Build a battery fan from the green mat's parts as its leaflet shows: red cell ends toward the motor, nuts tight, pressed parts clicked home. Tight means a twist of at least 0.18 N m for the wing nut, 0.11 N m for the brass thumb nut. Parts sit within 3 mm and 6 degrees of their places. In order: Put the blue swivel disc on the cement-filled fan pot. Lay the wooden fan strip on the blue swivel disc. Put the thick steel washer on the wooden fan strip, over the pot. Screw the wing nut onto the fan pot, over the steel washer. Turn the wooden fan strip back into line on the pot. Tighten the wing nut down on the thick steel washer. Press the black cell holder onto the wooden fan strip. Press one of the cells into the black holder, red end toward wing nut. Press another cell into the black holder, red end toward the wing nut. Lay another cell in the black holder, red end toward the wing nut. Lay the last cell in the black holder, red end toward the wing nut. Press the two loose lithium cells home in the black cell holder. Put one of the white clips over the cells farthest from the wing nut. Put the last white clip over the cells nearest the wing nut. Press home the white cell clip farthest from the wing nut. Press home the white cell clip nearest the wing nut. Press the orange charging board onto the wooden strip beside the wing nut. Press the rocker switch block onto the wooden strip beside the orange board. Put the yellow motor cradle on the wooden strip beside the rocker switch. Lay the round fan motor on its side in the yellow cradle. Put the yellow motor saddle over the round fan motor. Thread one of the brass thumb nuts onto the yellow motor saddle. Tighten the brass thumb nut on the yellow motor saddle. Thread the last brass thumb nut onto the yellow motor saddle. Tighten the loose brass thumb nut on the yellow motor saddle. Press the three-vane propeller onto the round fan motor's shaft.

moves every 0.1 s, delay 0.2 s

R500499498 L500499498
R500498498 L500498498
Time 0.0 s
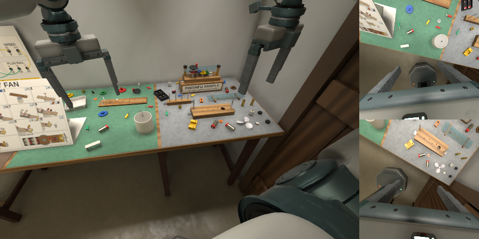C543 R564563357500600500586500551128e634503309 L433568347500600500586500551128e384512278

R500494498e499495502 L500494499e501496502
R500489499e499489502 L500489499e501491502
R499483499e499483502 L500483499e501485502
R499478498e499478502 L500478498e501480501
R499472498e498474501 L499473498e501475501
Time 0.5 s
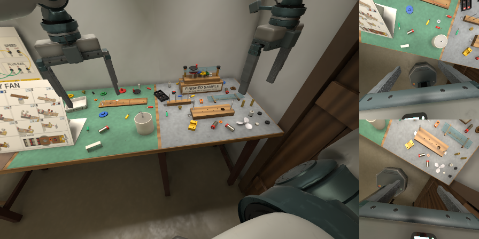C543 R565563357500600500586500551128e634503308 L433568347500600500586500551128e384512278

R500467498e498470500 L499467498e502472501
R500465498e498469500 L499466498e502471501
R500468498e498470501 L500468498e502472501
R500470499e499472502 L500471498e502473502
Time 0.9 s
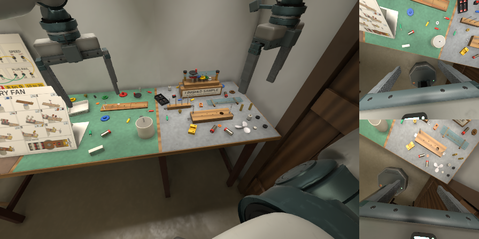C543 R564562357500600500586500551128e634504308 L433567347500600500586500551128e384513278

R500472499e499473502 L500472499e501474502
R500471499e499472502 L500472499e501474502
R500471498e499471502 L500471498e501473502
R499470498e499471502 L499470498e501472501
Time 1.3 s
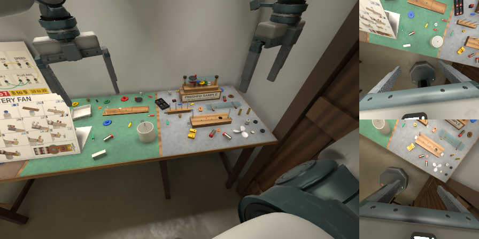C543 R565561357500600500586500551128e634502308 L433567347500600500586500551128e384512278

R499470498e498471502 L499470498e501472501
R499471498e499472502 L499471498e501473501
R500471498e499472502 L500472498e501474502
R500471498e499471502 L500471498e501473502
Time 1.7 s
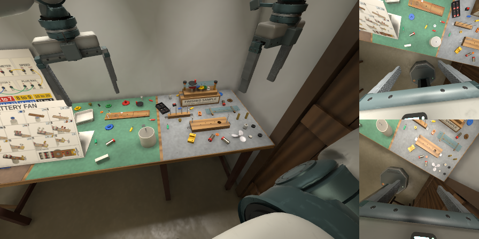C543 R564561357500600500586500551128e634503308 L433566347500600500586500551128e384513278

R500471498e499471502 L500471498e501472502
R500471498e499471502 L500471498e501472502
R500469498e498470502 L499470498e501472501
R500470498e498471502 L499470498e501473502
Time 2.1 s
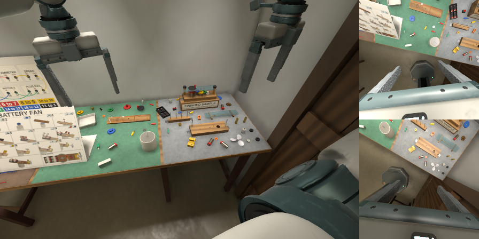C543 R564561357500600500586500551128e634504308 L433567347500600500586500551128e384513278

R499470499e498471502 L499470499e502473502
R499471498e498472502 L500471499e502474502
R499472499e499473502 L500473498e502474502
R500473498e499473502 L500473498e501475502
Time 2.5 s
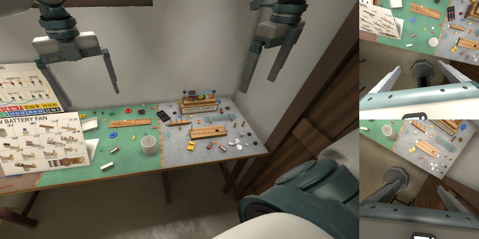C543 R564561357500600500586500551128e634502308 L433566347500600500586500551128e384511278

R500473498e499473502 L500473498e501474501
R500474498e499473502 L500474498e501475502
R500477498e500475503 L499478498e500476502
R500482498e500480503 L499483498e500482502
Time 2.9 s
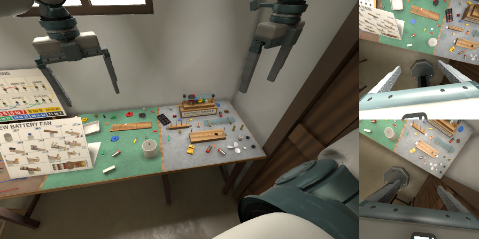C543 R564561357500600500586500551128e634502308 L433567347500600500586500551128e384512278

R499489498 L499489498e500489502
hold
R499497498
hold
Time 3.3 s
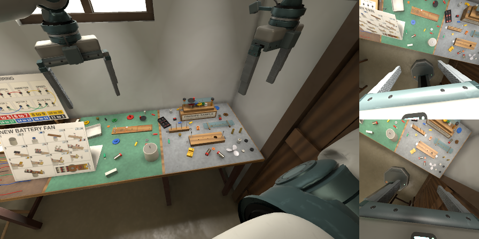C543 R564563357500600500586500551128e634503308 L433569347500600500586500551128e384513278

hold
L500498498 B502500500
B507498501
B516496502
B526494504
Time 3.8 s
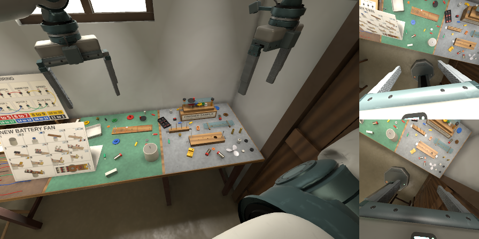C543 R564563357500600500586500551128e634503309 L433568347500600500586500551128e383512279

B535492505
B543490506
B549489507
B553488508
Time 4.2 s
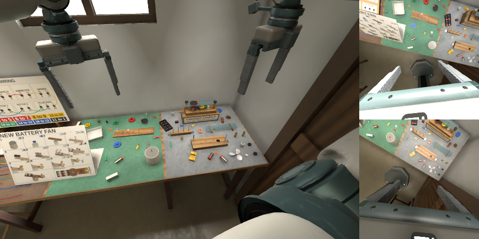C543 R564563358500600500586500551128e632503313 L433568348500600500586500551128e383513282

B555488508
B556488508
B555488508
B553488508
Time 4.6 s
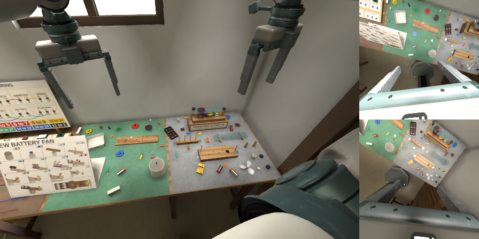C543 R564563357500600500586500551128e633503311 L433568347500600500586500551128e383512280

B549489507
B544490506
B537491505
B529493504
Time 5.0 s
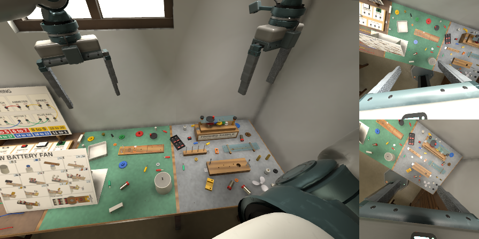C543 R564563357500600500586500551128e634503310 L433569346500600500586500551128e383512279

B519496503
B509498502
hold
hold
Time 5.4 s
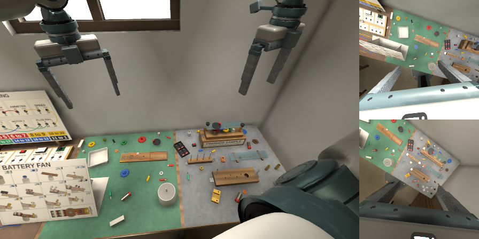C544 R565563356500600499586500551128e635503306 L434568346500600499586500551128e384512276

hold
hold
hold
hold
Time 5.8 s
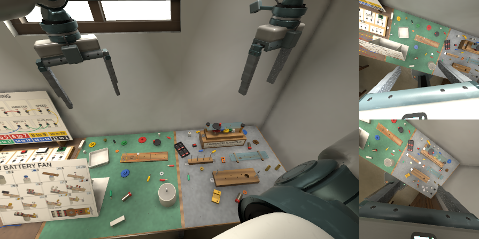C543 R564562357500600500586500551128e634503309 L433568346500600500586500551128e383512278

hold
hold
hold
R500499498 L500499498
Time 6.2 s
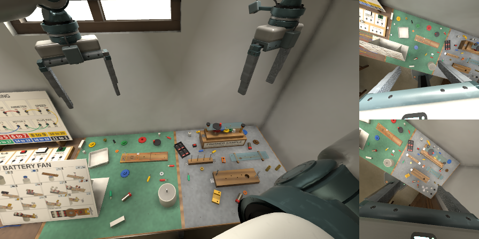C543 R564563357500600500586500551128e634503308 L433569346500600499586500551128e384512277

R498501502500502501500
R496503507501505502500e499505507
R494504512501508503500e500510511
R493506518502512505500e501515514
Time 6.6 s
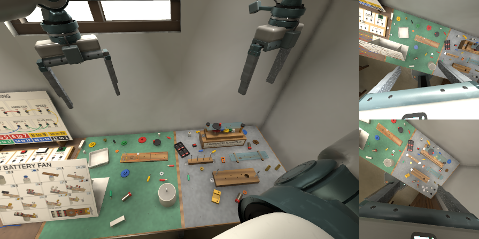C543 R564563358499600500586501551128e634503309 L433568347500600500586500551128e384512278

R492508523502516506500e501520517
R491512528503520508500e502525519
R490515533502524509500e502530521
R489517538502528511500e503535521
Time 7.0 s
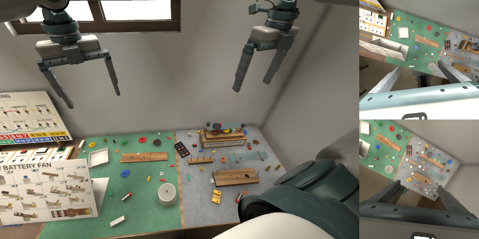C543 R562565363495600502591504540128e634507312 L433569347500600500586500551128e384512278

R491521542501532513500e503540521
R493524545500535514500e504545520
R496527547499538515500e505550518
R501531548498542516500e505553515
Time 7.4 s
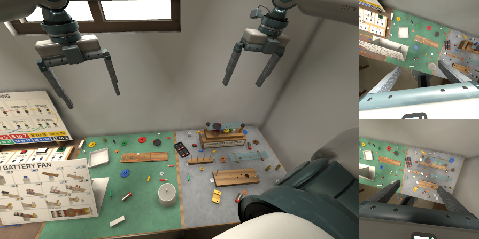C543 R559571375485599506598515511128e635518319 L433568347500600500586500551128e384512278

R506535549496545517500e505556511
R512540549494547518500e505559507
R519545547493549518500
R527549545491551518500
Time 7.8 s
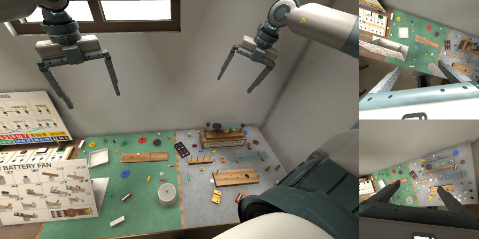C543 R559581392471595513588531465128e637536324 L433569347500600500586500551128e384512278

R534553540490552518500e506559491
R542558535489553517500e506557486
R549561529489552516500e505555483
R555563523488552515500e505552478
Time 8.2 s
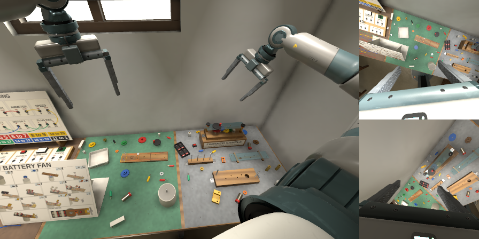C543 R566597408462590523547540421128e639556324 L433568346500600500586500551128e384512278

R559564515488550515500e504549476
R561565508488549514500e504545473
R563564501489546512500e504540471
R562561495490543510500e504534471
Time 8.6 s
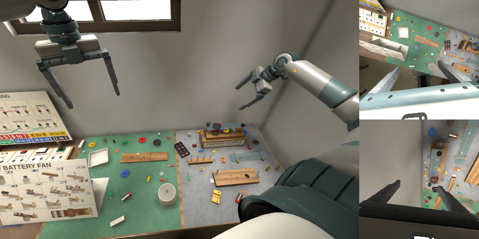C543 R586621417462586533479527406128e641579314 L433568346500600500586500551128e384512278

R560556489491540508500
R556551486492536507500
R550544484493531506500
R544538483494526505500
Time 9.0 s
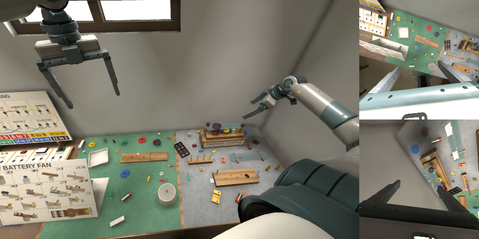C543 R604639417469587539438513422128e642588307 L433568347500600500586500551128e383512278

R536530484495521504500
R527523486496516503500
R518514490498511501500
R510507494499506500500
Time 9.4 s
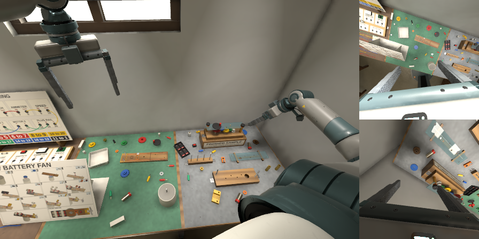C543 R619653412476588541416502446128e642595299 L433568347500600500586500551128e383512278

hold
R501499498500501500500
hold
hold
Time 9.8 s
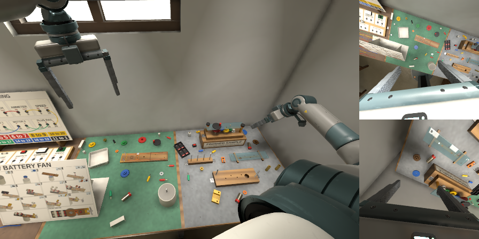C543 R624657410479588542411500455128e642597296 L433568347500600500586500551128e384512278

hold
hold
R499498498
R499497497
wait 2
R499498498
hold
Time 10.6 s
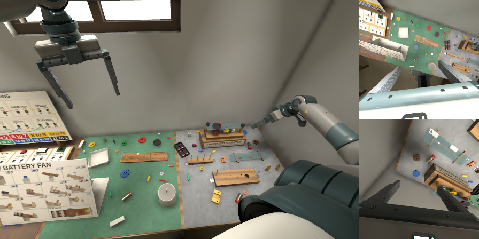C543 R624657410479588542411500455128e642598296 L433568347500600500586500551128e384512278

hold
R499500499500500500460 L497500496
R499502501500500500460 L494502492
R499507503500500500460 L486507483500499500500
R499511506500500500460 L476513472500497500500
R498515508 L462521458500494500500
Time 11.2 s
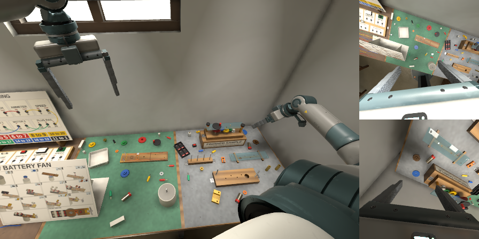C543 R624658410479588542411500455088e642598297 L432569346500600500586500551128e381513276

R497518510 L452527446500490500500
R497520511 L445531439500487500500e447517444
R498520511 L444532437500485499500e449518438
R498520511 L444532436499485499500e453520435
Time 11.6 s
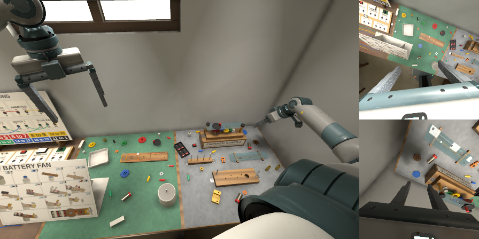C543 R623663413478588541411499455058e639599300 L420576332500600500582500558128e366518262

R498521511 L445532437499485499500e458522433
R498522511 L445533437499485500500e462524430
R498522511 L444533437499485500500e467525427
R498521511 L444533436499485500500
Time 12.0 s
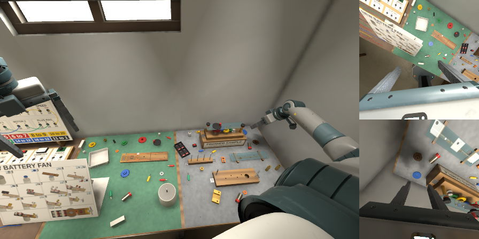C543 R623671418478588541411499454058e636602306 L402587312500600501570499571128e351525239

R498520512501500499500 L443532436499485500500
R498520512 L444532436500485500500
R498520511 L444532437500485500500e490527421
R498519510 L444533437500485501500
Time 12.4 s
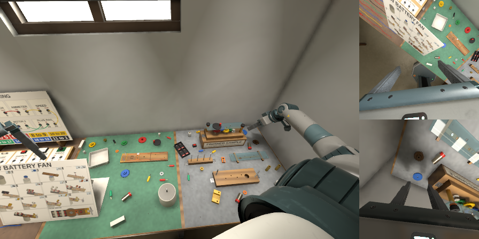C543 R622678422478588541411499454058e633604309 L385597294501600500559499581128e344532219

R498517509 L445533437499485501500
R499512507 L447532439499486500500
R499507504 L450529443499488500500
R500503501 L458524453500492500500
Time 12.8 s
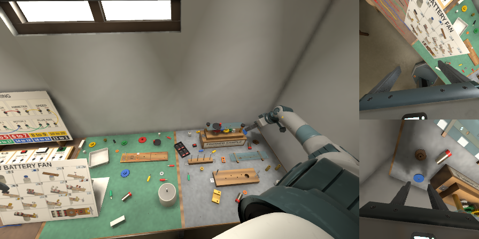C543 R622685426479588542411500454058e626608315 L365610271500600501542499591128e342544185

L468518463500495501500
L480511476
L488506486
hold
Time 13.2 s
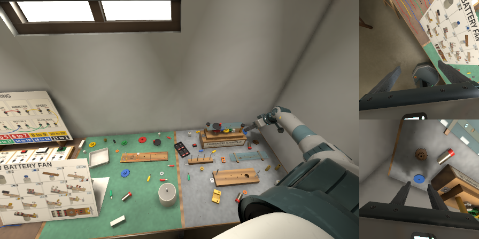C543 R622687427479588542411500454058e626609317 L351618256501600501533499594128e346549170

L498501497
hold
hold
hold
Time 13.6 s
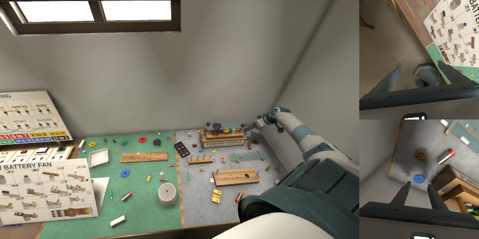C543 R622687427479588542411500454058e626609316 L349619254500600500533500594128e346550168

L500499499
hold
hold
R501499500 L500498499
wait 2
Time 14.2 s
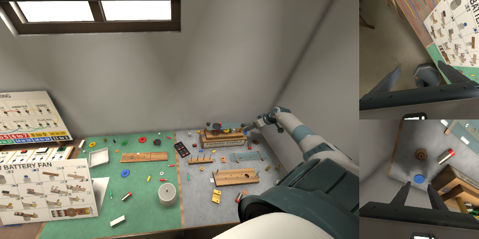C543 R622687427479588542411500454058e626609316 L349619254500600500533500594128e346550168

R500499499
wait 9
R499501499497500499500
R499503499491500496500
R500505499489500495500
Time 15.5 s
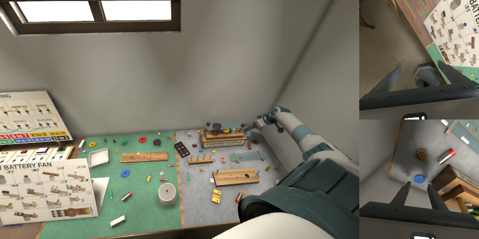C543 R622687427479588542411500454058e625609317 L349619254500600500533500594128e346550168

R501505500
R501505499
R500506499499500499500
R500506499
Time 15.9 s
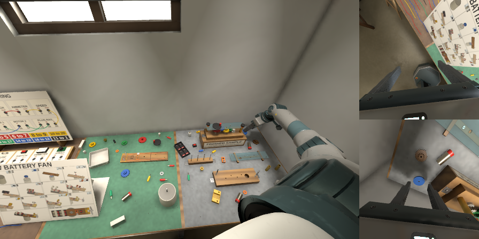C543 R622689427483593533411500454058e622607323 L349619254500600500533500594128e346550168

R500506499
R500506500
R499506500
R499507500499500500500
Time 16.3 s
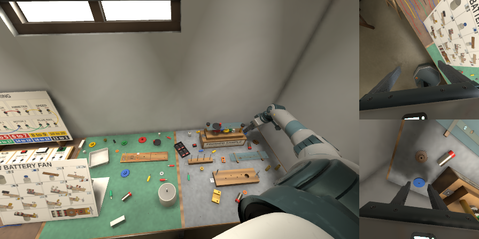C543 R622691428483593532411500454058e620608324 L349619254500600500533500594128e346550168

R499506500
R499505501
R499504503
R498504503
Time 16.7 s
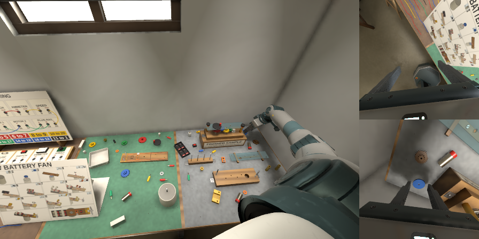C543 R622694428483593532411499454058e619608325 L349619254500600500533500594128e346550168

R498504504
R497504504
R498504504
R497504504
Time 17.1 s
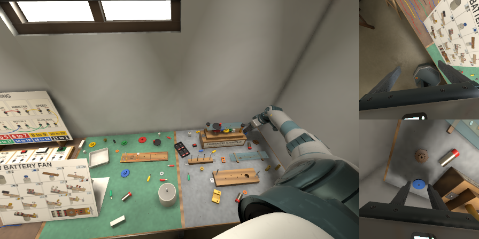C543 R621696429483593531411499454058e615609328 L349619254500600500533500594128e346550168

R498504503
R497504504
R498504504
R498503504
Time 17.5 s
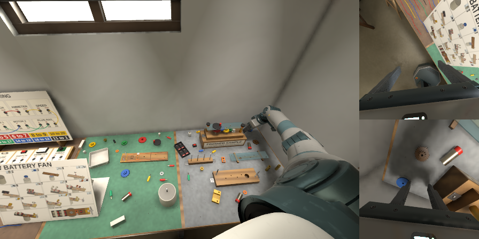C543 R620697431483593531411499454058e612609331 L349619254500600500533500594128e346550168

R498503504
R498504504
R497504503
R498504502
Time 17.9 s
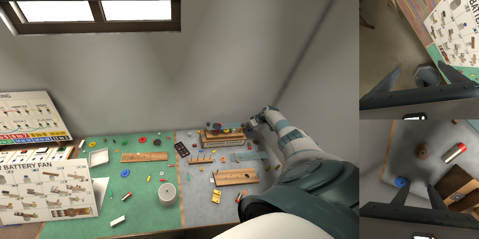C543 R619699433483593532411499454058e609609334 L349619254500600500533500594128e346550168

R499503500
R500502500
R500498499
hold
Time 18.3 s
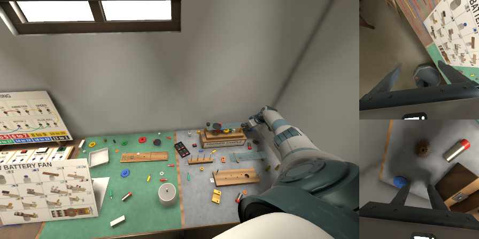C543 R619700434483593532411500454058e607609336 L349619254500600500533500594128e346550168

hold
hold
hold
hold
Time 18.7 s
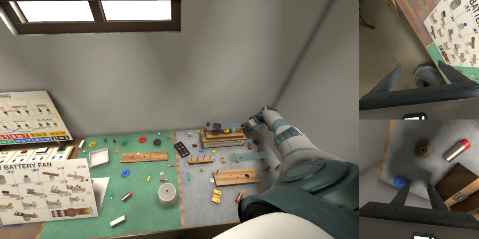C543 R619700434483593532411500454058e607609335 L349619254500600500533500594128e346550168

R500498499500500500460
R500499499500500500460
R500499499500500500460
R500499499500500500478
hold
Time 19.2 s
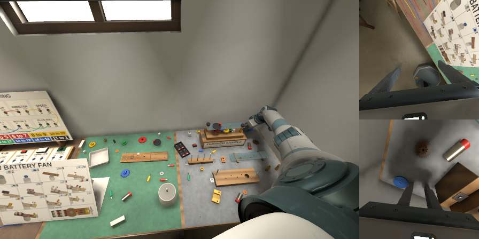C543 R619700434483593531411499454022e607609335 L349619254500600500533500594128e346550168

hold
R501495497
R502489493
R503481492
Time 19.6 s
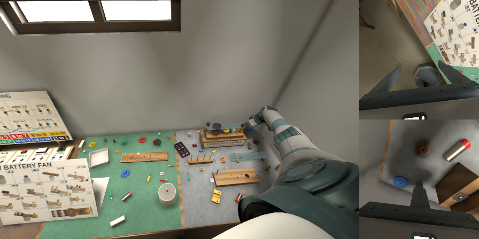C543 R619700434483593531411499454000e607609335 L349619254500600500533500594128e346550168

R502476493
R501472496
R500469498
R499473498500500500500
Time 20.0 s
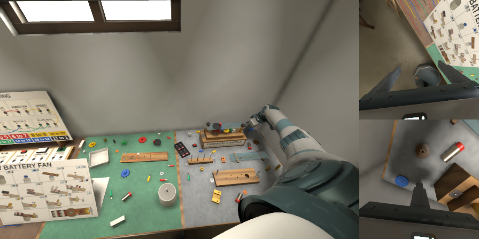C543 R619696432484594531411500454000e613608331 L349619254500600500533500594128e346550168

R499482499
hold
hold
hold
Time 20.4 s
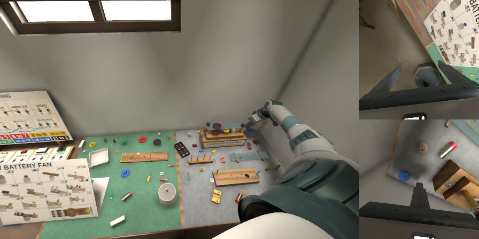C543 R619687432484594532411500455000e619605328 L349619254500600500533500594128e346550168

R502498499501501501540
R504499499503504501540
R509500499506508503540
R513501500510512504528
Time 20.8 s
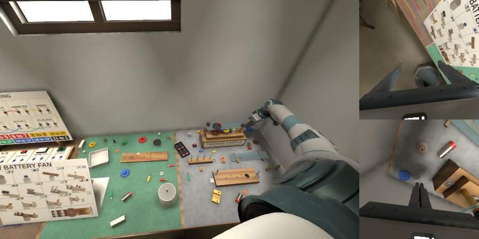C543 R620687432484593533410500456034e619605328 L349619254500600500533500594128e346550168

R519503504513517505500
R522505508515519505500e506518475
R523508513516520504500
R521511517516520503500
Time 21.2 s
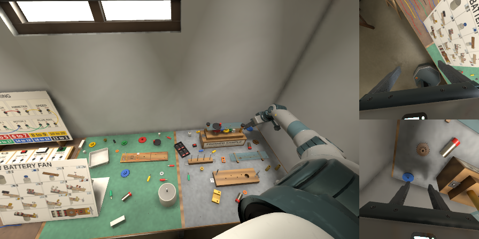C543 R624688433485588544405500469062e622607322 L349619254500600500533500594128e346550168

R519512518514518502500
R515511517512515501500
R511508512508510500500
R507505507505506500500
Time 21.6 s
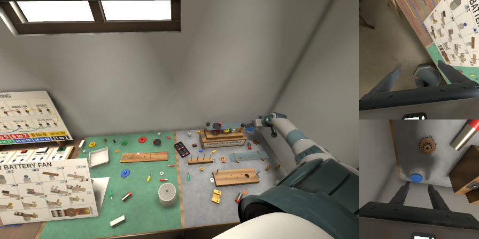C543 R632692439494578562400499492062e620615317 L349618254500600500533500594128e346550168

R504501504503503499500
hold
hold
hold
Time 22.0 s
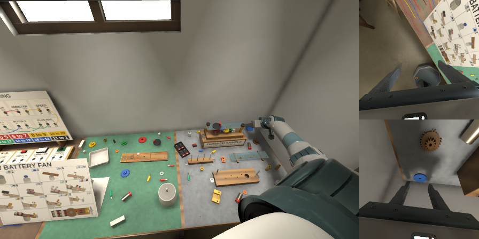C543 R633693442498575566400500497062e618617318 L349618254500600500533500594128e346550168

hold
R500501499
R500503500
R500504501
R500504502
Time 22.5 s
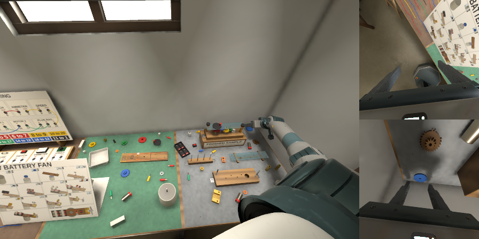C543 R633693442499575566400500497062e618617318 L349618254500600500533500594128e346550168

R500504502
R500504502
R500505502
R500505501
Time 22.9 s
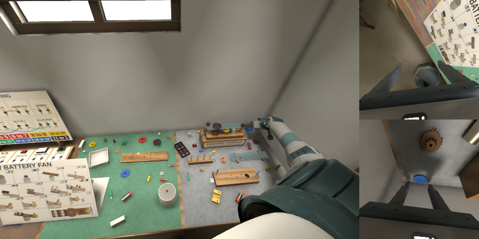C543 R633695442498575566400500497062e615617320 L349618254500600500533500594128e346550168

R500505501
R501505499
R500505499
R500505499
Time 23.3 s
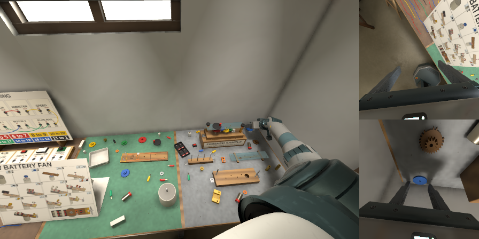C543 R633698443498575566400500497062e614618322 L349618254500600500533500594128e346550168

hold
R500501499
hold
hold
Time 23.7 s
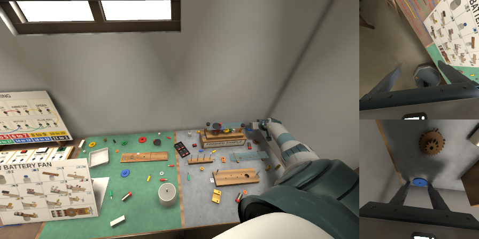C543 R633699443498575566400500497062e612618322 L349618254500600500533500594128e346550168

R500499498500500500460
R500499499500500500460
R500499499500500500460
R500499499500500500490
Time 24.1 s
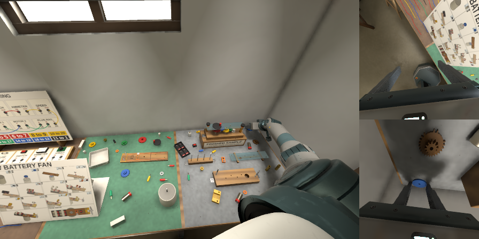C543 R633700443498575566400500497047e612618322 L349618254500600500533500594128e346550168

R500498499500500500490
R501494497500500500490
R501488495
R501480492
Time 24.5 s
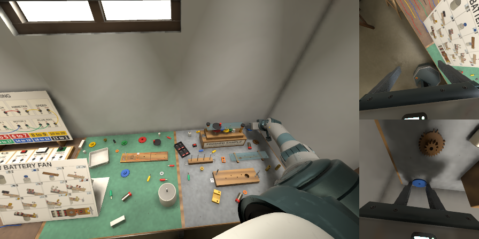C543 R633699443498575566400500497047e612618322 L349618254500600500533500594128e346550168

R500474491
R501474491
R500479492
R499487495
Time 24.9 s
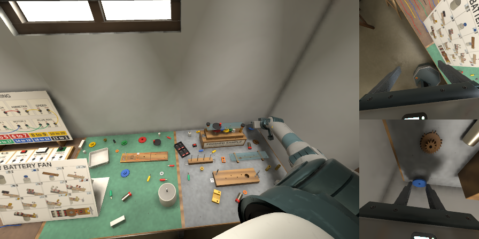C543 R634692441499575566400501498047e619616317 L349618254500600500533500594128e346550168

hold
hold
hold
hold
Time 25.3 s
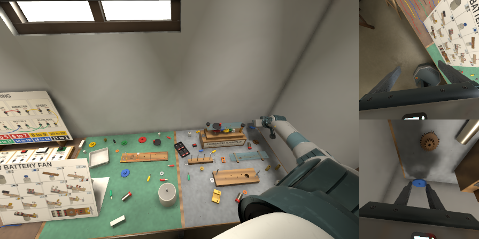C543 R633689440499575566400500497047e622615315 L349618254500600500533500594128e346550168

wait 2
Re504492503
Re509485505
Re512478507
Re512477508
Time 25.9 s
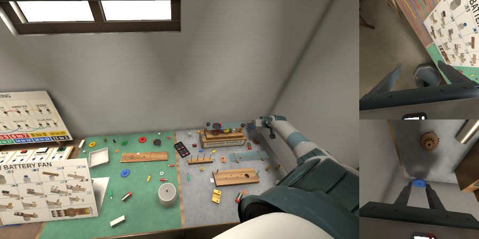C543 R633690440499575566400500498047e622615315 L349619254500600500533500594128e346550168

Re511477508
Re510478509
Re508478510
Re507479510
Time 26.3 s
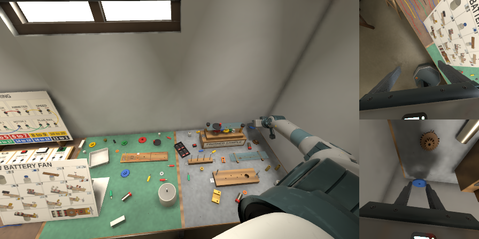C543 R633690440499575566400500498047e627606317 L349619254500600500533500594128e346550168

Re504483509
R501499498
hold
hold
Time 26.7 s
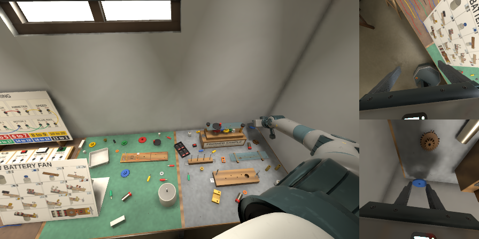C543 R633690440499575566400500497047e629600320 L349619254500600500533500594128e346550168

hold
R500495498
R499490497500499500500
R496477494500496500500
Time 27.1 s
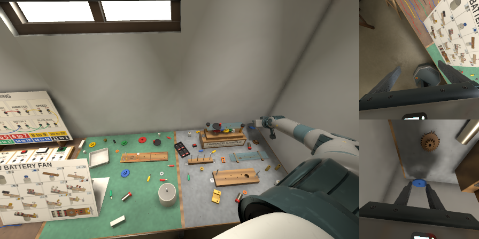C543 R634690440498575566400500497047e629599320 L349619254500600500533500594128e346550168

R492465490500492500500
R484455486500483501500
R476451484500476501500
R467448483499469501500
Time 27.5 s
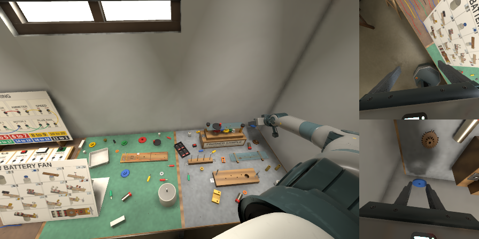C543 R632683438495575566400501492047e633594318 L349619254500600500533500594128e346550168

R455445482500461501500e513484488
R443443479500454501500e507496491
R433447475501449501500
R430452472501448501500
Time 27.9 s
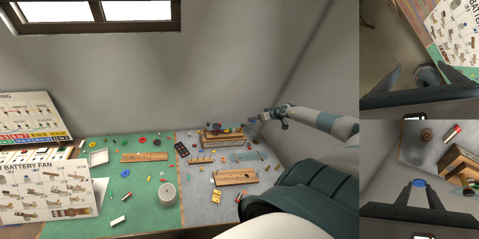C543 R621666433473576559409500458047e640581315 L349619254500600500533500594128e346550169

R432461471500451501500
R437469472500455501500e486494524
R440476471500458501500e483498527
R441480469500459501500
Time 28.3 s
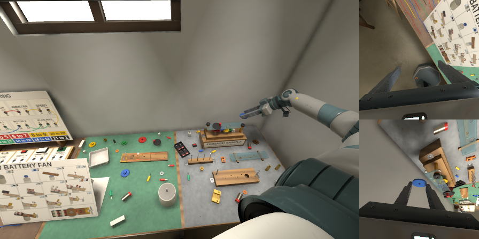C543 R597650423443576532451501413047e639580318 L349618254500600500533500594128e346550169

R440483467500458501500
R436486462499456501500
R432489458499453501500
R429492453500451501500
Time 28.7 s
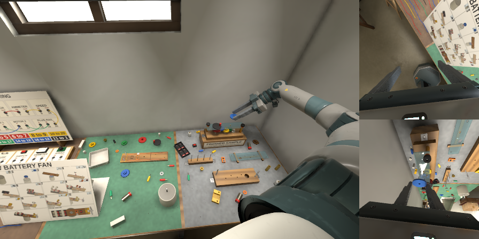C543 R577645413434575503497500400047e632583327 L349619254500600500533500594128e346550169

R430494451500451500500
R431497448500452500500
R434499446500455500500
R434503444500464500500e466515520
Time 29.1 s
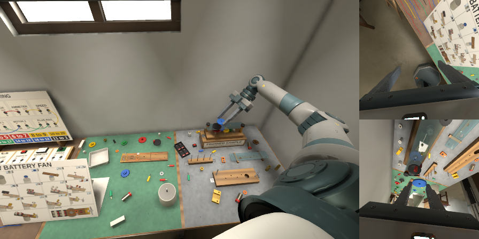C543 R557644399441575471544500410047e622589335 L349619254500600500533500594128e346550168

R434505442500475500500e477514511
R435508441
R435509439499498501500
R437511437499505502500
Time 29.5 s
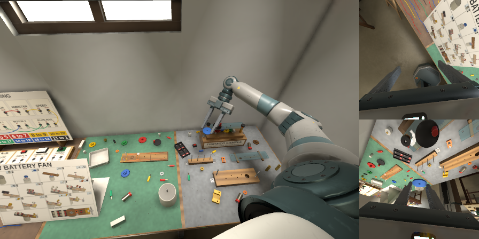C543 R535645381458576451576500435047e610595342 L349619254500600500533500594128e346550168

R438512435499508502500
R440514433499509502500
R443515431499509501500
R446516429499509501500
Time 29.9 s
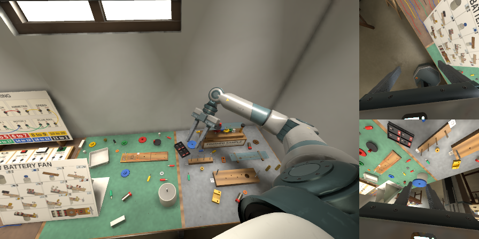C543 R513649360456576452574500433047e609601340 L349618254500600500533500594128e346550168

R450517427499508501500
R455519428499507501500
R461520431499505501500
R470522442
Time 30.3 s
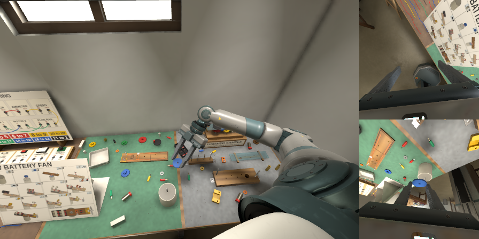C543 R496655337452576456568500426047e607610335 L349619254500600500533500594128e346550168

R479524456500502501500
R488522473
R495519485
R499513494
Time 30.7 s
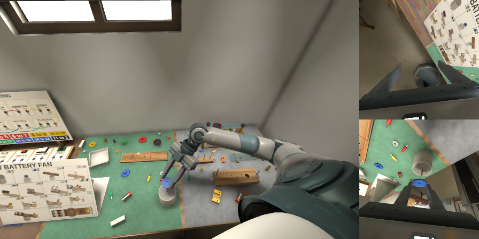C543 R486662319450576457565500424047e603620330 L349619254500600500533500594128e346550169

R501509497
hold
hold
hold
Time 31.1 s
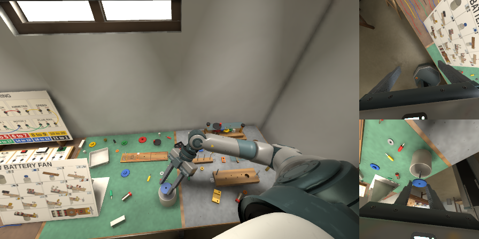C543 R485667316450575458565500424047e602623327 L349619254500600500533500594128e346550168

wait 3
R502500501
hold
hold
R501499499
hold
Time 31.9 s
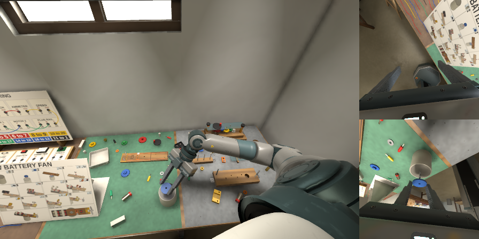C543 R485667317450575458565500424047e602623327 L349619254500600500533500594128e346550168

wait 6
R501500500
R502500502
R502502503499501500500
R502503503
R501505501
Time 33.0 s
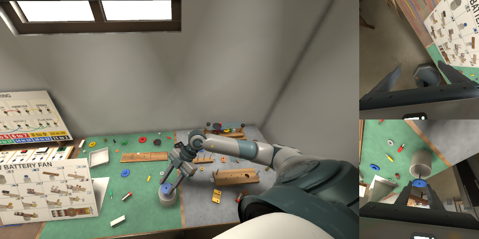C543 R485668317450575458565500424047e602623327 L349619254500600500533500594128e346550169

R501506500500500500500
R501507499
R501506499
R501504499
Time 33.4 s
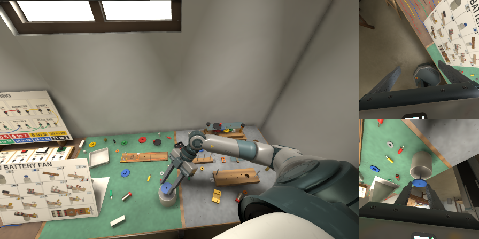C543 R485670317450575457564500423047e602623327 L349619254500600500533500594128e346550168

R501503499
R501504499
R501505499
R501507500
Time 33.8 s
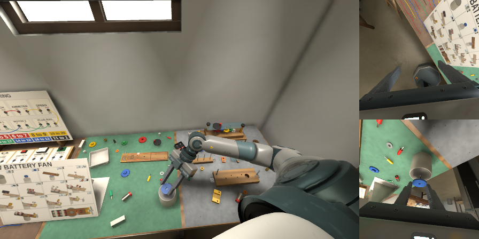C543 R485671317450575457564500423047e602624326 L349619254500600500533500594128e346550168

R501499500
hold
hold
hold
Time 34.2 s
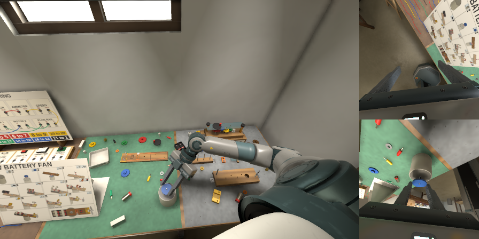C543 R485672318450575457564499423047e602624326 L349619254500600500533500594128e346550169

hold
hold
R501500499
hold
R501501499
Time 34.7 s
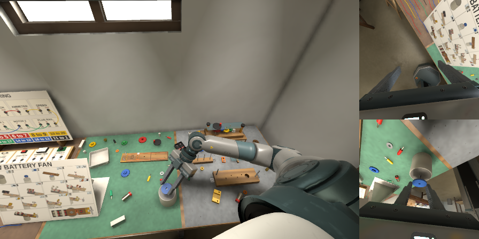C543 R485671318450575457564500423047e602624326 L349619254500600500533500594128e346550169

R501502499
hold
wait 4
R501500499
R501501499
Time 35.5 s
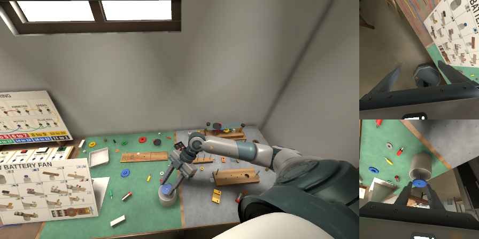C543 R485672317450575457564500423047e602624326 L349619254500600500533500594128e346550169

hold
R501502499
R501502499
R501503499
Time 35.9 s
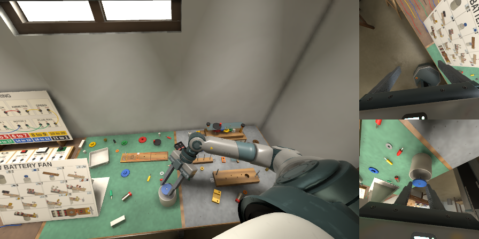C543 R485672317450575457564500423047e602624326 L349619254500600500533500594128e346550168

hold
R501502499
R501502499
R501503500
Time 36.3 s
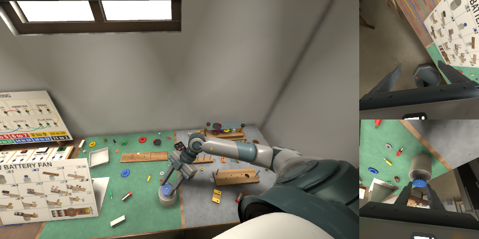C543 R485673317450575457564500423047e602624326 L349619254500600500533500594128e346550168

hold
R501502500
R501502499
R501502499
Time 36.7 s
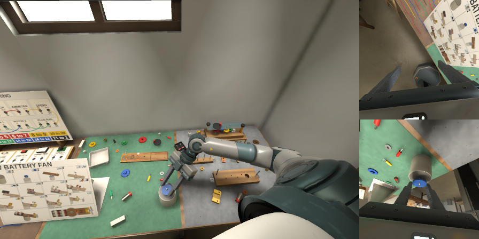C543 R485674317450575457564500423047e602625325 L349619254500600500533500594128e346550168

R501502499
R500502500
R500502500
R501502500
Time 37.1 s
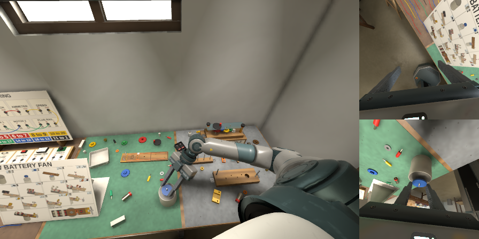C543 R485675317450575457564500423047e602625325 L349619254500600500533500594128e346550168

R501502499
R501503499
hold
R501502499
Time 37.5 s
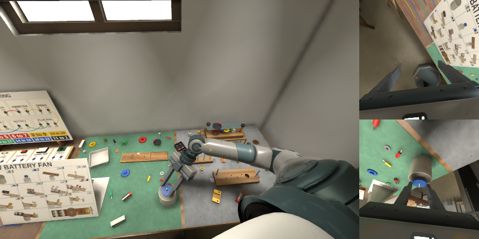C543 R485676317450575457564500423047e602625325 L349619254500600500533500594128e346550168

R501502500
R501503500
hold
R501502499
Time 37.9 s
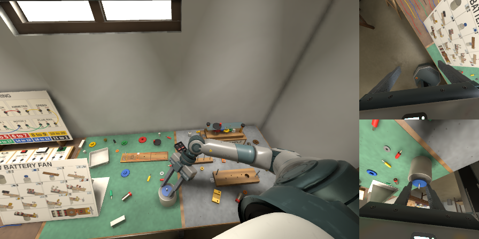C543 R485677317450575457564500423047e602625324 L349619254500600500533500594128e346550168

R501502499
R501502499
R501502499
R501502499
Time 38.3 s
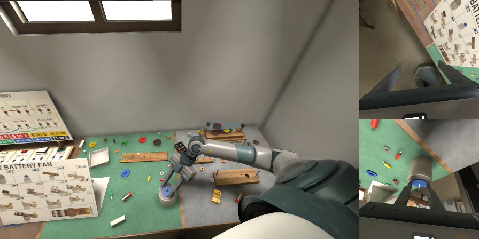C543 R485678317450575457564500423047e602626324 L349619254500600500533500594128e346550168

R501502499
R501502500
R501503500
hold
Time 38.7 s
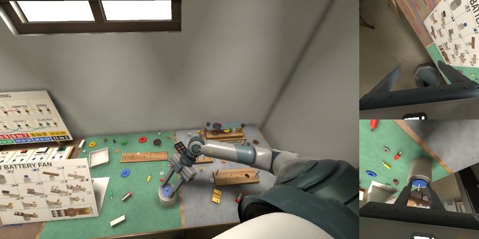C543 R485679317450575458564500423047e602626324 L349619254500600500533500594128e346550168

R501504500
hold
R501503499500500500500
R501502499
hold
R501499500500500500500
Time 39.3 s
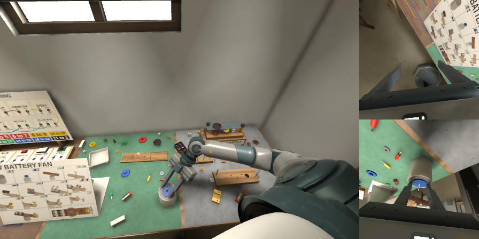C543 R485679318449575458564501423047e602626324 L349619254500600500533500594128e346550169

hold
hold
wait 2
R501500499500500500532
hold
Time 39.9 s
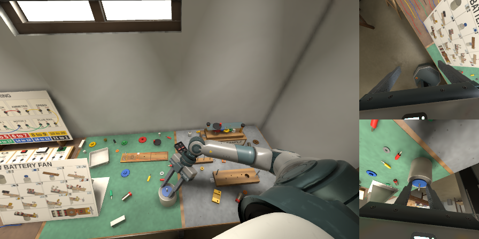C543 R485679317449575458564500423047e602626324 L349619254500600500533500594128e346550169

hold
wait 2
R501497500
R501494500
R501484500
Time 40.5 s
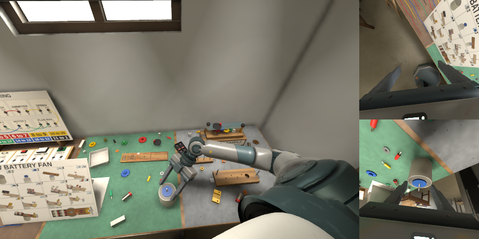C543 R485679317449575457564500423079e602626324 L349619254500600500533500594128e346550168

R501471500
R493464511502503499500
R481465530504508496500
R467479549506514492500
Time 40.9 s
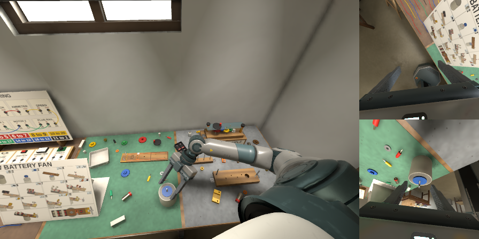C543 R485673318449575458564500423079e602624326 L349619254500600500533500594128e346550168

R458495563507518489500
R453509569507521486500
R453515571507522485500
R454517572507523485500
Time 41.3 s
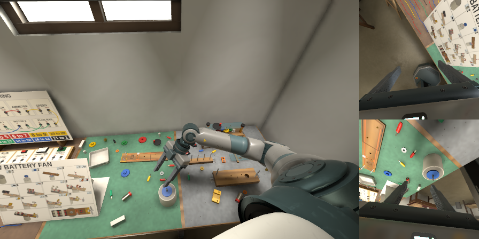C543 R474667334451582470552500414079e587625335 L349619254500600500533500594128e346550169

R455518571507522484500
R456520570506522484500e420496518
R457522569505522483500e416492515
R463531558504520486500
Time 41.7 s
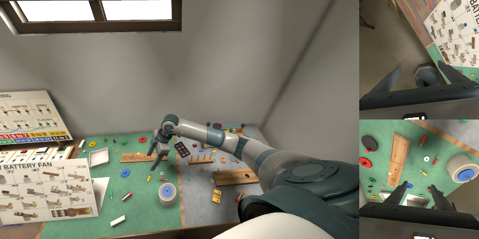C543 R459673357461591487529499404079e562625343 L349619254500600500533500594128e347550168

R473540544503515489500
R485544526503509494500
R495540513502504497500
R500530504
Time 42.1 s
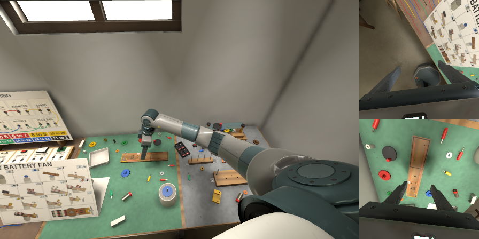C543 R447684376474597497508499400079e541623344 L350619254500600500533500594128e347550168

R502519500
R501510499
hold
hold
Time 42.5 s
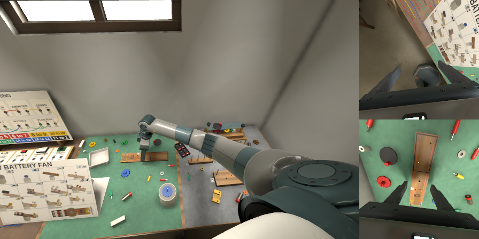C543 R445693378476597498506500400079e539625342 L350618254500600500533500594128e347550168

hold
hold
hold
hold
R502501499
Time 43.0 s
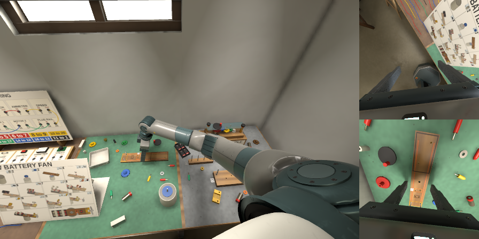C543 R445694378476597499506500400079e539625342 L350619254500600500533500594128e347550168

R502503499
R502505499
R502506500
R501506500
R501506500
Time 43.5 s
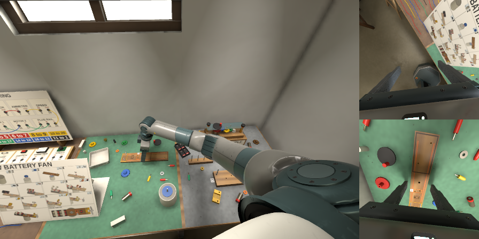C543 R445695378476597499506500400079e539625342 L350619254500600500533500594128e347550168

R501506500
R501506500
R502506500
R502506499
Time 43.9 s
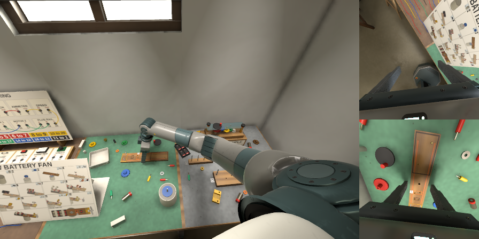C543 R445697378476597499506500400079e538626341 L350619254500600500533500594128e347550168

R502505499
R501503499
hold
hold
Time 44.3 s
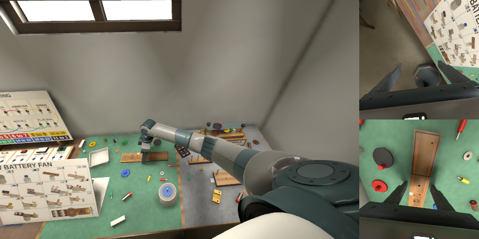C543 R446700378476597499506500400079e538626341 L350619254500600500533500594128e347550168

hold
R501499500500500500460
R501499500500500500460
R501499500500500500460
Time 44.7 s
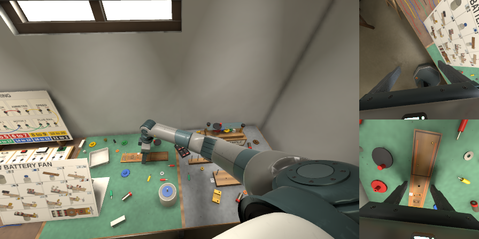C543 R446700378476597499506500400078e538626341 L350619254500600500533500594128e347550168

R501499499500500500490
R501498499500500500490
R501495499500500500490
R501489500
R501475500
R503461498500496501500
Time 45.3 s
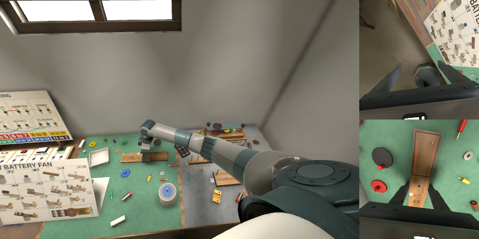C543 R446700377476597499506500400064e538626341 L350619254500600500533500594128e347550168

R508451489500481501500e510485515
R513449479500462500500e512481518
R519457470500447500500
R523466465499438499500
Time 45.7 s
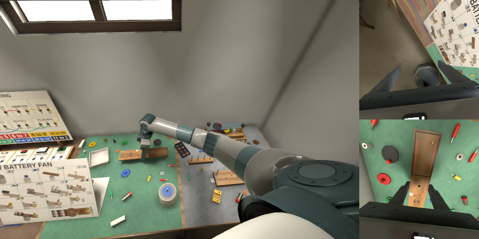C543 R447686375476597495523501403064e542622345 L350619254500600500533500594128e347550168

R526475462499434499500
R527478461499433499500
R528480461499433500500e500482512
R528480462499433500500e497484510
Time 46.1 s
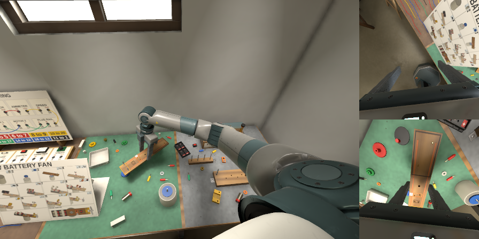C543 R454676363486597481582501443064e546614351 L350618254500600500533500594128e347550168

R529481463499433499500
R528481464499432499500
R528481464499432499500e493470517
R528481465499432499500e493459522
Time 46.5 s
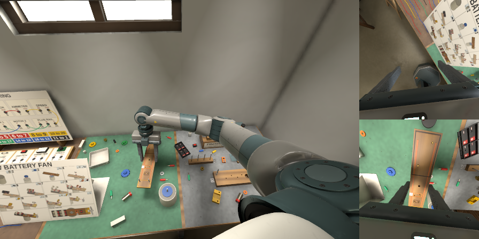C543 R462670353501597477600501506064e546611354 L350619254500600500533500594128e347550168

R528481466499433499500e492459521
R528482467499433499500e490458519
R528484467499434499500e488462515
R526488468500437499500e487461514
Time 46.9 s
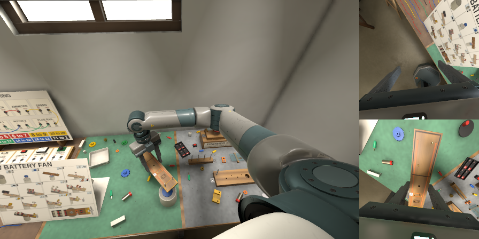C543 R471664341517597485567500575064e545599360 L350619254500600500533500594128e347550168

R523500471499448499500e489476508
R518512477499462499500
R512519485499478499500
R506518493
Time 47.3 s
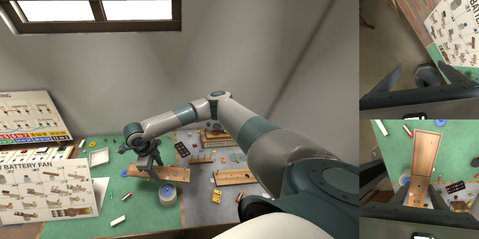C543 R479662331524597500504499600064e541587365 L350619254500600500533500594128e347550168

R503513497500496500500
R502507499
R501503499
hold
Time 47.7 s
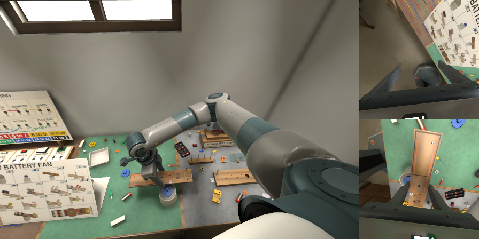C543 R481668329524597503490500600064e540590364 L350618254500600500533500594128e347550168

hold
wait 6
R503499498
R504499495
R507499490
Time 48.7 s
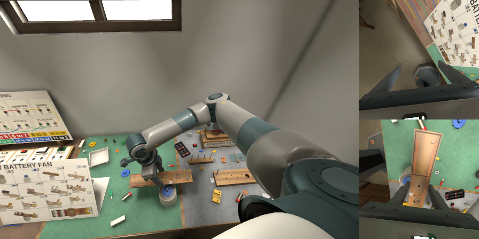C543 R481668329524597503490500600064e540590364 L350619254500600500533500594128e347550168

R510499486
R513500482
R515500479
R514500480
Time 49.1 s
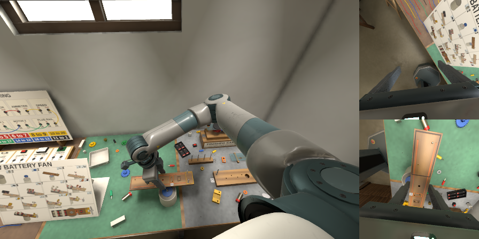C543 R483668325524597503490500600064e541591363 L350619254500600500533500594128e347550168

R512500483
R508500489
R505501495
hold
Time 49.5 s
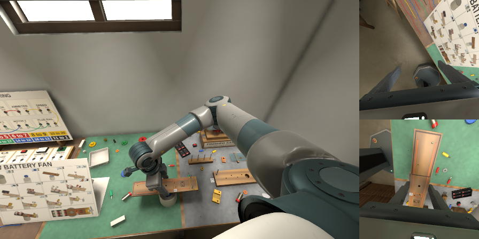C543 R487669319524597503490500600064e542592363 L350618254500600500533500594128e347550168

hold
hold
R501499499
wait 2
R501500500
R502502500
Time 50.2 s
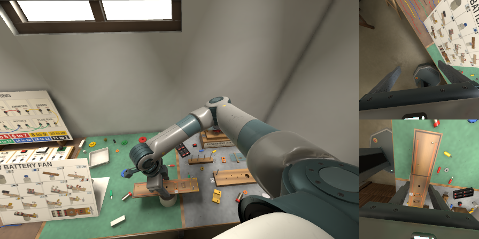C543 R487669319524597503490500600064e542593363 L350619254500600500533500594128e347550168

R502505500
R502506499
R501506499
R501504500
R501504500
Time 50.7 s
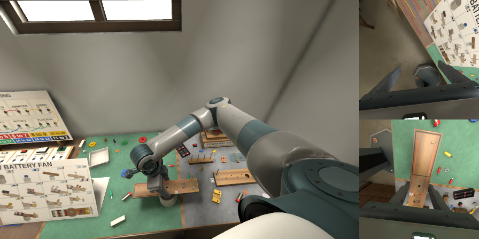C543 R487671319524597503490500600064e542594362 L350619254500600500533500594128e347550168

R501505500
R502506500
R501506500
R501506500
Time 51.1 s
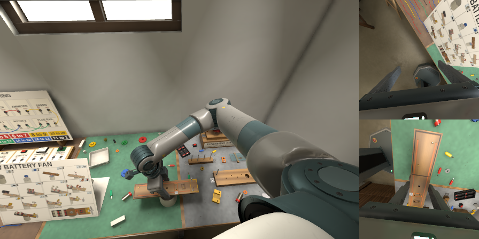C543 R487673319524597502490500600064e542595362 L350619254500600500533500594128e347550168

R501506500
R501507500
R501507500
R501506500
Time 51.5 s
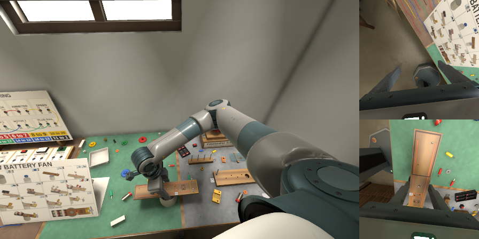C543 R487675319524597502490500600064e542596361 L350619254500600500533500594128e347550168

R501505500
R501504500
hold
hold
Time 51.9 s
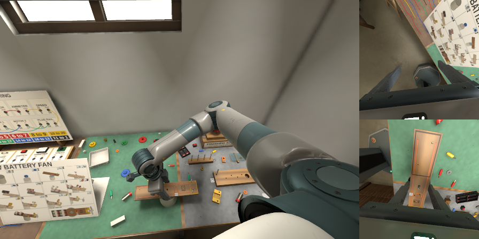C543 R487677319524597502490500600064e542597361 L350619254500600500533500594128e347550168

hold
R502499500500500500510
R502499500500500500509
hold
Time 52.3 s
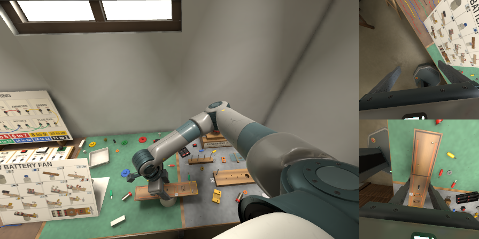C543 R487678319524597502490500600069e542597361 L350619254500600500533500594128e347550168

R501497499
R501492499
R500479501500501500500
R499468507500504500500
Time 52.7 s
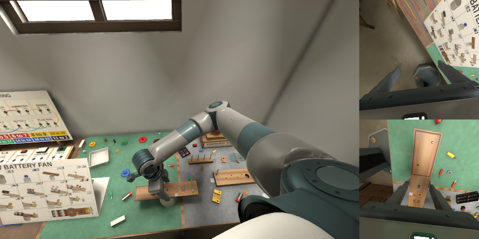C543 R487678319524597502490500600073e542597361 L350619254500600500533500594128e347550168

R492472527500515500500
R485486548500528500500
R481507564500537500500
R481524568500540500500
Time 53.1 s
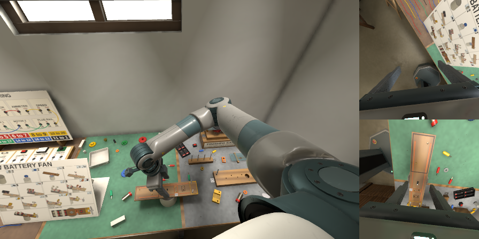C543 R486670321524597501495500600073e543593363 L350619254500600500533500594128e347550168

R485537560500537500500
R488544548501532501500
R492542529501522501500
R497537514
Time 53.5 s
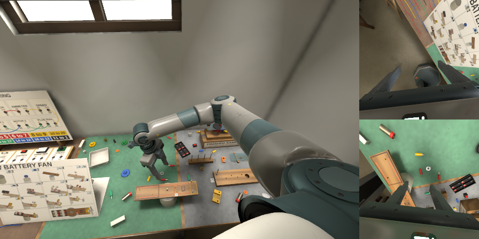C543 R480675342523597490537500593073e546593363 L350618254500600500533500594128e347550168

R499525504
R501516501
R501507500501500501500
hold
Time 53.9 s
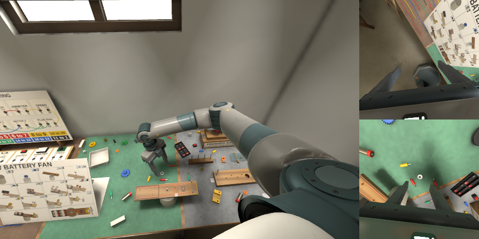C543 R478688350521597486555500584073e545598360 L350619253500600500533500594128e347550168

hold
hold
R501499499500500500463
R501501500
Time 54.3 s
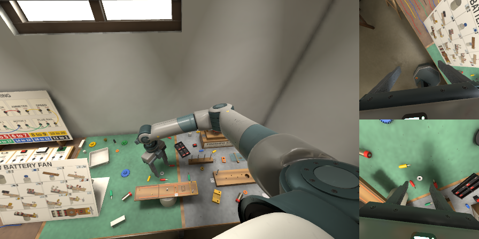C543 R477690350520597487555500584073e545599360 L350618254500600500533500594128e347550168

R501504500
R501506500
R501507499
R501506499
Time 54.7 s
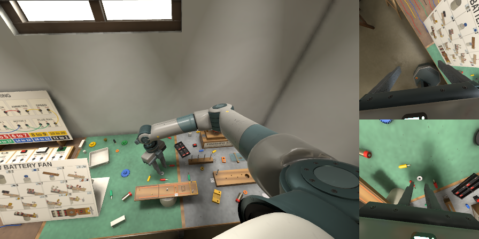C543 R477691350520597487555500584036e545600360 L350619254500600500533500594128e347550168

R501506500
R501506500
R501506500
R501507500
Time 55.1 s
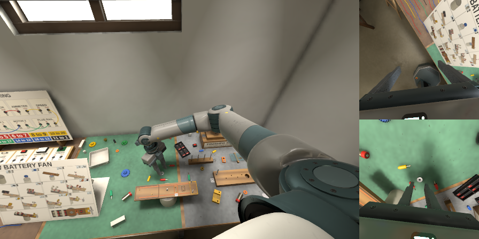C543 R477693350520597486555500584036e545601359 L350619254500600500533500594128e347550168

R501506500
R501506500
R501506500
R501506500
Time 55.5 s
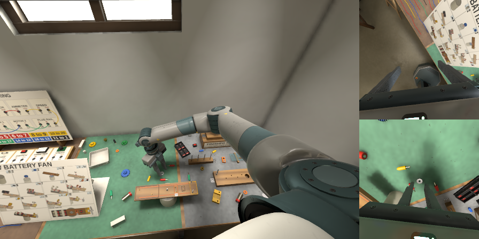C543 R477696350520597486555500584036e544602359 L350619254500600500533500594128e347550168

R501507500
R501506499
R501506499
R501506499
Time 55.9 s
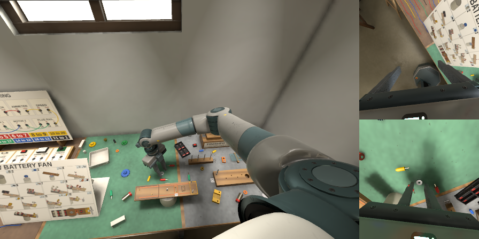C543 R477698350520597487555500584036e544603358 L350619254500600500533500594128e347550168

R501506499
hold
R501502500
hold
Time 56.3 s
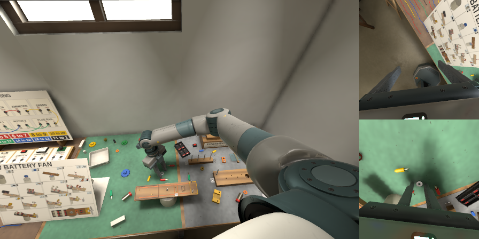C543 R477700350520597486555500584036e543604358 L350619254500600500533500594128e347550168

hold
hold
hold
R502499499500500500464
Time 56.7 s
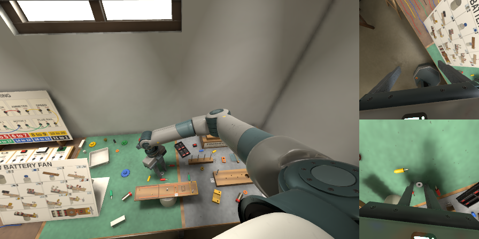C543 R477701350520597486555500584036e543604357 L350619254500600500533500594128e347550168

hold
hold
hold
R501499500
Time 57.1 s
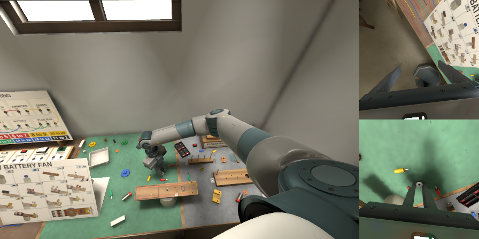C543 R477701350520597486555500584020e543604357 L350619254500600500533500594128e347550168

R501497500
R501493500
R501480500
R501466499
R503449490500501500500
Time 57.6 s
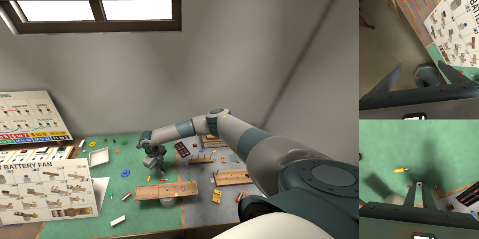C543 R477699350520597487555500584020e544603358 L350619254500600500533500594128e347550168

R507437477500503500500
R512434460500505500500
R516438447499506500500
R518445440499506499500
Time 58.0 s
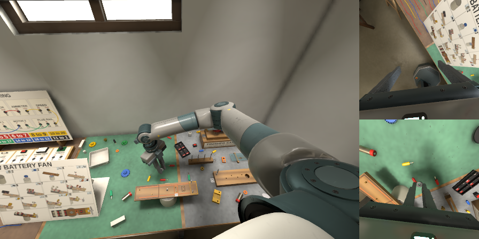C543 R478683346519597487556500583020e547598361 L350619254500600500533500594128e347550168

R518453441499506499500
R515474451499505499500
R511496463
R507512478498502499500
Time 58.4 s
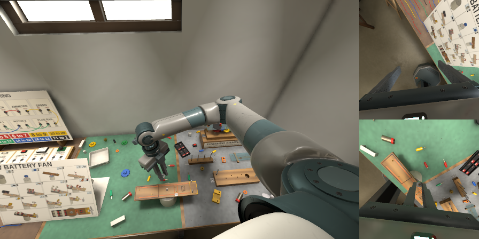C543 R483665328518597486562499579020e551592364 L350618254500600500533500594128e347550168

R504516489
R502513496
R502508499
R502504499
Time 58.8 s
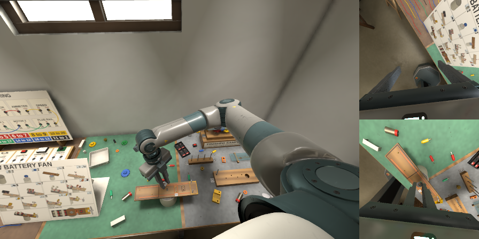C543 R485668320519597484564500577020e551595362 L350619254500600500533500594128e347550168

hold
hold
hold
hold
hold
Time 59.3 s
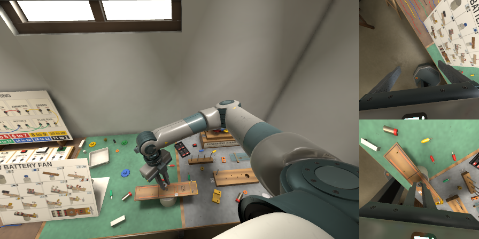C543 R485669320519597484564500577020e552596362 L350619254500600500533500594128e347550168

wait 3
R501500499
R503500498
R504501497
R505501496
R505501496
R505501496
R505501496
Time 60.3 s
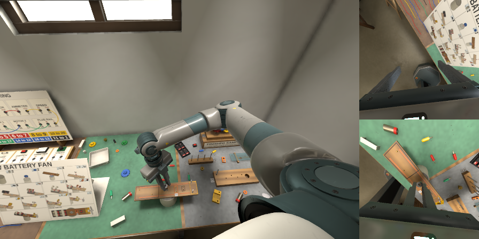C543 R486670319519597484564500577020e552597362 L350619254500600500533500594128e347550168

R505502496
R505502496
R504504497
R503505498
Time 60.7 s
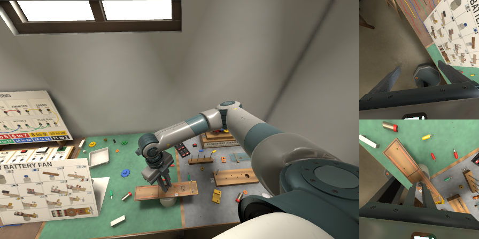C543 R487670318519597484564500577020e553597361 L350619254500600500533500594128e347550168

R502505499
R501504500
R501503500
R501503500501500501500
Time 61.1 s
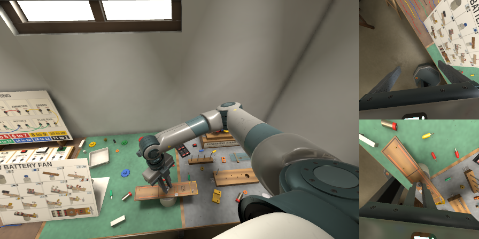C543 R488672318519597484564500577020e553598361 L350619254500600500533500594128e347550168

R501505499
R501506500
R501507500500500500500
R501506500
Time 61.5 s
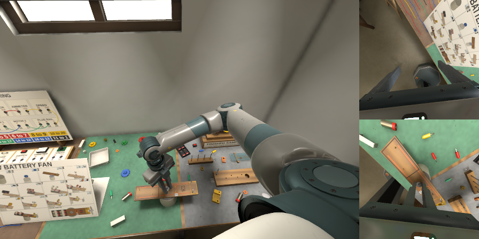C543 R488674318518597485564500577020e553599361 L350619254500600500533500594128e347550168

R501506500
R501504500
R501503500
hold
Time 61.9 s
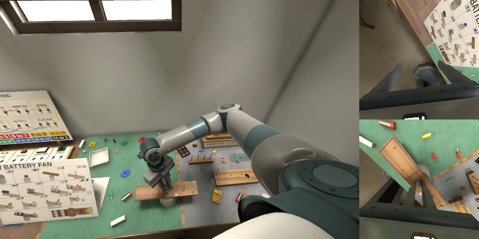C543 R488676318519597485564500577020e553600360 L350619254500600500533500594128e347550168

hold
R501500500500500500511
hold
hold
hold
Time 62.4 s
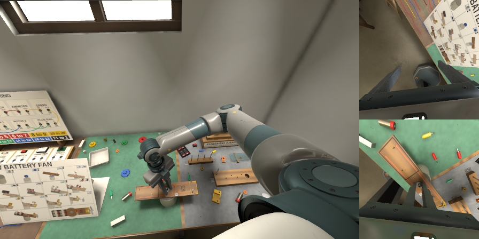C543 R488676318519597485564500577020e553600360 L350619254500600500533500594128e347550168

R502499499
R502497499
R502494499
R501484499
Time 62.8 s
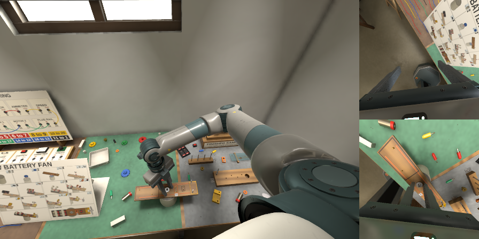C543 R488676318519597485564500577031e553600360 L350619254500600500533500594128e347550168

R500473499500502500500
R491470490501512501500
R479474478502526502500
R473483471502532503500
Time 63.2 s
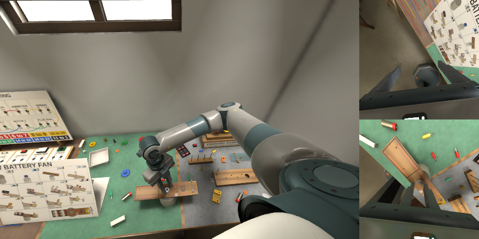C543 R488671317518597485565500576031e553598361 L350619254500600500533500594128e347550168

R473490472502530502500
R481495480502520501500
R488497487501511501500
R495498494
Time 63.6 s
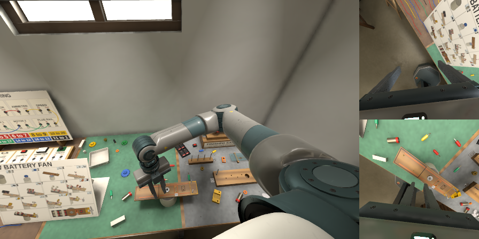C543 R478665308510598483587500549031e547601360 L350619254500600500533500594128e347550168

R499499497500502501500
hold
hold
hold
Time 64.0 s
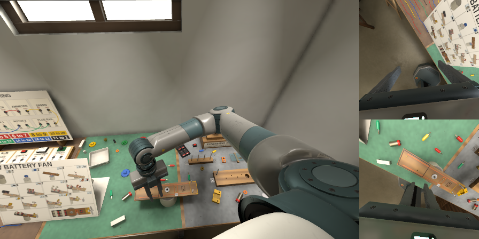C543 R477665307509598483589500545031e546602359 L350618254500600500533500594128e347550168

B501501500
B503507499
B507516498
B511526497
B516535497
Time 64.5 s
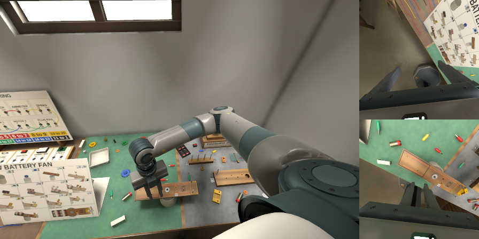C543 R476665307508598483589500545031e545602359 L349618254500600500533500594128e346550168

B519544496
B523551495
R499499499 B525556494
B527560494
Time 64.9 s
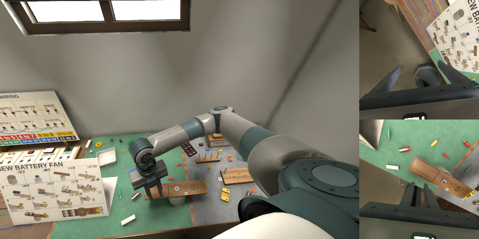C543 R476665307508598482589501545031e545602359 L349618254500600500533500594128e346550168

B528563494
B529565494
B529565494
B528564494
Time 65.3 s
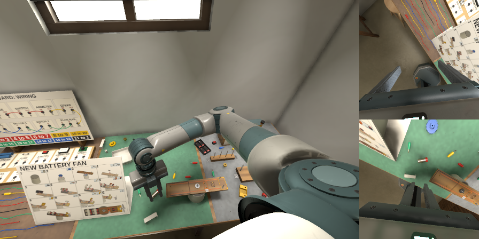C543 R476665307509598483589500545031e542602359 L349618254500600500533500594128e343550168

B527560494
B525556494
B522550495
B519543496
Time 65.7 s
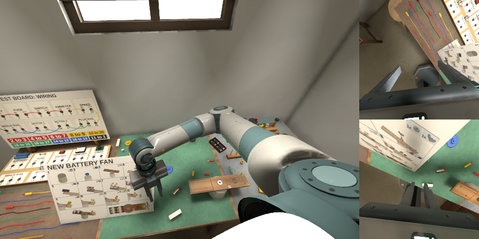C543 R477665307509598483589500545031e546602359 L350619254500600500533499594128e348550168

B515534497
B511525497
B507515498
hold
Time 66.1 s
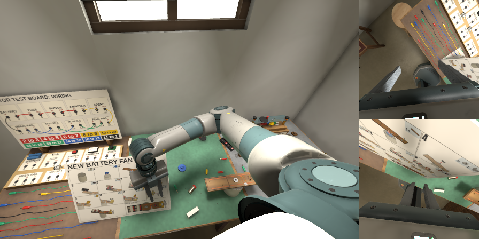C543 R478665307509598483589500545031e547602359 L350619254501600500533499594128e348549169

hold
hold
hold
hold
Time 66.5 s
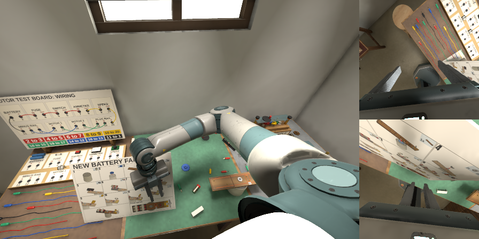C543 R478665307509598483589500545031e547601359 L350618254500600500533500594128e347549168

hold
hold
hold
hold
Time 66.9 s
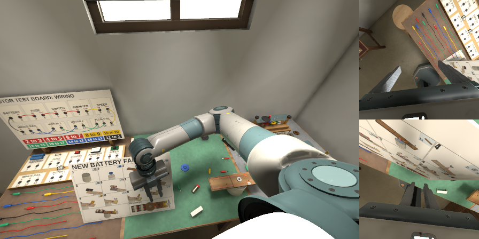C543 R477665307509598483589500546031e545602359 L350619254500600500533500594128e347550168

hold
hold
hold
hold
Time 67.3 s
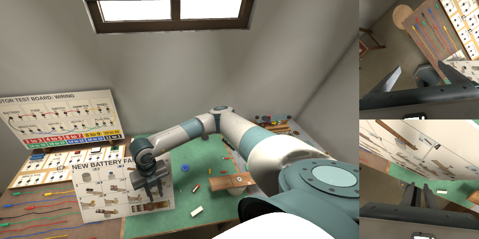C543 R477665307509598483589500545031e546602359 L350618254500600500533500594128e347550168

Re496487506
Re493475511
Re490465515
Re489462515
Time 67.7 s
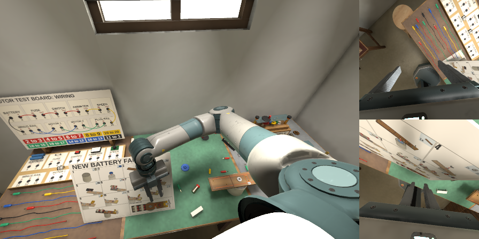C543 R477665307509598483589500546031e545601359 L350619254500600500533500594128e347550168

Re486462513
Re486461512
Re486463510
hold
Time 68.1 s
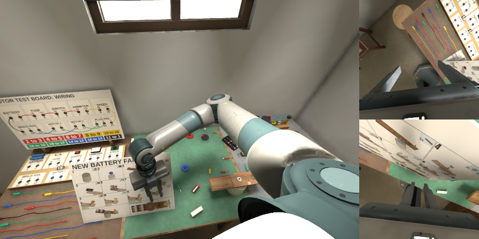C543 R477665307509598483589500546031e541586365 L350619254500600500533500594128e347550168

hold
hold
hold
R501496500
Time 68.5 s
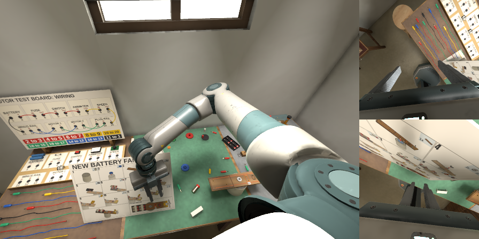C543 R477665307509598483589500545031e538580367 L350619254500600500533500594128e347550168

R500491502
R496479506500503500500
R492465511501507500500e500475506
R485448520502516501500e501463507
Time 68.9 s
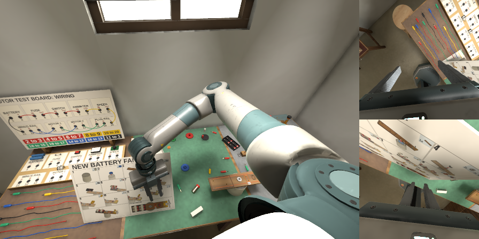C543 R476662307508598483589500545031e538578367 L350618254500600500533500594128e347550168

R479436529503524501500
R474431539503531501500
R471433546504535501500
R467443555504536500500
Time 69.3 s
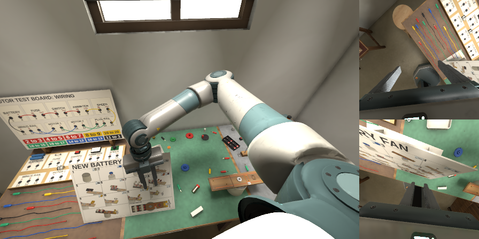C543 R471647314505599484596500528031e539569369 L350619254500600500533500594128e347550168

R464456562504537500500e496469501
R461479568504538499500e488483499
R459501569504539499500e482495498
R461527564505540499500
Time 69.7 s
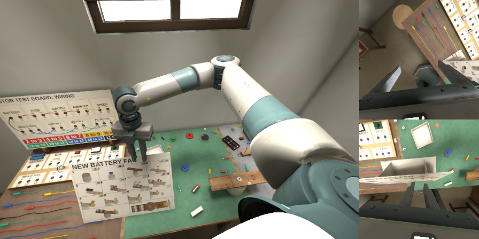C543 R459628333499599487599500486031e540556370 L350618254500600500533500594128e347550168

R465546556505541499500
R469562544505542498500
R474572534504543498500
R477578523504544497500
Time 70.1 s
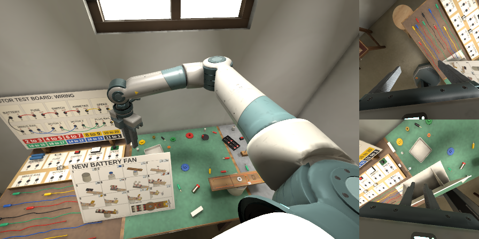C543 R446636353496600493582499443031e534556369 L350618254500600500533500594128e347549168

R481581515504543497500
R484581507504540497500
R487578502503535498500
R491566498502525499500
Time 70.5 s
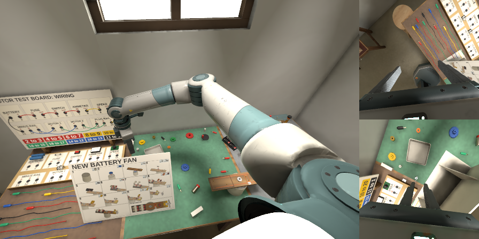C543 R438661362498600497544498410031e523570365 L350618253500600500533500594128e347550168

R495551496502515500500
R498534497502507500500
R500521497
R501509499
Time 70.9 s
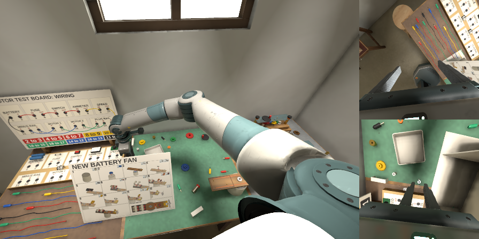C543 R435683362500600499517499401031e515584359 L350618253500600500533500594128e347549168

hold
hold
hold
R502500499
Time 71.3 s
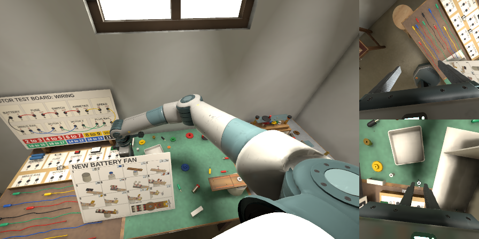C543 R434686361500600500516500401031e514588358 L350618254500600500533500594128e347549168

R501502499
R501504499500498500500
R500505499500497500500
R500505499500495500500
R500505499500494501500
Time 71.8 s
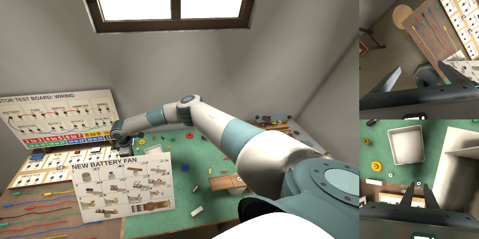C543 R434688361500600500517500402031e514588357 L350618254500600500533500594128e347549168

R500506499500493501500
R500506499500492500500
R499506499500492500500
R499506499500491500500
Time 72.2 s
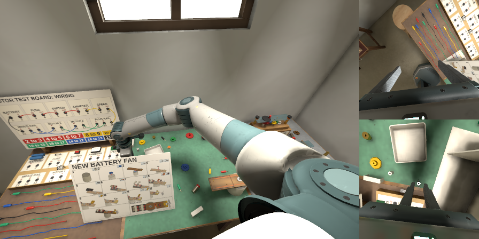C543 R434690361500600500524500403031e513589357 L350618254500600500533500594128e347549168

R500506499500492500500
R500506499500492500500
R500506499500493500500
R500506499500494500500
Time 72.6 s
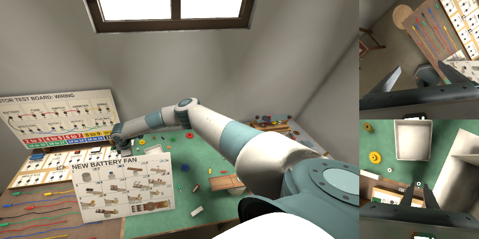C543 R433692361500600500534500406031e512591356 L350618254500600500533500594128e347549168

R500505499500496500500
R501505499
R501505500500499501500
R501506500
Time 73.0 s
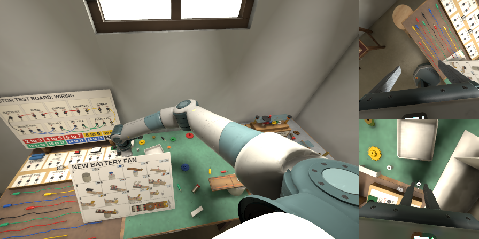C543 R433694361500600500539500408031e511592355 L350618254500600500533500594128e347549168

R501506500
R502506500
R502506499
R502506499
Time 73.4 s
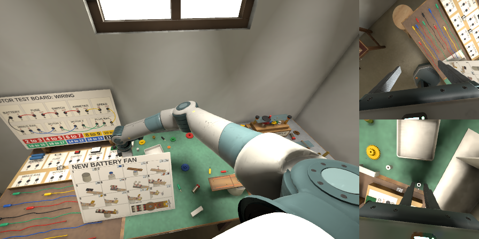C543 R433696361500600500540500408031e510593354 L350618254500600500533500594128e347549168

R501506499
R501506500
R501506500
hold
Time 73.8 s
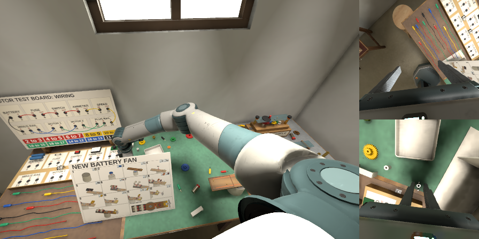C543 R433699361500600500540500408031e510594353 L350618254500600500533500594128e347549168

hold
hold
hold
R501499500500500500470
hold
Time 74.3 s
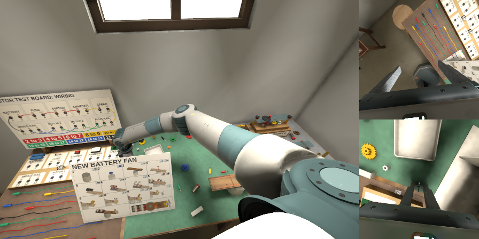C543 R433700361500600500540500408031e510595353 L350618254500600500533500594128e347549168

hold
hold
R502497499
R502495499
R502486500
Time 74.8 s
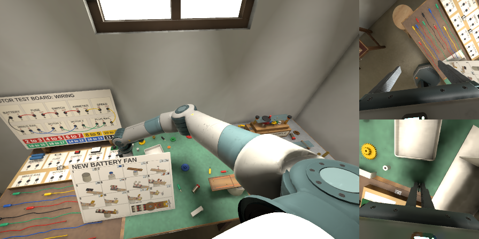C543 R433700361500600500540500408012e509596352 L350618254500600500533500594128e347549168

R501473500
R501458500500491500500
R502447499500476500500
R502442499500462500500
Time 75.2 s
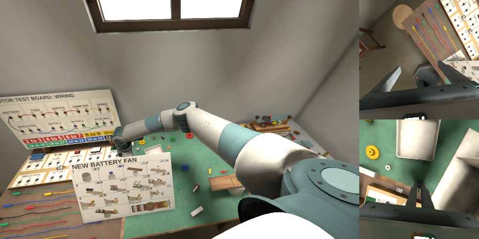C543 R433695361500600500540500408012e511593354 L350618254500600500533500594128e347549168

R502442499500452499500
R501447500499452499500
R501455499499458499500
R502467500499470500500
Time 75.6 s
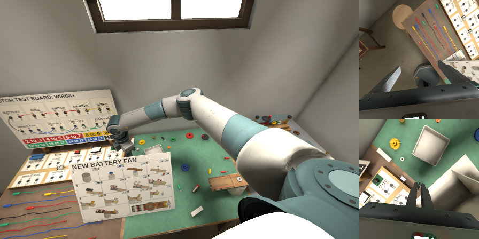C543 R433677361500600501574501433012e514582360 L350618254500600500533500594128e347549168

R502478499500483500500
R502487500
hold
hold
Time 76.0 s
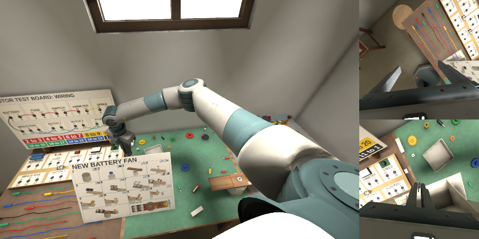C543 R433666361500600500592500461012e515574362 L350618254500600500533500594128e347549168

R501499499
hold
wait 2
B498495500
B494486500
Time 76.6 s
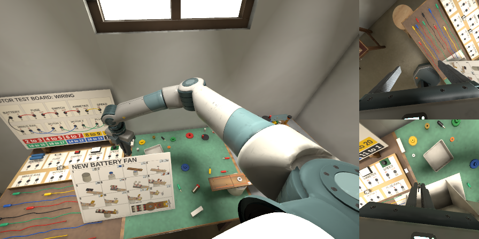C543 R433665361500600500592500462012e515573362 L350618254500600500533500594128e347549168

B490476500
B486467500
B483458500
B480449500
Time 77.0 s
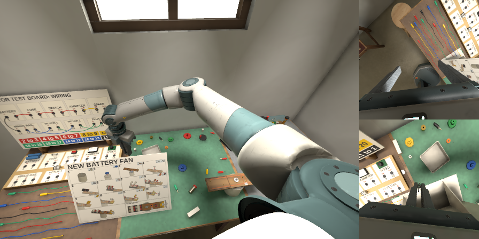C543 R434666361501600500592500462012e515573362 L351619254501600500533499594128e347549168

B477443500
B475439501
B474437501
B474435500
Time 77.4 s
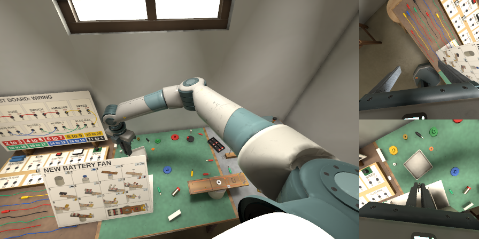C543 R433665361500600500592500462012e512573362 L350618254500600500533500594128e344549168

B473435500
B474436500
B476440500
B478445500
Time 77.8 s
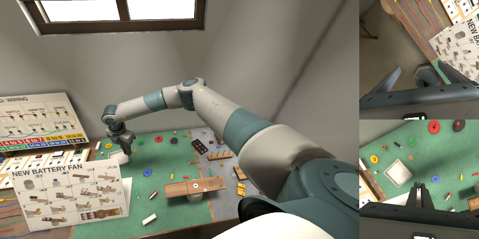C543 R433665361500600500592500462012e511573362 L350618254500600500533500594128e343549168

B480451500
B483459500
B487468500
B491478500
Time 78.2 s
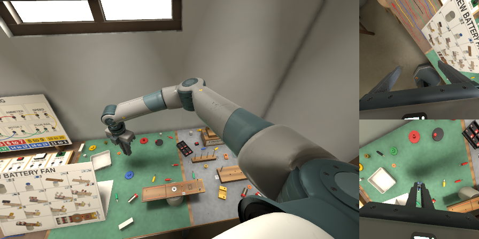C543 R432665361500600500592500462012e511573362 L349618253500600500533500594128e344550167

B495488500
hold
hold
hold
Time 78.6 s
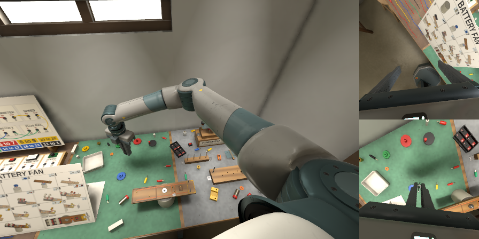C543 R432665361500600500592500462012e513573362 L349618254500600500533500594128e345550168

hold
hold
hold
hold
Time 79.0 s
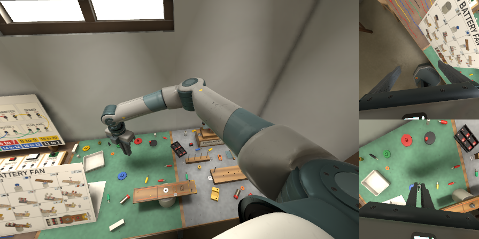C543 R433665361500600500592500462012e515573362 L350618254500600500533499594128e347549168

hold
hold
hold
hold
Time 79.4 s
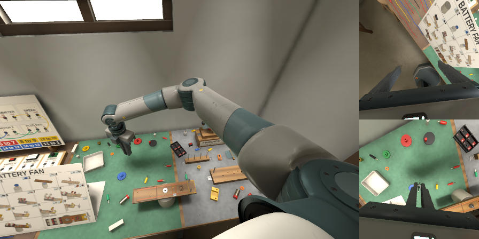C543 R433665361500600500592500462012e515573362 L350618254500600500533500594128e347549168

hold
R504499498
R508499494500498500500
R517498486500490500500
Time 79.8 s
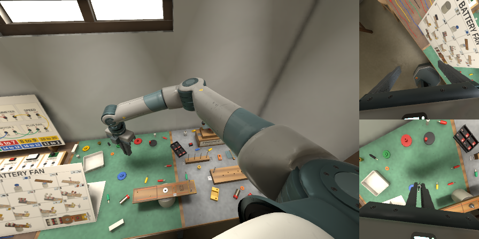C543 R433665361500600500592500462012e515573362 L350618254500600500533500594128e347549168

R528496477500479500500
R539494469500463500500
R547493462500450500500
R551492459499441500500
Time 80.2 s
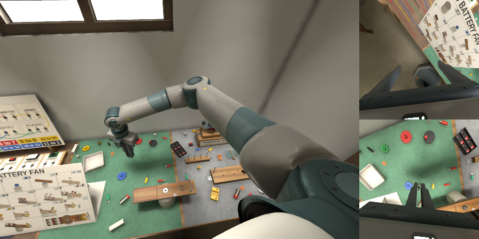C543 R440665355500600501598501481012e522571365 L350618254500600500533500594128e347549168

R552491457499438499500
R552491457499436499500
R551490457500436499500e524483506
R552491457500436499500e522483505
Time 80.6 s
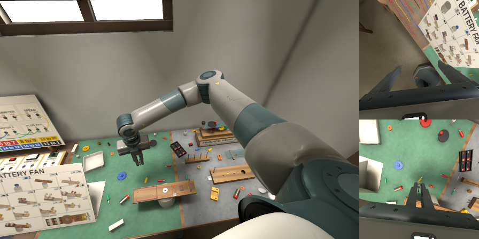C543 R456662341499600501588501548012e533567368 L350618254500600500533500594128e347550168

R552492457500436499500e518482504
R552496458499437499500
R550501460499440499500
R541512467499452499500
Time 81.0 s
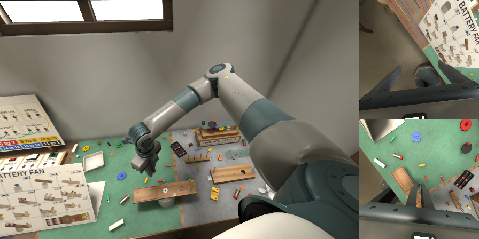C543 R473660327499600501533500594012e541562370 L350618254500600500533500594128e347550168

R530521476500466499500
R517525486500481499500
R509521493
R504514497
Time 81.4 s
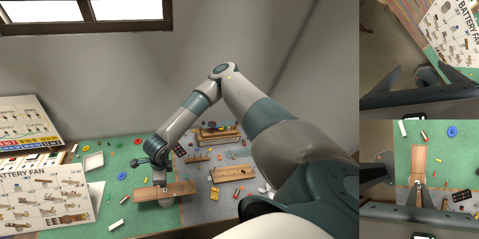C543 R484664319500600500489500599012e543563370 L350618254500600500533500594128e347550168

R502508499
hold
R501501500
hold
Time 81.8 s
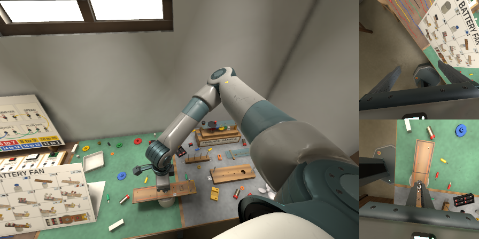C543 R485669318500600500484500599012e543567370 L350618254500600500533500594128e347550168

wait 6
R501500499
R501503499
R502505500500500501500
R502507500
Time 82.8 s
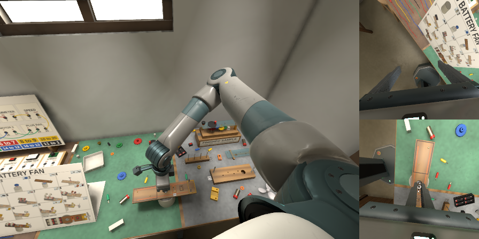C543 R485669318500600500485500599012e543567370 L350618254500600500533500594128e347550168

R502506500
R502505499
R501504499
R501505500
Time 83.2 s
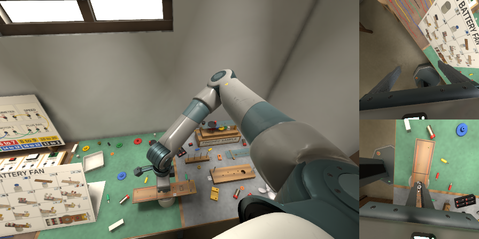C543 R485671318499600500485500599012e543569369 L350618254500600500533500594128e347550168

R501506500
R501506500
hold
hold
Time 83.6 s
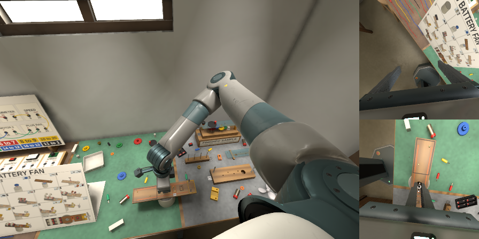C543 R485674318500600500485500599012e543571369 L350618254500600500533500594128e347550168

R501500500
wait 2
R501500500500522500500
R501500500500545500500e510517497
R501500500500564500500
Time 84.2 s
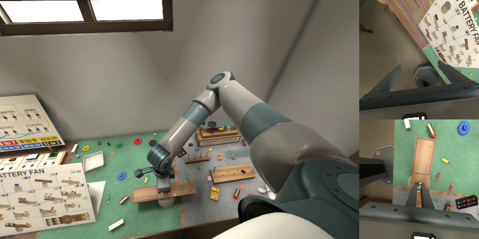C543 R485674318500600500485500599012e543572369 L350618254500600500533500594128e347550168

R501500500500570500500
R501500500500571500500
R501500500500571501500
R501500500500571501500e516527492
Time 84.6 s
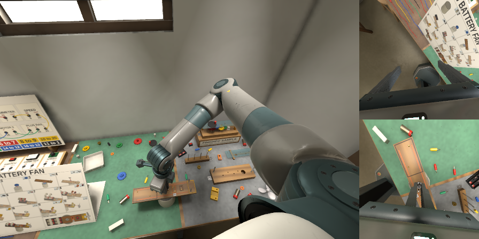C543 R485674318500600500552500586012e549580367 L350618254500600500533500594128e347549168

R501500500500571501500
R501501500500571500500
R501501500500572500500
R501501501500572500500
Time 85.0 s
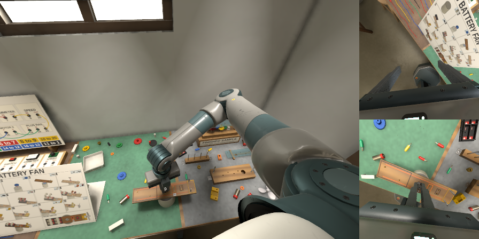C543 R485674318500600500595500531012e553587365 L350618254500600500533500594128e347549168

R501501501500571501500e512525488
R501501500500571501500
R501501500500571500500
R501501500500571500500
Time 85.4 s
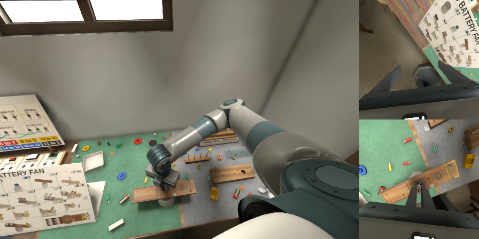C543 R485674318500600500587500451012e557596362 L350618254500600500533499594128e347549168

R501501500500571500500
R502501500500571500500
R502501500500571500500e508526483
R502501500500571500500
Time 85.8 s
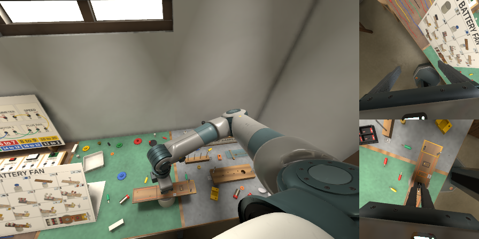C543 R485674318500600500513500401012e561608356 L350618254500600500533500594128e347550168

R502501500500571500500
R501501500500572500500
R501501500500572500500
R501501500500571500500
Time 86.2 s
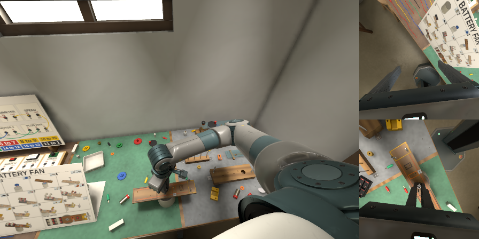C543 R485674318500600500445500417012e563614351 L350618254500600500533499594128e347550169

R501501500500571500500e502527476
R501501500500571500500
R501501500500568500500
R501501500500548500500
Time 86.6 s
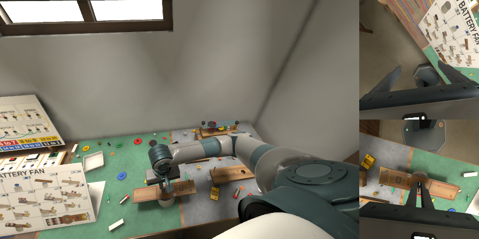C543 R485674318500600500401500484012e564624343 L350618254500600500533500594128e347550169

R501501500500526500500
hold
hold
hold
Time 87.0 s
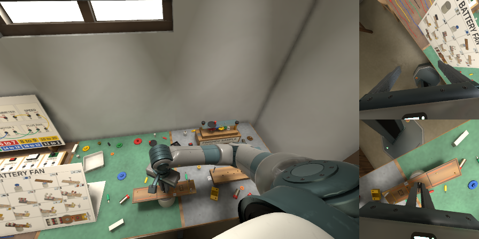C543 R485674318499600500411500545012e565631336 L349618254500600500533500594128e347550169

hold
R501499500500500500500
hold
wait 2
R501499500500500500500
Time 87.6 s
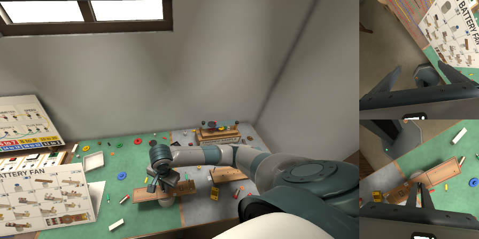C543 R485674318500600499412500547012e565631336 L350618254500600500533500594128e347550169

hold
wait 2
R501499500500499500534
hold
hold
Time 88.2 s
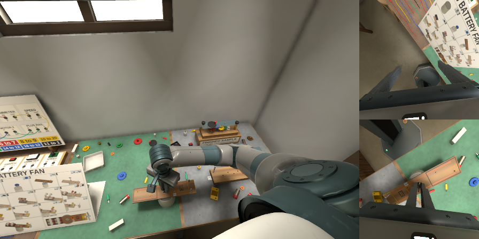C543 R485674318500600499412500547012e565631336 L350618254500600500533500594128e347550169

hold
R501500498500493500500
R501500498501472500500
R501501499501448500500
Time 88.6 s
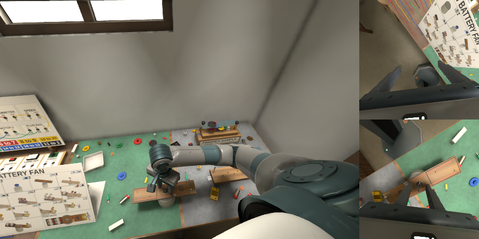C543 R485674318500600499411500547046e565631336 L350618254500600500533500594128e347550168

R501500500501432501500
R501500500500425500500
R502499499500424500500
R501499499500423500500
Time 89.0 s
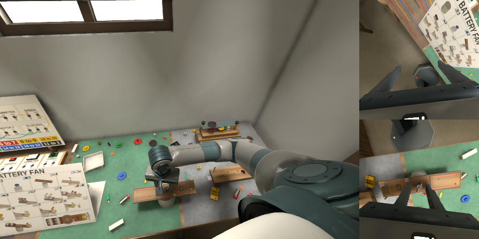C543 R485675318500600501400500502046e564626341 L350618254500600500533500594128e347550169

R502499499499423500500
R501499499499423500500
R502499499499424500500e493468522
R501499500500424500500
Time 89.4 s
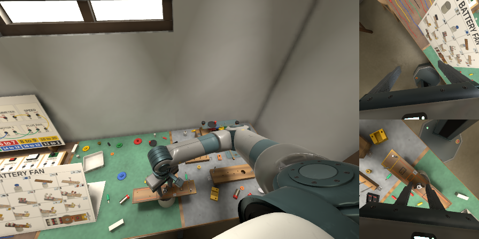C543 R485675318500600501444501417046e562614352 L350618254500600500533500594128e347550168

R502499500500424500500
R501499500500423500500
R502499499500423500500
R501499499499429500500
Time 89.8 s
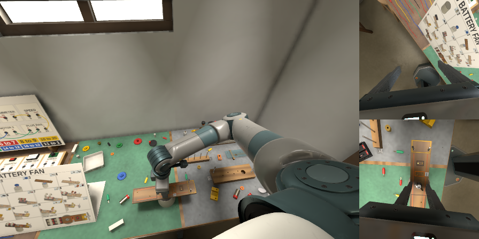C543 R485675318500600501528501404046e559604358 L350618254500600500533500594128e347550168

R502499499499450500500e492479510
hold
hold
R501500500
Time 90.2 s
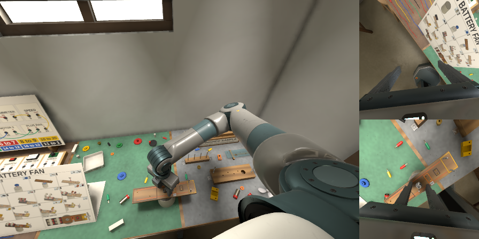C543 R485675318500600500586500448046e557596362 L350618254500600500533500594128e347550168

R501500500500500500500
R501500500500500500460
R501498499500500500460
R500497499500500500460
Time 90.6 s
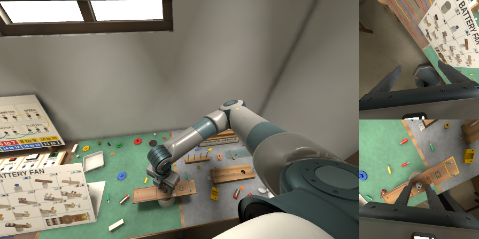C543 R485675318500600500587500451044e557596362 L350618254500600500533500594128e347550168

R500496499500514500487
R501496499500537500500
R501496499500557501500
R501497500500567501500
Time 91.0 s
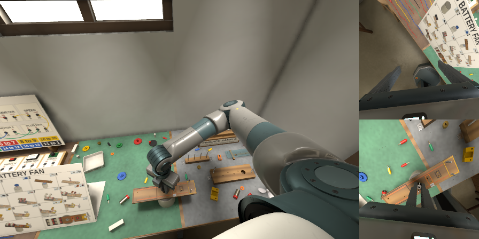C543 R485675317500600500584500445012e557596361 L350618254500600500533500594128e347550168

R501497500500570500500
R501497500500571500500e506523486
R501497499500571500500
R501497499500571500500
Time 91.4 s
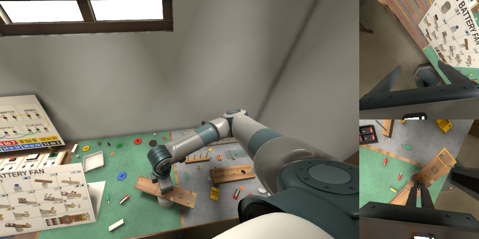C543 R484675317500600500513500401012e561607356 L350618254500600500533500594128e347550168

R501497499500571500500
R501497499500572500500
R502497500500572500500
R501497499500571500500
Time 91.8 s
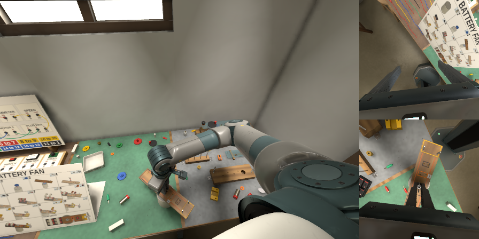C543 R485675317500600500436500423012e563616350 L350618254500600500533500594128e347550168

R502497499500571500500e502525479
R501497499500571500500
R501497499500571500500
R501497499500571500500
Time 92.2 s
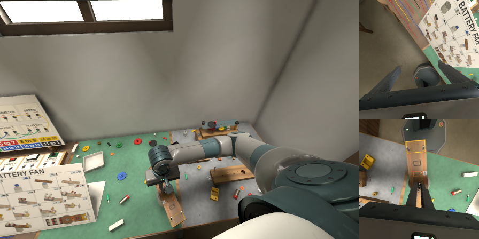C543 R485675317500600500400500494012e564625342 L350618254500600500533500594128e347550168

R501497499500557500500
R501497500500535500500
R501497499
hold
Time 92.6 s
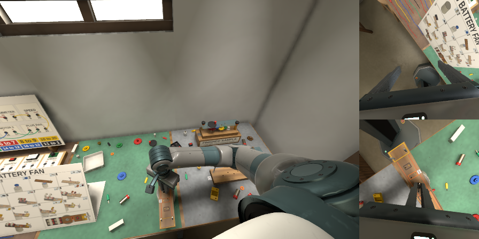C543 R485675317500600500419500559012e564633334 L350618254500600500533500594128e347550168

hold
hold
R502497499500500500534
hold
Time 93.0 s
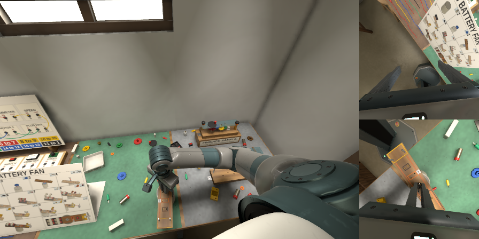C543 R485675317500600500421500561012e564633333 L350618254500600500533500594128e347550168

hold
R501500500
R501500500500495500500
R501500500500473500500
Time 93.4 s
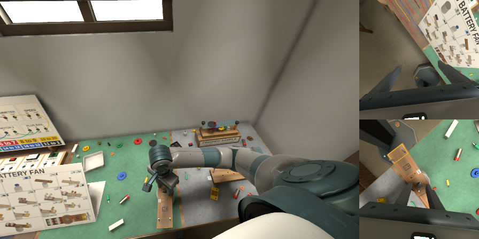C543 R485674318500600500421500561046e564633334 L350618254500600500533500594128e347550169

R501499500500450500500
R502499500501432500500
R501499500500425500500
R502499500500424500500
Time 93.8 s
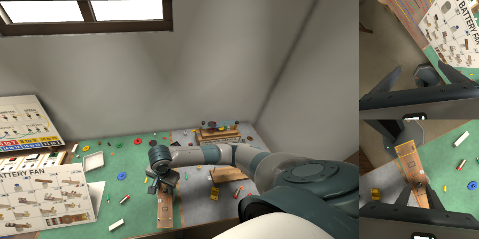C543 R484674318500600500402500521046e564628339 L350618254500600500533500594128e347550169

R501499500499423500500
R502499499499423500500
R502499499500423500500e495467525
R502499499500424501500
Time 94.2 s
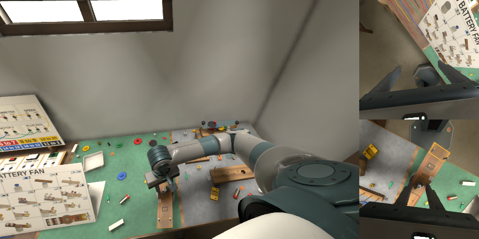C543 R485674318500600500422500438046e563618348 L350618254500600500533500594128e347550168

R501499500500424501500
R501499500499424500500
R501499500499423500500
R501499499500423500500
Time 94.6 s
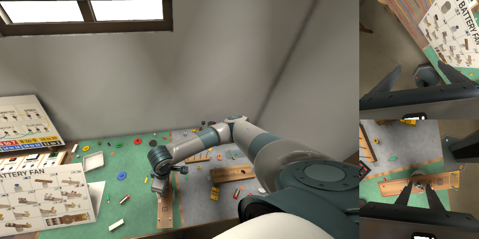C543 R485674318499600501499501400046e561608356 L350618254500600500533500594128e347550168

R501499499500429500500e489471516
R502499499500450500500
hold
hold
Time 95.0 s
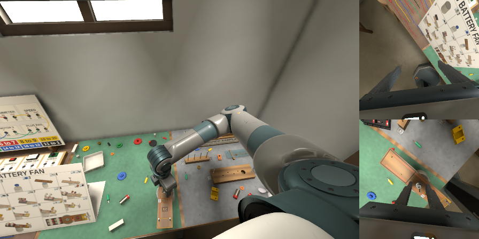C543 R484674317499600501567501426046e558601359 L350618254500600500533500594128e347550168

hold
R501499500500500500500
R501499500500500500532
hold
hold
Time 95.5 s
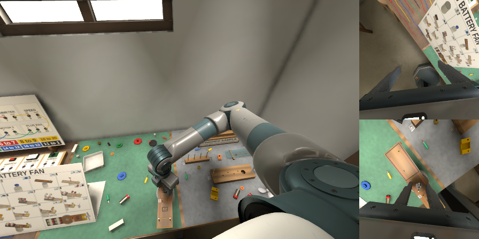C543 R485674318500600500577500436046e557597361 L350618254500600500533500594128e347550168

hold
hold
R501499499500497500500
R501500499500491500500
R501500499500486500500
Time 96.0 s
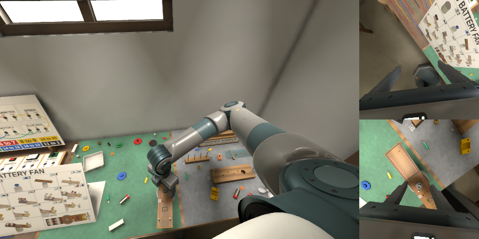C543 R485674318500600500577500436078e557597361 L350618254500600500533500594128e347550168

R501500500500483500500
R502499500500483500500
R501499500500483500500
R501499499500483500500
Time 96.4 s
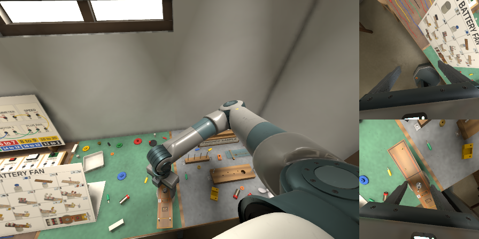C543 R485674317500600500584500446078e557596362 L350618254500600500533500594128e347550168

R501499499500482500500
R502499499500482500500
R502499500500482500500
R502500500500483500500
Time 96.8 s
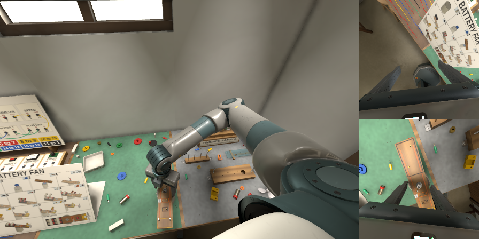C543 R485674317500600500594500467078e555594363 L350618254500600500533500594128e347550168

R501501500500484500500
R501501500500484500500
R501501500500484500500
R501502499500484500500
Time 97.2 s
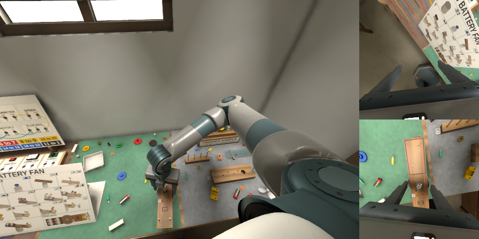C543 R485675318500600500599500486078e554592364 L350618254500600500533500594128e347550168

R501502499500485500500
R501503499500488500500
R501505500
R501507500
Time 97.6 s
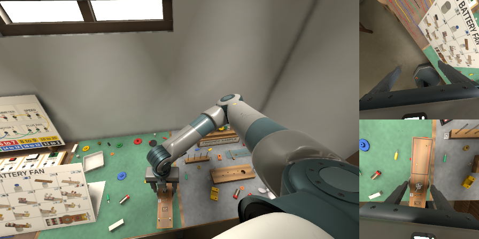C543 R485675318500600500600500502078e554591364 L350618254500600500533500594128e347550168

R502508500
R502507499
hold
hold
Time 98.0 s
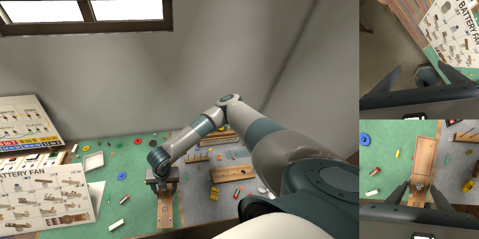C543 R485678318500600500600500508078e553592364 L350618254500600500533500594128e347550168

hold
R501499500500500501460
R501499500500499501460
R501499500500499501460
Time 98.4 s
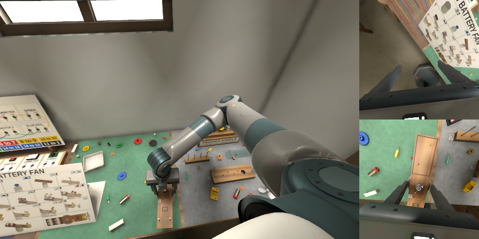C543 R485679317500600500600500508077e553592363 L350618254500600500533500594128e347550168

R501499500500500500490
R501499500500500500490
R501499500500500500490
hold
R501499500500499500500
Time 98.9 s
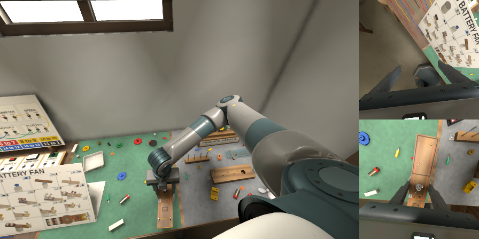C543 R485678318500600500600500509064e554592363 L350618254500600500533500594128e347550168

R501499500500497500500
R501499500500493500500
R501499500500487500500
R502499500500482500500
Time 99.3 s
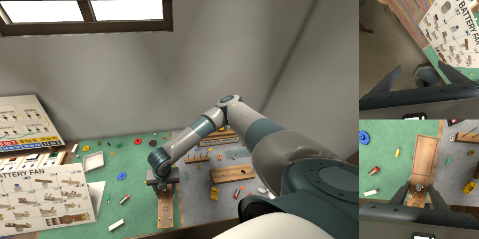C543 R485678318500600500599500511064e554592364 L350618254500600500533500594128e347550168

R502499500500478500500e494489504
R502499500500476500500
R501499500500475500500
R501499499500475500500
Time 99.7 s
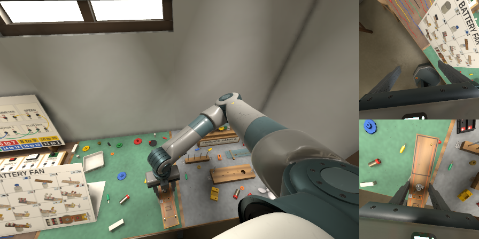C543 R485679318500600500594500535064e552589365 L350618254500600500533500594128e347550168

R501499499500475501500
R502499499500474501500
R502499499500474500500
R501499500501474500500
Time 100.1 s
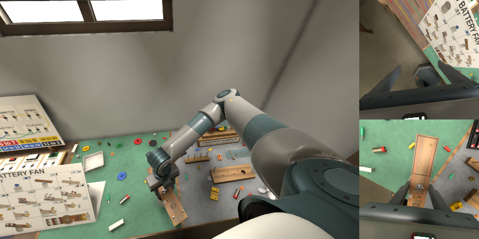C543 R485679318500600500582500557064e550586366 L350618254500600500533500594128e347550168

R501499500501475500500e490487504
R501499500500475500500
R501499500500475500500
R502499500500475500500
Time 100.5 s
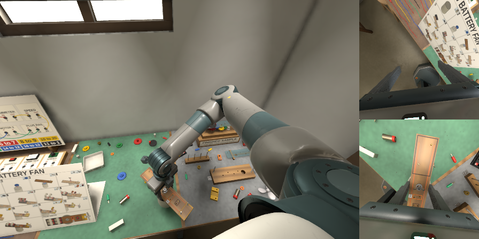C543 R485678318500600500558500581064e547582367 L350618254500600500533500594128e347550168

R501499500500475500500
R501499499500474500500
R501499499500474500500
R501499500500474500500
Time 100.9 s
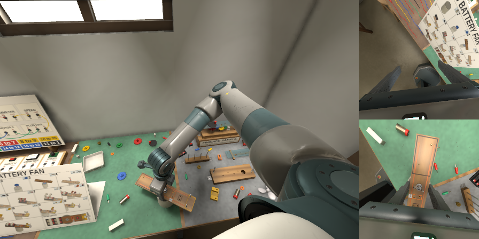C543 R485678318500600500536500593064e546579368 L350618254500600500533500594128e347550168

R502499500500475500500
R501499500500476500500
R502499500500478500500
R501499499500483500500
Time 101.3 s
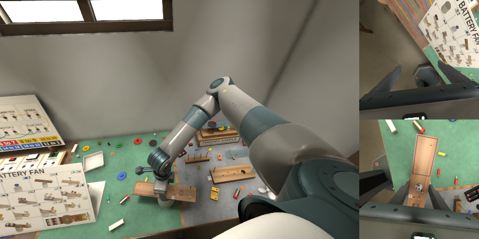C543 R485678318500600500503500600064e543575368 L350618254500600500533500594128e347550168

R501499499500488500500
R501499499500493500500
hold
hold
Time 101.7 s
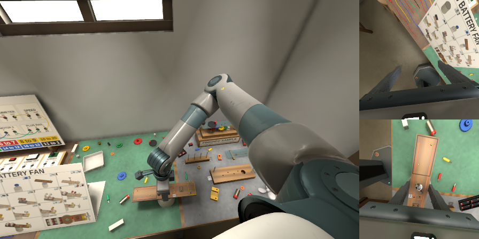C543 R485678317500600500486500599064e541573369 L350618254500600500533500594128e347550168

hold
R502499500500500501510
R502499500500500501508
hold
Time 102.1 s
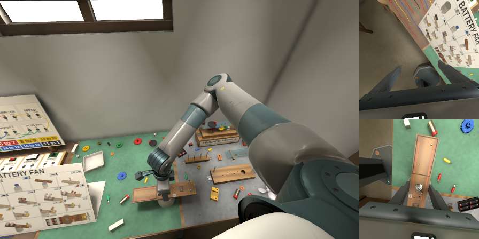C543 R485678317500600500485500599065e541573368 L350618254500600500533500594128e347550168

hold
hold
R501496500
R501493500
R501491500
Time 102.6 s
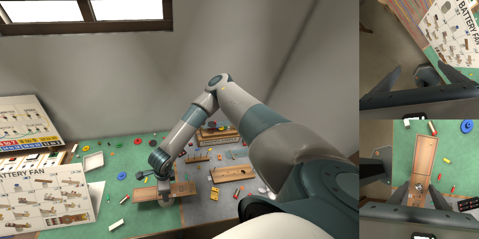C543 R485678318499600500485500599072e542573369 L350618254500600500533500594128e347550168

R501491499500499500500
R501491499500494500500e494488501
R501492499500490500500
R501494500500487500500
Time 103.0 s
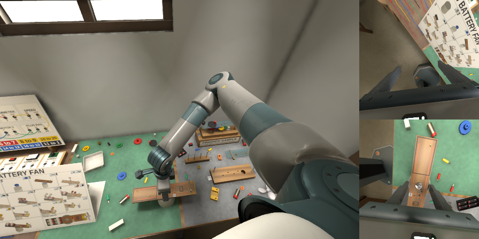C543 R485675318499600500483500599072e541570369 L350618254500600500533500594128e347550168

R501497499500486500500
R502499500500486500500
R502499500500486500500
R502499500500486500500
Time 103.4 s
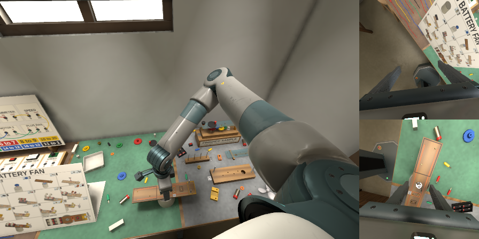C543 R485674317499600500468500595072e539567369 L350618254500600500533500594128e347550168

R501499499500486500500
R501500499500486500500
R501500499501487500500
hold
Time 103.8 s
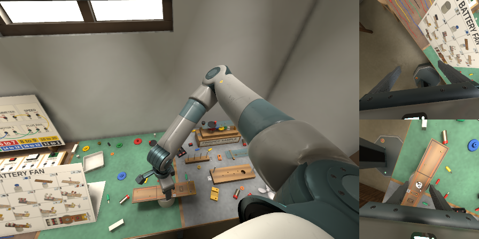C543 R485674317500600500453500588072e538565369 L350618254500600500533500594128e347550168

hold
R502499500500499500500
hold
hold
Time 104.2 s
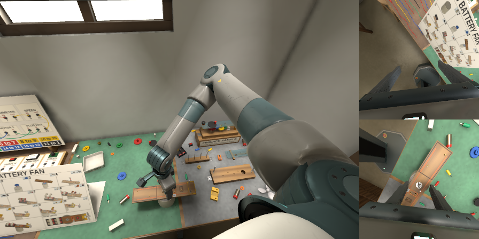C543 R485674317500600500446500584072e537564369 L350618254500600500533500594128e347550168

R501500500500500500460
R500500500500500500460
R500500499500500500460
R500500499500500500468
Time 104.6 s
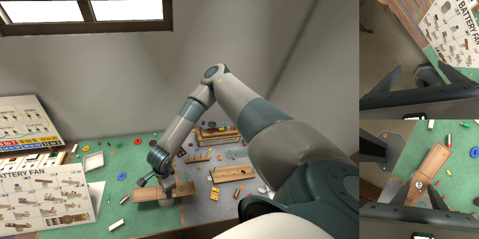C543 R485674318500600500446500584032e537564369 L350618254500600500533500594128e347550168

R501500499500504500500
R501500500500522500500
R501500499500544501500
R501500499500561501500
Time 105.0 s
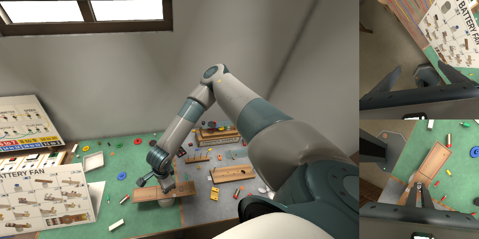C543 R484674318500600500448500586013e536564369 L350618254500600500533500594128e347550168

R501500500500568500500e520529497
R501500500499570500500
R501500500500571500500
R501500500500571501500
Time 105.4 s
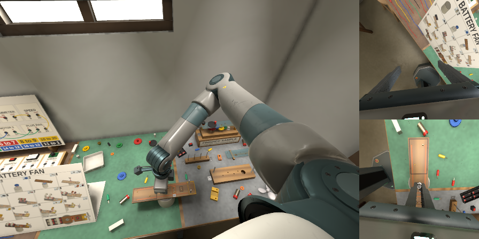C543 R484674317500600500512500599013e542572369 L350618254500600500533500594128e347550168

R501500500500570501500e517527493
R501500500500570501500
R501500500500570500500
R501500500500570500500
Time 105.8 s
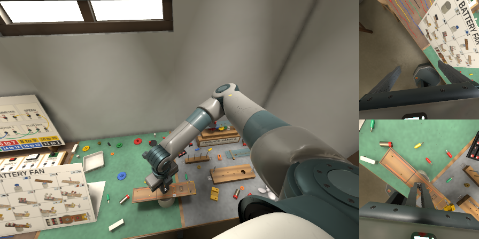C543 R484674317500600500586500551013e550583367 L350618254500600500533500594128e347550168

R501500500500570500500
R501500500500571501500e513525490
R501500500500568501500
R501500500500555500500
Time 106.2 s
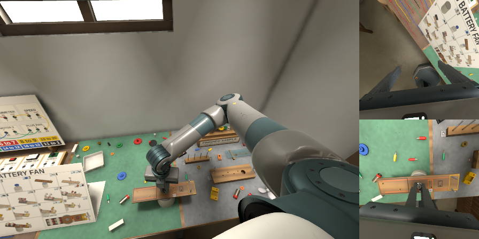C543 R484674317500600500598500482013e553591364 L350618254500600500533500594128e347550168

R501500500500541500500
R501500500500530500500
R501500500500525500500
R501500500500523500500
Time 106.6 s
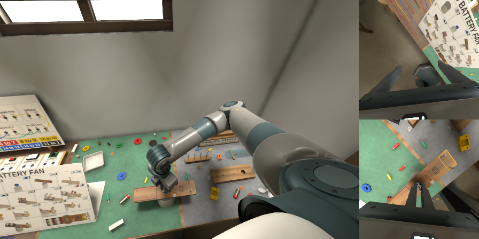C543 R484674318500600500570500429013e557597361 L350618254500600500533500594128e347550168

R501500500500525500500
R501500500500538500500
R501500500500553500500
R501500500500564500500
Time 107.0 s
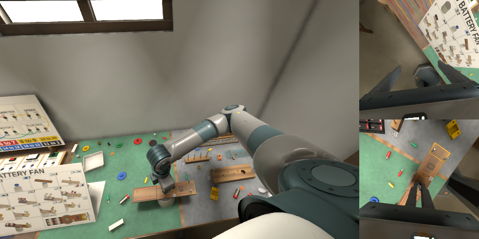C543 R484674318500600500541500409013e559602359 L350618254500600500533500594128e347550168

R501500500500569500500e508524485
R501500500500570500500
R501500500500570500500
R501500499500570500500
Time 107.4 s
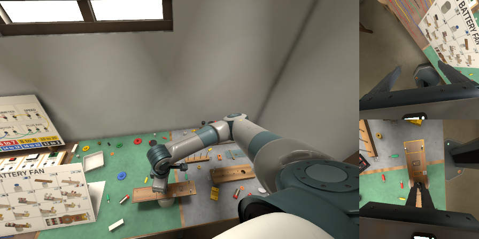C543 R484674318500600499477499403013e561608355 L350618254500600500533500594128e347550168

R501500499500570500500
R501500499500570500500
R501500499500570500500
R501500499500570500500e502527477
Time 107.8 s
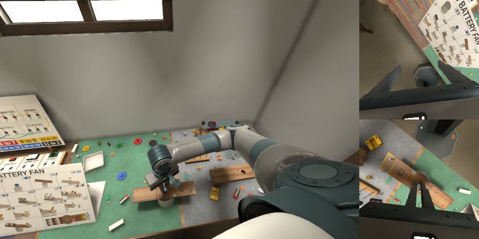C543 R484675318500600499409500459013e563619347 L350618254500600500533500594128e347550168

R501500499500567500500
R501500499500548500500
R501500499500526500500
hold
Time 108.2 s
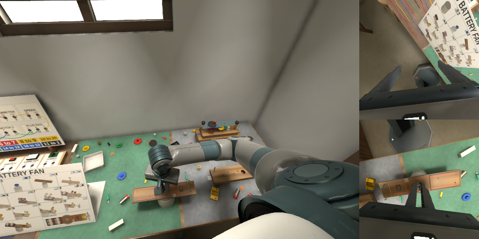C543 R484674318500600500405500532013e564628339 L349618254500600500533500594128e347550168

hold
hold
hold
R501500499500500500533
hold
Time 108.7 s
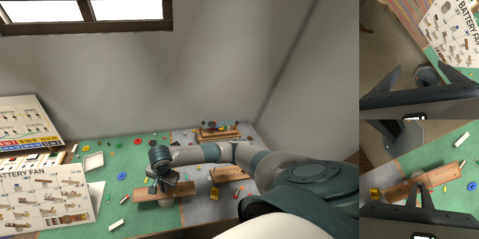C543 R484674318499600500408499539013e564629339 L349618254500600500533500594128e347549168

hold
hold
R501499500500487500500
R501499500500463500500
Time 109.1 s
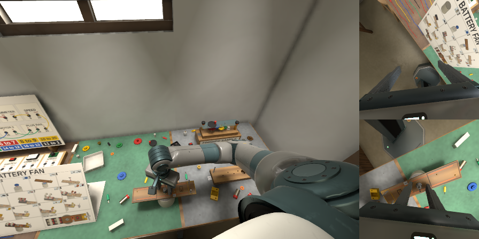C543 R484675317500600500408500539046e564629339 L350618254500600500533500594128e347550168

R501499500500441500500
R502499500500428500500
R502498500500424500500
R502498500500424500500
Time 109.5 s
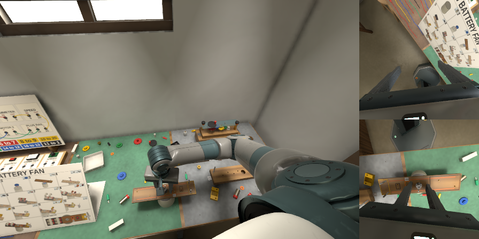C543 R484675318500600500401500487046e563623344 L350618254500600500533500594128e347549168

R502498500500424500500e495467525
R501499499499423500500
R501499499499423500500
R501499499499423500500
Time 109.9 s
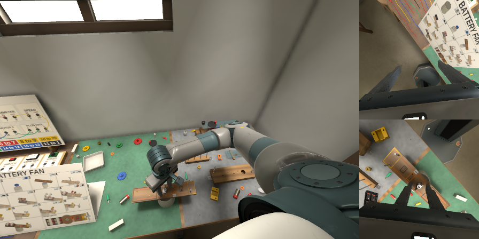C543 R484674318500600501448501415046e561612353 L350618254500600500533500594128e347550168

R502499500500424501500
R502499500500424501500e491469517
R502499500500423500500
R501499500500423500500
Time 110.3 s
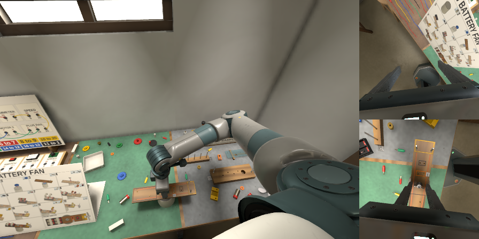C543 R484674317500600501533501406046e559603358 L350618254500600500533500594128e347550168

R501499500499436500500
R501499500499460500500
hold
hold
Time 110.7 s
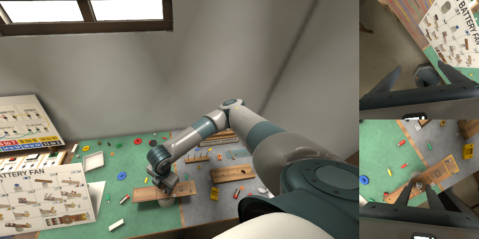C543 R484674318499600500589500454046e556594363 L350618254500600500533500594128e347550168

hold
hold
R501500499500500500460
R501500499500500500460
R501500499500500500463
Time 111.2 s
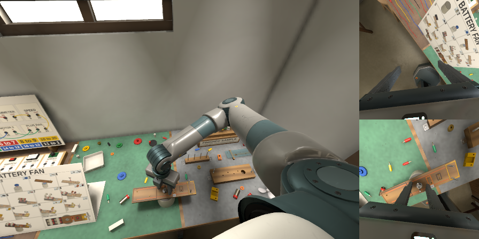C543 R484674318500600500591500458046e556594363 L350618254500600500533500594128e347550168

R501500499
R501500499500504500500
R501500499500521500500
R501500499500541500500
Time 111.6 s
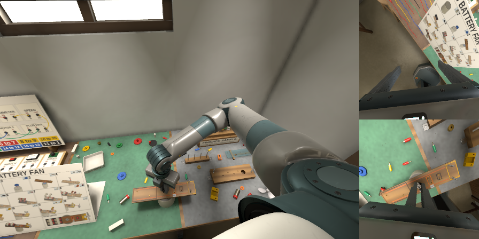C543 R484674317500600500591500458013e555594363 L350618254500600500533500594128e347550168

R501500499500556500500
R501500499500563500500e508522489
R501500499500565500500
R501500499500565500500
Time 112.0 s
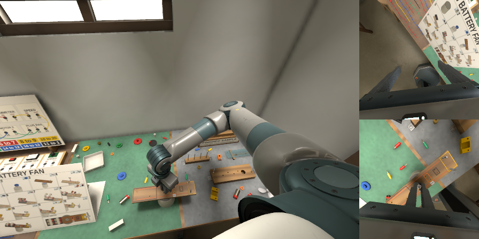C543 R484674317500600500563500422013e558600360 L350618254500600500533500594128e347550168

R501500499500565500500
R501500499500565500500
R501500499500565500500
R501500499500565500500e506523484
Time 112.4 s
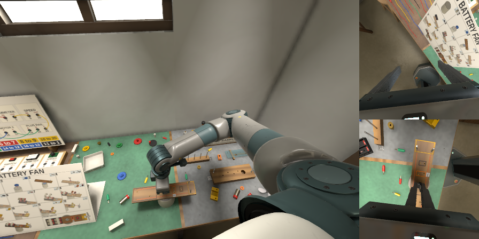C543 R484674317500600500503500400013e560606356 L350618254500600500533500594128e347550168

R501500499500565500500
R501500499500565500500
R501500499500565500500
R501500499500565500500
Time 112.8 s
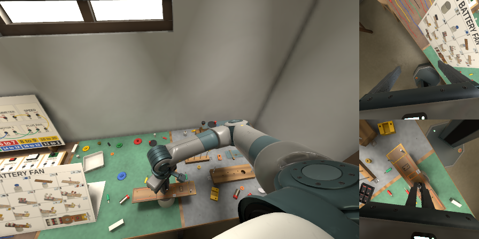C543 R484675317500600500428500431013e563616349 L349618254500600500533500594128e347550168

R501500499500565500500
R501500499500564500500e501523480
R501500499500564500500e500514488
R501500499500561500500
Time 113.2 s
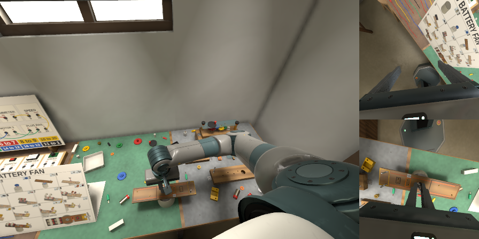C543 R484675317500600500400500498013e564625342 L350618254500600500533500594128e347550168

R501500499500544500500
R501500499500524500500
hold
hold
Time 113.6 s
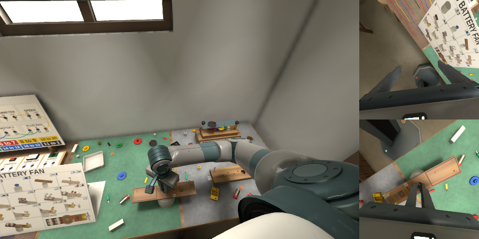C543 R484675318500600500418500558013e564629339 L349618254500600500533500594128e347550168

hold
R501500499500500500533
hold
hold
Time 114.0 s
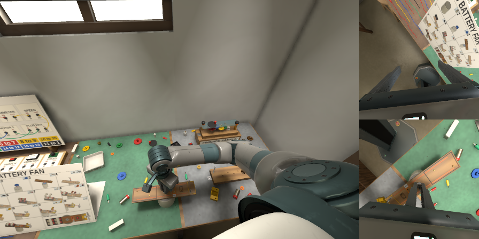C543 R484675318500600500421500561013e564629338 L349618254500600500533500594128e347550168

hold
R502500500500497500500
R502500500500478500500
R501499500500454500500
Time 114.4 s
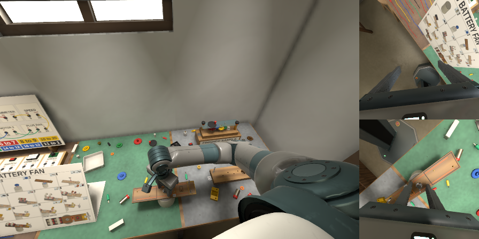C543 R484675317500600500421500561046e564629338 L350618254500600500533500594128e347550168

R501499500500434501500e498470528
R501499500500426500500
R502499500500424500500
R502498500500424500500
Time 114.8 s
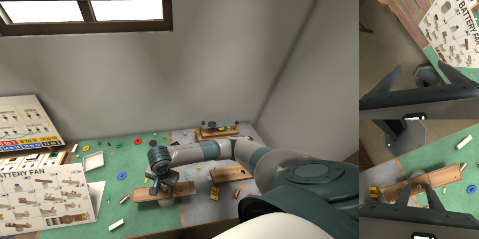C543 R484675317500600500403500524046e563624343 L350618254500600500533500594128e347550169

R502498500499423500500
R502499499499423500500e493468522
R501499499499423500500
R501499500500424500500
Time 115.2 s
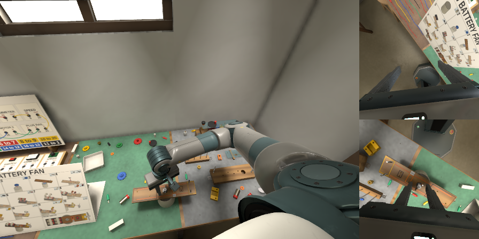C543 R484674317500600501420500441046e562614351 L350618254500600500533500594128e347549168

R501499500500424500500
R502499500500423500500e490470516
R502499499499423500500
R502499499499426500500
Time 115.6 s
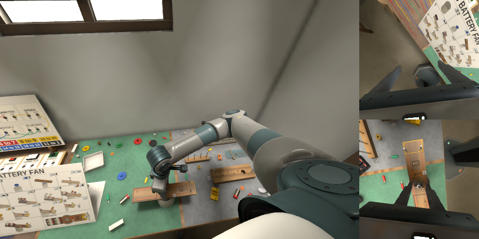C543 R484675317500600501506501400046e558602359 L350618254500600500533500594128e347549168

R501499500499446500500
R501499500500469500500
hold
hold
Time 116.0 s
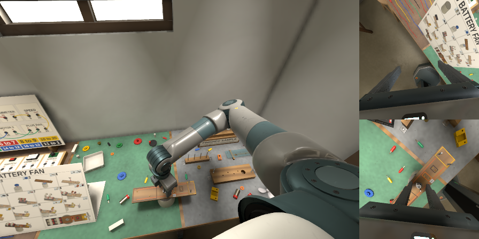C543 R484675317500600500574500433046e555594363 L350618254500600500533500594128e347550168

hold
hold
R502500500500501500460
R502501500500504500460
R502501500500522500460
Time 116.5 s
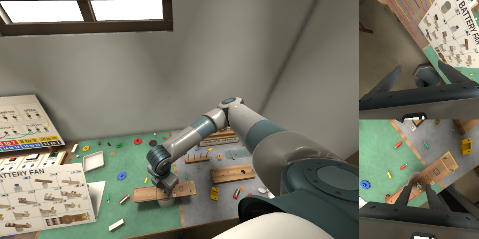C543 R484674317500600500578500437046e555594363 L350618254500600500533500594128e347550168

R502500499500542500486e506513494
R502500499500559500500
R502500499500565500500
R502500499500567500500
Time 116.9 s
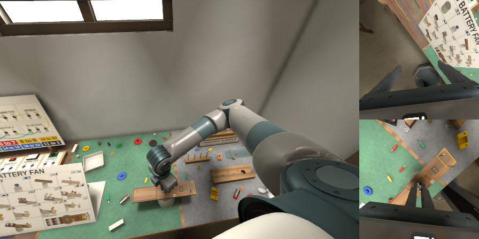C543 R485675318500600500564500423013e556596362 L350618254500600500533500594128e347550168

R502500500500567500500
R502500500500568500500e509524486
R502500500500568500500
R502500500500567500500
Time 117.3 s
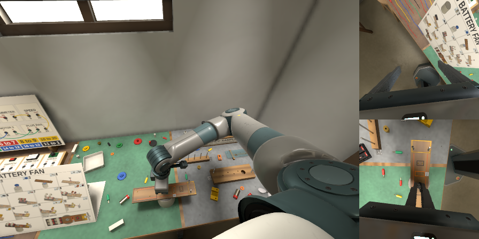C543 R485675317500600500484500401013e560606356 L350618254500600500533500594128e347550168

R502500500500567500500
R502500500500567500500
R502500500500567500500e505525481
R502500500500567500500
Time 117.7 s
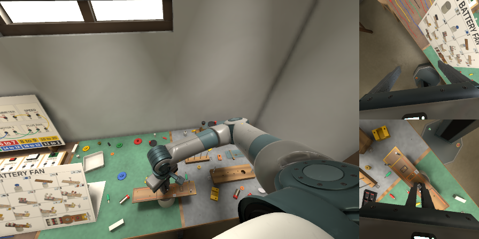C543 R485675318500600500425500434013e562613352 L350618254500600500533500594128e347550168

R502500500500567500500
R502500500500567500500
R502500500500564500500
R502500500500546500500
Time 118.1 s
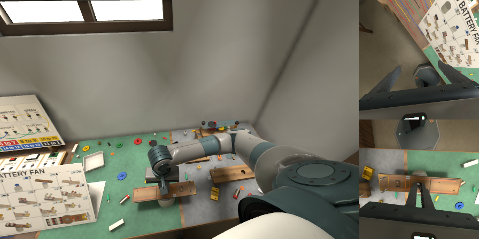C543 R485675318500600500400500505013e564621345 L350618254500600500533500594128e347550168

hold
hold
hold
R502500499500500500500
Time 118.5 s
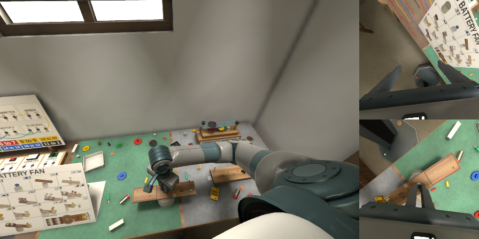C543 R485675318500600500419500559013e565629339 L350618254500600500533500594128e347550169

hold
hold
R502500500500499500533
hold
hold
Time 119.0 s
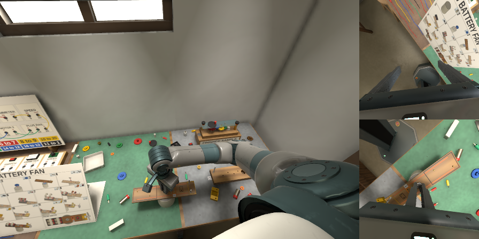C543 R485675318500600500421500561013e565629338 L350618254500600500533500594128e347550169

hold
R501499499500487500500
R500499499500463500500e497482518
R501499499500441500500
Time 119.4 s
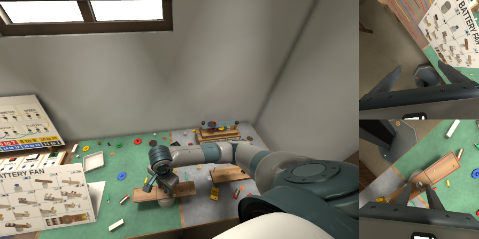C543 R485675318500600500419500558046e564629339 L349618254500600500533500594128e347550168

R501499500500428500500
R501499500500425500500
R502499500500424500500
R502499500500423500500
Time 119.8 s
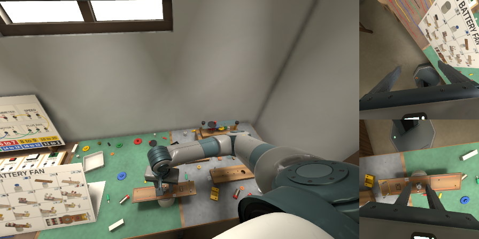C543 R484675318500600500400500500046e563622345 L350618254500600500533500594128e347550168

R502499499499423500500e493468523
R501499499499423500500
R501499500499424500500
R501499500499424500500
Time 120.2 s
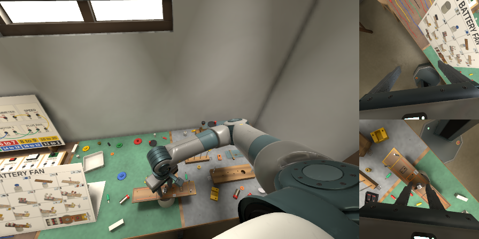C543 R485675318500600501437501422046e561612353 L350618254500600500533500594128e347550168

R501499500499423500500e490469517
R501499499500423500500
R502499499500423500500
R502499499500437500500
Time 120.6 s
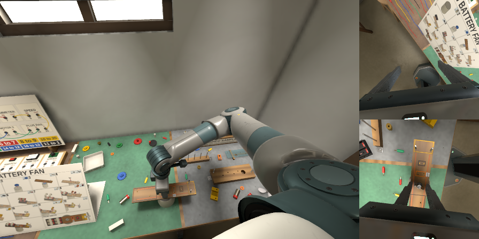C543 R484675318500600500520500402046e558603359 L350618254500600500533500594128e347550168

R501499500499460500500
R501499500
hold
hold
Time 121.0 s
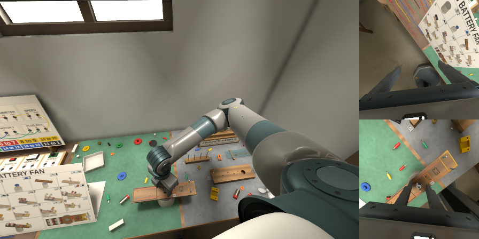C543 R485675317500600500576500436046e555595362 L350619254500600500533500594128e347550168

hold
R501499499500500500460
R501500499500500500460
R501500499500500500469
hold
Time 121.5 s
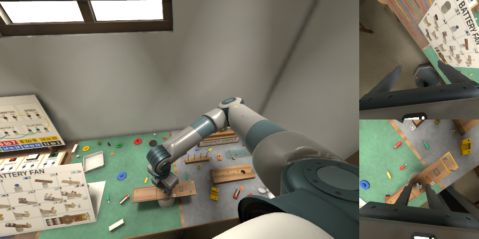C543 R484675318500600500578500437016e555594363 L350618254500600500533500594128e347550168

R501500499500503501500
R501500499500514501500
R501500499500525500500e503508497
R501500499500527500500
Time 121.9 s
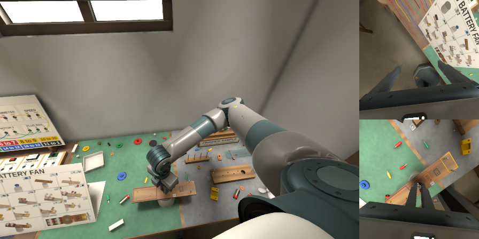C543 R484675317500600500577500437013e555594363 L350618254500600500533500594128e347550168

R501500499500523500500
R501500499500517500500
R501500499500515500500
R501500499500514500500
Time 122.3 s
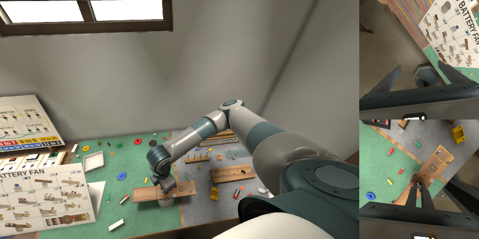C543 R484675317500600500556500417013e556597361 L350618254500600500533500594128e347550168

R501500499500514500500
R501500499500513500500
R501500499500513500500
R501500499500514500500
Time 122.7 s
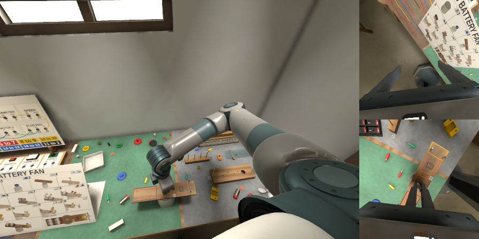C543 R484675317500600500544500410013e557598361 L349618254500600500533500594128e347550168

R501500499500514500500
R501500499500514500500
R501500499500515500500
R501500499500523500500
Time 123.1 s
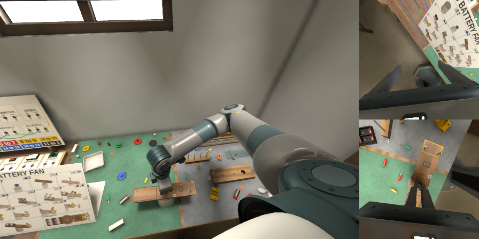C543 R484675317500600500529500404013e558600360 L349618254500600500533500594128e347550168

R501500499500531500500e503510495
R501500499500538500500
R501500499500539500500
R501500499500532500500
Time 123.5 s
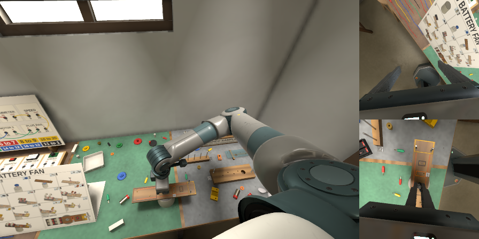C543 R484675317500600500500500400013e559604358 L350618254500600500533500594128e347550168

R501500499500524500500
R501500499500518500500
R501500499500515500500
R501500499500514500500
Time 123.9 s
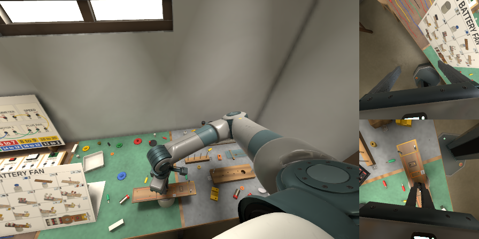C543 R484675317500600500465500406013e560607356 L349618254500600500533500594128e347550168

R501500499500514500500
R501500499500514500500
R501500499500514500500
R501500499500513500500
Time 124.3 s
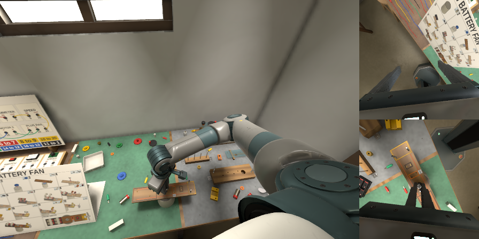C543 R484675317500600500452500412013e561609355 L349618254500600500533500594128e347550168

R501500499500513500500
R501500499500513500500
R501500499500515500500
R501500499500523500500e501507495
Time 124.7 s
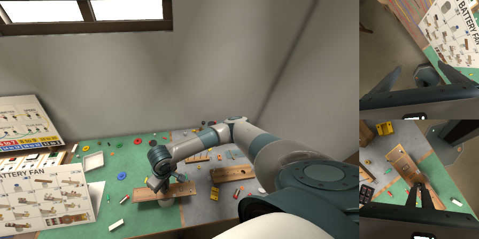C543 R484675317500600500439500421013e561611353 L349618254500600500533500594128e347550168

R501500499500531500500
R501500499500538500500
R501501499500541500500
R501501499500542500500
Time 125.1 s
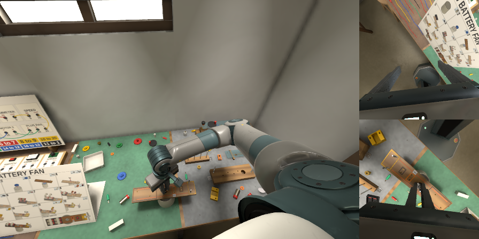C543 R484675317500600500418499442013e563614351 L349618254500600500533500594128e347550168

R501501499500541500500
R501501499500541500500e500508494
R501501499500541500500e499502499
R501501499500542500500
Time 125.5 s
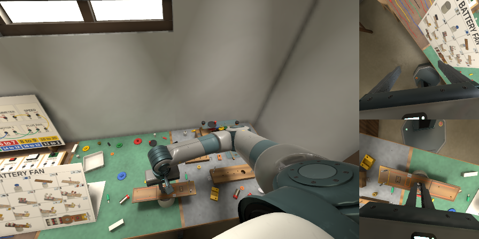C543 R484675318499600500402499480013e563619348 L349618254500600500533500594128e347550168

R501501499500542500500
R501501499500542500500
R501501499500539500500
R501501499500528500500
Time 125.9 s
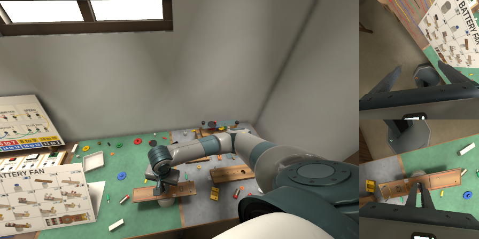C543 R484675318499600500406499533013e564622345 L349618254500600500533500594128e347550168

hold
hold
hold
hold
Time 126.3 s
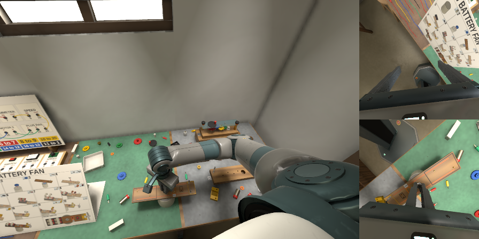C543 R484675318500600500420499560013e564625342 L349618254500600500533500594128e347550168

R501499500
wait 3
R501499500500500500533
hold
hold
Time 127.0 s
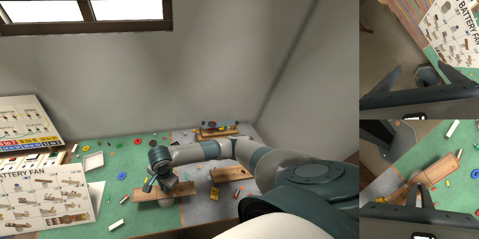C543 R484675318500600500420500560013e564625342 L349618254500600500533500594128e347550168

hold
R502500499500498500500
R502500499500480500500
R502500499500456500500
R501499500500436500500
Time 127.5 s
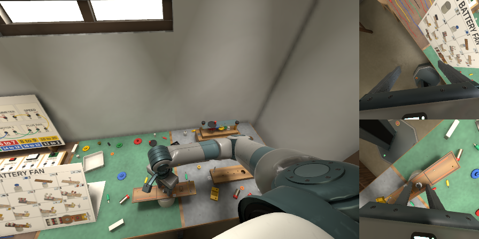C543 R484675318500600500419500559046e564625342 L350618254500600500533500594128e347550168

R501498500500427500500
R501498500500425500500e494467525
R501498500500424500500
R501498499499423500500
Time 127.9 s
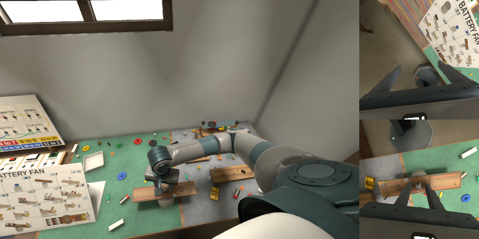C543 R484675318500600501400500504046e563619348 L350618254500600500533500594128e347549168

R502499499499423500500
R502499499499423500500
R502499500500423500500e491470518
R501499500500423500500
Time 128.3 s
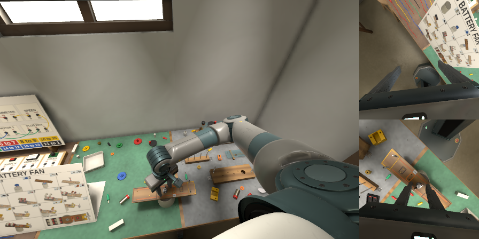C543 R484675317500600500442500418046e560606356 L350618254500600500533500594128e347550168

R501499500500424500500
R501499499499424500500e488470515
R502499500499425500500
R502499500500443500500
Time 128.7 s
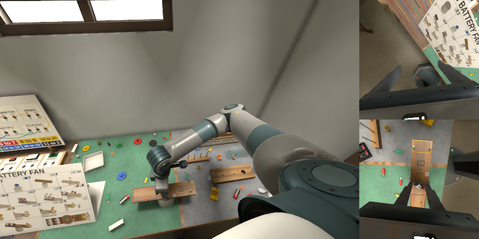C543 R484675317500600501527501404046e556596362 L350618254500600500533500594128e347550168

R502499500500467500500
R501499499
hold
hold
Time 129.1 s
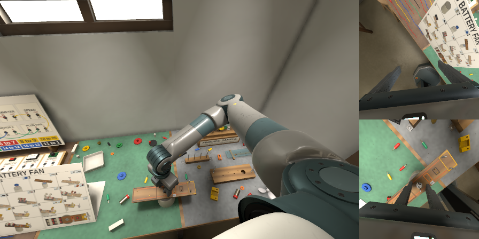C543 R485674318500600500577500436046e554591364 L350618254500600500533500594128e347549168

hold
R501500500500500500460
R501500500500502500460
R501500500500513500463
R501500500500526500500
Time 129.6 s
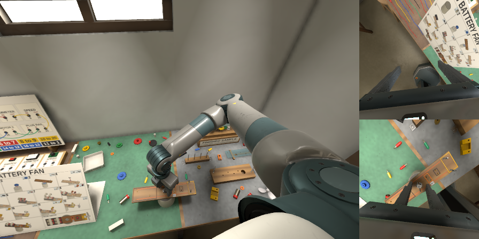C543 R484674317500600500578500437038e554591364 L350618254500600500533500594128e347549168

R501500500500536500500
R501500500500540500500e506513494
R501500500500541500500
R501500500500541500500
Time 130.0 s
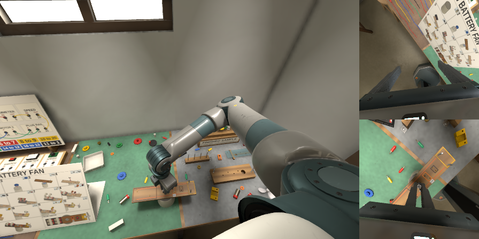C543 R484674317500600500561500421013e555593363 L350618254500600500533500594128e347549168

R501500500500541500500
R501500500500541500500
R501500500500541500500
R501500500500541500500e505514493
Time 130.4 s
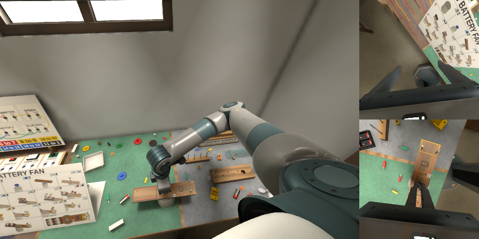C543 R484675318500600500518500402013e557599361 L350618254500600500533500594128e347550168

R501500500500541500500
R501501500500540500500
R501501500500540500500
R501501500500540500500
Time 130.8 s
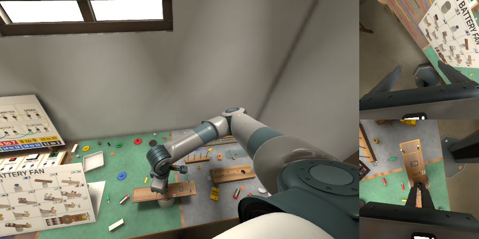C543 R484675318500600500471500404013e559603358 L349618254500600500533500594128e347550168

R501501500500541500500
R501501500500541500500
R501501500500541500500e504514490
R501501500500541500500
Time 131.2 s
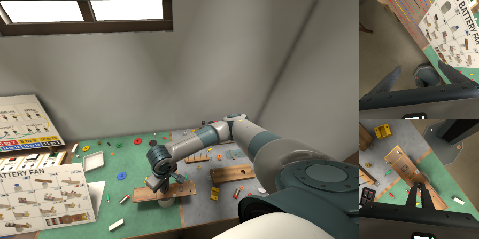C543 R484675318500600500431500427013e561609355 L349618254500600500533500594128e347550168

R501501500500541500500
R501501500500539500500
R501501500500532500500
R501501500500524500500
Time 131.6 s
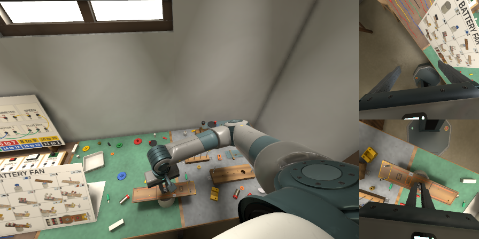C543 R484675318500600500406500467013e562614351 L349618254500600500533500594128e347550169

R501501500500517500500
R501501500500514500500
R501501500500513500500
R501501500500513500500
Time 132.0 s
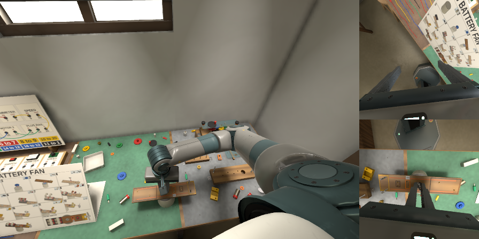C543 R484675318500600500400500501013e563618348 L349618254500600500533500594128e347550169

R501501500500513500500
R501501500500513500500e499504498
R501501500500513500500
R501501500500514500500e499500501
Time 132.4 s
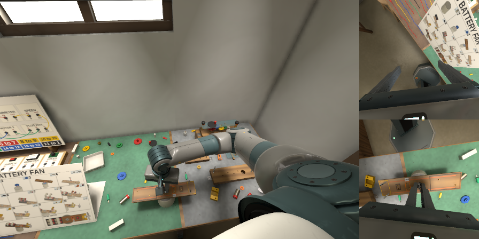C543 R484675318500600500401500516013e564620347 L349618254500600500533500594128e347550169

R501501500500514500500e498496503
R501499500500499500500e499500500
Re500502499
R501499500500493500500
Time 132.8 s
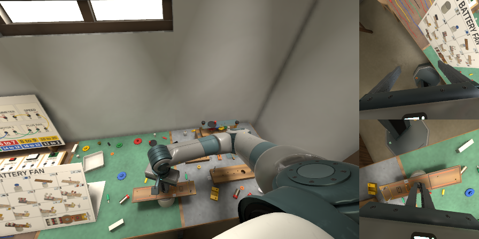C543 R484675318500600500405500531013e563620347 L349618254500600500533500594128e347550169

hold
hold
R501500500500506500500e499495504
R501500500500513500500e499492506
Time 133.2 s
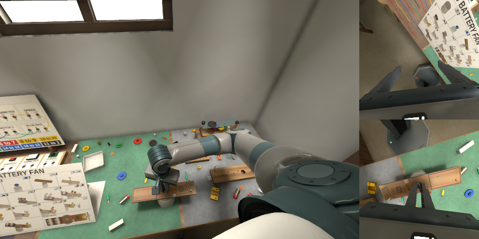C543 R484675318500600500403500526013e564620346 L349618254500600500533500594128e347549168

R501500500500519500500
R501500500500521500500
R501500500500522500500
R501500500500521500500
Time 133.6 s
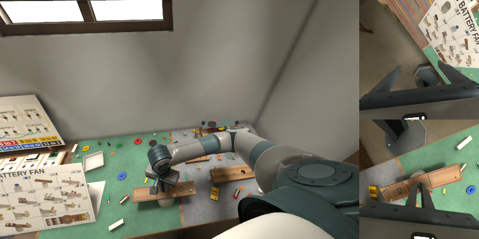C543 R484675318500600500407500536013e563619348 L349618254500600500533500594128e347550169

R501500500500515500500
R501500500500509500500
hold
hold
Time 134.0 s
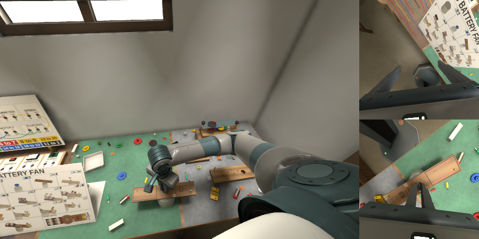C543 R484675318500600500417500556013e564621345 L349618254500600500533500594128e347550169

hold
R502500500500504500500
R502500500500508500500e499501500
hold
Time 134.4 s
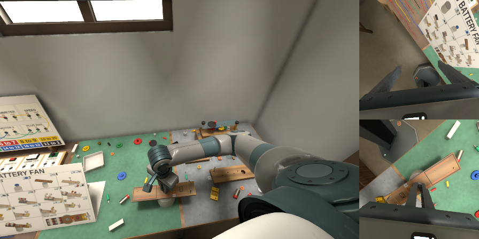C543 R484675318500600500419500558013e564622345 L349618254500600500533500594128e347550169

R502500500500505500500
hold
hold
R502500500500505500500
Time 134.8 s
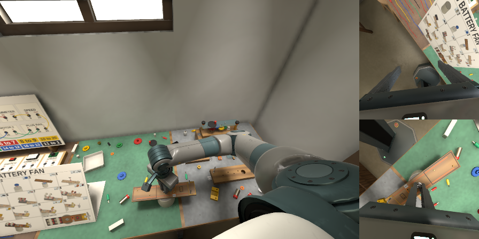C543 R484674318500600500423500563013e564622345 L350618254500600500533500594128e347549169

R501500500500509500500
R501500500500512500500
R501500499500512500500
R502500499500509500500
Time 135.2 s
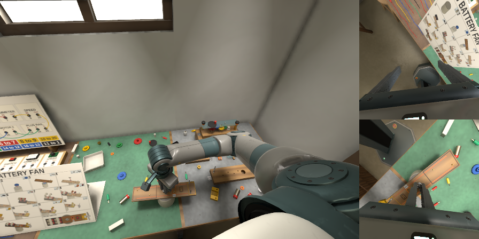C543 R484675318500600500427500569013e564623344 L350618254500600500533500594128e347549169

hold
hold
hold
hold
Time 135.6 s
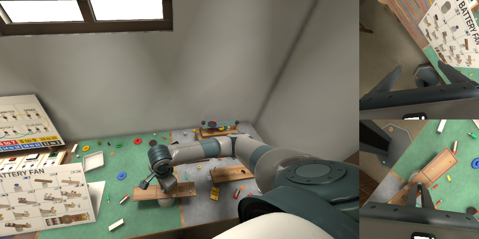C543 R484675318500600500432500574013e564624343 L350618254500600500533500594128e347549168

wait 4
R501501499
R501502499500501500500
R501502499500503500500
R501502499500505500500
R501502499500507500500
R501502499500508500500
R501502499500508500500
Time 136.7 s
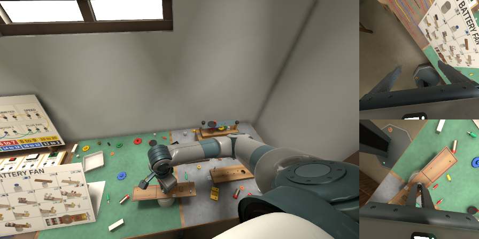C543 R484675318500600500435500576013e564624343 L349618254500600500533500594128e347549169

R501502499500508500500
hold
hold
hold
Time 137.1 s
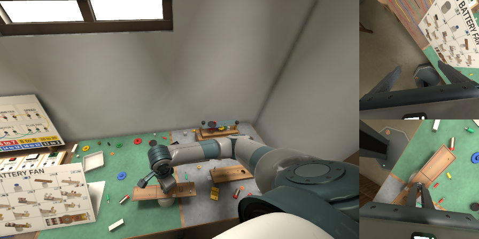C543 R484675318500600500440500580013e564625342 L349618254500600500533500594128e347549169

hold
hold
R501499500500500500500
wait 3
R501499500500500500540
R501499500500500500540
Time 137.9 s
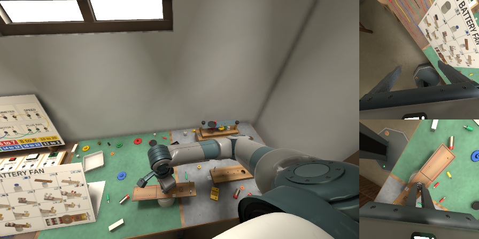C543 R484674318500600500442500581013e564625342 L350618254500600500533500594128e347549168

R501499500500500500540
R501500499500500500529
hold
hold
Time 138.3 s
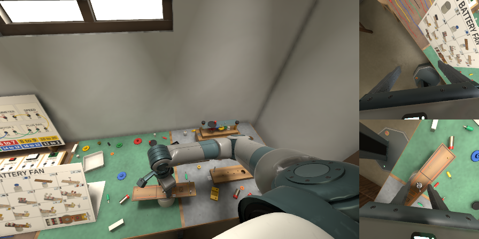C543 R484674318500600500441500581078e564625342 L350618254500600500533500594128e347549168

R502499500
R502497500500501501500
R502490500
R502477502
R504469512501495499500
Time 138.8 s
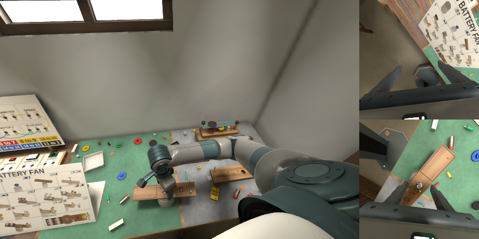C543 R484674318500600500442500581078e564625342 L350618254500600500533500594128e347549168

R510475535502481498500
R515489558503467496500
R518504573505456496500
R518512577506451496500
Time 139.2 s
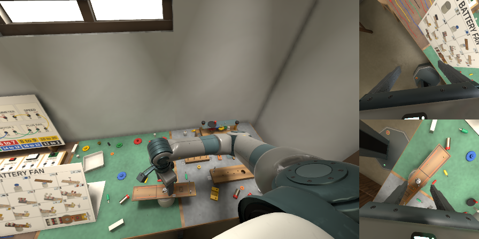C543 R485667322500600501437500578078e563621346 L350618254500600500533500594128e347549169

R518516577507448497500
R517517577508448498500
R516516578509449500500e530467510
R517516578509451501500
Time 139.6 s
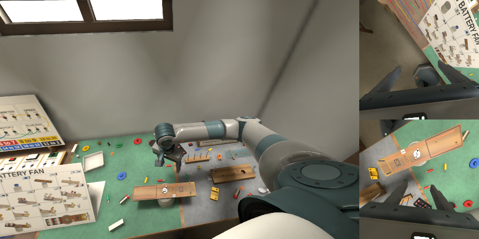C543 R490669346503600507406500535078e572608353 L350618254500600500533500594128e347549168

R520517578509452502500
R522521571508455503500
R523531556507463503500
R519538538505474503500
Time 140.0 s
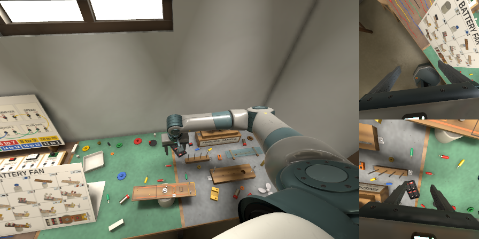C543 R496675372496599516402500478078e582598356 L349618254500600500533500594128e347549168

R512540519503485502500
R506533507
R501522500
R500512499501500501500
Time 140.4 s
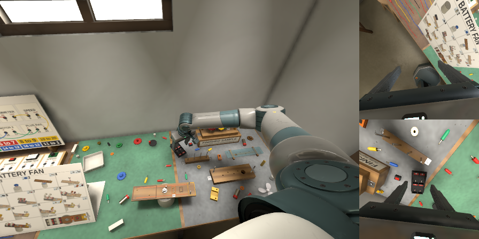C543 R502686388488597519416500446078e589596354 L349618254500600500533500594128e346549168

hold
hold
hold
hold
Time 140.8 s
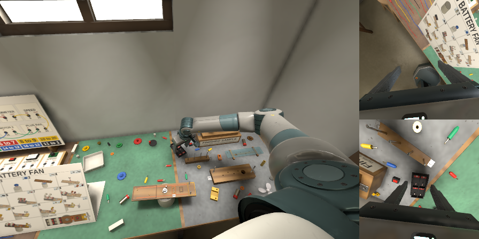C543 R502693388486597520417500444078e589599353 L349618254500600500533500594128e347549168

R501501500
R501503500
R500505500
R499506500500499500500
R499506500
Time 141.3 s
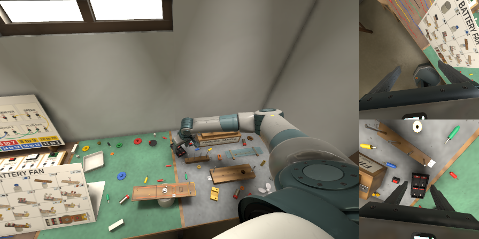C543 R502693388486597520417500444078e589599353 L349618254500600500533500594128e347549168

R500506500
R501506500
R501506500
R501506499e496501501
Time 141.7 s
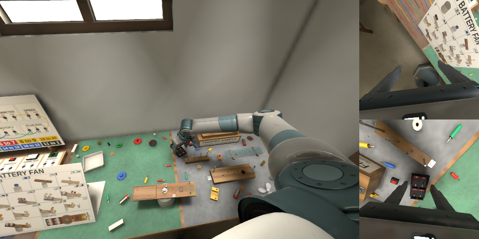C543 R501695388486597520417500444078e588600353 L349618254500600500533500594128e347549168

R501506499
R501506499
R501506500
R501505499
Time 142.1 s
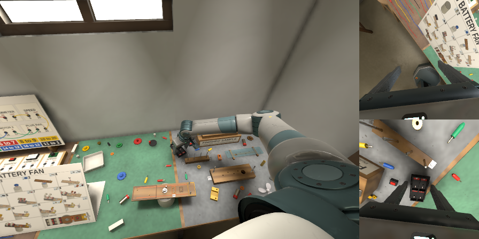C543 R502698388486597520417500444078e587601353 L349618254500600500533500594128e346549168

hold
hold
hold
R501499500500500500460
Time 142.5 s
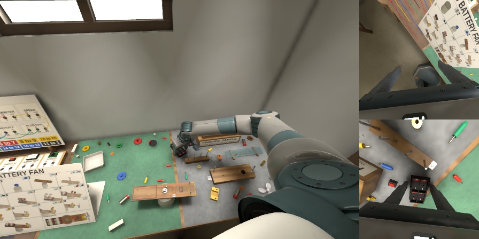C543 R502700388486597520417500444078e587602352 L349618254500600500533500594128e347549168

R501499500500500500460
R501499500500500500460
R501499500500500500490
R501499500500500500490
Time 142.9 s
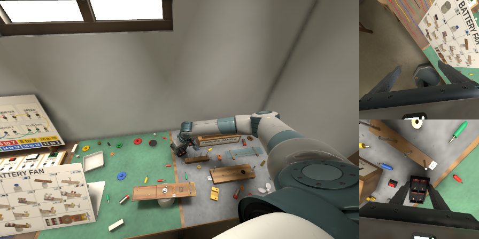C543 R502700388486597520417500444064e587602352 L349618254500600500533500594128e347549168

R501497499500500500490
R500493499
R500482499
R500470499
R495457487500496500500
R488450471500491500500
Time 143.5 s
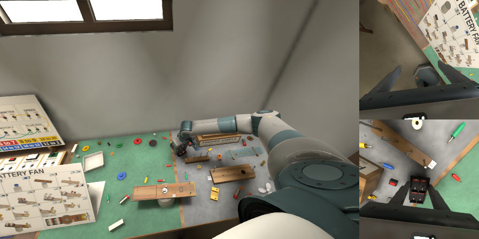C543 R502695388486597520417500444064e588600353 L349618254500600500533500594128e347549168

R478454453500482500500
R471462441500474500500e494489508
R466470433500469500500e486493509
R463472430500466500500
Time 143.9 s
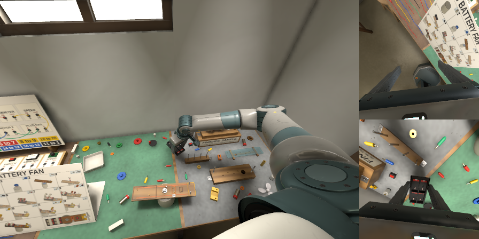C543 R497681379484597518425500434064e590596354 L349618254500600500533500594128e346549168

R463472430499466500500
R462471430499466500500
R463473429499466500500
R464474429499467500500e455500512
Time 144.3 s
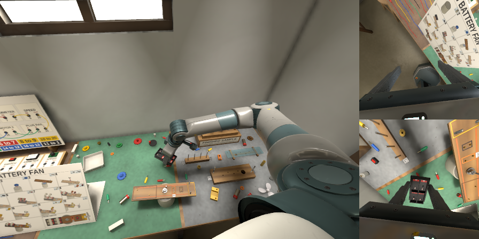C543 R483671353478597510459500409064e582594358 L349618254500600500533500594128e347549168

R466480431499469500500e452502510
R469486434499471500500e450505507
R476500445500478500500e458512501
R484513460500486500500e470516497
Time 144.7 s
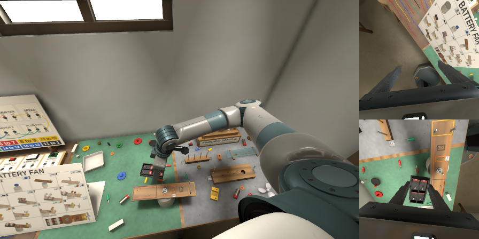C543 R473664333476597502491500400064e571594361 L349618254500600500533500594128e347550168

R492520476
R497519488
R500513495
R501509499
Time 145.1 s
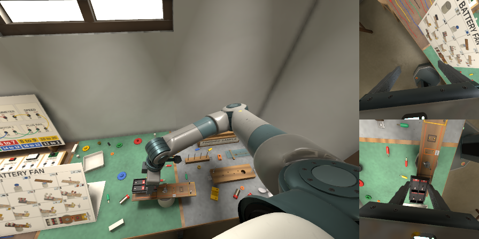C543 R467668320476597499507500400064e559599360 L350618254500600500533500594128e347549168

R501504500500500501500
hold
hold
hold
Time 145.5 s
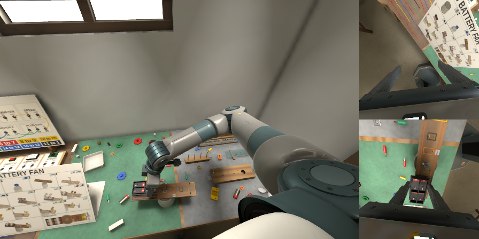C543 R467671319476597498507500400064e559601359 L350618254500600500533500594128e347549168

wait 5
R501500499
R501500497
R501501495
R500501493500499500500
R500502492
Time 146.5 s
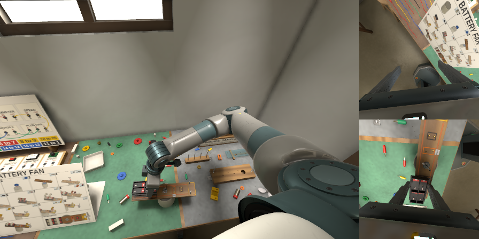C543 R467671319476597498507500400064e559602359 L350618254500600500533500594128e347549168

R500501492
R500502493
R500503496
R501505498
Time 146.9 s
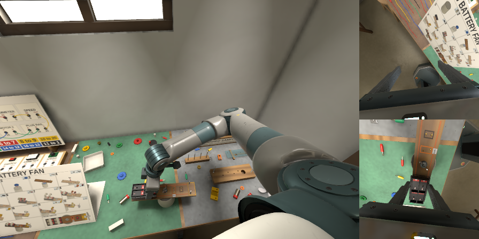C543 R466672316476597498508500400064e557603358 L350618254500600500533500594128e347549168

R501505500
R501504500
R501503500
R501503499
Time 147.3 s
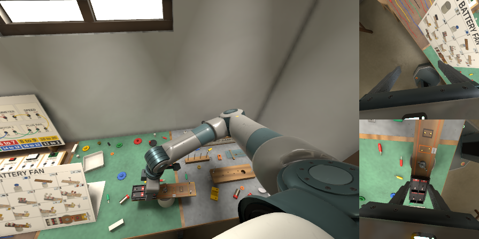C543 R466674316476597498508500400064e557604358 L350618254500600500533500594128e347549168

hold
hold
hold
R501503499
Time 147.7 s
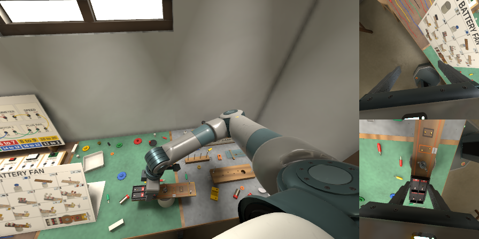C543 R466675316476597498508500400064e557605357 L350618254500600500533500594128e347549168

R501506499
R501509499
R502511500
R503511500
hold
R504505500
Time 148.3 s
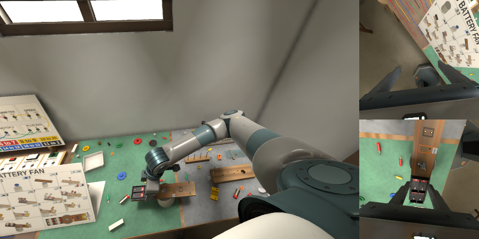C543 R465676316475597498508500400064e557605357 L349618254500600500533499594128e347550169

R505500500
R504499500
R503499500
hold
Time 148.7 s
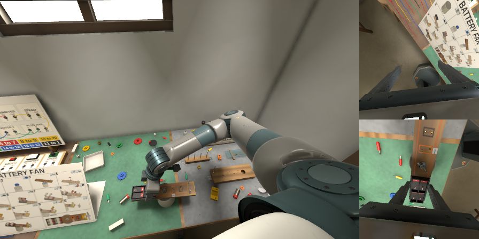C543 R466676316475597498508500400064e558606357 L350618254500600500533500594128e347550169

hold
R501499499501500499510
R501499499500500500509
hold
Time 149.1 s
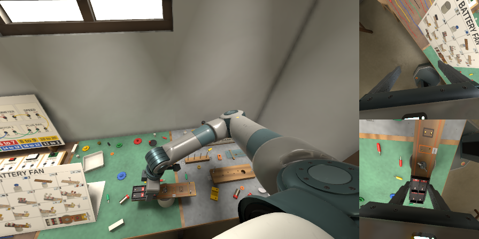C543 R466675316476597498508500400064e558605357 L350618254500600500533500594128e347549168

R501500500500500500500
R502499500
R502497500
R501491500
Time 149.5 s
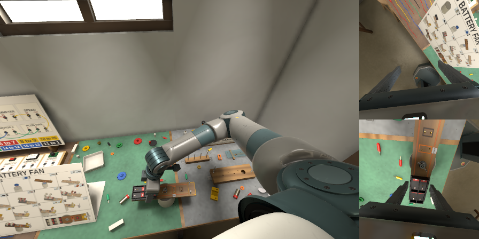C543 R466676316476597498508500400073e557605357 L350618254500600500533500594128e347549168

R500479500e495488507
R495468500500502499500e486483510
R475469503500510495500e458486508
R453479505500519491500e428494500
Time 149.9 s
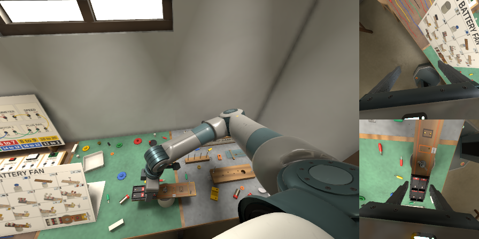C543 R466670316476597498508500400073e556602359 L350618254500600500533500594128e347549168

R435496506499529488500e409504489
R429510506498535486500
R433522503497543487500
R442530499496547489500
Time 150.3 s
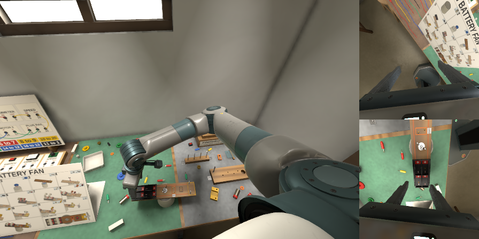C543 R447667318488599502480499402073e531602357 L350618254500600500533500594128e347549168

R464541492497541493500
R485549489498530496500
R500548490500517499500
R504539494
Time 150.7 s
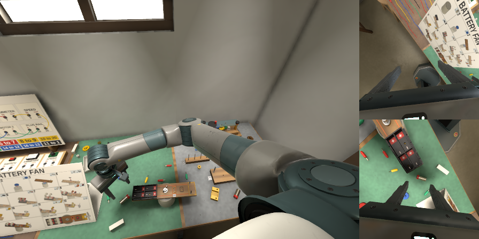C543 R433679317500600500438500422073e513610346 L350618254500600500533500594128e347549168

R503526498
R502515500
hold
hold
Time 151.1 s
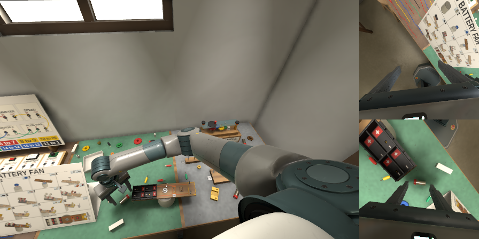C543 R433689315500600500433500426073e513615342 L350618254500600500533500594128e347549168

hold
hold
R501500499500500500491
R501502499500501500500
R500504499
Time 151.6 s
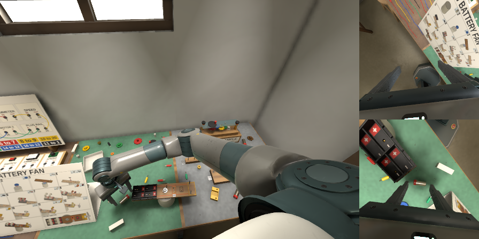C543 R433690315500600500433500426073e514616342 L350618254500600500533500594128e347549168

R500505499500502500500
R500506499
R500506499500502500500
R501506499
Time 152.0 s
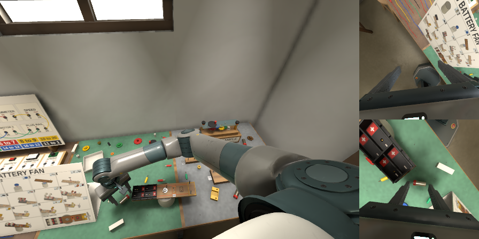C543 R433691315500600500432500427064e513617341 L350618254500600500533500594128e347549168

R501505499
R501505500
R501505500
R501506500
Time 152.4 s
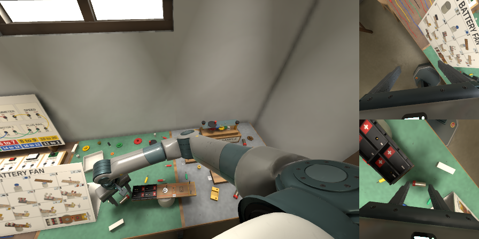C543 R432694315500600500431500428064e513618340 L350618254500600500533500594128e347549168

R501506499
R501504499
R501502499
hold
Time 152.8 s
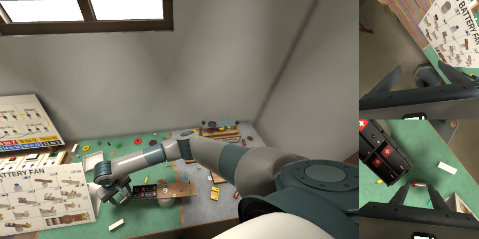C543 R432696315501600500431500428064e513619339 L350618254500600500533500594128e347549168

hold
hold
R502499500500500500460
R502499500500500500460
R502499500500500500460
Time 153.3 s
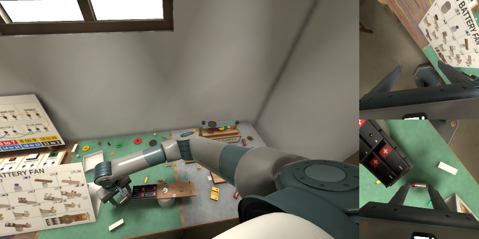C543 R432697315500600500431500428064e513619339 L350618254500600500533500594128e347549168

R501499500500500501490
R501499500500500501490
R501496500500501500490
R501492499
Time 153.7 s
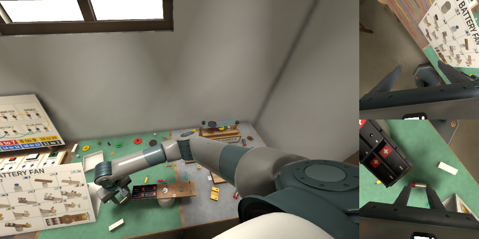C543 R432697315500600500431500428048e514619339 L350618254500600500533500594128e347549168

R501479499500500500500
R501466499500501500500
R504447502500509500500
R508434503500519500500
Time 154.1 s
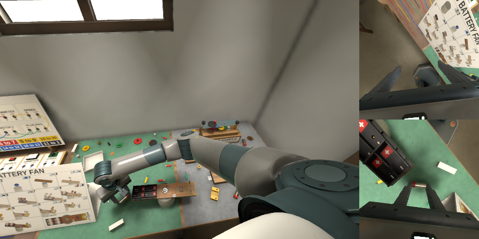C543 R432693315500600500430500428048e513617341 L350618254500600500533500594128e347549168

R518428507500530500500
R530431509500536500500e516472526
R543444509500539499500e527465533
R552459507500538499500e534464534
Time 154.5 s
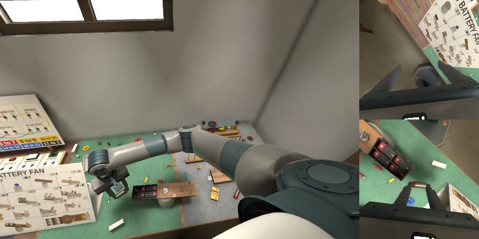C543 R435672316499600500416499446048e517611347 L350618254500600500533500594128e347549168

R550481502499531499500e534473526
R540497500499523499500
R526509499499513499500
R513514499
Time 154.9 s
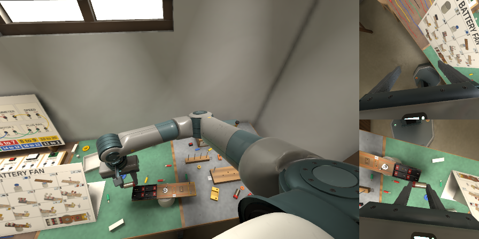C543 R449660318499600501402499480048e525602355 L350618254500600500533500594128e347549168

R505512499
R502508499
hold
R502501500
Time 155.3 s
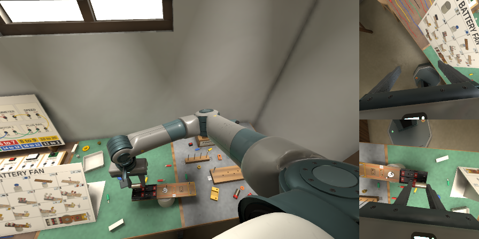C543 R455664318500600500400500491048e530603356 L350618254500600500533500594128e347549168

hold
hold
hold
hold
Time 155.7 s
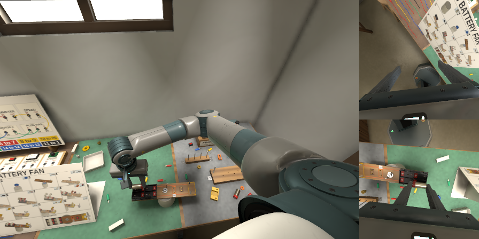C543 R455665318500600500400500491048e531604356 L350618254500600500533500594128e347549168

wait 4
R501502500500501500500
R500505500
R500508500
R501510500
R502512500
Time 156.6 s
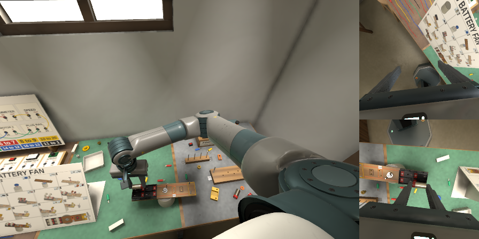C543 R454666319500600500400500492048e531604355 L350618254500600500533500594128e347549168

R502512499
R501511499
R501508500
hold
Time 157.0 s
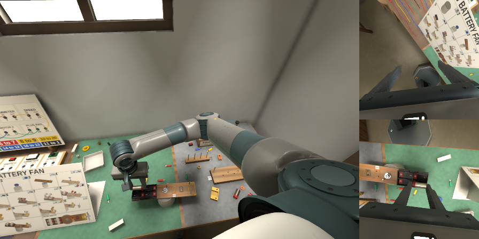C543 R454670319500600500400500492048e531606355 L350618254500600500533500594128e347549168

hold
R502501500
R502499500
hold
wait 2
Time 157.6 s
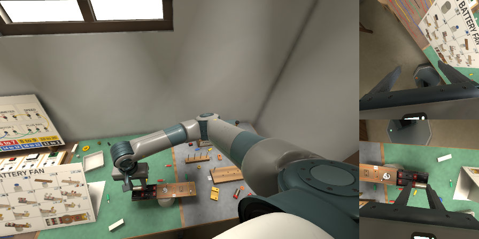C543 R454671319500600500400500492048e532607354 L350618254500600500533500594128e347549168

R501499499500500500516
hold
hold
hold
R502497500
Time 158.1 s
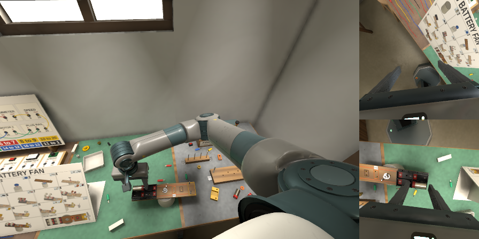C543 R454671318500600500400500492064e532607354 L350618254500600500533500594128e347549168

R502494500
R502485501
R504473502
R518469509500499500500
R541476520500496500500
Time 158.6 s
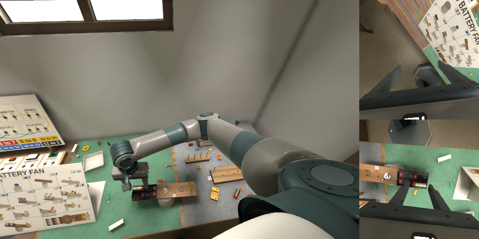C543 R455668319500600500400500492064e531605355 L350618254500600500533500594128e347549168

R564489530500492500500e567480517
R576499536500487500500
R581504537500483500500
R581506536499481500500
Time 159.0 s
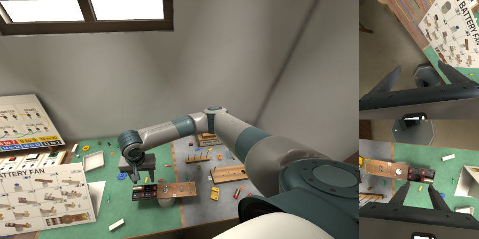C543 R465661324500600500401500488064e543601359 L350618254500600500533499594128e348549168

R580507535499480500500
R580506534500480500500e588471489
R580507534500480499500e584469484
R581506535500480499500e580466479
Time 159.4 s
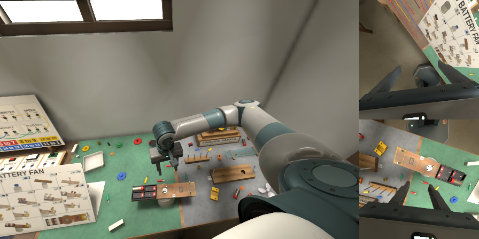C543 R491663336499600500405499468064e572594360 L350618254500600500533500594128e347550168

R581506536500480500500e576465473
R581505536500480500500
R580505536500479500500
R580505536500479500500
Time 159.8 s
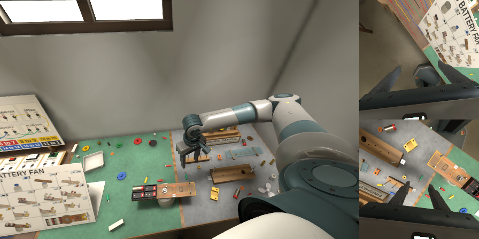C543 R520666350500600500417500445064e607579351 L349618254500600500533499594128e346549168

R580505536500478500500
R579505537501478500500
R578505538501478500500
R578505539501478500500
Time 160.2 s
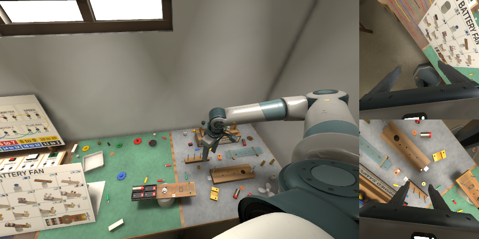C543 R546668362500600499433499426064e625569340 L349618254500600500533500594128e346549168

R578506540500477500500
R577506541501477500500
R576508543501477500500
R575510544501477499500
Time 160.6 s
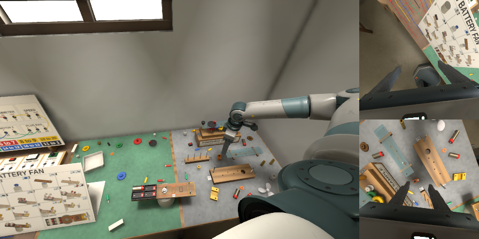C543 R569670374500600499451499413064e632564332 L349618254500600500533500594128e346549168

R573513546501478499500
R569518549501479499500
R559526547501483500500e483517518
R544536542501488500500e475525525
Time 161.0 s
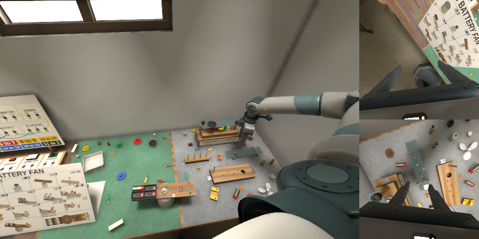C543 R597674391500600499478499403064e634562330 L349618254500600500533500594128e346549168

R527541530501493499500
R513539517
R504530505
R500519500
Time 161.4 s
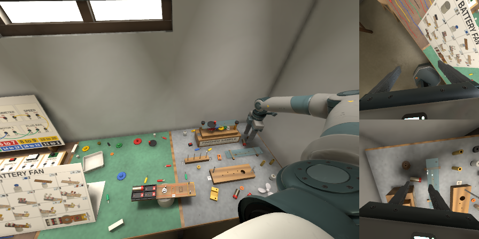C543 R610684404499600499490499400064e628569336 L349618254500600500533500594128e346550168

R499509498
hold
hold
hold
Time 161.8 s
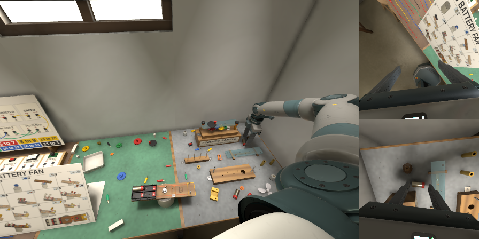C543 R612692405500600500492500400064e625574338 L349618254500600500533500594128e346550168

hold
hold
R499499499
R499499498
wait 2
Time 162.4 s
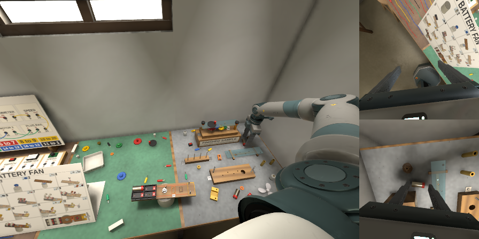C543 R611693405500600500491500400064e625574338 L349618254500600500533500594128e346549168

R500499499
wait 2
R499500499
R499502500
R499504501
R499505501
R499505501500499500500
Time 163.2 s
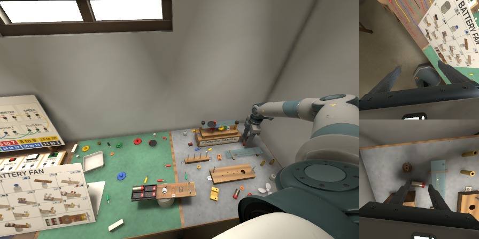C543 R611693405500600500491500400064e624574339 L349618254500600500533500594128e346550168

R499505500
R499505500
R500505499
R500504499
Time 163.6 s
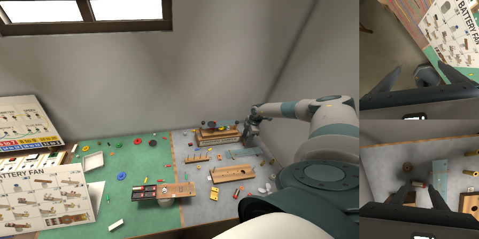C543 R611695406500600500492500400064e623576339 L349618254500600500533500594128e346550168

hold
hold
hold
R500499499500500500460
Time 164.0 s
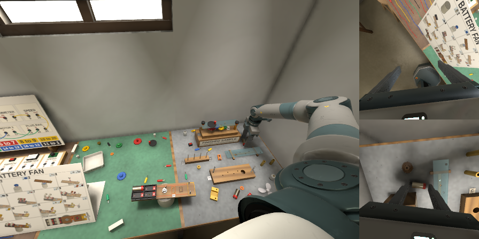C543 R611697406500600500492500400064e622577340 L349618254500600500533500594128e346550168

R500499499500500500460
R500499499500500500460
R500499499500500500490
R500499499500500500490
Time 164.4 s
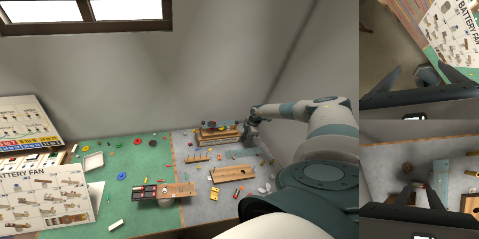C543 R611697406500600500492500400048e622577340 L349618254500600500533500594128e346550168

R500496499500500500490
R500491499
R500478499
R500464496
R498454480500497500500
R492452461500493501500
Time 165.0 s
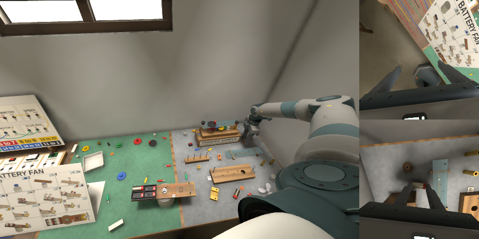C543 R611691406501600500492500400048e625573338 L349618254500600500533500594128e346549168

R476460446500486501500
R458471441500480501500
R441481443499474501500
R432487447499470500500
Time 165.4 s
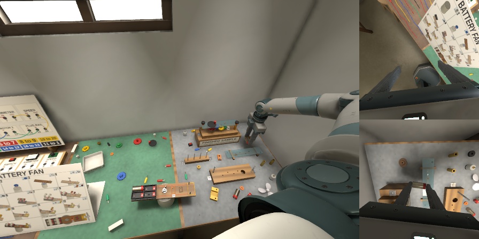C543 R604678392500600501505501400048e635562329 L349618254500600500533500594128e346550168

R427489452499468500500
R425489454499468501500
R424489457499468501500
R424488458499469501500
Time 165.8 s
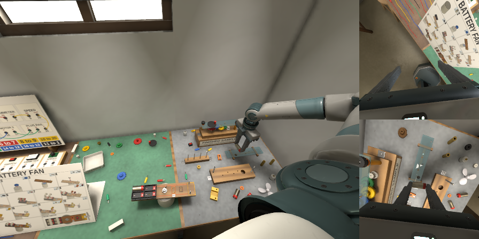C543 R582674375501600501539500408048e636561328 L349618254500600500533500594128e346549169

R423489459499469500500e473520529
R422488461499470500500e466522534
R422488463500471500500e459525537
R422488463500473501500e452527538
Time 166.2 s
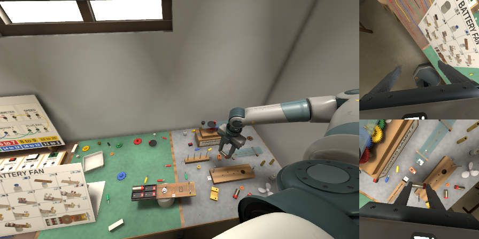C543 R556670362500600500569500428048e629567336 L349618254500600500533500594128e346549169

R422488463500475501500e445529539
R422488463499476501500e438528540
R422488463499477500500e428528540
R421488464500478500500e421527538
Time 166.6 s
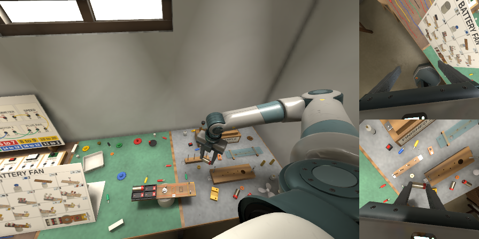C543 R530666349500600500588500452048e612576349 L349618254500600500533500594128e346549168

R421488463500479500500e414525534
R422487464500480501500e409521528
R422487463500481501500e406517523
R422487463500481501500e404513517
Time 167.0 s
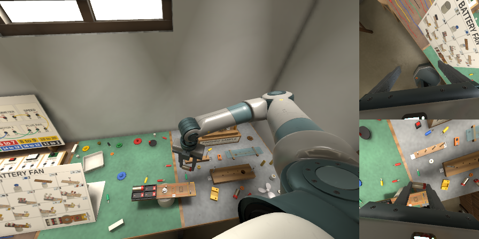C543 R507663339500600500596500472048e592583358 L349618254500600500533500594128e346549168

R423489462500481501500
R423489462500481501500
R427492462500484501500
R432495464500488501500
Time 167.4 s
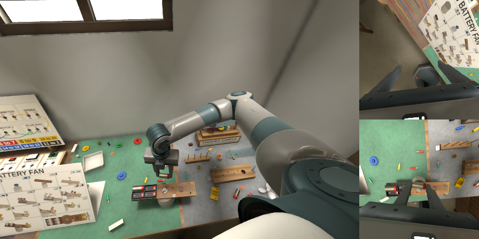C543 R481659327500600500600500494048e561588365 L349618254500600500533500594128e347549168

R445503470500493501500
R460510477
R477515485
R490515492500499501500
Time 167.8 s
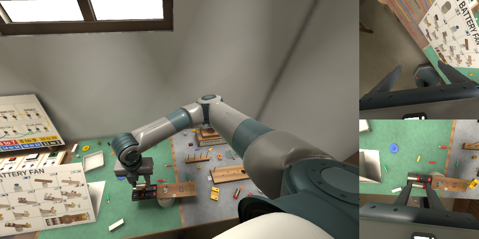C543 R459659315500600500600500508048e533590362 L350618254500600500533500594128e347549168

R497512497
R501507499
R501503500
R501501500
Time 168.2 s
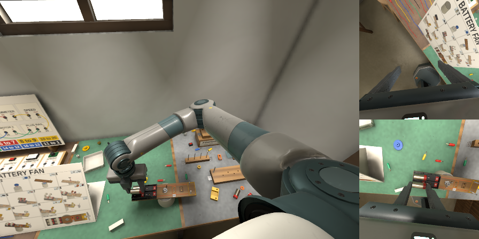C543 R455664313500600500600500509048e526594359 L350618254500600500533500594128e347549168

hold
hold
hold
hold
hold
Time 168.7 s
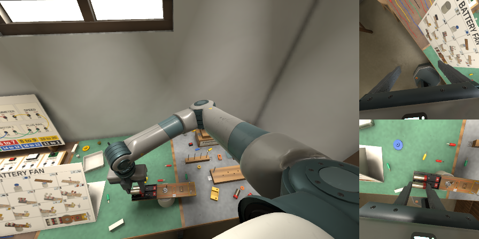C543 R455664313500600500600500509048e526594359 L350618254500600500533500594128e347549168

R502499500
R503499500
hold
hold
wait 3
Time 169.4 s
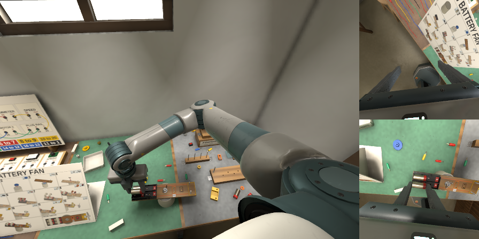C543 R455664313500600500600500509048e527594359 L350618254500600500533500594128e347549168

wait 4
R501502498500500499500
R501505497
R501509497
R501512499
R502513500
R502512500
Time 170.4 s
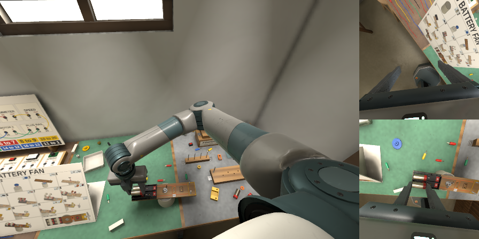C543 R455667312501600500600499509048e526596359 L350618254500600500533500594128e347549168

R502510500
R501508500
R502507500
hold
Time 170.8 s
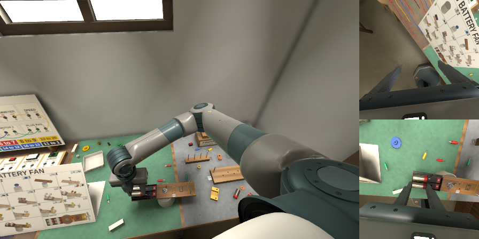C543 R455670312500600500600500509048e526597358 L350618254500600500533500594128e347549168

R502501500
R502499500
R502498500
hold
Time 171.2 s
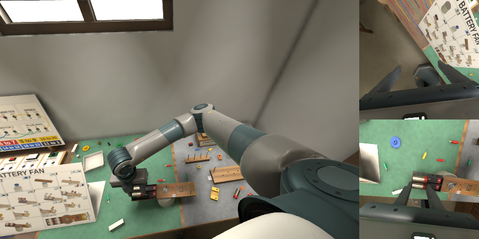C543 R455671312501600500600499509048e526598358 L350618254500600500533500594128e347549169

hold
R501499500500500500516
hold
hold
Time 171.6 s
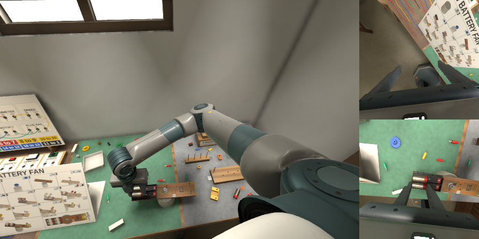C543 R455671312500600500600500509064e526598358 L350618254500600500533500594128e347549168

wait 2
R502496499
R502491499
R502478500
R505467504500503500500
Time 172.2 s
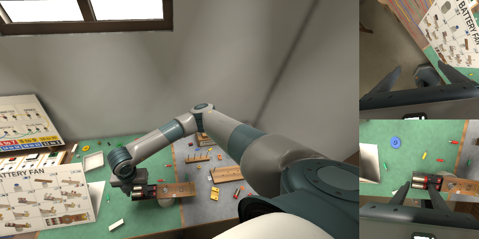C543 R455670312500600500600500509064e526597358 L350618254500600500533500594128e347549168

R518466519501512500500
R534475537500522500500
R549492551500531500500
R555506558500535500500
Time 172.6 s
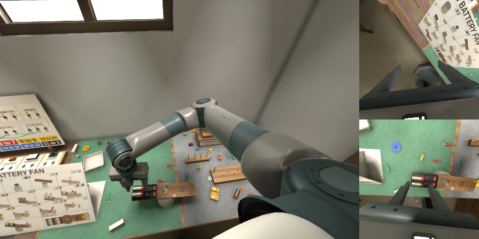C543 R460660317500600500600500498064e532592362 L350618254500600500533499594128e347549169

R557516560500537500500
R557520559500537500500
R554519557501536500500
R551517553501534500500
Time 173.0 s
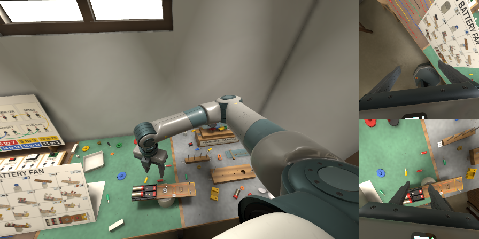C543 R475663334500600500593500463064e551591364 L350618254500600500533500594128e347549168

R543513545501526500500
R534509535500518500500
R522505523
R513503514
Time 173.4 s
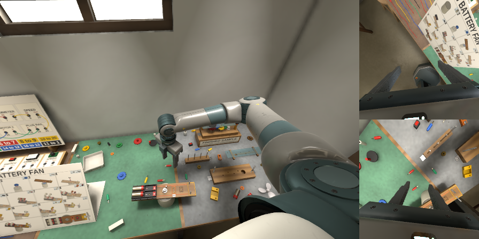C543 R492669353500600500572500431064e576591361 L349618254500600500533499594128e347549168

R506501506501501500500
hold
hold
hold
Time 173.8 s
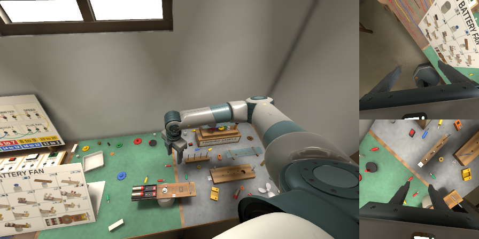C543 R495670357500600500570500428064e579590360 L349618254500600500533500594128e347549168

B500502497
B500506489
B501513478
B501521465
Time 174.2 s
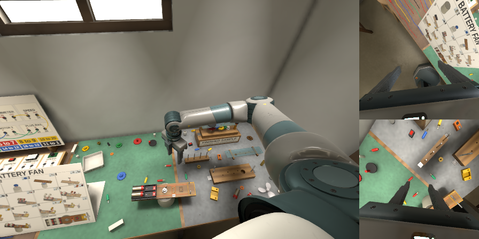C543 R495670357500600500569500428064e578590361 L349618254500600500533500594128e347549168

B502528454
B502534443
B503538435
B503542428
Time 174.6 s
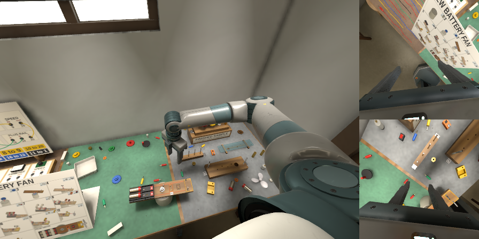C543 R494670357500600500569500428064e577590362 L349618254500600500533500594128e349549166

B504545423
B504548419
B505548418
B505547419
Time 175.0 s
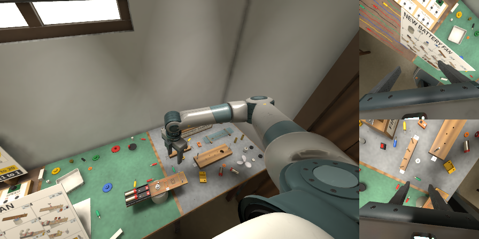C543 R495670357500600500569500428064e579590360 L349618254500600500533500594128e346549168

B504545422
B503543427
B503539434
B503534442
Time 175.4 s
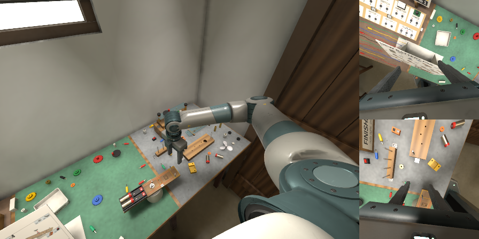C543 R495670357500600500569500428064e579590360 L350618254500600500533500594128e347549168

B502528452
B501522463
B501515474
B500507487
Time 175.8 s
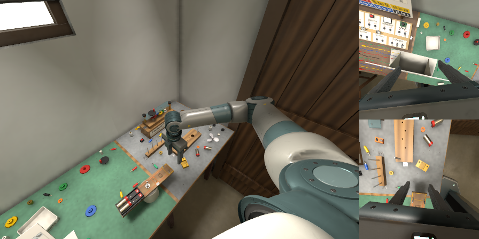C543 R495670357500600500569500428064e580590361 L350618254500600500533500594128e347549169

hold
hold
hold
hold
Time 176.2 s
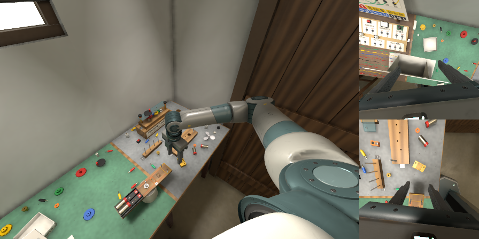C543 R495670357500600500569500428064e580590360 L350618254500600500533500594128e347549168

hold
R502500501
R507501505500501500500
R516505514500506500500
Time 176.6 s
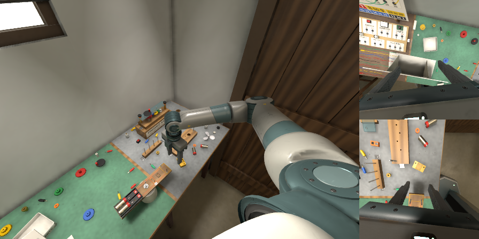C543 R495670357500600500569500428064e579590360 L349618254500600500533500594128e347549168

R527508525500512500500
R539511539500521500500
R550513550500529501500
R557515556500534500500
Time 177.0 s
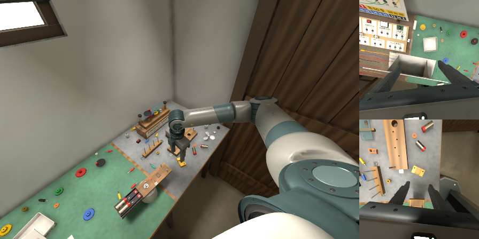C543 R500671362500600500563500423064e582589360 L350618254500600500533500594128e347549168

R558518557500535500500
R548528548501532500500
R536538535501526500500
R521540520501516500500
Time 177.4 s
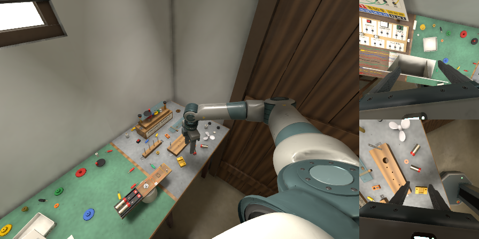C543 R519678382500600499526499403064e596588354 L349618254500600500533500594128e346549168

R510535509501508500500
R503524502
R501514500 L501499499
hold
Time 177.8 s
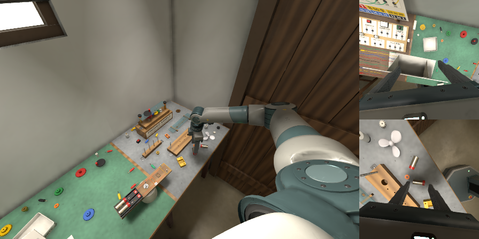C543 R525690388500600499512499401064e596592353 L349618254500600500533500594128e346549168

R500502499
hold
hold
hold
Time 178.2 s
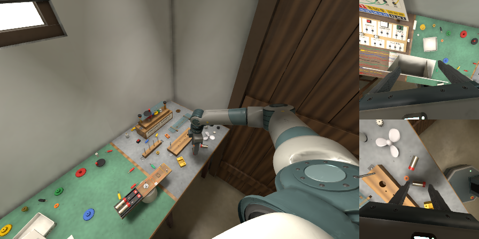C543 R525692388500600500511500401064e596593353 L349618254500600500533500594128e346549168

hold
R501501499
R501503500500499500500
R501505500500498500500
R500506500
R500506500
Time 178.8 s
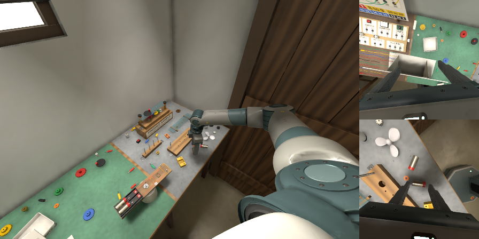C543 R525693388500600500512500401064e595593352 L349618254500600500533500594128e346549168

R501506500
R501506500
R501506499
hold
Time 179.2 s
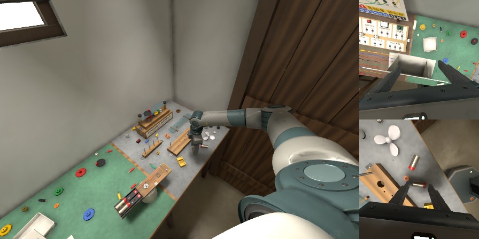C543 R524695388500600500513500401064e595594352 L349618254500600500533500594128e346549168

hold
hold
hold
R501499499500499500460
R501499499500499500460
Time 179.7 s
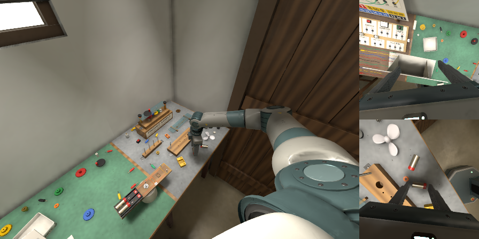C543 R524697388500600500513500401064e594595352 L349618254500600500533500594128e346549168

R501499500500500500460
R501499500500500500490
R500498500500500500490
R500495499500500500490
R500484499
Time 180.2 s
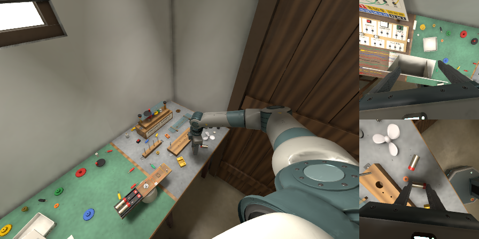C543 R525697388500600500514500401048e594595352 L349618254500600500533500594128e346549168

R501469499e507483504
R494454492500495501500
R481444479500486500500
R466444465500473500500
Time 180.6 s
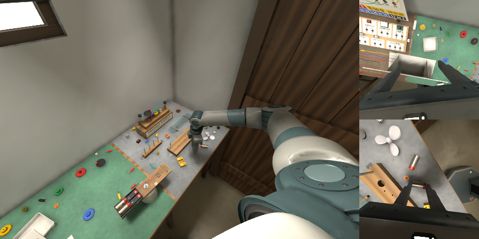C543 R524691388500600500514500401048e596591353 L349618254500600500533500594128e346549168

R455450455500462500500
R448459450499454500500
R444465447499450499500
R442470446499449499500
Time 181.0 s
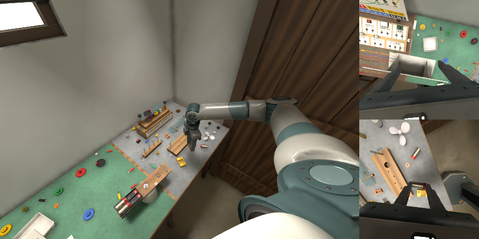C543 R513673377500600501544501410048e593586357 L349618254500600500533500594128e346549168

R442474446500449500500
R442477445499449500500e440499517
R441479445499449500500e435497516
R442481444499448500500
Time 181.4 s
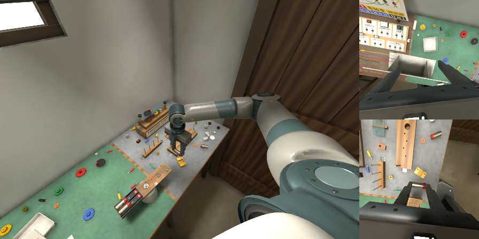C543 R497665361500600501582500443048e581586361 L349618254500600500533500594128e347549168

R442484444500448500500
R443487443500448500500
R443489442500448500500
R445493441499450500500
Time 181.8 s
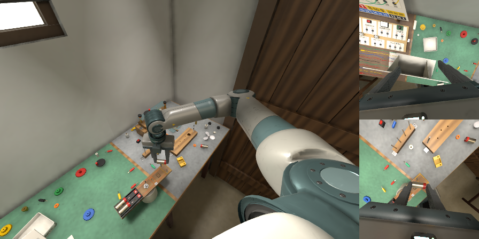C543 R477658343500600500600500500048e559585366 L350618254500600500533500594128e347549168

R447498442499452501500
R455507448499461501500
R465515459500473501500
R478521473500486501500
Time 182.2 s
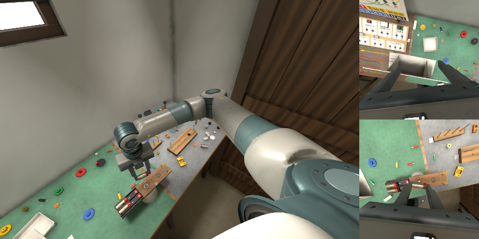C543 R458656324501600500583499555048e532585364 L350618254500600500533500594128e347549168

R489520485500494501500
R497516494
R500510497
R501506499
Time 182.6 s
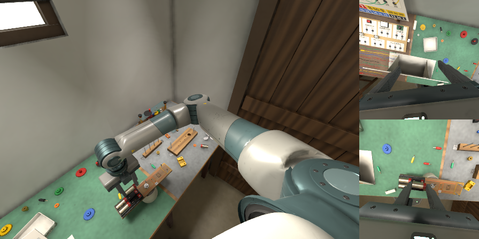C543 R449662313500600500567500574048e519589360 L350618254500600500533500594128e347549169

R501502500
hold
hold
hold
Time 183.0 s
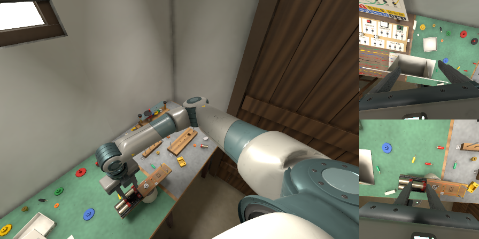C543 R448665312500600500567500574048e519591359 L350618254500600500533500594128e347549168

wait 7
R502501499
R502504499500499500500
R502508499
R502511500
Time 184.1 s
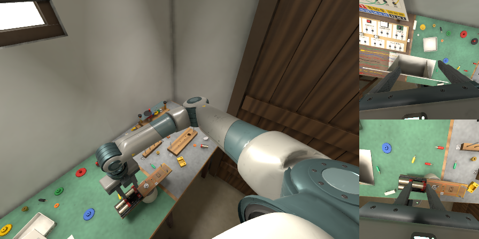C543 R448665312500600500567500574048e519591359 L350618254500600500533500594128e347549168

R502510500
R502507499
R501503499
hold
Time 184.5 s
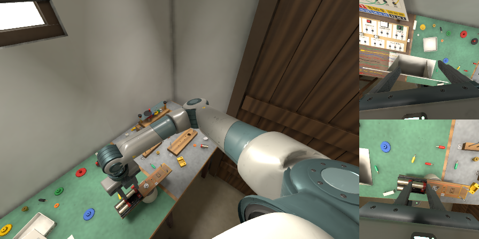C543 R448668312500600500566500575048e519592358 L350618254500600500533500594128e347549168

hold
R501500500500500500510
hold
hold
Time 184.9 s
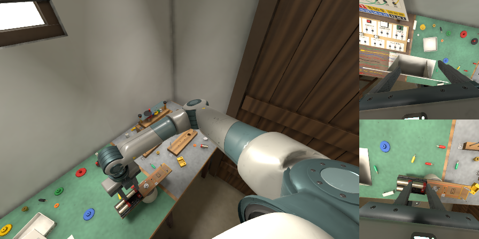C543 R448669312500600500566500575053e519593358 L350618254500600500533500594128e347549168

hold
R502497500
R502495500
R502485500
R503471501
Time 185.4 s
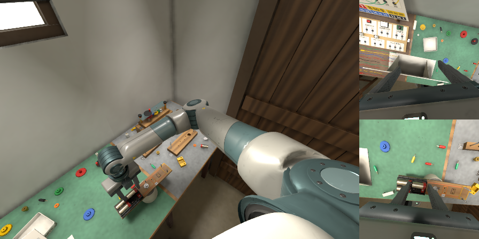C543 R448669312500600500566500575058e519593358 L350618254500600500533500594128e347549168

R516465511500503500500
R536469528500508500500
R555482544500513500500
R566495554500518500500
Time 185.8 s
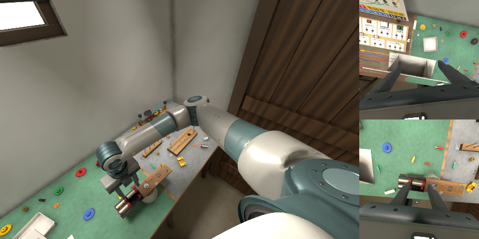C543 R449662313500600500567500574058e520589360 L350618254500600500533500594128e347549168

R570506557500521500500
R569512557500522499500
R567516557500523499500
R566517557500523499500
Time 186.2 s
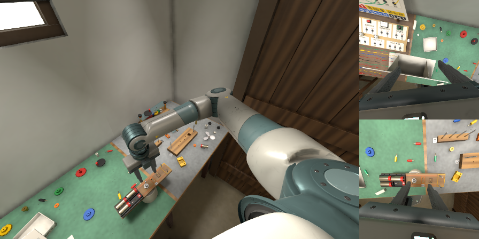C543 R468658329500600500579500561058e545584366 L350618254500600500533500594128e347549168

R567519558500523500500
R567519559500522500500
R567519559500522500500
R566519559501522500500
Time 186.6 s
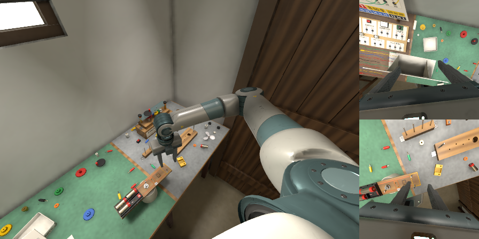C543 R490664349500600500592500538058e572583364 L350618254500600500533499594128e347549168

R566519559501522500500
R566519559501522500500e541490484
R565519559501522500500
R565520559501522500500
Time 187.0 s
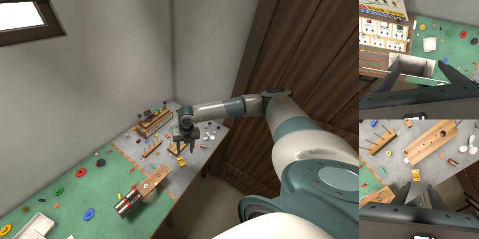C543 R511671369500600499599500513058e593581358 L349618254500600500533499594128e346549168

R561525554501519500500
R553531547501514500500
R538535533501509500500
R521535519
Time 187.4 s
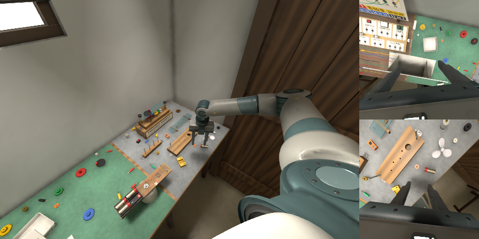C543 R532678388500600499599500488058e603578354 L349618254500600500533500594128e346549168

R508529507
R502519501
R500510499
hold
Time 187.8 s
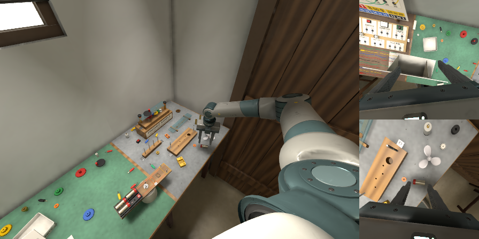C543 R542691397500600499598500480058e602583352 L349618254500600500533500594128e346549168

hold
hold
hold
hold
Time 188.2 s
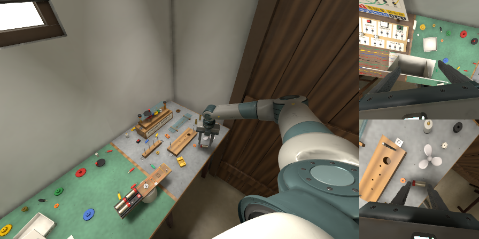C543 R542692397500600500598500481058e602584353 L349618254500600500533500594128e346549168

hold
R500499499
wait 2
R500500499500500500506
R500502499
R500504499500499500500
R501505500500498500500
R501506500
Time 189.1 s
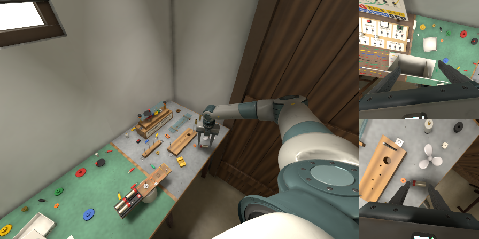C543 R542693397500600500598500481064e602584353 L349618254500600500533500594128e346549168

R501506500
R501506499
R501506499
hold
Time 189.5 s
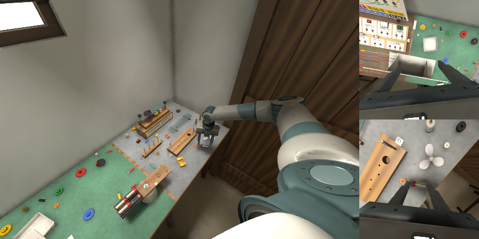C543 R542695397500600500598500482064e601585353 L349618254500600500533500594128e346549168

R500502500
R500500500
hold
hold
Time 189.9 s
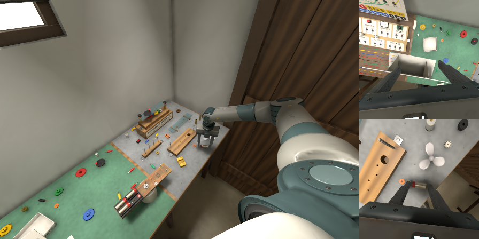C543 R542697397500600500598500482064e600586353 L349618254500600500533500594128e346549168

R501499499500500500460
R501499499500500500460
R501499499500500500460
R500499499500500500490
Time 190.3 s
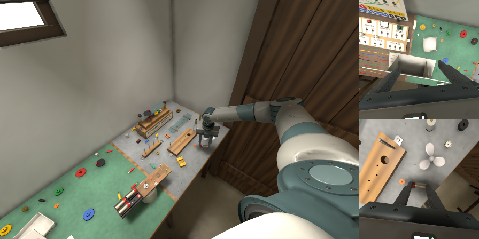C543 R542697397500600500598500482048e600586353 L349618254500600500533500594128e346549168

R500499499500500500490
R500496499500500500490
R500491500
R501477500
R499463497500501500500
R487452483500507500500
R473448466500514500500
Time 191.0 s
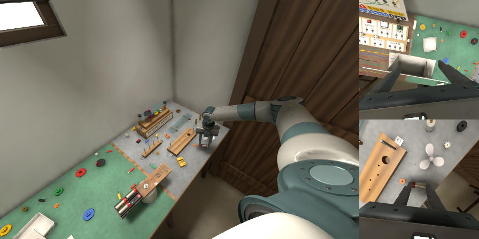C543 R542694397500600500598500482048e601585353 L349618254500600500533500594128e346549168

R460454451500526500500e500487504
R452463443499536500500e491495507
R447471440499542500500e481503510
R444475439499545500500e473510512
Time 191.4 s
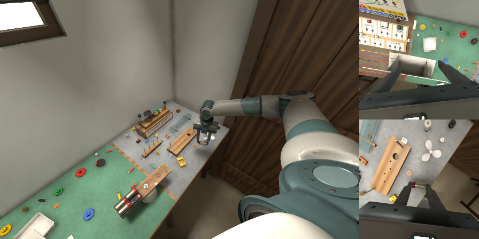C543 R533677387500600501593500464048e604578353 L349618254500600500533500594128e346549168

R443477439499545500500e466514514
R443479439499545500500
R443479440500545500500
R441479441500545500500
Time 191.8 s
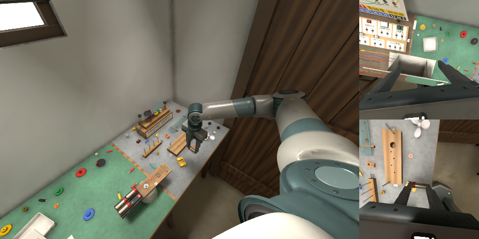C543 R517669369501600500569500427048e598581356 L349618254500600500533500594128e346549168

R441480441500545500500
R440481441500544501500
R440483441500543501500e426526505
R439484441500543501500e421526501
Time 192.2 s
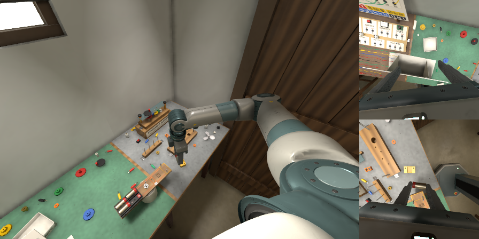C543 R497662350501600500524500403048e581588361 L349617254500600500533500594128e346549168

R439487441500543500500e415526495
R439489442500543500500e413515494
R440494444500539500500e414506492
R444499448500535501500e421498490
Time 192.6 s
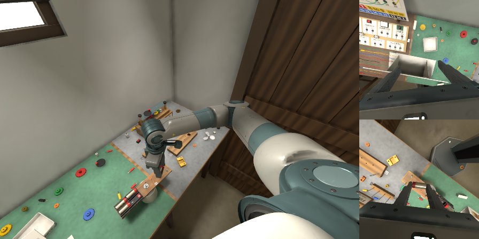C543 R474657328501600500469500405048e548599361 L350618254500600500533500594128e347549168

R455510457500525501500e439504486
R468517468500515501500e459510485
R483521481500507501500
R493519491
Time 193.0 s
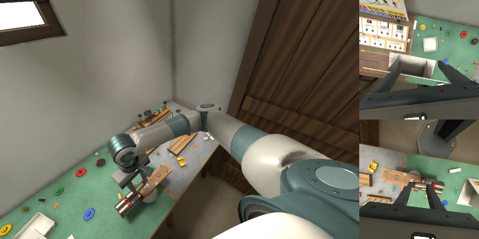C543 R458657313501600500438501422048e529598358 L350618254500600500533500594128e347549168

R498513497
R500508499
hold
hold
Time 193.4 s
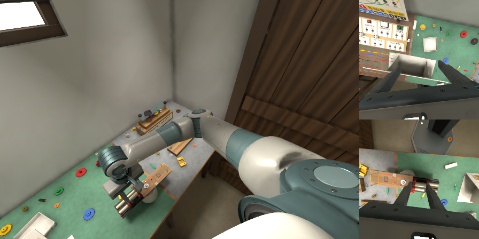C543 R453664308500600500433500426048e524603355 L350618254500600500533500594128e347549169

hold
hold
hold
hold
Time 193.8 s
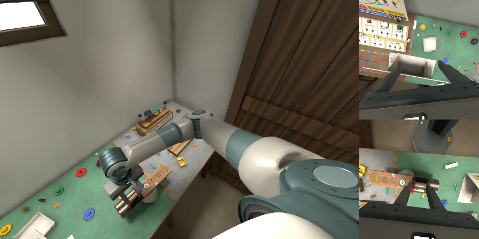C543 R453665308500600500433500426048e524603354 L350618254500600500533500594128e347549168

hold
R502499501
R503499501
hold
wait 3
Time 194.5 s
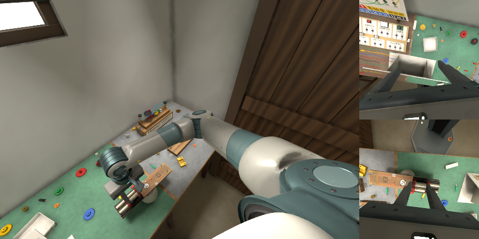C543 R453665308500600500433500426048e524603354 L350618254500600500533500594128e347549168

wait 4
R501501499500501500500
R500504498499502500500
R501509498
R501511499
R501510499
R501507499
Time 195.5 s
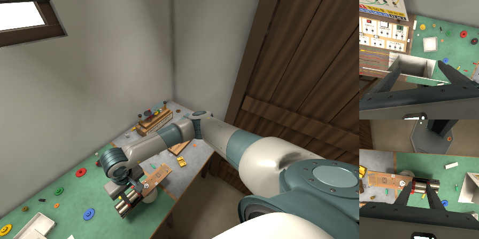C543 R453666308500600499432500427048e524604354 L350618254500600500533500594128e347549168

hold
hold
hold
R501500499500500500510
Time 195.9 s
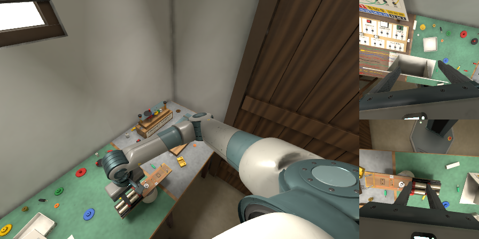C543 R453669308500600500432500427048e525606353 L350618254500600500533500594128e347549168

hold
hold
hold
R502498500
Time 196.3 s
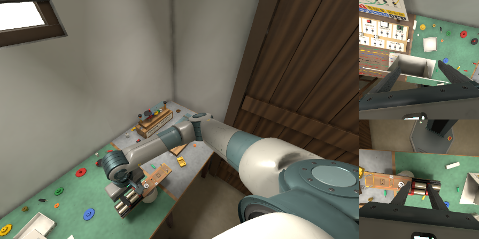C543 R453669308500600500432500427058e525606353 L350618254500600500533500594128e347549168

R501495501
R499491502
R496490505
R493492508
R494495507
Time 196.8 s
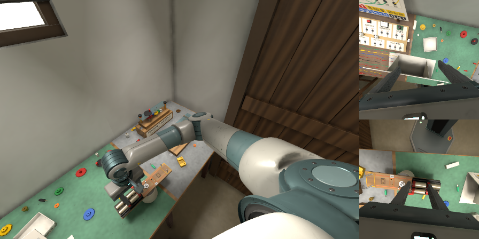C543 R453668308500600500432500427058e524605353 L350618254500600500533500594128e347549168

hold
hold
hold
hold
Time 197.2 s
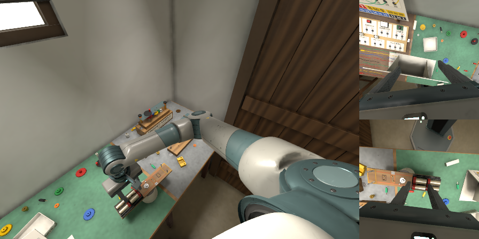C543 R451666310501600499432500427058e523604354 L350618254500600500533500594128e347549168

R501500500500500500460
R501500500500500500460
R501500500500500500463
hold
hold
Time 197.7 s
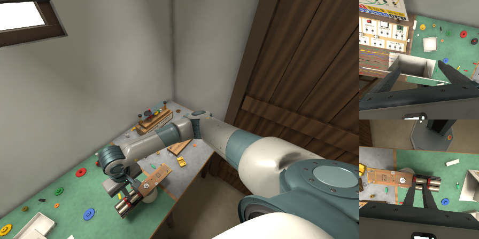C543 R450666310501600499432500427018e523604354 L350618254500600500533500594128e347549168

hold
R502500499
R502503499
R502506500
R501508500
R501508500
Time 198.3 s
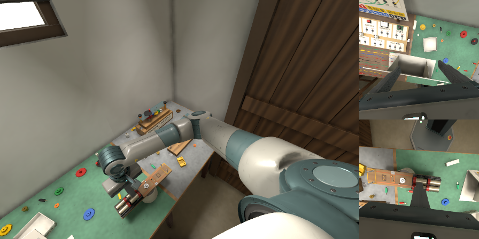C543 R451667310501600499432500427000e523604354 L350618254500600500533500594128e347549168

R501509500
R502510500
hold
R502504499
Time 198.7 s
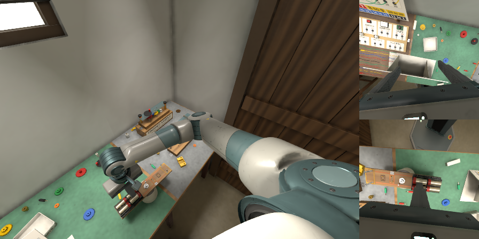C543 R450669310500600500432500427000e523605354 L350618254500600500533500594128e347549169

R502500499
R502498499500500500500
hold
hold
hold
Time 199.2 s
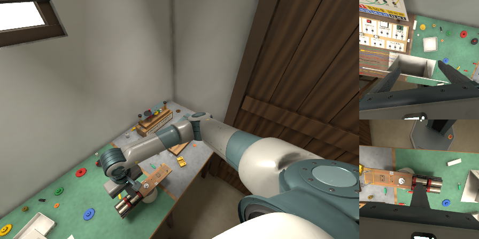C543 R450670310500600500432500427000e524605353 L350618254500600500533500594128e347549169

hold
R502496500 L504498500500500500460
R502492500 L509498502500500500460
R504479501 L521499507500500500460
R508467504500497500500 L535502511500499499500
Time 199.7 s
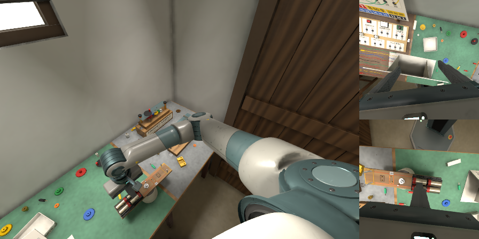C543 R451669310500600500432500427000e524605353 L350618254500600500533500594116e347549168

R524458514500489501500 L554508517499498498500
R542457525500479500500 L568516519499496496500
R556460534500469500500 L578525520498495495500e489500547
R563466538500462500500 L580531518498495494500e491503553
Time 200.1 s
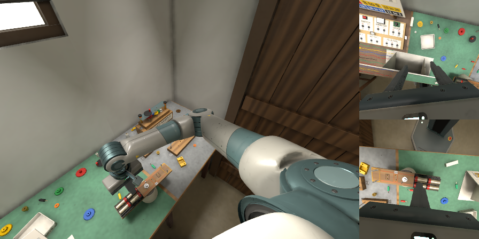C543 R455659313500600500437500423000e529597359 L362619258501600500531499595076e345549177

R565470539500458500500 L579537515498495493500e492507555
R566473539500457499500 L577541512498495493500
R566474539500456499500 L575545509499496492500
R566476539500456499500 L573549506499497492500
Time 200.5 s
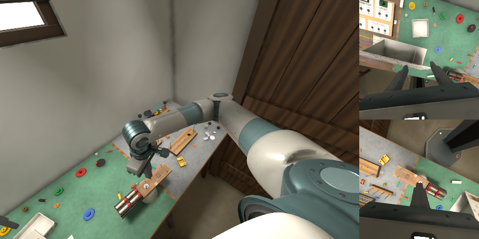C543 R472648324499600500469500405000e546587365 L384628263506600498527500596076e342549190

R567476539500457499500 L571552504499499492500
R567476539500457500500e582464487 L570554502499501493500e509541558
R567476539500457499500 L567557500499502493500e512545555
R566476539500456499500 L564559498499503493500
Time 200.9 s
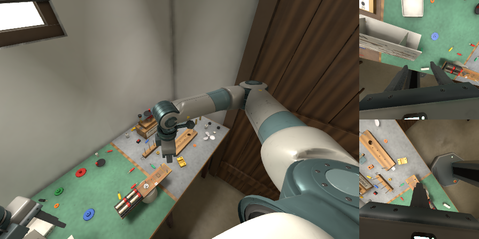C543 R496639339500600500524500403000e580573365 L411646266516599496523500597076e342562214

R566476539500456499500 L560562495499503495500
R565476539500456500500 L555564494500504496500
R565475539500456500500 L546563492
R565475539500457499500 L536559493501502499500e524550520
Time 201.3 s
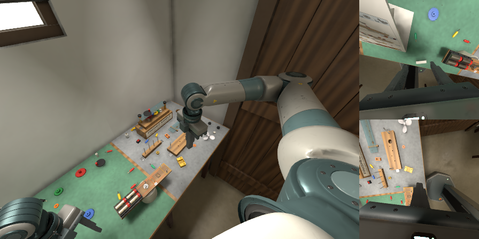C543 R515632350500600500563500423000e599564358 L429664266522597494526501597076e346574226

R563475537500460499500 L521550494
R559477534500466499500 L510538497
R548480528500476499500 L502525498
R537484522501485499500 L500514499
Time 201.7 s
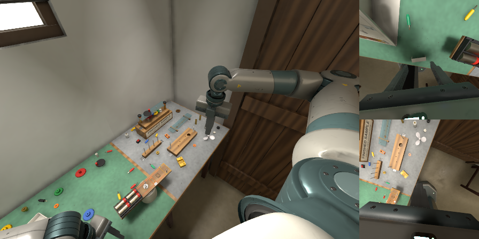C543 R536625364499600500592500462000e619558346 L442684264523597493529501596076e354592235

R524489514
R514493508 L499502500
R506496503
R502497500500500500500
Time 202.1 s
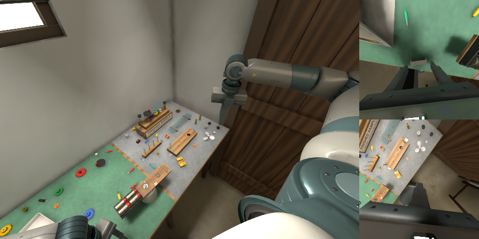C543 R550619373500600500599500483000e628555338 L443691264523597493528500596076e355597235

hold
hold
hold
hold
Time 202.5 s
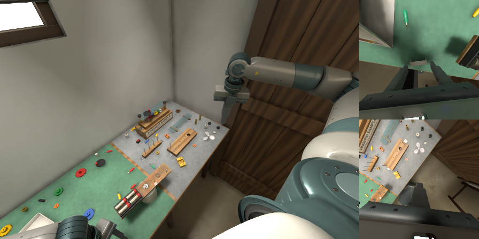C543 R552618374500600500599500484000e629555337 L443691264523597493528500596076e355597235

hold
R499499498 L500500498
R498499497
hold
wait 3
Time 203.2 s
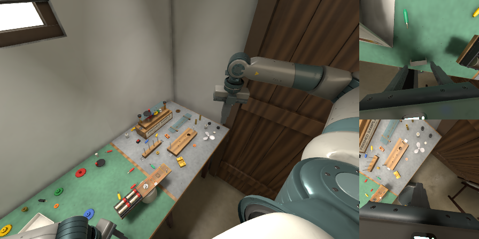C543 R551618373500600500599500484000e628555337 L443691264523597493528500596076e355597234

L500501498
L500503498
L500505498
L500506498
L499506499
L499507499
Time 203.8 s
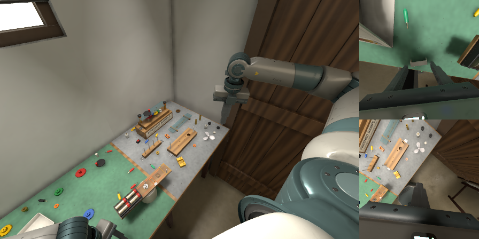C543 R551618373500600500599500484000e628555337 L443692264523597493528500596076e356597234

L499507499
L500507499
L500506499
L500506499
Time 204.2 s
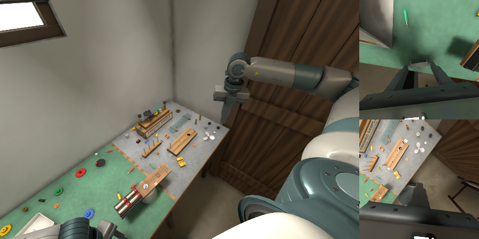C543 R551618373500600500599500484000e628555337 L443694264523597493528500596076e356599234

hold
hold
hold
L500500499500500500460
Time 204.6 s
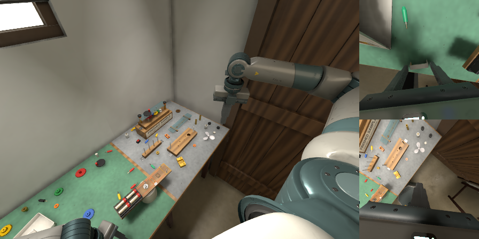C543 R551618373500600500599500484000e628555337 L443696264523597493528500596076e357600234

L500500499500500500460
L500500499500500500490
L500500499500500500490
L499500499500500500490
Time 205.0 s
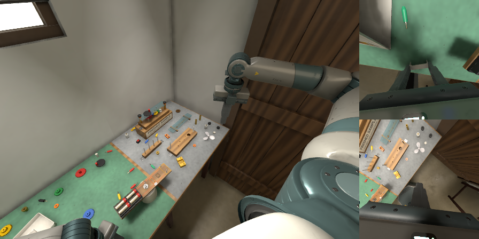C543 R551618373500600500599500484000e628555337 L443697264523597493528500596061e357600234

L499498499
L499495498
L500484498
L500471499e493484504
L497455505500491500500e488476500
L493442514500480500500e485470496
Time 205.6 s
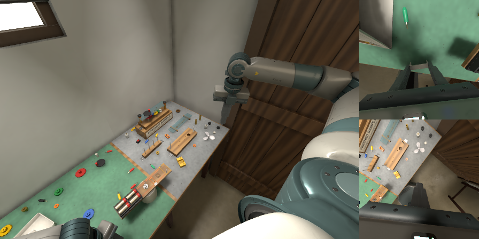C543 R551618373500600500599500484000e628555337 L443692264523597493528500596061e356598234

L488438526500467499500e485470490
L484441537500458499500e487473490
L485447547500453499500e492479498
L489451554500451500500
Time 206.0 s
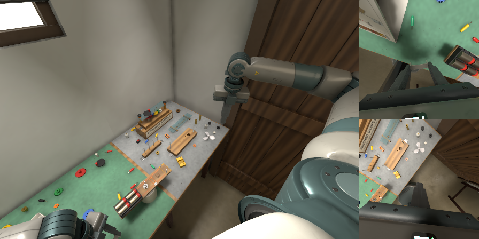C543 R551618373500600500599500484000e628555337 L440673271524597500498500600061e351588232

L499459557500452500500
L507468558500454500500
L512486550501463500500
R500499498 L512504539501473500500
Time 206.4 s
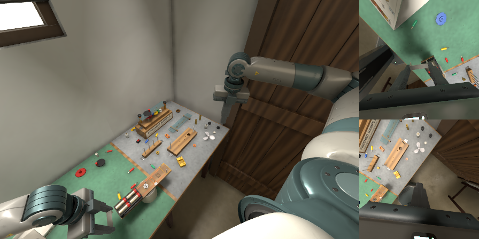C543 R551618374500600500599500484000e629555337 L438660287521597511451501587061e351585235

L509516523501484500500e515517518
L504519510e509513508
L501515502501497500500
L499509499
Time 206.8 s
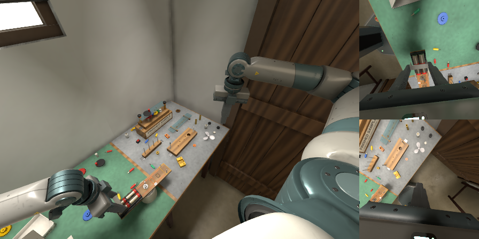C543 R551618373500600500599500484000e628555337 L441662300517597517427501568061e357590245

L500504499
L500502499
hold
hold
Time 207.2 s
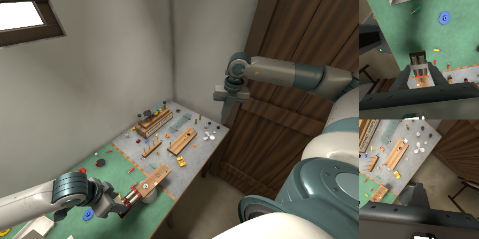C543 R551618373500600500599500484000e628555337 L441664301517597518426500567061e358592245

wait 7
L500501498
L500503498
L500505498
L500506498
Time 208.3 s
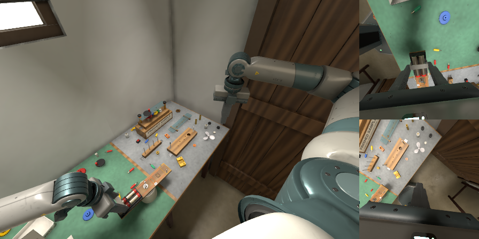C543 R551618373500600500599500484000e628555337 L441664301517597518426500567061e357592245

L500507498
L500507498
L500506499
L499504499
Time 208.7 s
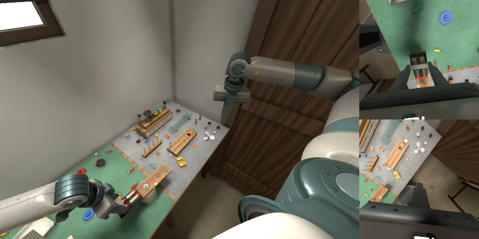C543 R551618373500600500599500484000e628555337 L441667300517597518426500567061e358593244

L499503499
L499503499
L500504499
L500504499
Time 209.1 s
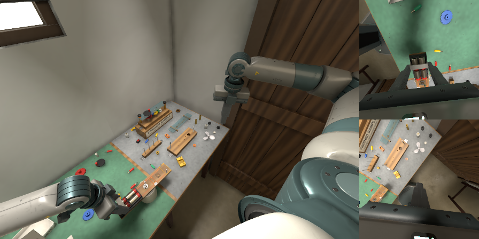C543 R551618373500600500599500484000e628555337 L441668300517597518426500567061e358594244

L500503498
hold
hold
hold
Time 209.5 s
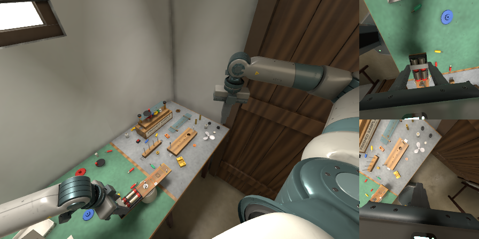C543 R551618373500600500599500484000e628555337 L441670300516597518426500567061e358595244

L499499499500500500515
hold
hold
hold
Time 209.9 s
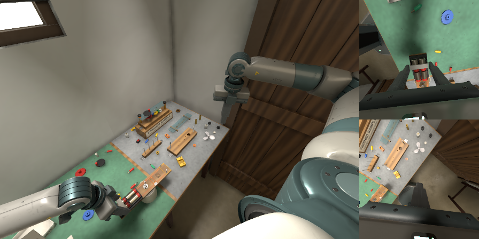C543 R551618373500600500599500484000e628555337 L441670300517597518426500567076e358595244

L500499499
L500496499
L500490499
L497477500500499500500
L488467502500496500500
L464468508501487500500e482475483
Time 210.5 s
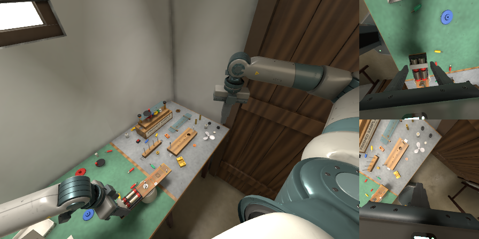C543 R551618373500600500599500484000e628555337 L441668300517597518426500567076e358594244

L440478512502475499500e477477465
L423492513503462499500e477486452
L417502511504452498500e482496449
L416508506504447499500
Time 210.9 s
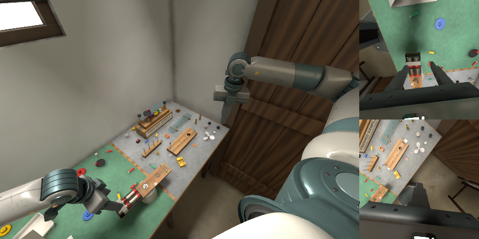C543 R551618373500600500599500484000e628555337 L428659303513597521415500553076e351586235

L416511502504445500500
L416512498504445501500
L416513494505445502500
L416514490505445503500e498505472
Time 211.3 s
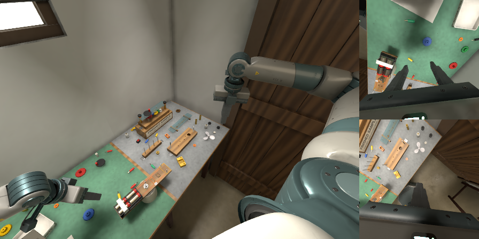C543 R551618373500600500599500484000e629555337 L401662306499596529400500496076e348588220

L416514486504445503500e499504478
L417513483504445504500e500504485
L418513479503445504500
L420513476503445505500
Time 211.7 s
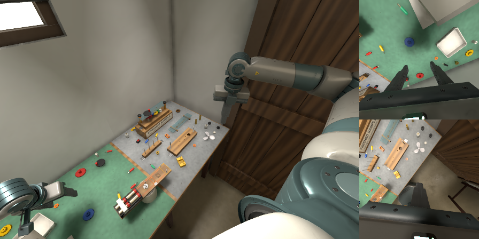C543 R551618373500600500599500484000e629555337 L377666304482594528417500444076e347589212

L420513472502445505500
L422512469501445505500
L424512466500445505500e503506508
L426511464499445505500
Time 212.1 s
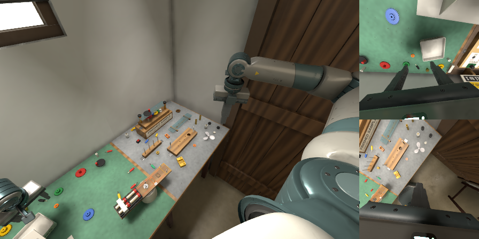C543 R551618373500600500599500484000e629555337 L346671295463592510475500403076e348592208

L428511462499446506500
L430511460498446505500
L433513459498449505500
L439519461498458503500
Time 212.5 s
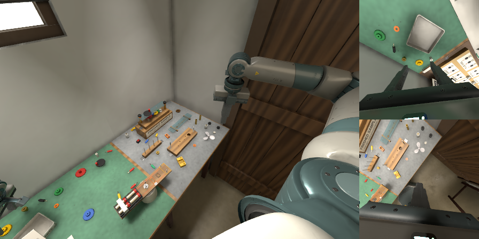C543 R551618373500600500599500484000e629555337 L321675283460590484537500407076e349594212

L448524466498470503500
L466529477499484502500
L483528488
L495522496500499501500
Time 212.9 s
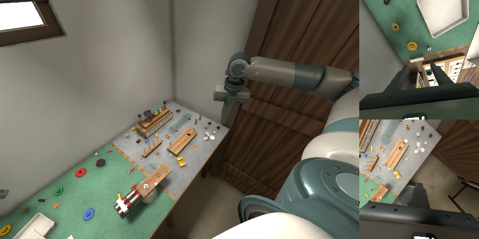C543 R552618373500600500599500484000e629555337 L303681272469589466573499432076e351596218

L500514499
hold
L501502500
hold
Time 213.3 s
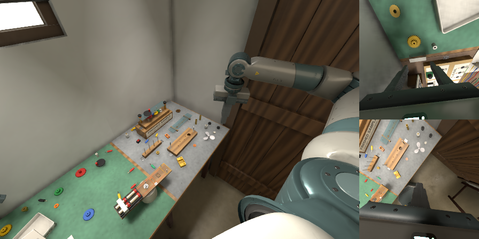C543 R552618373500600500599500484000e629555337 L298689269470588464577500437076e354600222

hold
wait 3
L501499500
hold
hold
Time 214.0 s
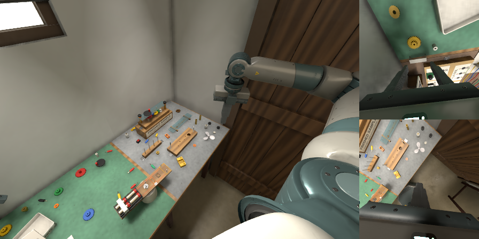C543 R552618373500600500599500484000e629555337 L298690269470588464577500436076e354600222

L501499499
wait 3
L501501499
L501503499
L500505500
L500506500
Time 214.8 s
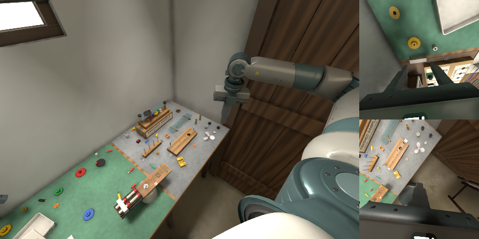C543 R552618373500600500599500484000e629555337 L298690269470588464577500436076e354600222

L500506500
L500506500
L500506499
L500507499
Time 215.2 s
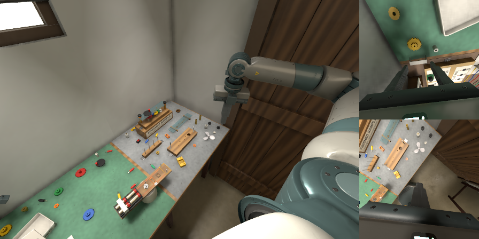C543 R552618373500600500599500484000e629555337 L298692270470588464577500436076e355601223

L501507499
L501507499
L501505499
hold
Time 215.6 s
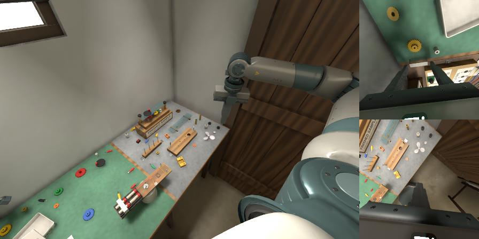C543 R552618373500600500599500484000e629555337 L298695270470588464577500436076e356602225

hold
L500499499
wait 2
L500499499500500500460
L500499499500500500460
L501499499500500500460
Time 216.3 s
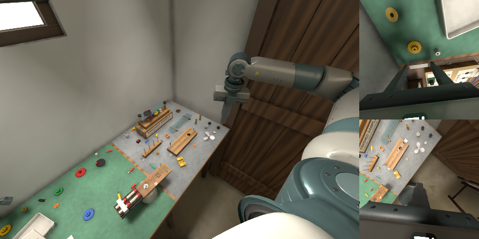C543 R552618373500600500599500484000e629555337 L298696270470588464577500436076e356603225

hold
L501499499500500500460
L500499499500500500490
L500499499500500500490
L500496499500500500490
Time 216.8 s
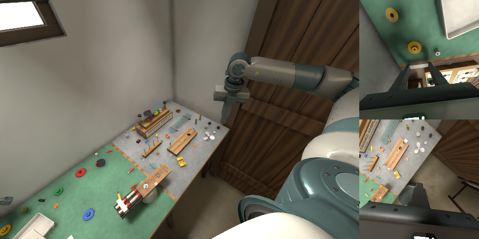C543 R552618373500600500599500484000e629555337 L298696270470588463577500436061e356603225

L500490499
L500477499
L504464502501501500500
L519454511500507500500
L536452521500515500500
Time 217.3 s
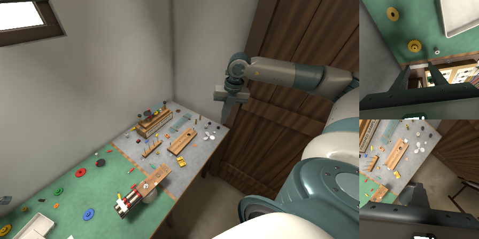C543 R552618373500600500599500484000e629555337 L298692270470588464577500436061e354600222

L551459531499527499500
L558467536499538499500
L562475538499546499500e494490487
L565479537500550499500e494489488
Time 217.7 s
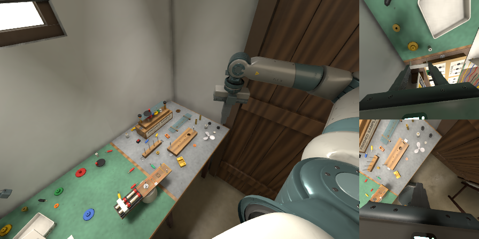C543 R552618373500600500599500484000e629555337 L307678276464588469567501426061e351596217

L567481536500551499500
L569482534500552499500
L571483533500552499500
L572484532500552499500
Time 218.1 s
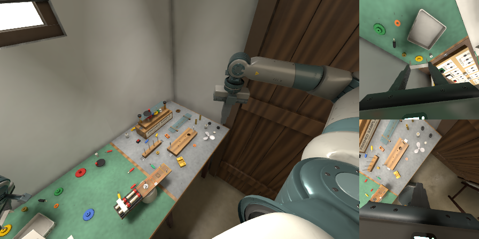C543 R551618373500600500599500484000e629555337 L331670290453588495511500401061e348592211

L574484530500551499500e497492501
L576484528500551499500
L578484525500551499500
L580485523500551499500
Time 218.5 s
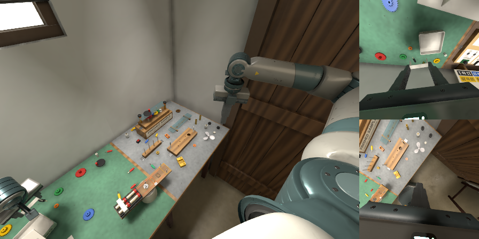C543 R551618373500600500599500484000e629555337 L354664301458588521454500411061e347589210

L582485520500550499500e499494512
L583486517500550499500e500493517
L584486514500549499500e500493521
L585488511500549499500e502494525
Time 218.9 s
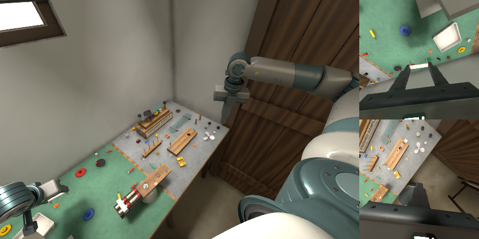C543 R551618373500600500599500484000e629555337 L381659309476588540413499451061e347588214

L586489508500549499500e504495531
L586491505500549499500e506494536
L586494502500549499500e508495541
L586496499500547499500e511496545
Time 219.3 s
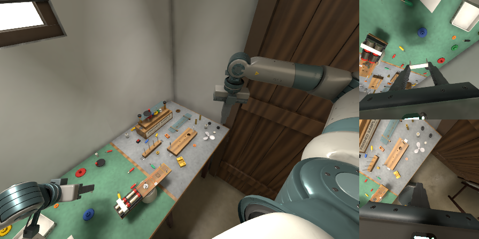C543 R551618373500600500599500484000e629555337 L408655312501589546400499504061e348586223

L583501496500542499500e515500548
L576506494500535499500e519505547
L560515493500524499500e520513538
L543520494500514499500
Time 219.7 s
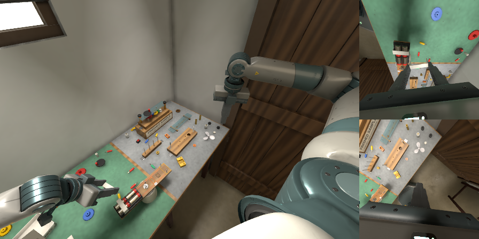C543 R551618373500600500599500484000e629555337 L436655312525589539415500553061e352586238

L524521495
L511518497
L503513498
L501508499
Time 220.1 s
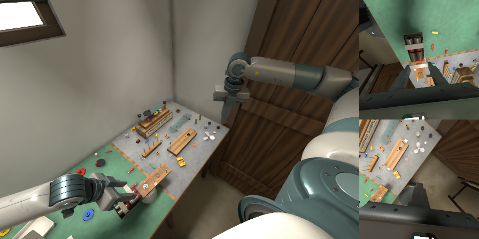C543 R551618373500600500599500484000e628555337 L450661311531589534426500567061e357591244

hold
hold
hold
hold
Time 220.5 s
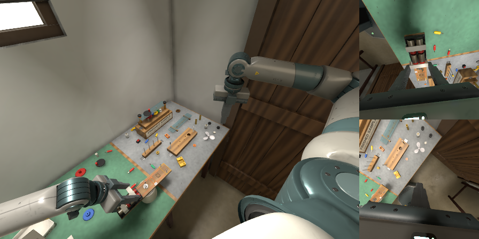C543 R551618373500600500599500484000e629555337 L451664311532588535426501567061e358593244

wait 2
L499499498
L498499498
hold
L499499498
hold
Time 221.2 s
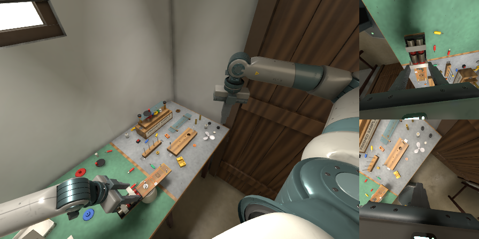C543 R551618373500600500599500484000e628555337 L451664311532588535426500567061e357593244

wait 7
L500502498500501500500
L500504498
L500506498
L500506499
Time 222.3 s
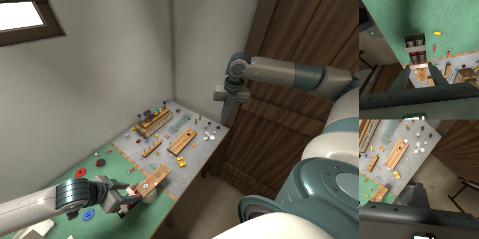C543 R551618373500600500599500484000e628555337 L451664311532588535426500567061e357593244

L500506499501500500500
L500507499
L500507498
L500507498
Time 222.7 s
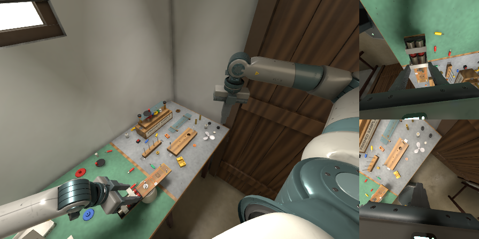C543 R551618373500600500599500484000e628555337 L451666311532588534426500568061e358595243

L500505498
L499504499
L500503499
hold
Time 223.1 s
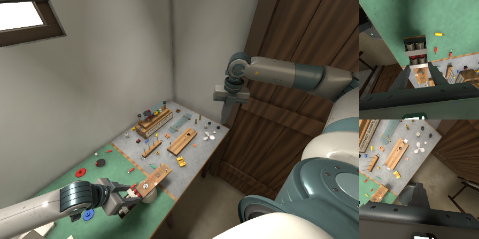C543 R551618373500600500599500484000e628555337 L451669311532588535426500567061e358596242

L500499499
hold
hold
hold
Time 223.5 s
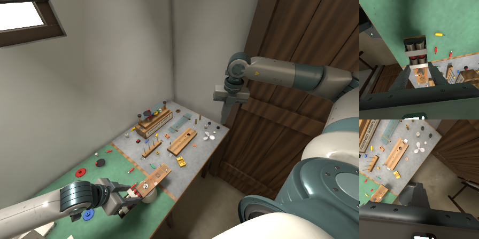C543 R551618373500600500599500484000e628555337 L451669311532588535426500568061e358596242

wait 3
L500500499
L500502499500499501500
hold
hold
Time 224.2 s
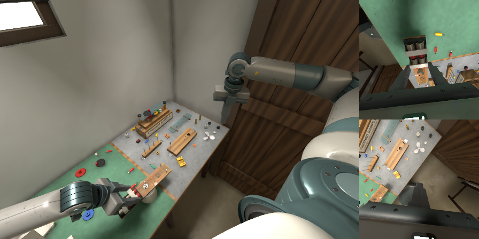C543 R551618373500600500599500484000e628555337 L451669311532588535426500568061e358596242

L499500498500500500500
hold
hold
hold
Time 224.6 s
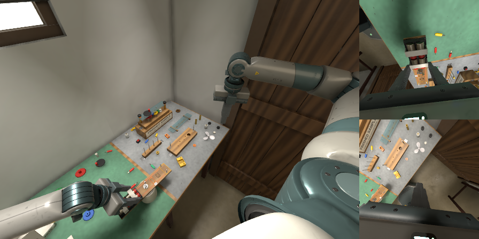C543 R551618373500600500599500484000e628555337 L451669311531588535426499567061e359597243

L500499499500500500510
L500499499500500500509
hold
hold
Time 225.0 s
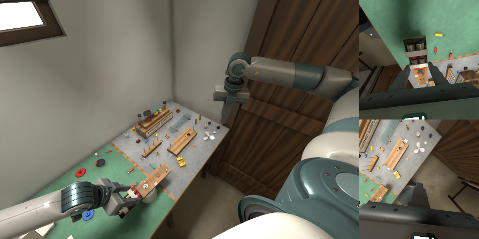C543 R551618373500600500599500484000e628555337 L451669311531588535426500567071e359597242

R499499498
R497500497 L500496498
R492503495 L499491498
R481509491500498500500 L498480497498497501500
R468517486500496500500 L494473495494492504500
R450526480500492500500 L485479486484480510500e509483532
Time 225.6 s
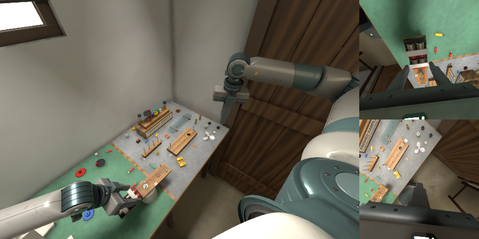C543 R550619373500600500599500484000e627555338 L451668311531589535426500567070e358596243

R438532475500489500500 L477491476475469516500e518486544
R429536471500486500500 L474501472470464517500e523491545
R426536470500485500500 L477505473471467515500e522496537
R425536469500485501500 L484506480478476509500e516499524
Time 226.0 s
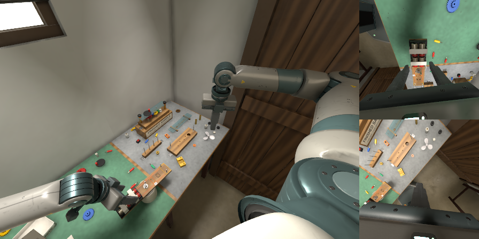C543 R534628367500600500600500493000e614561349 L446662306514596523412502548070e362591254

R426536468501485501500 L491506487487486505500
R426537468501485501500 L496504493
R428538469500485501500e423530523 L499502496498498501500
R432540471500486501500e426531516
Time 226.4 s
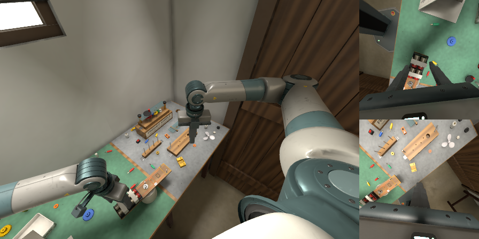C543 R512639358500600499600500508000e597568358 L441664300501600502403500523070e366591259

R441541475500487501500
R456542481500491501500
R472539487501494501500
R487532493
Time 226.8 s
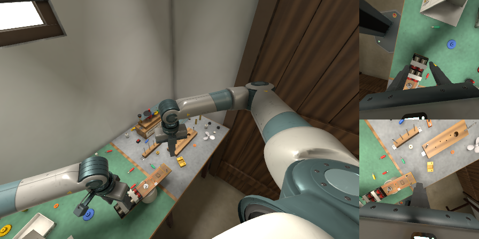C543 R490652348500600499597500525000e573579365 L441665300500600500402500521070e367591260

R495522497
R499513499
R500507499
R500503499500500500500
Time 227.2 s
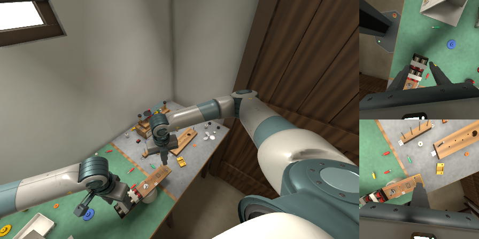C543 R483665345500600500595500530000e565587364 L441665300500600500402500522070e367591260

hold
hold
hold
hold
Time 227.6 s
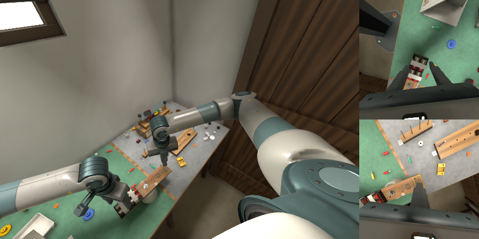C543 R482666345500600500595500530000e565587364 L441665300500600500402500522070e367591260

R501499499
hold
R501499500
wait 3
L500499499500500500460
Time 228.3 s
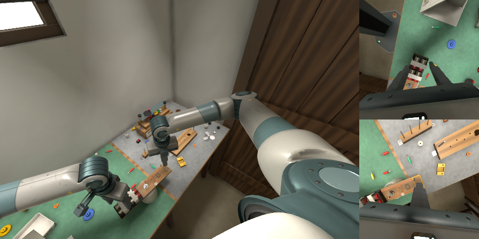C543 R483666346500600500595500530000e565587364 L441665300500600500402500522070e367591260

L500499499500500500460
L500499499500500500460
L500499499500500500470
hold
hold
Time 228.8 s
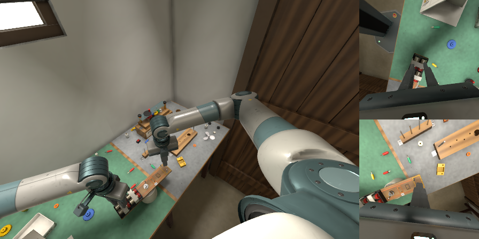C543 R483666346500600500595500530000e565587364 L441665300500600500402500521019e367591260

R500500498
R500504498
R500508498 L501500499
R500514499 L501503499
R500518499 L501505499
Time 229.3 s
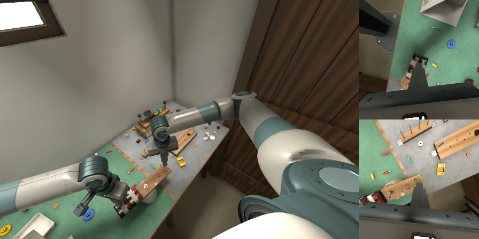C543 R483667345500600500595500530000e565588364 L441665300500600500402500521000e367591260

R500521499 L500507499
R500520499 L500507499
R500516499
R500510499 L500503499
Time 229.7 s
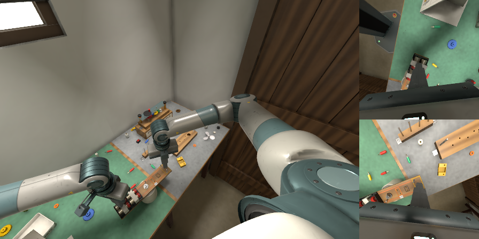C543 R483672346500600500595500530000e564590363 L441666300500600500402500521000e367592260

L500504499
L500507499
L500509499
L500510499
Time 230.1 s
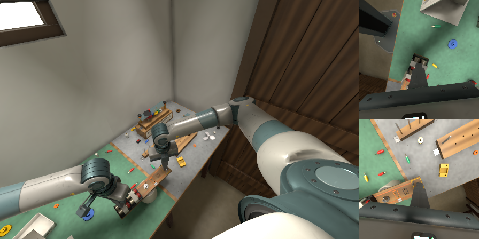C543 R483677346500600500595500530000e564592362 L441668300500600500402500522000e367593259

L500510499
L500507499
L500499499
L501493499
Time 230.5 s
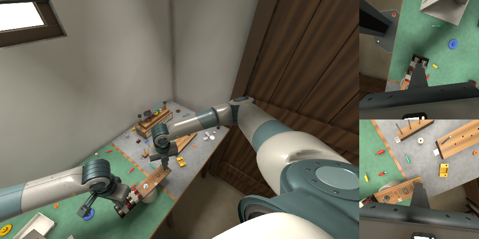C543 R482676346500600500595500530000e564592363 L441669300500600500402500522000e367594260

L500492499
hold
L500496498
hold
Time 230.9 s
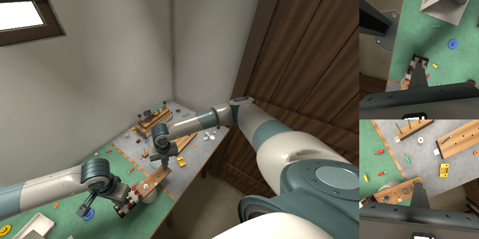C543 R483677345500600500595500530000e564592362 L441668300500600500402500522000e367593259

hold
L501499500
L507497506
L514496513
L518497518
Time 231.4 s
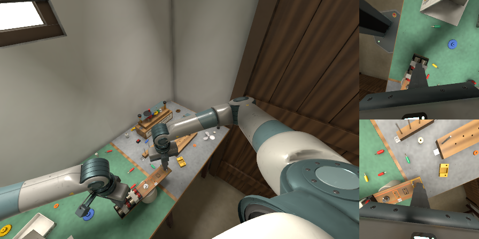C543 R483677346500600500595500530000e564592362 L441667300500600500402500521000e367593260

L519500519
L517502518
L516503516
L511505510
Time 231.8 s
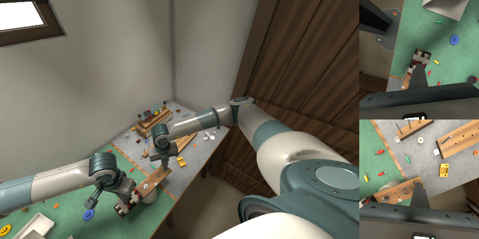C543 R483677346500600500595500530000e564592362 L446667305500600500402500522000e372593265

L506507505
L502508501
L500508499
hold
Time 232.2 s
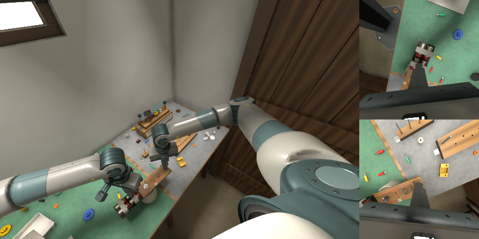C543 R482677345500600500595500530000e564592362 L450668309500600499402500521000e376595269

R500501499
L500500499
R500500499 L500493499
R500492499 L500489499
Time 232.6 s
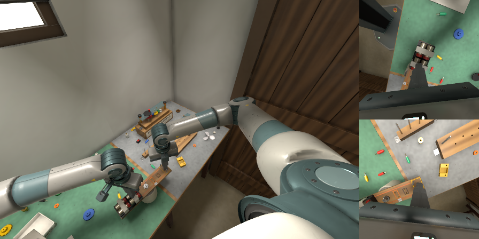C543 R482677346500600500595500530000e564593362 L450669310500600500402500522000e376595269

R500483499 L500486499
R500473499 L500486498
R500470499 L500489498
R501477499 L499493498
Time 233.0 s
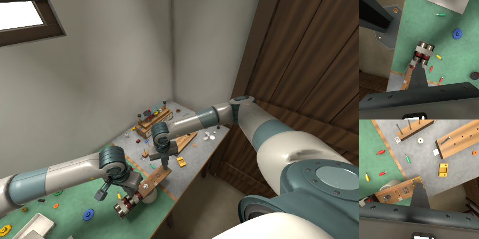C543 R483673345500600500595500530000e565590362 L450665309500600500402500522000e376593269

hold
hold
L500499499
hold
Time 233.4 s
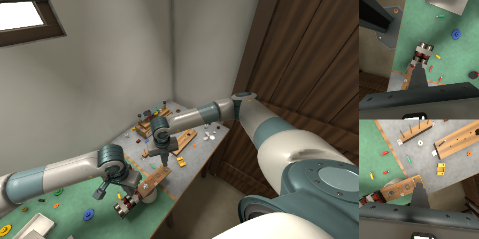C543 R483667345500600500595500530000e565588363 L450664310500600500402500522000e375593270

hold
R500496499500500500540 L500496499
R500492499500500500540 L499492499e498492502
R503483502500503500540 L492481497500502500500
R508478507499507500512 L482471494500505500500
R522487520498515500500 L463463487500514500500
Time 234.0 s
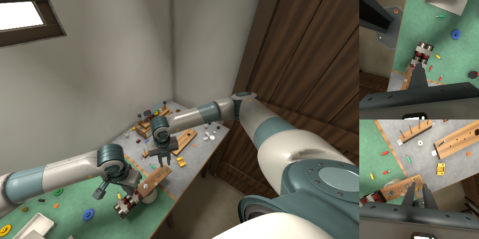C543 R483666346500600500595500530039e565587364 L450663310500600500402500522000e375592270

R535503532496523499500 L447460481500523500500
R543517540495528499500 L434461475500531500500
R543522540495528500500 L430464471500535500500
R536520533497523500500 L429467468500536500500
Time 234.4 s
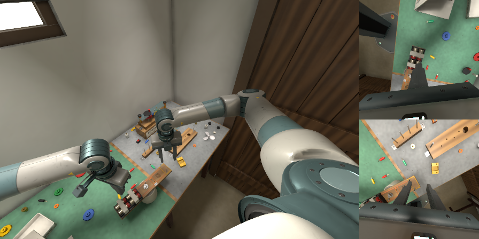C543 R490663353500600497599500512051e576584362 L437651306500600500408500538000e362579260

R528515526498517500500 L429469465499536500500
R518509516 L429470463499537500500e465465426
R511505510500505500500 L429471461499537501500e471466424
L430472460499537501500
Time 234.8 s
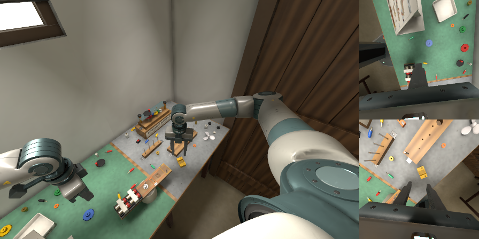C543 R502670364499600492599500486051e586585359 L414640295500600500431500572000e348567236

L432472458500537501500
L433473457499537500500
L433474455499537500500
L434475453499537500500
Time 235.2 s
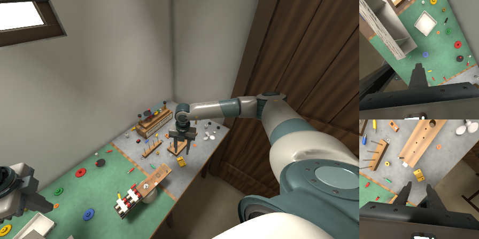C543 R504671366498600492599500484051e587585359 L393632284500600500462499592000e342560216

L434477452500536501500
L438479453500533501500
L443482454499529501500
L454485461499521501500
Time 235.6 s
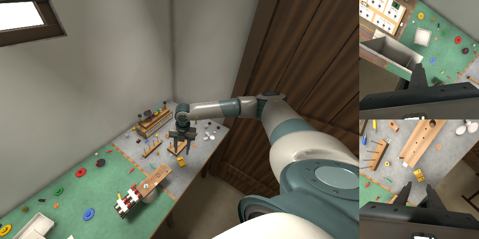C543 R504671366499600492599500484051e587585359 L371623269500600501503499600000e342555189

L465490469499513501500
L478494479
L487496487
L494498494500501500500
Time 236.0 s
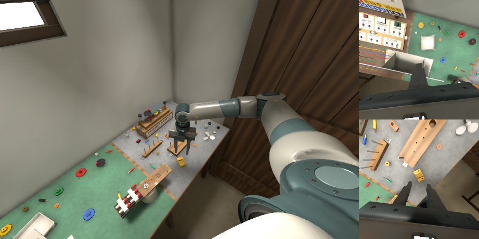C543 R504671367499600493599500484051e587585360 L353618255500600500531500595000e346553169

hold
hold
hold
L502499499
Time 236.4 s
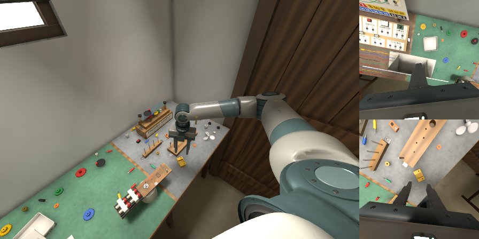C543 R504671367499600492599500484051e587585359 L350618253500600500532500595000e347553167

hold
hold
R502500500
hold
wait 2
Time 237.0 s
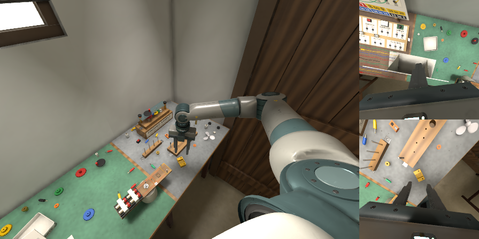C543 R504671367499600493599500484051e587585359 L350618253500600500532500595000e347553167

B500500501
B500500509
B500499524
B501499542
B501499556
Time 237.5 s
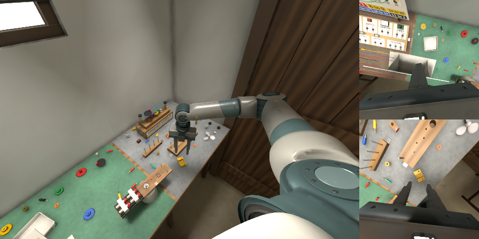C543 R504671367499600492599500484051e586585360 L350618253500600500532500595000e347553165

B501499565
B501498570
B501498569
B501499562
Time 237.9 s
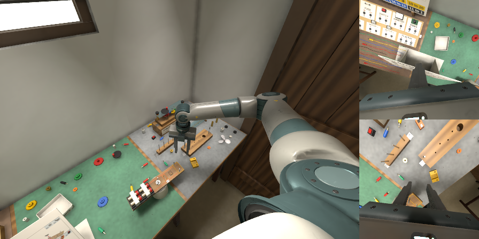C543 R504671367499600492599500484051e584585361 L350618253500600500532500595000e348553163

B500499549
B500499534
B500500516
R502499500
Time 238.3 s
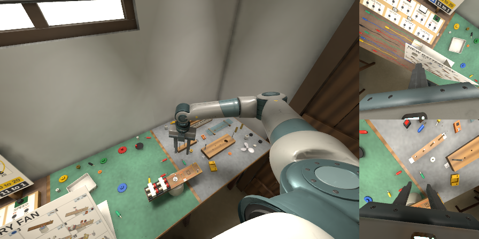C543 R504671367499600492599500484051e586585360 L351618253500600501532499595000e348553166

hold
hold
hold
R503499501
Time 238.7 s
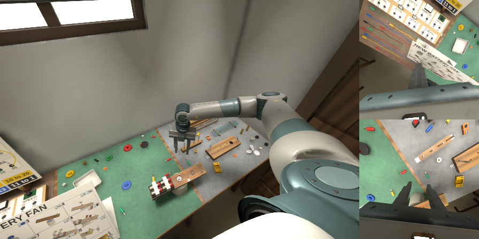C543 R504671367499600492599500484051e587585359 L350618253500600500532500595000e347553167

R506499505500501500500
R514500515499505500500
R524500527498510500500
R537501541497521501500
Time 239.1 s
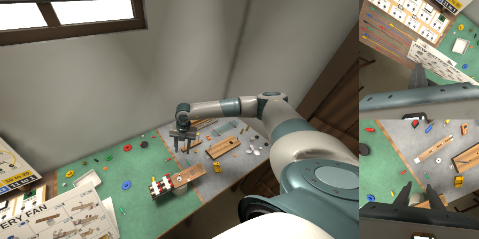C543 R505671368499600492599500483051e588585359 L350618253500600500532500595000e347553167

R547502551496530502500
R554504557496537503500
R556505559495539503500
R557507559496539504500
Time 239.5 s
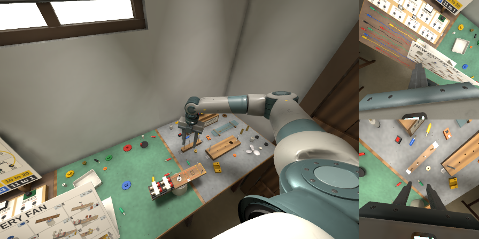C543 R517671381496599489592500460051e595583357 L350618253500600500532500595000e347553167

R557509558496540505500
R559514556497540505500
R557520553498538505500
R548530544499531504500
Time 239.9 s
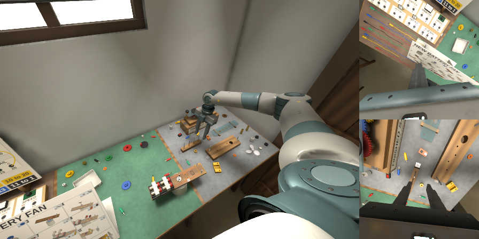C543 R538675403484598487560500420051e604582352 L350618253500600500532500595000e347553167

R536540532500522502500
R520541517500512501500
R508536507
R502524501
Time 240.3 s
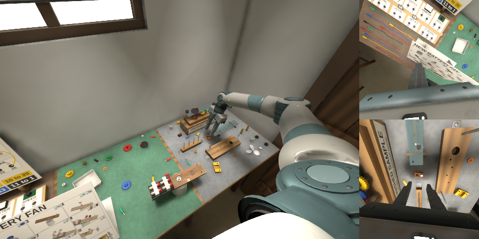C543 R550684416477597491534500406051e603585351 L350618253500600500532500595000e346553167

R500514499
R500506499
hold
hold
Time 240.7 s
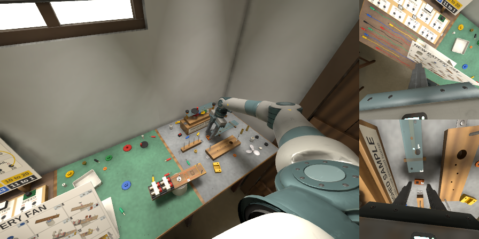C543 R552693417477597492532500405051e599591352 L350618253500600500532500595000e347553167

hold
R500499499
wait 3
R499498499
hold
hold
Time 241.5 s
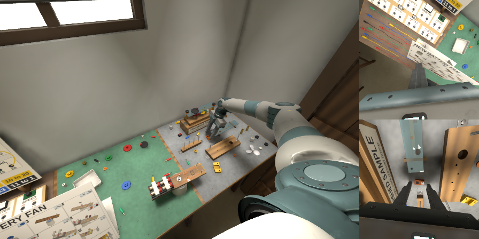C543 R551693417477597492532500405051e599591352 L350618253500600500532500595000e346553167

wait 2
R500501499500499500500
R500504499500498500500
R499506499500497500500
R499506499500496500500
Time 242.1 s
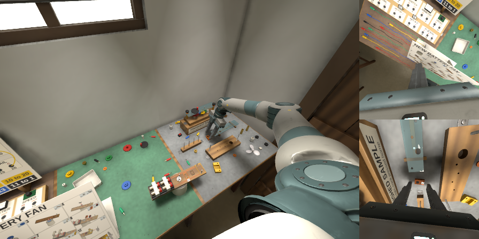C543 R551693417477597492533500405051e598591352 L350618253500600500532500595000e346553167

R499506499
R500506499500497500500
R500507498
R500507499
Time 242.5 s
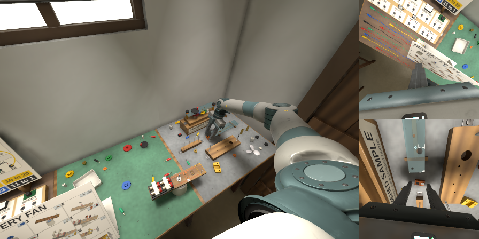C543 R551695417477597491536500407051e597592352 L350618253500600500532500595000e347553167

R501507499
R500506499
hold
R501501499
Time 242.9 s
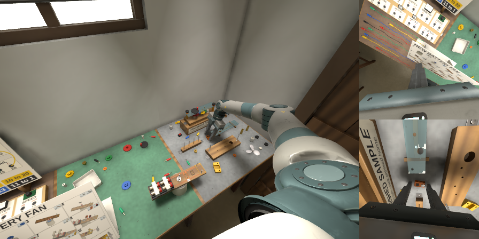C543 R551698417477597490537500407051e594594352 L350618253500600500532500595000e347553167

hold
hold
R501499499501500500460
R500499499501500500460
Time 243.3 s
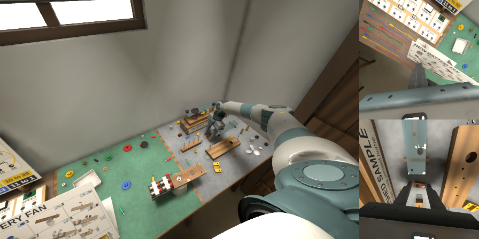C543 R551699416477597491537500407051e594595352 L350618253500600500532500595000e347553167

R500499499500500500464
hold
R500497499
R500495499
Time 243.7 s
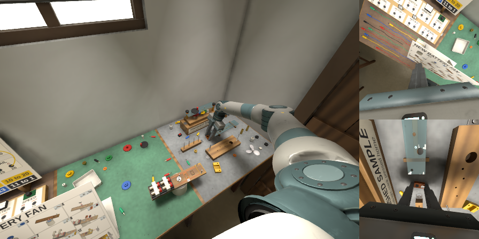C543 R551699416477597491537500407036e594595352 L350618253500600500532500595000e347553167

R501486499
R501473499e511483502
R497458492
R490447478500498500500
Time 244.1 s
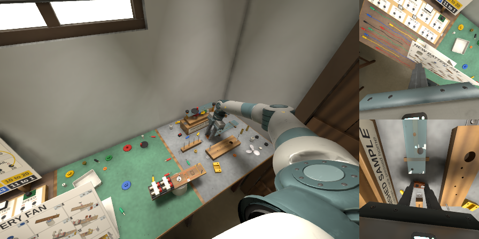C543 R551696416478597491537500407036e596592352 L350618253500600500532500595000e347553167

R481445461500496500500
R473452446500494500500
R466461436499493501500
R461469431499492501500
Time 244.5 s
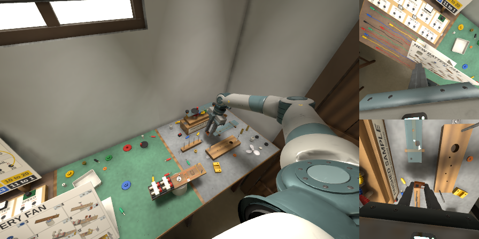C543 R546679407479597492540501408036e608581349 L350617253500600500532500595000e346553167

R458474429498493501500
R458478429498494500500
R457480428499496500500
R458482428
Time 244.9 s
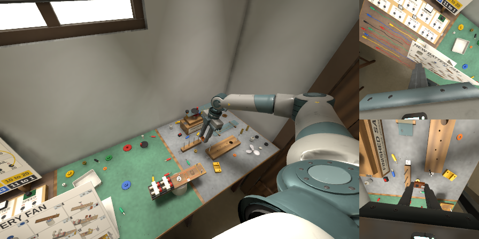C543 R533669384479597489547501412036e614577347 L350617253500600500532500595000e346553167

R459484426e493501505
R461485425499501501500e489506506
R464489427499502501500e486510507
R468494429499503501500
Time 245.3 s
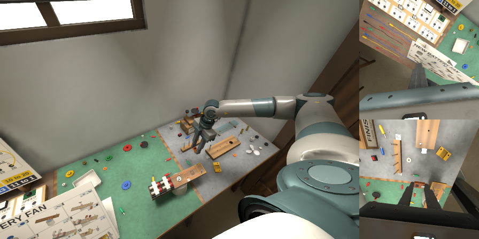C543 R521665364480597490549501413036e614577347 L350618253500600500532500595000e346553168

R476503439
R484514453499502500500
R491520470
R496521484
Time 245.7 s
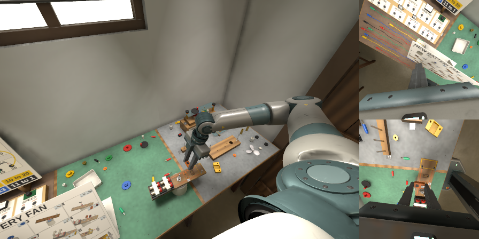C543 R511664341479597490546501411036e609582349 L350618253500600500532500595000e347553168

R499516493
R501510498
R501505499
hold
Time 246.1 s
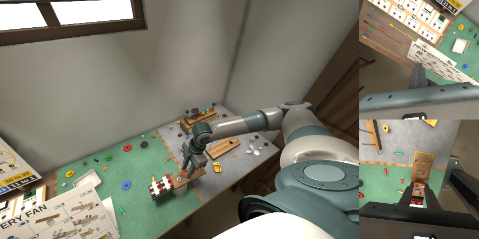C543 R509670336479597489545500411036e606588349 L350618253500600500532500595000e347553168

hold
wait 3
R502500500
hold
hold
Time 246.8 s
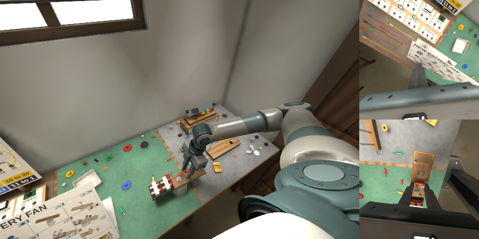C543 R509671336479597489545500411036e606588349 L350618253500600500532500595000e347553168

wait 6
R501500499
R501502499
R501504498500500501500
R500506499
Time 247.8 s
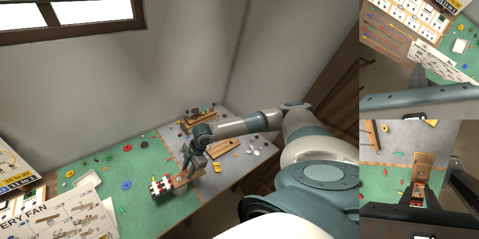C543 R509672336479597489545500411036e606588349 L350618253500600500532500595000e347553168

R500506499
R500505500
R501504499
R501503499
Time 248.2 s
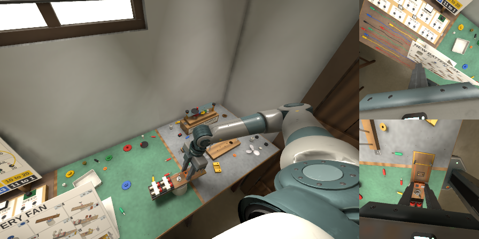C543 R509674336478597489545500411036e606589348 L350618253500600500532500595000e347553168

R501502499
hold
hold
hold
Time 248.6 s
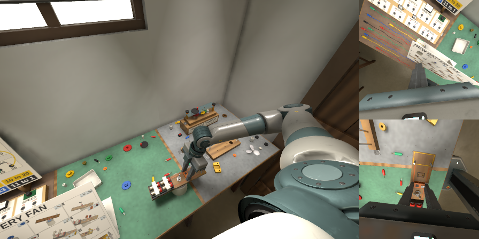C543 R509675336478597489545500411036e606590348 L350618253500600500532500595000e347553168

R501502499
R501505499
R501508499
R501510499
R501511499
R501509499
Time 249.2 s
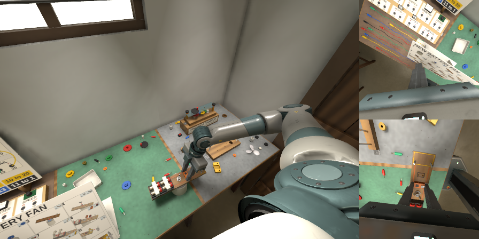C543 R509675336478597489545501411036e606590348 L350618253500600500532500595000e346553168

R501505499
R501501499
R501500499
hold
hold
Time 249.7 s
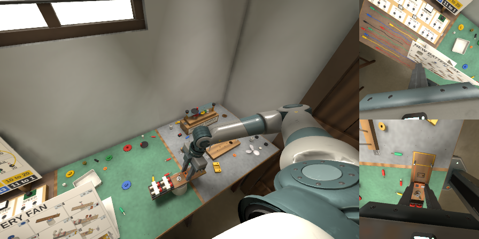C543 R509675336478597489545500411036e606590348 L350618253500600500532500595000e346553168

R501499499500500500500
hold
hold
hold
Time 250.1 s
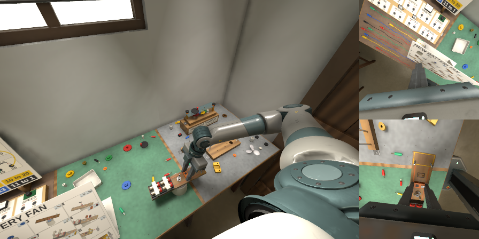C543 R509675336478597489545500411036e606590348 L350618253500600500532500595000e347553168

R501500499500500500510
hold
hold
hold
R501498499
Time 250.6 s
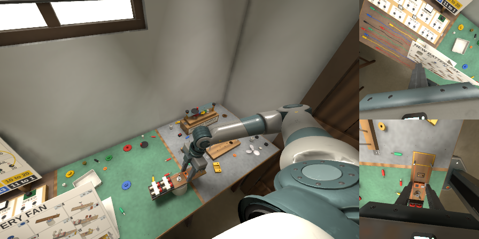C543 R509675336478597489545500411046e606590348 L350618253500600500532500595000e347553168

R501495499
R501485500
R501473501500501500500
R499467513500509500500e503482506
R496470533500524500500
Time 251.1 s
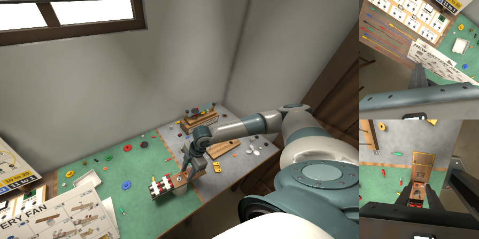C543 R509673335478597489545500411046e607588348 L350618253500600500532500595000e347553167

R494481551500540500500
R493493560500551500500
R494503562500557500500
R495508562500559500500
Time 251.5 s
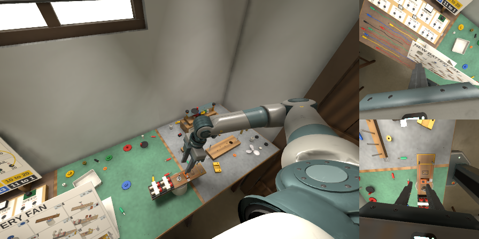C543 R507664347476597495518500402046e607584350 L350618253500600500532500595000e347553168

R496510561501560500500
R496511561501560500500e477516507
R496512560501560500500
R497512560501559500500
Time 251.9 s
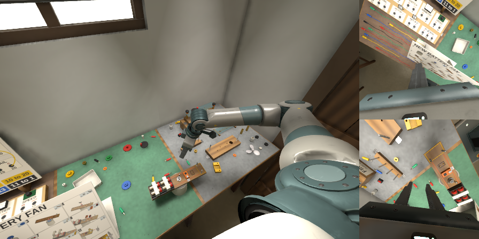C543 R506666365478597508460499408046e604588350 L350618253500600500532500595000e347553167

R498512560501559500500
R498512559501560500500
R498512558501560499500
R498512557501560499500
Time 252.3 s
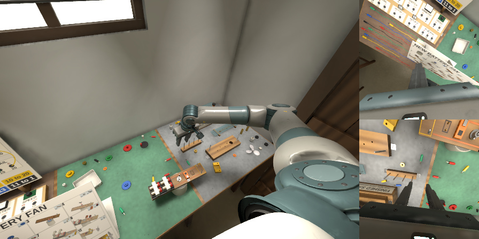C543 R504671388490597521407499462046e591596353 L350618253500600500532500595000e347553167

R498513555501560499500
R498514554501560499500
R498519551501555499500
R498526546501547499500
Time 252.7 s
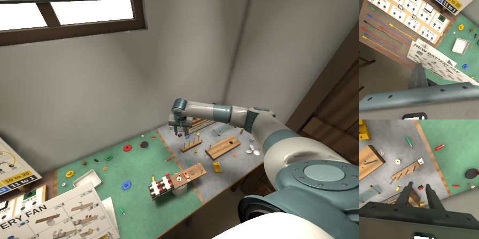C543 R503674405505597522402500522046e578601356 L350618253500600500532500595000e347553167

R499531535501534499500
R499532520502520499500
R500526509
R501518501
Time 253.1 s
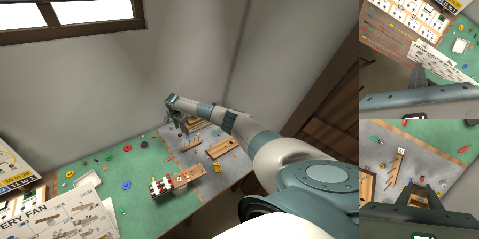C543 R502684421517597515432501574046e554605357 L351618252500600500532500595000e347553167

R502510500
hold
hold
hold
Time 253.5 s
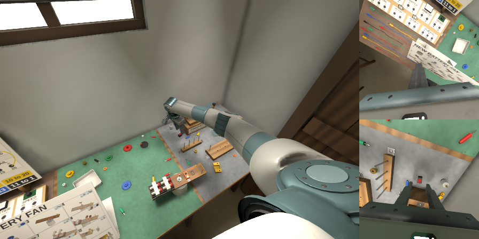C543 R502690423519597515436500577046e552607356 L351618252500600500532500595000e347553167

hold
hold
R501499499500500500487
R501501499
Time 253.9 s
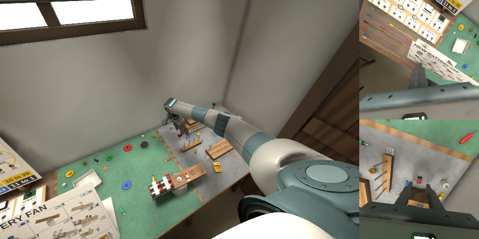C543 R502690423519597516435500576046e552607356 L351618253500600500532500595000e347553167

R501503499
R501505499
R501506500
R501507500
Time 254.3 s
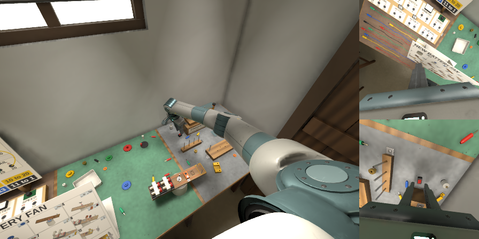C543 R502691423519597516435500576033e552607356 L351618253500600500532500595000e347553167

R501507500500500501500
R502507500
R502506499
R502506499
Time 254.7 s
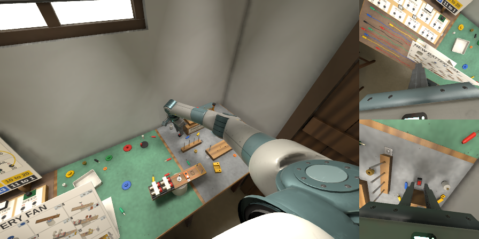C543 R502693423518597515435500576033e551608356 L351618253500600500532500595000e347553167

R501506499
R501506500
R501506499
R501506499
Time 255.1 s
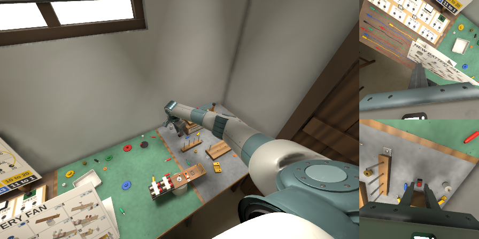C543 R502695423518597515435500576033e550608355 L351618253500600500532500595000e347553167

R501507499
R501507499
R501506499
hold
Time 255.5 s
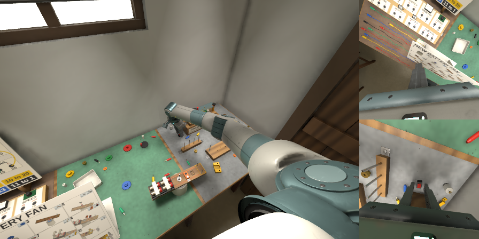C543 R502698423518597515436500576033e549609355 L351618253500600500532500595000e347553167

R501501500
hold
hold
hold
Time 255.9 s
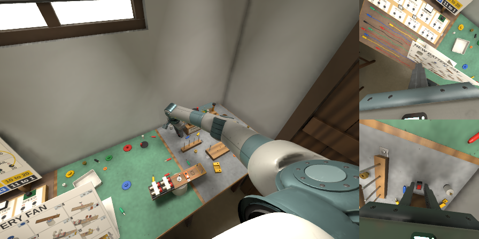C543 R502699423518597515435500576033e548610354 L351618253500600500532500595000e347553167

R501499499500500500467
hold
hold
hold
R502498499
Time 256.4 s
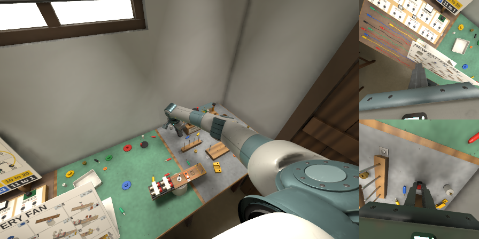C543 R502699423518597515435500576017e548610354 L351618253500600500532500595000e347553167

R502495499
R502485499
R501470500
R500459492500494500500
R500456478500485500500
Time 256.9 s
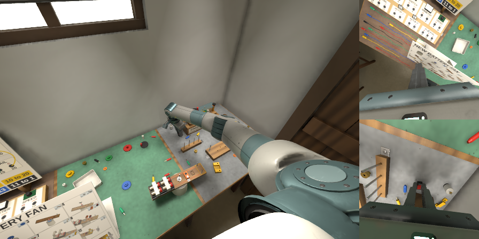C543 R502697423518597516435500576017e549609355 L351618252500600500532500595000e347553167

R501459463500476500500
R503462448499467500500
R504465438499460500500e558487497
R507468432499457500500
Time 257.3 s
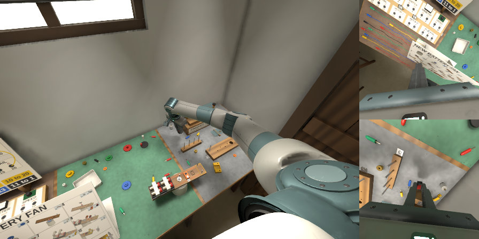C543 R502683416515597520423499564017e561606356 L351618252500600500532500595000e347553167

R509472431498459500500
R511480439498466499500
R511489451498475499500
R508496467499485500500
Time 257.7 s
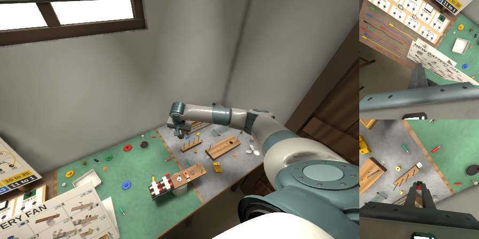C543 R504671392504597525402499517017e584600354 L350618253500600500532500595000e347553167

R506501480
R503501490499497500500
hold
hold
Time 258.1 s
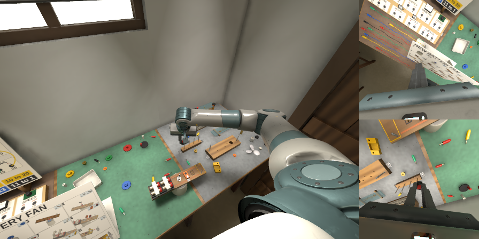C543 R506671383501597525400500504017e590600352 L350618253500600500532500595000e347553167

hold
B496500501
B485500501
B470500502
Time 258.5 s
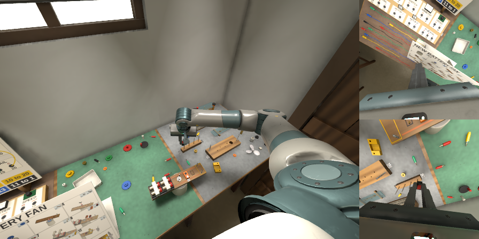C543 R506671383501597524400500504017e590599352 L351618253500600500532500595000e347553167

B459500502
B459500503
B469500502
hold
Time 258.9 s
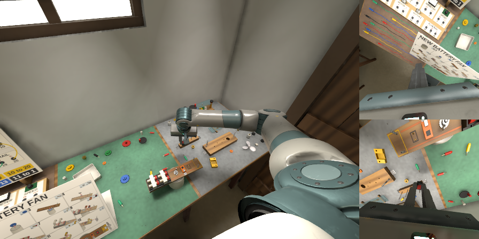C543 R507671382501597524400500504017e589599353 L351618252500600500532500595000e346553168

hold
hold
hold
hold
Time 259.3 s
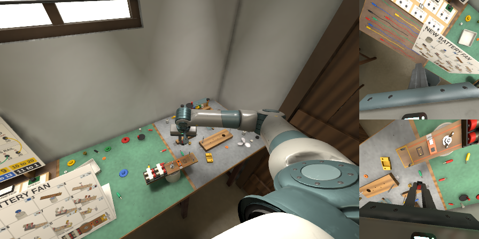C543 R506671383501597524400500504017e589600352 L350618253500600500532500595000e347553168

hold
hold
hold
hold
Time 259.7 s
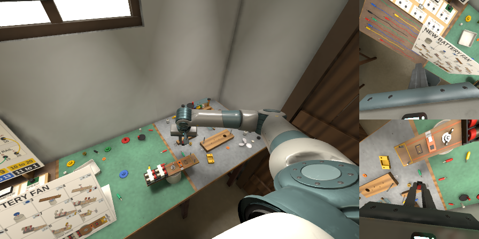C543 R506670383501597524400500504017e589599353 L351618252500600500532500595000e347553167

hold
hold
hold
hold
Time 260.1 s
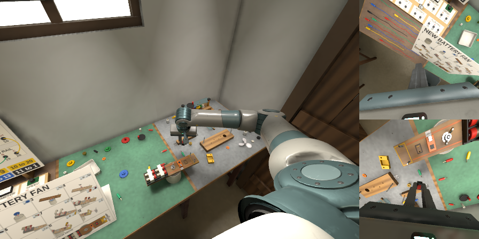C543 R506671383501597524400500504017e590599352 L350618253500600500532500595000e347553167

R502498496
R501496493500498500500
R501492480500491500500
R501488465500483500500
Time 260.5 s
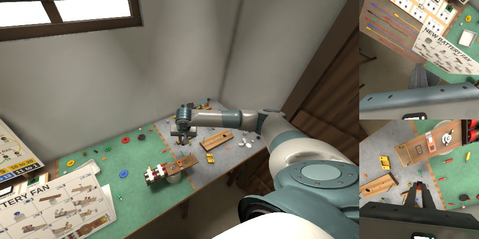C543 R506671383501597524400500504017e589599353 L350618253500600500532500595000e347553167

R502485447500473500500
R504485436500466500500
R508494441500468500500
R510505453499474500500
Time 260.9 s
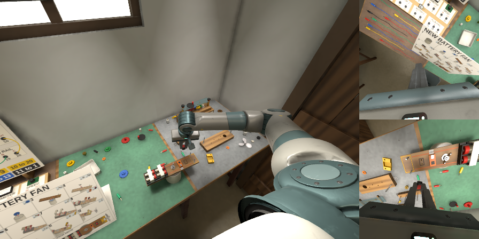C543 R507666368495597524402500478017e595597351 L350618253500600500532500595000e347553167

R509513472499485500500
R506515486499492500500
R503512495
R501508498
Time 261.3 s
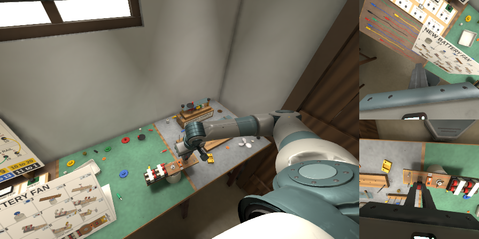C543 R509668357490597522410500457017e600597348 L350618253500600500532500595000e346553168

hold
hold
hold
hold
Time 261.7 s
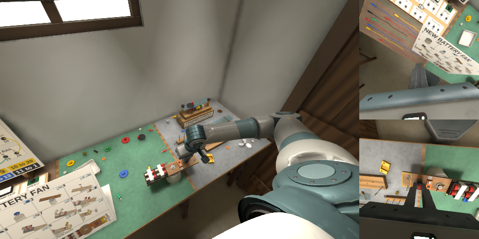C543 R509671356489597522411500455017e601598347 L350618253500600500532500595000e347553168

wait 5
R501500500
R500501500
R500502500
R500504500
R500505500500501500500
R501506500
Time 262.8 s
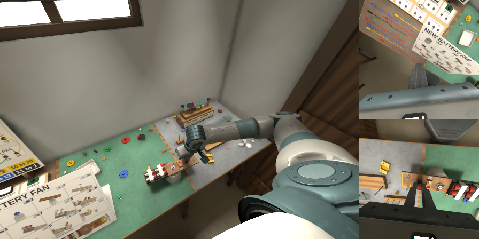C543 R509672356489597522411500455017e601599347 L350618253500600500532500595000e347553168

R501506499
R501505499
R501504499
hold
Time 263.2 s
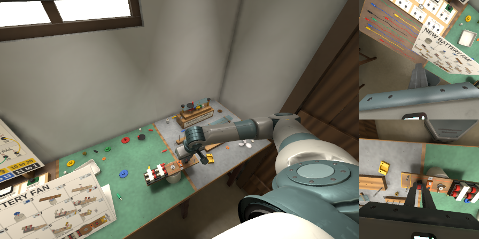C543 R509674356490597522410500456017e601600347 L350618253500600500532500595000e347553168

hold
hold
R501503499e499498502
R501506499
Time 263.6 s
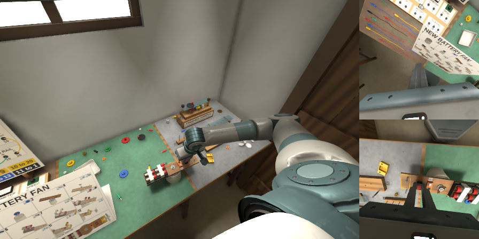C543 R509675356490597522410500456017e601600346 L350618253500600500532500595000e347553168

R501508500
R501510500
R501511500499499500500
R501509499
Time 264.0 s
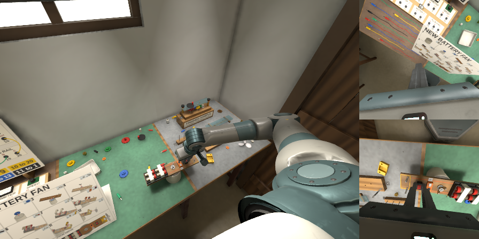C543 R509675357489597522410500456017e600600347 L350618253500600500532500595000e346553168

R501505499
R501501499
R501500499
hold
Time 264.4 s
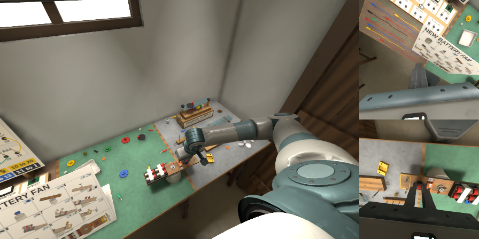C543 R509675356489597522410500456017e600599347 L350618253500600500532500595000e346553168

hold
hold
hold
hold
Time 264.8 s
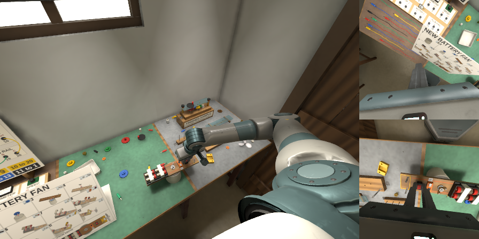C543 R509675356489597522410500456017e601599347 L350618253500600500532500595000e347553168

R501499499500500500510
hold
hold
hold
R501498500
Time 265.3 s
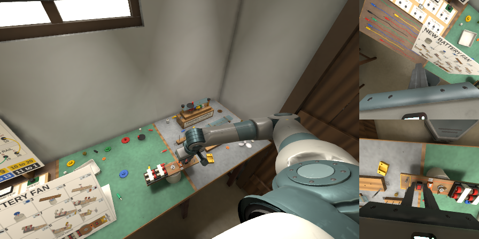C543 R509675356489597522410500456027e601599347 L350618253500600500532500595000e347553168

R501495500
R501485500500499500500
R503471501499498500500
R515465505498490499500
R534470513495477497500e535456498
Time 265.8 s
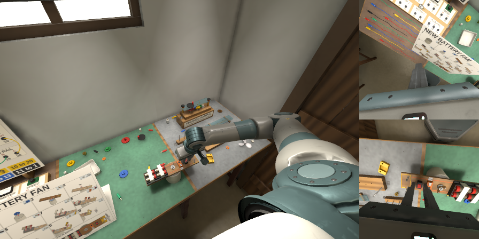C543 R509673356489597522411500455027e601599347 L350618253500600500532500595000e347553168

R550483521494464495500e545447492
R557501525493457494500e543453488
R558516526493454494500
R555529526494452493500
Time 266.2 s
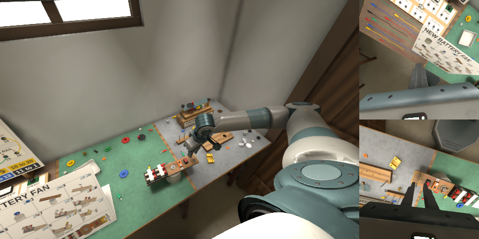C543 R522664362489599512431501428027e613582346 L350618253500600500532500595000e347553168

R553536526496451492500
R550542523497452491500
R547544520499456491500
R535542514500467493500
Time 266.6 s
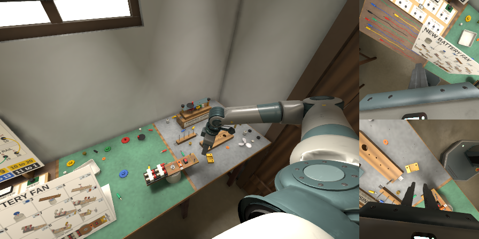C543 R540675371494600501479500402027e619578343 L350617253500600500532500595000e346553168

R520537507500481496500
R509526503
R503516500
R501507500501499500500
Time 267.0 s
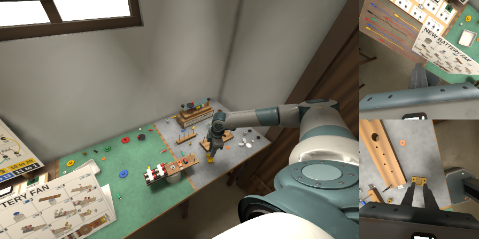C543 R548687374499600499507499400027e618581343 L350617253500600500532500595000e346553167

R500503499
hold
hold
hold
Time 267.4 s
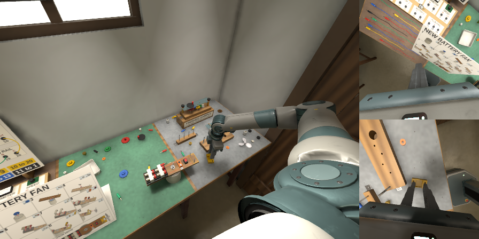C543 R549690375500600500508500400027e617583343 L350618253500600500532500595000e346553167

R500500499500500500540
R500502499500500500540
R500504499500500500530
R501506499
R500506499
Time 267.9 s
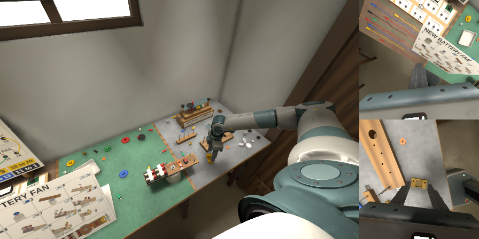C543 R549691375500600500508500400067e617583343 L350618253500600500532500595000e346553167

R500506500
R500506500
R500507500
R500507499
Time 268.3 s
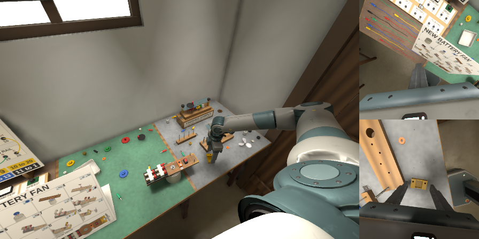C543 R548693375500600500508500400075e616584343 L350617253500600500532500595000e346553167

R500506499
R500506499
R500506499
R500507499
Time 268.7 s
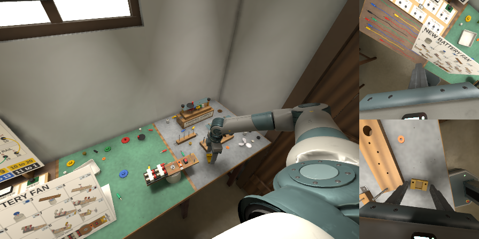C543 R548695374500600500508500400075e615585343 L350618253500600500532500595000e346553167

R501506500
R501506500
R501506499
R500506499
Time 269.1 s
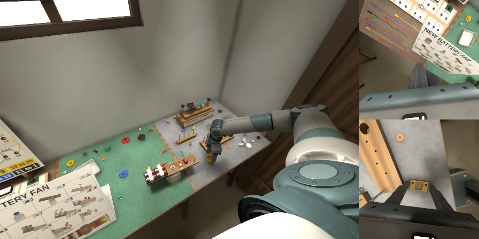C543 R548698375500600500508500400075e614587343 L350618253500600500532500595000e346553167

R500504499
hold
hold
hold
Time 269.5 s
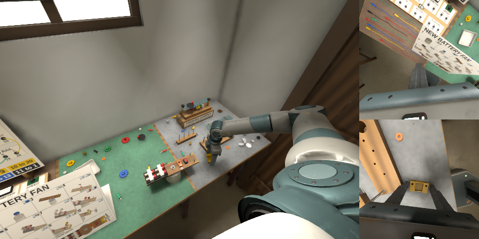C543 R548700374500600500508500400075e614588343 L350618253500600500532500595000e346553167

R501499499500500500460
R501499499500500500460e497498503
R501499499500500500460
R500499500500500500490
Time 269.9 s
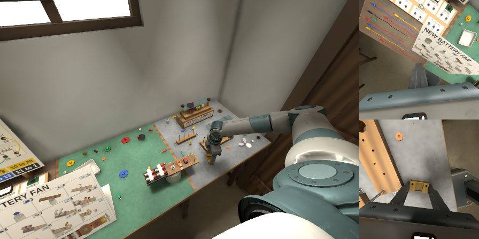C543 R548700374500600500508500400059e614588343 L350618253500600500532500595000e346553168

R500499499500500500490
R500495500500500500490
R500488499
R501474500
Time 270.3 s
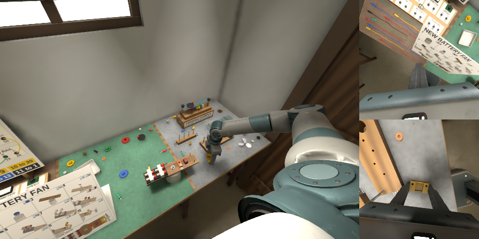C543 R548700374500600500509500400060e614587344 L350618253500600500532500595000e346553167

R499462499500507500500
R497453497500523500500
R492453494500541500500
R487458493500554500500
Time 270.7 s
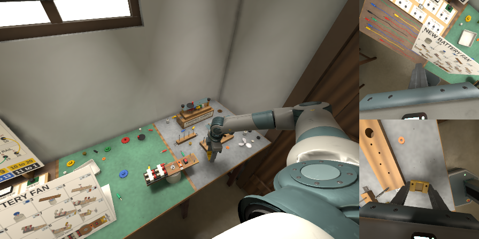C543 R548691374500600500505500400060e616584343 L350618253500600500532500595000e346553167

R482466491500561500500
R479471489500563500500
R478474488500564500500e491503506
R477475488500564500500e489502508
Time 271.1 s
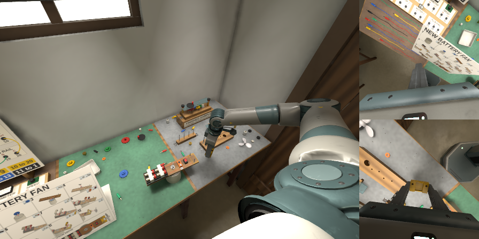C543 R543678372500600500447500415060e618580343 L350618253500600500532500595000e346553168

R477475488499565500500
R477475488499565500500
R476475488500565500500
R476475488500565500500
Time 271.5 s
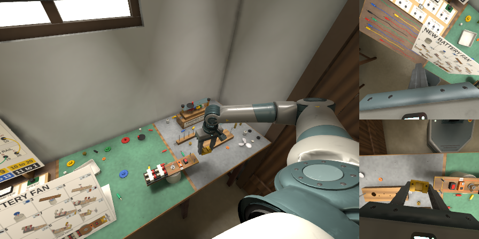C543 R535669368500600500401500483060e615581345 L350618253500600500532500595000e346553168

R476476487500565500500
R475477487500564500500
R476484487500560500500e480511510
R479498489500551500500
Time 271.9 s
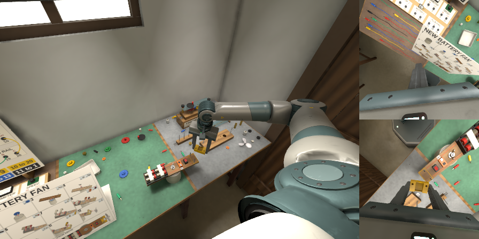C543 R528662365500600500411500546060e611584347 L350618253500600500532500595000e347553167

R484511491500539500500
R491518494499523500500
R497516497500511500500
R500511499
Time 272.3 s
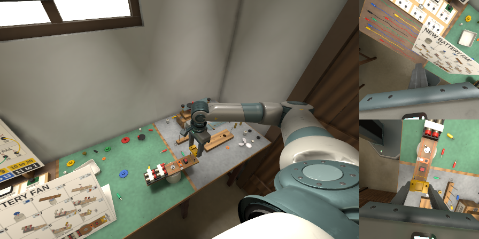C543 R520662361500600500452500588060e605589349 L350618253500600500532500595000e347553167

R501506499
hold
hold
hold
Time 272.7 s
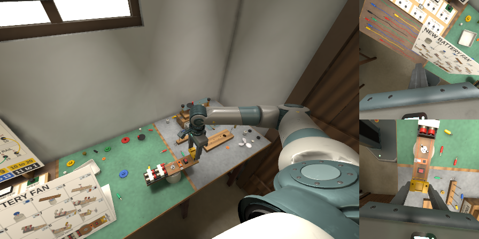C543 R520665361500600500455500589060e604591349 L350618253500600500532500595000e347553167

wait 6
R501501500
R501504500
R501506499
R501507499
R501506499
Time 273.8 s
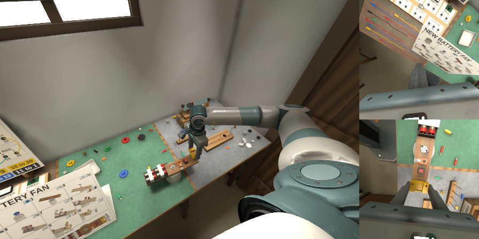C543 R520666361500600500455500589060e604591349 L350618253500600500532500595000e347553167

R501505499
R500503499
R500503499
R500504500
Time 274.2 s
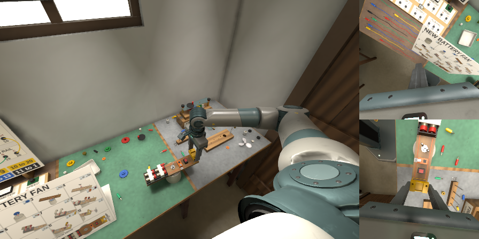C543 R520668361500600500455500589060e604592348 L350618253500600500532500595000e347553167

R501505500
R501506500
R501506499
R501507499
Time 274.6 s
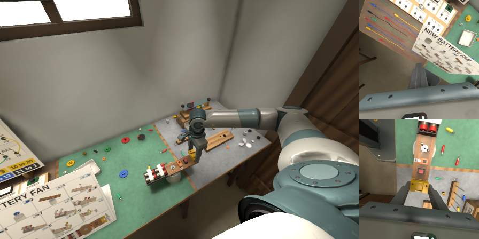C543 R520670361500600500455500589060e604593348 L350618253500600500532500595000e347553167

R501507499
R501507499
R501506499
R500506499
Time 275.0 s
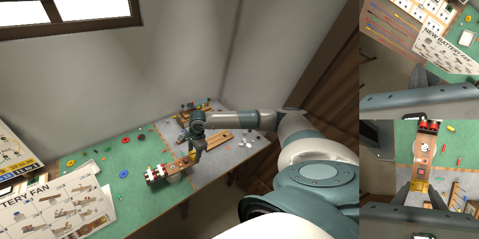C543 R520672361500600500455500589060e604594348 L350618253500600500532500595000e347553167

R500506499
R500506500
R501505500
hold
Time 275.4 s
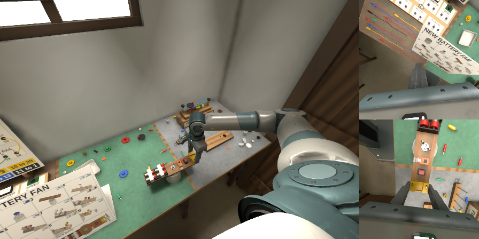C543 R520674361500600500455500589060e603595348 L350618253500600500532500595000e347553167

hold
hold
R501500499499500500510
hold
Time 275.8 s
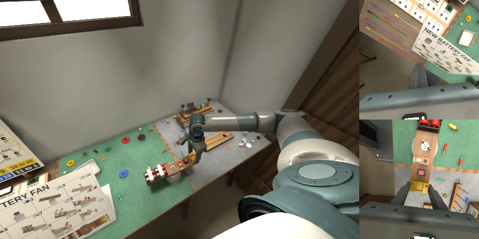C543 R520676361500600500455500589060e603595347 L350618253500600500532500595000e347553167

hold
hold
hold
R501496499
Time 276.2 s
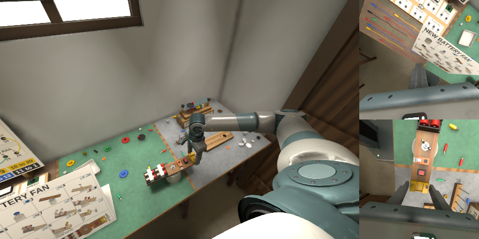C543 R520676361500600499455501589070e603595347 L350618253500600500532500595000e347553167

R501489499
R501475500
R499465505500496501500
R491463520499482502500e494481512
R484471533498466504500e485480517
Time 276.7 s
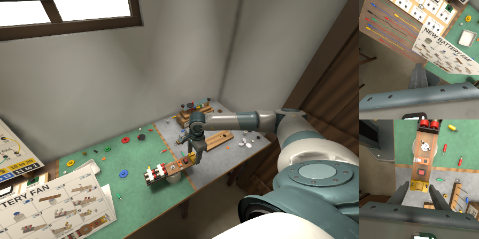C543 R520673361500600499455501589070e603594348 L350618253500600500532500595000e347553167

R480483541496452504500e478483520
R481495540495445504500
R482501538494443504500
R484504536494442504500
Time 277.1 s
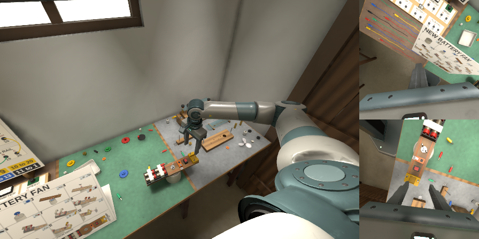C543 R515663371497600496425501566070e598587354 L350618253500600500532500595000e346553168

R485505535494442503500
R486506535494441501500e453498518
R486507536494441500500e445494520
R486507538494440499500e440492519
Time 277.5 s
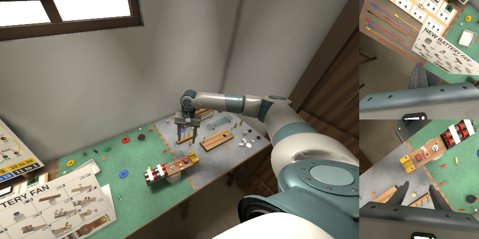C543 R510664382499599487401500513070e589587358 L350618253500600500532500595000e347553167

R486507540495439498500
R486507541495437496500
R486507543496436495500
R486507544498436494500
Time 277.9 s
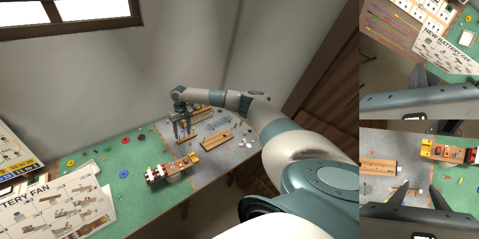C543 R504667396512598482420499440070e566585365 L350618253500600500532500595000e347553167

R486507546499436493500
R486507547500435493500
R485507548502435492500
R484507549503435493500e467502497
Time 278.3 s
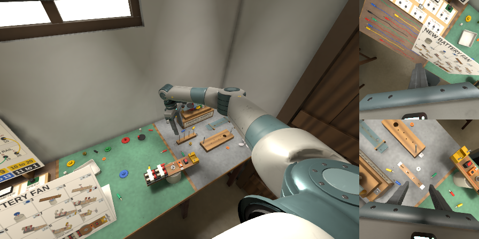C543 R500670409526596491472499404070e550584366 L351618252500600500532500595000e347553167

R482508549504435493500
R481509549505435494500
R479509548507435495500
R477510548508435496500
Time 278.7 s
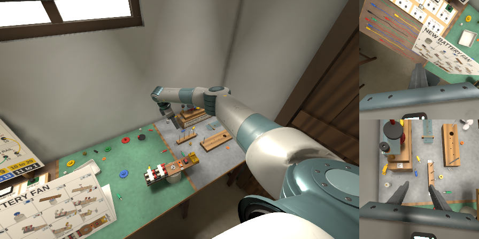C543 R494673427531593518552499415070e537583365 L351618252500600500532500595000e347553167

R476511546508436497500
R475514544508439499500
R477517539507447500500
R481522531506460501500
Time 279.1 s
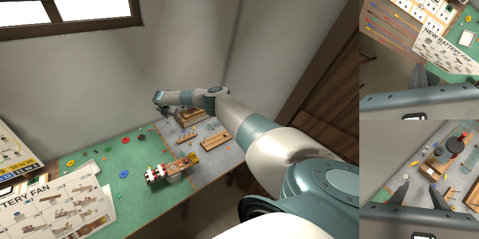C543 R485676443513590542596499472070e540584365 L351618252500600500532500595000e347553167

R487522522504474501500
R493518512
R498511504502494501500
R500505500
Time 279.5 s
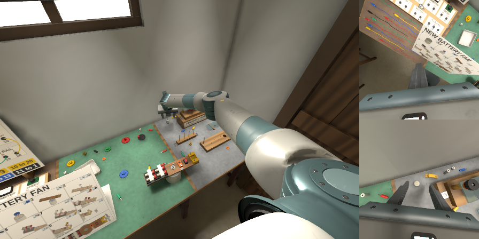C543 R479682453493588548599500514070e537588364 L351618252500600500532500595000e347553167

hold
hold
hold
hold
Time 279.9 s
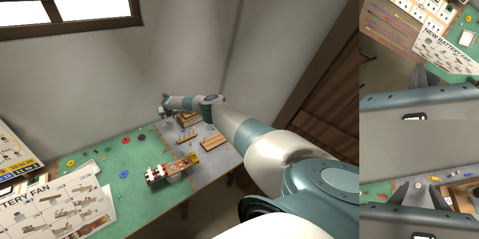C543 R479685455490587549598500519070e536591363 L351618252500600500532500595000e347553167

R501500499500500500473
R502502499501500500500
R502503499503500501500
R502504499505500501500
R502504499507501502500
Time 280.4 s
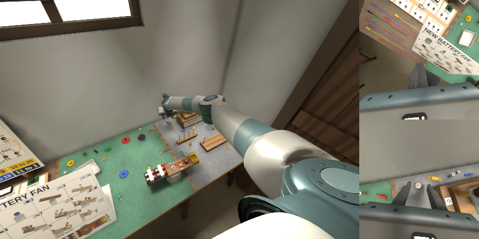C543 R479686455490586549598500519043e536591362 L351618252500600500532500595000e347553167

R501504498508500502500
R501505498509500502500
R500504499509500502500
R501504499509500502500
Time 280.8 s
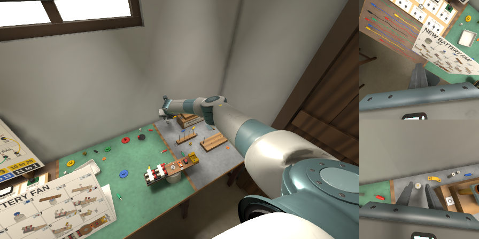C543 R479688455489582556598500519043e539593362 L351618252500600500532500595000e347553167

R500504499509500502500
R501504498508500502500
R500504498508500502500
R501505499506500501500
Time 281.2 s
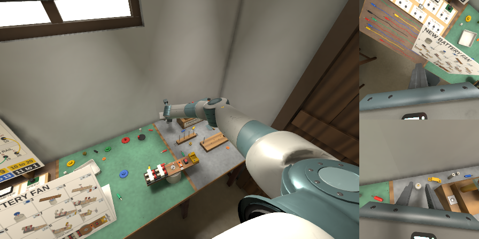C543 R478690455488576564598500519043e542595361 L351618252500600500532500595000e347553167

R501506499504500501500
R501505499
R501505499
R501506499501500500500
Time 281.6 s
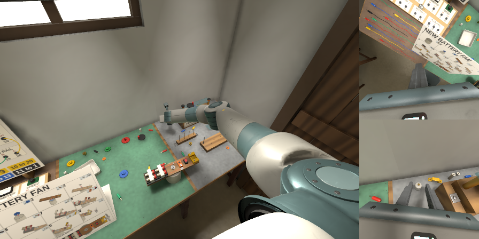C543 R478692455487571569598500519043e542598360 L351618252500600500532500595000e347553167

R501506499
R501506499
R502506499
R502506499
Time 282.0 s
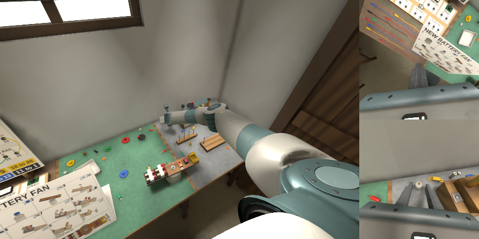C543 R478694455487571569598500519043e540600359 L351618252500600500532500595000e347553167

R502506499
R501505499
hold
hold
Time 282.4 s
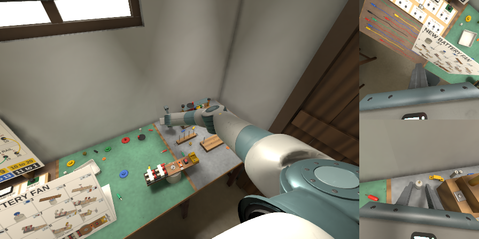C543 R478696455487571569598500519043e539601358 L351618252500600500532500595000e347553167

hold
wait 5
R502499499500500500460
R502498499500500500460
R502498499500500500460
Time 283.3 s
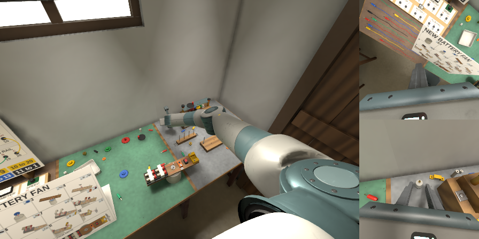C543 R478697455487571569598500519043e539602358 L351618252500600500532500595000e347553167

hold
R501498499
R501495499
R501487499
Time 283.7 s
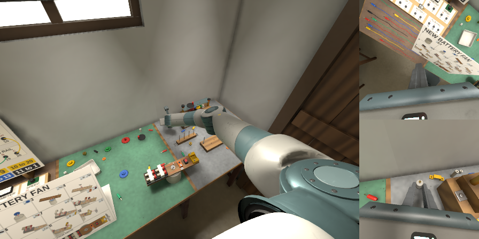C543 R478697455487571569598500519022e539602358 L351618252500600500532500595000e347553167

R502474499
R505461493497502500500
R514450479492506500500
R523450461484513499500
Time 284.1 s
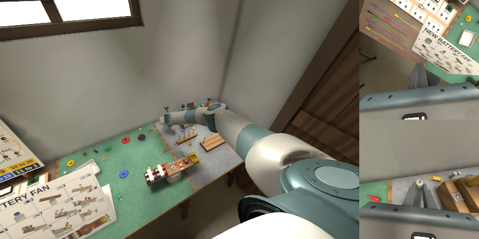C543 R479690454487571569598500518022e543597361 L351618252500600500532500595000e347553167

R532459444474520499500
R535470432467525500500
R536478425463528502500
R535481422462529504500
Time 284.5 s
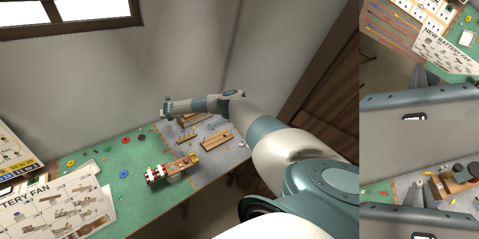C543 R486677442497582557600502503022e554587365 L351618252500600500532500595000e347553167

R534482422462529507500
R533483421462530511500
R532482422464530514500
R530482422465530518500
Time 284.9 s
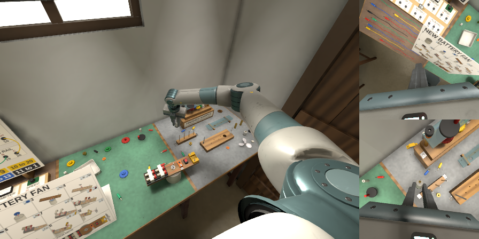C543 R498670414503599513594501466022e569579366 L351618252500600500532500595000e347553167

R529480424467530520500e570500478
R529480426469530523500e578500470
R528479428471531526500e584498461
R528481431474530527500e585496453
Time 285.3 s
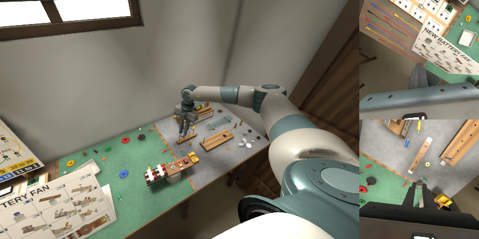C543 R507665392485597482579501439022e585579362 L351618252500600500532500595000e347553167

R528483436478528527500e580491449
R526490445483523523500
R522502458489517517500
R515512472494510510500
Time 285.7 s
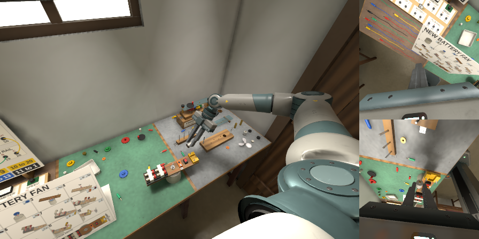C543 R517659368446578468552501415022e618575344 L350618253500600500532500595000e346553167

R509518484497505505500
R504516493
R502511497
R501506499
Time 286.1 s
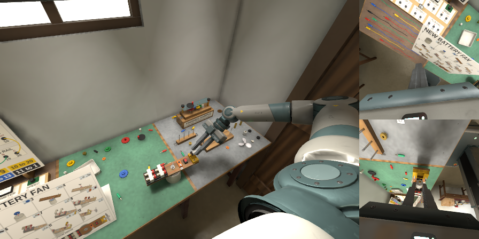C543 R520663361436571469544500410023e625575338 L350618253500600500532500595000e346553168

hold
hold
hold
hold
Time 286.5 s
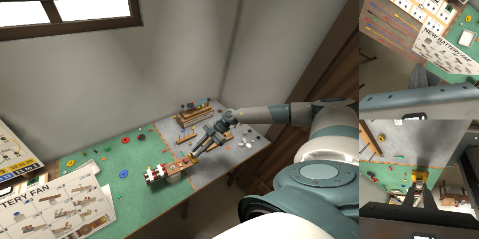C543 R521665361436571469544500410023e624576338 L350618253500600500532500595000e346553168

hold
hold
R500499499
R499499499
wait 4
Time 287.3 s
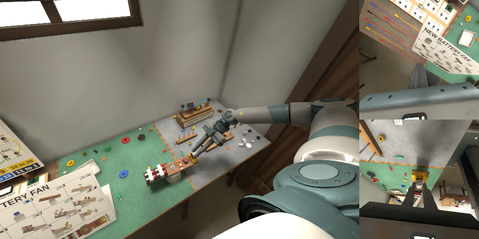C543 R520665361436571469544500410023e624576338 L350618253500600500532500595000e346553168

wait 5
R501501499
R501504500500499500500
R501506500
R500507499
R500506499
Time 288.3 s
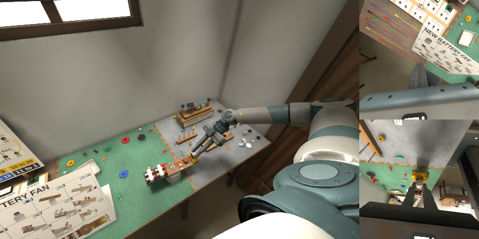C543 R520666361437571469544500410023e624577339 L350618253500600500532500595000e346553168

R501506499
R501505499
R501505499
R500504499
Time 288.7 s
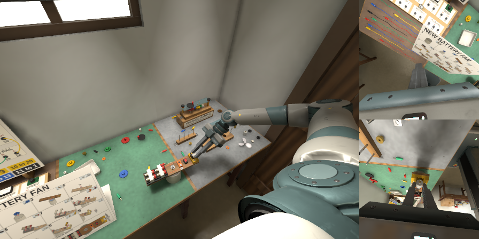C543 R520669361437571468545500411023e623578339 L350618253500600500532500595000e346553167

R500504499
hold
R500499499
hold
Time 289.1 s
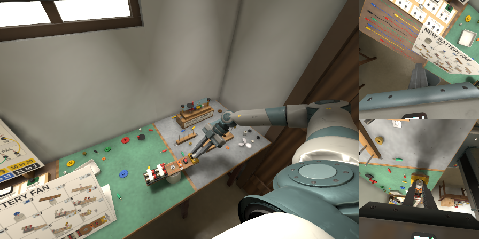C543 R520670361437571468545500411023e623579339 L350618253500600500532500595000e346553168

hold
hold
hold
hold
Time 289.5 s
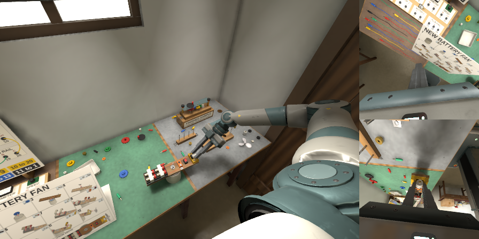C543 R520669361437571468545500411023e623579339 L350618253500600500532500595000e346553168

hold
R501497499
R501496499
R500495499
R500496499
R500499499
R500503499
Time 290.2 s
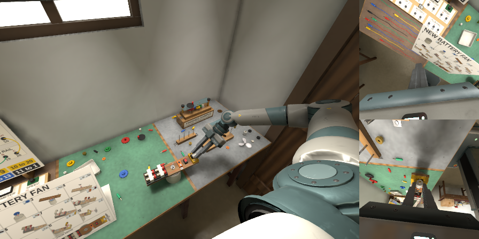C543 R520668361437571468545500411023e623578339 L350618253500600500532500595000e346553167

R500504499
R500504499
R501502500
R501502499
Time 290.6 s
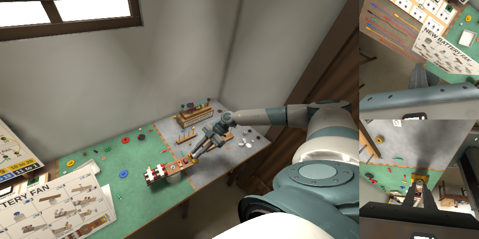C543 R520669361437571468545500411023e623579339 L350618253500600500532500595000e346553168

hold
hold
hold
R501499499500500500510
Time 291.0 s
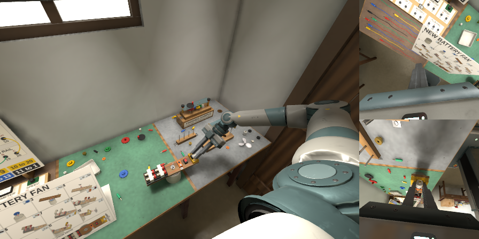C543 R520670361437571468545500411023e622579339 L350618253500600500532500595000e346553167

R500499499500500500507
hold
R500499500
hold
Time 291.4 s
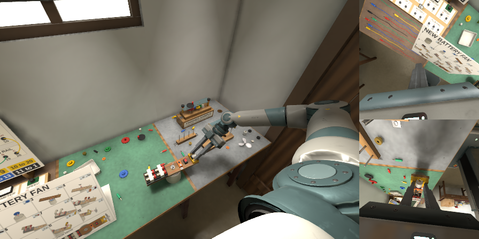C543 R520670361437571468545500411030e622579339 L350618253500600500532500595000e346553168

R501497500
R501493499
R501482499
R501473501500499499500
R506474512503492495500
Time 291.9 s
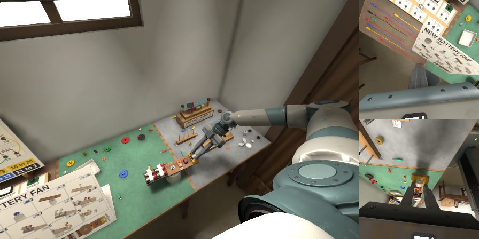C543 R520669361437571468545500411030e623579339 L350618253500600500532500595000e346553167

R513483525506484491500
R519500537509477487500
R521515542510474486500
R519520538509477488500
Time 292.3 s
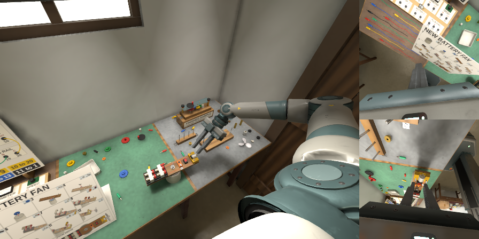C543 R523662368447577464557501418030e620577343 L350618253500600500532500595000e346553168

R516518531508482491500
R511512521505489494500
R507507512
hold
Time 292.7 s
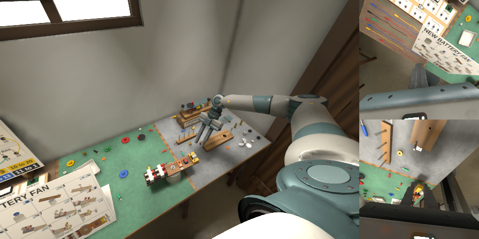C543 R529668379465585461574500433030e610580349 L350618253500600500532500595000e347553167

hold
hold
R501500500501500500500
hold
R501499499
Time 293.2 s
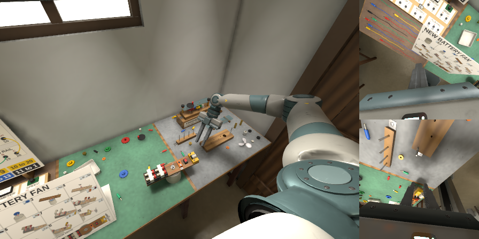C543 R530669380467586462575500434030e608581350 L350618253500600500532500595000e347553167

hold
B501498504
B503490516
B507480532
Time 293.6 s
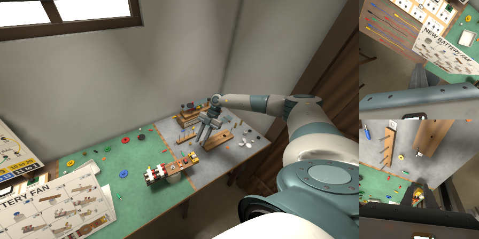C543 R530669381467586462575500434030e609581350 L350618253500600500532500595000e347553168

B511470548
B514463560
B516458568
B517457571
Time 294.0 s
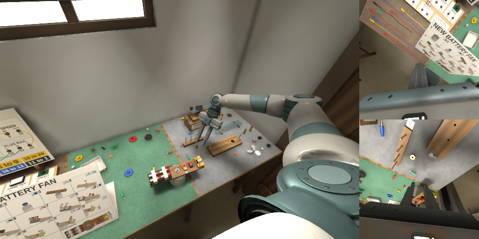C543 R530669381467587462575500434030e611581347 L351618253500600500532500595000e345553171

B517459568
B515464561
B511471549
B507481533
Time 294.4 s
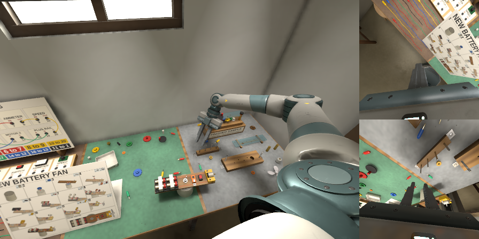C543 R529669380467586462575500434030e608581349 L350617253500600500532500595000e346553167

B503491516
hold
hold
hold
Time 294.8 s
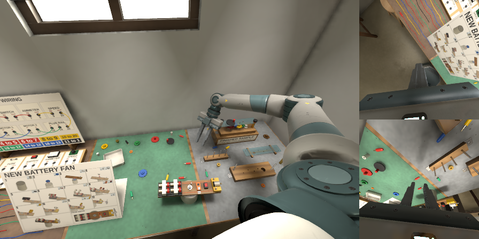C543 R529669380467586462575500434030e608581349 L350618252500600500532500595000e346553166

hold
hold
hold
hold
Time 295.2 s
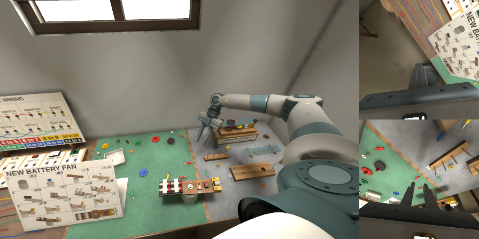C543 R530669381467586462575500434030e609581350 L350618253500600500532500595000e347553167

hold
hold
hold
hold
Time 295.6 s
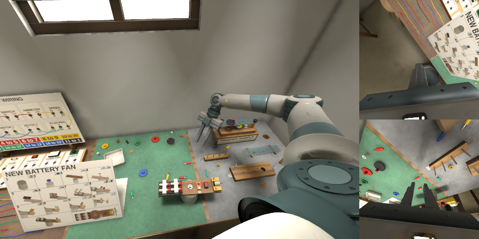C543 R530669381467586462575500434030e609581350 L350618253500600500532500595000e347553167

R500500502500498499471
R500500506501495497500
R501502514503487492500
R503504522506478487500
R506506530510468481500
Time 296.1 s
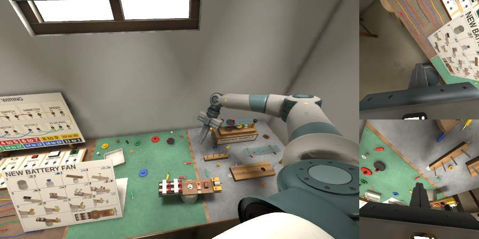C543 R529669381468587462576499435000e607581350 L350618253500600500532500595000e346553167

R509508536514462477500
R512508541517459475500
R513507545520459475500
R514507548522461478500
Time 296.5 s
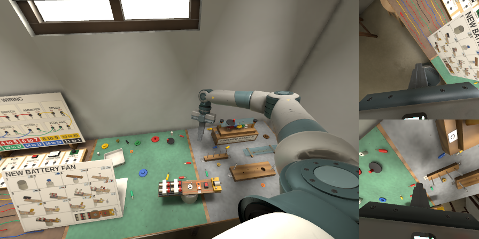C543 R532672391501594467593487466000e589582360 L350618253500600500532500595000e347553167

R514508549523463481500
R515510551520469485500
R516512551517477489500
R520515549511486494500
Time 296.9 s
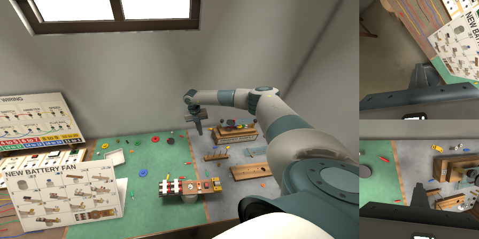C543 R536675407533594497594467503000e579581363 L351618253500600500532500595000e347553167

R524517545
R531518539
R535518533
R541517526
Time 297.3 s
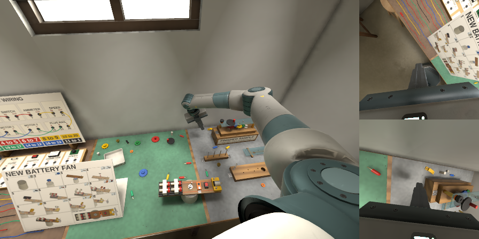C543 R541679422539591513591460513000e576583364 L350618253500600500532500595000e347553167

R546516520
R549514514
R548512510
R539509506
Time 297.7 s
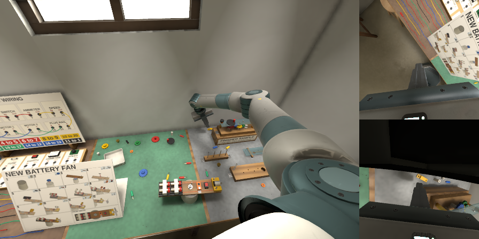C543 R553685431539591514590460514000e575585363 L351618252500600500532500595000e347553167

R530506504
R518503501
R510501501
hold
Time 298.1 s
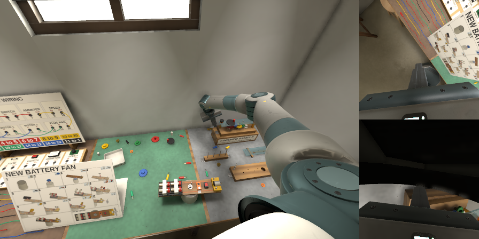C543 R568690435539591514590460514000e581587361 L350618253500600500532500595000e347553167

hold
hold
hold
R501501499
R502503499
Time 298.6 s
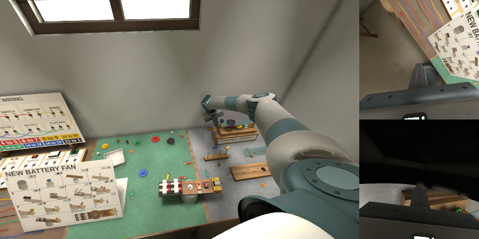C543 R569690435539591515590460514000e581587361 L350618253500600500532500595000e347553167

R502505499
R502505500
R502505500
R502505500
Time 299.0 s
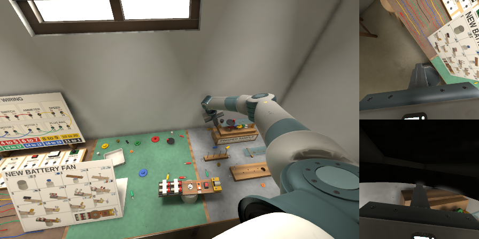C543 R570691435539591514590459514000e581587360 L350618253500600500532500595000e347553167

R501505499
R501505499
R501505499
R501506499
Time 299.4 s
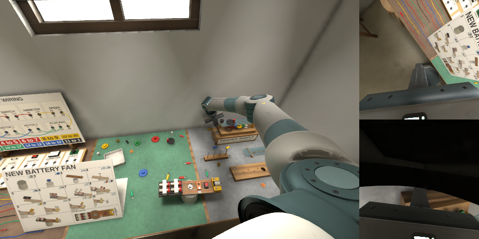C543 R570693435539591514590460514000e580589360 L350618253500600500532500595000e347553167

R501506499
R500506499
R500505499
R500505499
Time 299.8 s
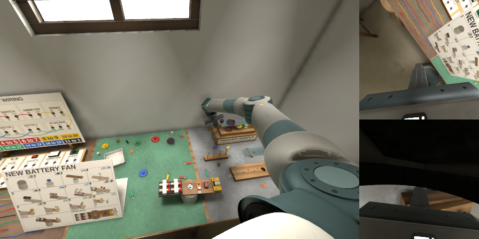C543 R570695435539591514590460514000e579590360 L350618253500600500532500595000e347553167

hold
hold
R501500499
hold
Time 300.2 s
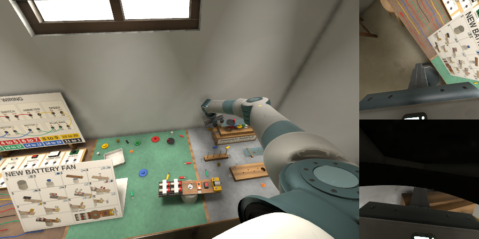C543 R570697435539591515590460514000e577591360 L350618253500600500532500595000e347553167

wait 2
R499499499
R497499499
R493499498
R490499498
R486499497
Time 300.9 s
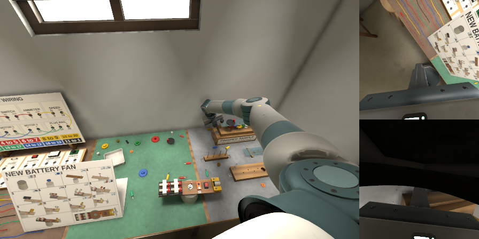C543 R570697435539591515590460514000e577592360 L350618253500600500532500595000e347553167

R483499497
R482499496
R481499496
R481499495
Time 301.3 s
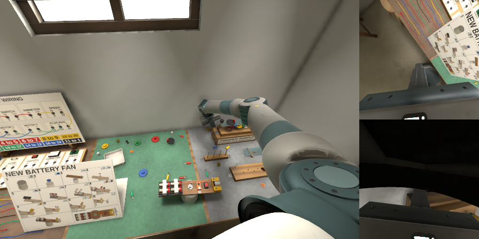C543 R564697434539591515590459513000e574592361 L350618253500600500532500595000e347553167

R481499495
R482499495
R482499495
R482499494
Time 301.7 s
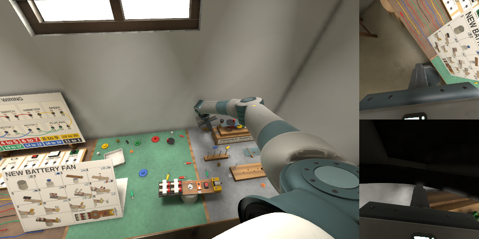C543 R558697433539591515590459514000e572592361 L350618253500600500532500595000e347553167

R482499493
R482499492
R483499492
R483500491
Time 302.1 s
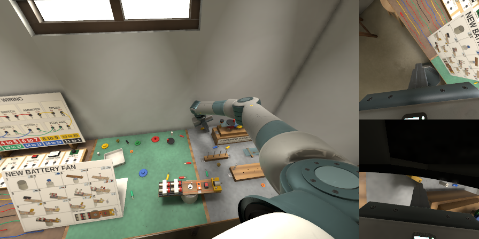C543 R551697431539591515590459514000e569592362 L350618253500600500532500595000e347553167

R483500491
R483500490
R484499490
R485499489
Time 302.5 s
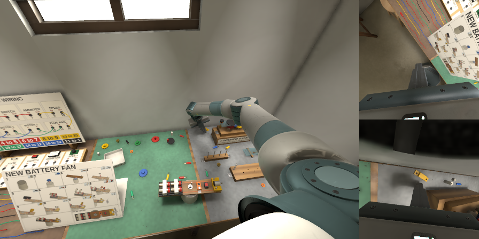C543 R546698428539591515590459514000e567593362 L350618253500600500532500595000e347553167

R488499490
R491499493
R495499495
hold
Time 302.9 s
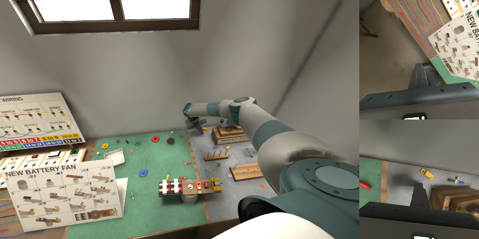C543 R541698425539591515590459514000e566593362 L351618253500600500532500595000e347553167

hold
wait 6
R502497499500500500530
R502495499501501501500
R501492500503504505500
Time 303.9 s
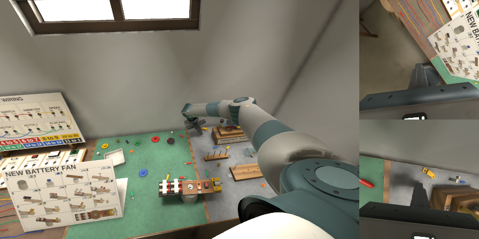C543 R540698425539591515590459514000e566593362 L351618253500600500532500595000e347553167

R501491502506507509500
R502490504509511513500
R503492505511513516500
R503493505513513517500
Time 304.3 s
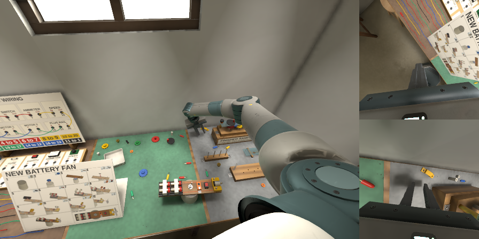C543 R540695425534593517593464507030e572591362 L351618252500600500532500595000e347553167

R504494507514513516500
R505495508515512515500
R507496510515512514500
R510498512514510512500
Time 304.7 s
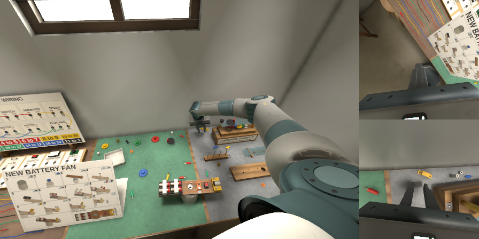C543 R541693428520594526598482489030e585589359 L350618253500600500532500595000e347553167

R513499515512507509500
R515501515508504506500
R514503514
R511503510
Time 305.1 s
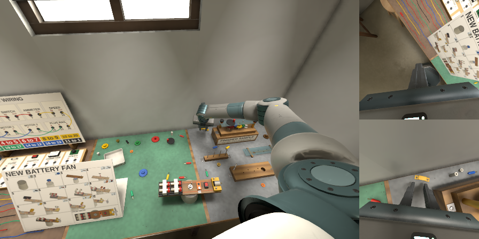C543 R544693431512592538597496477030e591589356 L350618253500600500532500595000e347553167

R506502505
R503500502
hold
hold
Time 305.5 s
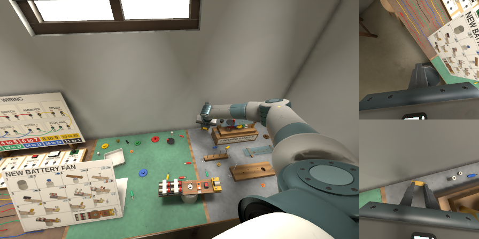C543 R548694435510591541597500475030e592590355 L350618253500600500532500595000e347553167

hold
R501500500500500500508
R501501502
R501502503
R502503504
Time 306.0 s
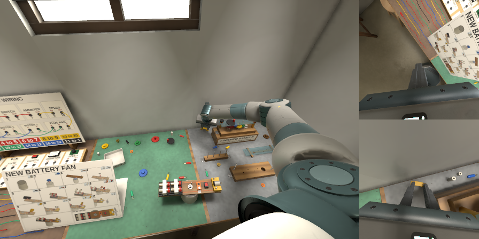C543 R548694436510591541597500476038e592590355 L350618253500600500532500595000e347553167

R502503504
R501504503
R501505501
R501505500
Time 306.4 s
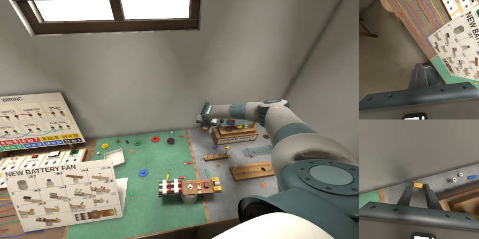C543 R548695437510591541597500476038e591591356 L350618253500600500532500595000e347553167

R501504499
hold
R500501499
hold
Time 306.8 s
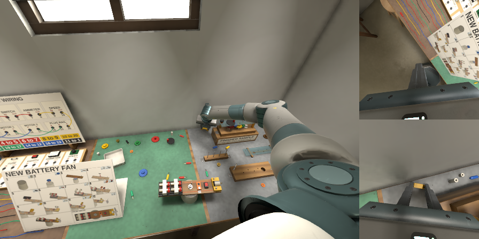C543 R548697438510591541597500476038e590592356 L350618253500600500532500595000e347553167

hold
R501499500
R501499500501500500462
hold
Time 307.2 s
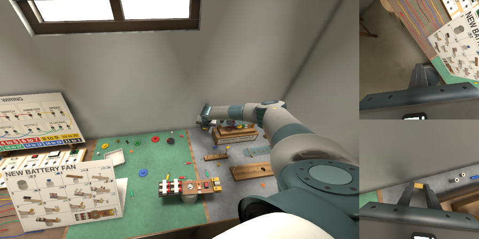C543 R548698438510591541597500476038e590592356 L350618253500600500532500595000e347553167

hold
hold
R501499498
R500497497
R500493494
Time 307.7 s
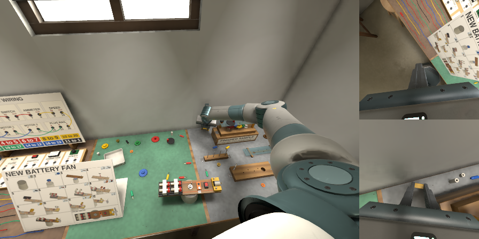C543 R548697438510590541597500476030e590592356 L350618253500600500532500595000e347553167

R497483488
R493473481
R475466473500502500500
R457465468499504500500
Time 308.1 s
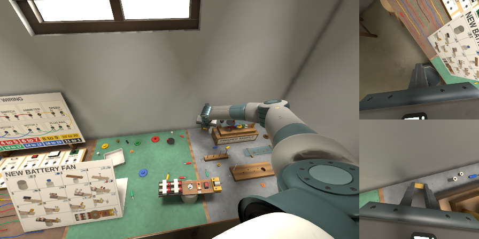C543 R548695435511590542597500476030e592591355 L350618253500600500532500595000e347553167

R439470465499507500500e476496512
R432475463499509500500e464500515
R433477456500510500500
R440475449500510500500
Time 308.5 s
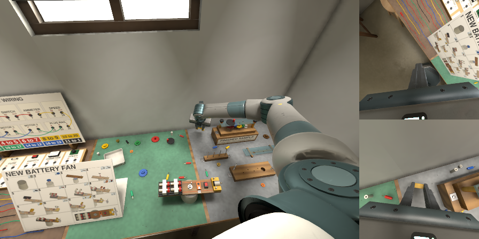C543 R531683424513591540595500469030e589587358 L350618253500600500532500595000e346553167

R450472440500511500500
R458470435500511500500
R462471435499511500500
R465474440499510500500
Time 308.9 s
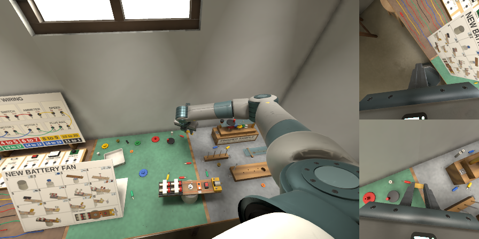C543 R512675405517590539591501458030e580588361 L351618252500600500532500595000e347553167

R469480453499508499500
R473487465
R481492479
R488496488500501500500
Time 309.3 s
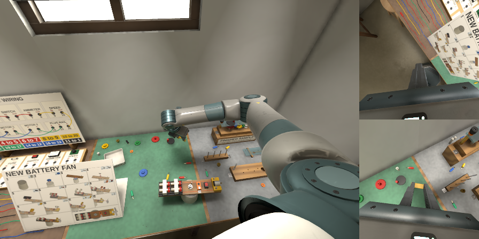C543 R502668390521590537587500450030e573589362 L350618253500600500532500595000e347553167

hold
hold
R500500499
hold
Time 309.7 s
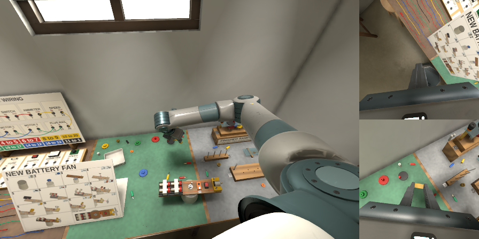C543 R498666386522590537586500449030e567591363 L351618253500600500532500595000e347553167

hold
hold
B500501497
B498503490
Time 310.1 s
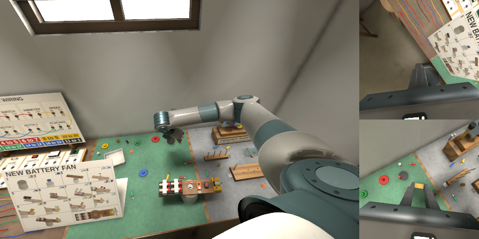C543 R498666385522590537586500449030e567591363 L351618253500600500532500595000e347553167

B496506478
B494510466
B493514454
B492517445
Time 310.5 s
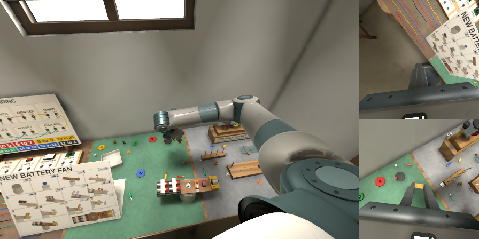C543 R498667385522590537586500449030e567591362 L351618252500600500532500595000e347553167

B491519436
B490521429
B489522423
B488523420
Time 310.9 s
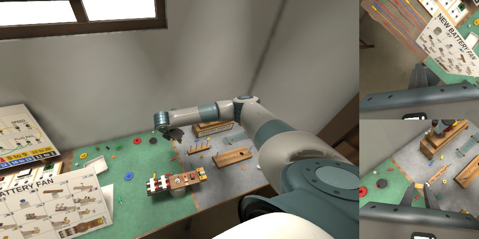C543 R498666385522590537586500449030e564591365 L351618253500600500532500595000e349553164

B488524418
B488525418
B489524420
B489522425
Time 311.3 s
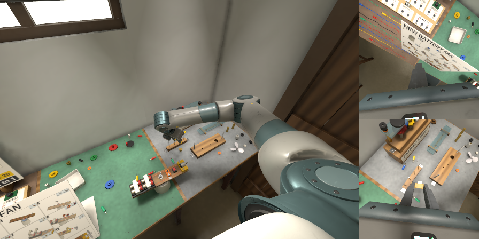C543 R498667385522590537586500449030e563591366 L350618253500600500532500595000e349553164

B490520431
B491518438
B492516446
B494513457
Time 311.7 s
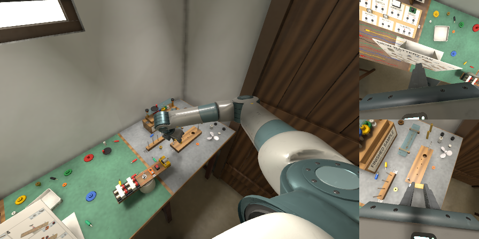C543 R498667386522590537586500449030e567591363 L350618253500600500532500595000e347553168

B495509468
B497505480
hold
R502499500
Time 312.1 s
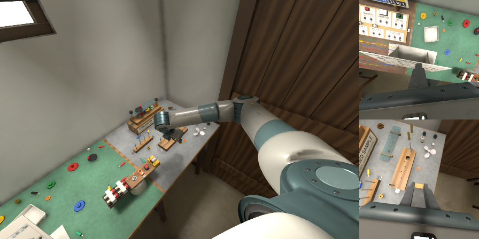C543 R498666386522590537586500449030e568591363 L351618253500600500532500595000e347553168

hold
hold
hold
R499498498
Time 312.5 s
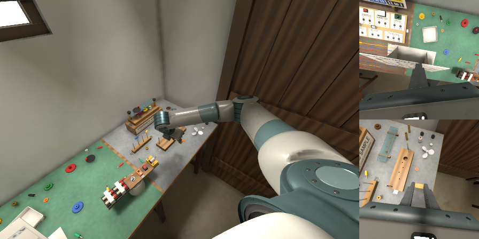C543 R498666385522590537586500449030e567591363 L350618253500600500532500595000e347553167

R497497495
R488495489
R479493480500502500500
R465491468500504500500e457498505
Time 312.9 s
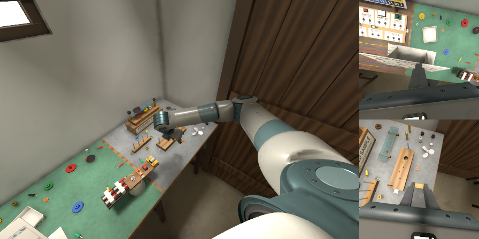C543 R497666385522590537586500449030e567591363 L350618253500600500532500595000e347553167

R454488458500507500500e440484509
R448484452500508500500e427469511
R447481450499509500500e422462508
R451480451499509500500e426459504
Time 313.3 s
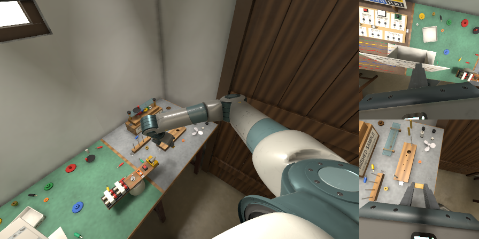C543 R483663372524590536583500444030e549587365 L350618253500600500532500595000e347553167

R457482455499509500500e432461499
R467493465499507500500e447475495
R476505475
R487514485
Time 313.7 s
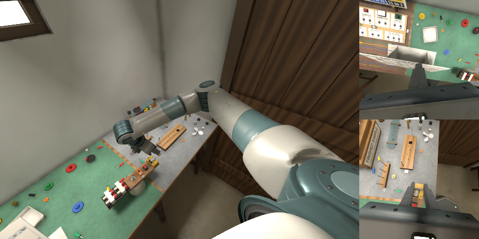C543 R468657357527590533577500436030e526575365 L351618253500600500532500595000e347553167

R495515493500501501500
R499512497
R501507499
hold
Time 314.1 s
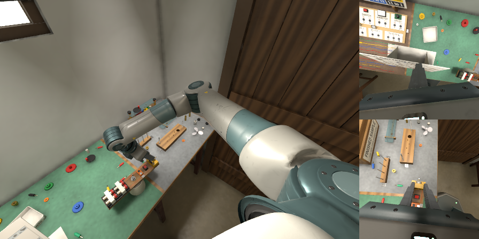C543 R464662353528591532575500434030e521577363 L351618253500600500532500595000e347553167

R501501500
hold
hold
hold
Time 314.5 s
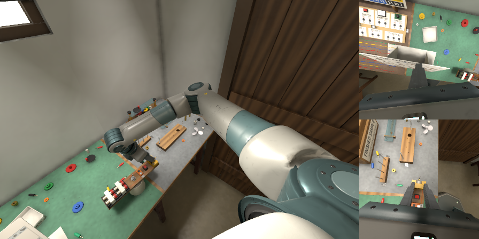C543 R464663353528591532575500434030e521578363 L351618253500600500532500595000e347553167

hold
hold
R502499500
hold
hold
R502499500
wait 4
R501499499
R501500499
R500501498
R501504499
R501505499
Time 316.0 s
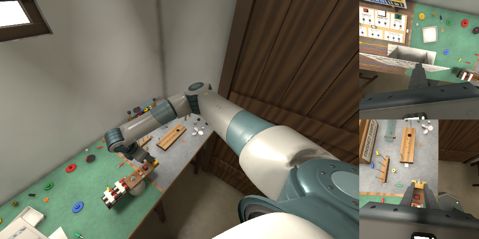C543 R464663354528591532575500434030e521578363 L351618253500600500532500595000e347553167

R502506500
R501506499
R501505499
R501505499
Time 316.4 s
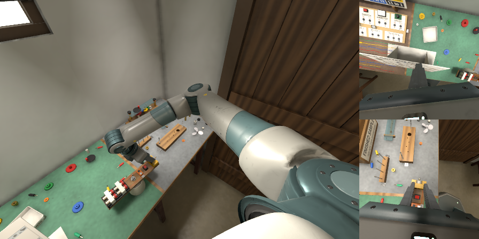C543 R464665353528591532575500434030e521579363 L351618253500600500532500595000e347553167

R501505500
R501507499
R501507499
R501505499
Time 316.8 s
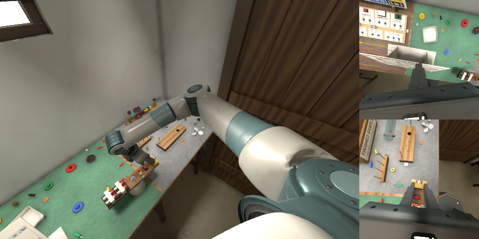C543 R464666353528590532576500434030e520580363 L351618253500600500532500595000e347553167

hold
hold
hold
R501500499500500500510
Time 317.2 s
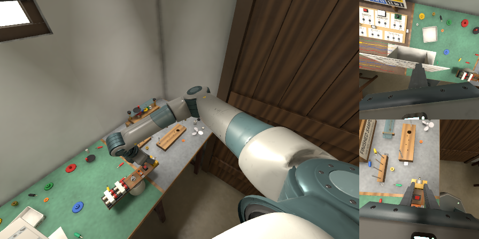C543 R464668353528591532576500434030e520581362 L351618253500600500532500595000e347553167

R501500499500500500509
hold
R502499500
hold
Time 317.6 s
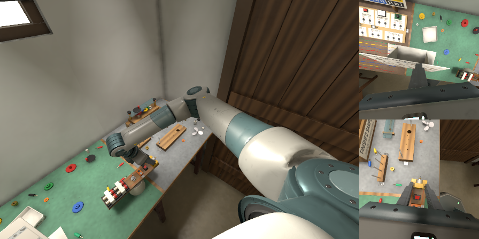C543 R464669353528591532576500435040e520581362 L351618253500600500532500595000e347553167

R502496500
R501492500
R501479500500499500500
R500468503499496501500
R493472518495483503500
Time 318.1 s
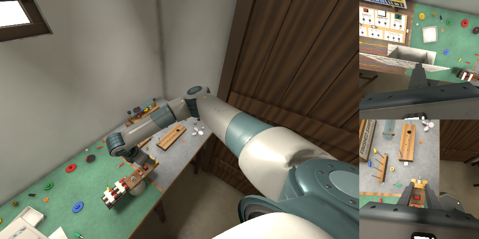C543 R464667353528591532576500435039e520580363 L351618253500600500532500595000e347553167

R486486536491468505500
R481505548488456506500
R480518551487451505500e530487509
R481524547487452504500e523492506
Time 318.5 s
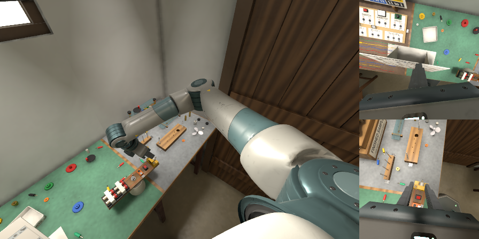C543 R461660360518593531588499453039e528573367 L351618253500600500532500595000e347553168

R482525543487454502500
R484525539487456501500
R486525537488458499500
R488525536489460498500
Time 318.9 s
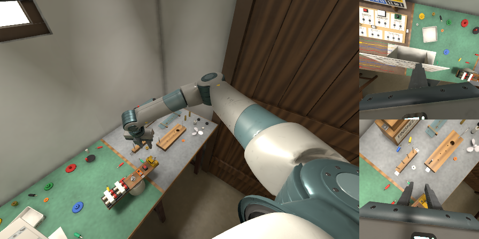C543 R454667374502597522600499499039e533570368 L351618253500600500532500595000e347553167

R489526534490461497500
R492535529491463496500
R494543523492467496500
R496543513495477497500
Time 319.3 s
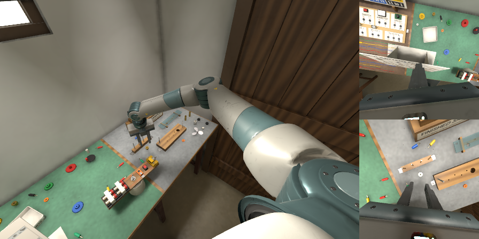C543 R449676387497600506587499550039e527577365 L351618253500600500532500595000e347553167

R499537506
R501525501
R502515499
hold
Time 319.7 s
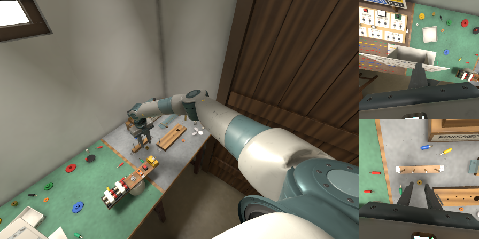C543 R448690392500600499571501570039e518587359 L351618252500600500532500595000e348553167

hold
hold
hold
R501500499500500500496
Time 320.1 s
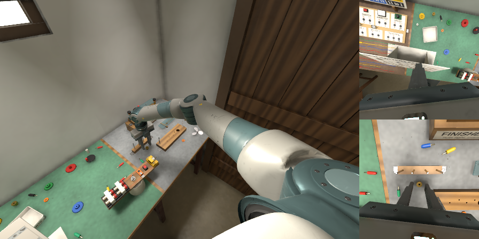C543 R448693392500600500571500570039e517588359 L351618253500600500532500595000e347553167

R502502500
R502504500
R503505500
R502505499
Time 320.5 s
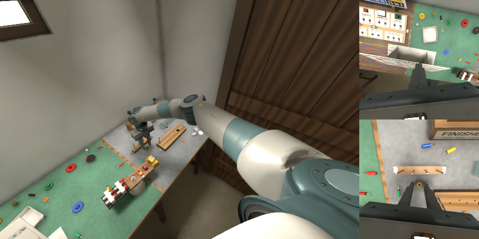C543 R448693392500600500571500570035e517588359 L351618253500600500532500595000e347553167

R503505499
R502505499
R502505499
R502505499
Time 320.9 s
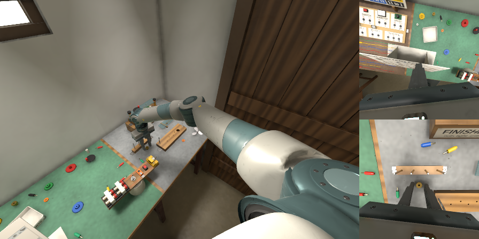C543 R448696392500600500571500570035e517589358 L351618253500600500532500595000e347553167

R502505499
R502504499
hold
R501500500
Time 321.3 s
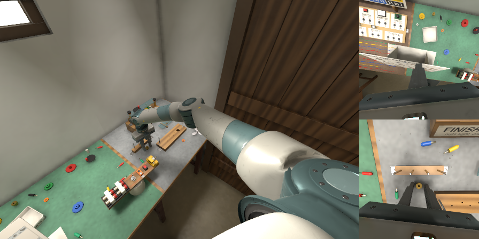C543 R448698392500600500571500570035e516591357 L351618253500600500532500595000e347553167

hold
hold
hold
hold
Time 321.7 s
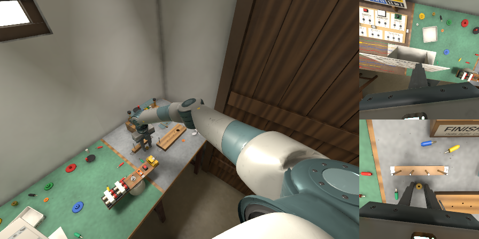C543 R448698392500600500571500570035e516591357 L351618253500600500532500595000e347553167

R501498500
R500498500
hold
R500498500
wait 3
R501499499500500500465
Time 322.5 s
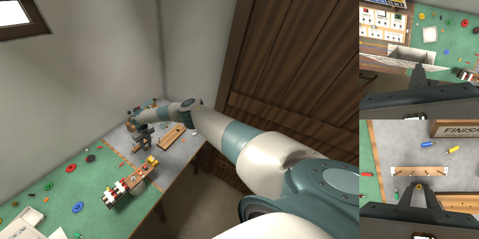C543 R448698393500600500571500570035e515591357 L351618253500600500532500595000e347553167

hold
hold
hold
R502498499
R502496499
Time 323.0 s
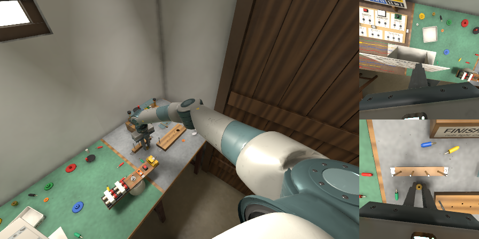C543 R448698393500600500571500570020e515591357 L351618253500600500532500595000e347553167

R502492499
R502481499
R502468498
R504451492500497500500
R506439482500493500500
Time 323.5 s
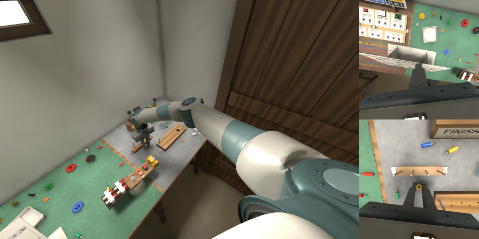C543 R448695393500600500571500570020e517588359 L351618253500600500532500595000e347553167

R512437467500489500500
R516441453499486500500
R520447443499485500500
R521451439498484500500
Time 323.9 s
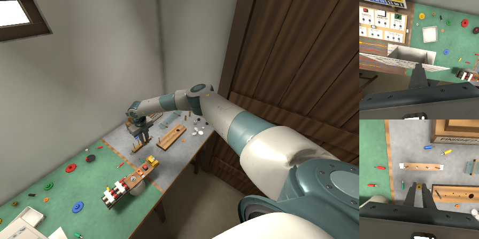C543 R450676386500600501565499576020e528574366 L351618252500600500532500595000e347553167

R520455440498485500500
R518463445498486499500
R515483456499490499500e506488502
R511503469499493499500e500499500
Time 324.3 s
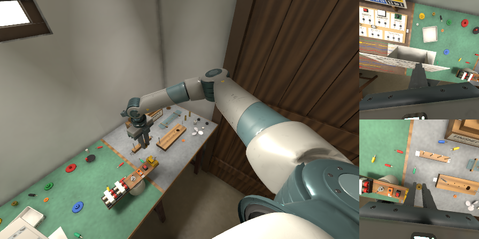C543 R456660367499600501551500586020e538564369 L351618253500600500532500595000e347553167

R507516482
R504517492499498500500
R502512497
R501507499
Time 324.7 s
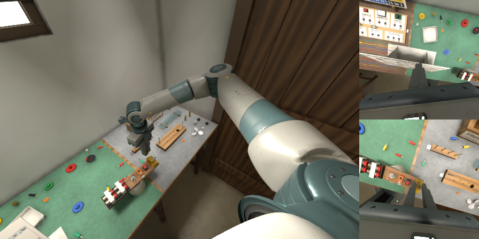C543 R459660357500600500544500590020e538565370 L351618253500600500532500595000e347553167

R501503499
hold
hold
hold
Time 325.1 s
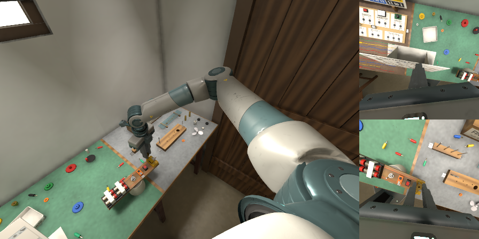C543 R459663357500600500544500590020e538566369 L351618253500600500532500595000e347553167

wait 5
R501500500
R501503500
R501505500
R501506500
R501506500
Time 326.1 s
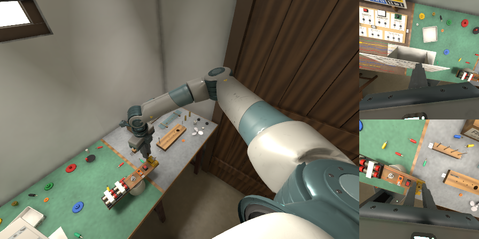C543 R459664357500600500544500590020e538566369 L351618253500600500532500595000e347553167

R501505499
R501504499501500500500
R502504499
R502504500
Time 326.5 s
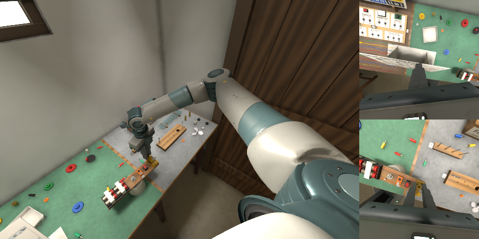C543 R459666357500600500544500590020e538568369 L351618253500600500532500595000e347553167

hold
R501501500
hold
hold
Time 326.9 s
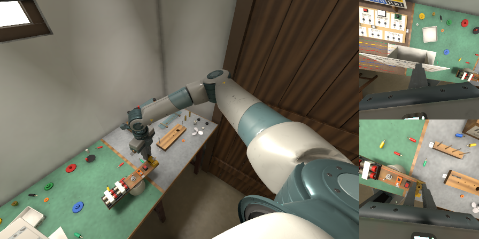C543 R459667357500600500544500590020e538569369 L351618253500600500532500595000e347553167

R501500500500522500500
R501500500500545500500
R501500500500564500500
R501500500500569501500
R502500500500571501500
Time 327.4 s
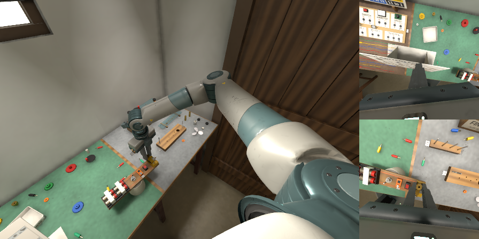C543 R459667357501600500568499574020e538570369 L351618253500600500532500595000e347553167

R502500500500571501500e503508499
R502500500500571501500
R502500500500571500500
R502500500500571500500
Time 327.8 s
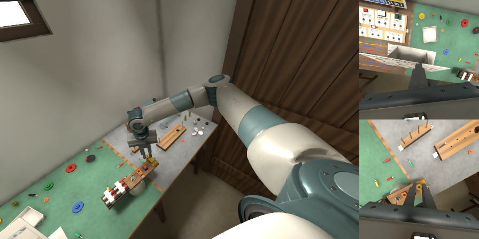C543 R459667357500600500600500502020e539573368 L351618253500600500532500595000e347553167

R501500500500568501500
R501499500501555501500
R501499500501541500500
R501499500500530500500
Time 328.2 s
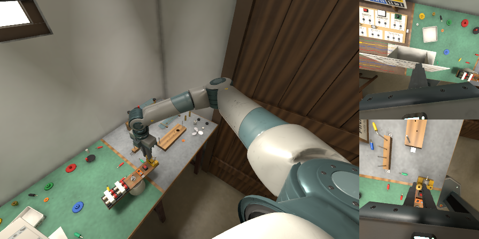C543 R459667357500600500571500429020e541577368 L351618253500600500532500595000e347553167

R501499500500525501500
R501499500500524501500
R501499500500526501500
R502499500501538500500
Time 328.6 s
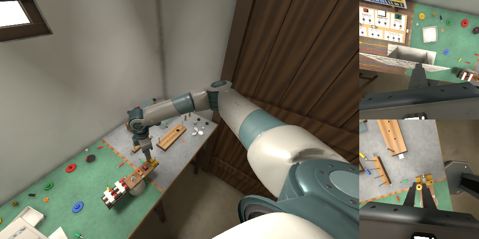C543 R459667357500600500544500410020e541578367 L351618253500600500532500595000e347553167

R502499500501553500500
R502499500501564500500
R501499499500569500500e501511497
R501499499500570501500
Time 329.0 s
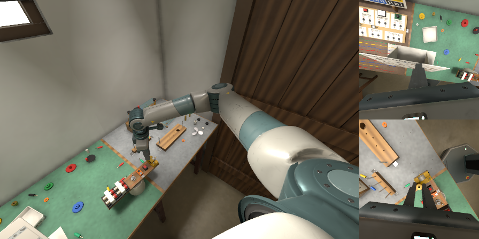C543 R459667357500600500504500400020e542581367 L351618253500600500532500595000e347553167

R501499499500568500500
R501499500501556500500
R501499500500541500500
R502499500500530500500
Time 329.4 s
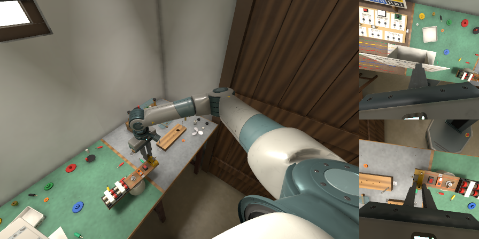C543 R459667357500600500432500427020e543585366 L351618253500600500532500595000e347553167

R502499500500525500500
R502499500501523500500
R502499500501526500500
R502499500500538500500
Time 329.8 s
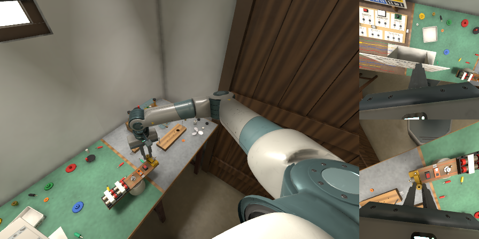C543 R459667357500600500407500462020e544588365 L351618253500600500532500595000e347553167

R501499500500553500500
R501499500500564500500e499513495
R501499500500569500500
R501499500500570500500
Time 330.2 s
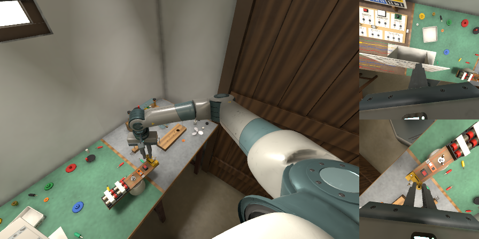C543 R459667357500600500400500502020e544590364 L351618253500600500532500595000e347553167

R501499500500567500500
R501499500500548500500
R502499500500526500500
hold
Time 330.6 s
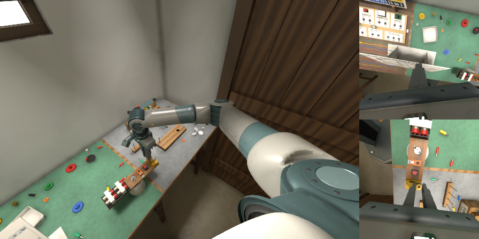C543 R459667357500600500431500573020e544596362 L351618253500600500532500595000e347553167

hold
hold
hold
R502499499500500500510
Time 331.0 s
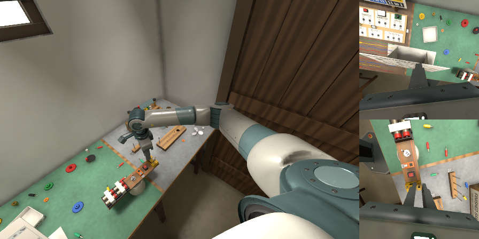C543 R459667357500600500449500586020e545597361 L351618253500600500532500595000e347553167

R502499499500500500509
hold
hold
R501499499500487500500
R501499500500464500500
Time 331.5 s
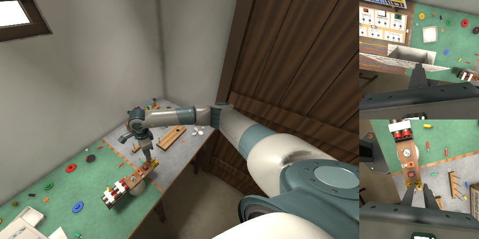C543 R459667357500600500450500586029e544597361 L351618253500600500532500595000e347553167

R501499500500442500500e497483507
R502499500500430500500
R502499500500426500500
R502499500500425500500
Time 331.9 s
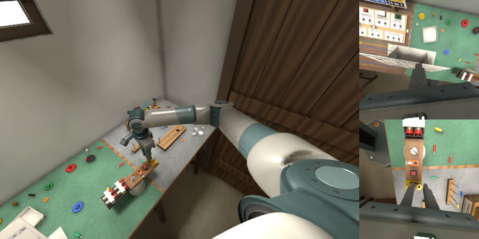C543 R459667357500600500425500566029e544595362 L351618253500600500532500595000e347553167

R501499500500425500500
R502499499500425500500
R501498500500425500500e496481506
R502499499500425500500
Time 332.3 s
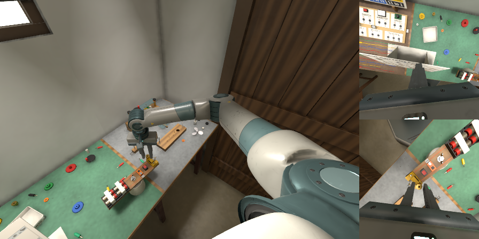C543 R459667357501600500403501476029e543588365 L351618253500600500532500595000e347553167

R501498500499425500500
R501499499499425500500
R501499500499425500500
R502500500500425500500
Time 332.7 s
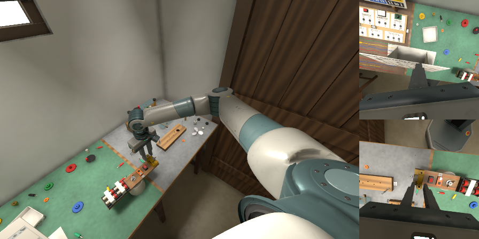C543 R459667357500600500455501411029e542582366 L351618253500600500532500595000e347553167

R501499500500425500500
R502499499500425500500
R501498499499425500500e494485503
R501499499499425500500
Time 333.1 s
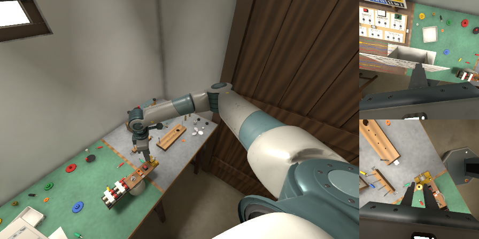C543 R459667357500600501529500404029e541579367 L351618253500600500532500595000e347553167

R501499500500425500500
R502499500500425500500
R502499500500425500500
R502499500500425500500
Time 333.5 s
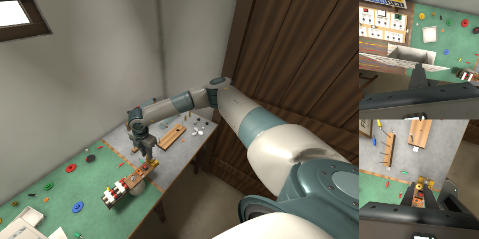C543 R459667357500600500592500460029e540575368 L351618253500600500532500595000e347553167

R501499499500425500500
R501499499500425500500e493488501
R501499499500425500500
R501499500500425500500
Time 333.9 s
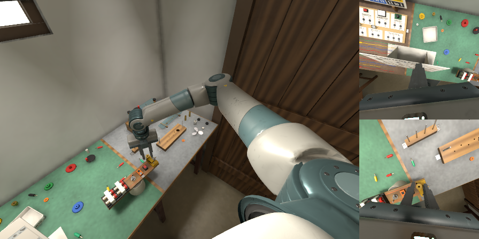C543 R459667357500600500584500554029e539571369 L351618253500600500532500595000e347553167

R502499500500438500500
R502499500500461500500
hold
R501499499500495500500
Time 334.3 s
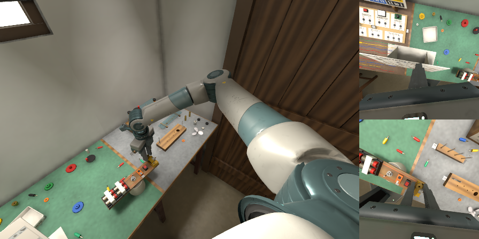C543 R459667357500600500520500598029e538568369 L351618253500600500532500595000e347553167

hold
hold
R501500499500500500472
R501500499500504500500
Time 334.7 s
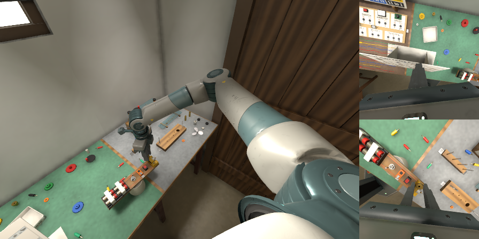C543 R459667357500600500512500599029e537568369 L351618253500600500532500595000e347553167

R501500499500522500500
R501500499500544500500
R501500499500561500500
R501500499500568500500e500508499
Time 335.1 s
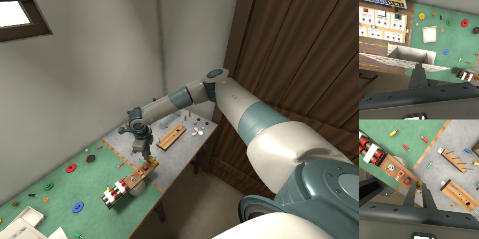C543 R459667357500600500524500597020e538568369 L351618253500600500532500595000e347553167

R501500499500570500500
R501500499500570500500
R501499499500570500500
R501499499500570500500
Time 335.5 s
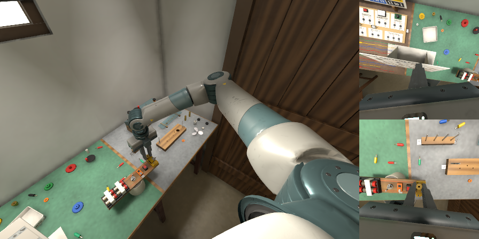C543 R459667357500600500579500562020e538570369 L351618253500600500532500595000e347553167

R501499499500570500500
R501500499500570500500
R501500499500570500500
R501500499500570501500
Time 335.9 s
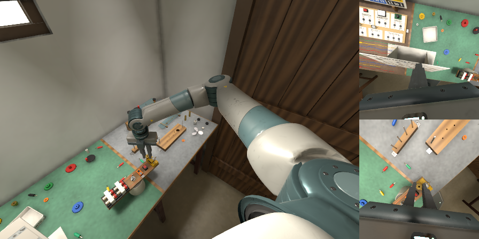C543 R459667357500600500599500486020e539573368 L351618253500600500532500595000e347553167

R501499499500570501500e502510498
R501499499500570501500
R501499499500570500500
R501499499500570500500
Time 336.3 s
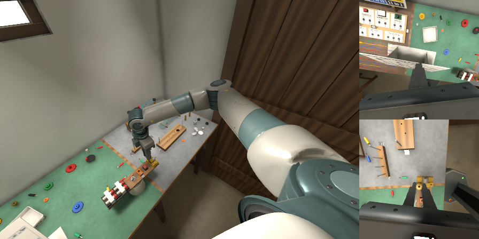C543 R459667357500600500550500414020e541578367 L351618253500600500532500595000e347553167

R501499499501570501500
R500499499501570501500
R501499499501569501500
R501499499500569500500e500513496
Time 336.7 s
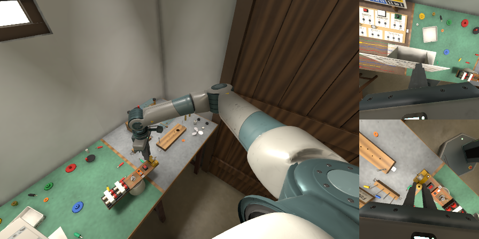C543 R459667357501600500482500402020e542581366 L351618253500600500532500595000e347553167

R501499499500570500500
R501499499500570500500
R501499499500570500500
R501499499500570501500
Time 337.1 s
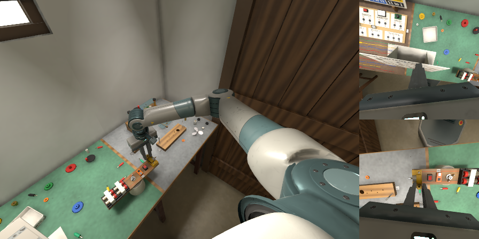C543 R459667357500600500412500453020e543587365 L351618253500600500532500595000e347553167

R501499499500570500500
R501499499500569500500e500514494
R501499499500569500500
R501499499500566500500
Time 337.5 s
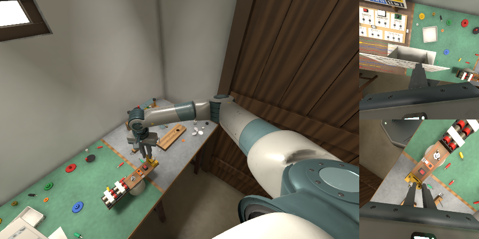C543 R459667357500600500402500522020e544591363 L351618253500600500532500595000e347553167

R501499499500548500500
hold
hold
hold
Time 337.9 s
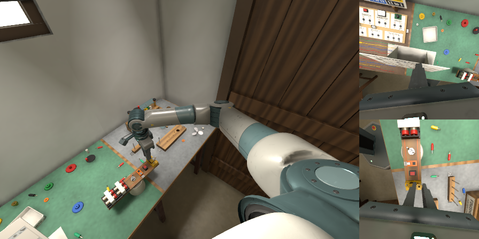C543 R459667357500600500443500582020e544596361 L351618253500600500532500595000e347553167

hold
R501499499500500500510
R501499499500500500508
R501499500500496500500
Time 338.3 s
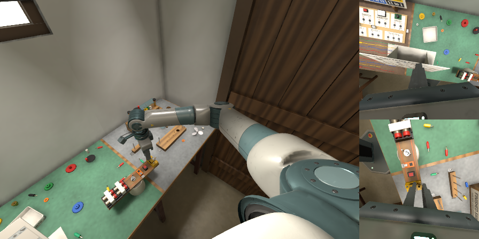C543 R459667357500600500449500586025e544597361 L351618253500600500532500595000e347553167

R501499500500476500500
R502499500500453500500
R502499500500435500500
R502499500500427500500e498481508
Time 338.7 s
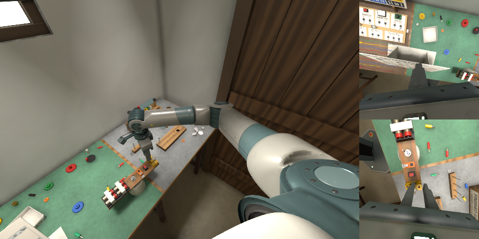C543 R459667357500600500444500583028e544597361 L351618253500600500532500595000e347553167

R501499500500425500500
R502499500500425500500
R501499499499425500500
R501499500499425500500
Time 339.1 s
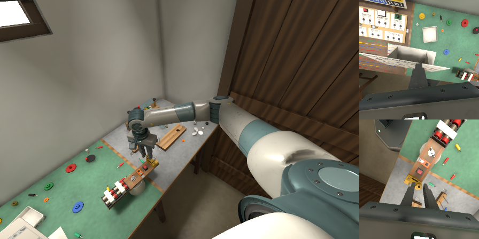C543 R459667357500600501400500508028e543589364 L351618253500600500532500595000e347553167

R501499500499425500500
R501499500500425500500e496483505
R502499499500425500500
R502499499500425500500
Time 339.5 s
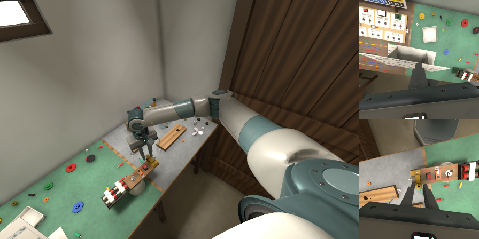C543 R459667357500600500429500430028e542584366 L351618253500600500532500595000e347553167

R502499499499425500500
R501499500499425500500
R501499500499425500500
R501499500500425500500e495485503
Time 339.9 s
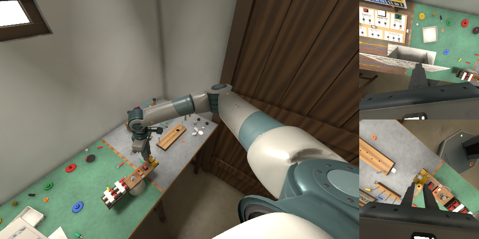C543 R459667357500600500508500400028e541579367 L351618253500600500532500595000e347553167

R501499500500425500500
R502499499500425500500
R502499499500425500500
R502499499500425500500
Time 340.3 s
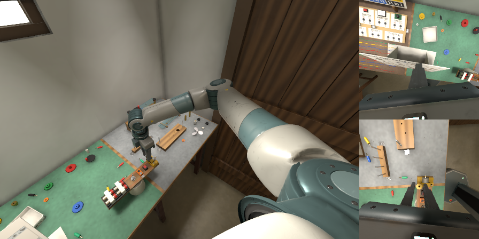C543 R459667357500600501581500441028e540575368 L351618253500600500532500595000e347553167

R501499500500425500500
R501499500500425500500
R501499500500425499500
R502499500500425499500e493488501
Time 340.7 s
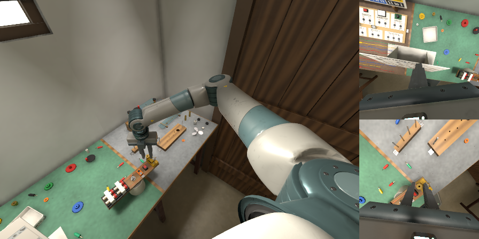C543 R459667357500600501597500524028e539572368 L351618253500600500532500595000e347553167

R501499500500424500500
R502499499500428500500
R501499499500449500500
R501499499500472500500
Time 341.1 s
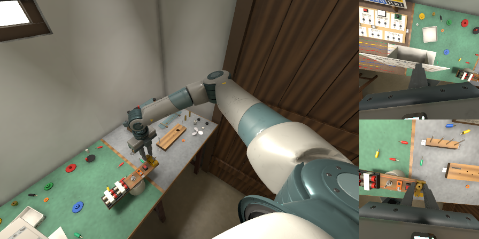C543 R459667357500600500544500590028e538568369 L351618253500600500532500595000e347553167

hold
hold
hold
hold
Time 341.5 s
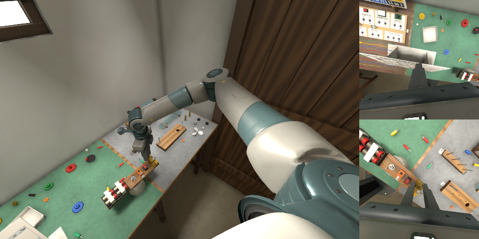C543 R459667357500600500511500599028e537567369 L351618253500600500532500595000e347553167

R502499500500501500472
hold
hold
R502500499
R502500499500512500500
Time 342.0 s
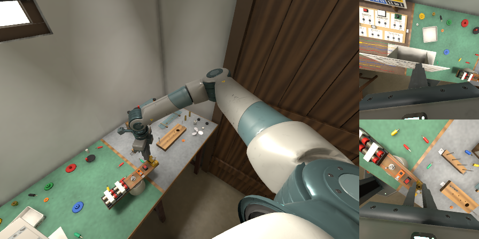C543 R459667357500600500512500599020e537567369 L351618253500600500532500595000e347553167

R502500499500533500500
R502500499500553500500
R502500499500565500500e501508499
R502500499500561500500
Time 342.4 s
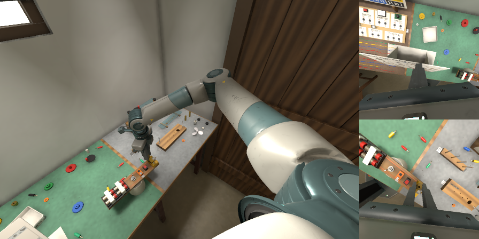C543 R459667357500600500531500595020e538569369 L351618253500600500532500595000e347553167

R502500499500548500500
R502500499500534500500
R502500499500526500500
R502500499500524500500
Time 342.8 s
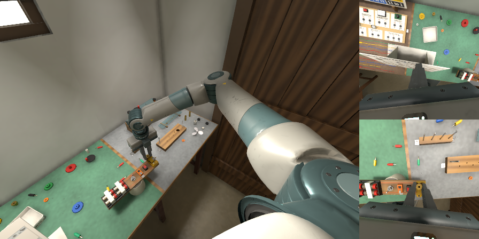C543 R459667357500600500582500557020e539570368 L351618253500600500532500595000e347553167

R502500499500523500500
R501500499500531500500
R501500499500545500500
R501500499500559500500
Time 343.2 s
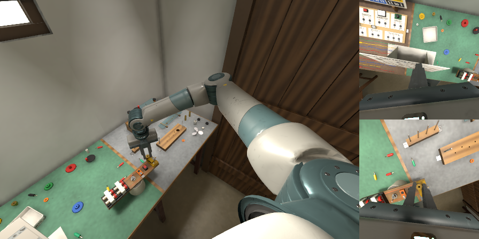C543 R459667357500600500594500535020e539571368 L351618253500600500532500595000e347553167

R501499498500567500500e501509498
R501499498500569501500
R501499499500570501500
R501500499500570501500
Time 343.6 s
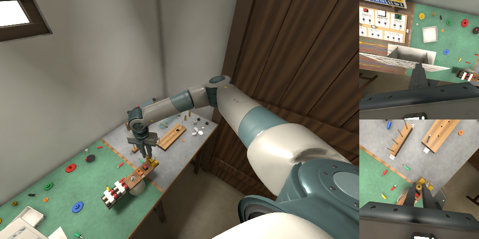C543 R459667357501600500594500467020e540575368 L351618253500600500532500595000e347553167

R501499499500570501500
R500499499500562501500
R500499499500547501500e499508498
R500499499500534501500
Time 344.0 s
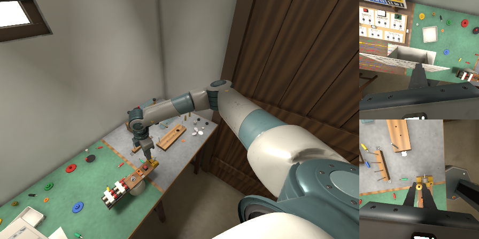C543 R459668357501600500542500409020e541579367 L351618253500600500532500595000e347553167

R500499499501526501500
R500499499501524500500
R500499499500523500500
R500499499500531500500
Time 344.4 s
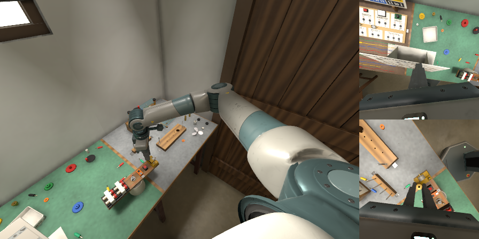C543 R459667357500600500501500400020e542580367 L351618253500600500532500595000e347553167

R501500499500545501500
R501499499500559501500
R501499499500566501500e501512497
R501499499500569500500
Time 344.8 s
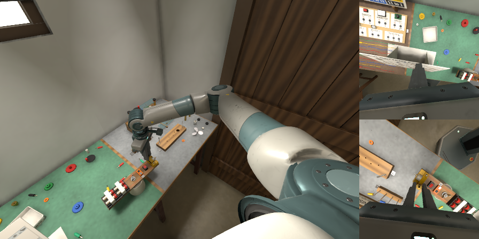C543 R459668357500600500462500408020e543583366 L351618253500600500532500595000e347553167

R501499500500570500500
R501499500500570500500
R501499500500570500500
R501499500500570500500
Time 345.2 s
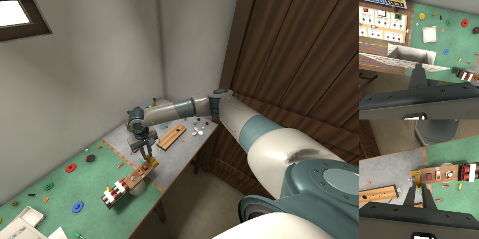C543 R459667357500600500412500453020e543586365 L351618253500600500532500595000e347553167

R502499500501570500500
R502499500501570500500e500514494
R502499500500569500500
R502499500500557500500
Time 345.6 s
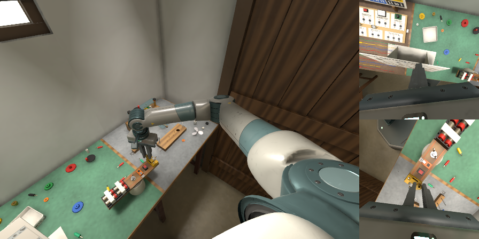C543 R459667357500600500409500541020e544593363 L351618253500600500532500595000e347553167

R502499500500536500500
hold
R502499500500505500500
hold
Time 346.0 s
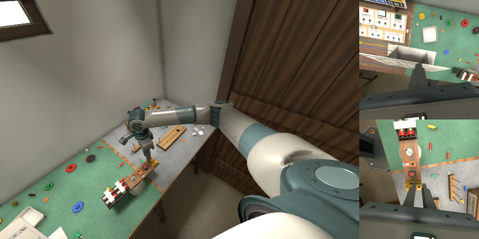C543 R459667357500600500446500584020e545596361 L351618253500600500532500595000e347553167

hold
R502499500500500500510
R502499500500499500508
hold
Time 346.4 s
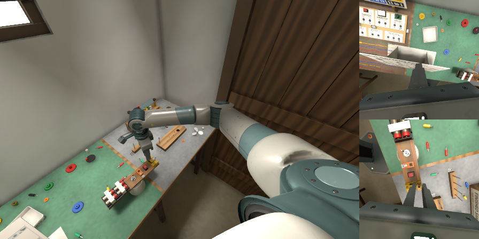C543 R459667357500600500450500587020e545597361 L351618253500600500532500595000e347553167

hold
R501499499500496500500
R501499499500476500500
R501499499500453500500
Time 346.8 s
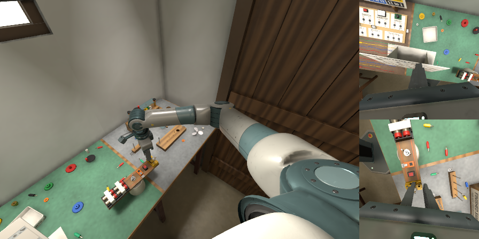C543 R459667357500600500449500586028e544597361 L351618253500600500532500595000e347553167

R501499499500435500500
R501499499500427500500e497482507
R501499500500425500500
R502499500500425500500
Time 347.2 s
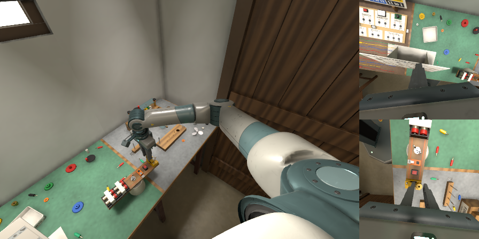C543 R459667357500600500419500558028e544594362 L351618253500600500532500595000e347553167

R502499499500425500500
R501499499499425500500
R501499499499425500500e495483505
R501499500499425500500
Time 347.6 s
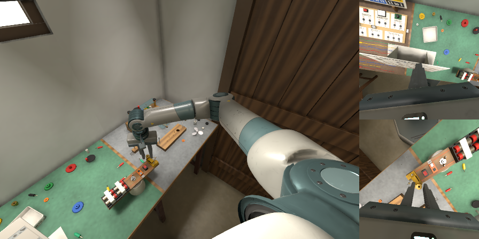C543 R459667357500600501403500476028e543588365 L351618253500600500532500595000e347553167

R502499500500425500500
R501499500500425500500
R501499499500425500500
R501499500499425500500
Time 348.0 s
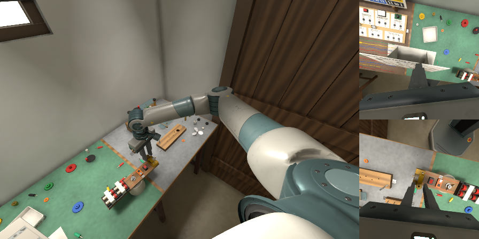C543 R459668357501600500455500411028e542583366 L351618253500600500532500595000e347553167

R502499499499425500500
R502499500499425500500e495485503
R501499500500425500500
R501499500500425500500
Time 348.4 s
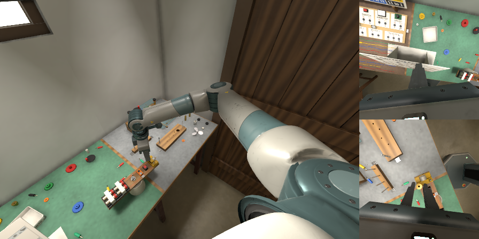C543 R459668357500600500549500413028e541578367 L351618253500600500532500595000e347553167

R501499499500425500500
R502499499499425500500
R502499500500424500500
R502499500500424500500
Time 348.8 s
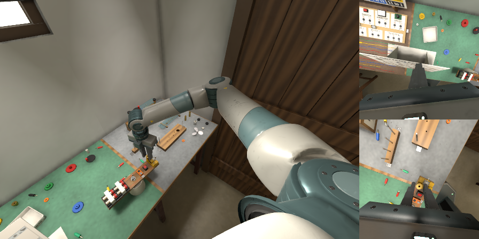C543 R459668357500600500596500470028e539574368 L351618253500600500532500595000e347553167

R501499499500425500500
R501499499500425500500e492489501
R501499500500425500500
R502499500500429500500
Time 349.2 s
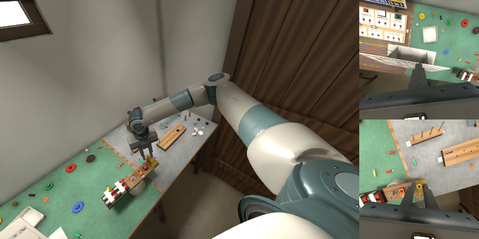C543 R459668357500600500578500563028e538570369 L351618253500600500532500595000e347553167

R502499500500449500500
R501499499500472500500
hold
hold
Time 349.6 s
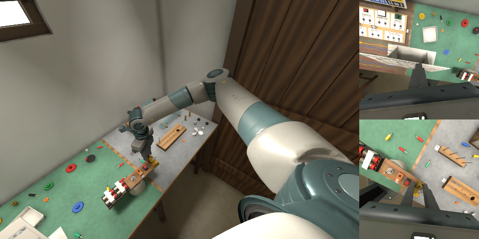C543 R459667357500600500520500598028e538567369 L351618253500600500532500595000e347553167

hold
hold
R502499500500500500472
hold
hold
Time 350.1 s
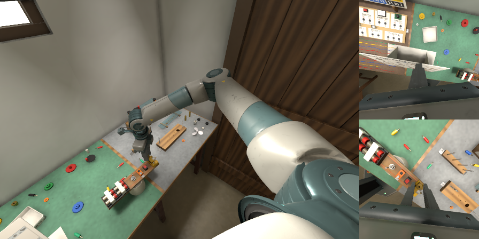C543 R459667357500600500511500599028e537567369 L351618253500600500532500595000e347553167

R501499499
R501499499500512500500
R501499499500534500500
R501499499500554500500
R501499499500565500500
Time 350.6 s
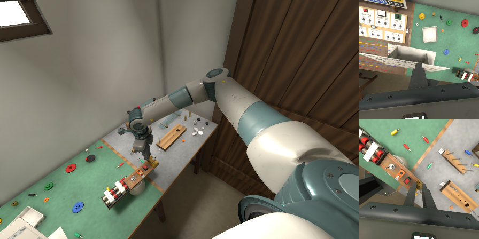C543 R459667357500600500517500599019e537568369 L351618253500600500532500595000e347553167

R501499499500568500500e501508499
R501499499500569500500
R501499499500570500500
R501500499500570500500
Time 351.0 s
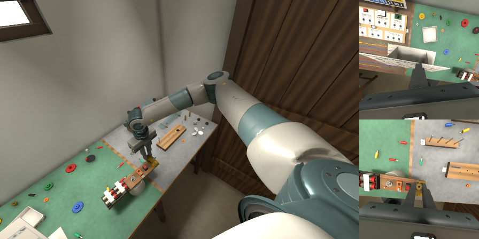C543 R459667357500600500578500562019e538570368 L351618252500600500532500595000e347553167

R501500499500570501500
R501500499500570501500
R501499499500570501500e502510498
R501499499500570500500
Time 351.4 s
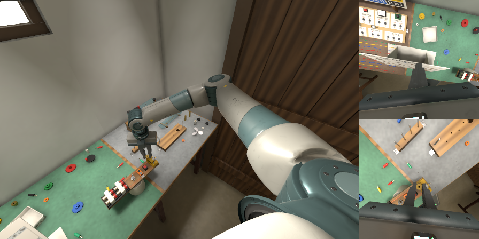C543 R459667357501600500599500487019e539574368 L351618252500600500532500595000e347553167

R501499499500570501500
R501499499500570501500
R501499499500570501500
R501499499500570500500
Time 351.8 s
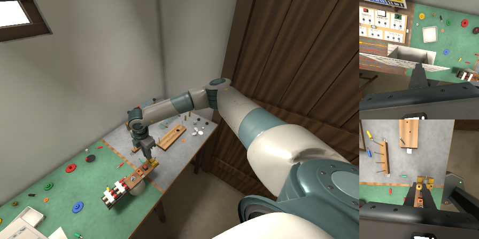C543 R459668357501600500559500419019e541578367 L351618253500600500532500595000e347553167

R500499499500570500500e501511497
R500499499500569500500
R500499499501561500500
R501499499501547500500
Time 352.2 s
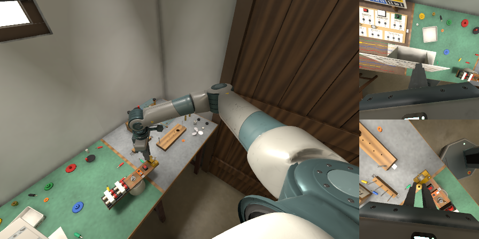C543 R459668357501600500482500402019e542582366 L351618253500600500532500595000e347553167

R501499499501534501500
R501499499500527501500
R501499499500524500500
R501499499500523500500
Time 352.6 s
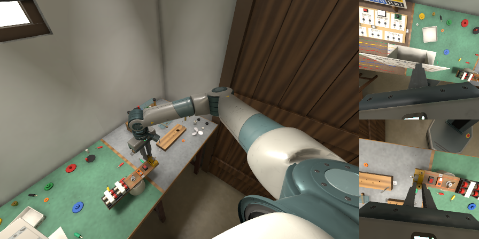C543 R459668357500600500434500425019e543584366 L351618253500600500532500595000e347553167

R501499499500531500500
R501499499500545500500
R501499499500559500500e501510497
R501499499500566501500
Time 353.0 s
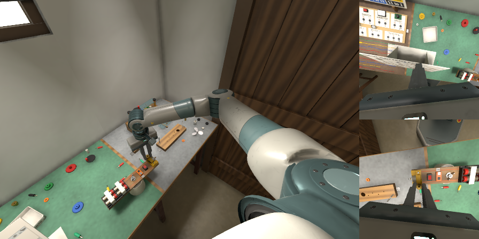C543 R459668357500600500417500444019e543586365 L351618253500600500532500595000e347553167

R501499499500569501500
R501499499500569501500
R501499499500570500500
R501499499500570500500
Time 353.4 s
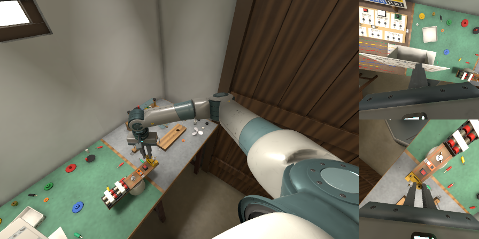C543 R459667357500600500401500512019e543590364 L351618253500600500532500595000e347553167

R501499499500558500500
R502499499500536500500
hold
hold
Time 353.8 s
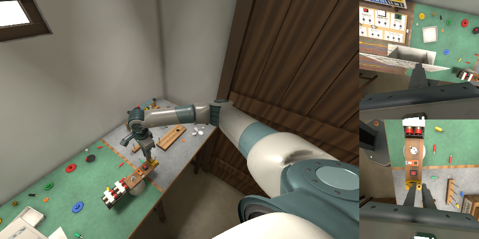C543 R459667357500600500438500578019e544595362 L351618253500600500532500595000e347553167

R501499499500501501500
hold
hold
R501499499500500500510
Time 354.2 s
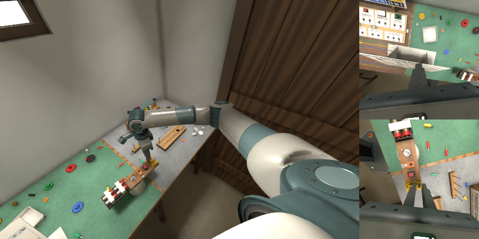C543 R459668357500600500449500586019e544597361 L351618253500600500532500595000e347553167

R501499499500500500509
hold
hold
R502499501500496500500
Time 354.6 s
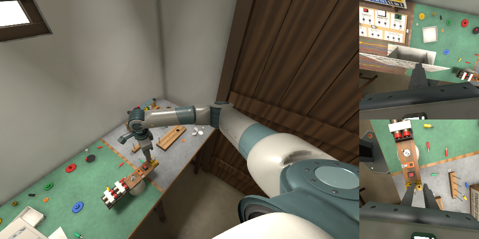C543 R459668357500600500449500586028e544597361 L351618253500600500532500595000e347553167

R502499500500476500500
R501499500500453500500e497486506
R501499499500435500500
R501499499500428500500
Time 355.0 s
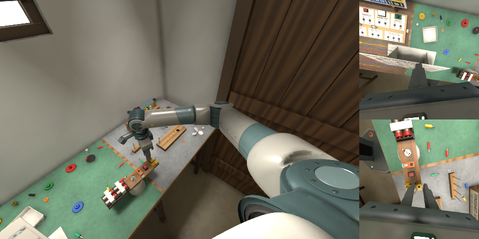C543 R459667357500600500444500583028e544596361 L351618253500600500532500595000e347553167

R502499500500426500500
R501499500500425500500
R502499500499425500500
R501499500499425500500e496483505
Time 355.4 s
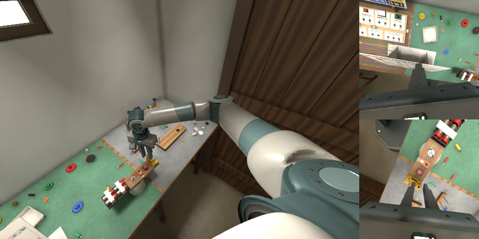C543 R459667357500600500402500519028e543590364 L351618253500600500532500595000e347553167

R502499499499426500500
R501498500500426501500
R501499499500425500500
R501499500500425500500
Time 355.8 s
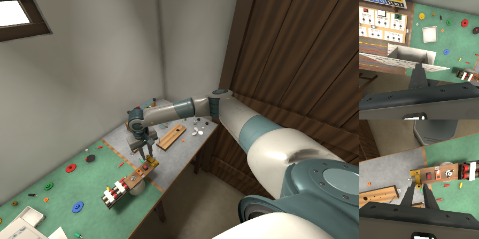C543 R459668357500600500428500430028e542584366 L351618253500600500532500595000e347553167

R501499499500425500500e495484504
R501499500499426500500
R502499499499425500500
R502499500500425500500
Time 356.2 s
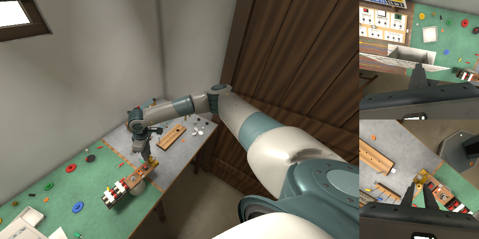C543 R459668357500600501507501400028e541579367 L351618253500600500532500595000e347553167

R502499500500425500500
R501499500500426500500
R501499499500426500500
R501499499500425500500
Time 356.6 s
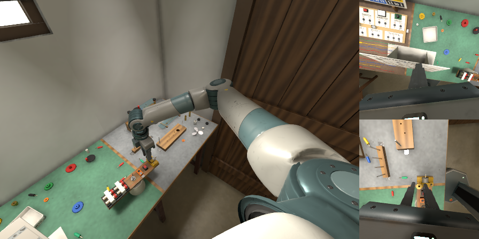C543 R459667357500600501580500440028e540575368 L351618253500600500532500595000e347553167

R502499500500425500500e495486502
R502499500500429500500
R502499500500449500500
hold
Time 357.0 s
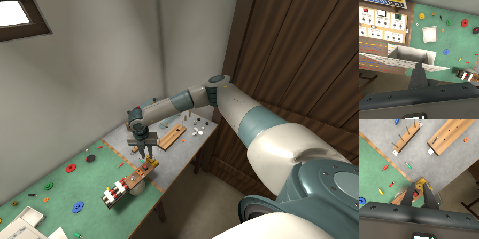C543 R459667357500600501599500512028e539572368 L351618253500600500532500595000e347553167

hold
R501499499
hold
R501499499500500500500
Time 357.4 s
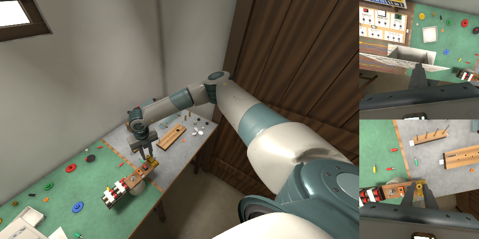C543 R459667357500600500585500553028e538570369 L351618253500600500532500595000e347553167

R501500500500500500472
hold
R501500500500511500500
R501500499500532500500
R501500499500551500500
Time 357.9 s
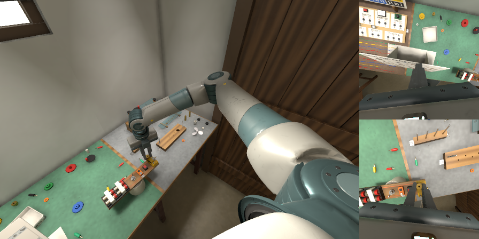C543 R459667357500600500585500553019e538570369 L351618253500600500532500595000e347553167

R501500499500562500500
R501500499500566500500
R501500499500567500500
R501500499500566501500e502510498
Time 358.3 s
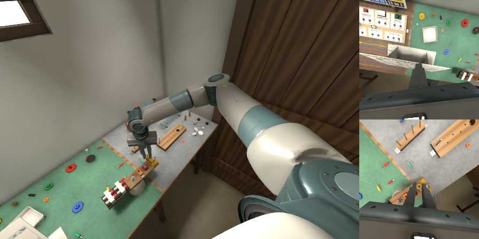C543 R459668357501600501600499491019e539573368 L351618253500600500532500595000e347553167

R501500499500566501500
R501500499500566501500
R501500499500567501500
R501500499500567501500
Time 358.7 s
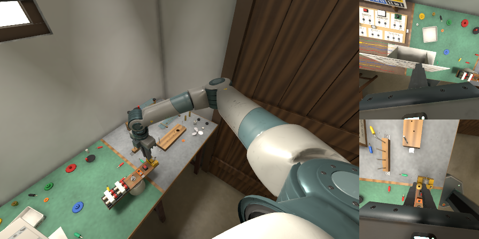C543 R459668357501600500573500431019e540576368 L351618253500600500532500595000e347553167

R501500499500567501500
R501500499500566500500e500512497
R501500499500566500500
R501500498500566500500
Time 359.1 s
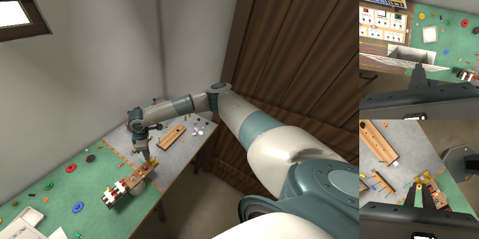C543 R459668357500600500494500400019e541581367 L351618253500600500532500595000e347553167

R501500498501566500500
R501500498501566500500
R501500498500567500500e501512496
R501499499500487500500
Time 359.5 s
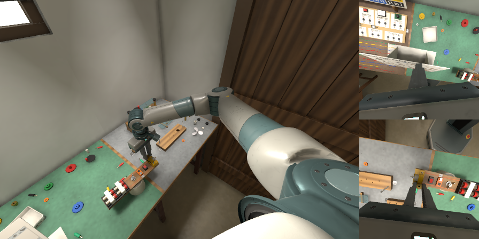C543 R459668357500600500434500425019e542584366 L351618253500600500532500595000e347553167

hold
hold
hold
hold
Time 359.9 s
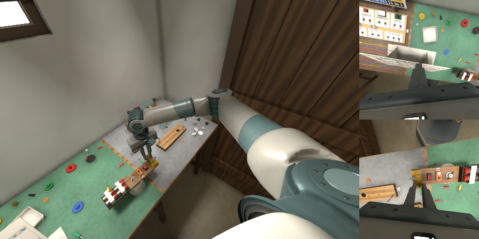C543 R459668357501600500431501428019e542584366 L351618253500600500532500595000e347553167

R501499500500503500500
R501499500500509500500
R501499500500514500500
R501499500500515500500
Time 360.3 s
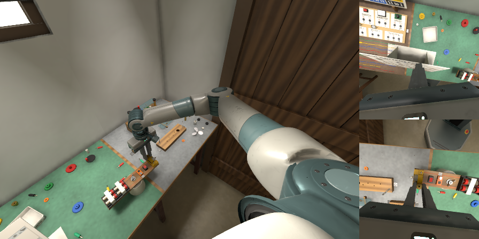C543 R459668357501600500433501426019e542584366 L351618253500600500532500595000e347553167

R501499499500511500500
hold
hold
hold
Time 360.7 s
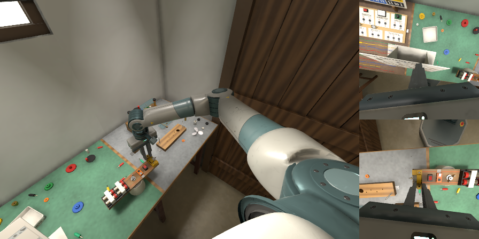C543 R459668357501600500424501435019e542585366 L351618253500600500532500595000e347553167

hold
R501499499500504500500
R501499500500508501500
hold
hold
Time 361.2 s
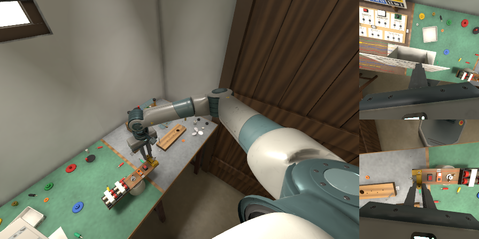C543 R459668357501600500421501438019e542585365 L351618253500600500532500595000e347553167

R501499500500502500500
hold
hold
hold
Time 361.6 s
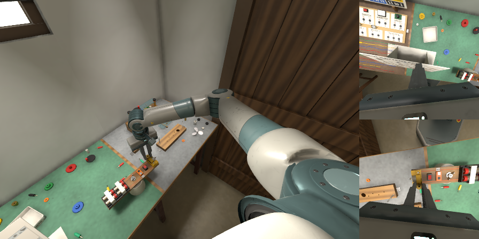C543 R459668357501600500419501441019e542585365 L351618253500600500532500595000e347553167

R501499499500500500510 L501499500500500500535
hold
hold
L502499499
R502498500 L502500500
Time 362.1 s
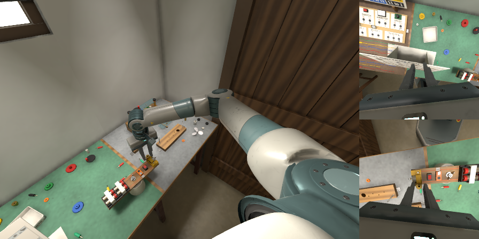C543 R459668357501600500419501441029e542585365 L351618253500600500532500595035e347553167

R502495500 L500501501
R502486500 L495507507
R502473500 L488515514500501501500
R512460502500493500500 L479527525501502502500
R529452505500481500500 L469538536502503504500
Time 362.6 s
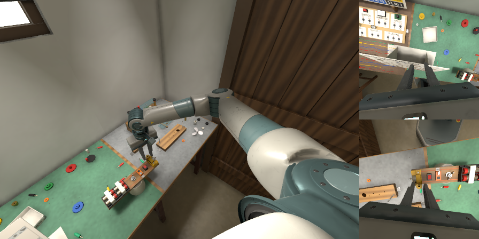C543 R459666357501600500419501441029e543583366 L349620254500600500532500595035e346554169

R547453508500468500500 L461546543502504506500
R559459509499457500500 L458549548502505507500
R566466510499451500500 L457550549503505507500
R568471511499448500500 L456550549503505507500
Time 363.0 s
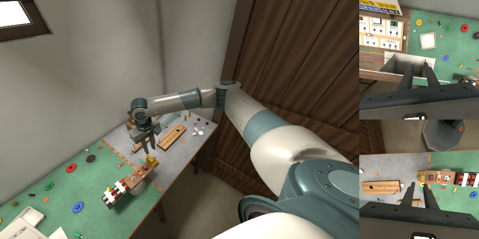C543 R466653359500600501430501429029e551576368 L341630264498600501535500594035e345557178

R569473510499447500500 L455550549504505507500e497520553
R569474510500447499500 L455550550504506508500
R569475511500447499500 L455550550504506508500
R569476511500447499500 L455550549504506508500
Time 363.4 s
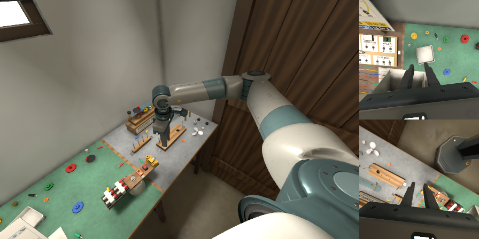C543 R490641363499600500488500401029e578565366 L324650282491600504541500591035e342565198

R569476511499448499500e562479476 L456552548504505507500
R569476511499448499500 L458554547504505507500
R569475511499447499500 L464555541504505507500
R569475510500447499500 L472555531
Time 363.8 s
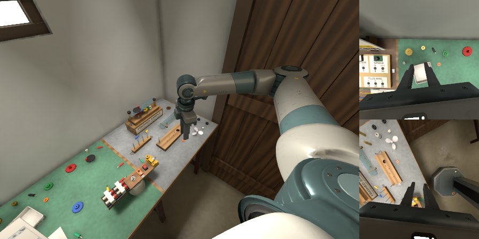C543 R510634366500600501540501408029e595560361 L310664296485599508546500589035e343572212

R567475510500449500500 L482550519
R565475509500452500500 L491541509502501503500
R558478508500461499500 L497529502
R548481506500473499500 L499518499
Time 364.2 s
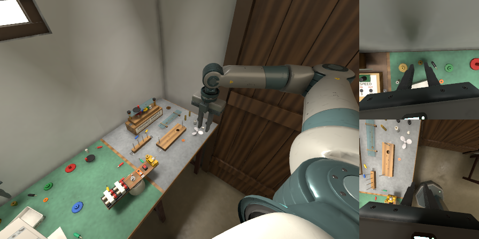C543 R532625370499600500585501447029e616555349 L300683307481598511550500586035e349584230

R534485504500484499500 L500509500
R521490503
R511495502
hold
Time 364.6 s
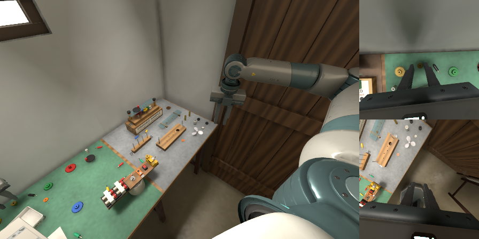C543 R550618373499600500599501483029e629553337 L299691309479597512551500586035e352589234

hold
hold
hold
hold
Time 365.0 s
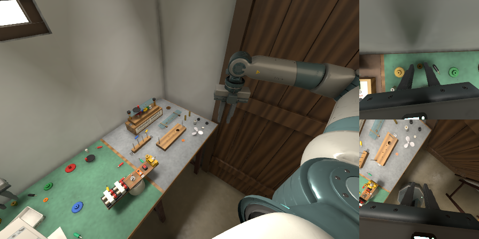C543 R552617374500600500599500484029e629553337 L299691309479597512551500586035e352589234

hold
R499499498
hold
R499499498
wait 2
L501500499
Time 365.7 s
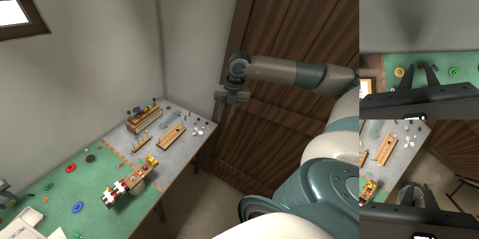C543 R551617373500600500599500484029e629553337 L299691309479597512551500586035e352589234

L501502499
L501504499
L500504500
L500505501
L500505501
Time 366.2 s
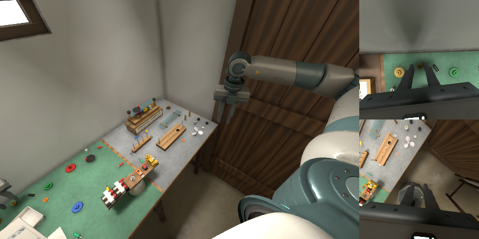C543 R551617373500600500599500484029e629553337 L299692309479597512551500586035e353589234

L501505500
L501505499
L501505498
L500505498
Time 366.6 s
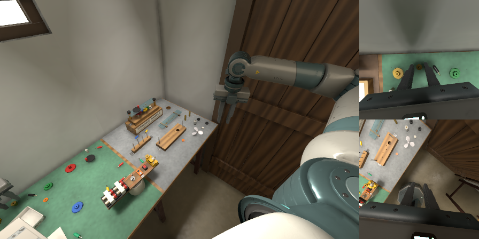C543 R551617373500600500599500484029e629553337 L299695309479597513551500586035e354591236

L500504498
L501502499
hold
hold
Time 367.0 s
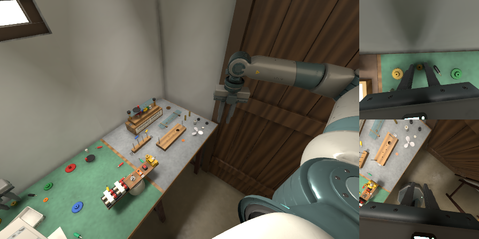C543 R551617373500600500599500484029e629553337 L298696309479597512551500586035e355592237

hold
hold
L500499499
L500499499500500500465
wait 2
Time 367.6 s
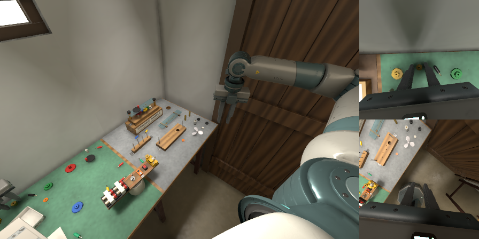C543 R551617373500600500599500484029e629553337 L299696309479597512551500586035e355592237

hold
L501497499
L501495498
L501486498
L501471498
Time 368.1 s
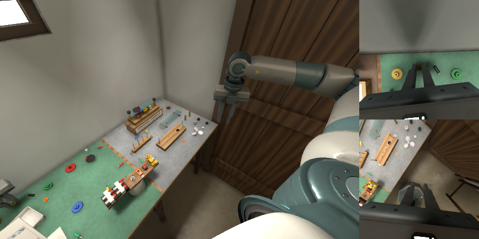C543 R551617373500600500599500484029e629553337 L299696309479597512551500586019e355592237

L507459501500494500500
L520451505500482500500
L534454510500470499500
L545463514500459499500
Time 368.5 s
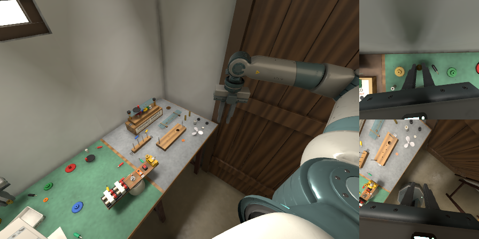C543 R552617373500600500599500484029e629553337 L300687309478597512548500588019e352588233

L551474515500451499500
L557483517499445500500
L561486517499442500500
L564488518499440500500
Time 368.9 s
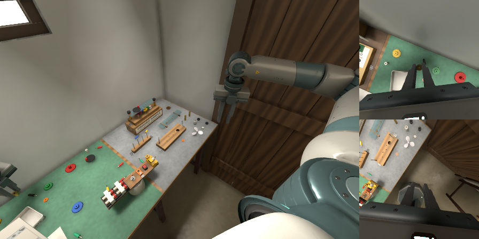C543 R551617373500600500599500484029e629553337 L316675315476597499495499600019e350580237

L566488519500439500500
L567488519500438500500
L567489519500438500500
L567489520500438500500
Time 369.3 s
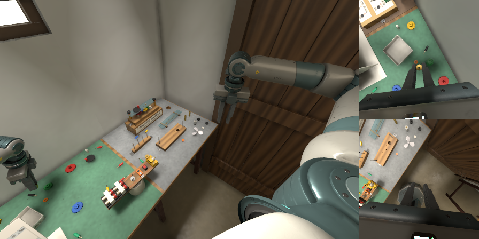C543 R551617373500600500599500484029e629553337 L335672320481597485439500579019e355582247

L567489521500439500500
L567488521500440500500e525512528
L564488520500444500500
L556489517500455500500
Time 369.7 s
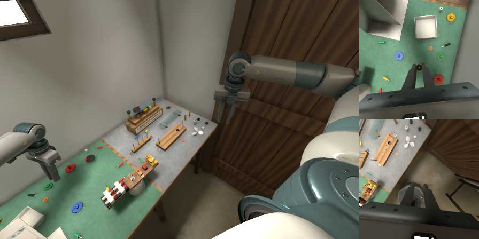C543 R551618373500600500599500484029e629553337 L360668329497597476401500511019e364585261

L545490515500469500500
L532492510500483499500
L519495506
L509497502
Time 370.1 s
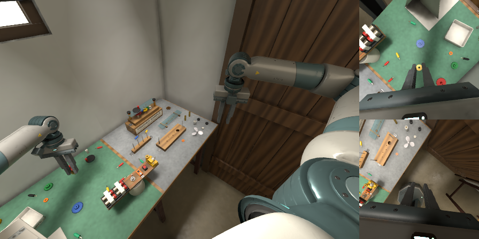C543 R551618373500600500599500484029e629553337 L375665334506597477404499471019e368588264

hold
hold
L500499498
hold
hold
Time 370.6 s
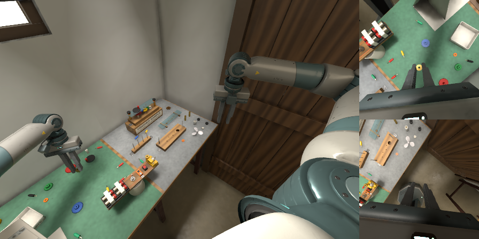C543 R551618373500600500599500484029e629553337 L379665336508597477406500467019e370588266

B498498500
B491490500
B480479500
B469468501
R507499497 B463461501
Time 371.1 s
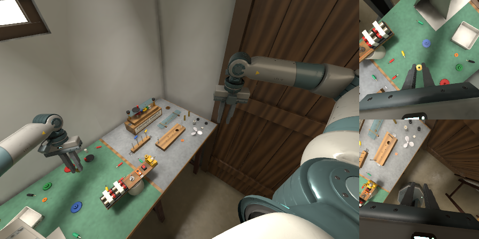C543 R553618373501600500599499484029e632553336 L380666335509597477406501467019e372588265

B460458501
L502498500500500501500 B462460500
B468467500
B478477500
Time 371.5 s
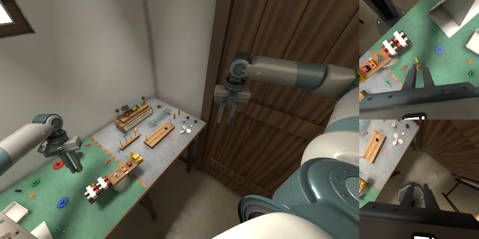C543 R551618373499600500599501484029e625553337 L379664335508597477406500467019e365588267

B489489500
hold
hold
L499500498
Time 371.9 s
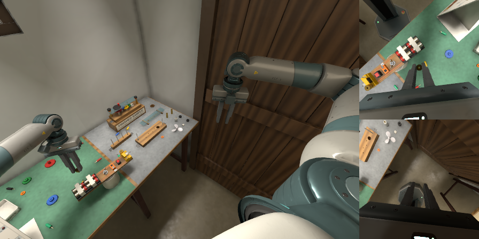C543 R550618373499600500599501484029e626553338 L377664336507597477406499467019e368588266

hold
hold
hold
hold
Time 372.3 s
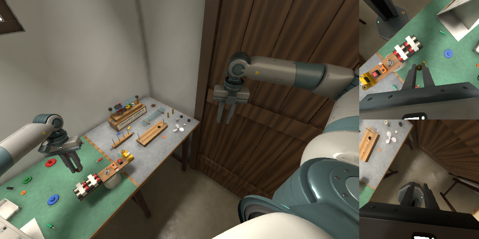C543 R552618373500600500599500484029e629553337 L379665335508597477406500467019e370588266

hold
L501499500
L507498501500498500500
L520495505500491500500
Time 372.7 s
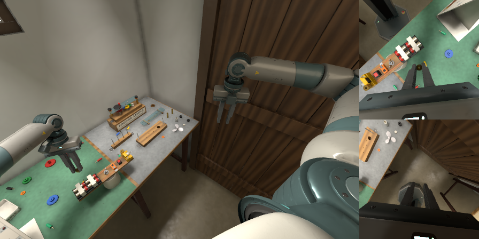C543 R551618373500600500599500484029e629553337 L379665335508597477406500467019e370588266

L532492510500482500500
L546488516500468500500
L556485520500455500500
L561483523500447500500
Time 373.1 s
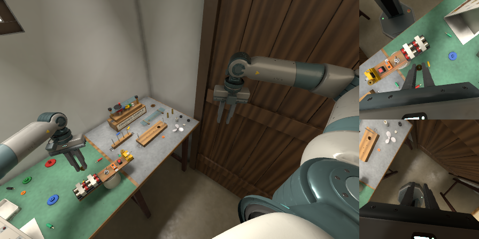C543 R551618373500600500599500484029e629553337 L387663339511597479413499451019e372589268

L563481524500443499500
L563481525501442499500
L562482524501442499500
L561485524500444499500
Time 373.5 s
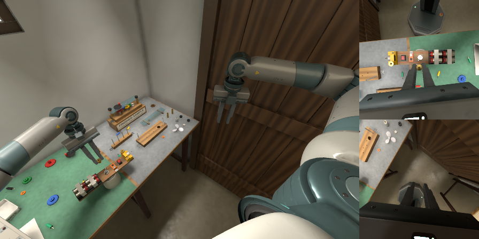C543 R551618373500600500599500484029e629553337 L405658346520597488451499413019e375591270

L557491523500447499500
L545505519500458499500
L532518513500470500500
L517522506500483500500
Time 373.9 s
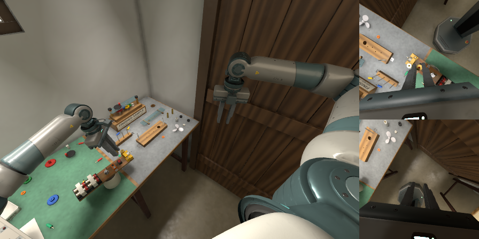C543 R551618373500600500599500484029e628553337 L425654355524597503512500401019e379595272

L508520502
L501513499
L499508498
L499504498
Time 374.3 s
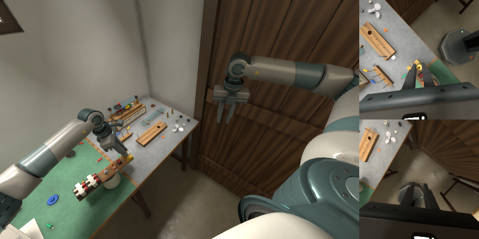C543 R551618373500600500599500484029e628553337 L431661357523597507532499405019e384601273

hold
hold
hold
hold
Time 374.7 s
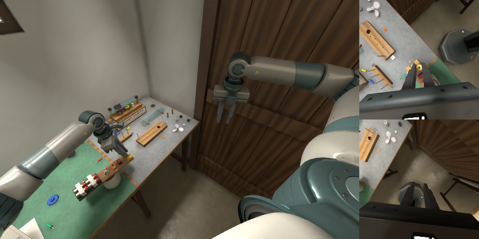C543 R551618373500600500599500484029e628553337 L431662357523597507532500405019e384602273

hold
hold
L500498499
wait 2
L501500499501499500500
L502501499
L502503499
L501504499
L501504499
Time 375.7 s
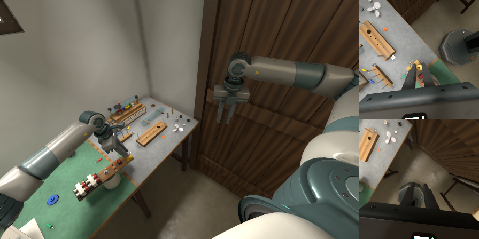C543 R551618373500600500599500484029e628553337 L432663358523597508533500406019e384602273

L500504499
L500503499
L500503498
L500503498
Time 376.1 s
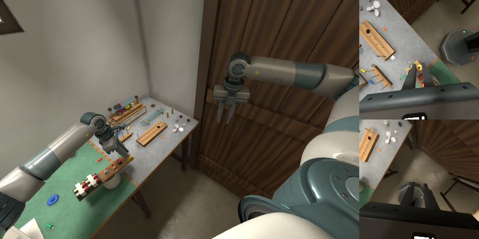C543 R551618373500600500599500484029e628553337 L432664358523597508533500406019e385603273

L500504498
hold
L500502499
hold
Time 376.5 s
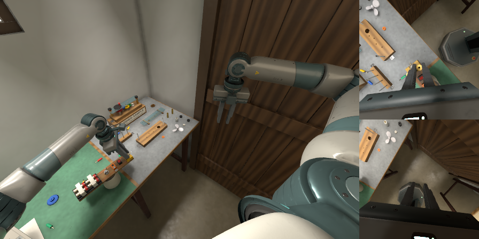C543 R551618373500600500599500484029e628553337 L432666358523597508533500406019e385603273

hold
L500500499500500500510
hold
hold
hold
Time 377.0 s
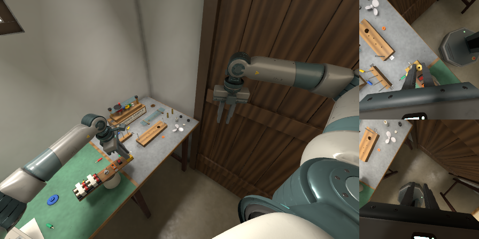C543 R551618373500600500599500484029e628553337 L432666358523597508533500406024e385603273

hold
L499499498499500502500
L498499498498500506500
L498500498496500511500
L498501498495500516500
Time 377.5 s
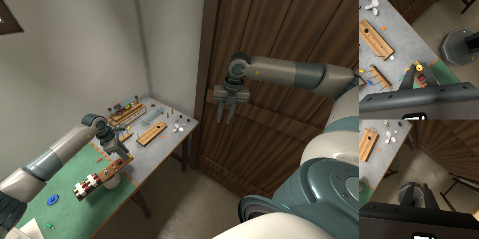C543 R551618373500600500599500484029e628553337 L432667358522597508533500406029e386603273

L498500498495500516500
L498500498496500514500
L498499498
L499499498499500504500
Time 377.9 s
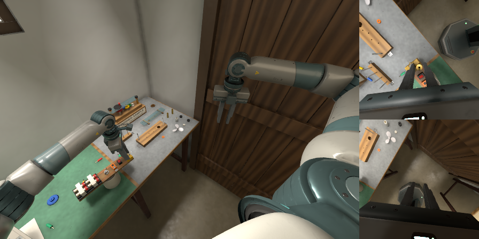C543 R551618373500600500599500484029e628553337 L432667357506600502533500406029e391599279

hold
hold
hold
hold
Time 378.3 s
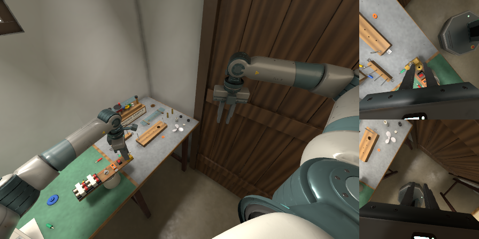C543 R551618373500600500599500484029e628553337 L431667357501600501533500406029e392599281

hold
L500499499500500500471
L501499499500504500500
L501499499500523500500
L501499499500545500500
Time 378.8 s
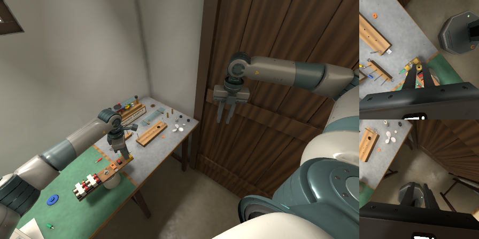C543 R551618373500600500599500484029e628553337 L431667357500600500532500405019e392599281

L501499498500562500500
L501499498500569500500
L500499498500571500500
L500499499500569500500
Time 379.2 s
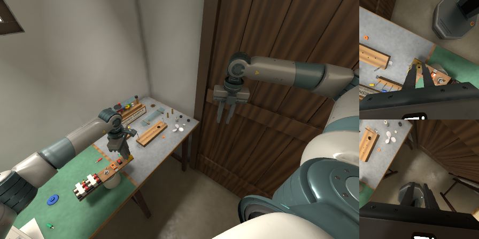C543 R551618373500600500599500484029e628553337 L432667357500600500474500403019e391595282

L500499499500556500500
L500499499500541500500
L500499499501530500500
L500499499501525500500
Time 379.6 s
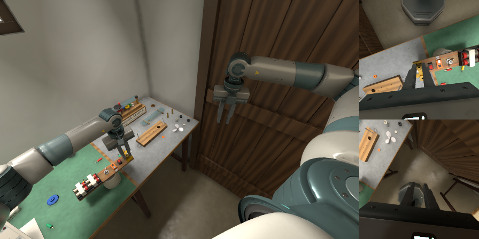C543 R551618373500600500599500484029e628553337 L431667357500600500419500442019e390591283

L500499499500524500500
L500499499500526500500
L500498499500539500500
L500498499501553500500
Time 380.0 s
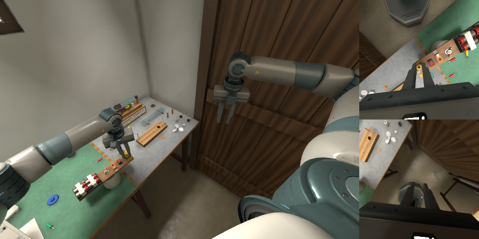C543 R551618373500600500599500484029e628553337 L431667357500600500405500468019e389589284

L500498499501565500500
L500498499500569500500
L500498499500571500500
L500498499500569500500
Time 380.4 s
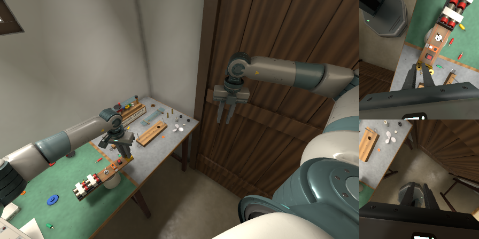C543 R551618373500600500599500484029e628553337 L431667357500600500406500533019e389586285

L500498499501556499500
L500498499500541499500
L500498499500530499500
L501498499500525500500
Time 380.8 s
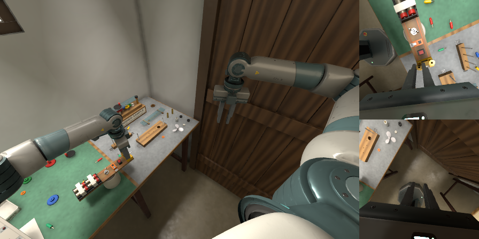C543 R551618373500600500599500484029e628553337 L431667357500600500444500583019e388584285

L501498499500524500500
L501498499500526500500
L501498499500539500500
L500498499500551500500
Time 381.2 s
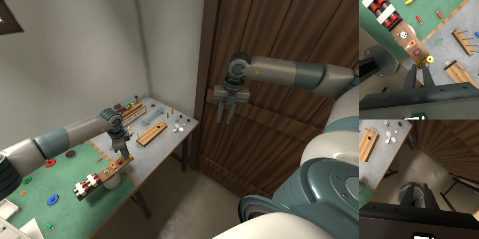C543 R551618373500600500599500484029e628553337 L431667357500600500471500596019e388582286

L500498499500549500500
L500498499500539500500
L500498499500529500500
L500498499500525500500
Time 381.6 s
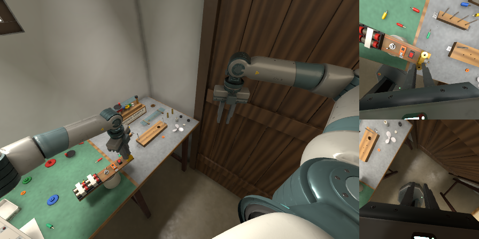C543 R551618373500600500599500484029e628553337 L431667357500600500527500596019e388580286

L500498499500524500500
L500498499500526500500
L500498499500539500500
L500498499500551500500
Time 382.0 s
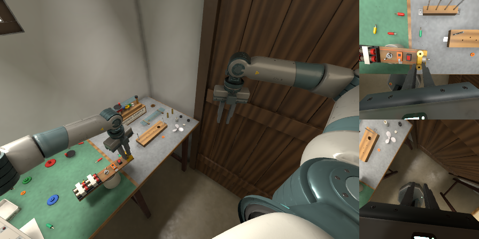C543 R551618373500600500599500484029e628553337 L431667357500600500554500584019e388579287

L500498499500550500500
L500498499500540500500
L500498499500529500500
L500498499500525500500
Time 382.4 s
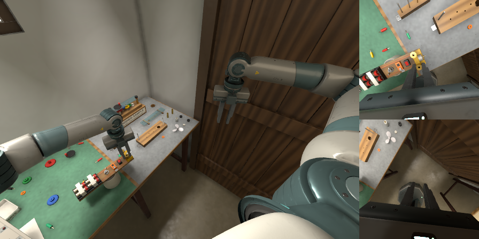C543 R551618373500600500599500484029e628553337 L431667357500600500587500549019e388578287

L500498499500524500500
L500498499500526500500
L500498499500538500500
L500498499500549500500
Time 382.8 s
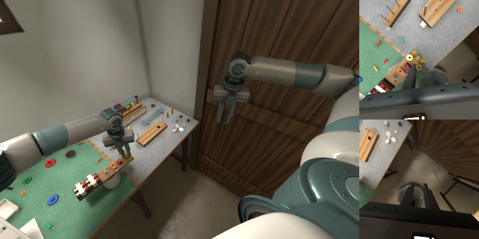C543 R551618373500600500599500484029e628553337 L431667357500600500598500521019e388577287

L500498499500542500500
L500498499500525500500
hold
hold
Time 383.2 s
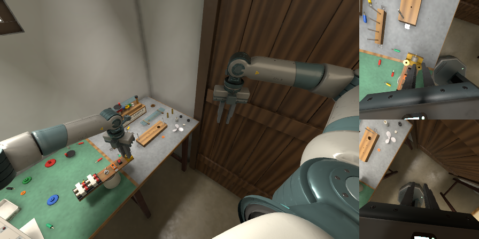C543 R551618373500600500599500484029e628553337 L431667357500600500596500472019e388576287

hold
hold
L500498499500499500510
hold
hold
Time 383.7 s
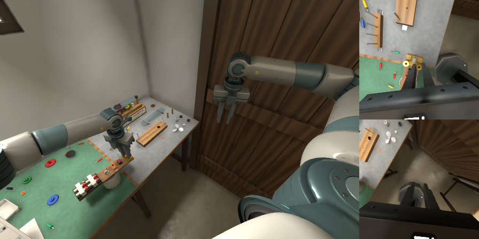C543 R551618373500600500599500484029e628553337 L431667357500600500595500470019e388576288

L499499498500500500500
L499499498500488500500
L499499498500466500500
L500499498500445500500
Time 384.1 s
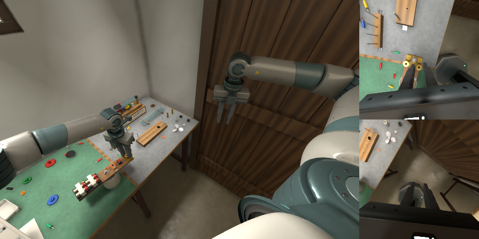C543 R551618373500600500599500484029e628553337 L431667357500600500596500470029e388576288

L500500498500433500500
L500500498500429500500
L500499498500427500500
L499499498501426500500
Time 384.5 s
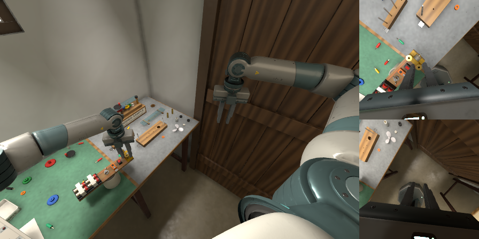C543 R551618373500600500599500484029e628553337 L432667357500600500592500539029e388578287

L499499499501425500500
L500499498500424500500
L500499498500424500500
L500499498500424500500
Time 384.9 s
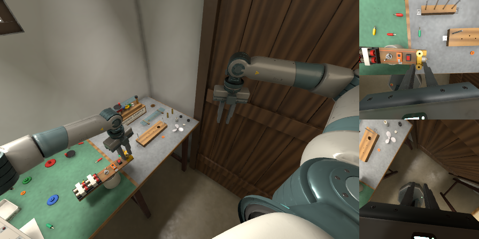C543 R551618373500600500599500484029e628553337 L431667357500600500540500591029e388579286

L500499499501425500500e503514497
L499499499500425500500
L500499499500425500500
R500499498 L500499498500425500500
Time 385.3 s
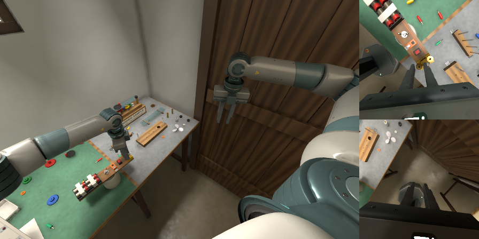C543 R551618373500600500599500484029e628553337 L431667357500600500456500590029e388582286

L500499498501425500500
L500499498501425500500
L499499499500424500500
L500499499500424500500
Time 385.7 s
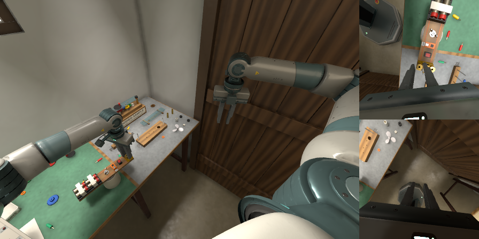C543 R551618373500600500599500484029e628553337 L431667357500600500401500514029e389588284

L500499499500424500500
L500499499500425500500
L500499498500425500500
L500499498500425500500
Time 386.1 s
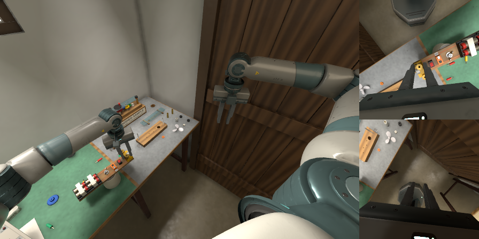C543 R551618373500600500599500484029e628553337 L431667358501600500419501441029e389591283

L500499498500425500500
L500500498500425500500
L499499499500424500500
L499499499499433500500
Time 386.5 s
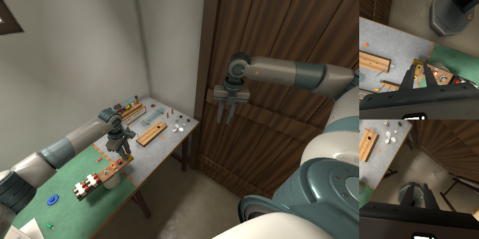C543 R551618373500600500599500484029e628553337 L432667357501600501493501400029e391596282

L499499499500456500500
L500500498500479500500
L500499498
hold
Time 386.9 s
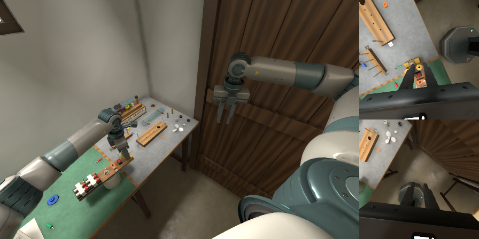C543 R551618373500600500599500484029e628553337 L431667357501600501559500419029e393601280

hold
L500499499500500500471
hold
hold
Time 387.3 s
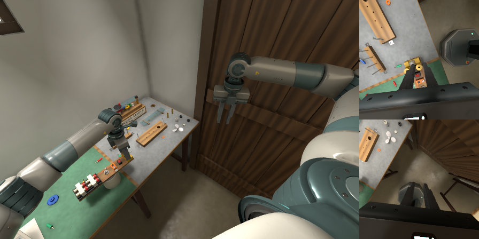C543 R551618373500600500599500484029e628553337 L431667357500600501560500420020e393601280

hold
L500500499500501500500
L500500499500518500500
L500500499500540500500
L500500499500559500500
L500500499500567500500
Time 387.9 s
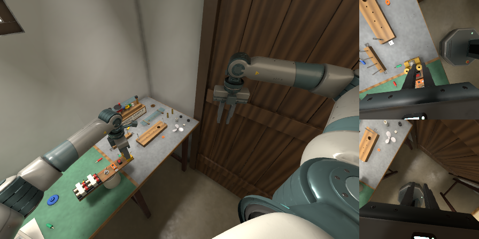C543 R551618373500600500599500484029e628553337 L431667358500600500552500415019e393600281

L500499499501569500500
L499499499501569500500
L499499499501570500500
L499499499501570500500
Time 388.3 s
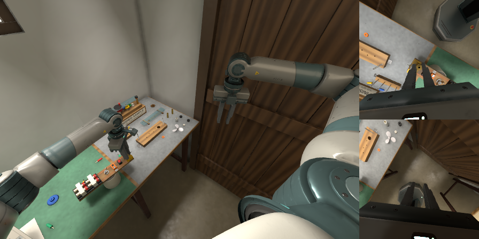C543 R551618373500600500599500484029e628553337 L432667358500600500489500401019e391596282

L499499499501570500500
L500499499500570500500
L500499500500570500500
L500499500500570499500
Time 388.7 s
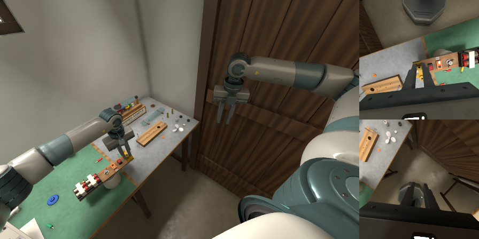C543 R551618373500600500599500484029e628553337 L431667357500600500421500439019e390591283

L500499500500569499500
L500499499500569499500
L501499499501570500500
L501499499501570500500
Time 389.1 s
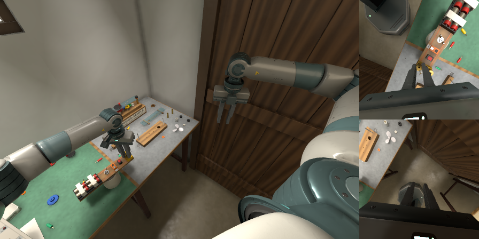C543 R551618373500600500599500484029e628553337 L431667357500600499403500524019e389586285

L501499499500570499500
L501499499500570499500
L501499499500570499500
L501499499500570500500
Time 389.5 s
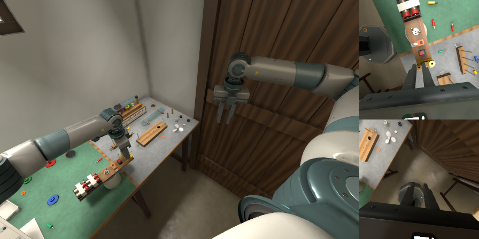C543 R551618373500600500599500484029e629553337 L431667357500600500442500581019e388583285

L502499499500570500500
L502499498500570500500
L502499498500570500500
L501499498500570500500
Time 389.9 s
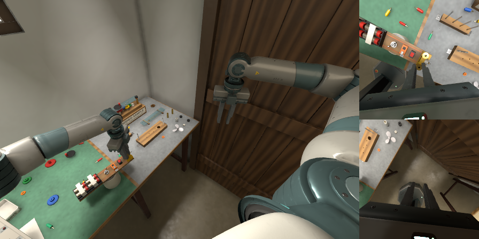C543 R551618373500600500599500484029e629553337 L431667358499600500528500596019e388580286

L501499498500570500500
L501499498500570500500
L500499498500570500500
L500499498500568500500
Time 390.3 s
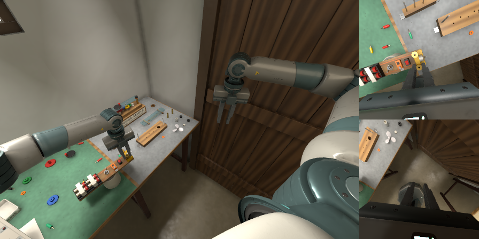C543 R551618373500600500599500484029e628553336 L431668358500600501589500546019e388577287

L500499498500552500500
hold
hold
L499499498500503500500
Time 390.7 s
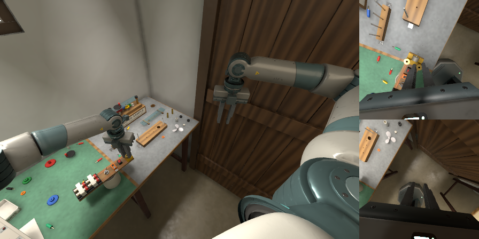C543 R551618373500600500599500484029e628553336 L432668357500600501598500481019e388576287

hold
hold
hold
L499499498500500500510
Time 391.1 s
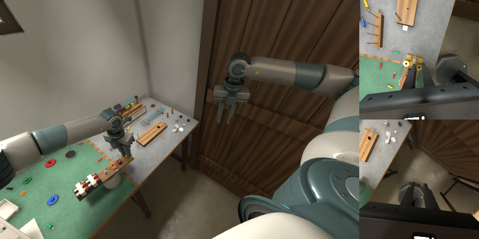C543 R551618373500600500599500484029e628553336 L432668357500600501596500471019e388576287

hold
hold
hold
L500499499500491500500
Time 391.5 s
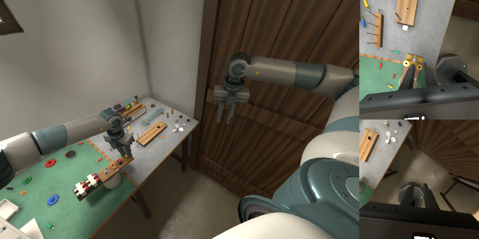C543 R551618373500600500599500484029e628553337 L431668357500600501596500471029e388576287

L500499499500470500500
L500499499500448500500
L500499498500434500500
L500499498500428500500
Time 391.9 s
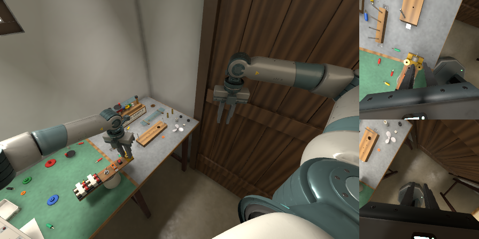C543 R551618373500600500599500484029e628553337 L431668358500600501600500498029e388576287

L500499498500426500500
L500499499500425500500
L500499499500425500500
L500499499500425500500
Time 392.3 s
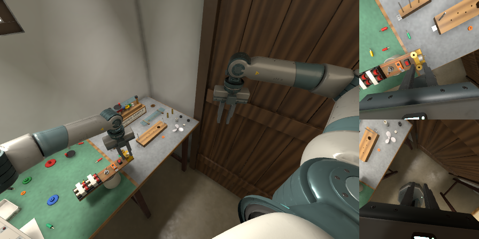C543 R551618373500600500599500484029e628553337 L431668357500600500576500565029e388578287

L500499498500425500500
L500499498501425500500
L500498498501424500500
L499498498501425500500
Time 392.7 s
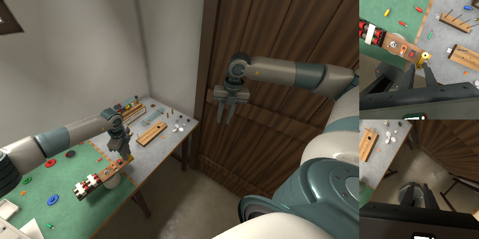C543 R551618373500600500599500484029e628553337 L432668357500600499489501599029e389581286

L499499498500425500500e503515497
L500500498500425500500
L500500498500425500500
L500499499500425500500
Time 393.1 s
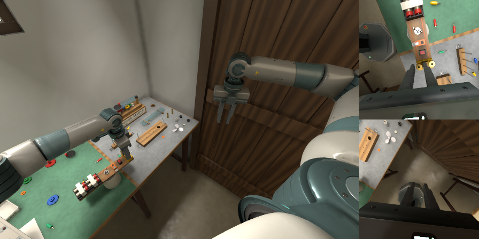C543 R551618373500600500599500484029e628553337 L431667357500600499417500556029e389585285

L500499499500425500500
L500499499500425500500
L500499498500425500500
L499499498500425501500
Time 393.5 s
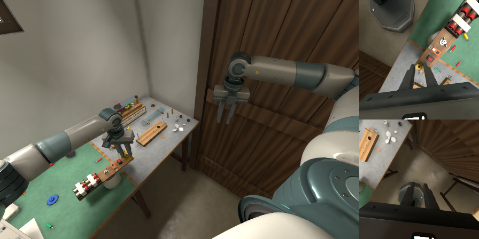C543 R551618373500600500599500484029e628553337 L432667357501600499404501473029e389589284

L500499499500425501500
L500500498500425501500
L500499499500425500500
L500499498500424500500
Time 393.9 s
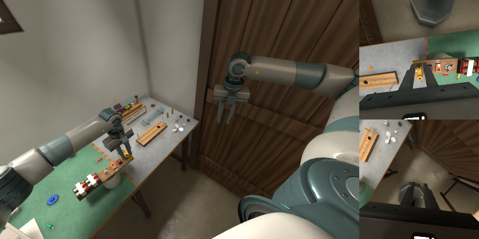C543 R551618373500600500599500484029e628553337 L432667358500600500459500409029e390593283

L499499499500425500500
L500499498500432500500
L500499499500454500500
L500499498500476500500
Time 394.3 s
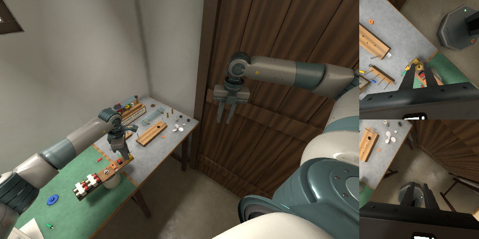C543 R551618373500600500599500484029e628553337 L431667357501600500533500406029e392597281

hold
hold
hold
L499499499500501501471
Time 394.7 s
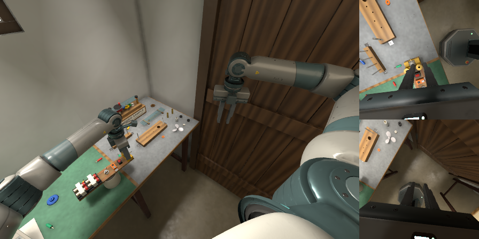C543 R551618373500600500599500484029e628553337 L432667357501600500560500420029e393600281

hold
hold
hold
hold
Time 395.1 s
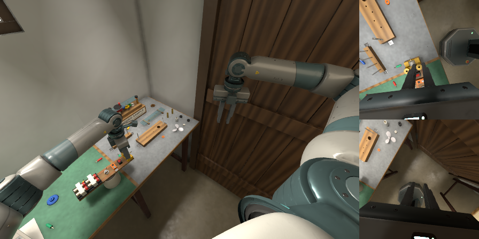C543 R551618373500600500599500484029e628553337 L431667357500600500559500419019e393600281

L499500499501516500500
L499499499501538500500
L499499499501557500500
L499499499500566500500
L499499499500569500500
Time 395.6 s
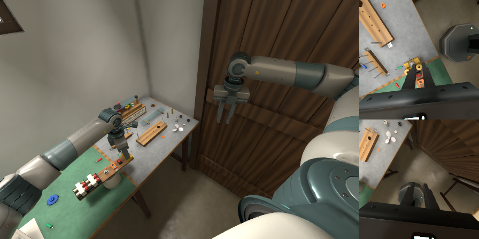C543 R551618373500600500599500484029e628553337 L431667357500600500546500411019e392599281

L499499499500569500500
L499499499500570500500
L499499499500569500500
L499499499500559500500
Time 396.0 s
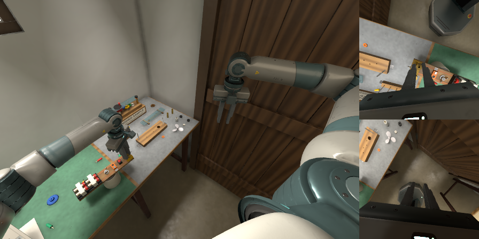C543 R551618373500600500599500484029e628553337 L431667358500600500471500404019e391594283

L499499499500544500500
L499499499500532500500
L499499499501526500500
L499499499501524500500
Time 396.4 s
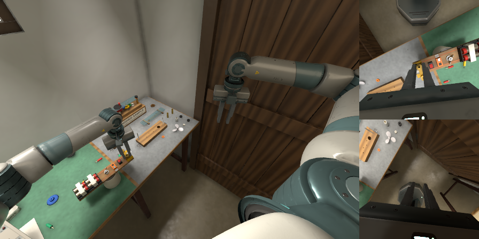C543 R551618373500600500599500484029e628553337 L431667358500600499414500449019e389590284

L499499499501523500500
L499499499500533500500
L500499498500548500500
L500499498500561500500
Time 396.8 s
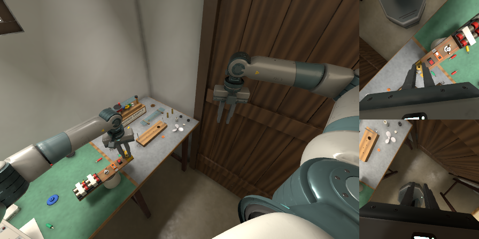C543 R551618373500600500599500484029e628553337 L431667358500600500404500472019e389589284

L499499498500567500500
L499499498500559500500
L499499498500545500500
L499499498500532500500
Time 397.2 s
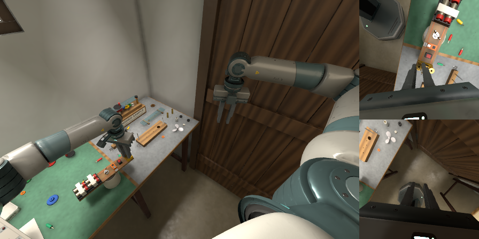C543 R551618373500600500599500484029e628553337 L431667358500600500409500542019e388585285

L499499498500525500500
L499499498500523501500
L499499498500523501500
L499499498500534500500
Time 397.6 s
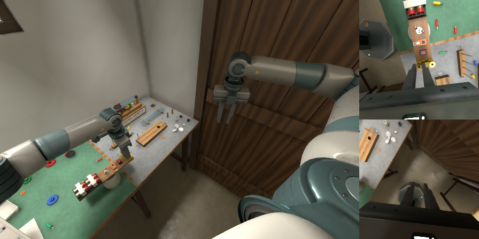C543 R551618373500600500599500484029e628553337 L431667358500600500430500571019e388584285

L499499498500548500500
L498499498500550500500
L498499499500542500500
L498499499500531500500
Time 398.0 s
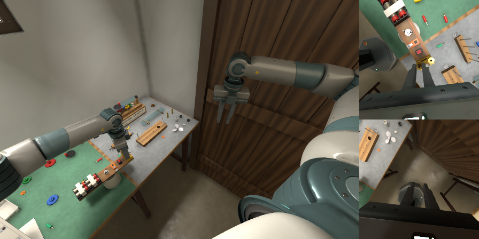C543 R551618373500600500599500484029e628553337 L432667357500600500469500595019e388582286

L498499499500525500500
L499499498500523501500
L499499498500524501500
L499499498500534501500
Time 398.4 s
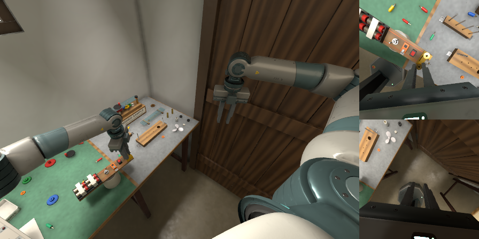C543 R551618373500600500599500484029e628553337 L431667358500600500503500600019e388581286

L499499498500548500500
L499499499500550500500
L499499499500542500500
L499499499500531500500
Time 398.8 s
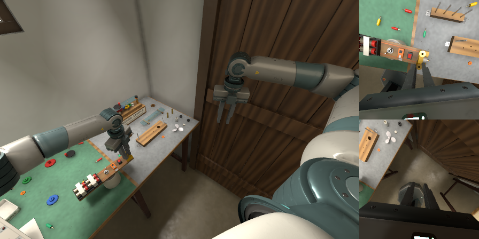C543 R551618373500600500599500484029e628553337 L431667357500600500539500592019e388579286

L499499499500525500500
L499499499500523500500
L499499499500523500500
L499499499501534500500
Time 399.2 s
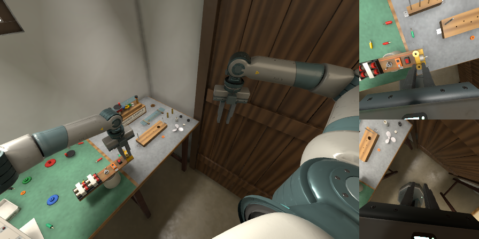C543 R551618373500600500599500484029e628553337 L431667358500600500574500567019e388578287

L499499499501548500500
L499499499501561500500
L499499499500567500500
L500499499500553500500
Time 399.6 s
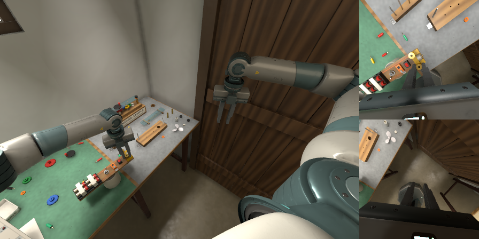C543 R551618373500600500599500484029e628553337 L431667358500600500593500536019e388577287

L500499499500532500500
hold
hold
hold
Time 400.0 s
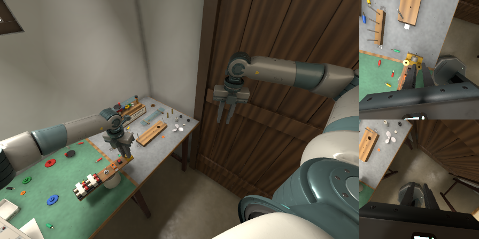C543 R551618373500600500599500484029e628553337 L431667358500600500597500474019e388576288

hold
L500499499501500500510
hold
hold
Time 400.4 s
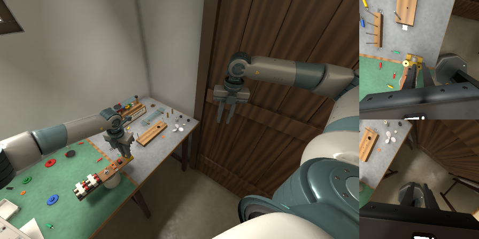C543 R551618373500600500599500484029e628553337 L431667358500600500596500471029e388576288

hold
L499498498500493500500
L499499498500473500500
L500499498500451500500
L500499498500436500500
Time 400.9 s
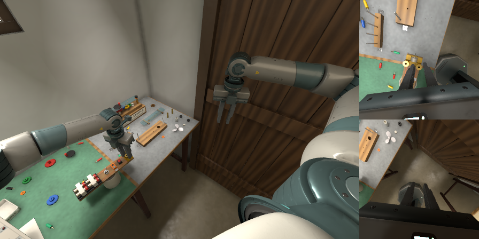C543 R551618373500600500599500484029e628553337 L431667358500600501596500472029e388576287

L500499498500430500500
L500499498500428500500
L499499499500428500500
L499499499500427500500
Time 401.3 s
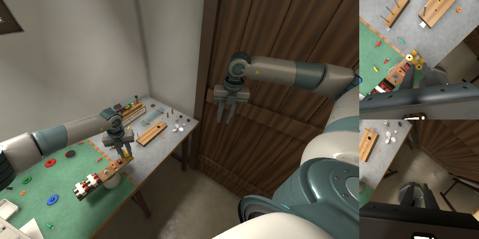C543 R551618373500600500599500484029e628553337 L431667358500600501594500534029e388577287

L500499499500426500500
L500499498500425500500
L500499498501425500500
L500499498501425500500
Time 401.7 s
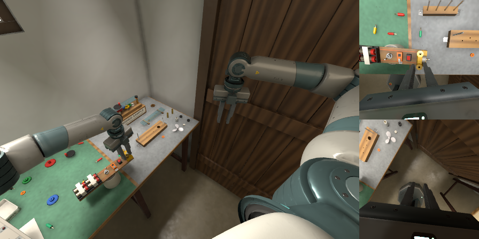C543 R551618373500600500599500484029e628553337 L431667358499600500527500596029e388580287

L500499498501425500500
L500499498500425500500
L500499499500424500500
L500499499500424500500
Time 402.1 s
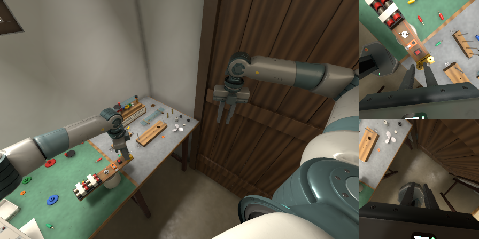C543 R551618373500600500599500484029e628553337 L431667357500600500444500583029e388583286

L500499499501425500500
L500499498501425500500
L500500498500425500500
L499499498500425500500
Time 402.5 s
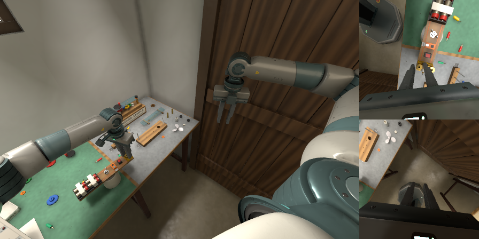C543 R551618373500600500599500484029e628553337 L431667358500600499402500521029e389586285

L500499499500425500500
L500499498500424500500e507517497
L500499499500424500500
L500500498500424500500
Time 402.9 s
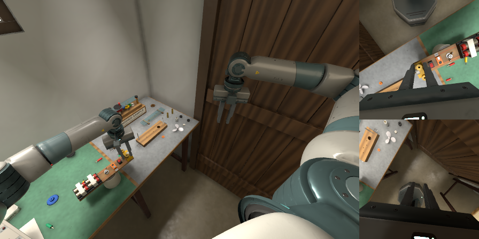C543 R551618373500600500599500484029e628553337 L431667357500600500427500431029e390591283

L499499499500425501500
L500499498500425500500
L500499499500428500500
L500500498500447500500
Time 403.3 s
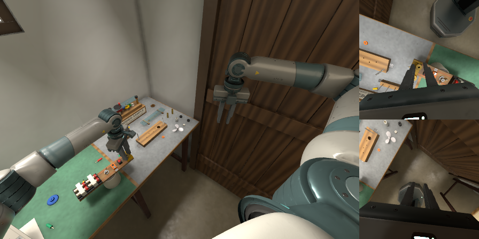C543 R551618373500600500599500484029e628553337 L431668357501600500496500400029e391596282

L500499499500470500500
hold
hold
hold
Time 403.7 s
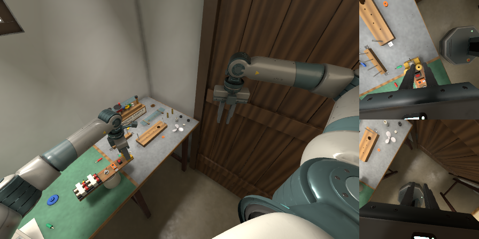C543 R551618373500600500599500484029e628553337 L431668358501600500559500420029e393600281

hold
L499499498500500500471
hold
hold
hold
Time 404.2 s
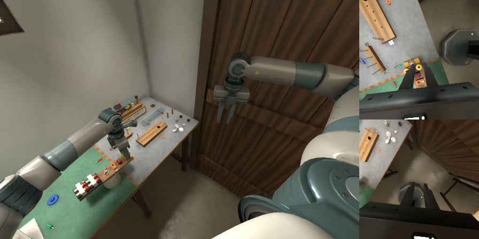C543 R551618373500600500599500484029e628553337 L431668358501600500560500420019e393600281

L500500498500510500500
L500500498500531500500
L500500498500552500500
L500500498500565500500
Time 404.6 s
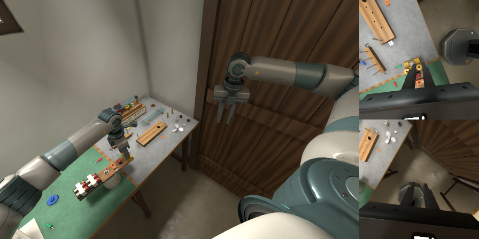C543 R551618373500600500599500484029e628553337 L431668358501600500556500417019e393600281

L500500498500569500500
L499499498500570500500
L499499498500570500500
L499499498500570500500
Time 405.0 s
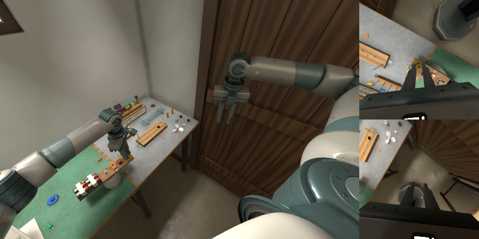C543 R551618373500600500599500484029e628553337 L431668358501600500478500403019e391594282

L499499498500569500500
L499499498500569500500
L499499498500570500500
L500499498500570500500
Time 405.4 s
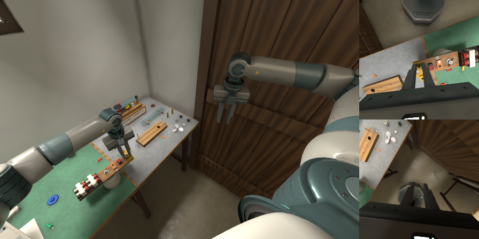C543 R551618373500600500599500484029e628553337 L431668357500600499420500440019e390591283

L500499498500570500500
L500499498500570500500
L499499498500570500500
L499499498500570500500
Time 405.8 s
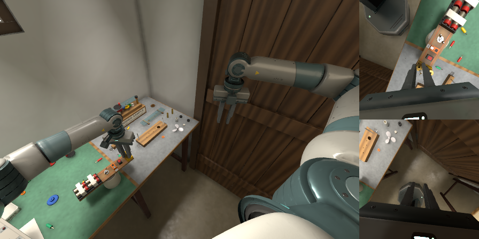C543 R551618373500600500599500484029e628553337 L431668357500600499404500526019e389586285

L499499498500563500500
L499499498500549500500
L499499498500535500500
L500499498500527500500
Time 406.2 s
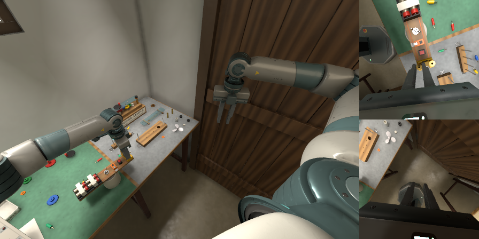C543 R551618373500600500599500484029e628553336 L431668357500600500446500584019e388583285

L500499498500524500500
L500499498500523500500
L500499498500530500500
L499499498500544500500
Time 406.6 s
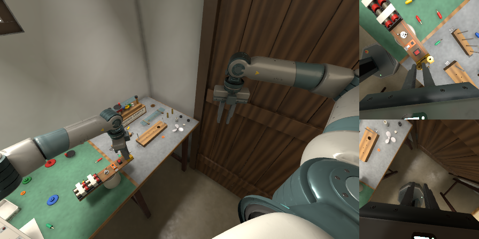C543 R551618373500600500599500484029e628553336 L431668357500600500474500596019e388582286

L499499498500558500500
L499499498500566500500
L499499498500569500500
L499499498500570501500
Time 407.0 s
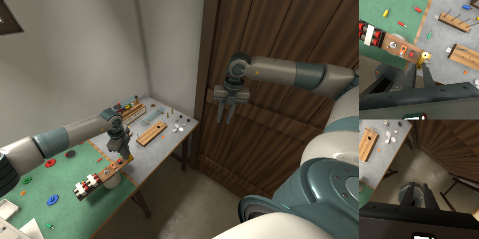C543 R551618373500600500599500484029e628553336 L431668357500600500531500595019e388580286

L500499498500563501500
L500499498500549501500
L499499498500535500500
L499499498500527500500
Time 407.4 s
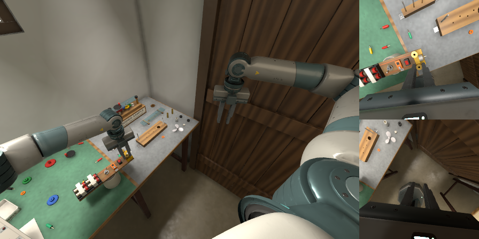C543 R551618373500600500599500484029e628553336 L431668357500600501587500550019e388578287

L499499498500524500500
L499499498500523500500
L499499498500529500500
L499499498500544500500
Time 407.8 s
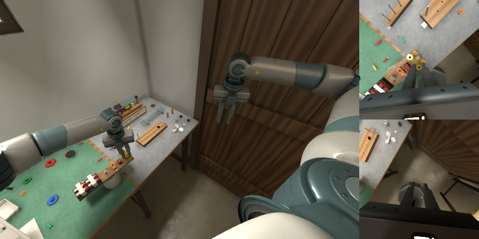C543 R551618373500600500599500484029e628553336 L431668357500600501597500525019e387577287

L499499498500547500500
L499499498500535500500
hold
hold
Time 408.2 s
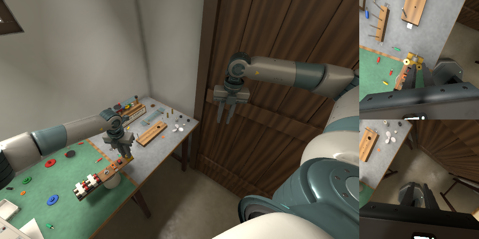C543 R551618373500600500599500484029e628553336 L431668357501600501597500475019e387576287

hold
hold
L499499498500500501510
L499499498500499501509
hold
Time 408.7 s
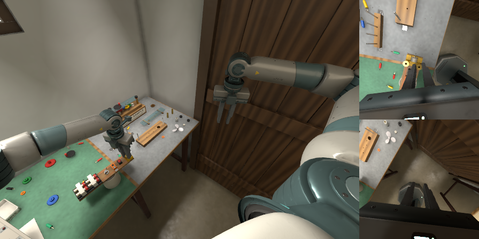C543 R551618373500600500599500484029e628553336 L431668357501600501596500471019e387576287

L500498499500499500500
L500498499500497500500
L500499499500479500500
L500499499500456500500
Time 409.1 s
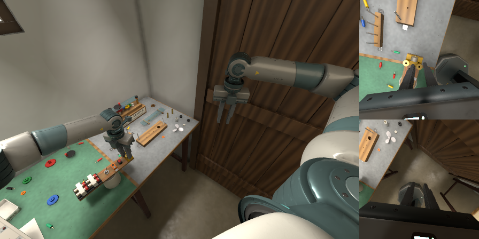C543 R551618373500600500599500484029e628553337 L431668357500600501596500471028e388576287

L500499498500437500500
L500499498500429499500
L500499498501427500500
L499499498501427500500
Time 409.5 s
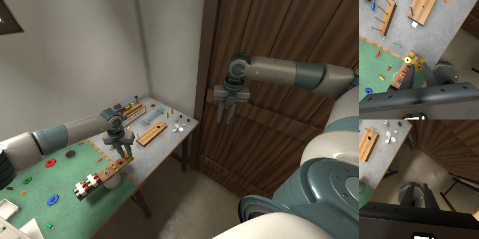C543 R551618373500600500599500484029e628553337 L431668357500600500600500510028e388576287

L500499499500427500500
L500499499500427500500
L500499499500426500500
L500499498500426500500
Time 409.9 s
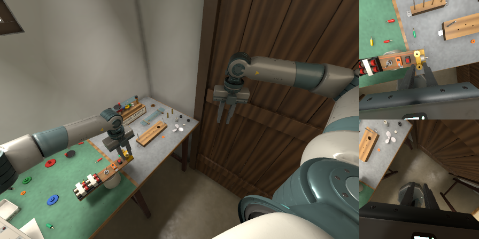C543 R551618373500600500599500484029e628553337 L431668357499600500559500581028e388579287

L499500498501426500500
L500499498501427500500
L500499498501427500500
L500499498500427500500
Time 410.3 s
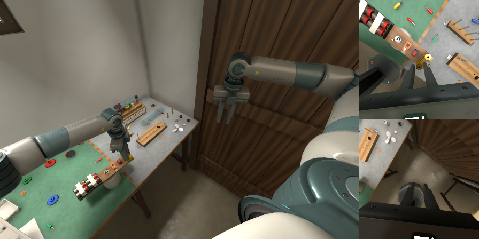C543 R551618373500600500599500484029e628553337 L431668357500600500468500595028e388582286

L500499498500426500500
L499499499500426500500
L500499499501427500500
L500499499501427500500
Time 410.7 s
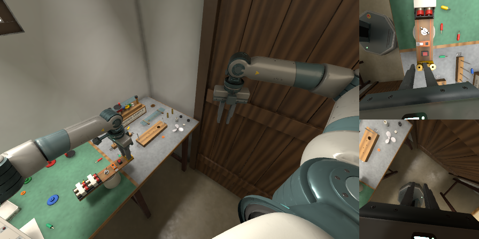C543 R551618373500600500599500484029e628553337 L431668357500600499408500539028e389585285

L500499498500427500500
L500499498500426500500
L500500498500426500500
L500499499500429500500
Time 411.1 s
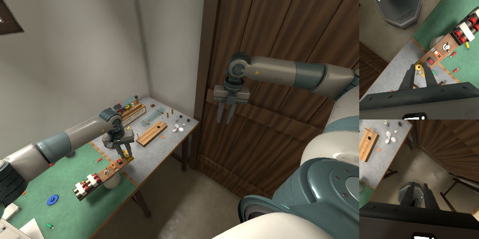C543 R551618373500600500599500484029e628553337 L431668357500600500410500457028e389589284

L500499499500448500500
L500499498500471500500
hold
hold
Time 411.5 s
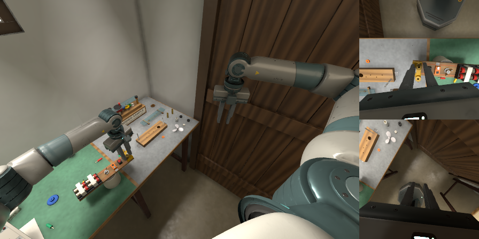C543 R551618373500600500599500484029e628553337 L431668357501600500458500409028e390592283

L499499499
hold
L499499499500500500472
L500500499
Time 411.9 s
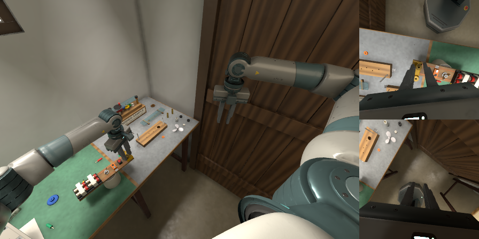C543 R551618373500600500599500484029e628553337 L431668357501600500467500406028e390593283

L499500499500510500500
L499500499500532500500
L499500499500553500500
L499500498500566500500
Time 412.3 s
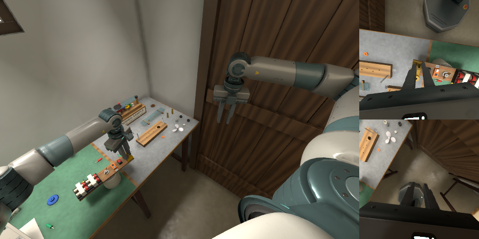C543 R551618373500600500599500484029e628553337 L431668358501600500462500408019e390593283

L499500498500571500500
L499500498500572500500
L499500498500572500500
L499500498501571500500
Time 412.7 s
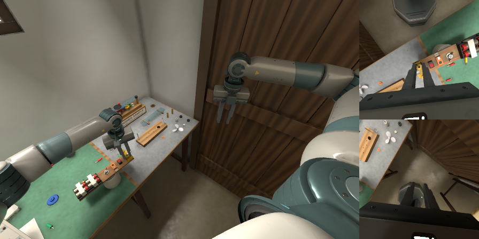C543 R551618373500600500599500484029e628553337 L431668358501600499410500457019e389589284

L499500498501565500500
L499500498500550500500
L499500498500536500500
L499500498500528500500
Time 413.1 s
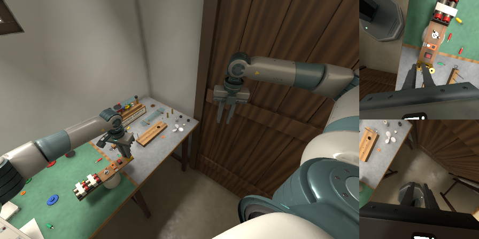C543 R551618373500600500599500484029e628553337 L431668358500600500408500540019e388585285

L499500498500525500500
L499500498500524501500
L499500498500530501500
L499500498500545501500
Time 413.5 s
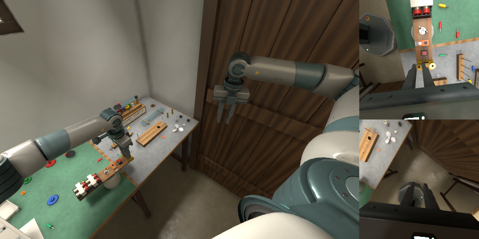C543 R551618373500600500599500484029e628553337 L431668358500600500425500567019e388583285

L498500499500559500500
L498500499500568500500
L498500499500564500500
L498500499500550500500
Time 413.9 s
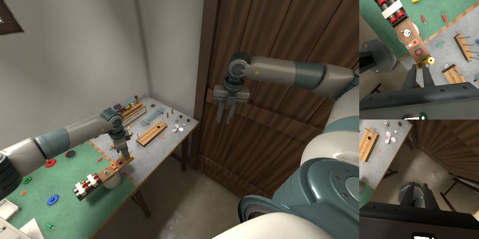C543 R551618373500600500599500484029e628553337 L431668358500600500475500597019e388581286

L498500499500536501500
L498500499500527501500
L498500499500525501500
L498500499500524500500
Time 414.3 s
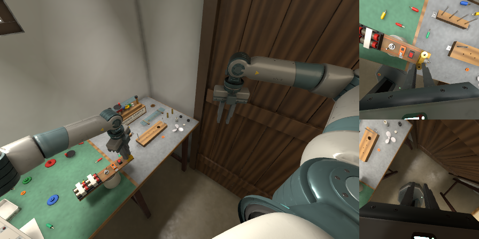C543 R551618373500600500599500484029e628553337 L431668358500600500522500598019e388580287

L498500499500524500500
L499500499500523500500
L499500499500523501500
L499499499500493500500
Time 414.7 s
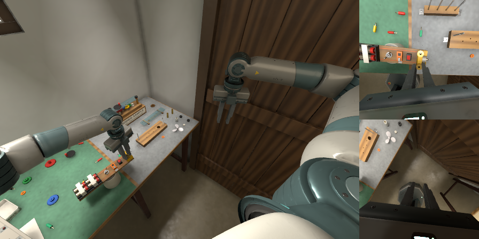C543 R551618373500600500599500484029e628553337 L431668358500600500548500588019e388579287

hold
hold
hold
hold
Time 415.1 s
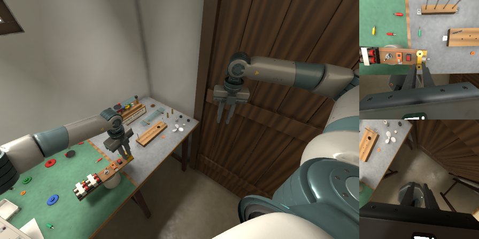C543 R551618373500600500599500484029e628553337 L431668358500600500547500588019e388579287

L500499498500504500500
L500499498500509500500
L500499498500513500500
L500499498500514500500
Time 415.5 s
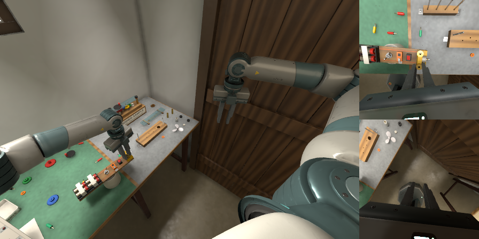C543 R551618373500600500599500484029e628553337 L431668357500600500549500587019e388579287

L500499498500511500500
hold
hold
hold
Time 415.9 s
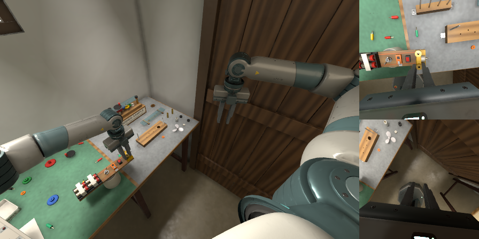C543 R551618373500600500599500484029e628553336 L432668357500600500560500580019e388578287

hold
L500499499500507500500
L500499499500512500500
L500499499500512500500
hold
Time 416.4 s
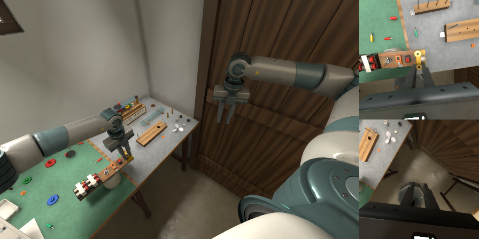C543 R551618373500600500599500484029e628553337 L432668357500600500565500576019e388578287

hold
hold
hold
L499499498501506500500
L500499499501511500500
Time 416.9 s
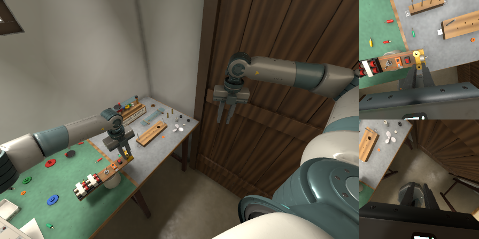C543 R551618373500600500599500484029e628553337 L432668358500600500569500572019e388578287

hold
L500499499500506500500
hold
hold
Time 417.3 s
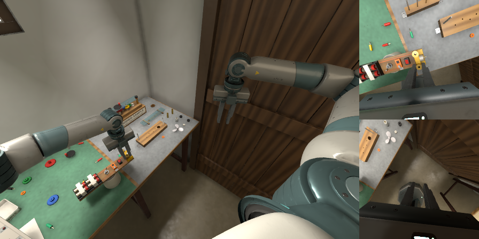C543 R551618373500600500599500484029e628553337 L432668358500600500575500566019e388578287

hold
L500499499500501500510
hold
hold
L499499498
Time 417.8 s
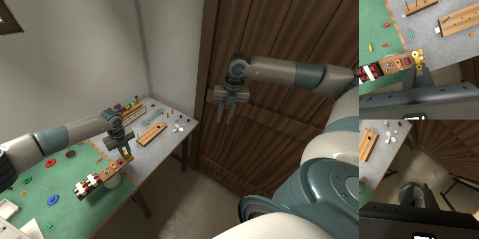C543 R551618373500600500599500484029e628553337 L432668358500600500576500565020e388578287

R499500499 L499497498
R497501501 L499494498
R492507506499503500500 L499485497
R485516514498507500500 L498471497
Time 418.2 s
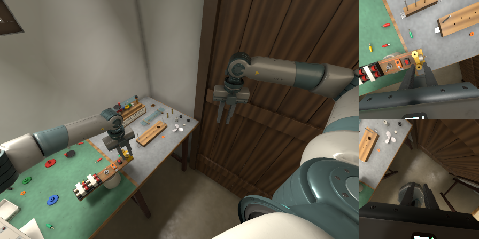C543 R551618373500600500599500484029e628553337 L432667358500600500576500565029e388578287

R477526524494518502500 L490460487500499500500
R468535532491531504500 L476454470500497499500
R462540537487543506500 L462456452500494499500
R457542540487549508500 L452461440500491499500
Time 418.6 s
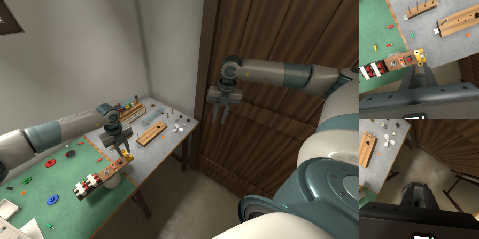C543 R544626380498600494595500467029e621555343 L429656354500600500576500565029e382571284

R455541542488552511500 L448468433499490500500
R455541544490552513500e471521518 L447473431499489500500
R456541546492553515500e476523513 L447476430499489500500
R456541548494553517500e479524510 L447477430499489500500
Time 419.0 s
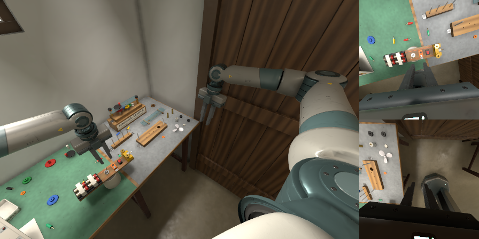C543 R531640394481597484562499421029e610562352 L413645334500600501568499573029e363564266

R456541550496553518500e482525507 L446478430499489499500
R456540551499553518500e483528505 L446478430498489499500
R459538551502551518500e484527504 L448479432498489499500
R463535548505548516500 L451480436499490500500
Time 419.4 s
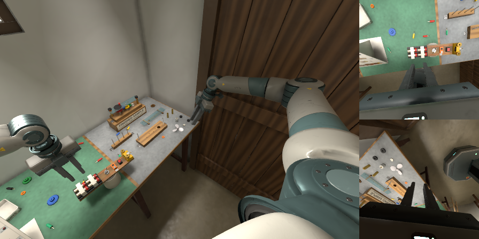C543 R518653408459591494514499401029e605568354 L398639315500600501560499580029e351560247

R468533545506545515500 L455482441499491500500
R472530539507539513500e480528503 L460484448499492500500
R475527534507535512500e479536500 L465486454499493500500
R478525530508531510500e479545495 L468487458499494500500
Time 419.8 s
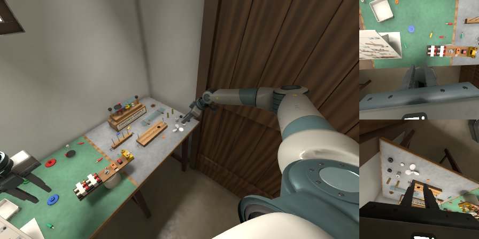C543 R506666425449583522460500408029e600576356 L382632294500600501550499586029e343556221

R481529529508529509500 L465485455499493500500
R482538528508526507500 L459482446499492500500
R486542522506520506500 L453480439499490500500
R492539512504513503500 L452479437499491500500
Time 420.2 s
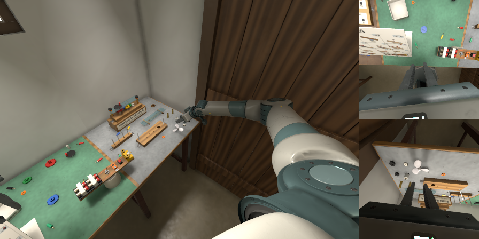C543 R498678437453574548428500430029e590593354 L368627277500600500542499591029e341553196

R498529505503506502500 L457481443499493500500
R500518501 L466483455500495500500
R501510500 L477487469
L486492481
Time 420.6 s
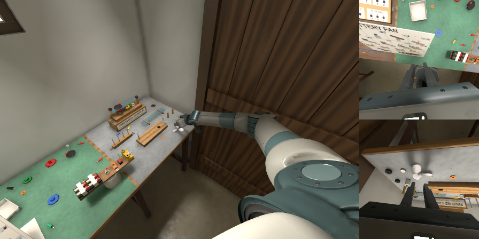C543 R496689440457571555421500439029e583604352 L354621259501600500534499594029e345552174

L493495490
R501500500 L497498495
hold
hold
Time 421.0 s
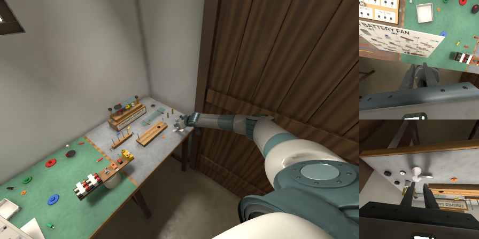C543 R495690440457571556421500439029e582605352 L350619254501600500533499594029e346552168

L501499499
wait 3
L502499500
hold
R502499500
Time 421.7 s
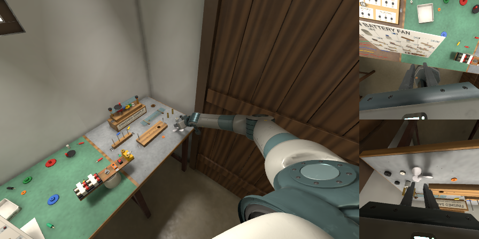C543 R496690440457571556421500439029e583605352 L350619254501600500533500594029e346552168

hold
hold
hold
hold
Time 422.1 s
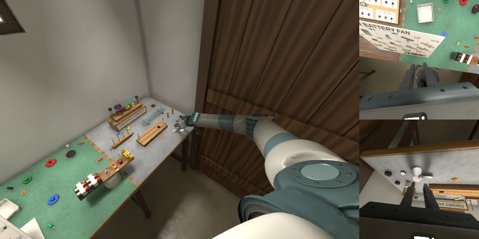C543 R496690441457571556421500439029e583605352 L350619254501600500533500594029e346552168

R500496499
R500492499
R501481498
R505471497e513483505
R522466491
R543470485
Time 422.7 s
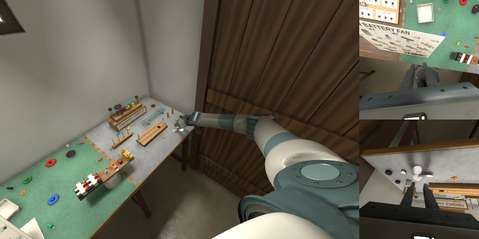C543 R496687440457571556421500439029e585603352 L350619254501600500533500594029e346552168

R557480479
R560489478500499500500
R551494481
R540496485
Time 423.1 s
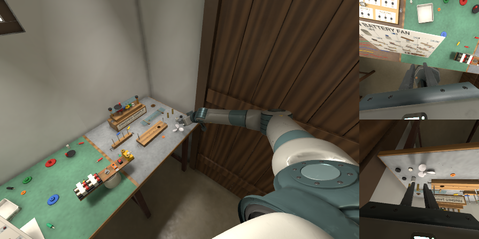C543 R507678437457571556421501439029e597597350 L350619254501600500533500594029e347552168

R525497490
R515498494 L500500500
R507498497
hold
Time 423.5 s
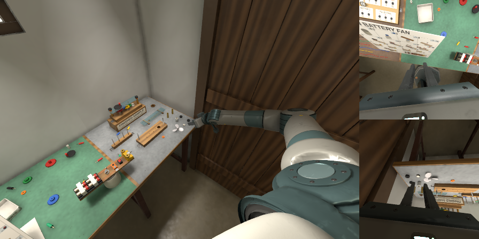C543 R521677432457571556421501438029e609592345 L350618254501600500533500594029e346552169

hold
hold
hold
hold
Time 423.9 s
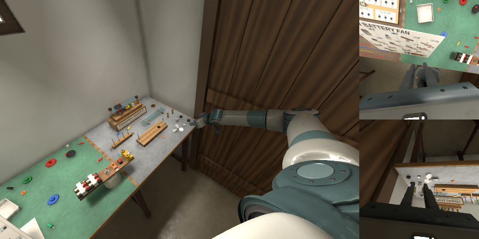C543 R523677431457571556421500438029e611591344 L350618254501600500533500594029e346552169

B503506500
B508516500
B514528500
B519538500
B524547500
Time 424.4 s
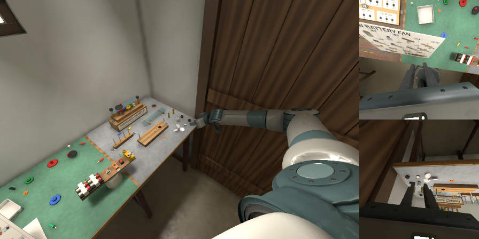C543 R522677431456571556421500438029e610591344 L349617254500600500533500594029e345552169

B527553500
B529558500
B530560500
B530560500
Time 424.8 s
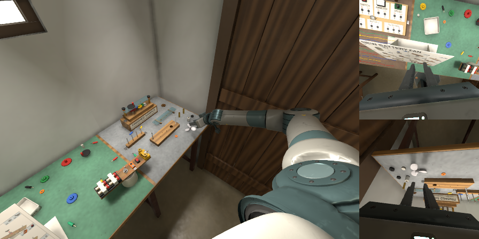C543 R523677431456571556421500438029e611591344 L350619254501600500533500594029e346552169

B529556500
B526551500
B522544500
B518536500
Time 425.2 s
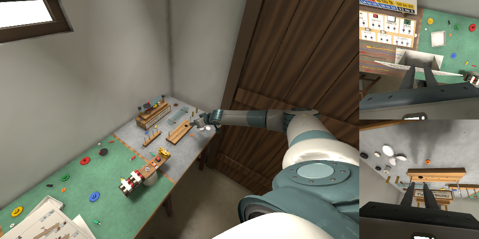C543 R523677431457571556421501438029e612591344 L350619254501600500533499594029e347552169

B513525500
B506513500
hold
hold
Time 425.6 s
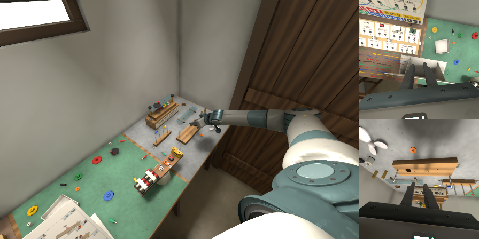C543 R524676431457571556421501438029e613591344 L351619254501600500533499594029e348552169

hold
hold
hold
hold
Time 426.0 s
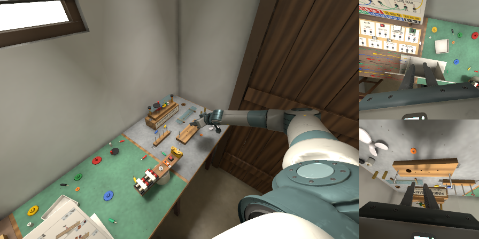C543 R522677431456571556421500438029e610591344 L350618254500600500533500594029e345552169

hold
hold
hold
hold
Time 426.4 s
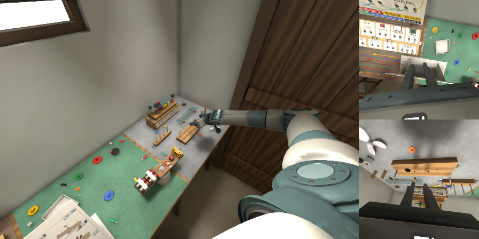C543 R523677431457571556421501438029e611591344 L350619254501600500533500594029e346552169

hold
hold
hold
R502496499
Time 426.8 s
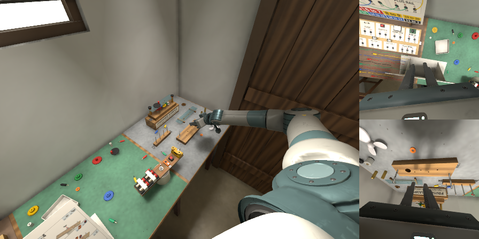C543 R523677431457571556421500438029e611591344 L350618254501600500533500594029e346552169

R504491499
R510478501500498500500
R516466503500497500500
R523458507500494500500
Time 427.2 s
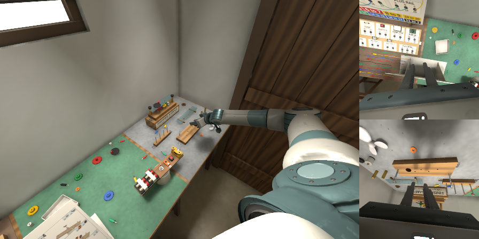C543 R524674431456571556422500438029e612589344 L350618254501600500533500594029e346552169

R529458510500492500500
R533460512500491500500
R539476516500492501500
R546496519
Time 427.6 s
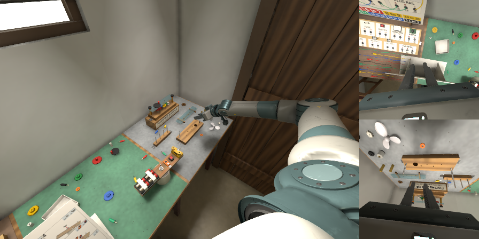C543 R531663434453571553426501433029e617580344 L350618254501600500533500594029e346552169

R552517521e502512495
R557535521500503500500e498526494
R559550518500507500500
R553559514500509500500
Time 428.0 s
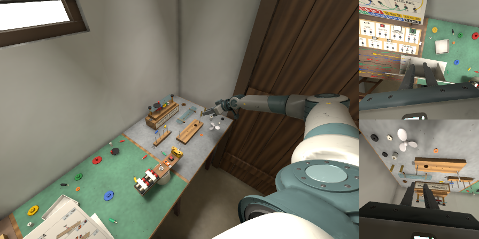C543 R546662441450571550430500429029e620575342 L350618254501600500533500594029e346552169

R543560509501508500500
R527552504
R514541500
R504526499
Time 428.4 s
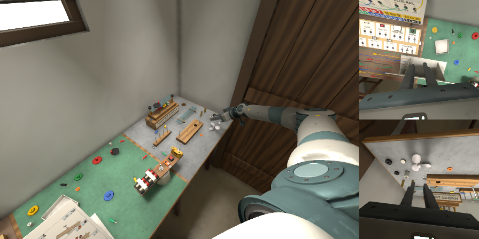C543 R563681446454571554424499435029e618588340 L350618254501600500533500594029e346552169

R501514499
R500506499
hold
hold
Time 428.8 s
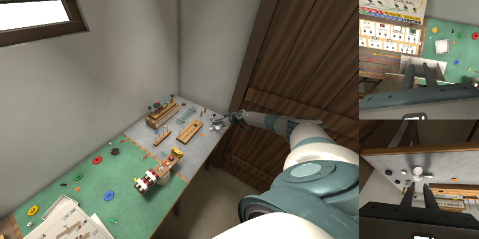C543 R565690446455570555423500436029e613597338 L350618254501600500533500594029e346552169

R500499499
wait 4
R500498499
hold
hold
hold
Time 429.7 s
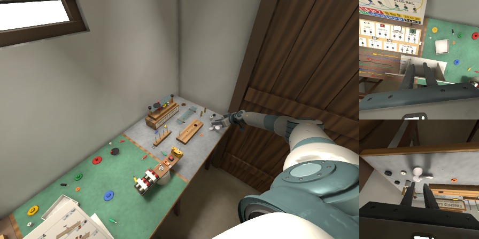C543 R565690446455571555423500436029e613597338 L350618254501600500533500594029e346552169

hold
R499501499
R499503498
R499505498
R500505498
R500506498499499500500
R500506498
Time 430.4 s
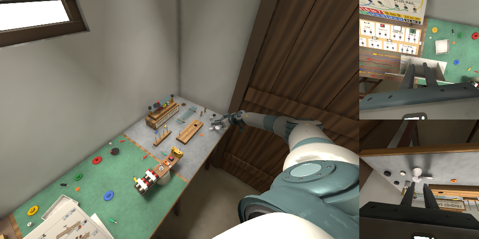C543 R564691446455571555423500436029e613598338 L350618254501600500533500594029e346552169

R500506499
R500506499500500500500
R500506499
R500505499
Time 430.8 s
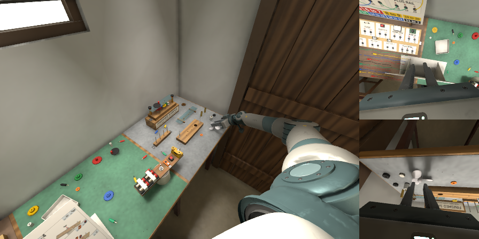C543 R564694445454571554424500435029e611601338 L350618254501600500533500594029e346552169

hold
hold
hold
R500499499500500500471 L500499499500500500471
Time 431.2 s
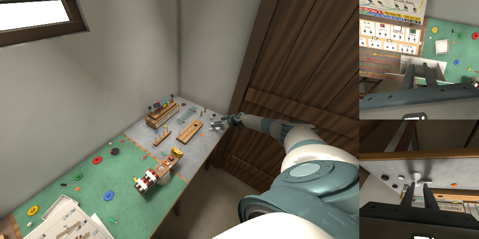C543 R564696445454571554424500436029e610602338 L350618254501600500533500594029e346552169

hold
hold
hold
hold
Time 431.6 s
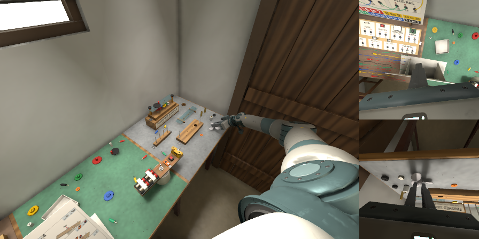C543 R564696445454571554424500436015e610602338 L350618254501600500533500594000e346552169

R500496499 L503499499
R500493499 L506499499
R501482499 L516499501
R501468499 L529500504500501500500
R498463497499502499500 L536500507500502500500
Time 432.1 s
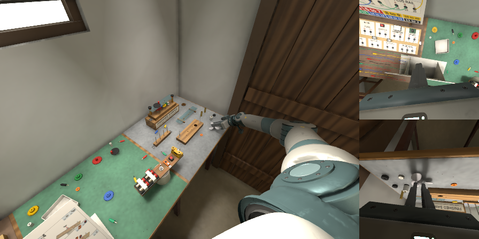C543 R564694445454571554423500436015e611601338 L351618254501600500533500594000e346552169

R495470492496504497500 L535501507500503500500
R491480488493506496500 L530502506500503500500
R491486485492508495500 L526503506500503499500
R491488484491508495500 L524503506500503499500
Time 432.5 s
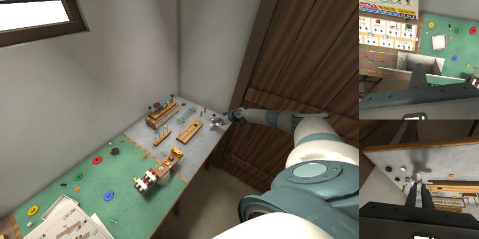C543 R563685444457573554422500438015e616591340 L361619257500600500535500594000e344552172

R492488484491509495500 L524503505500503499500
R492488485491509495500 L525502505501503500500
R486489479486514492500 L534505509501505500500
R478492469478522489500 L547509515500508500500
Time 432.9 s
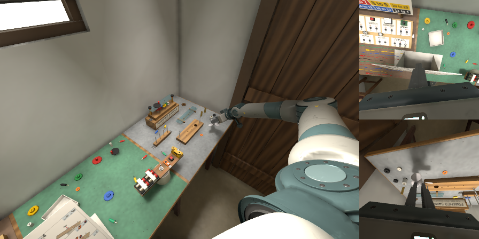C543 R560681439467580550416499445015e617580344 L370620259501600500538500592000e344553177

R470492458470530487500 L560515522500512500500
R462493450463535487500 L568520528500516500500e494506577
R456493443457538490500 L572525532500518499500e500510589
R450493438454539495500 L574528535500518499500e507514598
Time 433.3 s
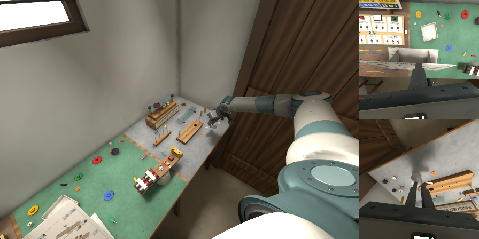C543 R551678428490595529404498474015e609577350 L388624266500600500549500587000e341555196

R446492436452540501500 L573532537500515499500e515523600
R442491435453540507500 L571534540501511499500e524528598
R439490437454540512500 L568537542501507500500e531532594
R438493438457539517500 L566540544e537535587
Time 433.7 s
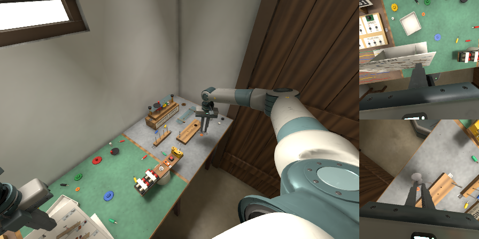C543 R535676407495598480402499520015e591581359 L412635278500600499564501577000e345561228

R441494444462536519500 L562543546501500500500
R449496451472528517500 L558545548501498499500
R459497459482519513500 L553547549
R471497469491510508500 L546549547
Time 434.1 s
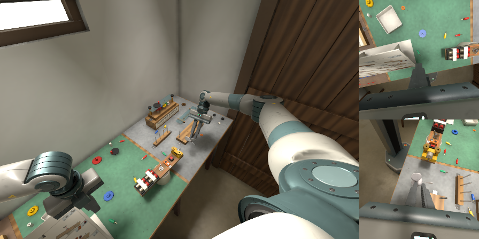C543 R518675390467580450417500555015e585588358 L431647292499600499566501575000e354569250

R480497478 L538549543
R488498487 L526547533
R492499492 L515542522501500500500
L506532511
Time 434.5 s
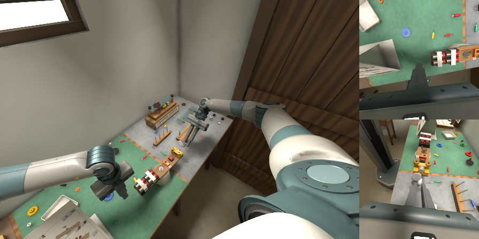C543 R509675381454571447424500565015e588593355 L446663307500600499565501576000e369582268

L501523505
L500513500
L499507500
hold
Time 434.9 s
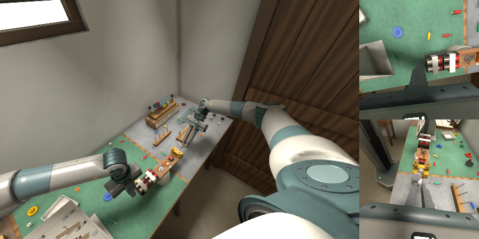C543 R507675380454571446424500565015e589593355 L449674312500600499565501576000e376590272

L499501499
hold
hold
hold
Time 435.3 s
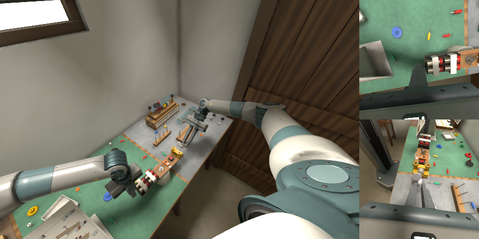C543 R507675380454571446424500565015e588593355 L449675312500600500565500576000e376591271

hold
hold
L499499498
hold
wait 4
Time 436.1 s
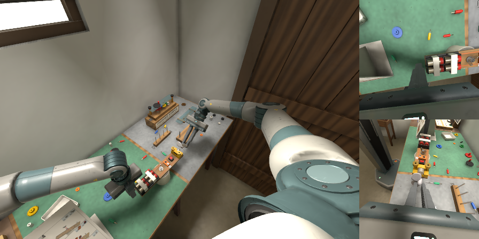C543 R507675380454571446424500565015e588593355 L449675312500600500565500576000e376591271

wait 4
L500500499
R500499498500501500500 L501501500
R500498497 L502503501
L503505502
R499498497 L504507503
L504507503501501500500
L503505503
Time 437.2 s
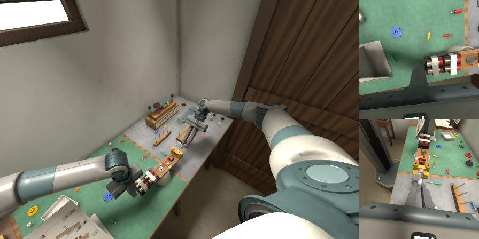C543 R507675379454571447425500566015e589593354 L449676312500600500565500576000e377592272

L501503501
L500501500
L500500499
hold
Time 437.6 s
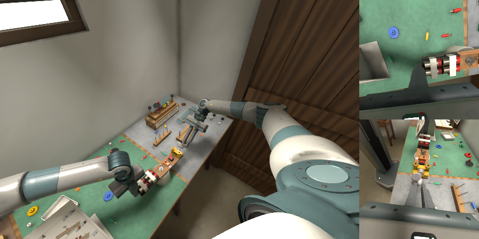C543 R507675379454571447425500566015e589593354 L450678314500600500566500575000e378593272

hold
R499499497
R498499496
R497499494
R497499495
R497499495
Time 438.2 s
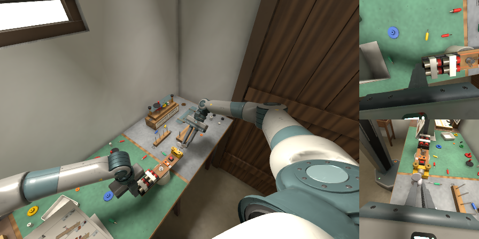C543 R507675378454571447425500566015e589593354 L450679314500600500566500575000e378593272

R497498496
R496498495
R496498494
R496499494
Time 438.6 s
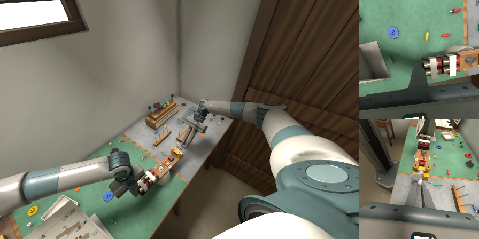C543 R506675377454571447425500566015e590593354 L450679314500600500566500575000e378593272

hold
hold
hold
hold
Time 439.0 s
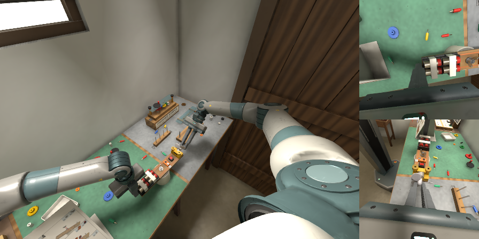C543 R505675376454571447425500566015e590593354 L450679314500600500566500575000e378593272

hold
R497498495
R495498493
R492498490
R491499489
R491500489
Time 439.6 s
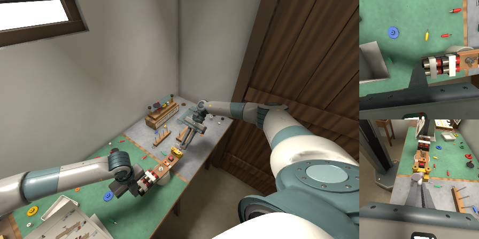C543 R504674375454571447425500566015e590593354 L450679313500600500566500575000e378593272

hold
R497501494
R500501498
R501501499
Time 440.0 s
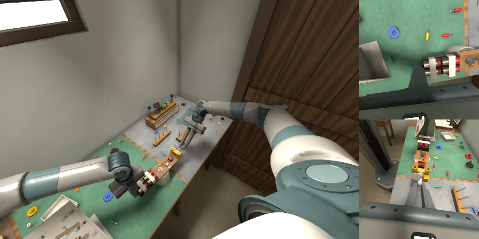C543 R503674375454571448425500566015e590593354 L450679313500600500566500575000e378593272

hold
hold
hold
R499498497499500501511 L500499499500500500540
L500499498500500500540
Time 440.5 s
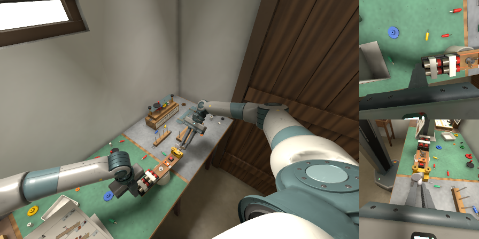C543 R504675376454571447425500566015e590593354 L450678314500600500566500575000e378593272

L501499500501500500540
R497497497500499501500 L504497503501500499525
R497498496
hold
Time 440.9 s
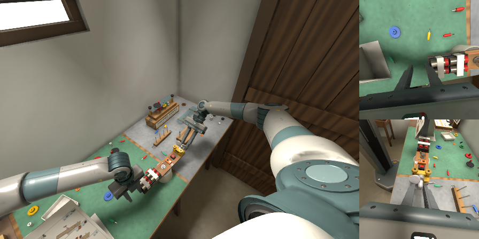C543 R506675376453571447425500567026e591593354 L449679312499600499566502575053e378593272

hold
R496496495 L505494505
R499492498 L504489504503500498500
R505482505499498500500 L502476501
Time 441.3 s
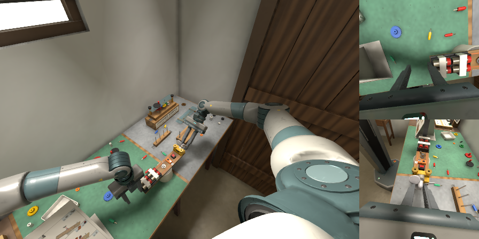C543 R506675377453571448425500566026e591593354 L449679312498600498566503575057e378593273

R513469511501496499500 L497460496503499498500
R522454510510486493500 L484443486503495498500
R531445506521474487500 L469437475501489499500
R533438498531465483500 L456436467500483499500e456459466
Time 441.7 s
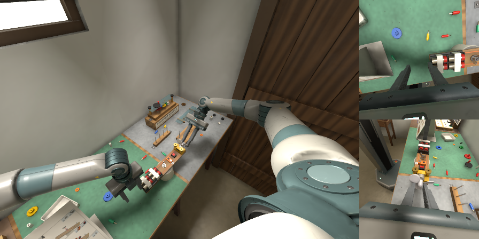C543 R508669379455572447424500564026e591591354 L449671312499600500565501576060e377590272

R533437492536461483500 L448439462500478500500
R532437491538461486500 L444442460500478500500
R530439491537463491500 L443444460499481500500
R525447493531469495500 L441449463499486500500
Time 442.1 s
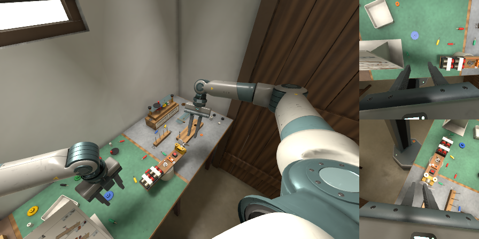C543 R519650379487593465405498531026e597575357 L435650302500600501550499587060e363577262

R519457495523477498500 L441456467499489500500
R512471497513486499500 L447468474
R507482498 L456480481
R503491498 L469489489
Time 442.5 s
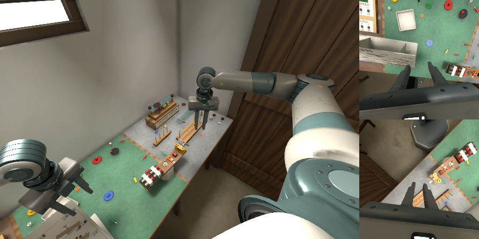C543 R527632378499600499400499495026e609563353 L414633290500600501534499594060e347563237

L481495493
hold
L497499498
hold
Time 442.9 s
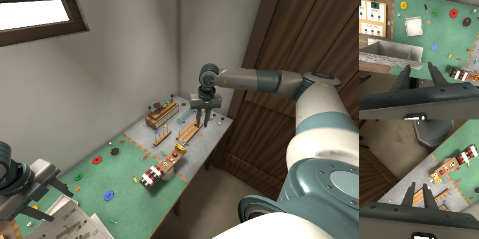C543 R528630377500600500400500493026e610562352 L406630287500600500533499594060e344561228

hold
R500499499
hold
hold
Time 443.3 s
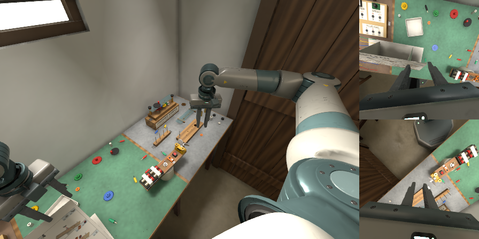C543 R528630377500600500400500493026e610562352 L405630287500600500533500594060e344561228

hold
hold
hold
hold
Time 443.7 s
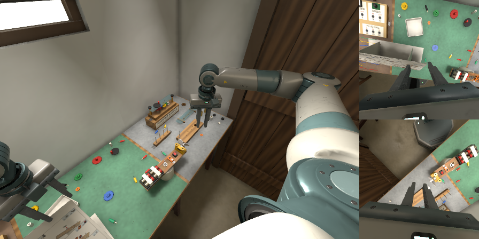C543 R528630377500600500400500493026e610562352 L405630287500600500533500594060e344561228

done
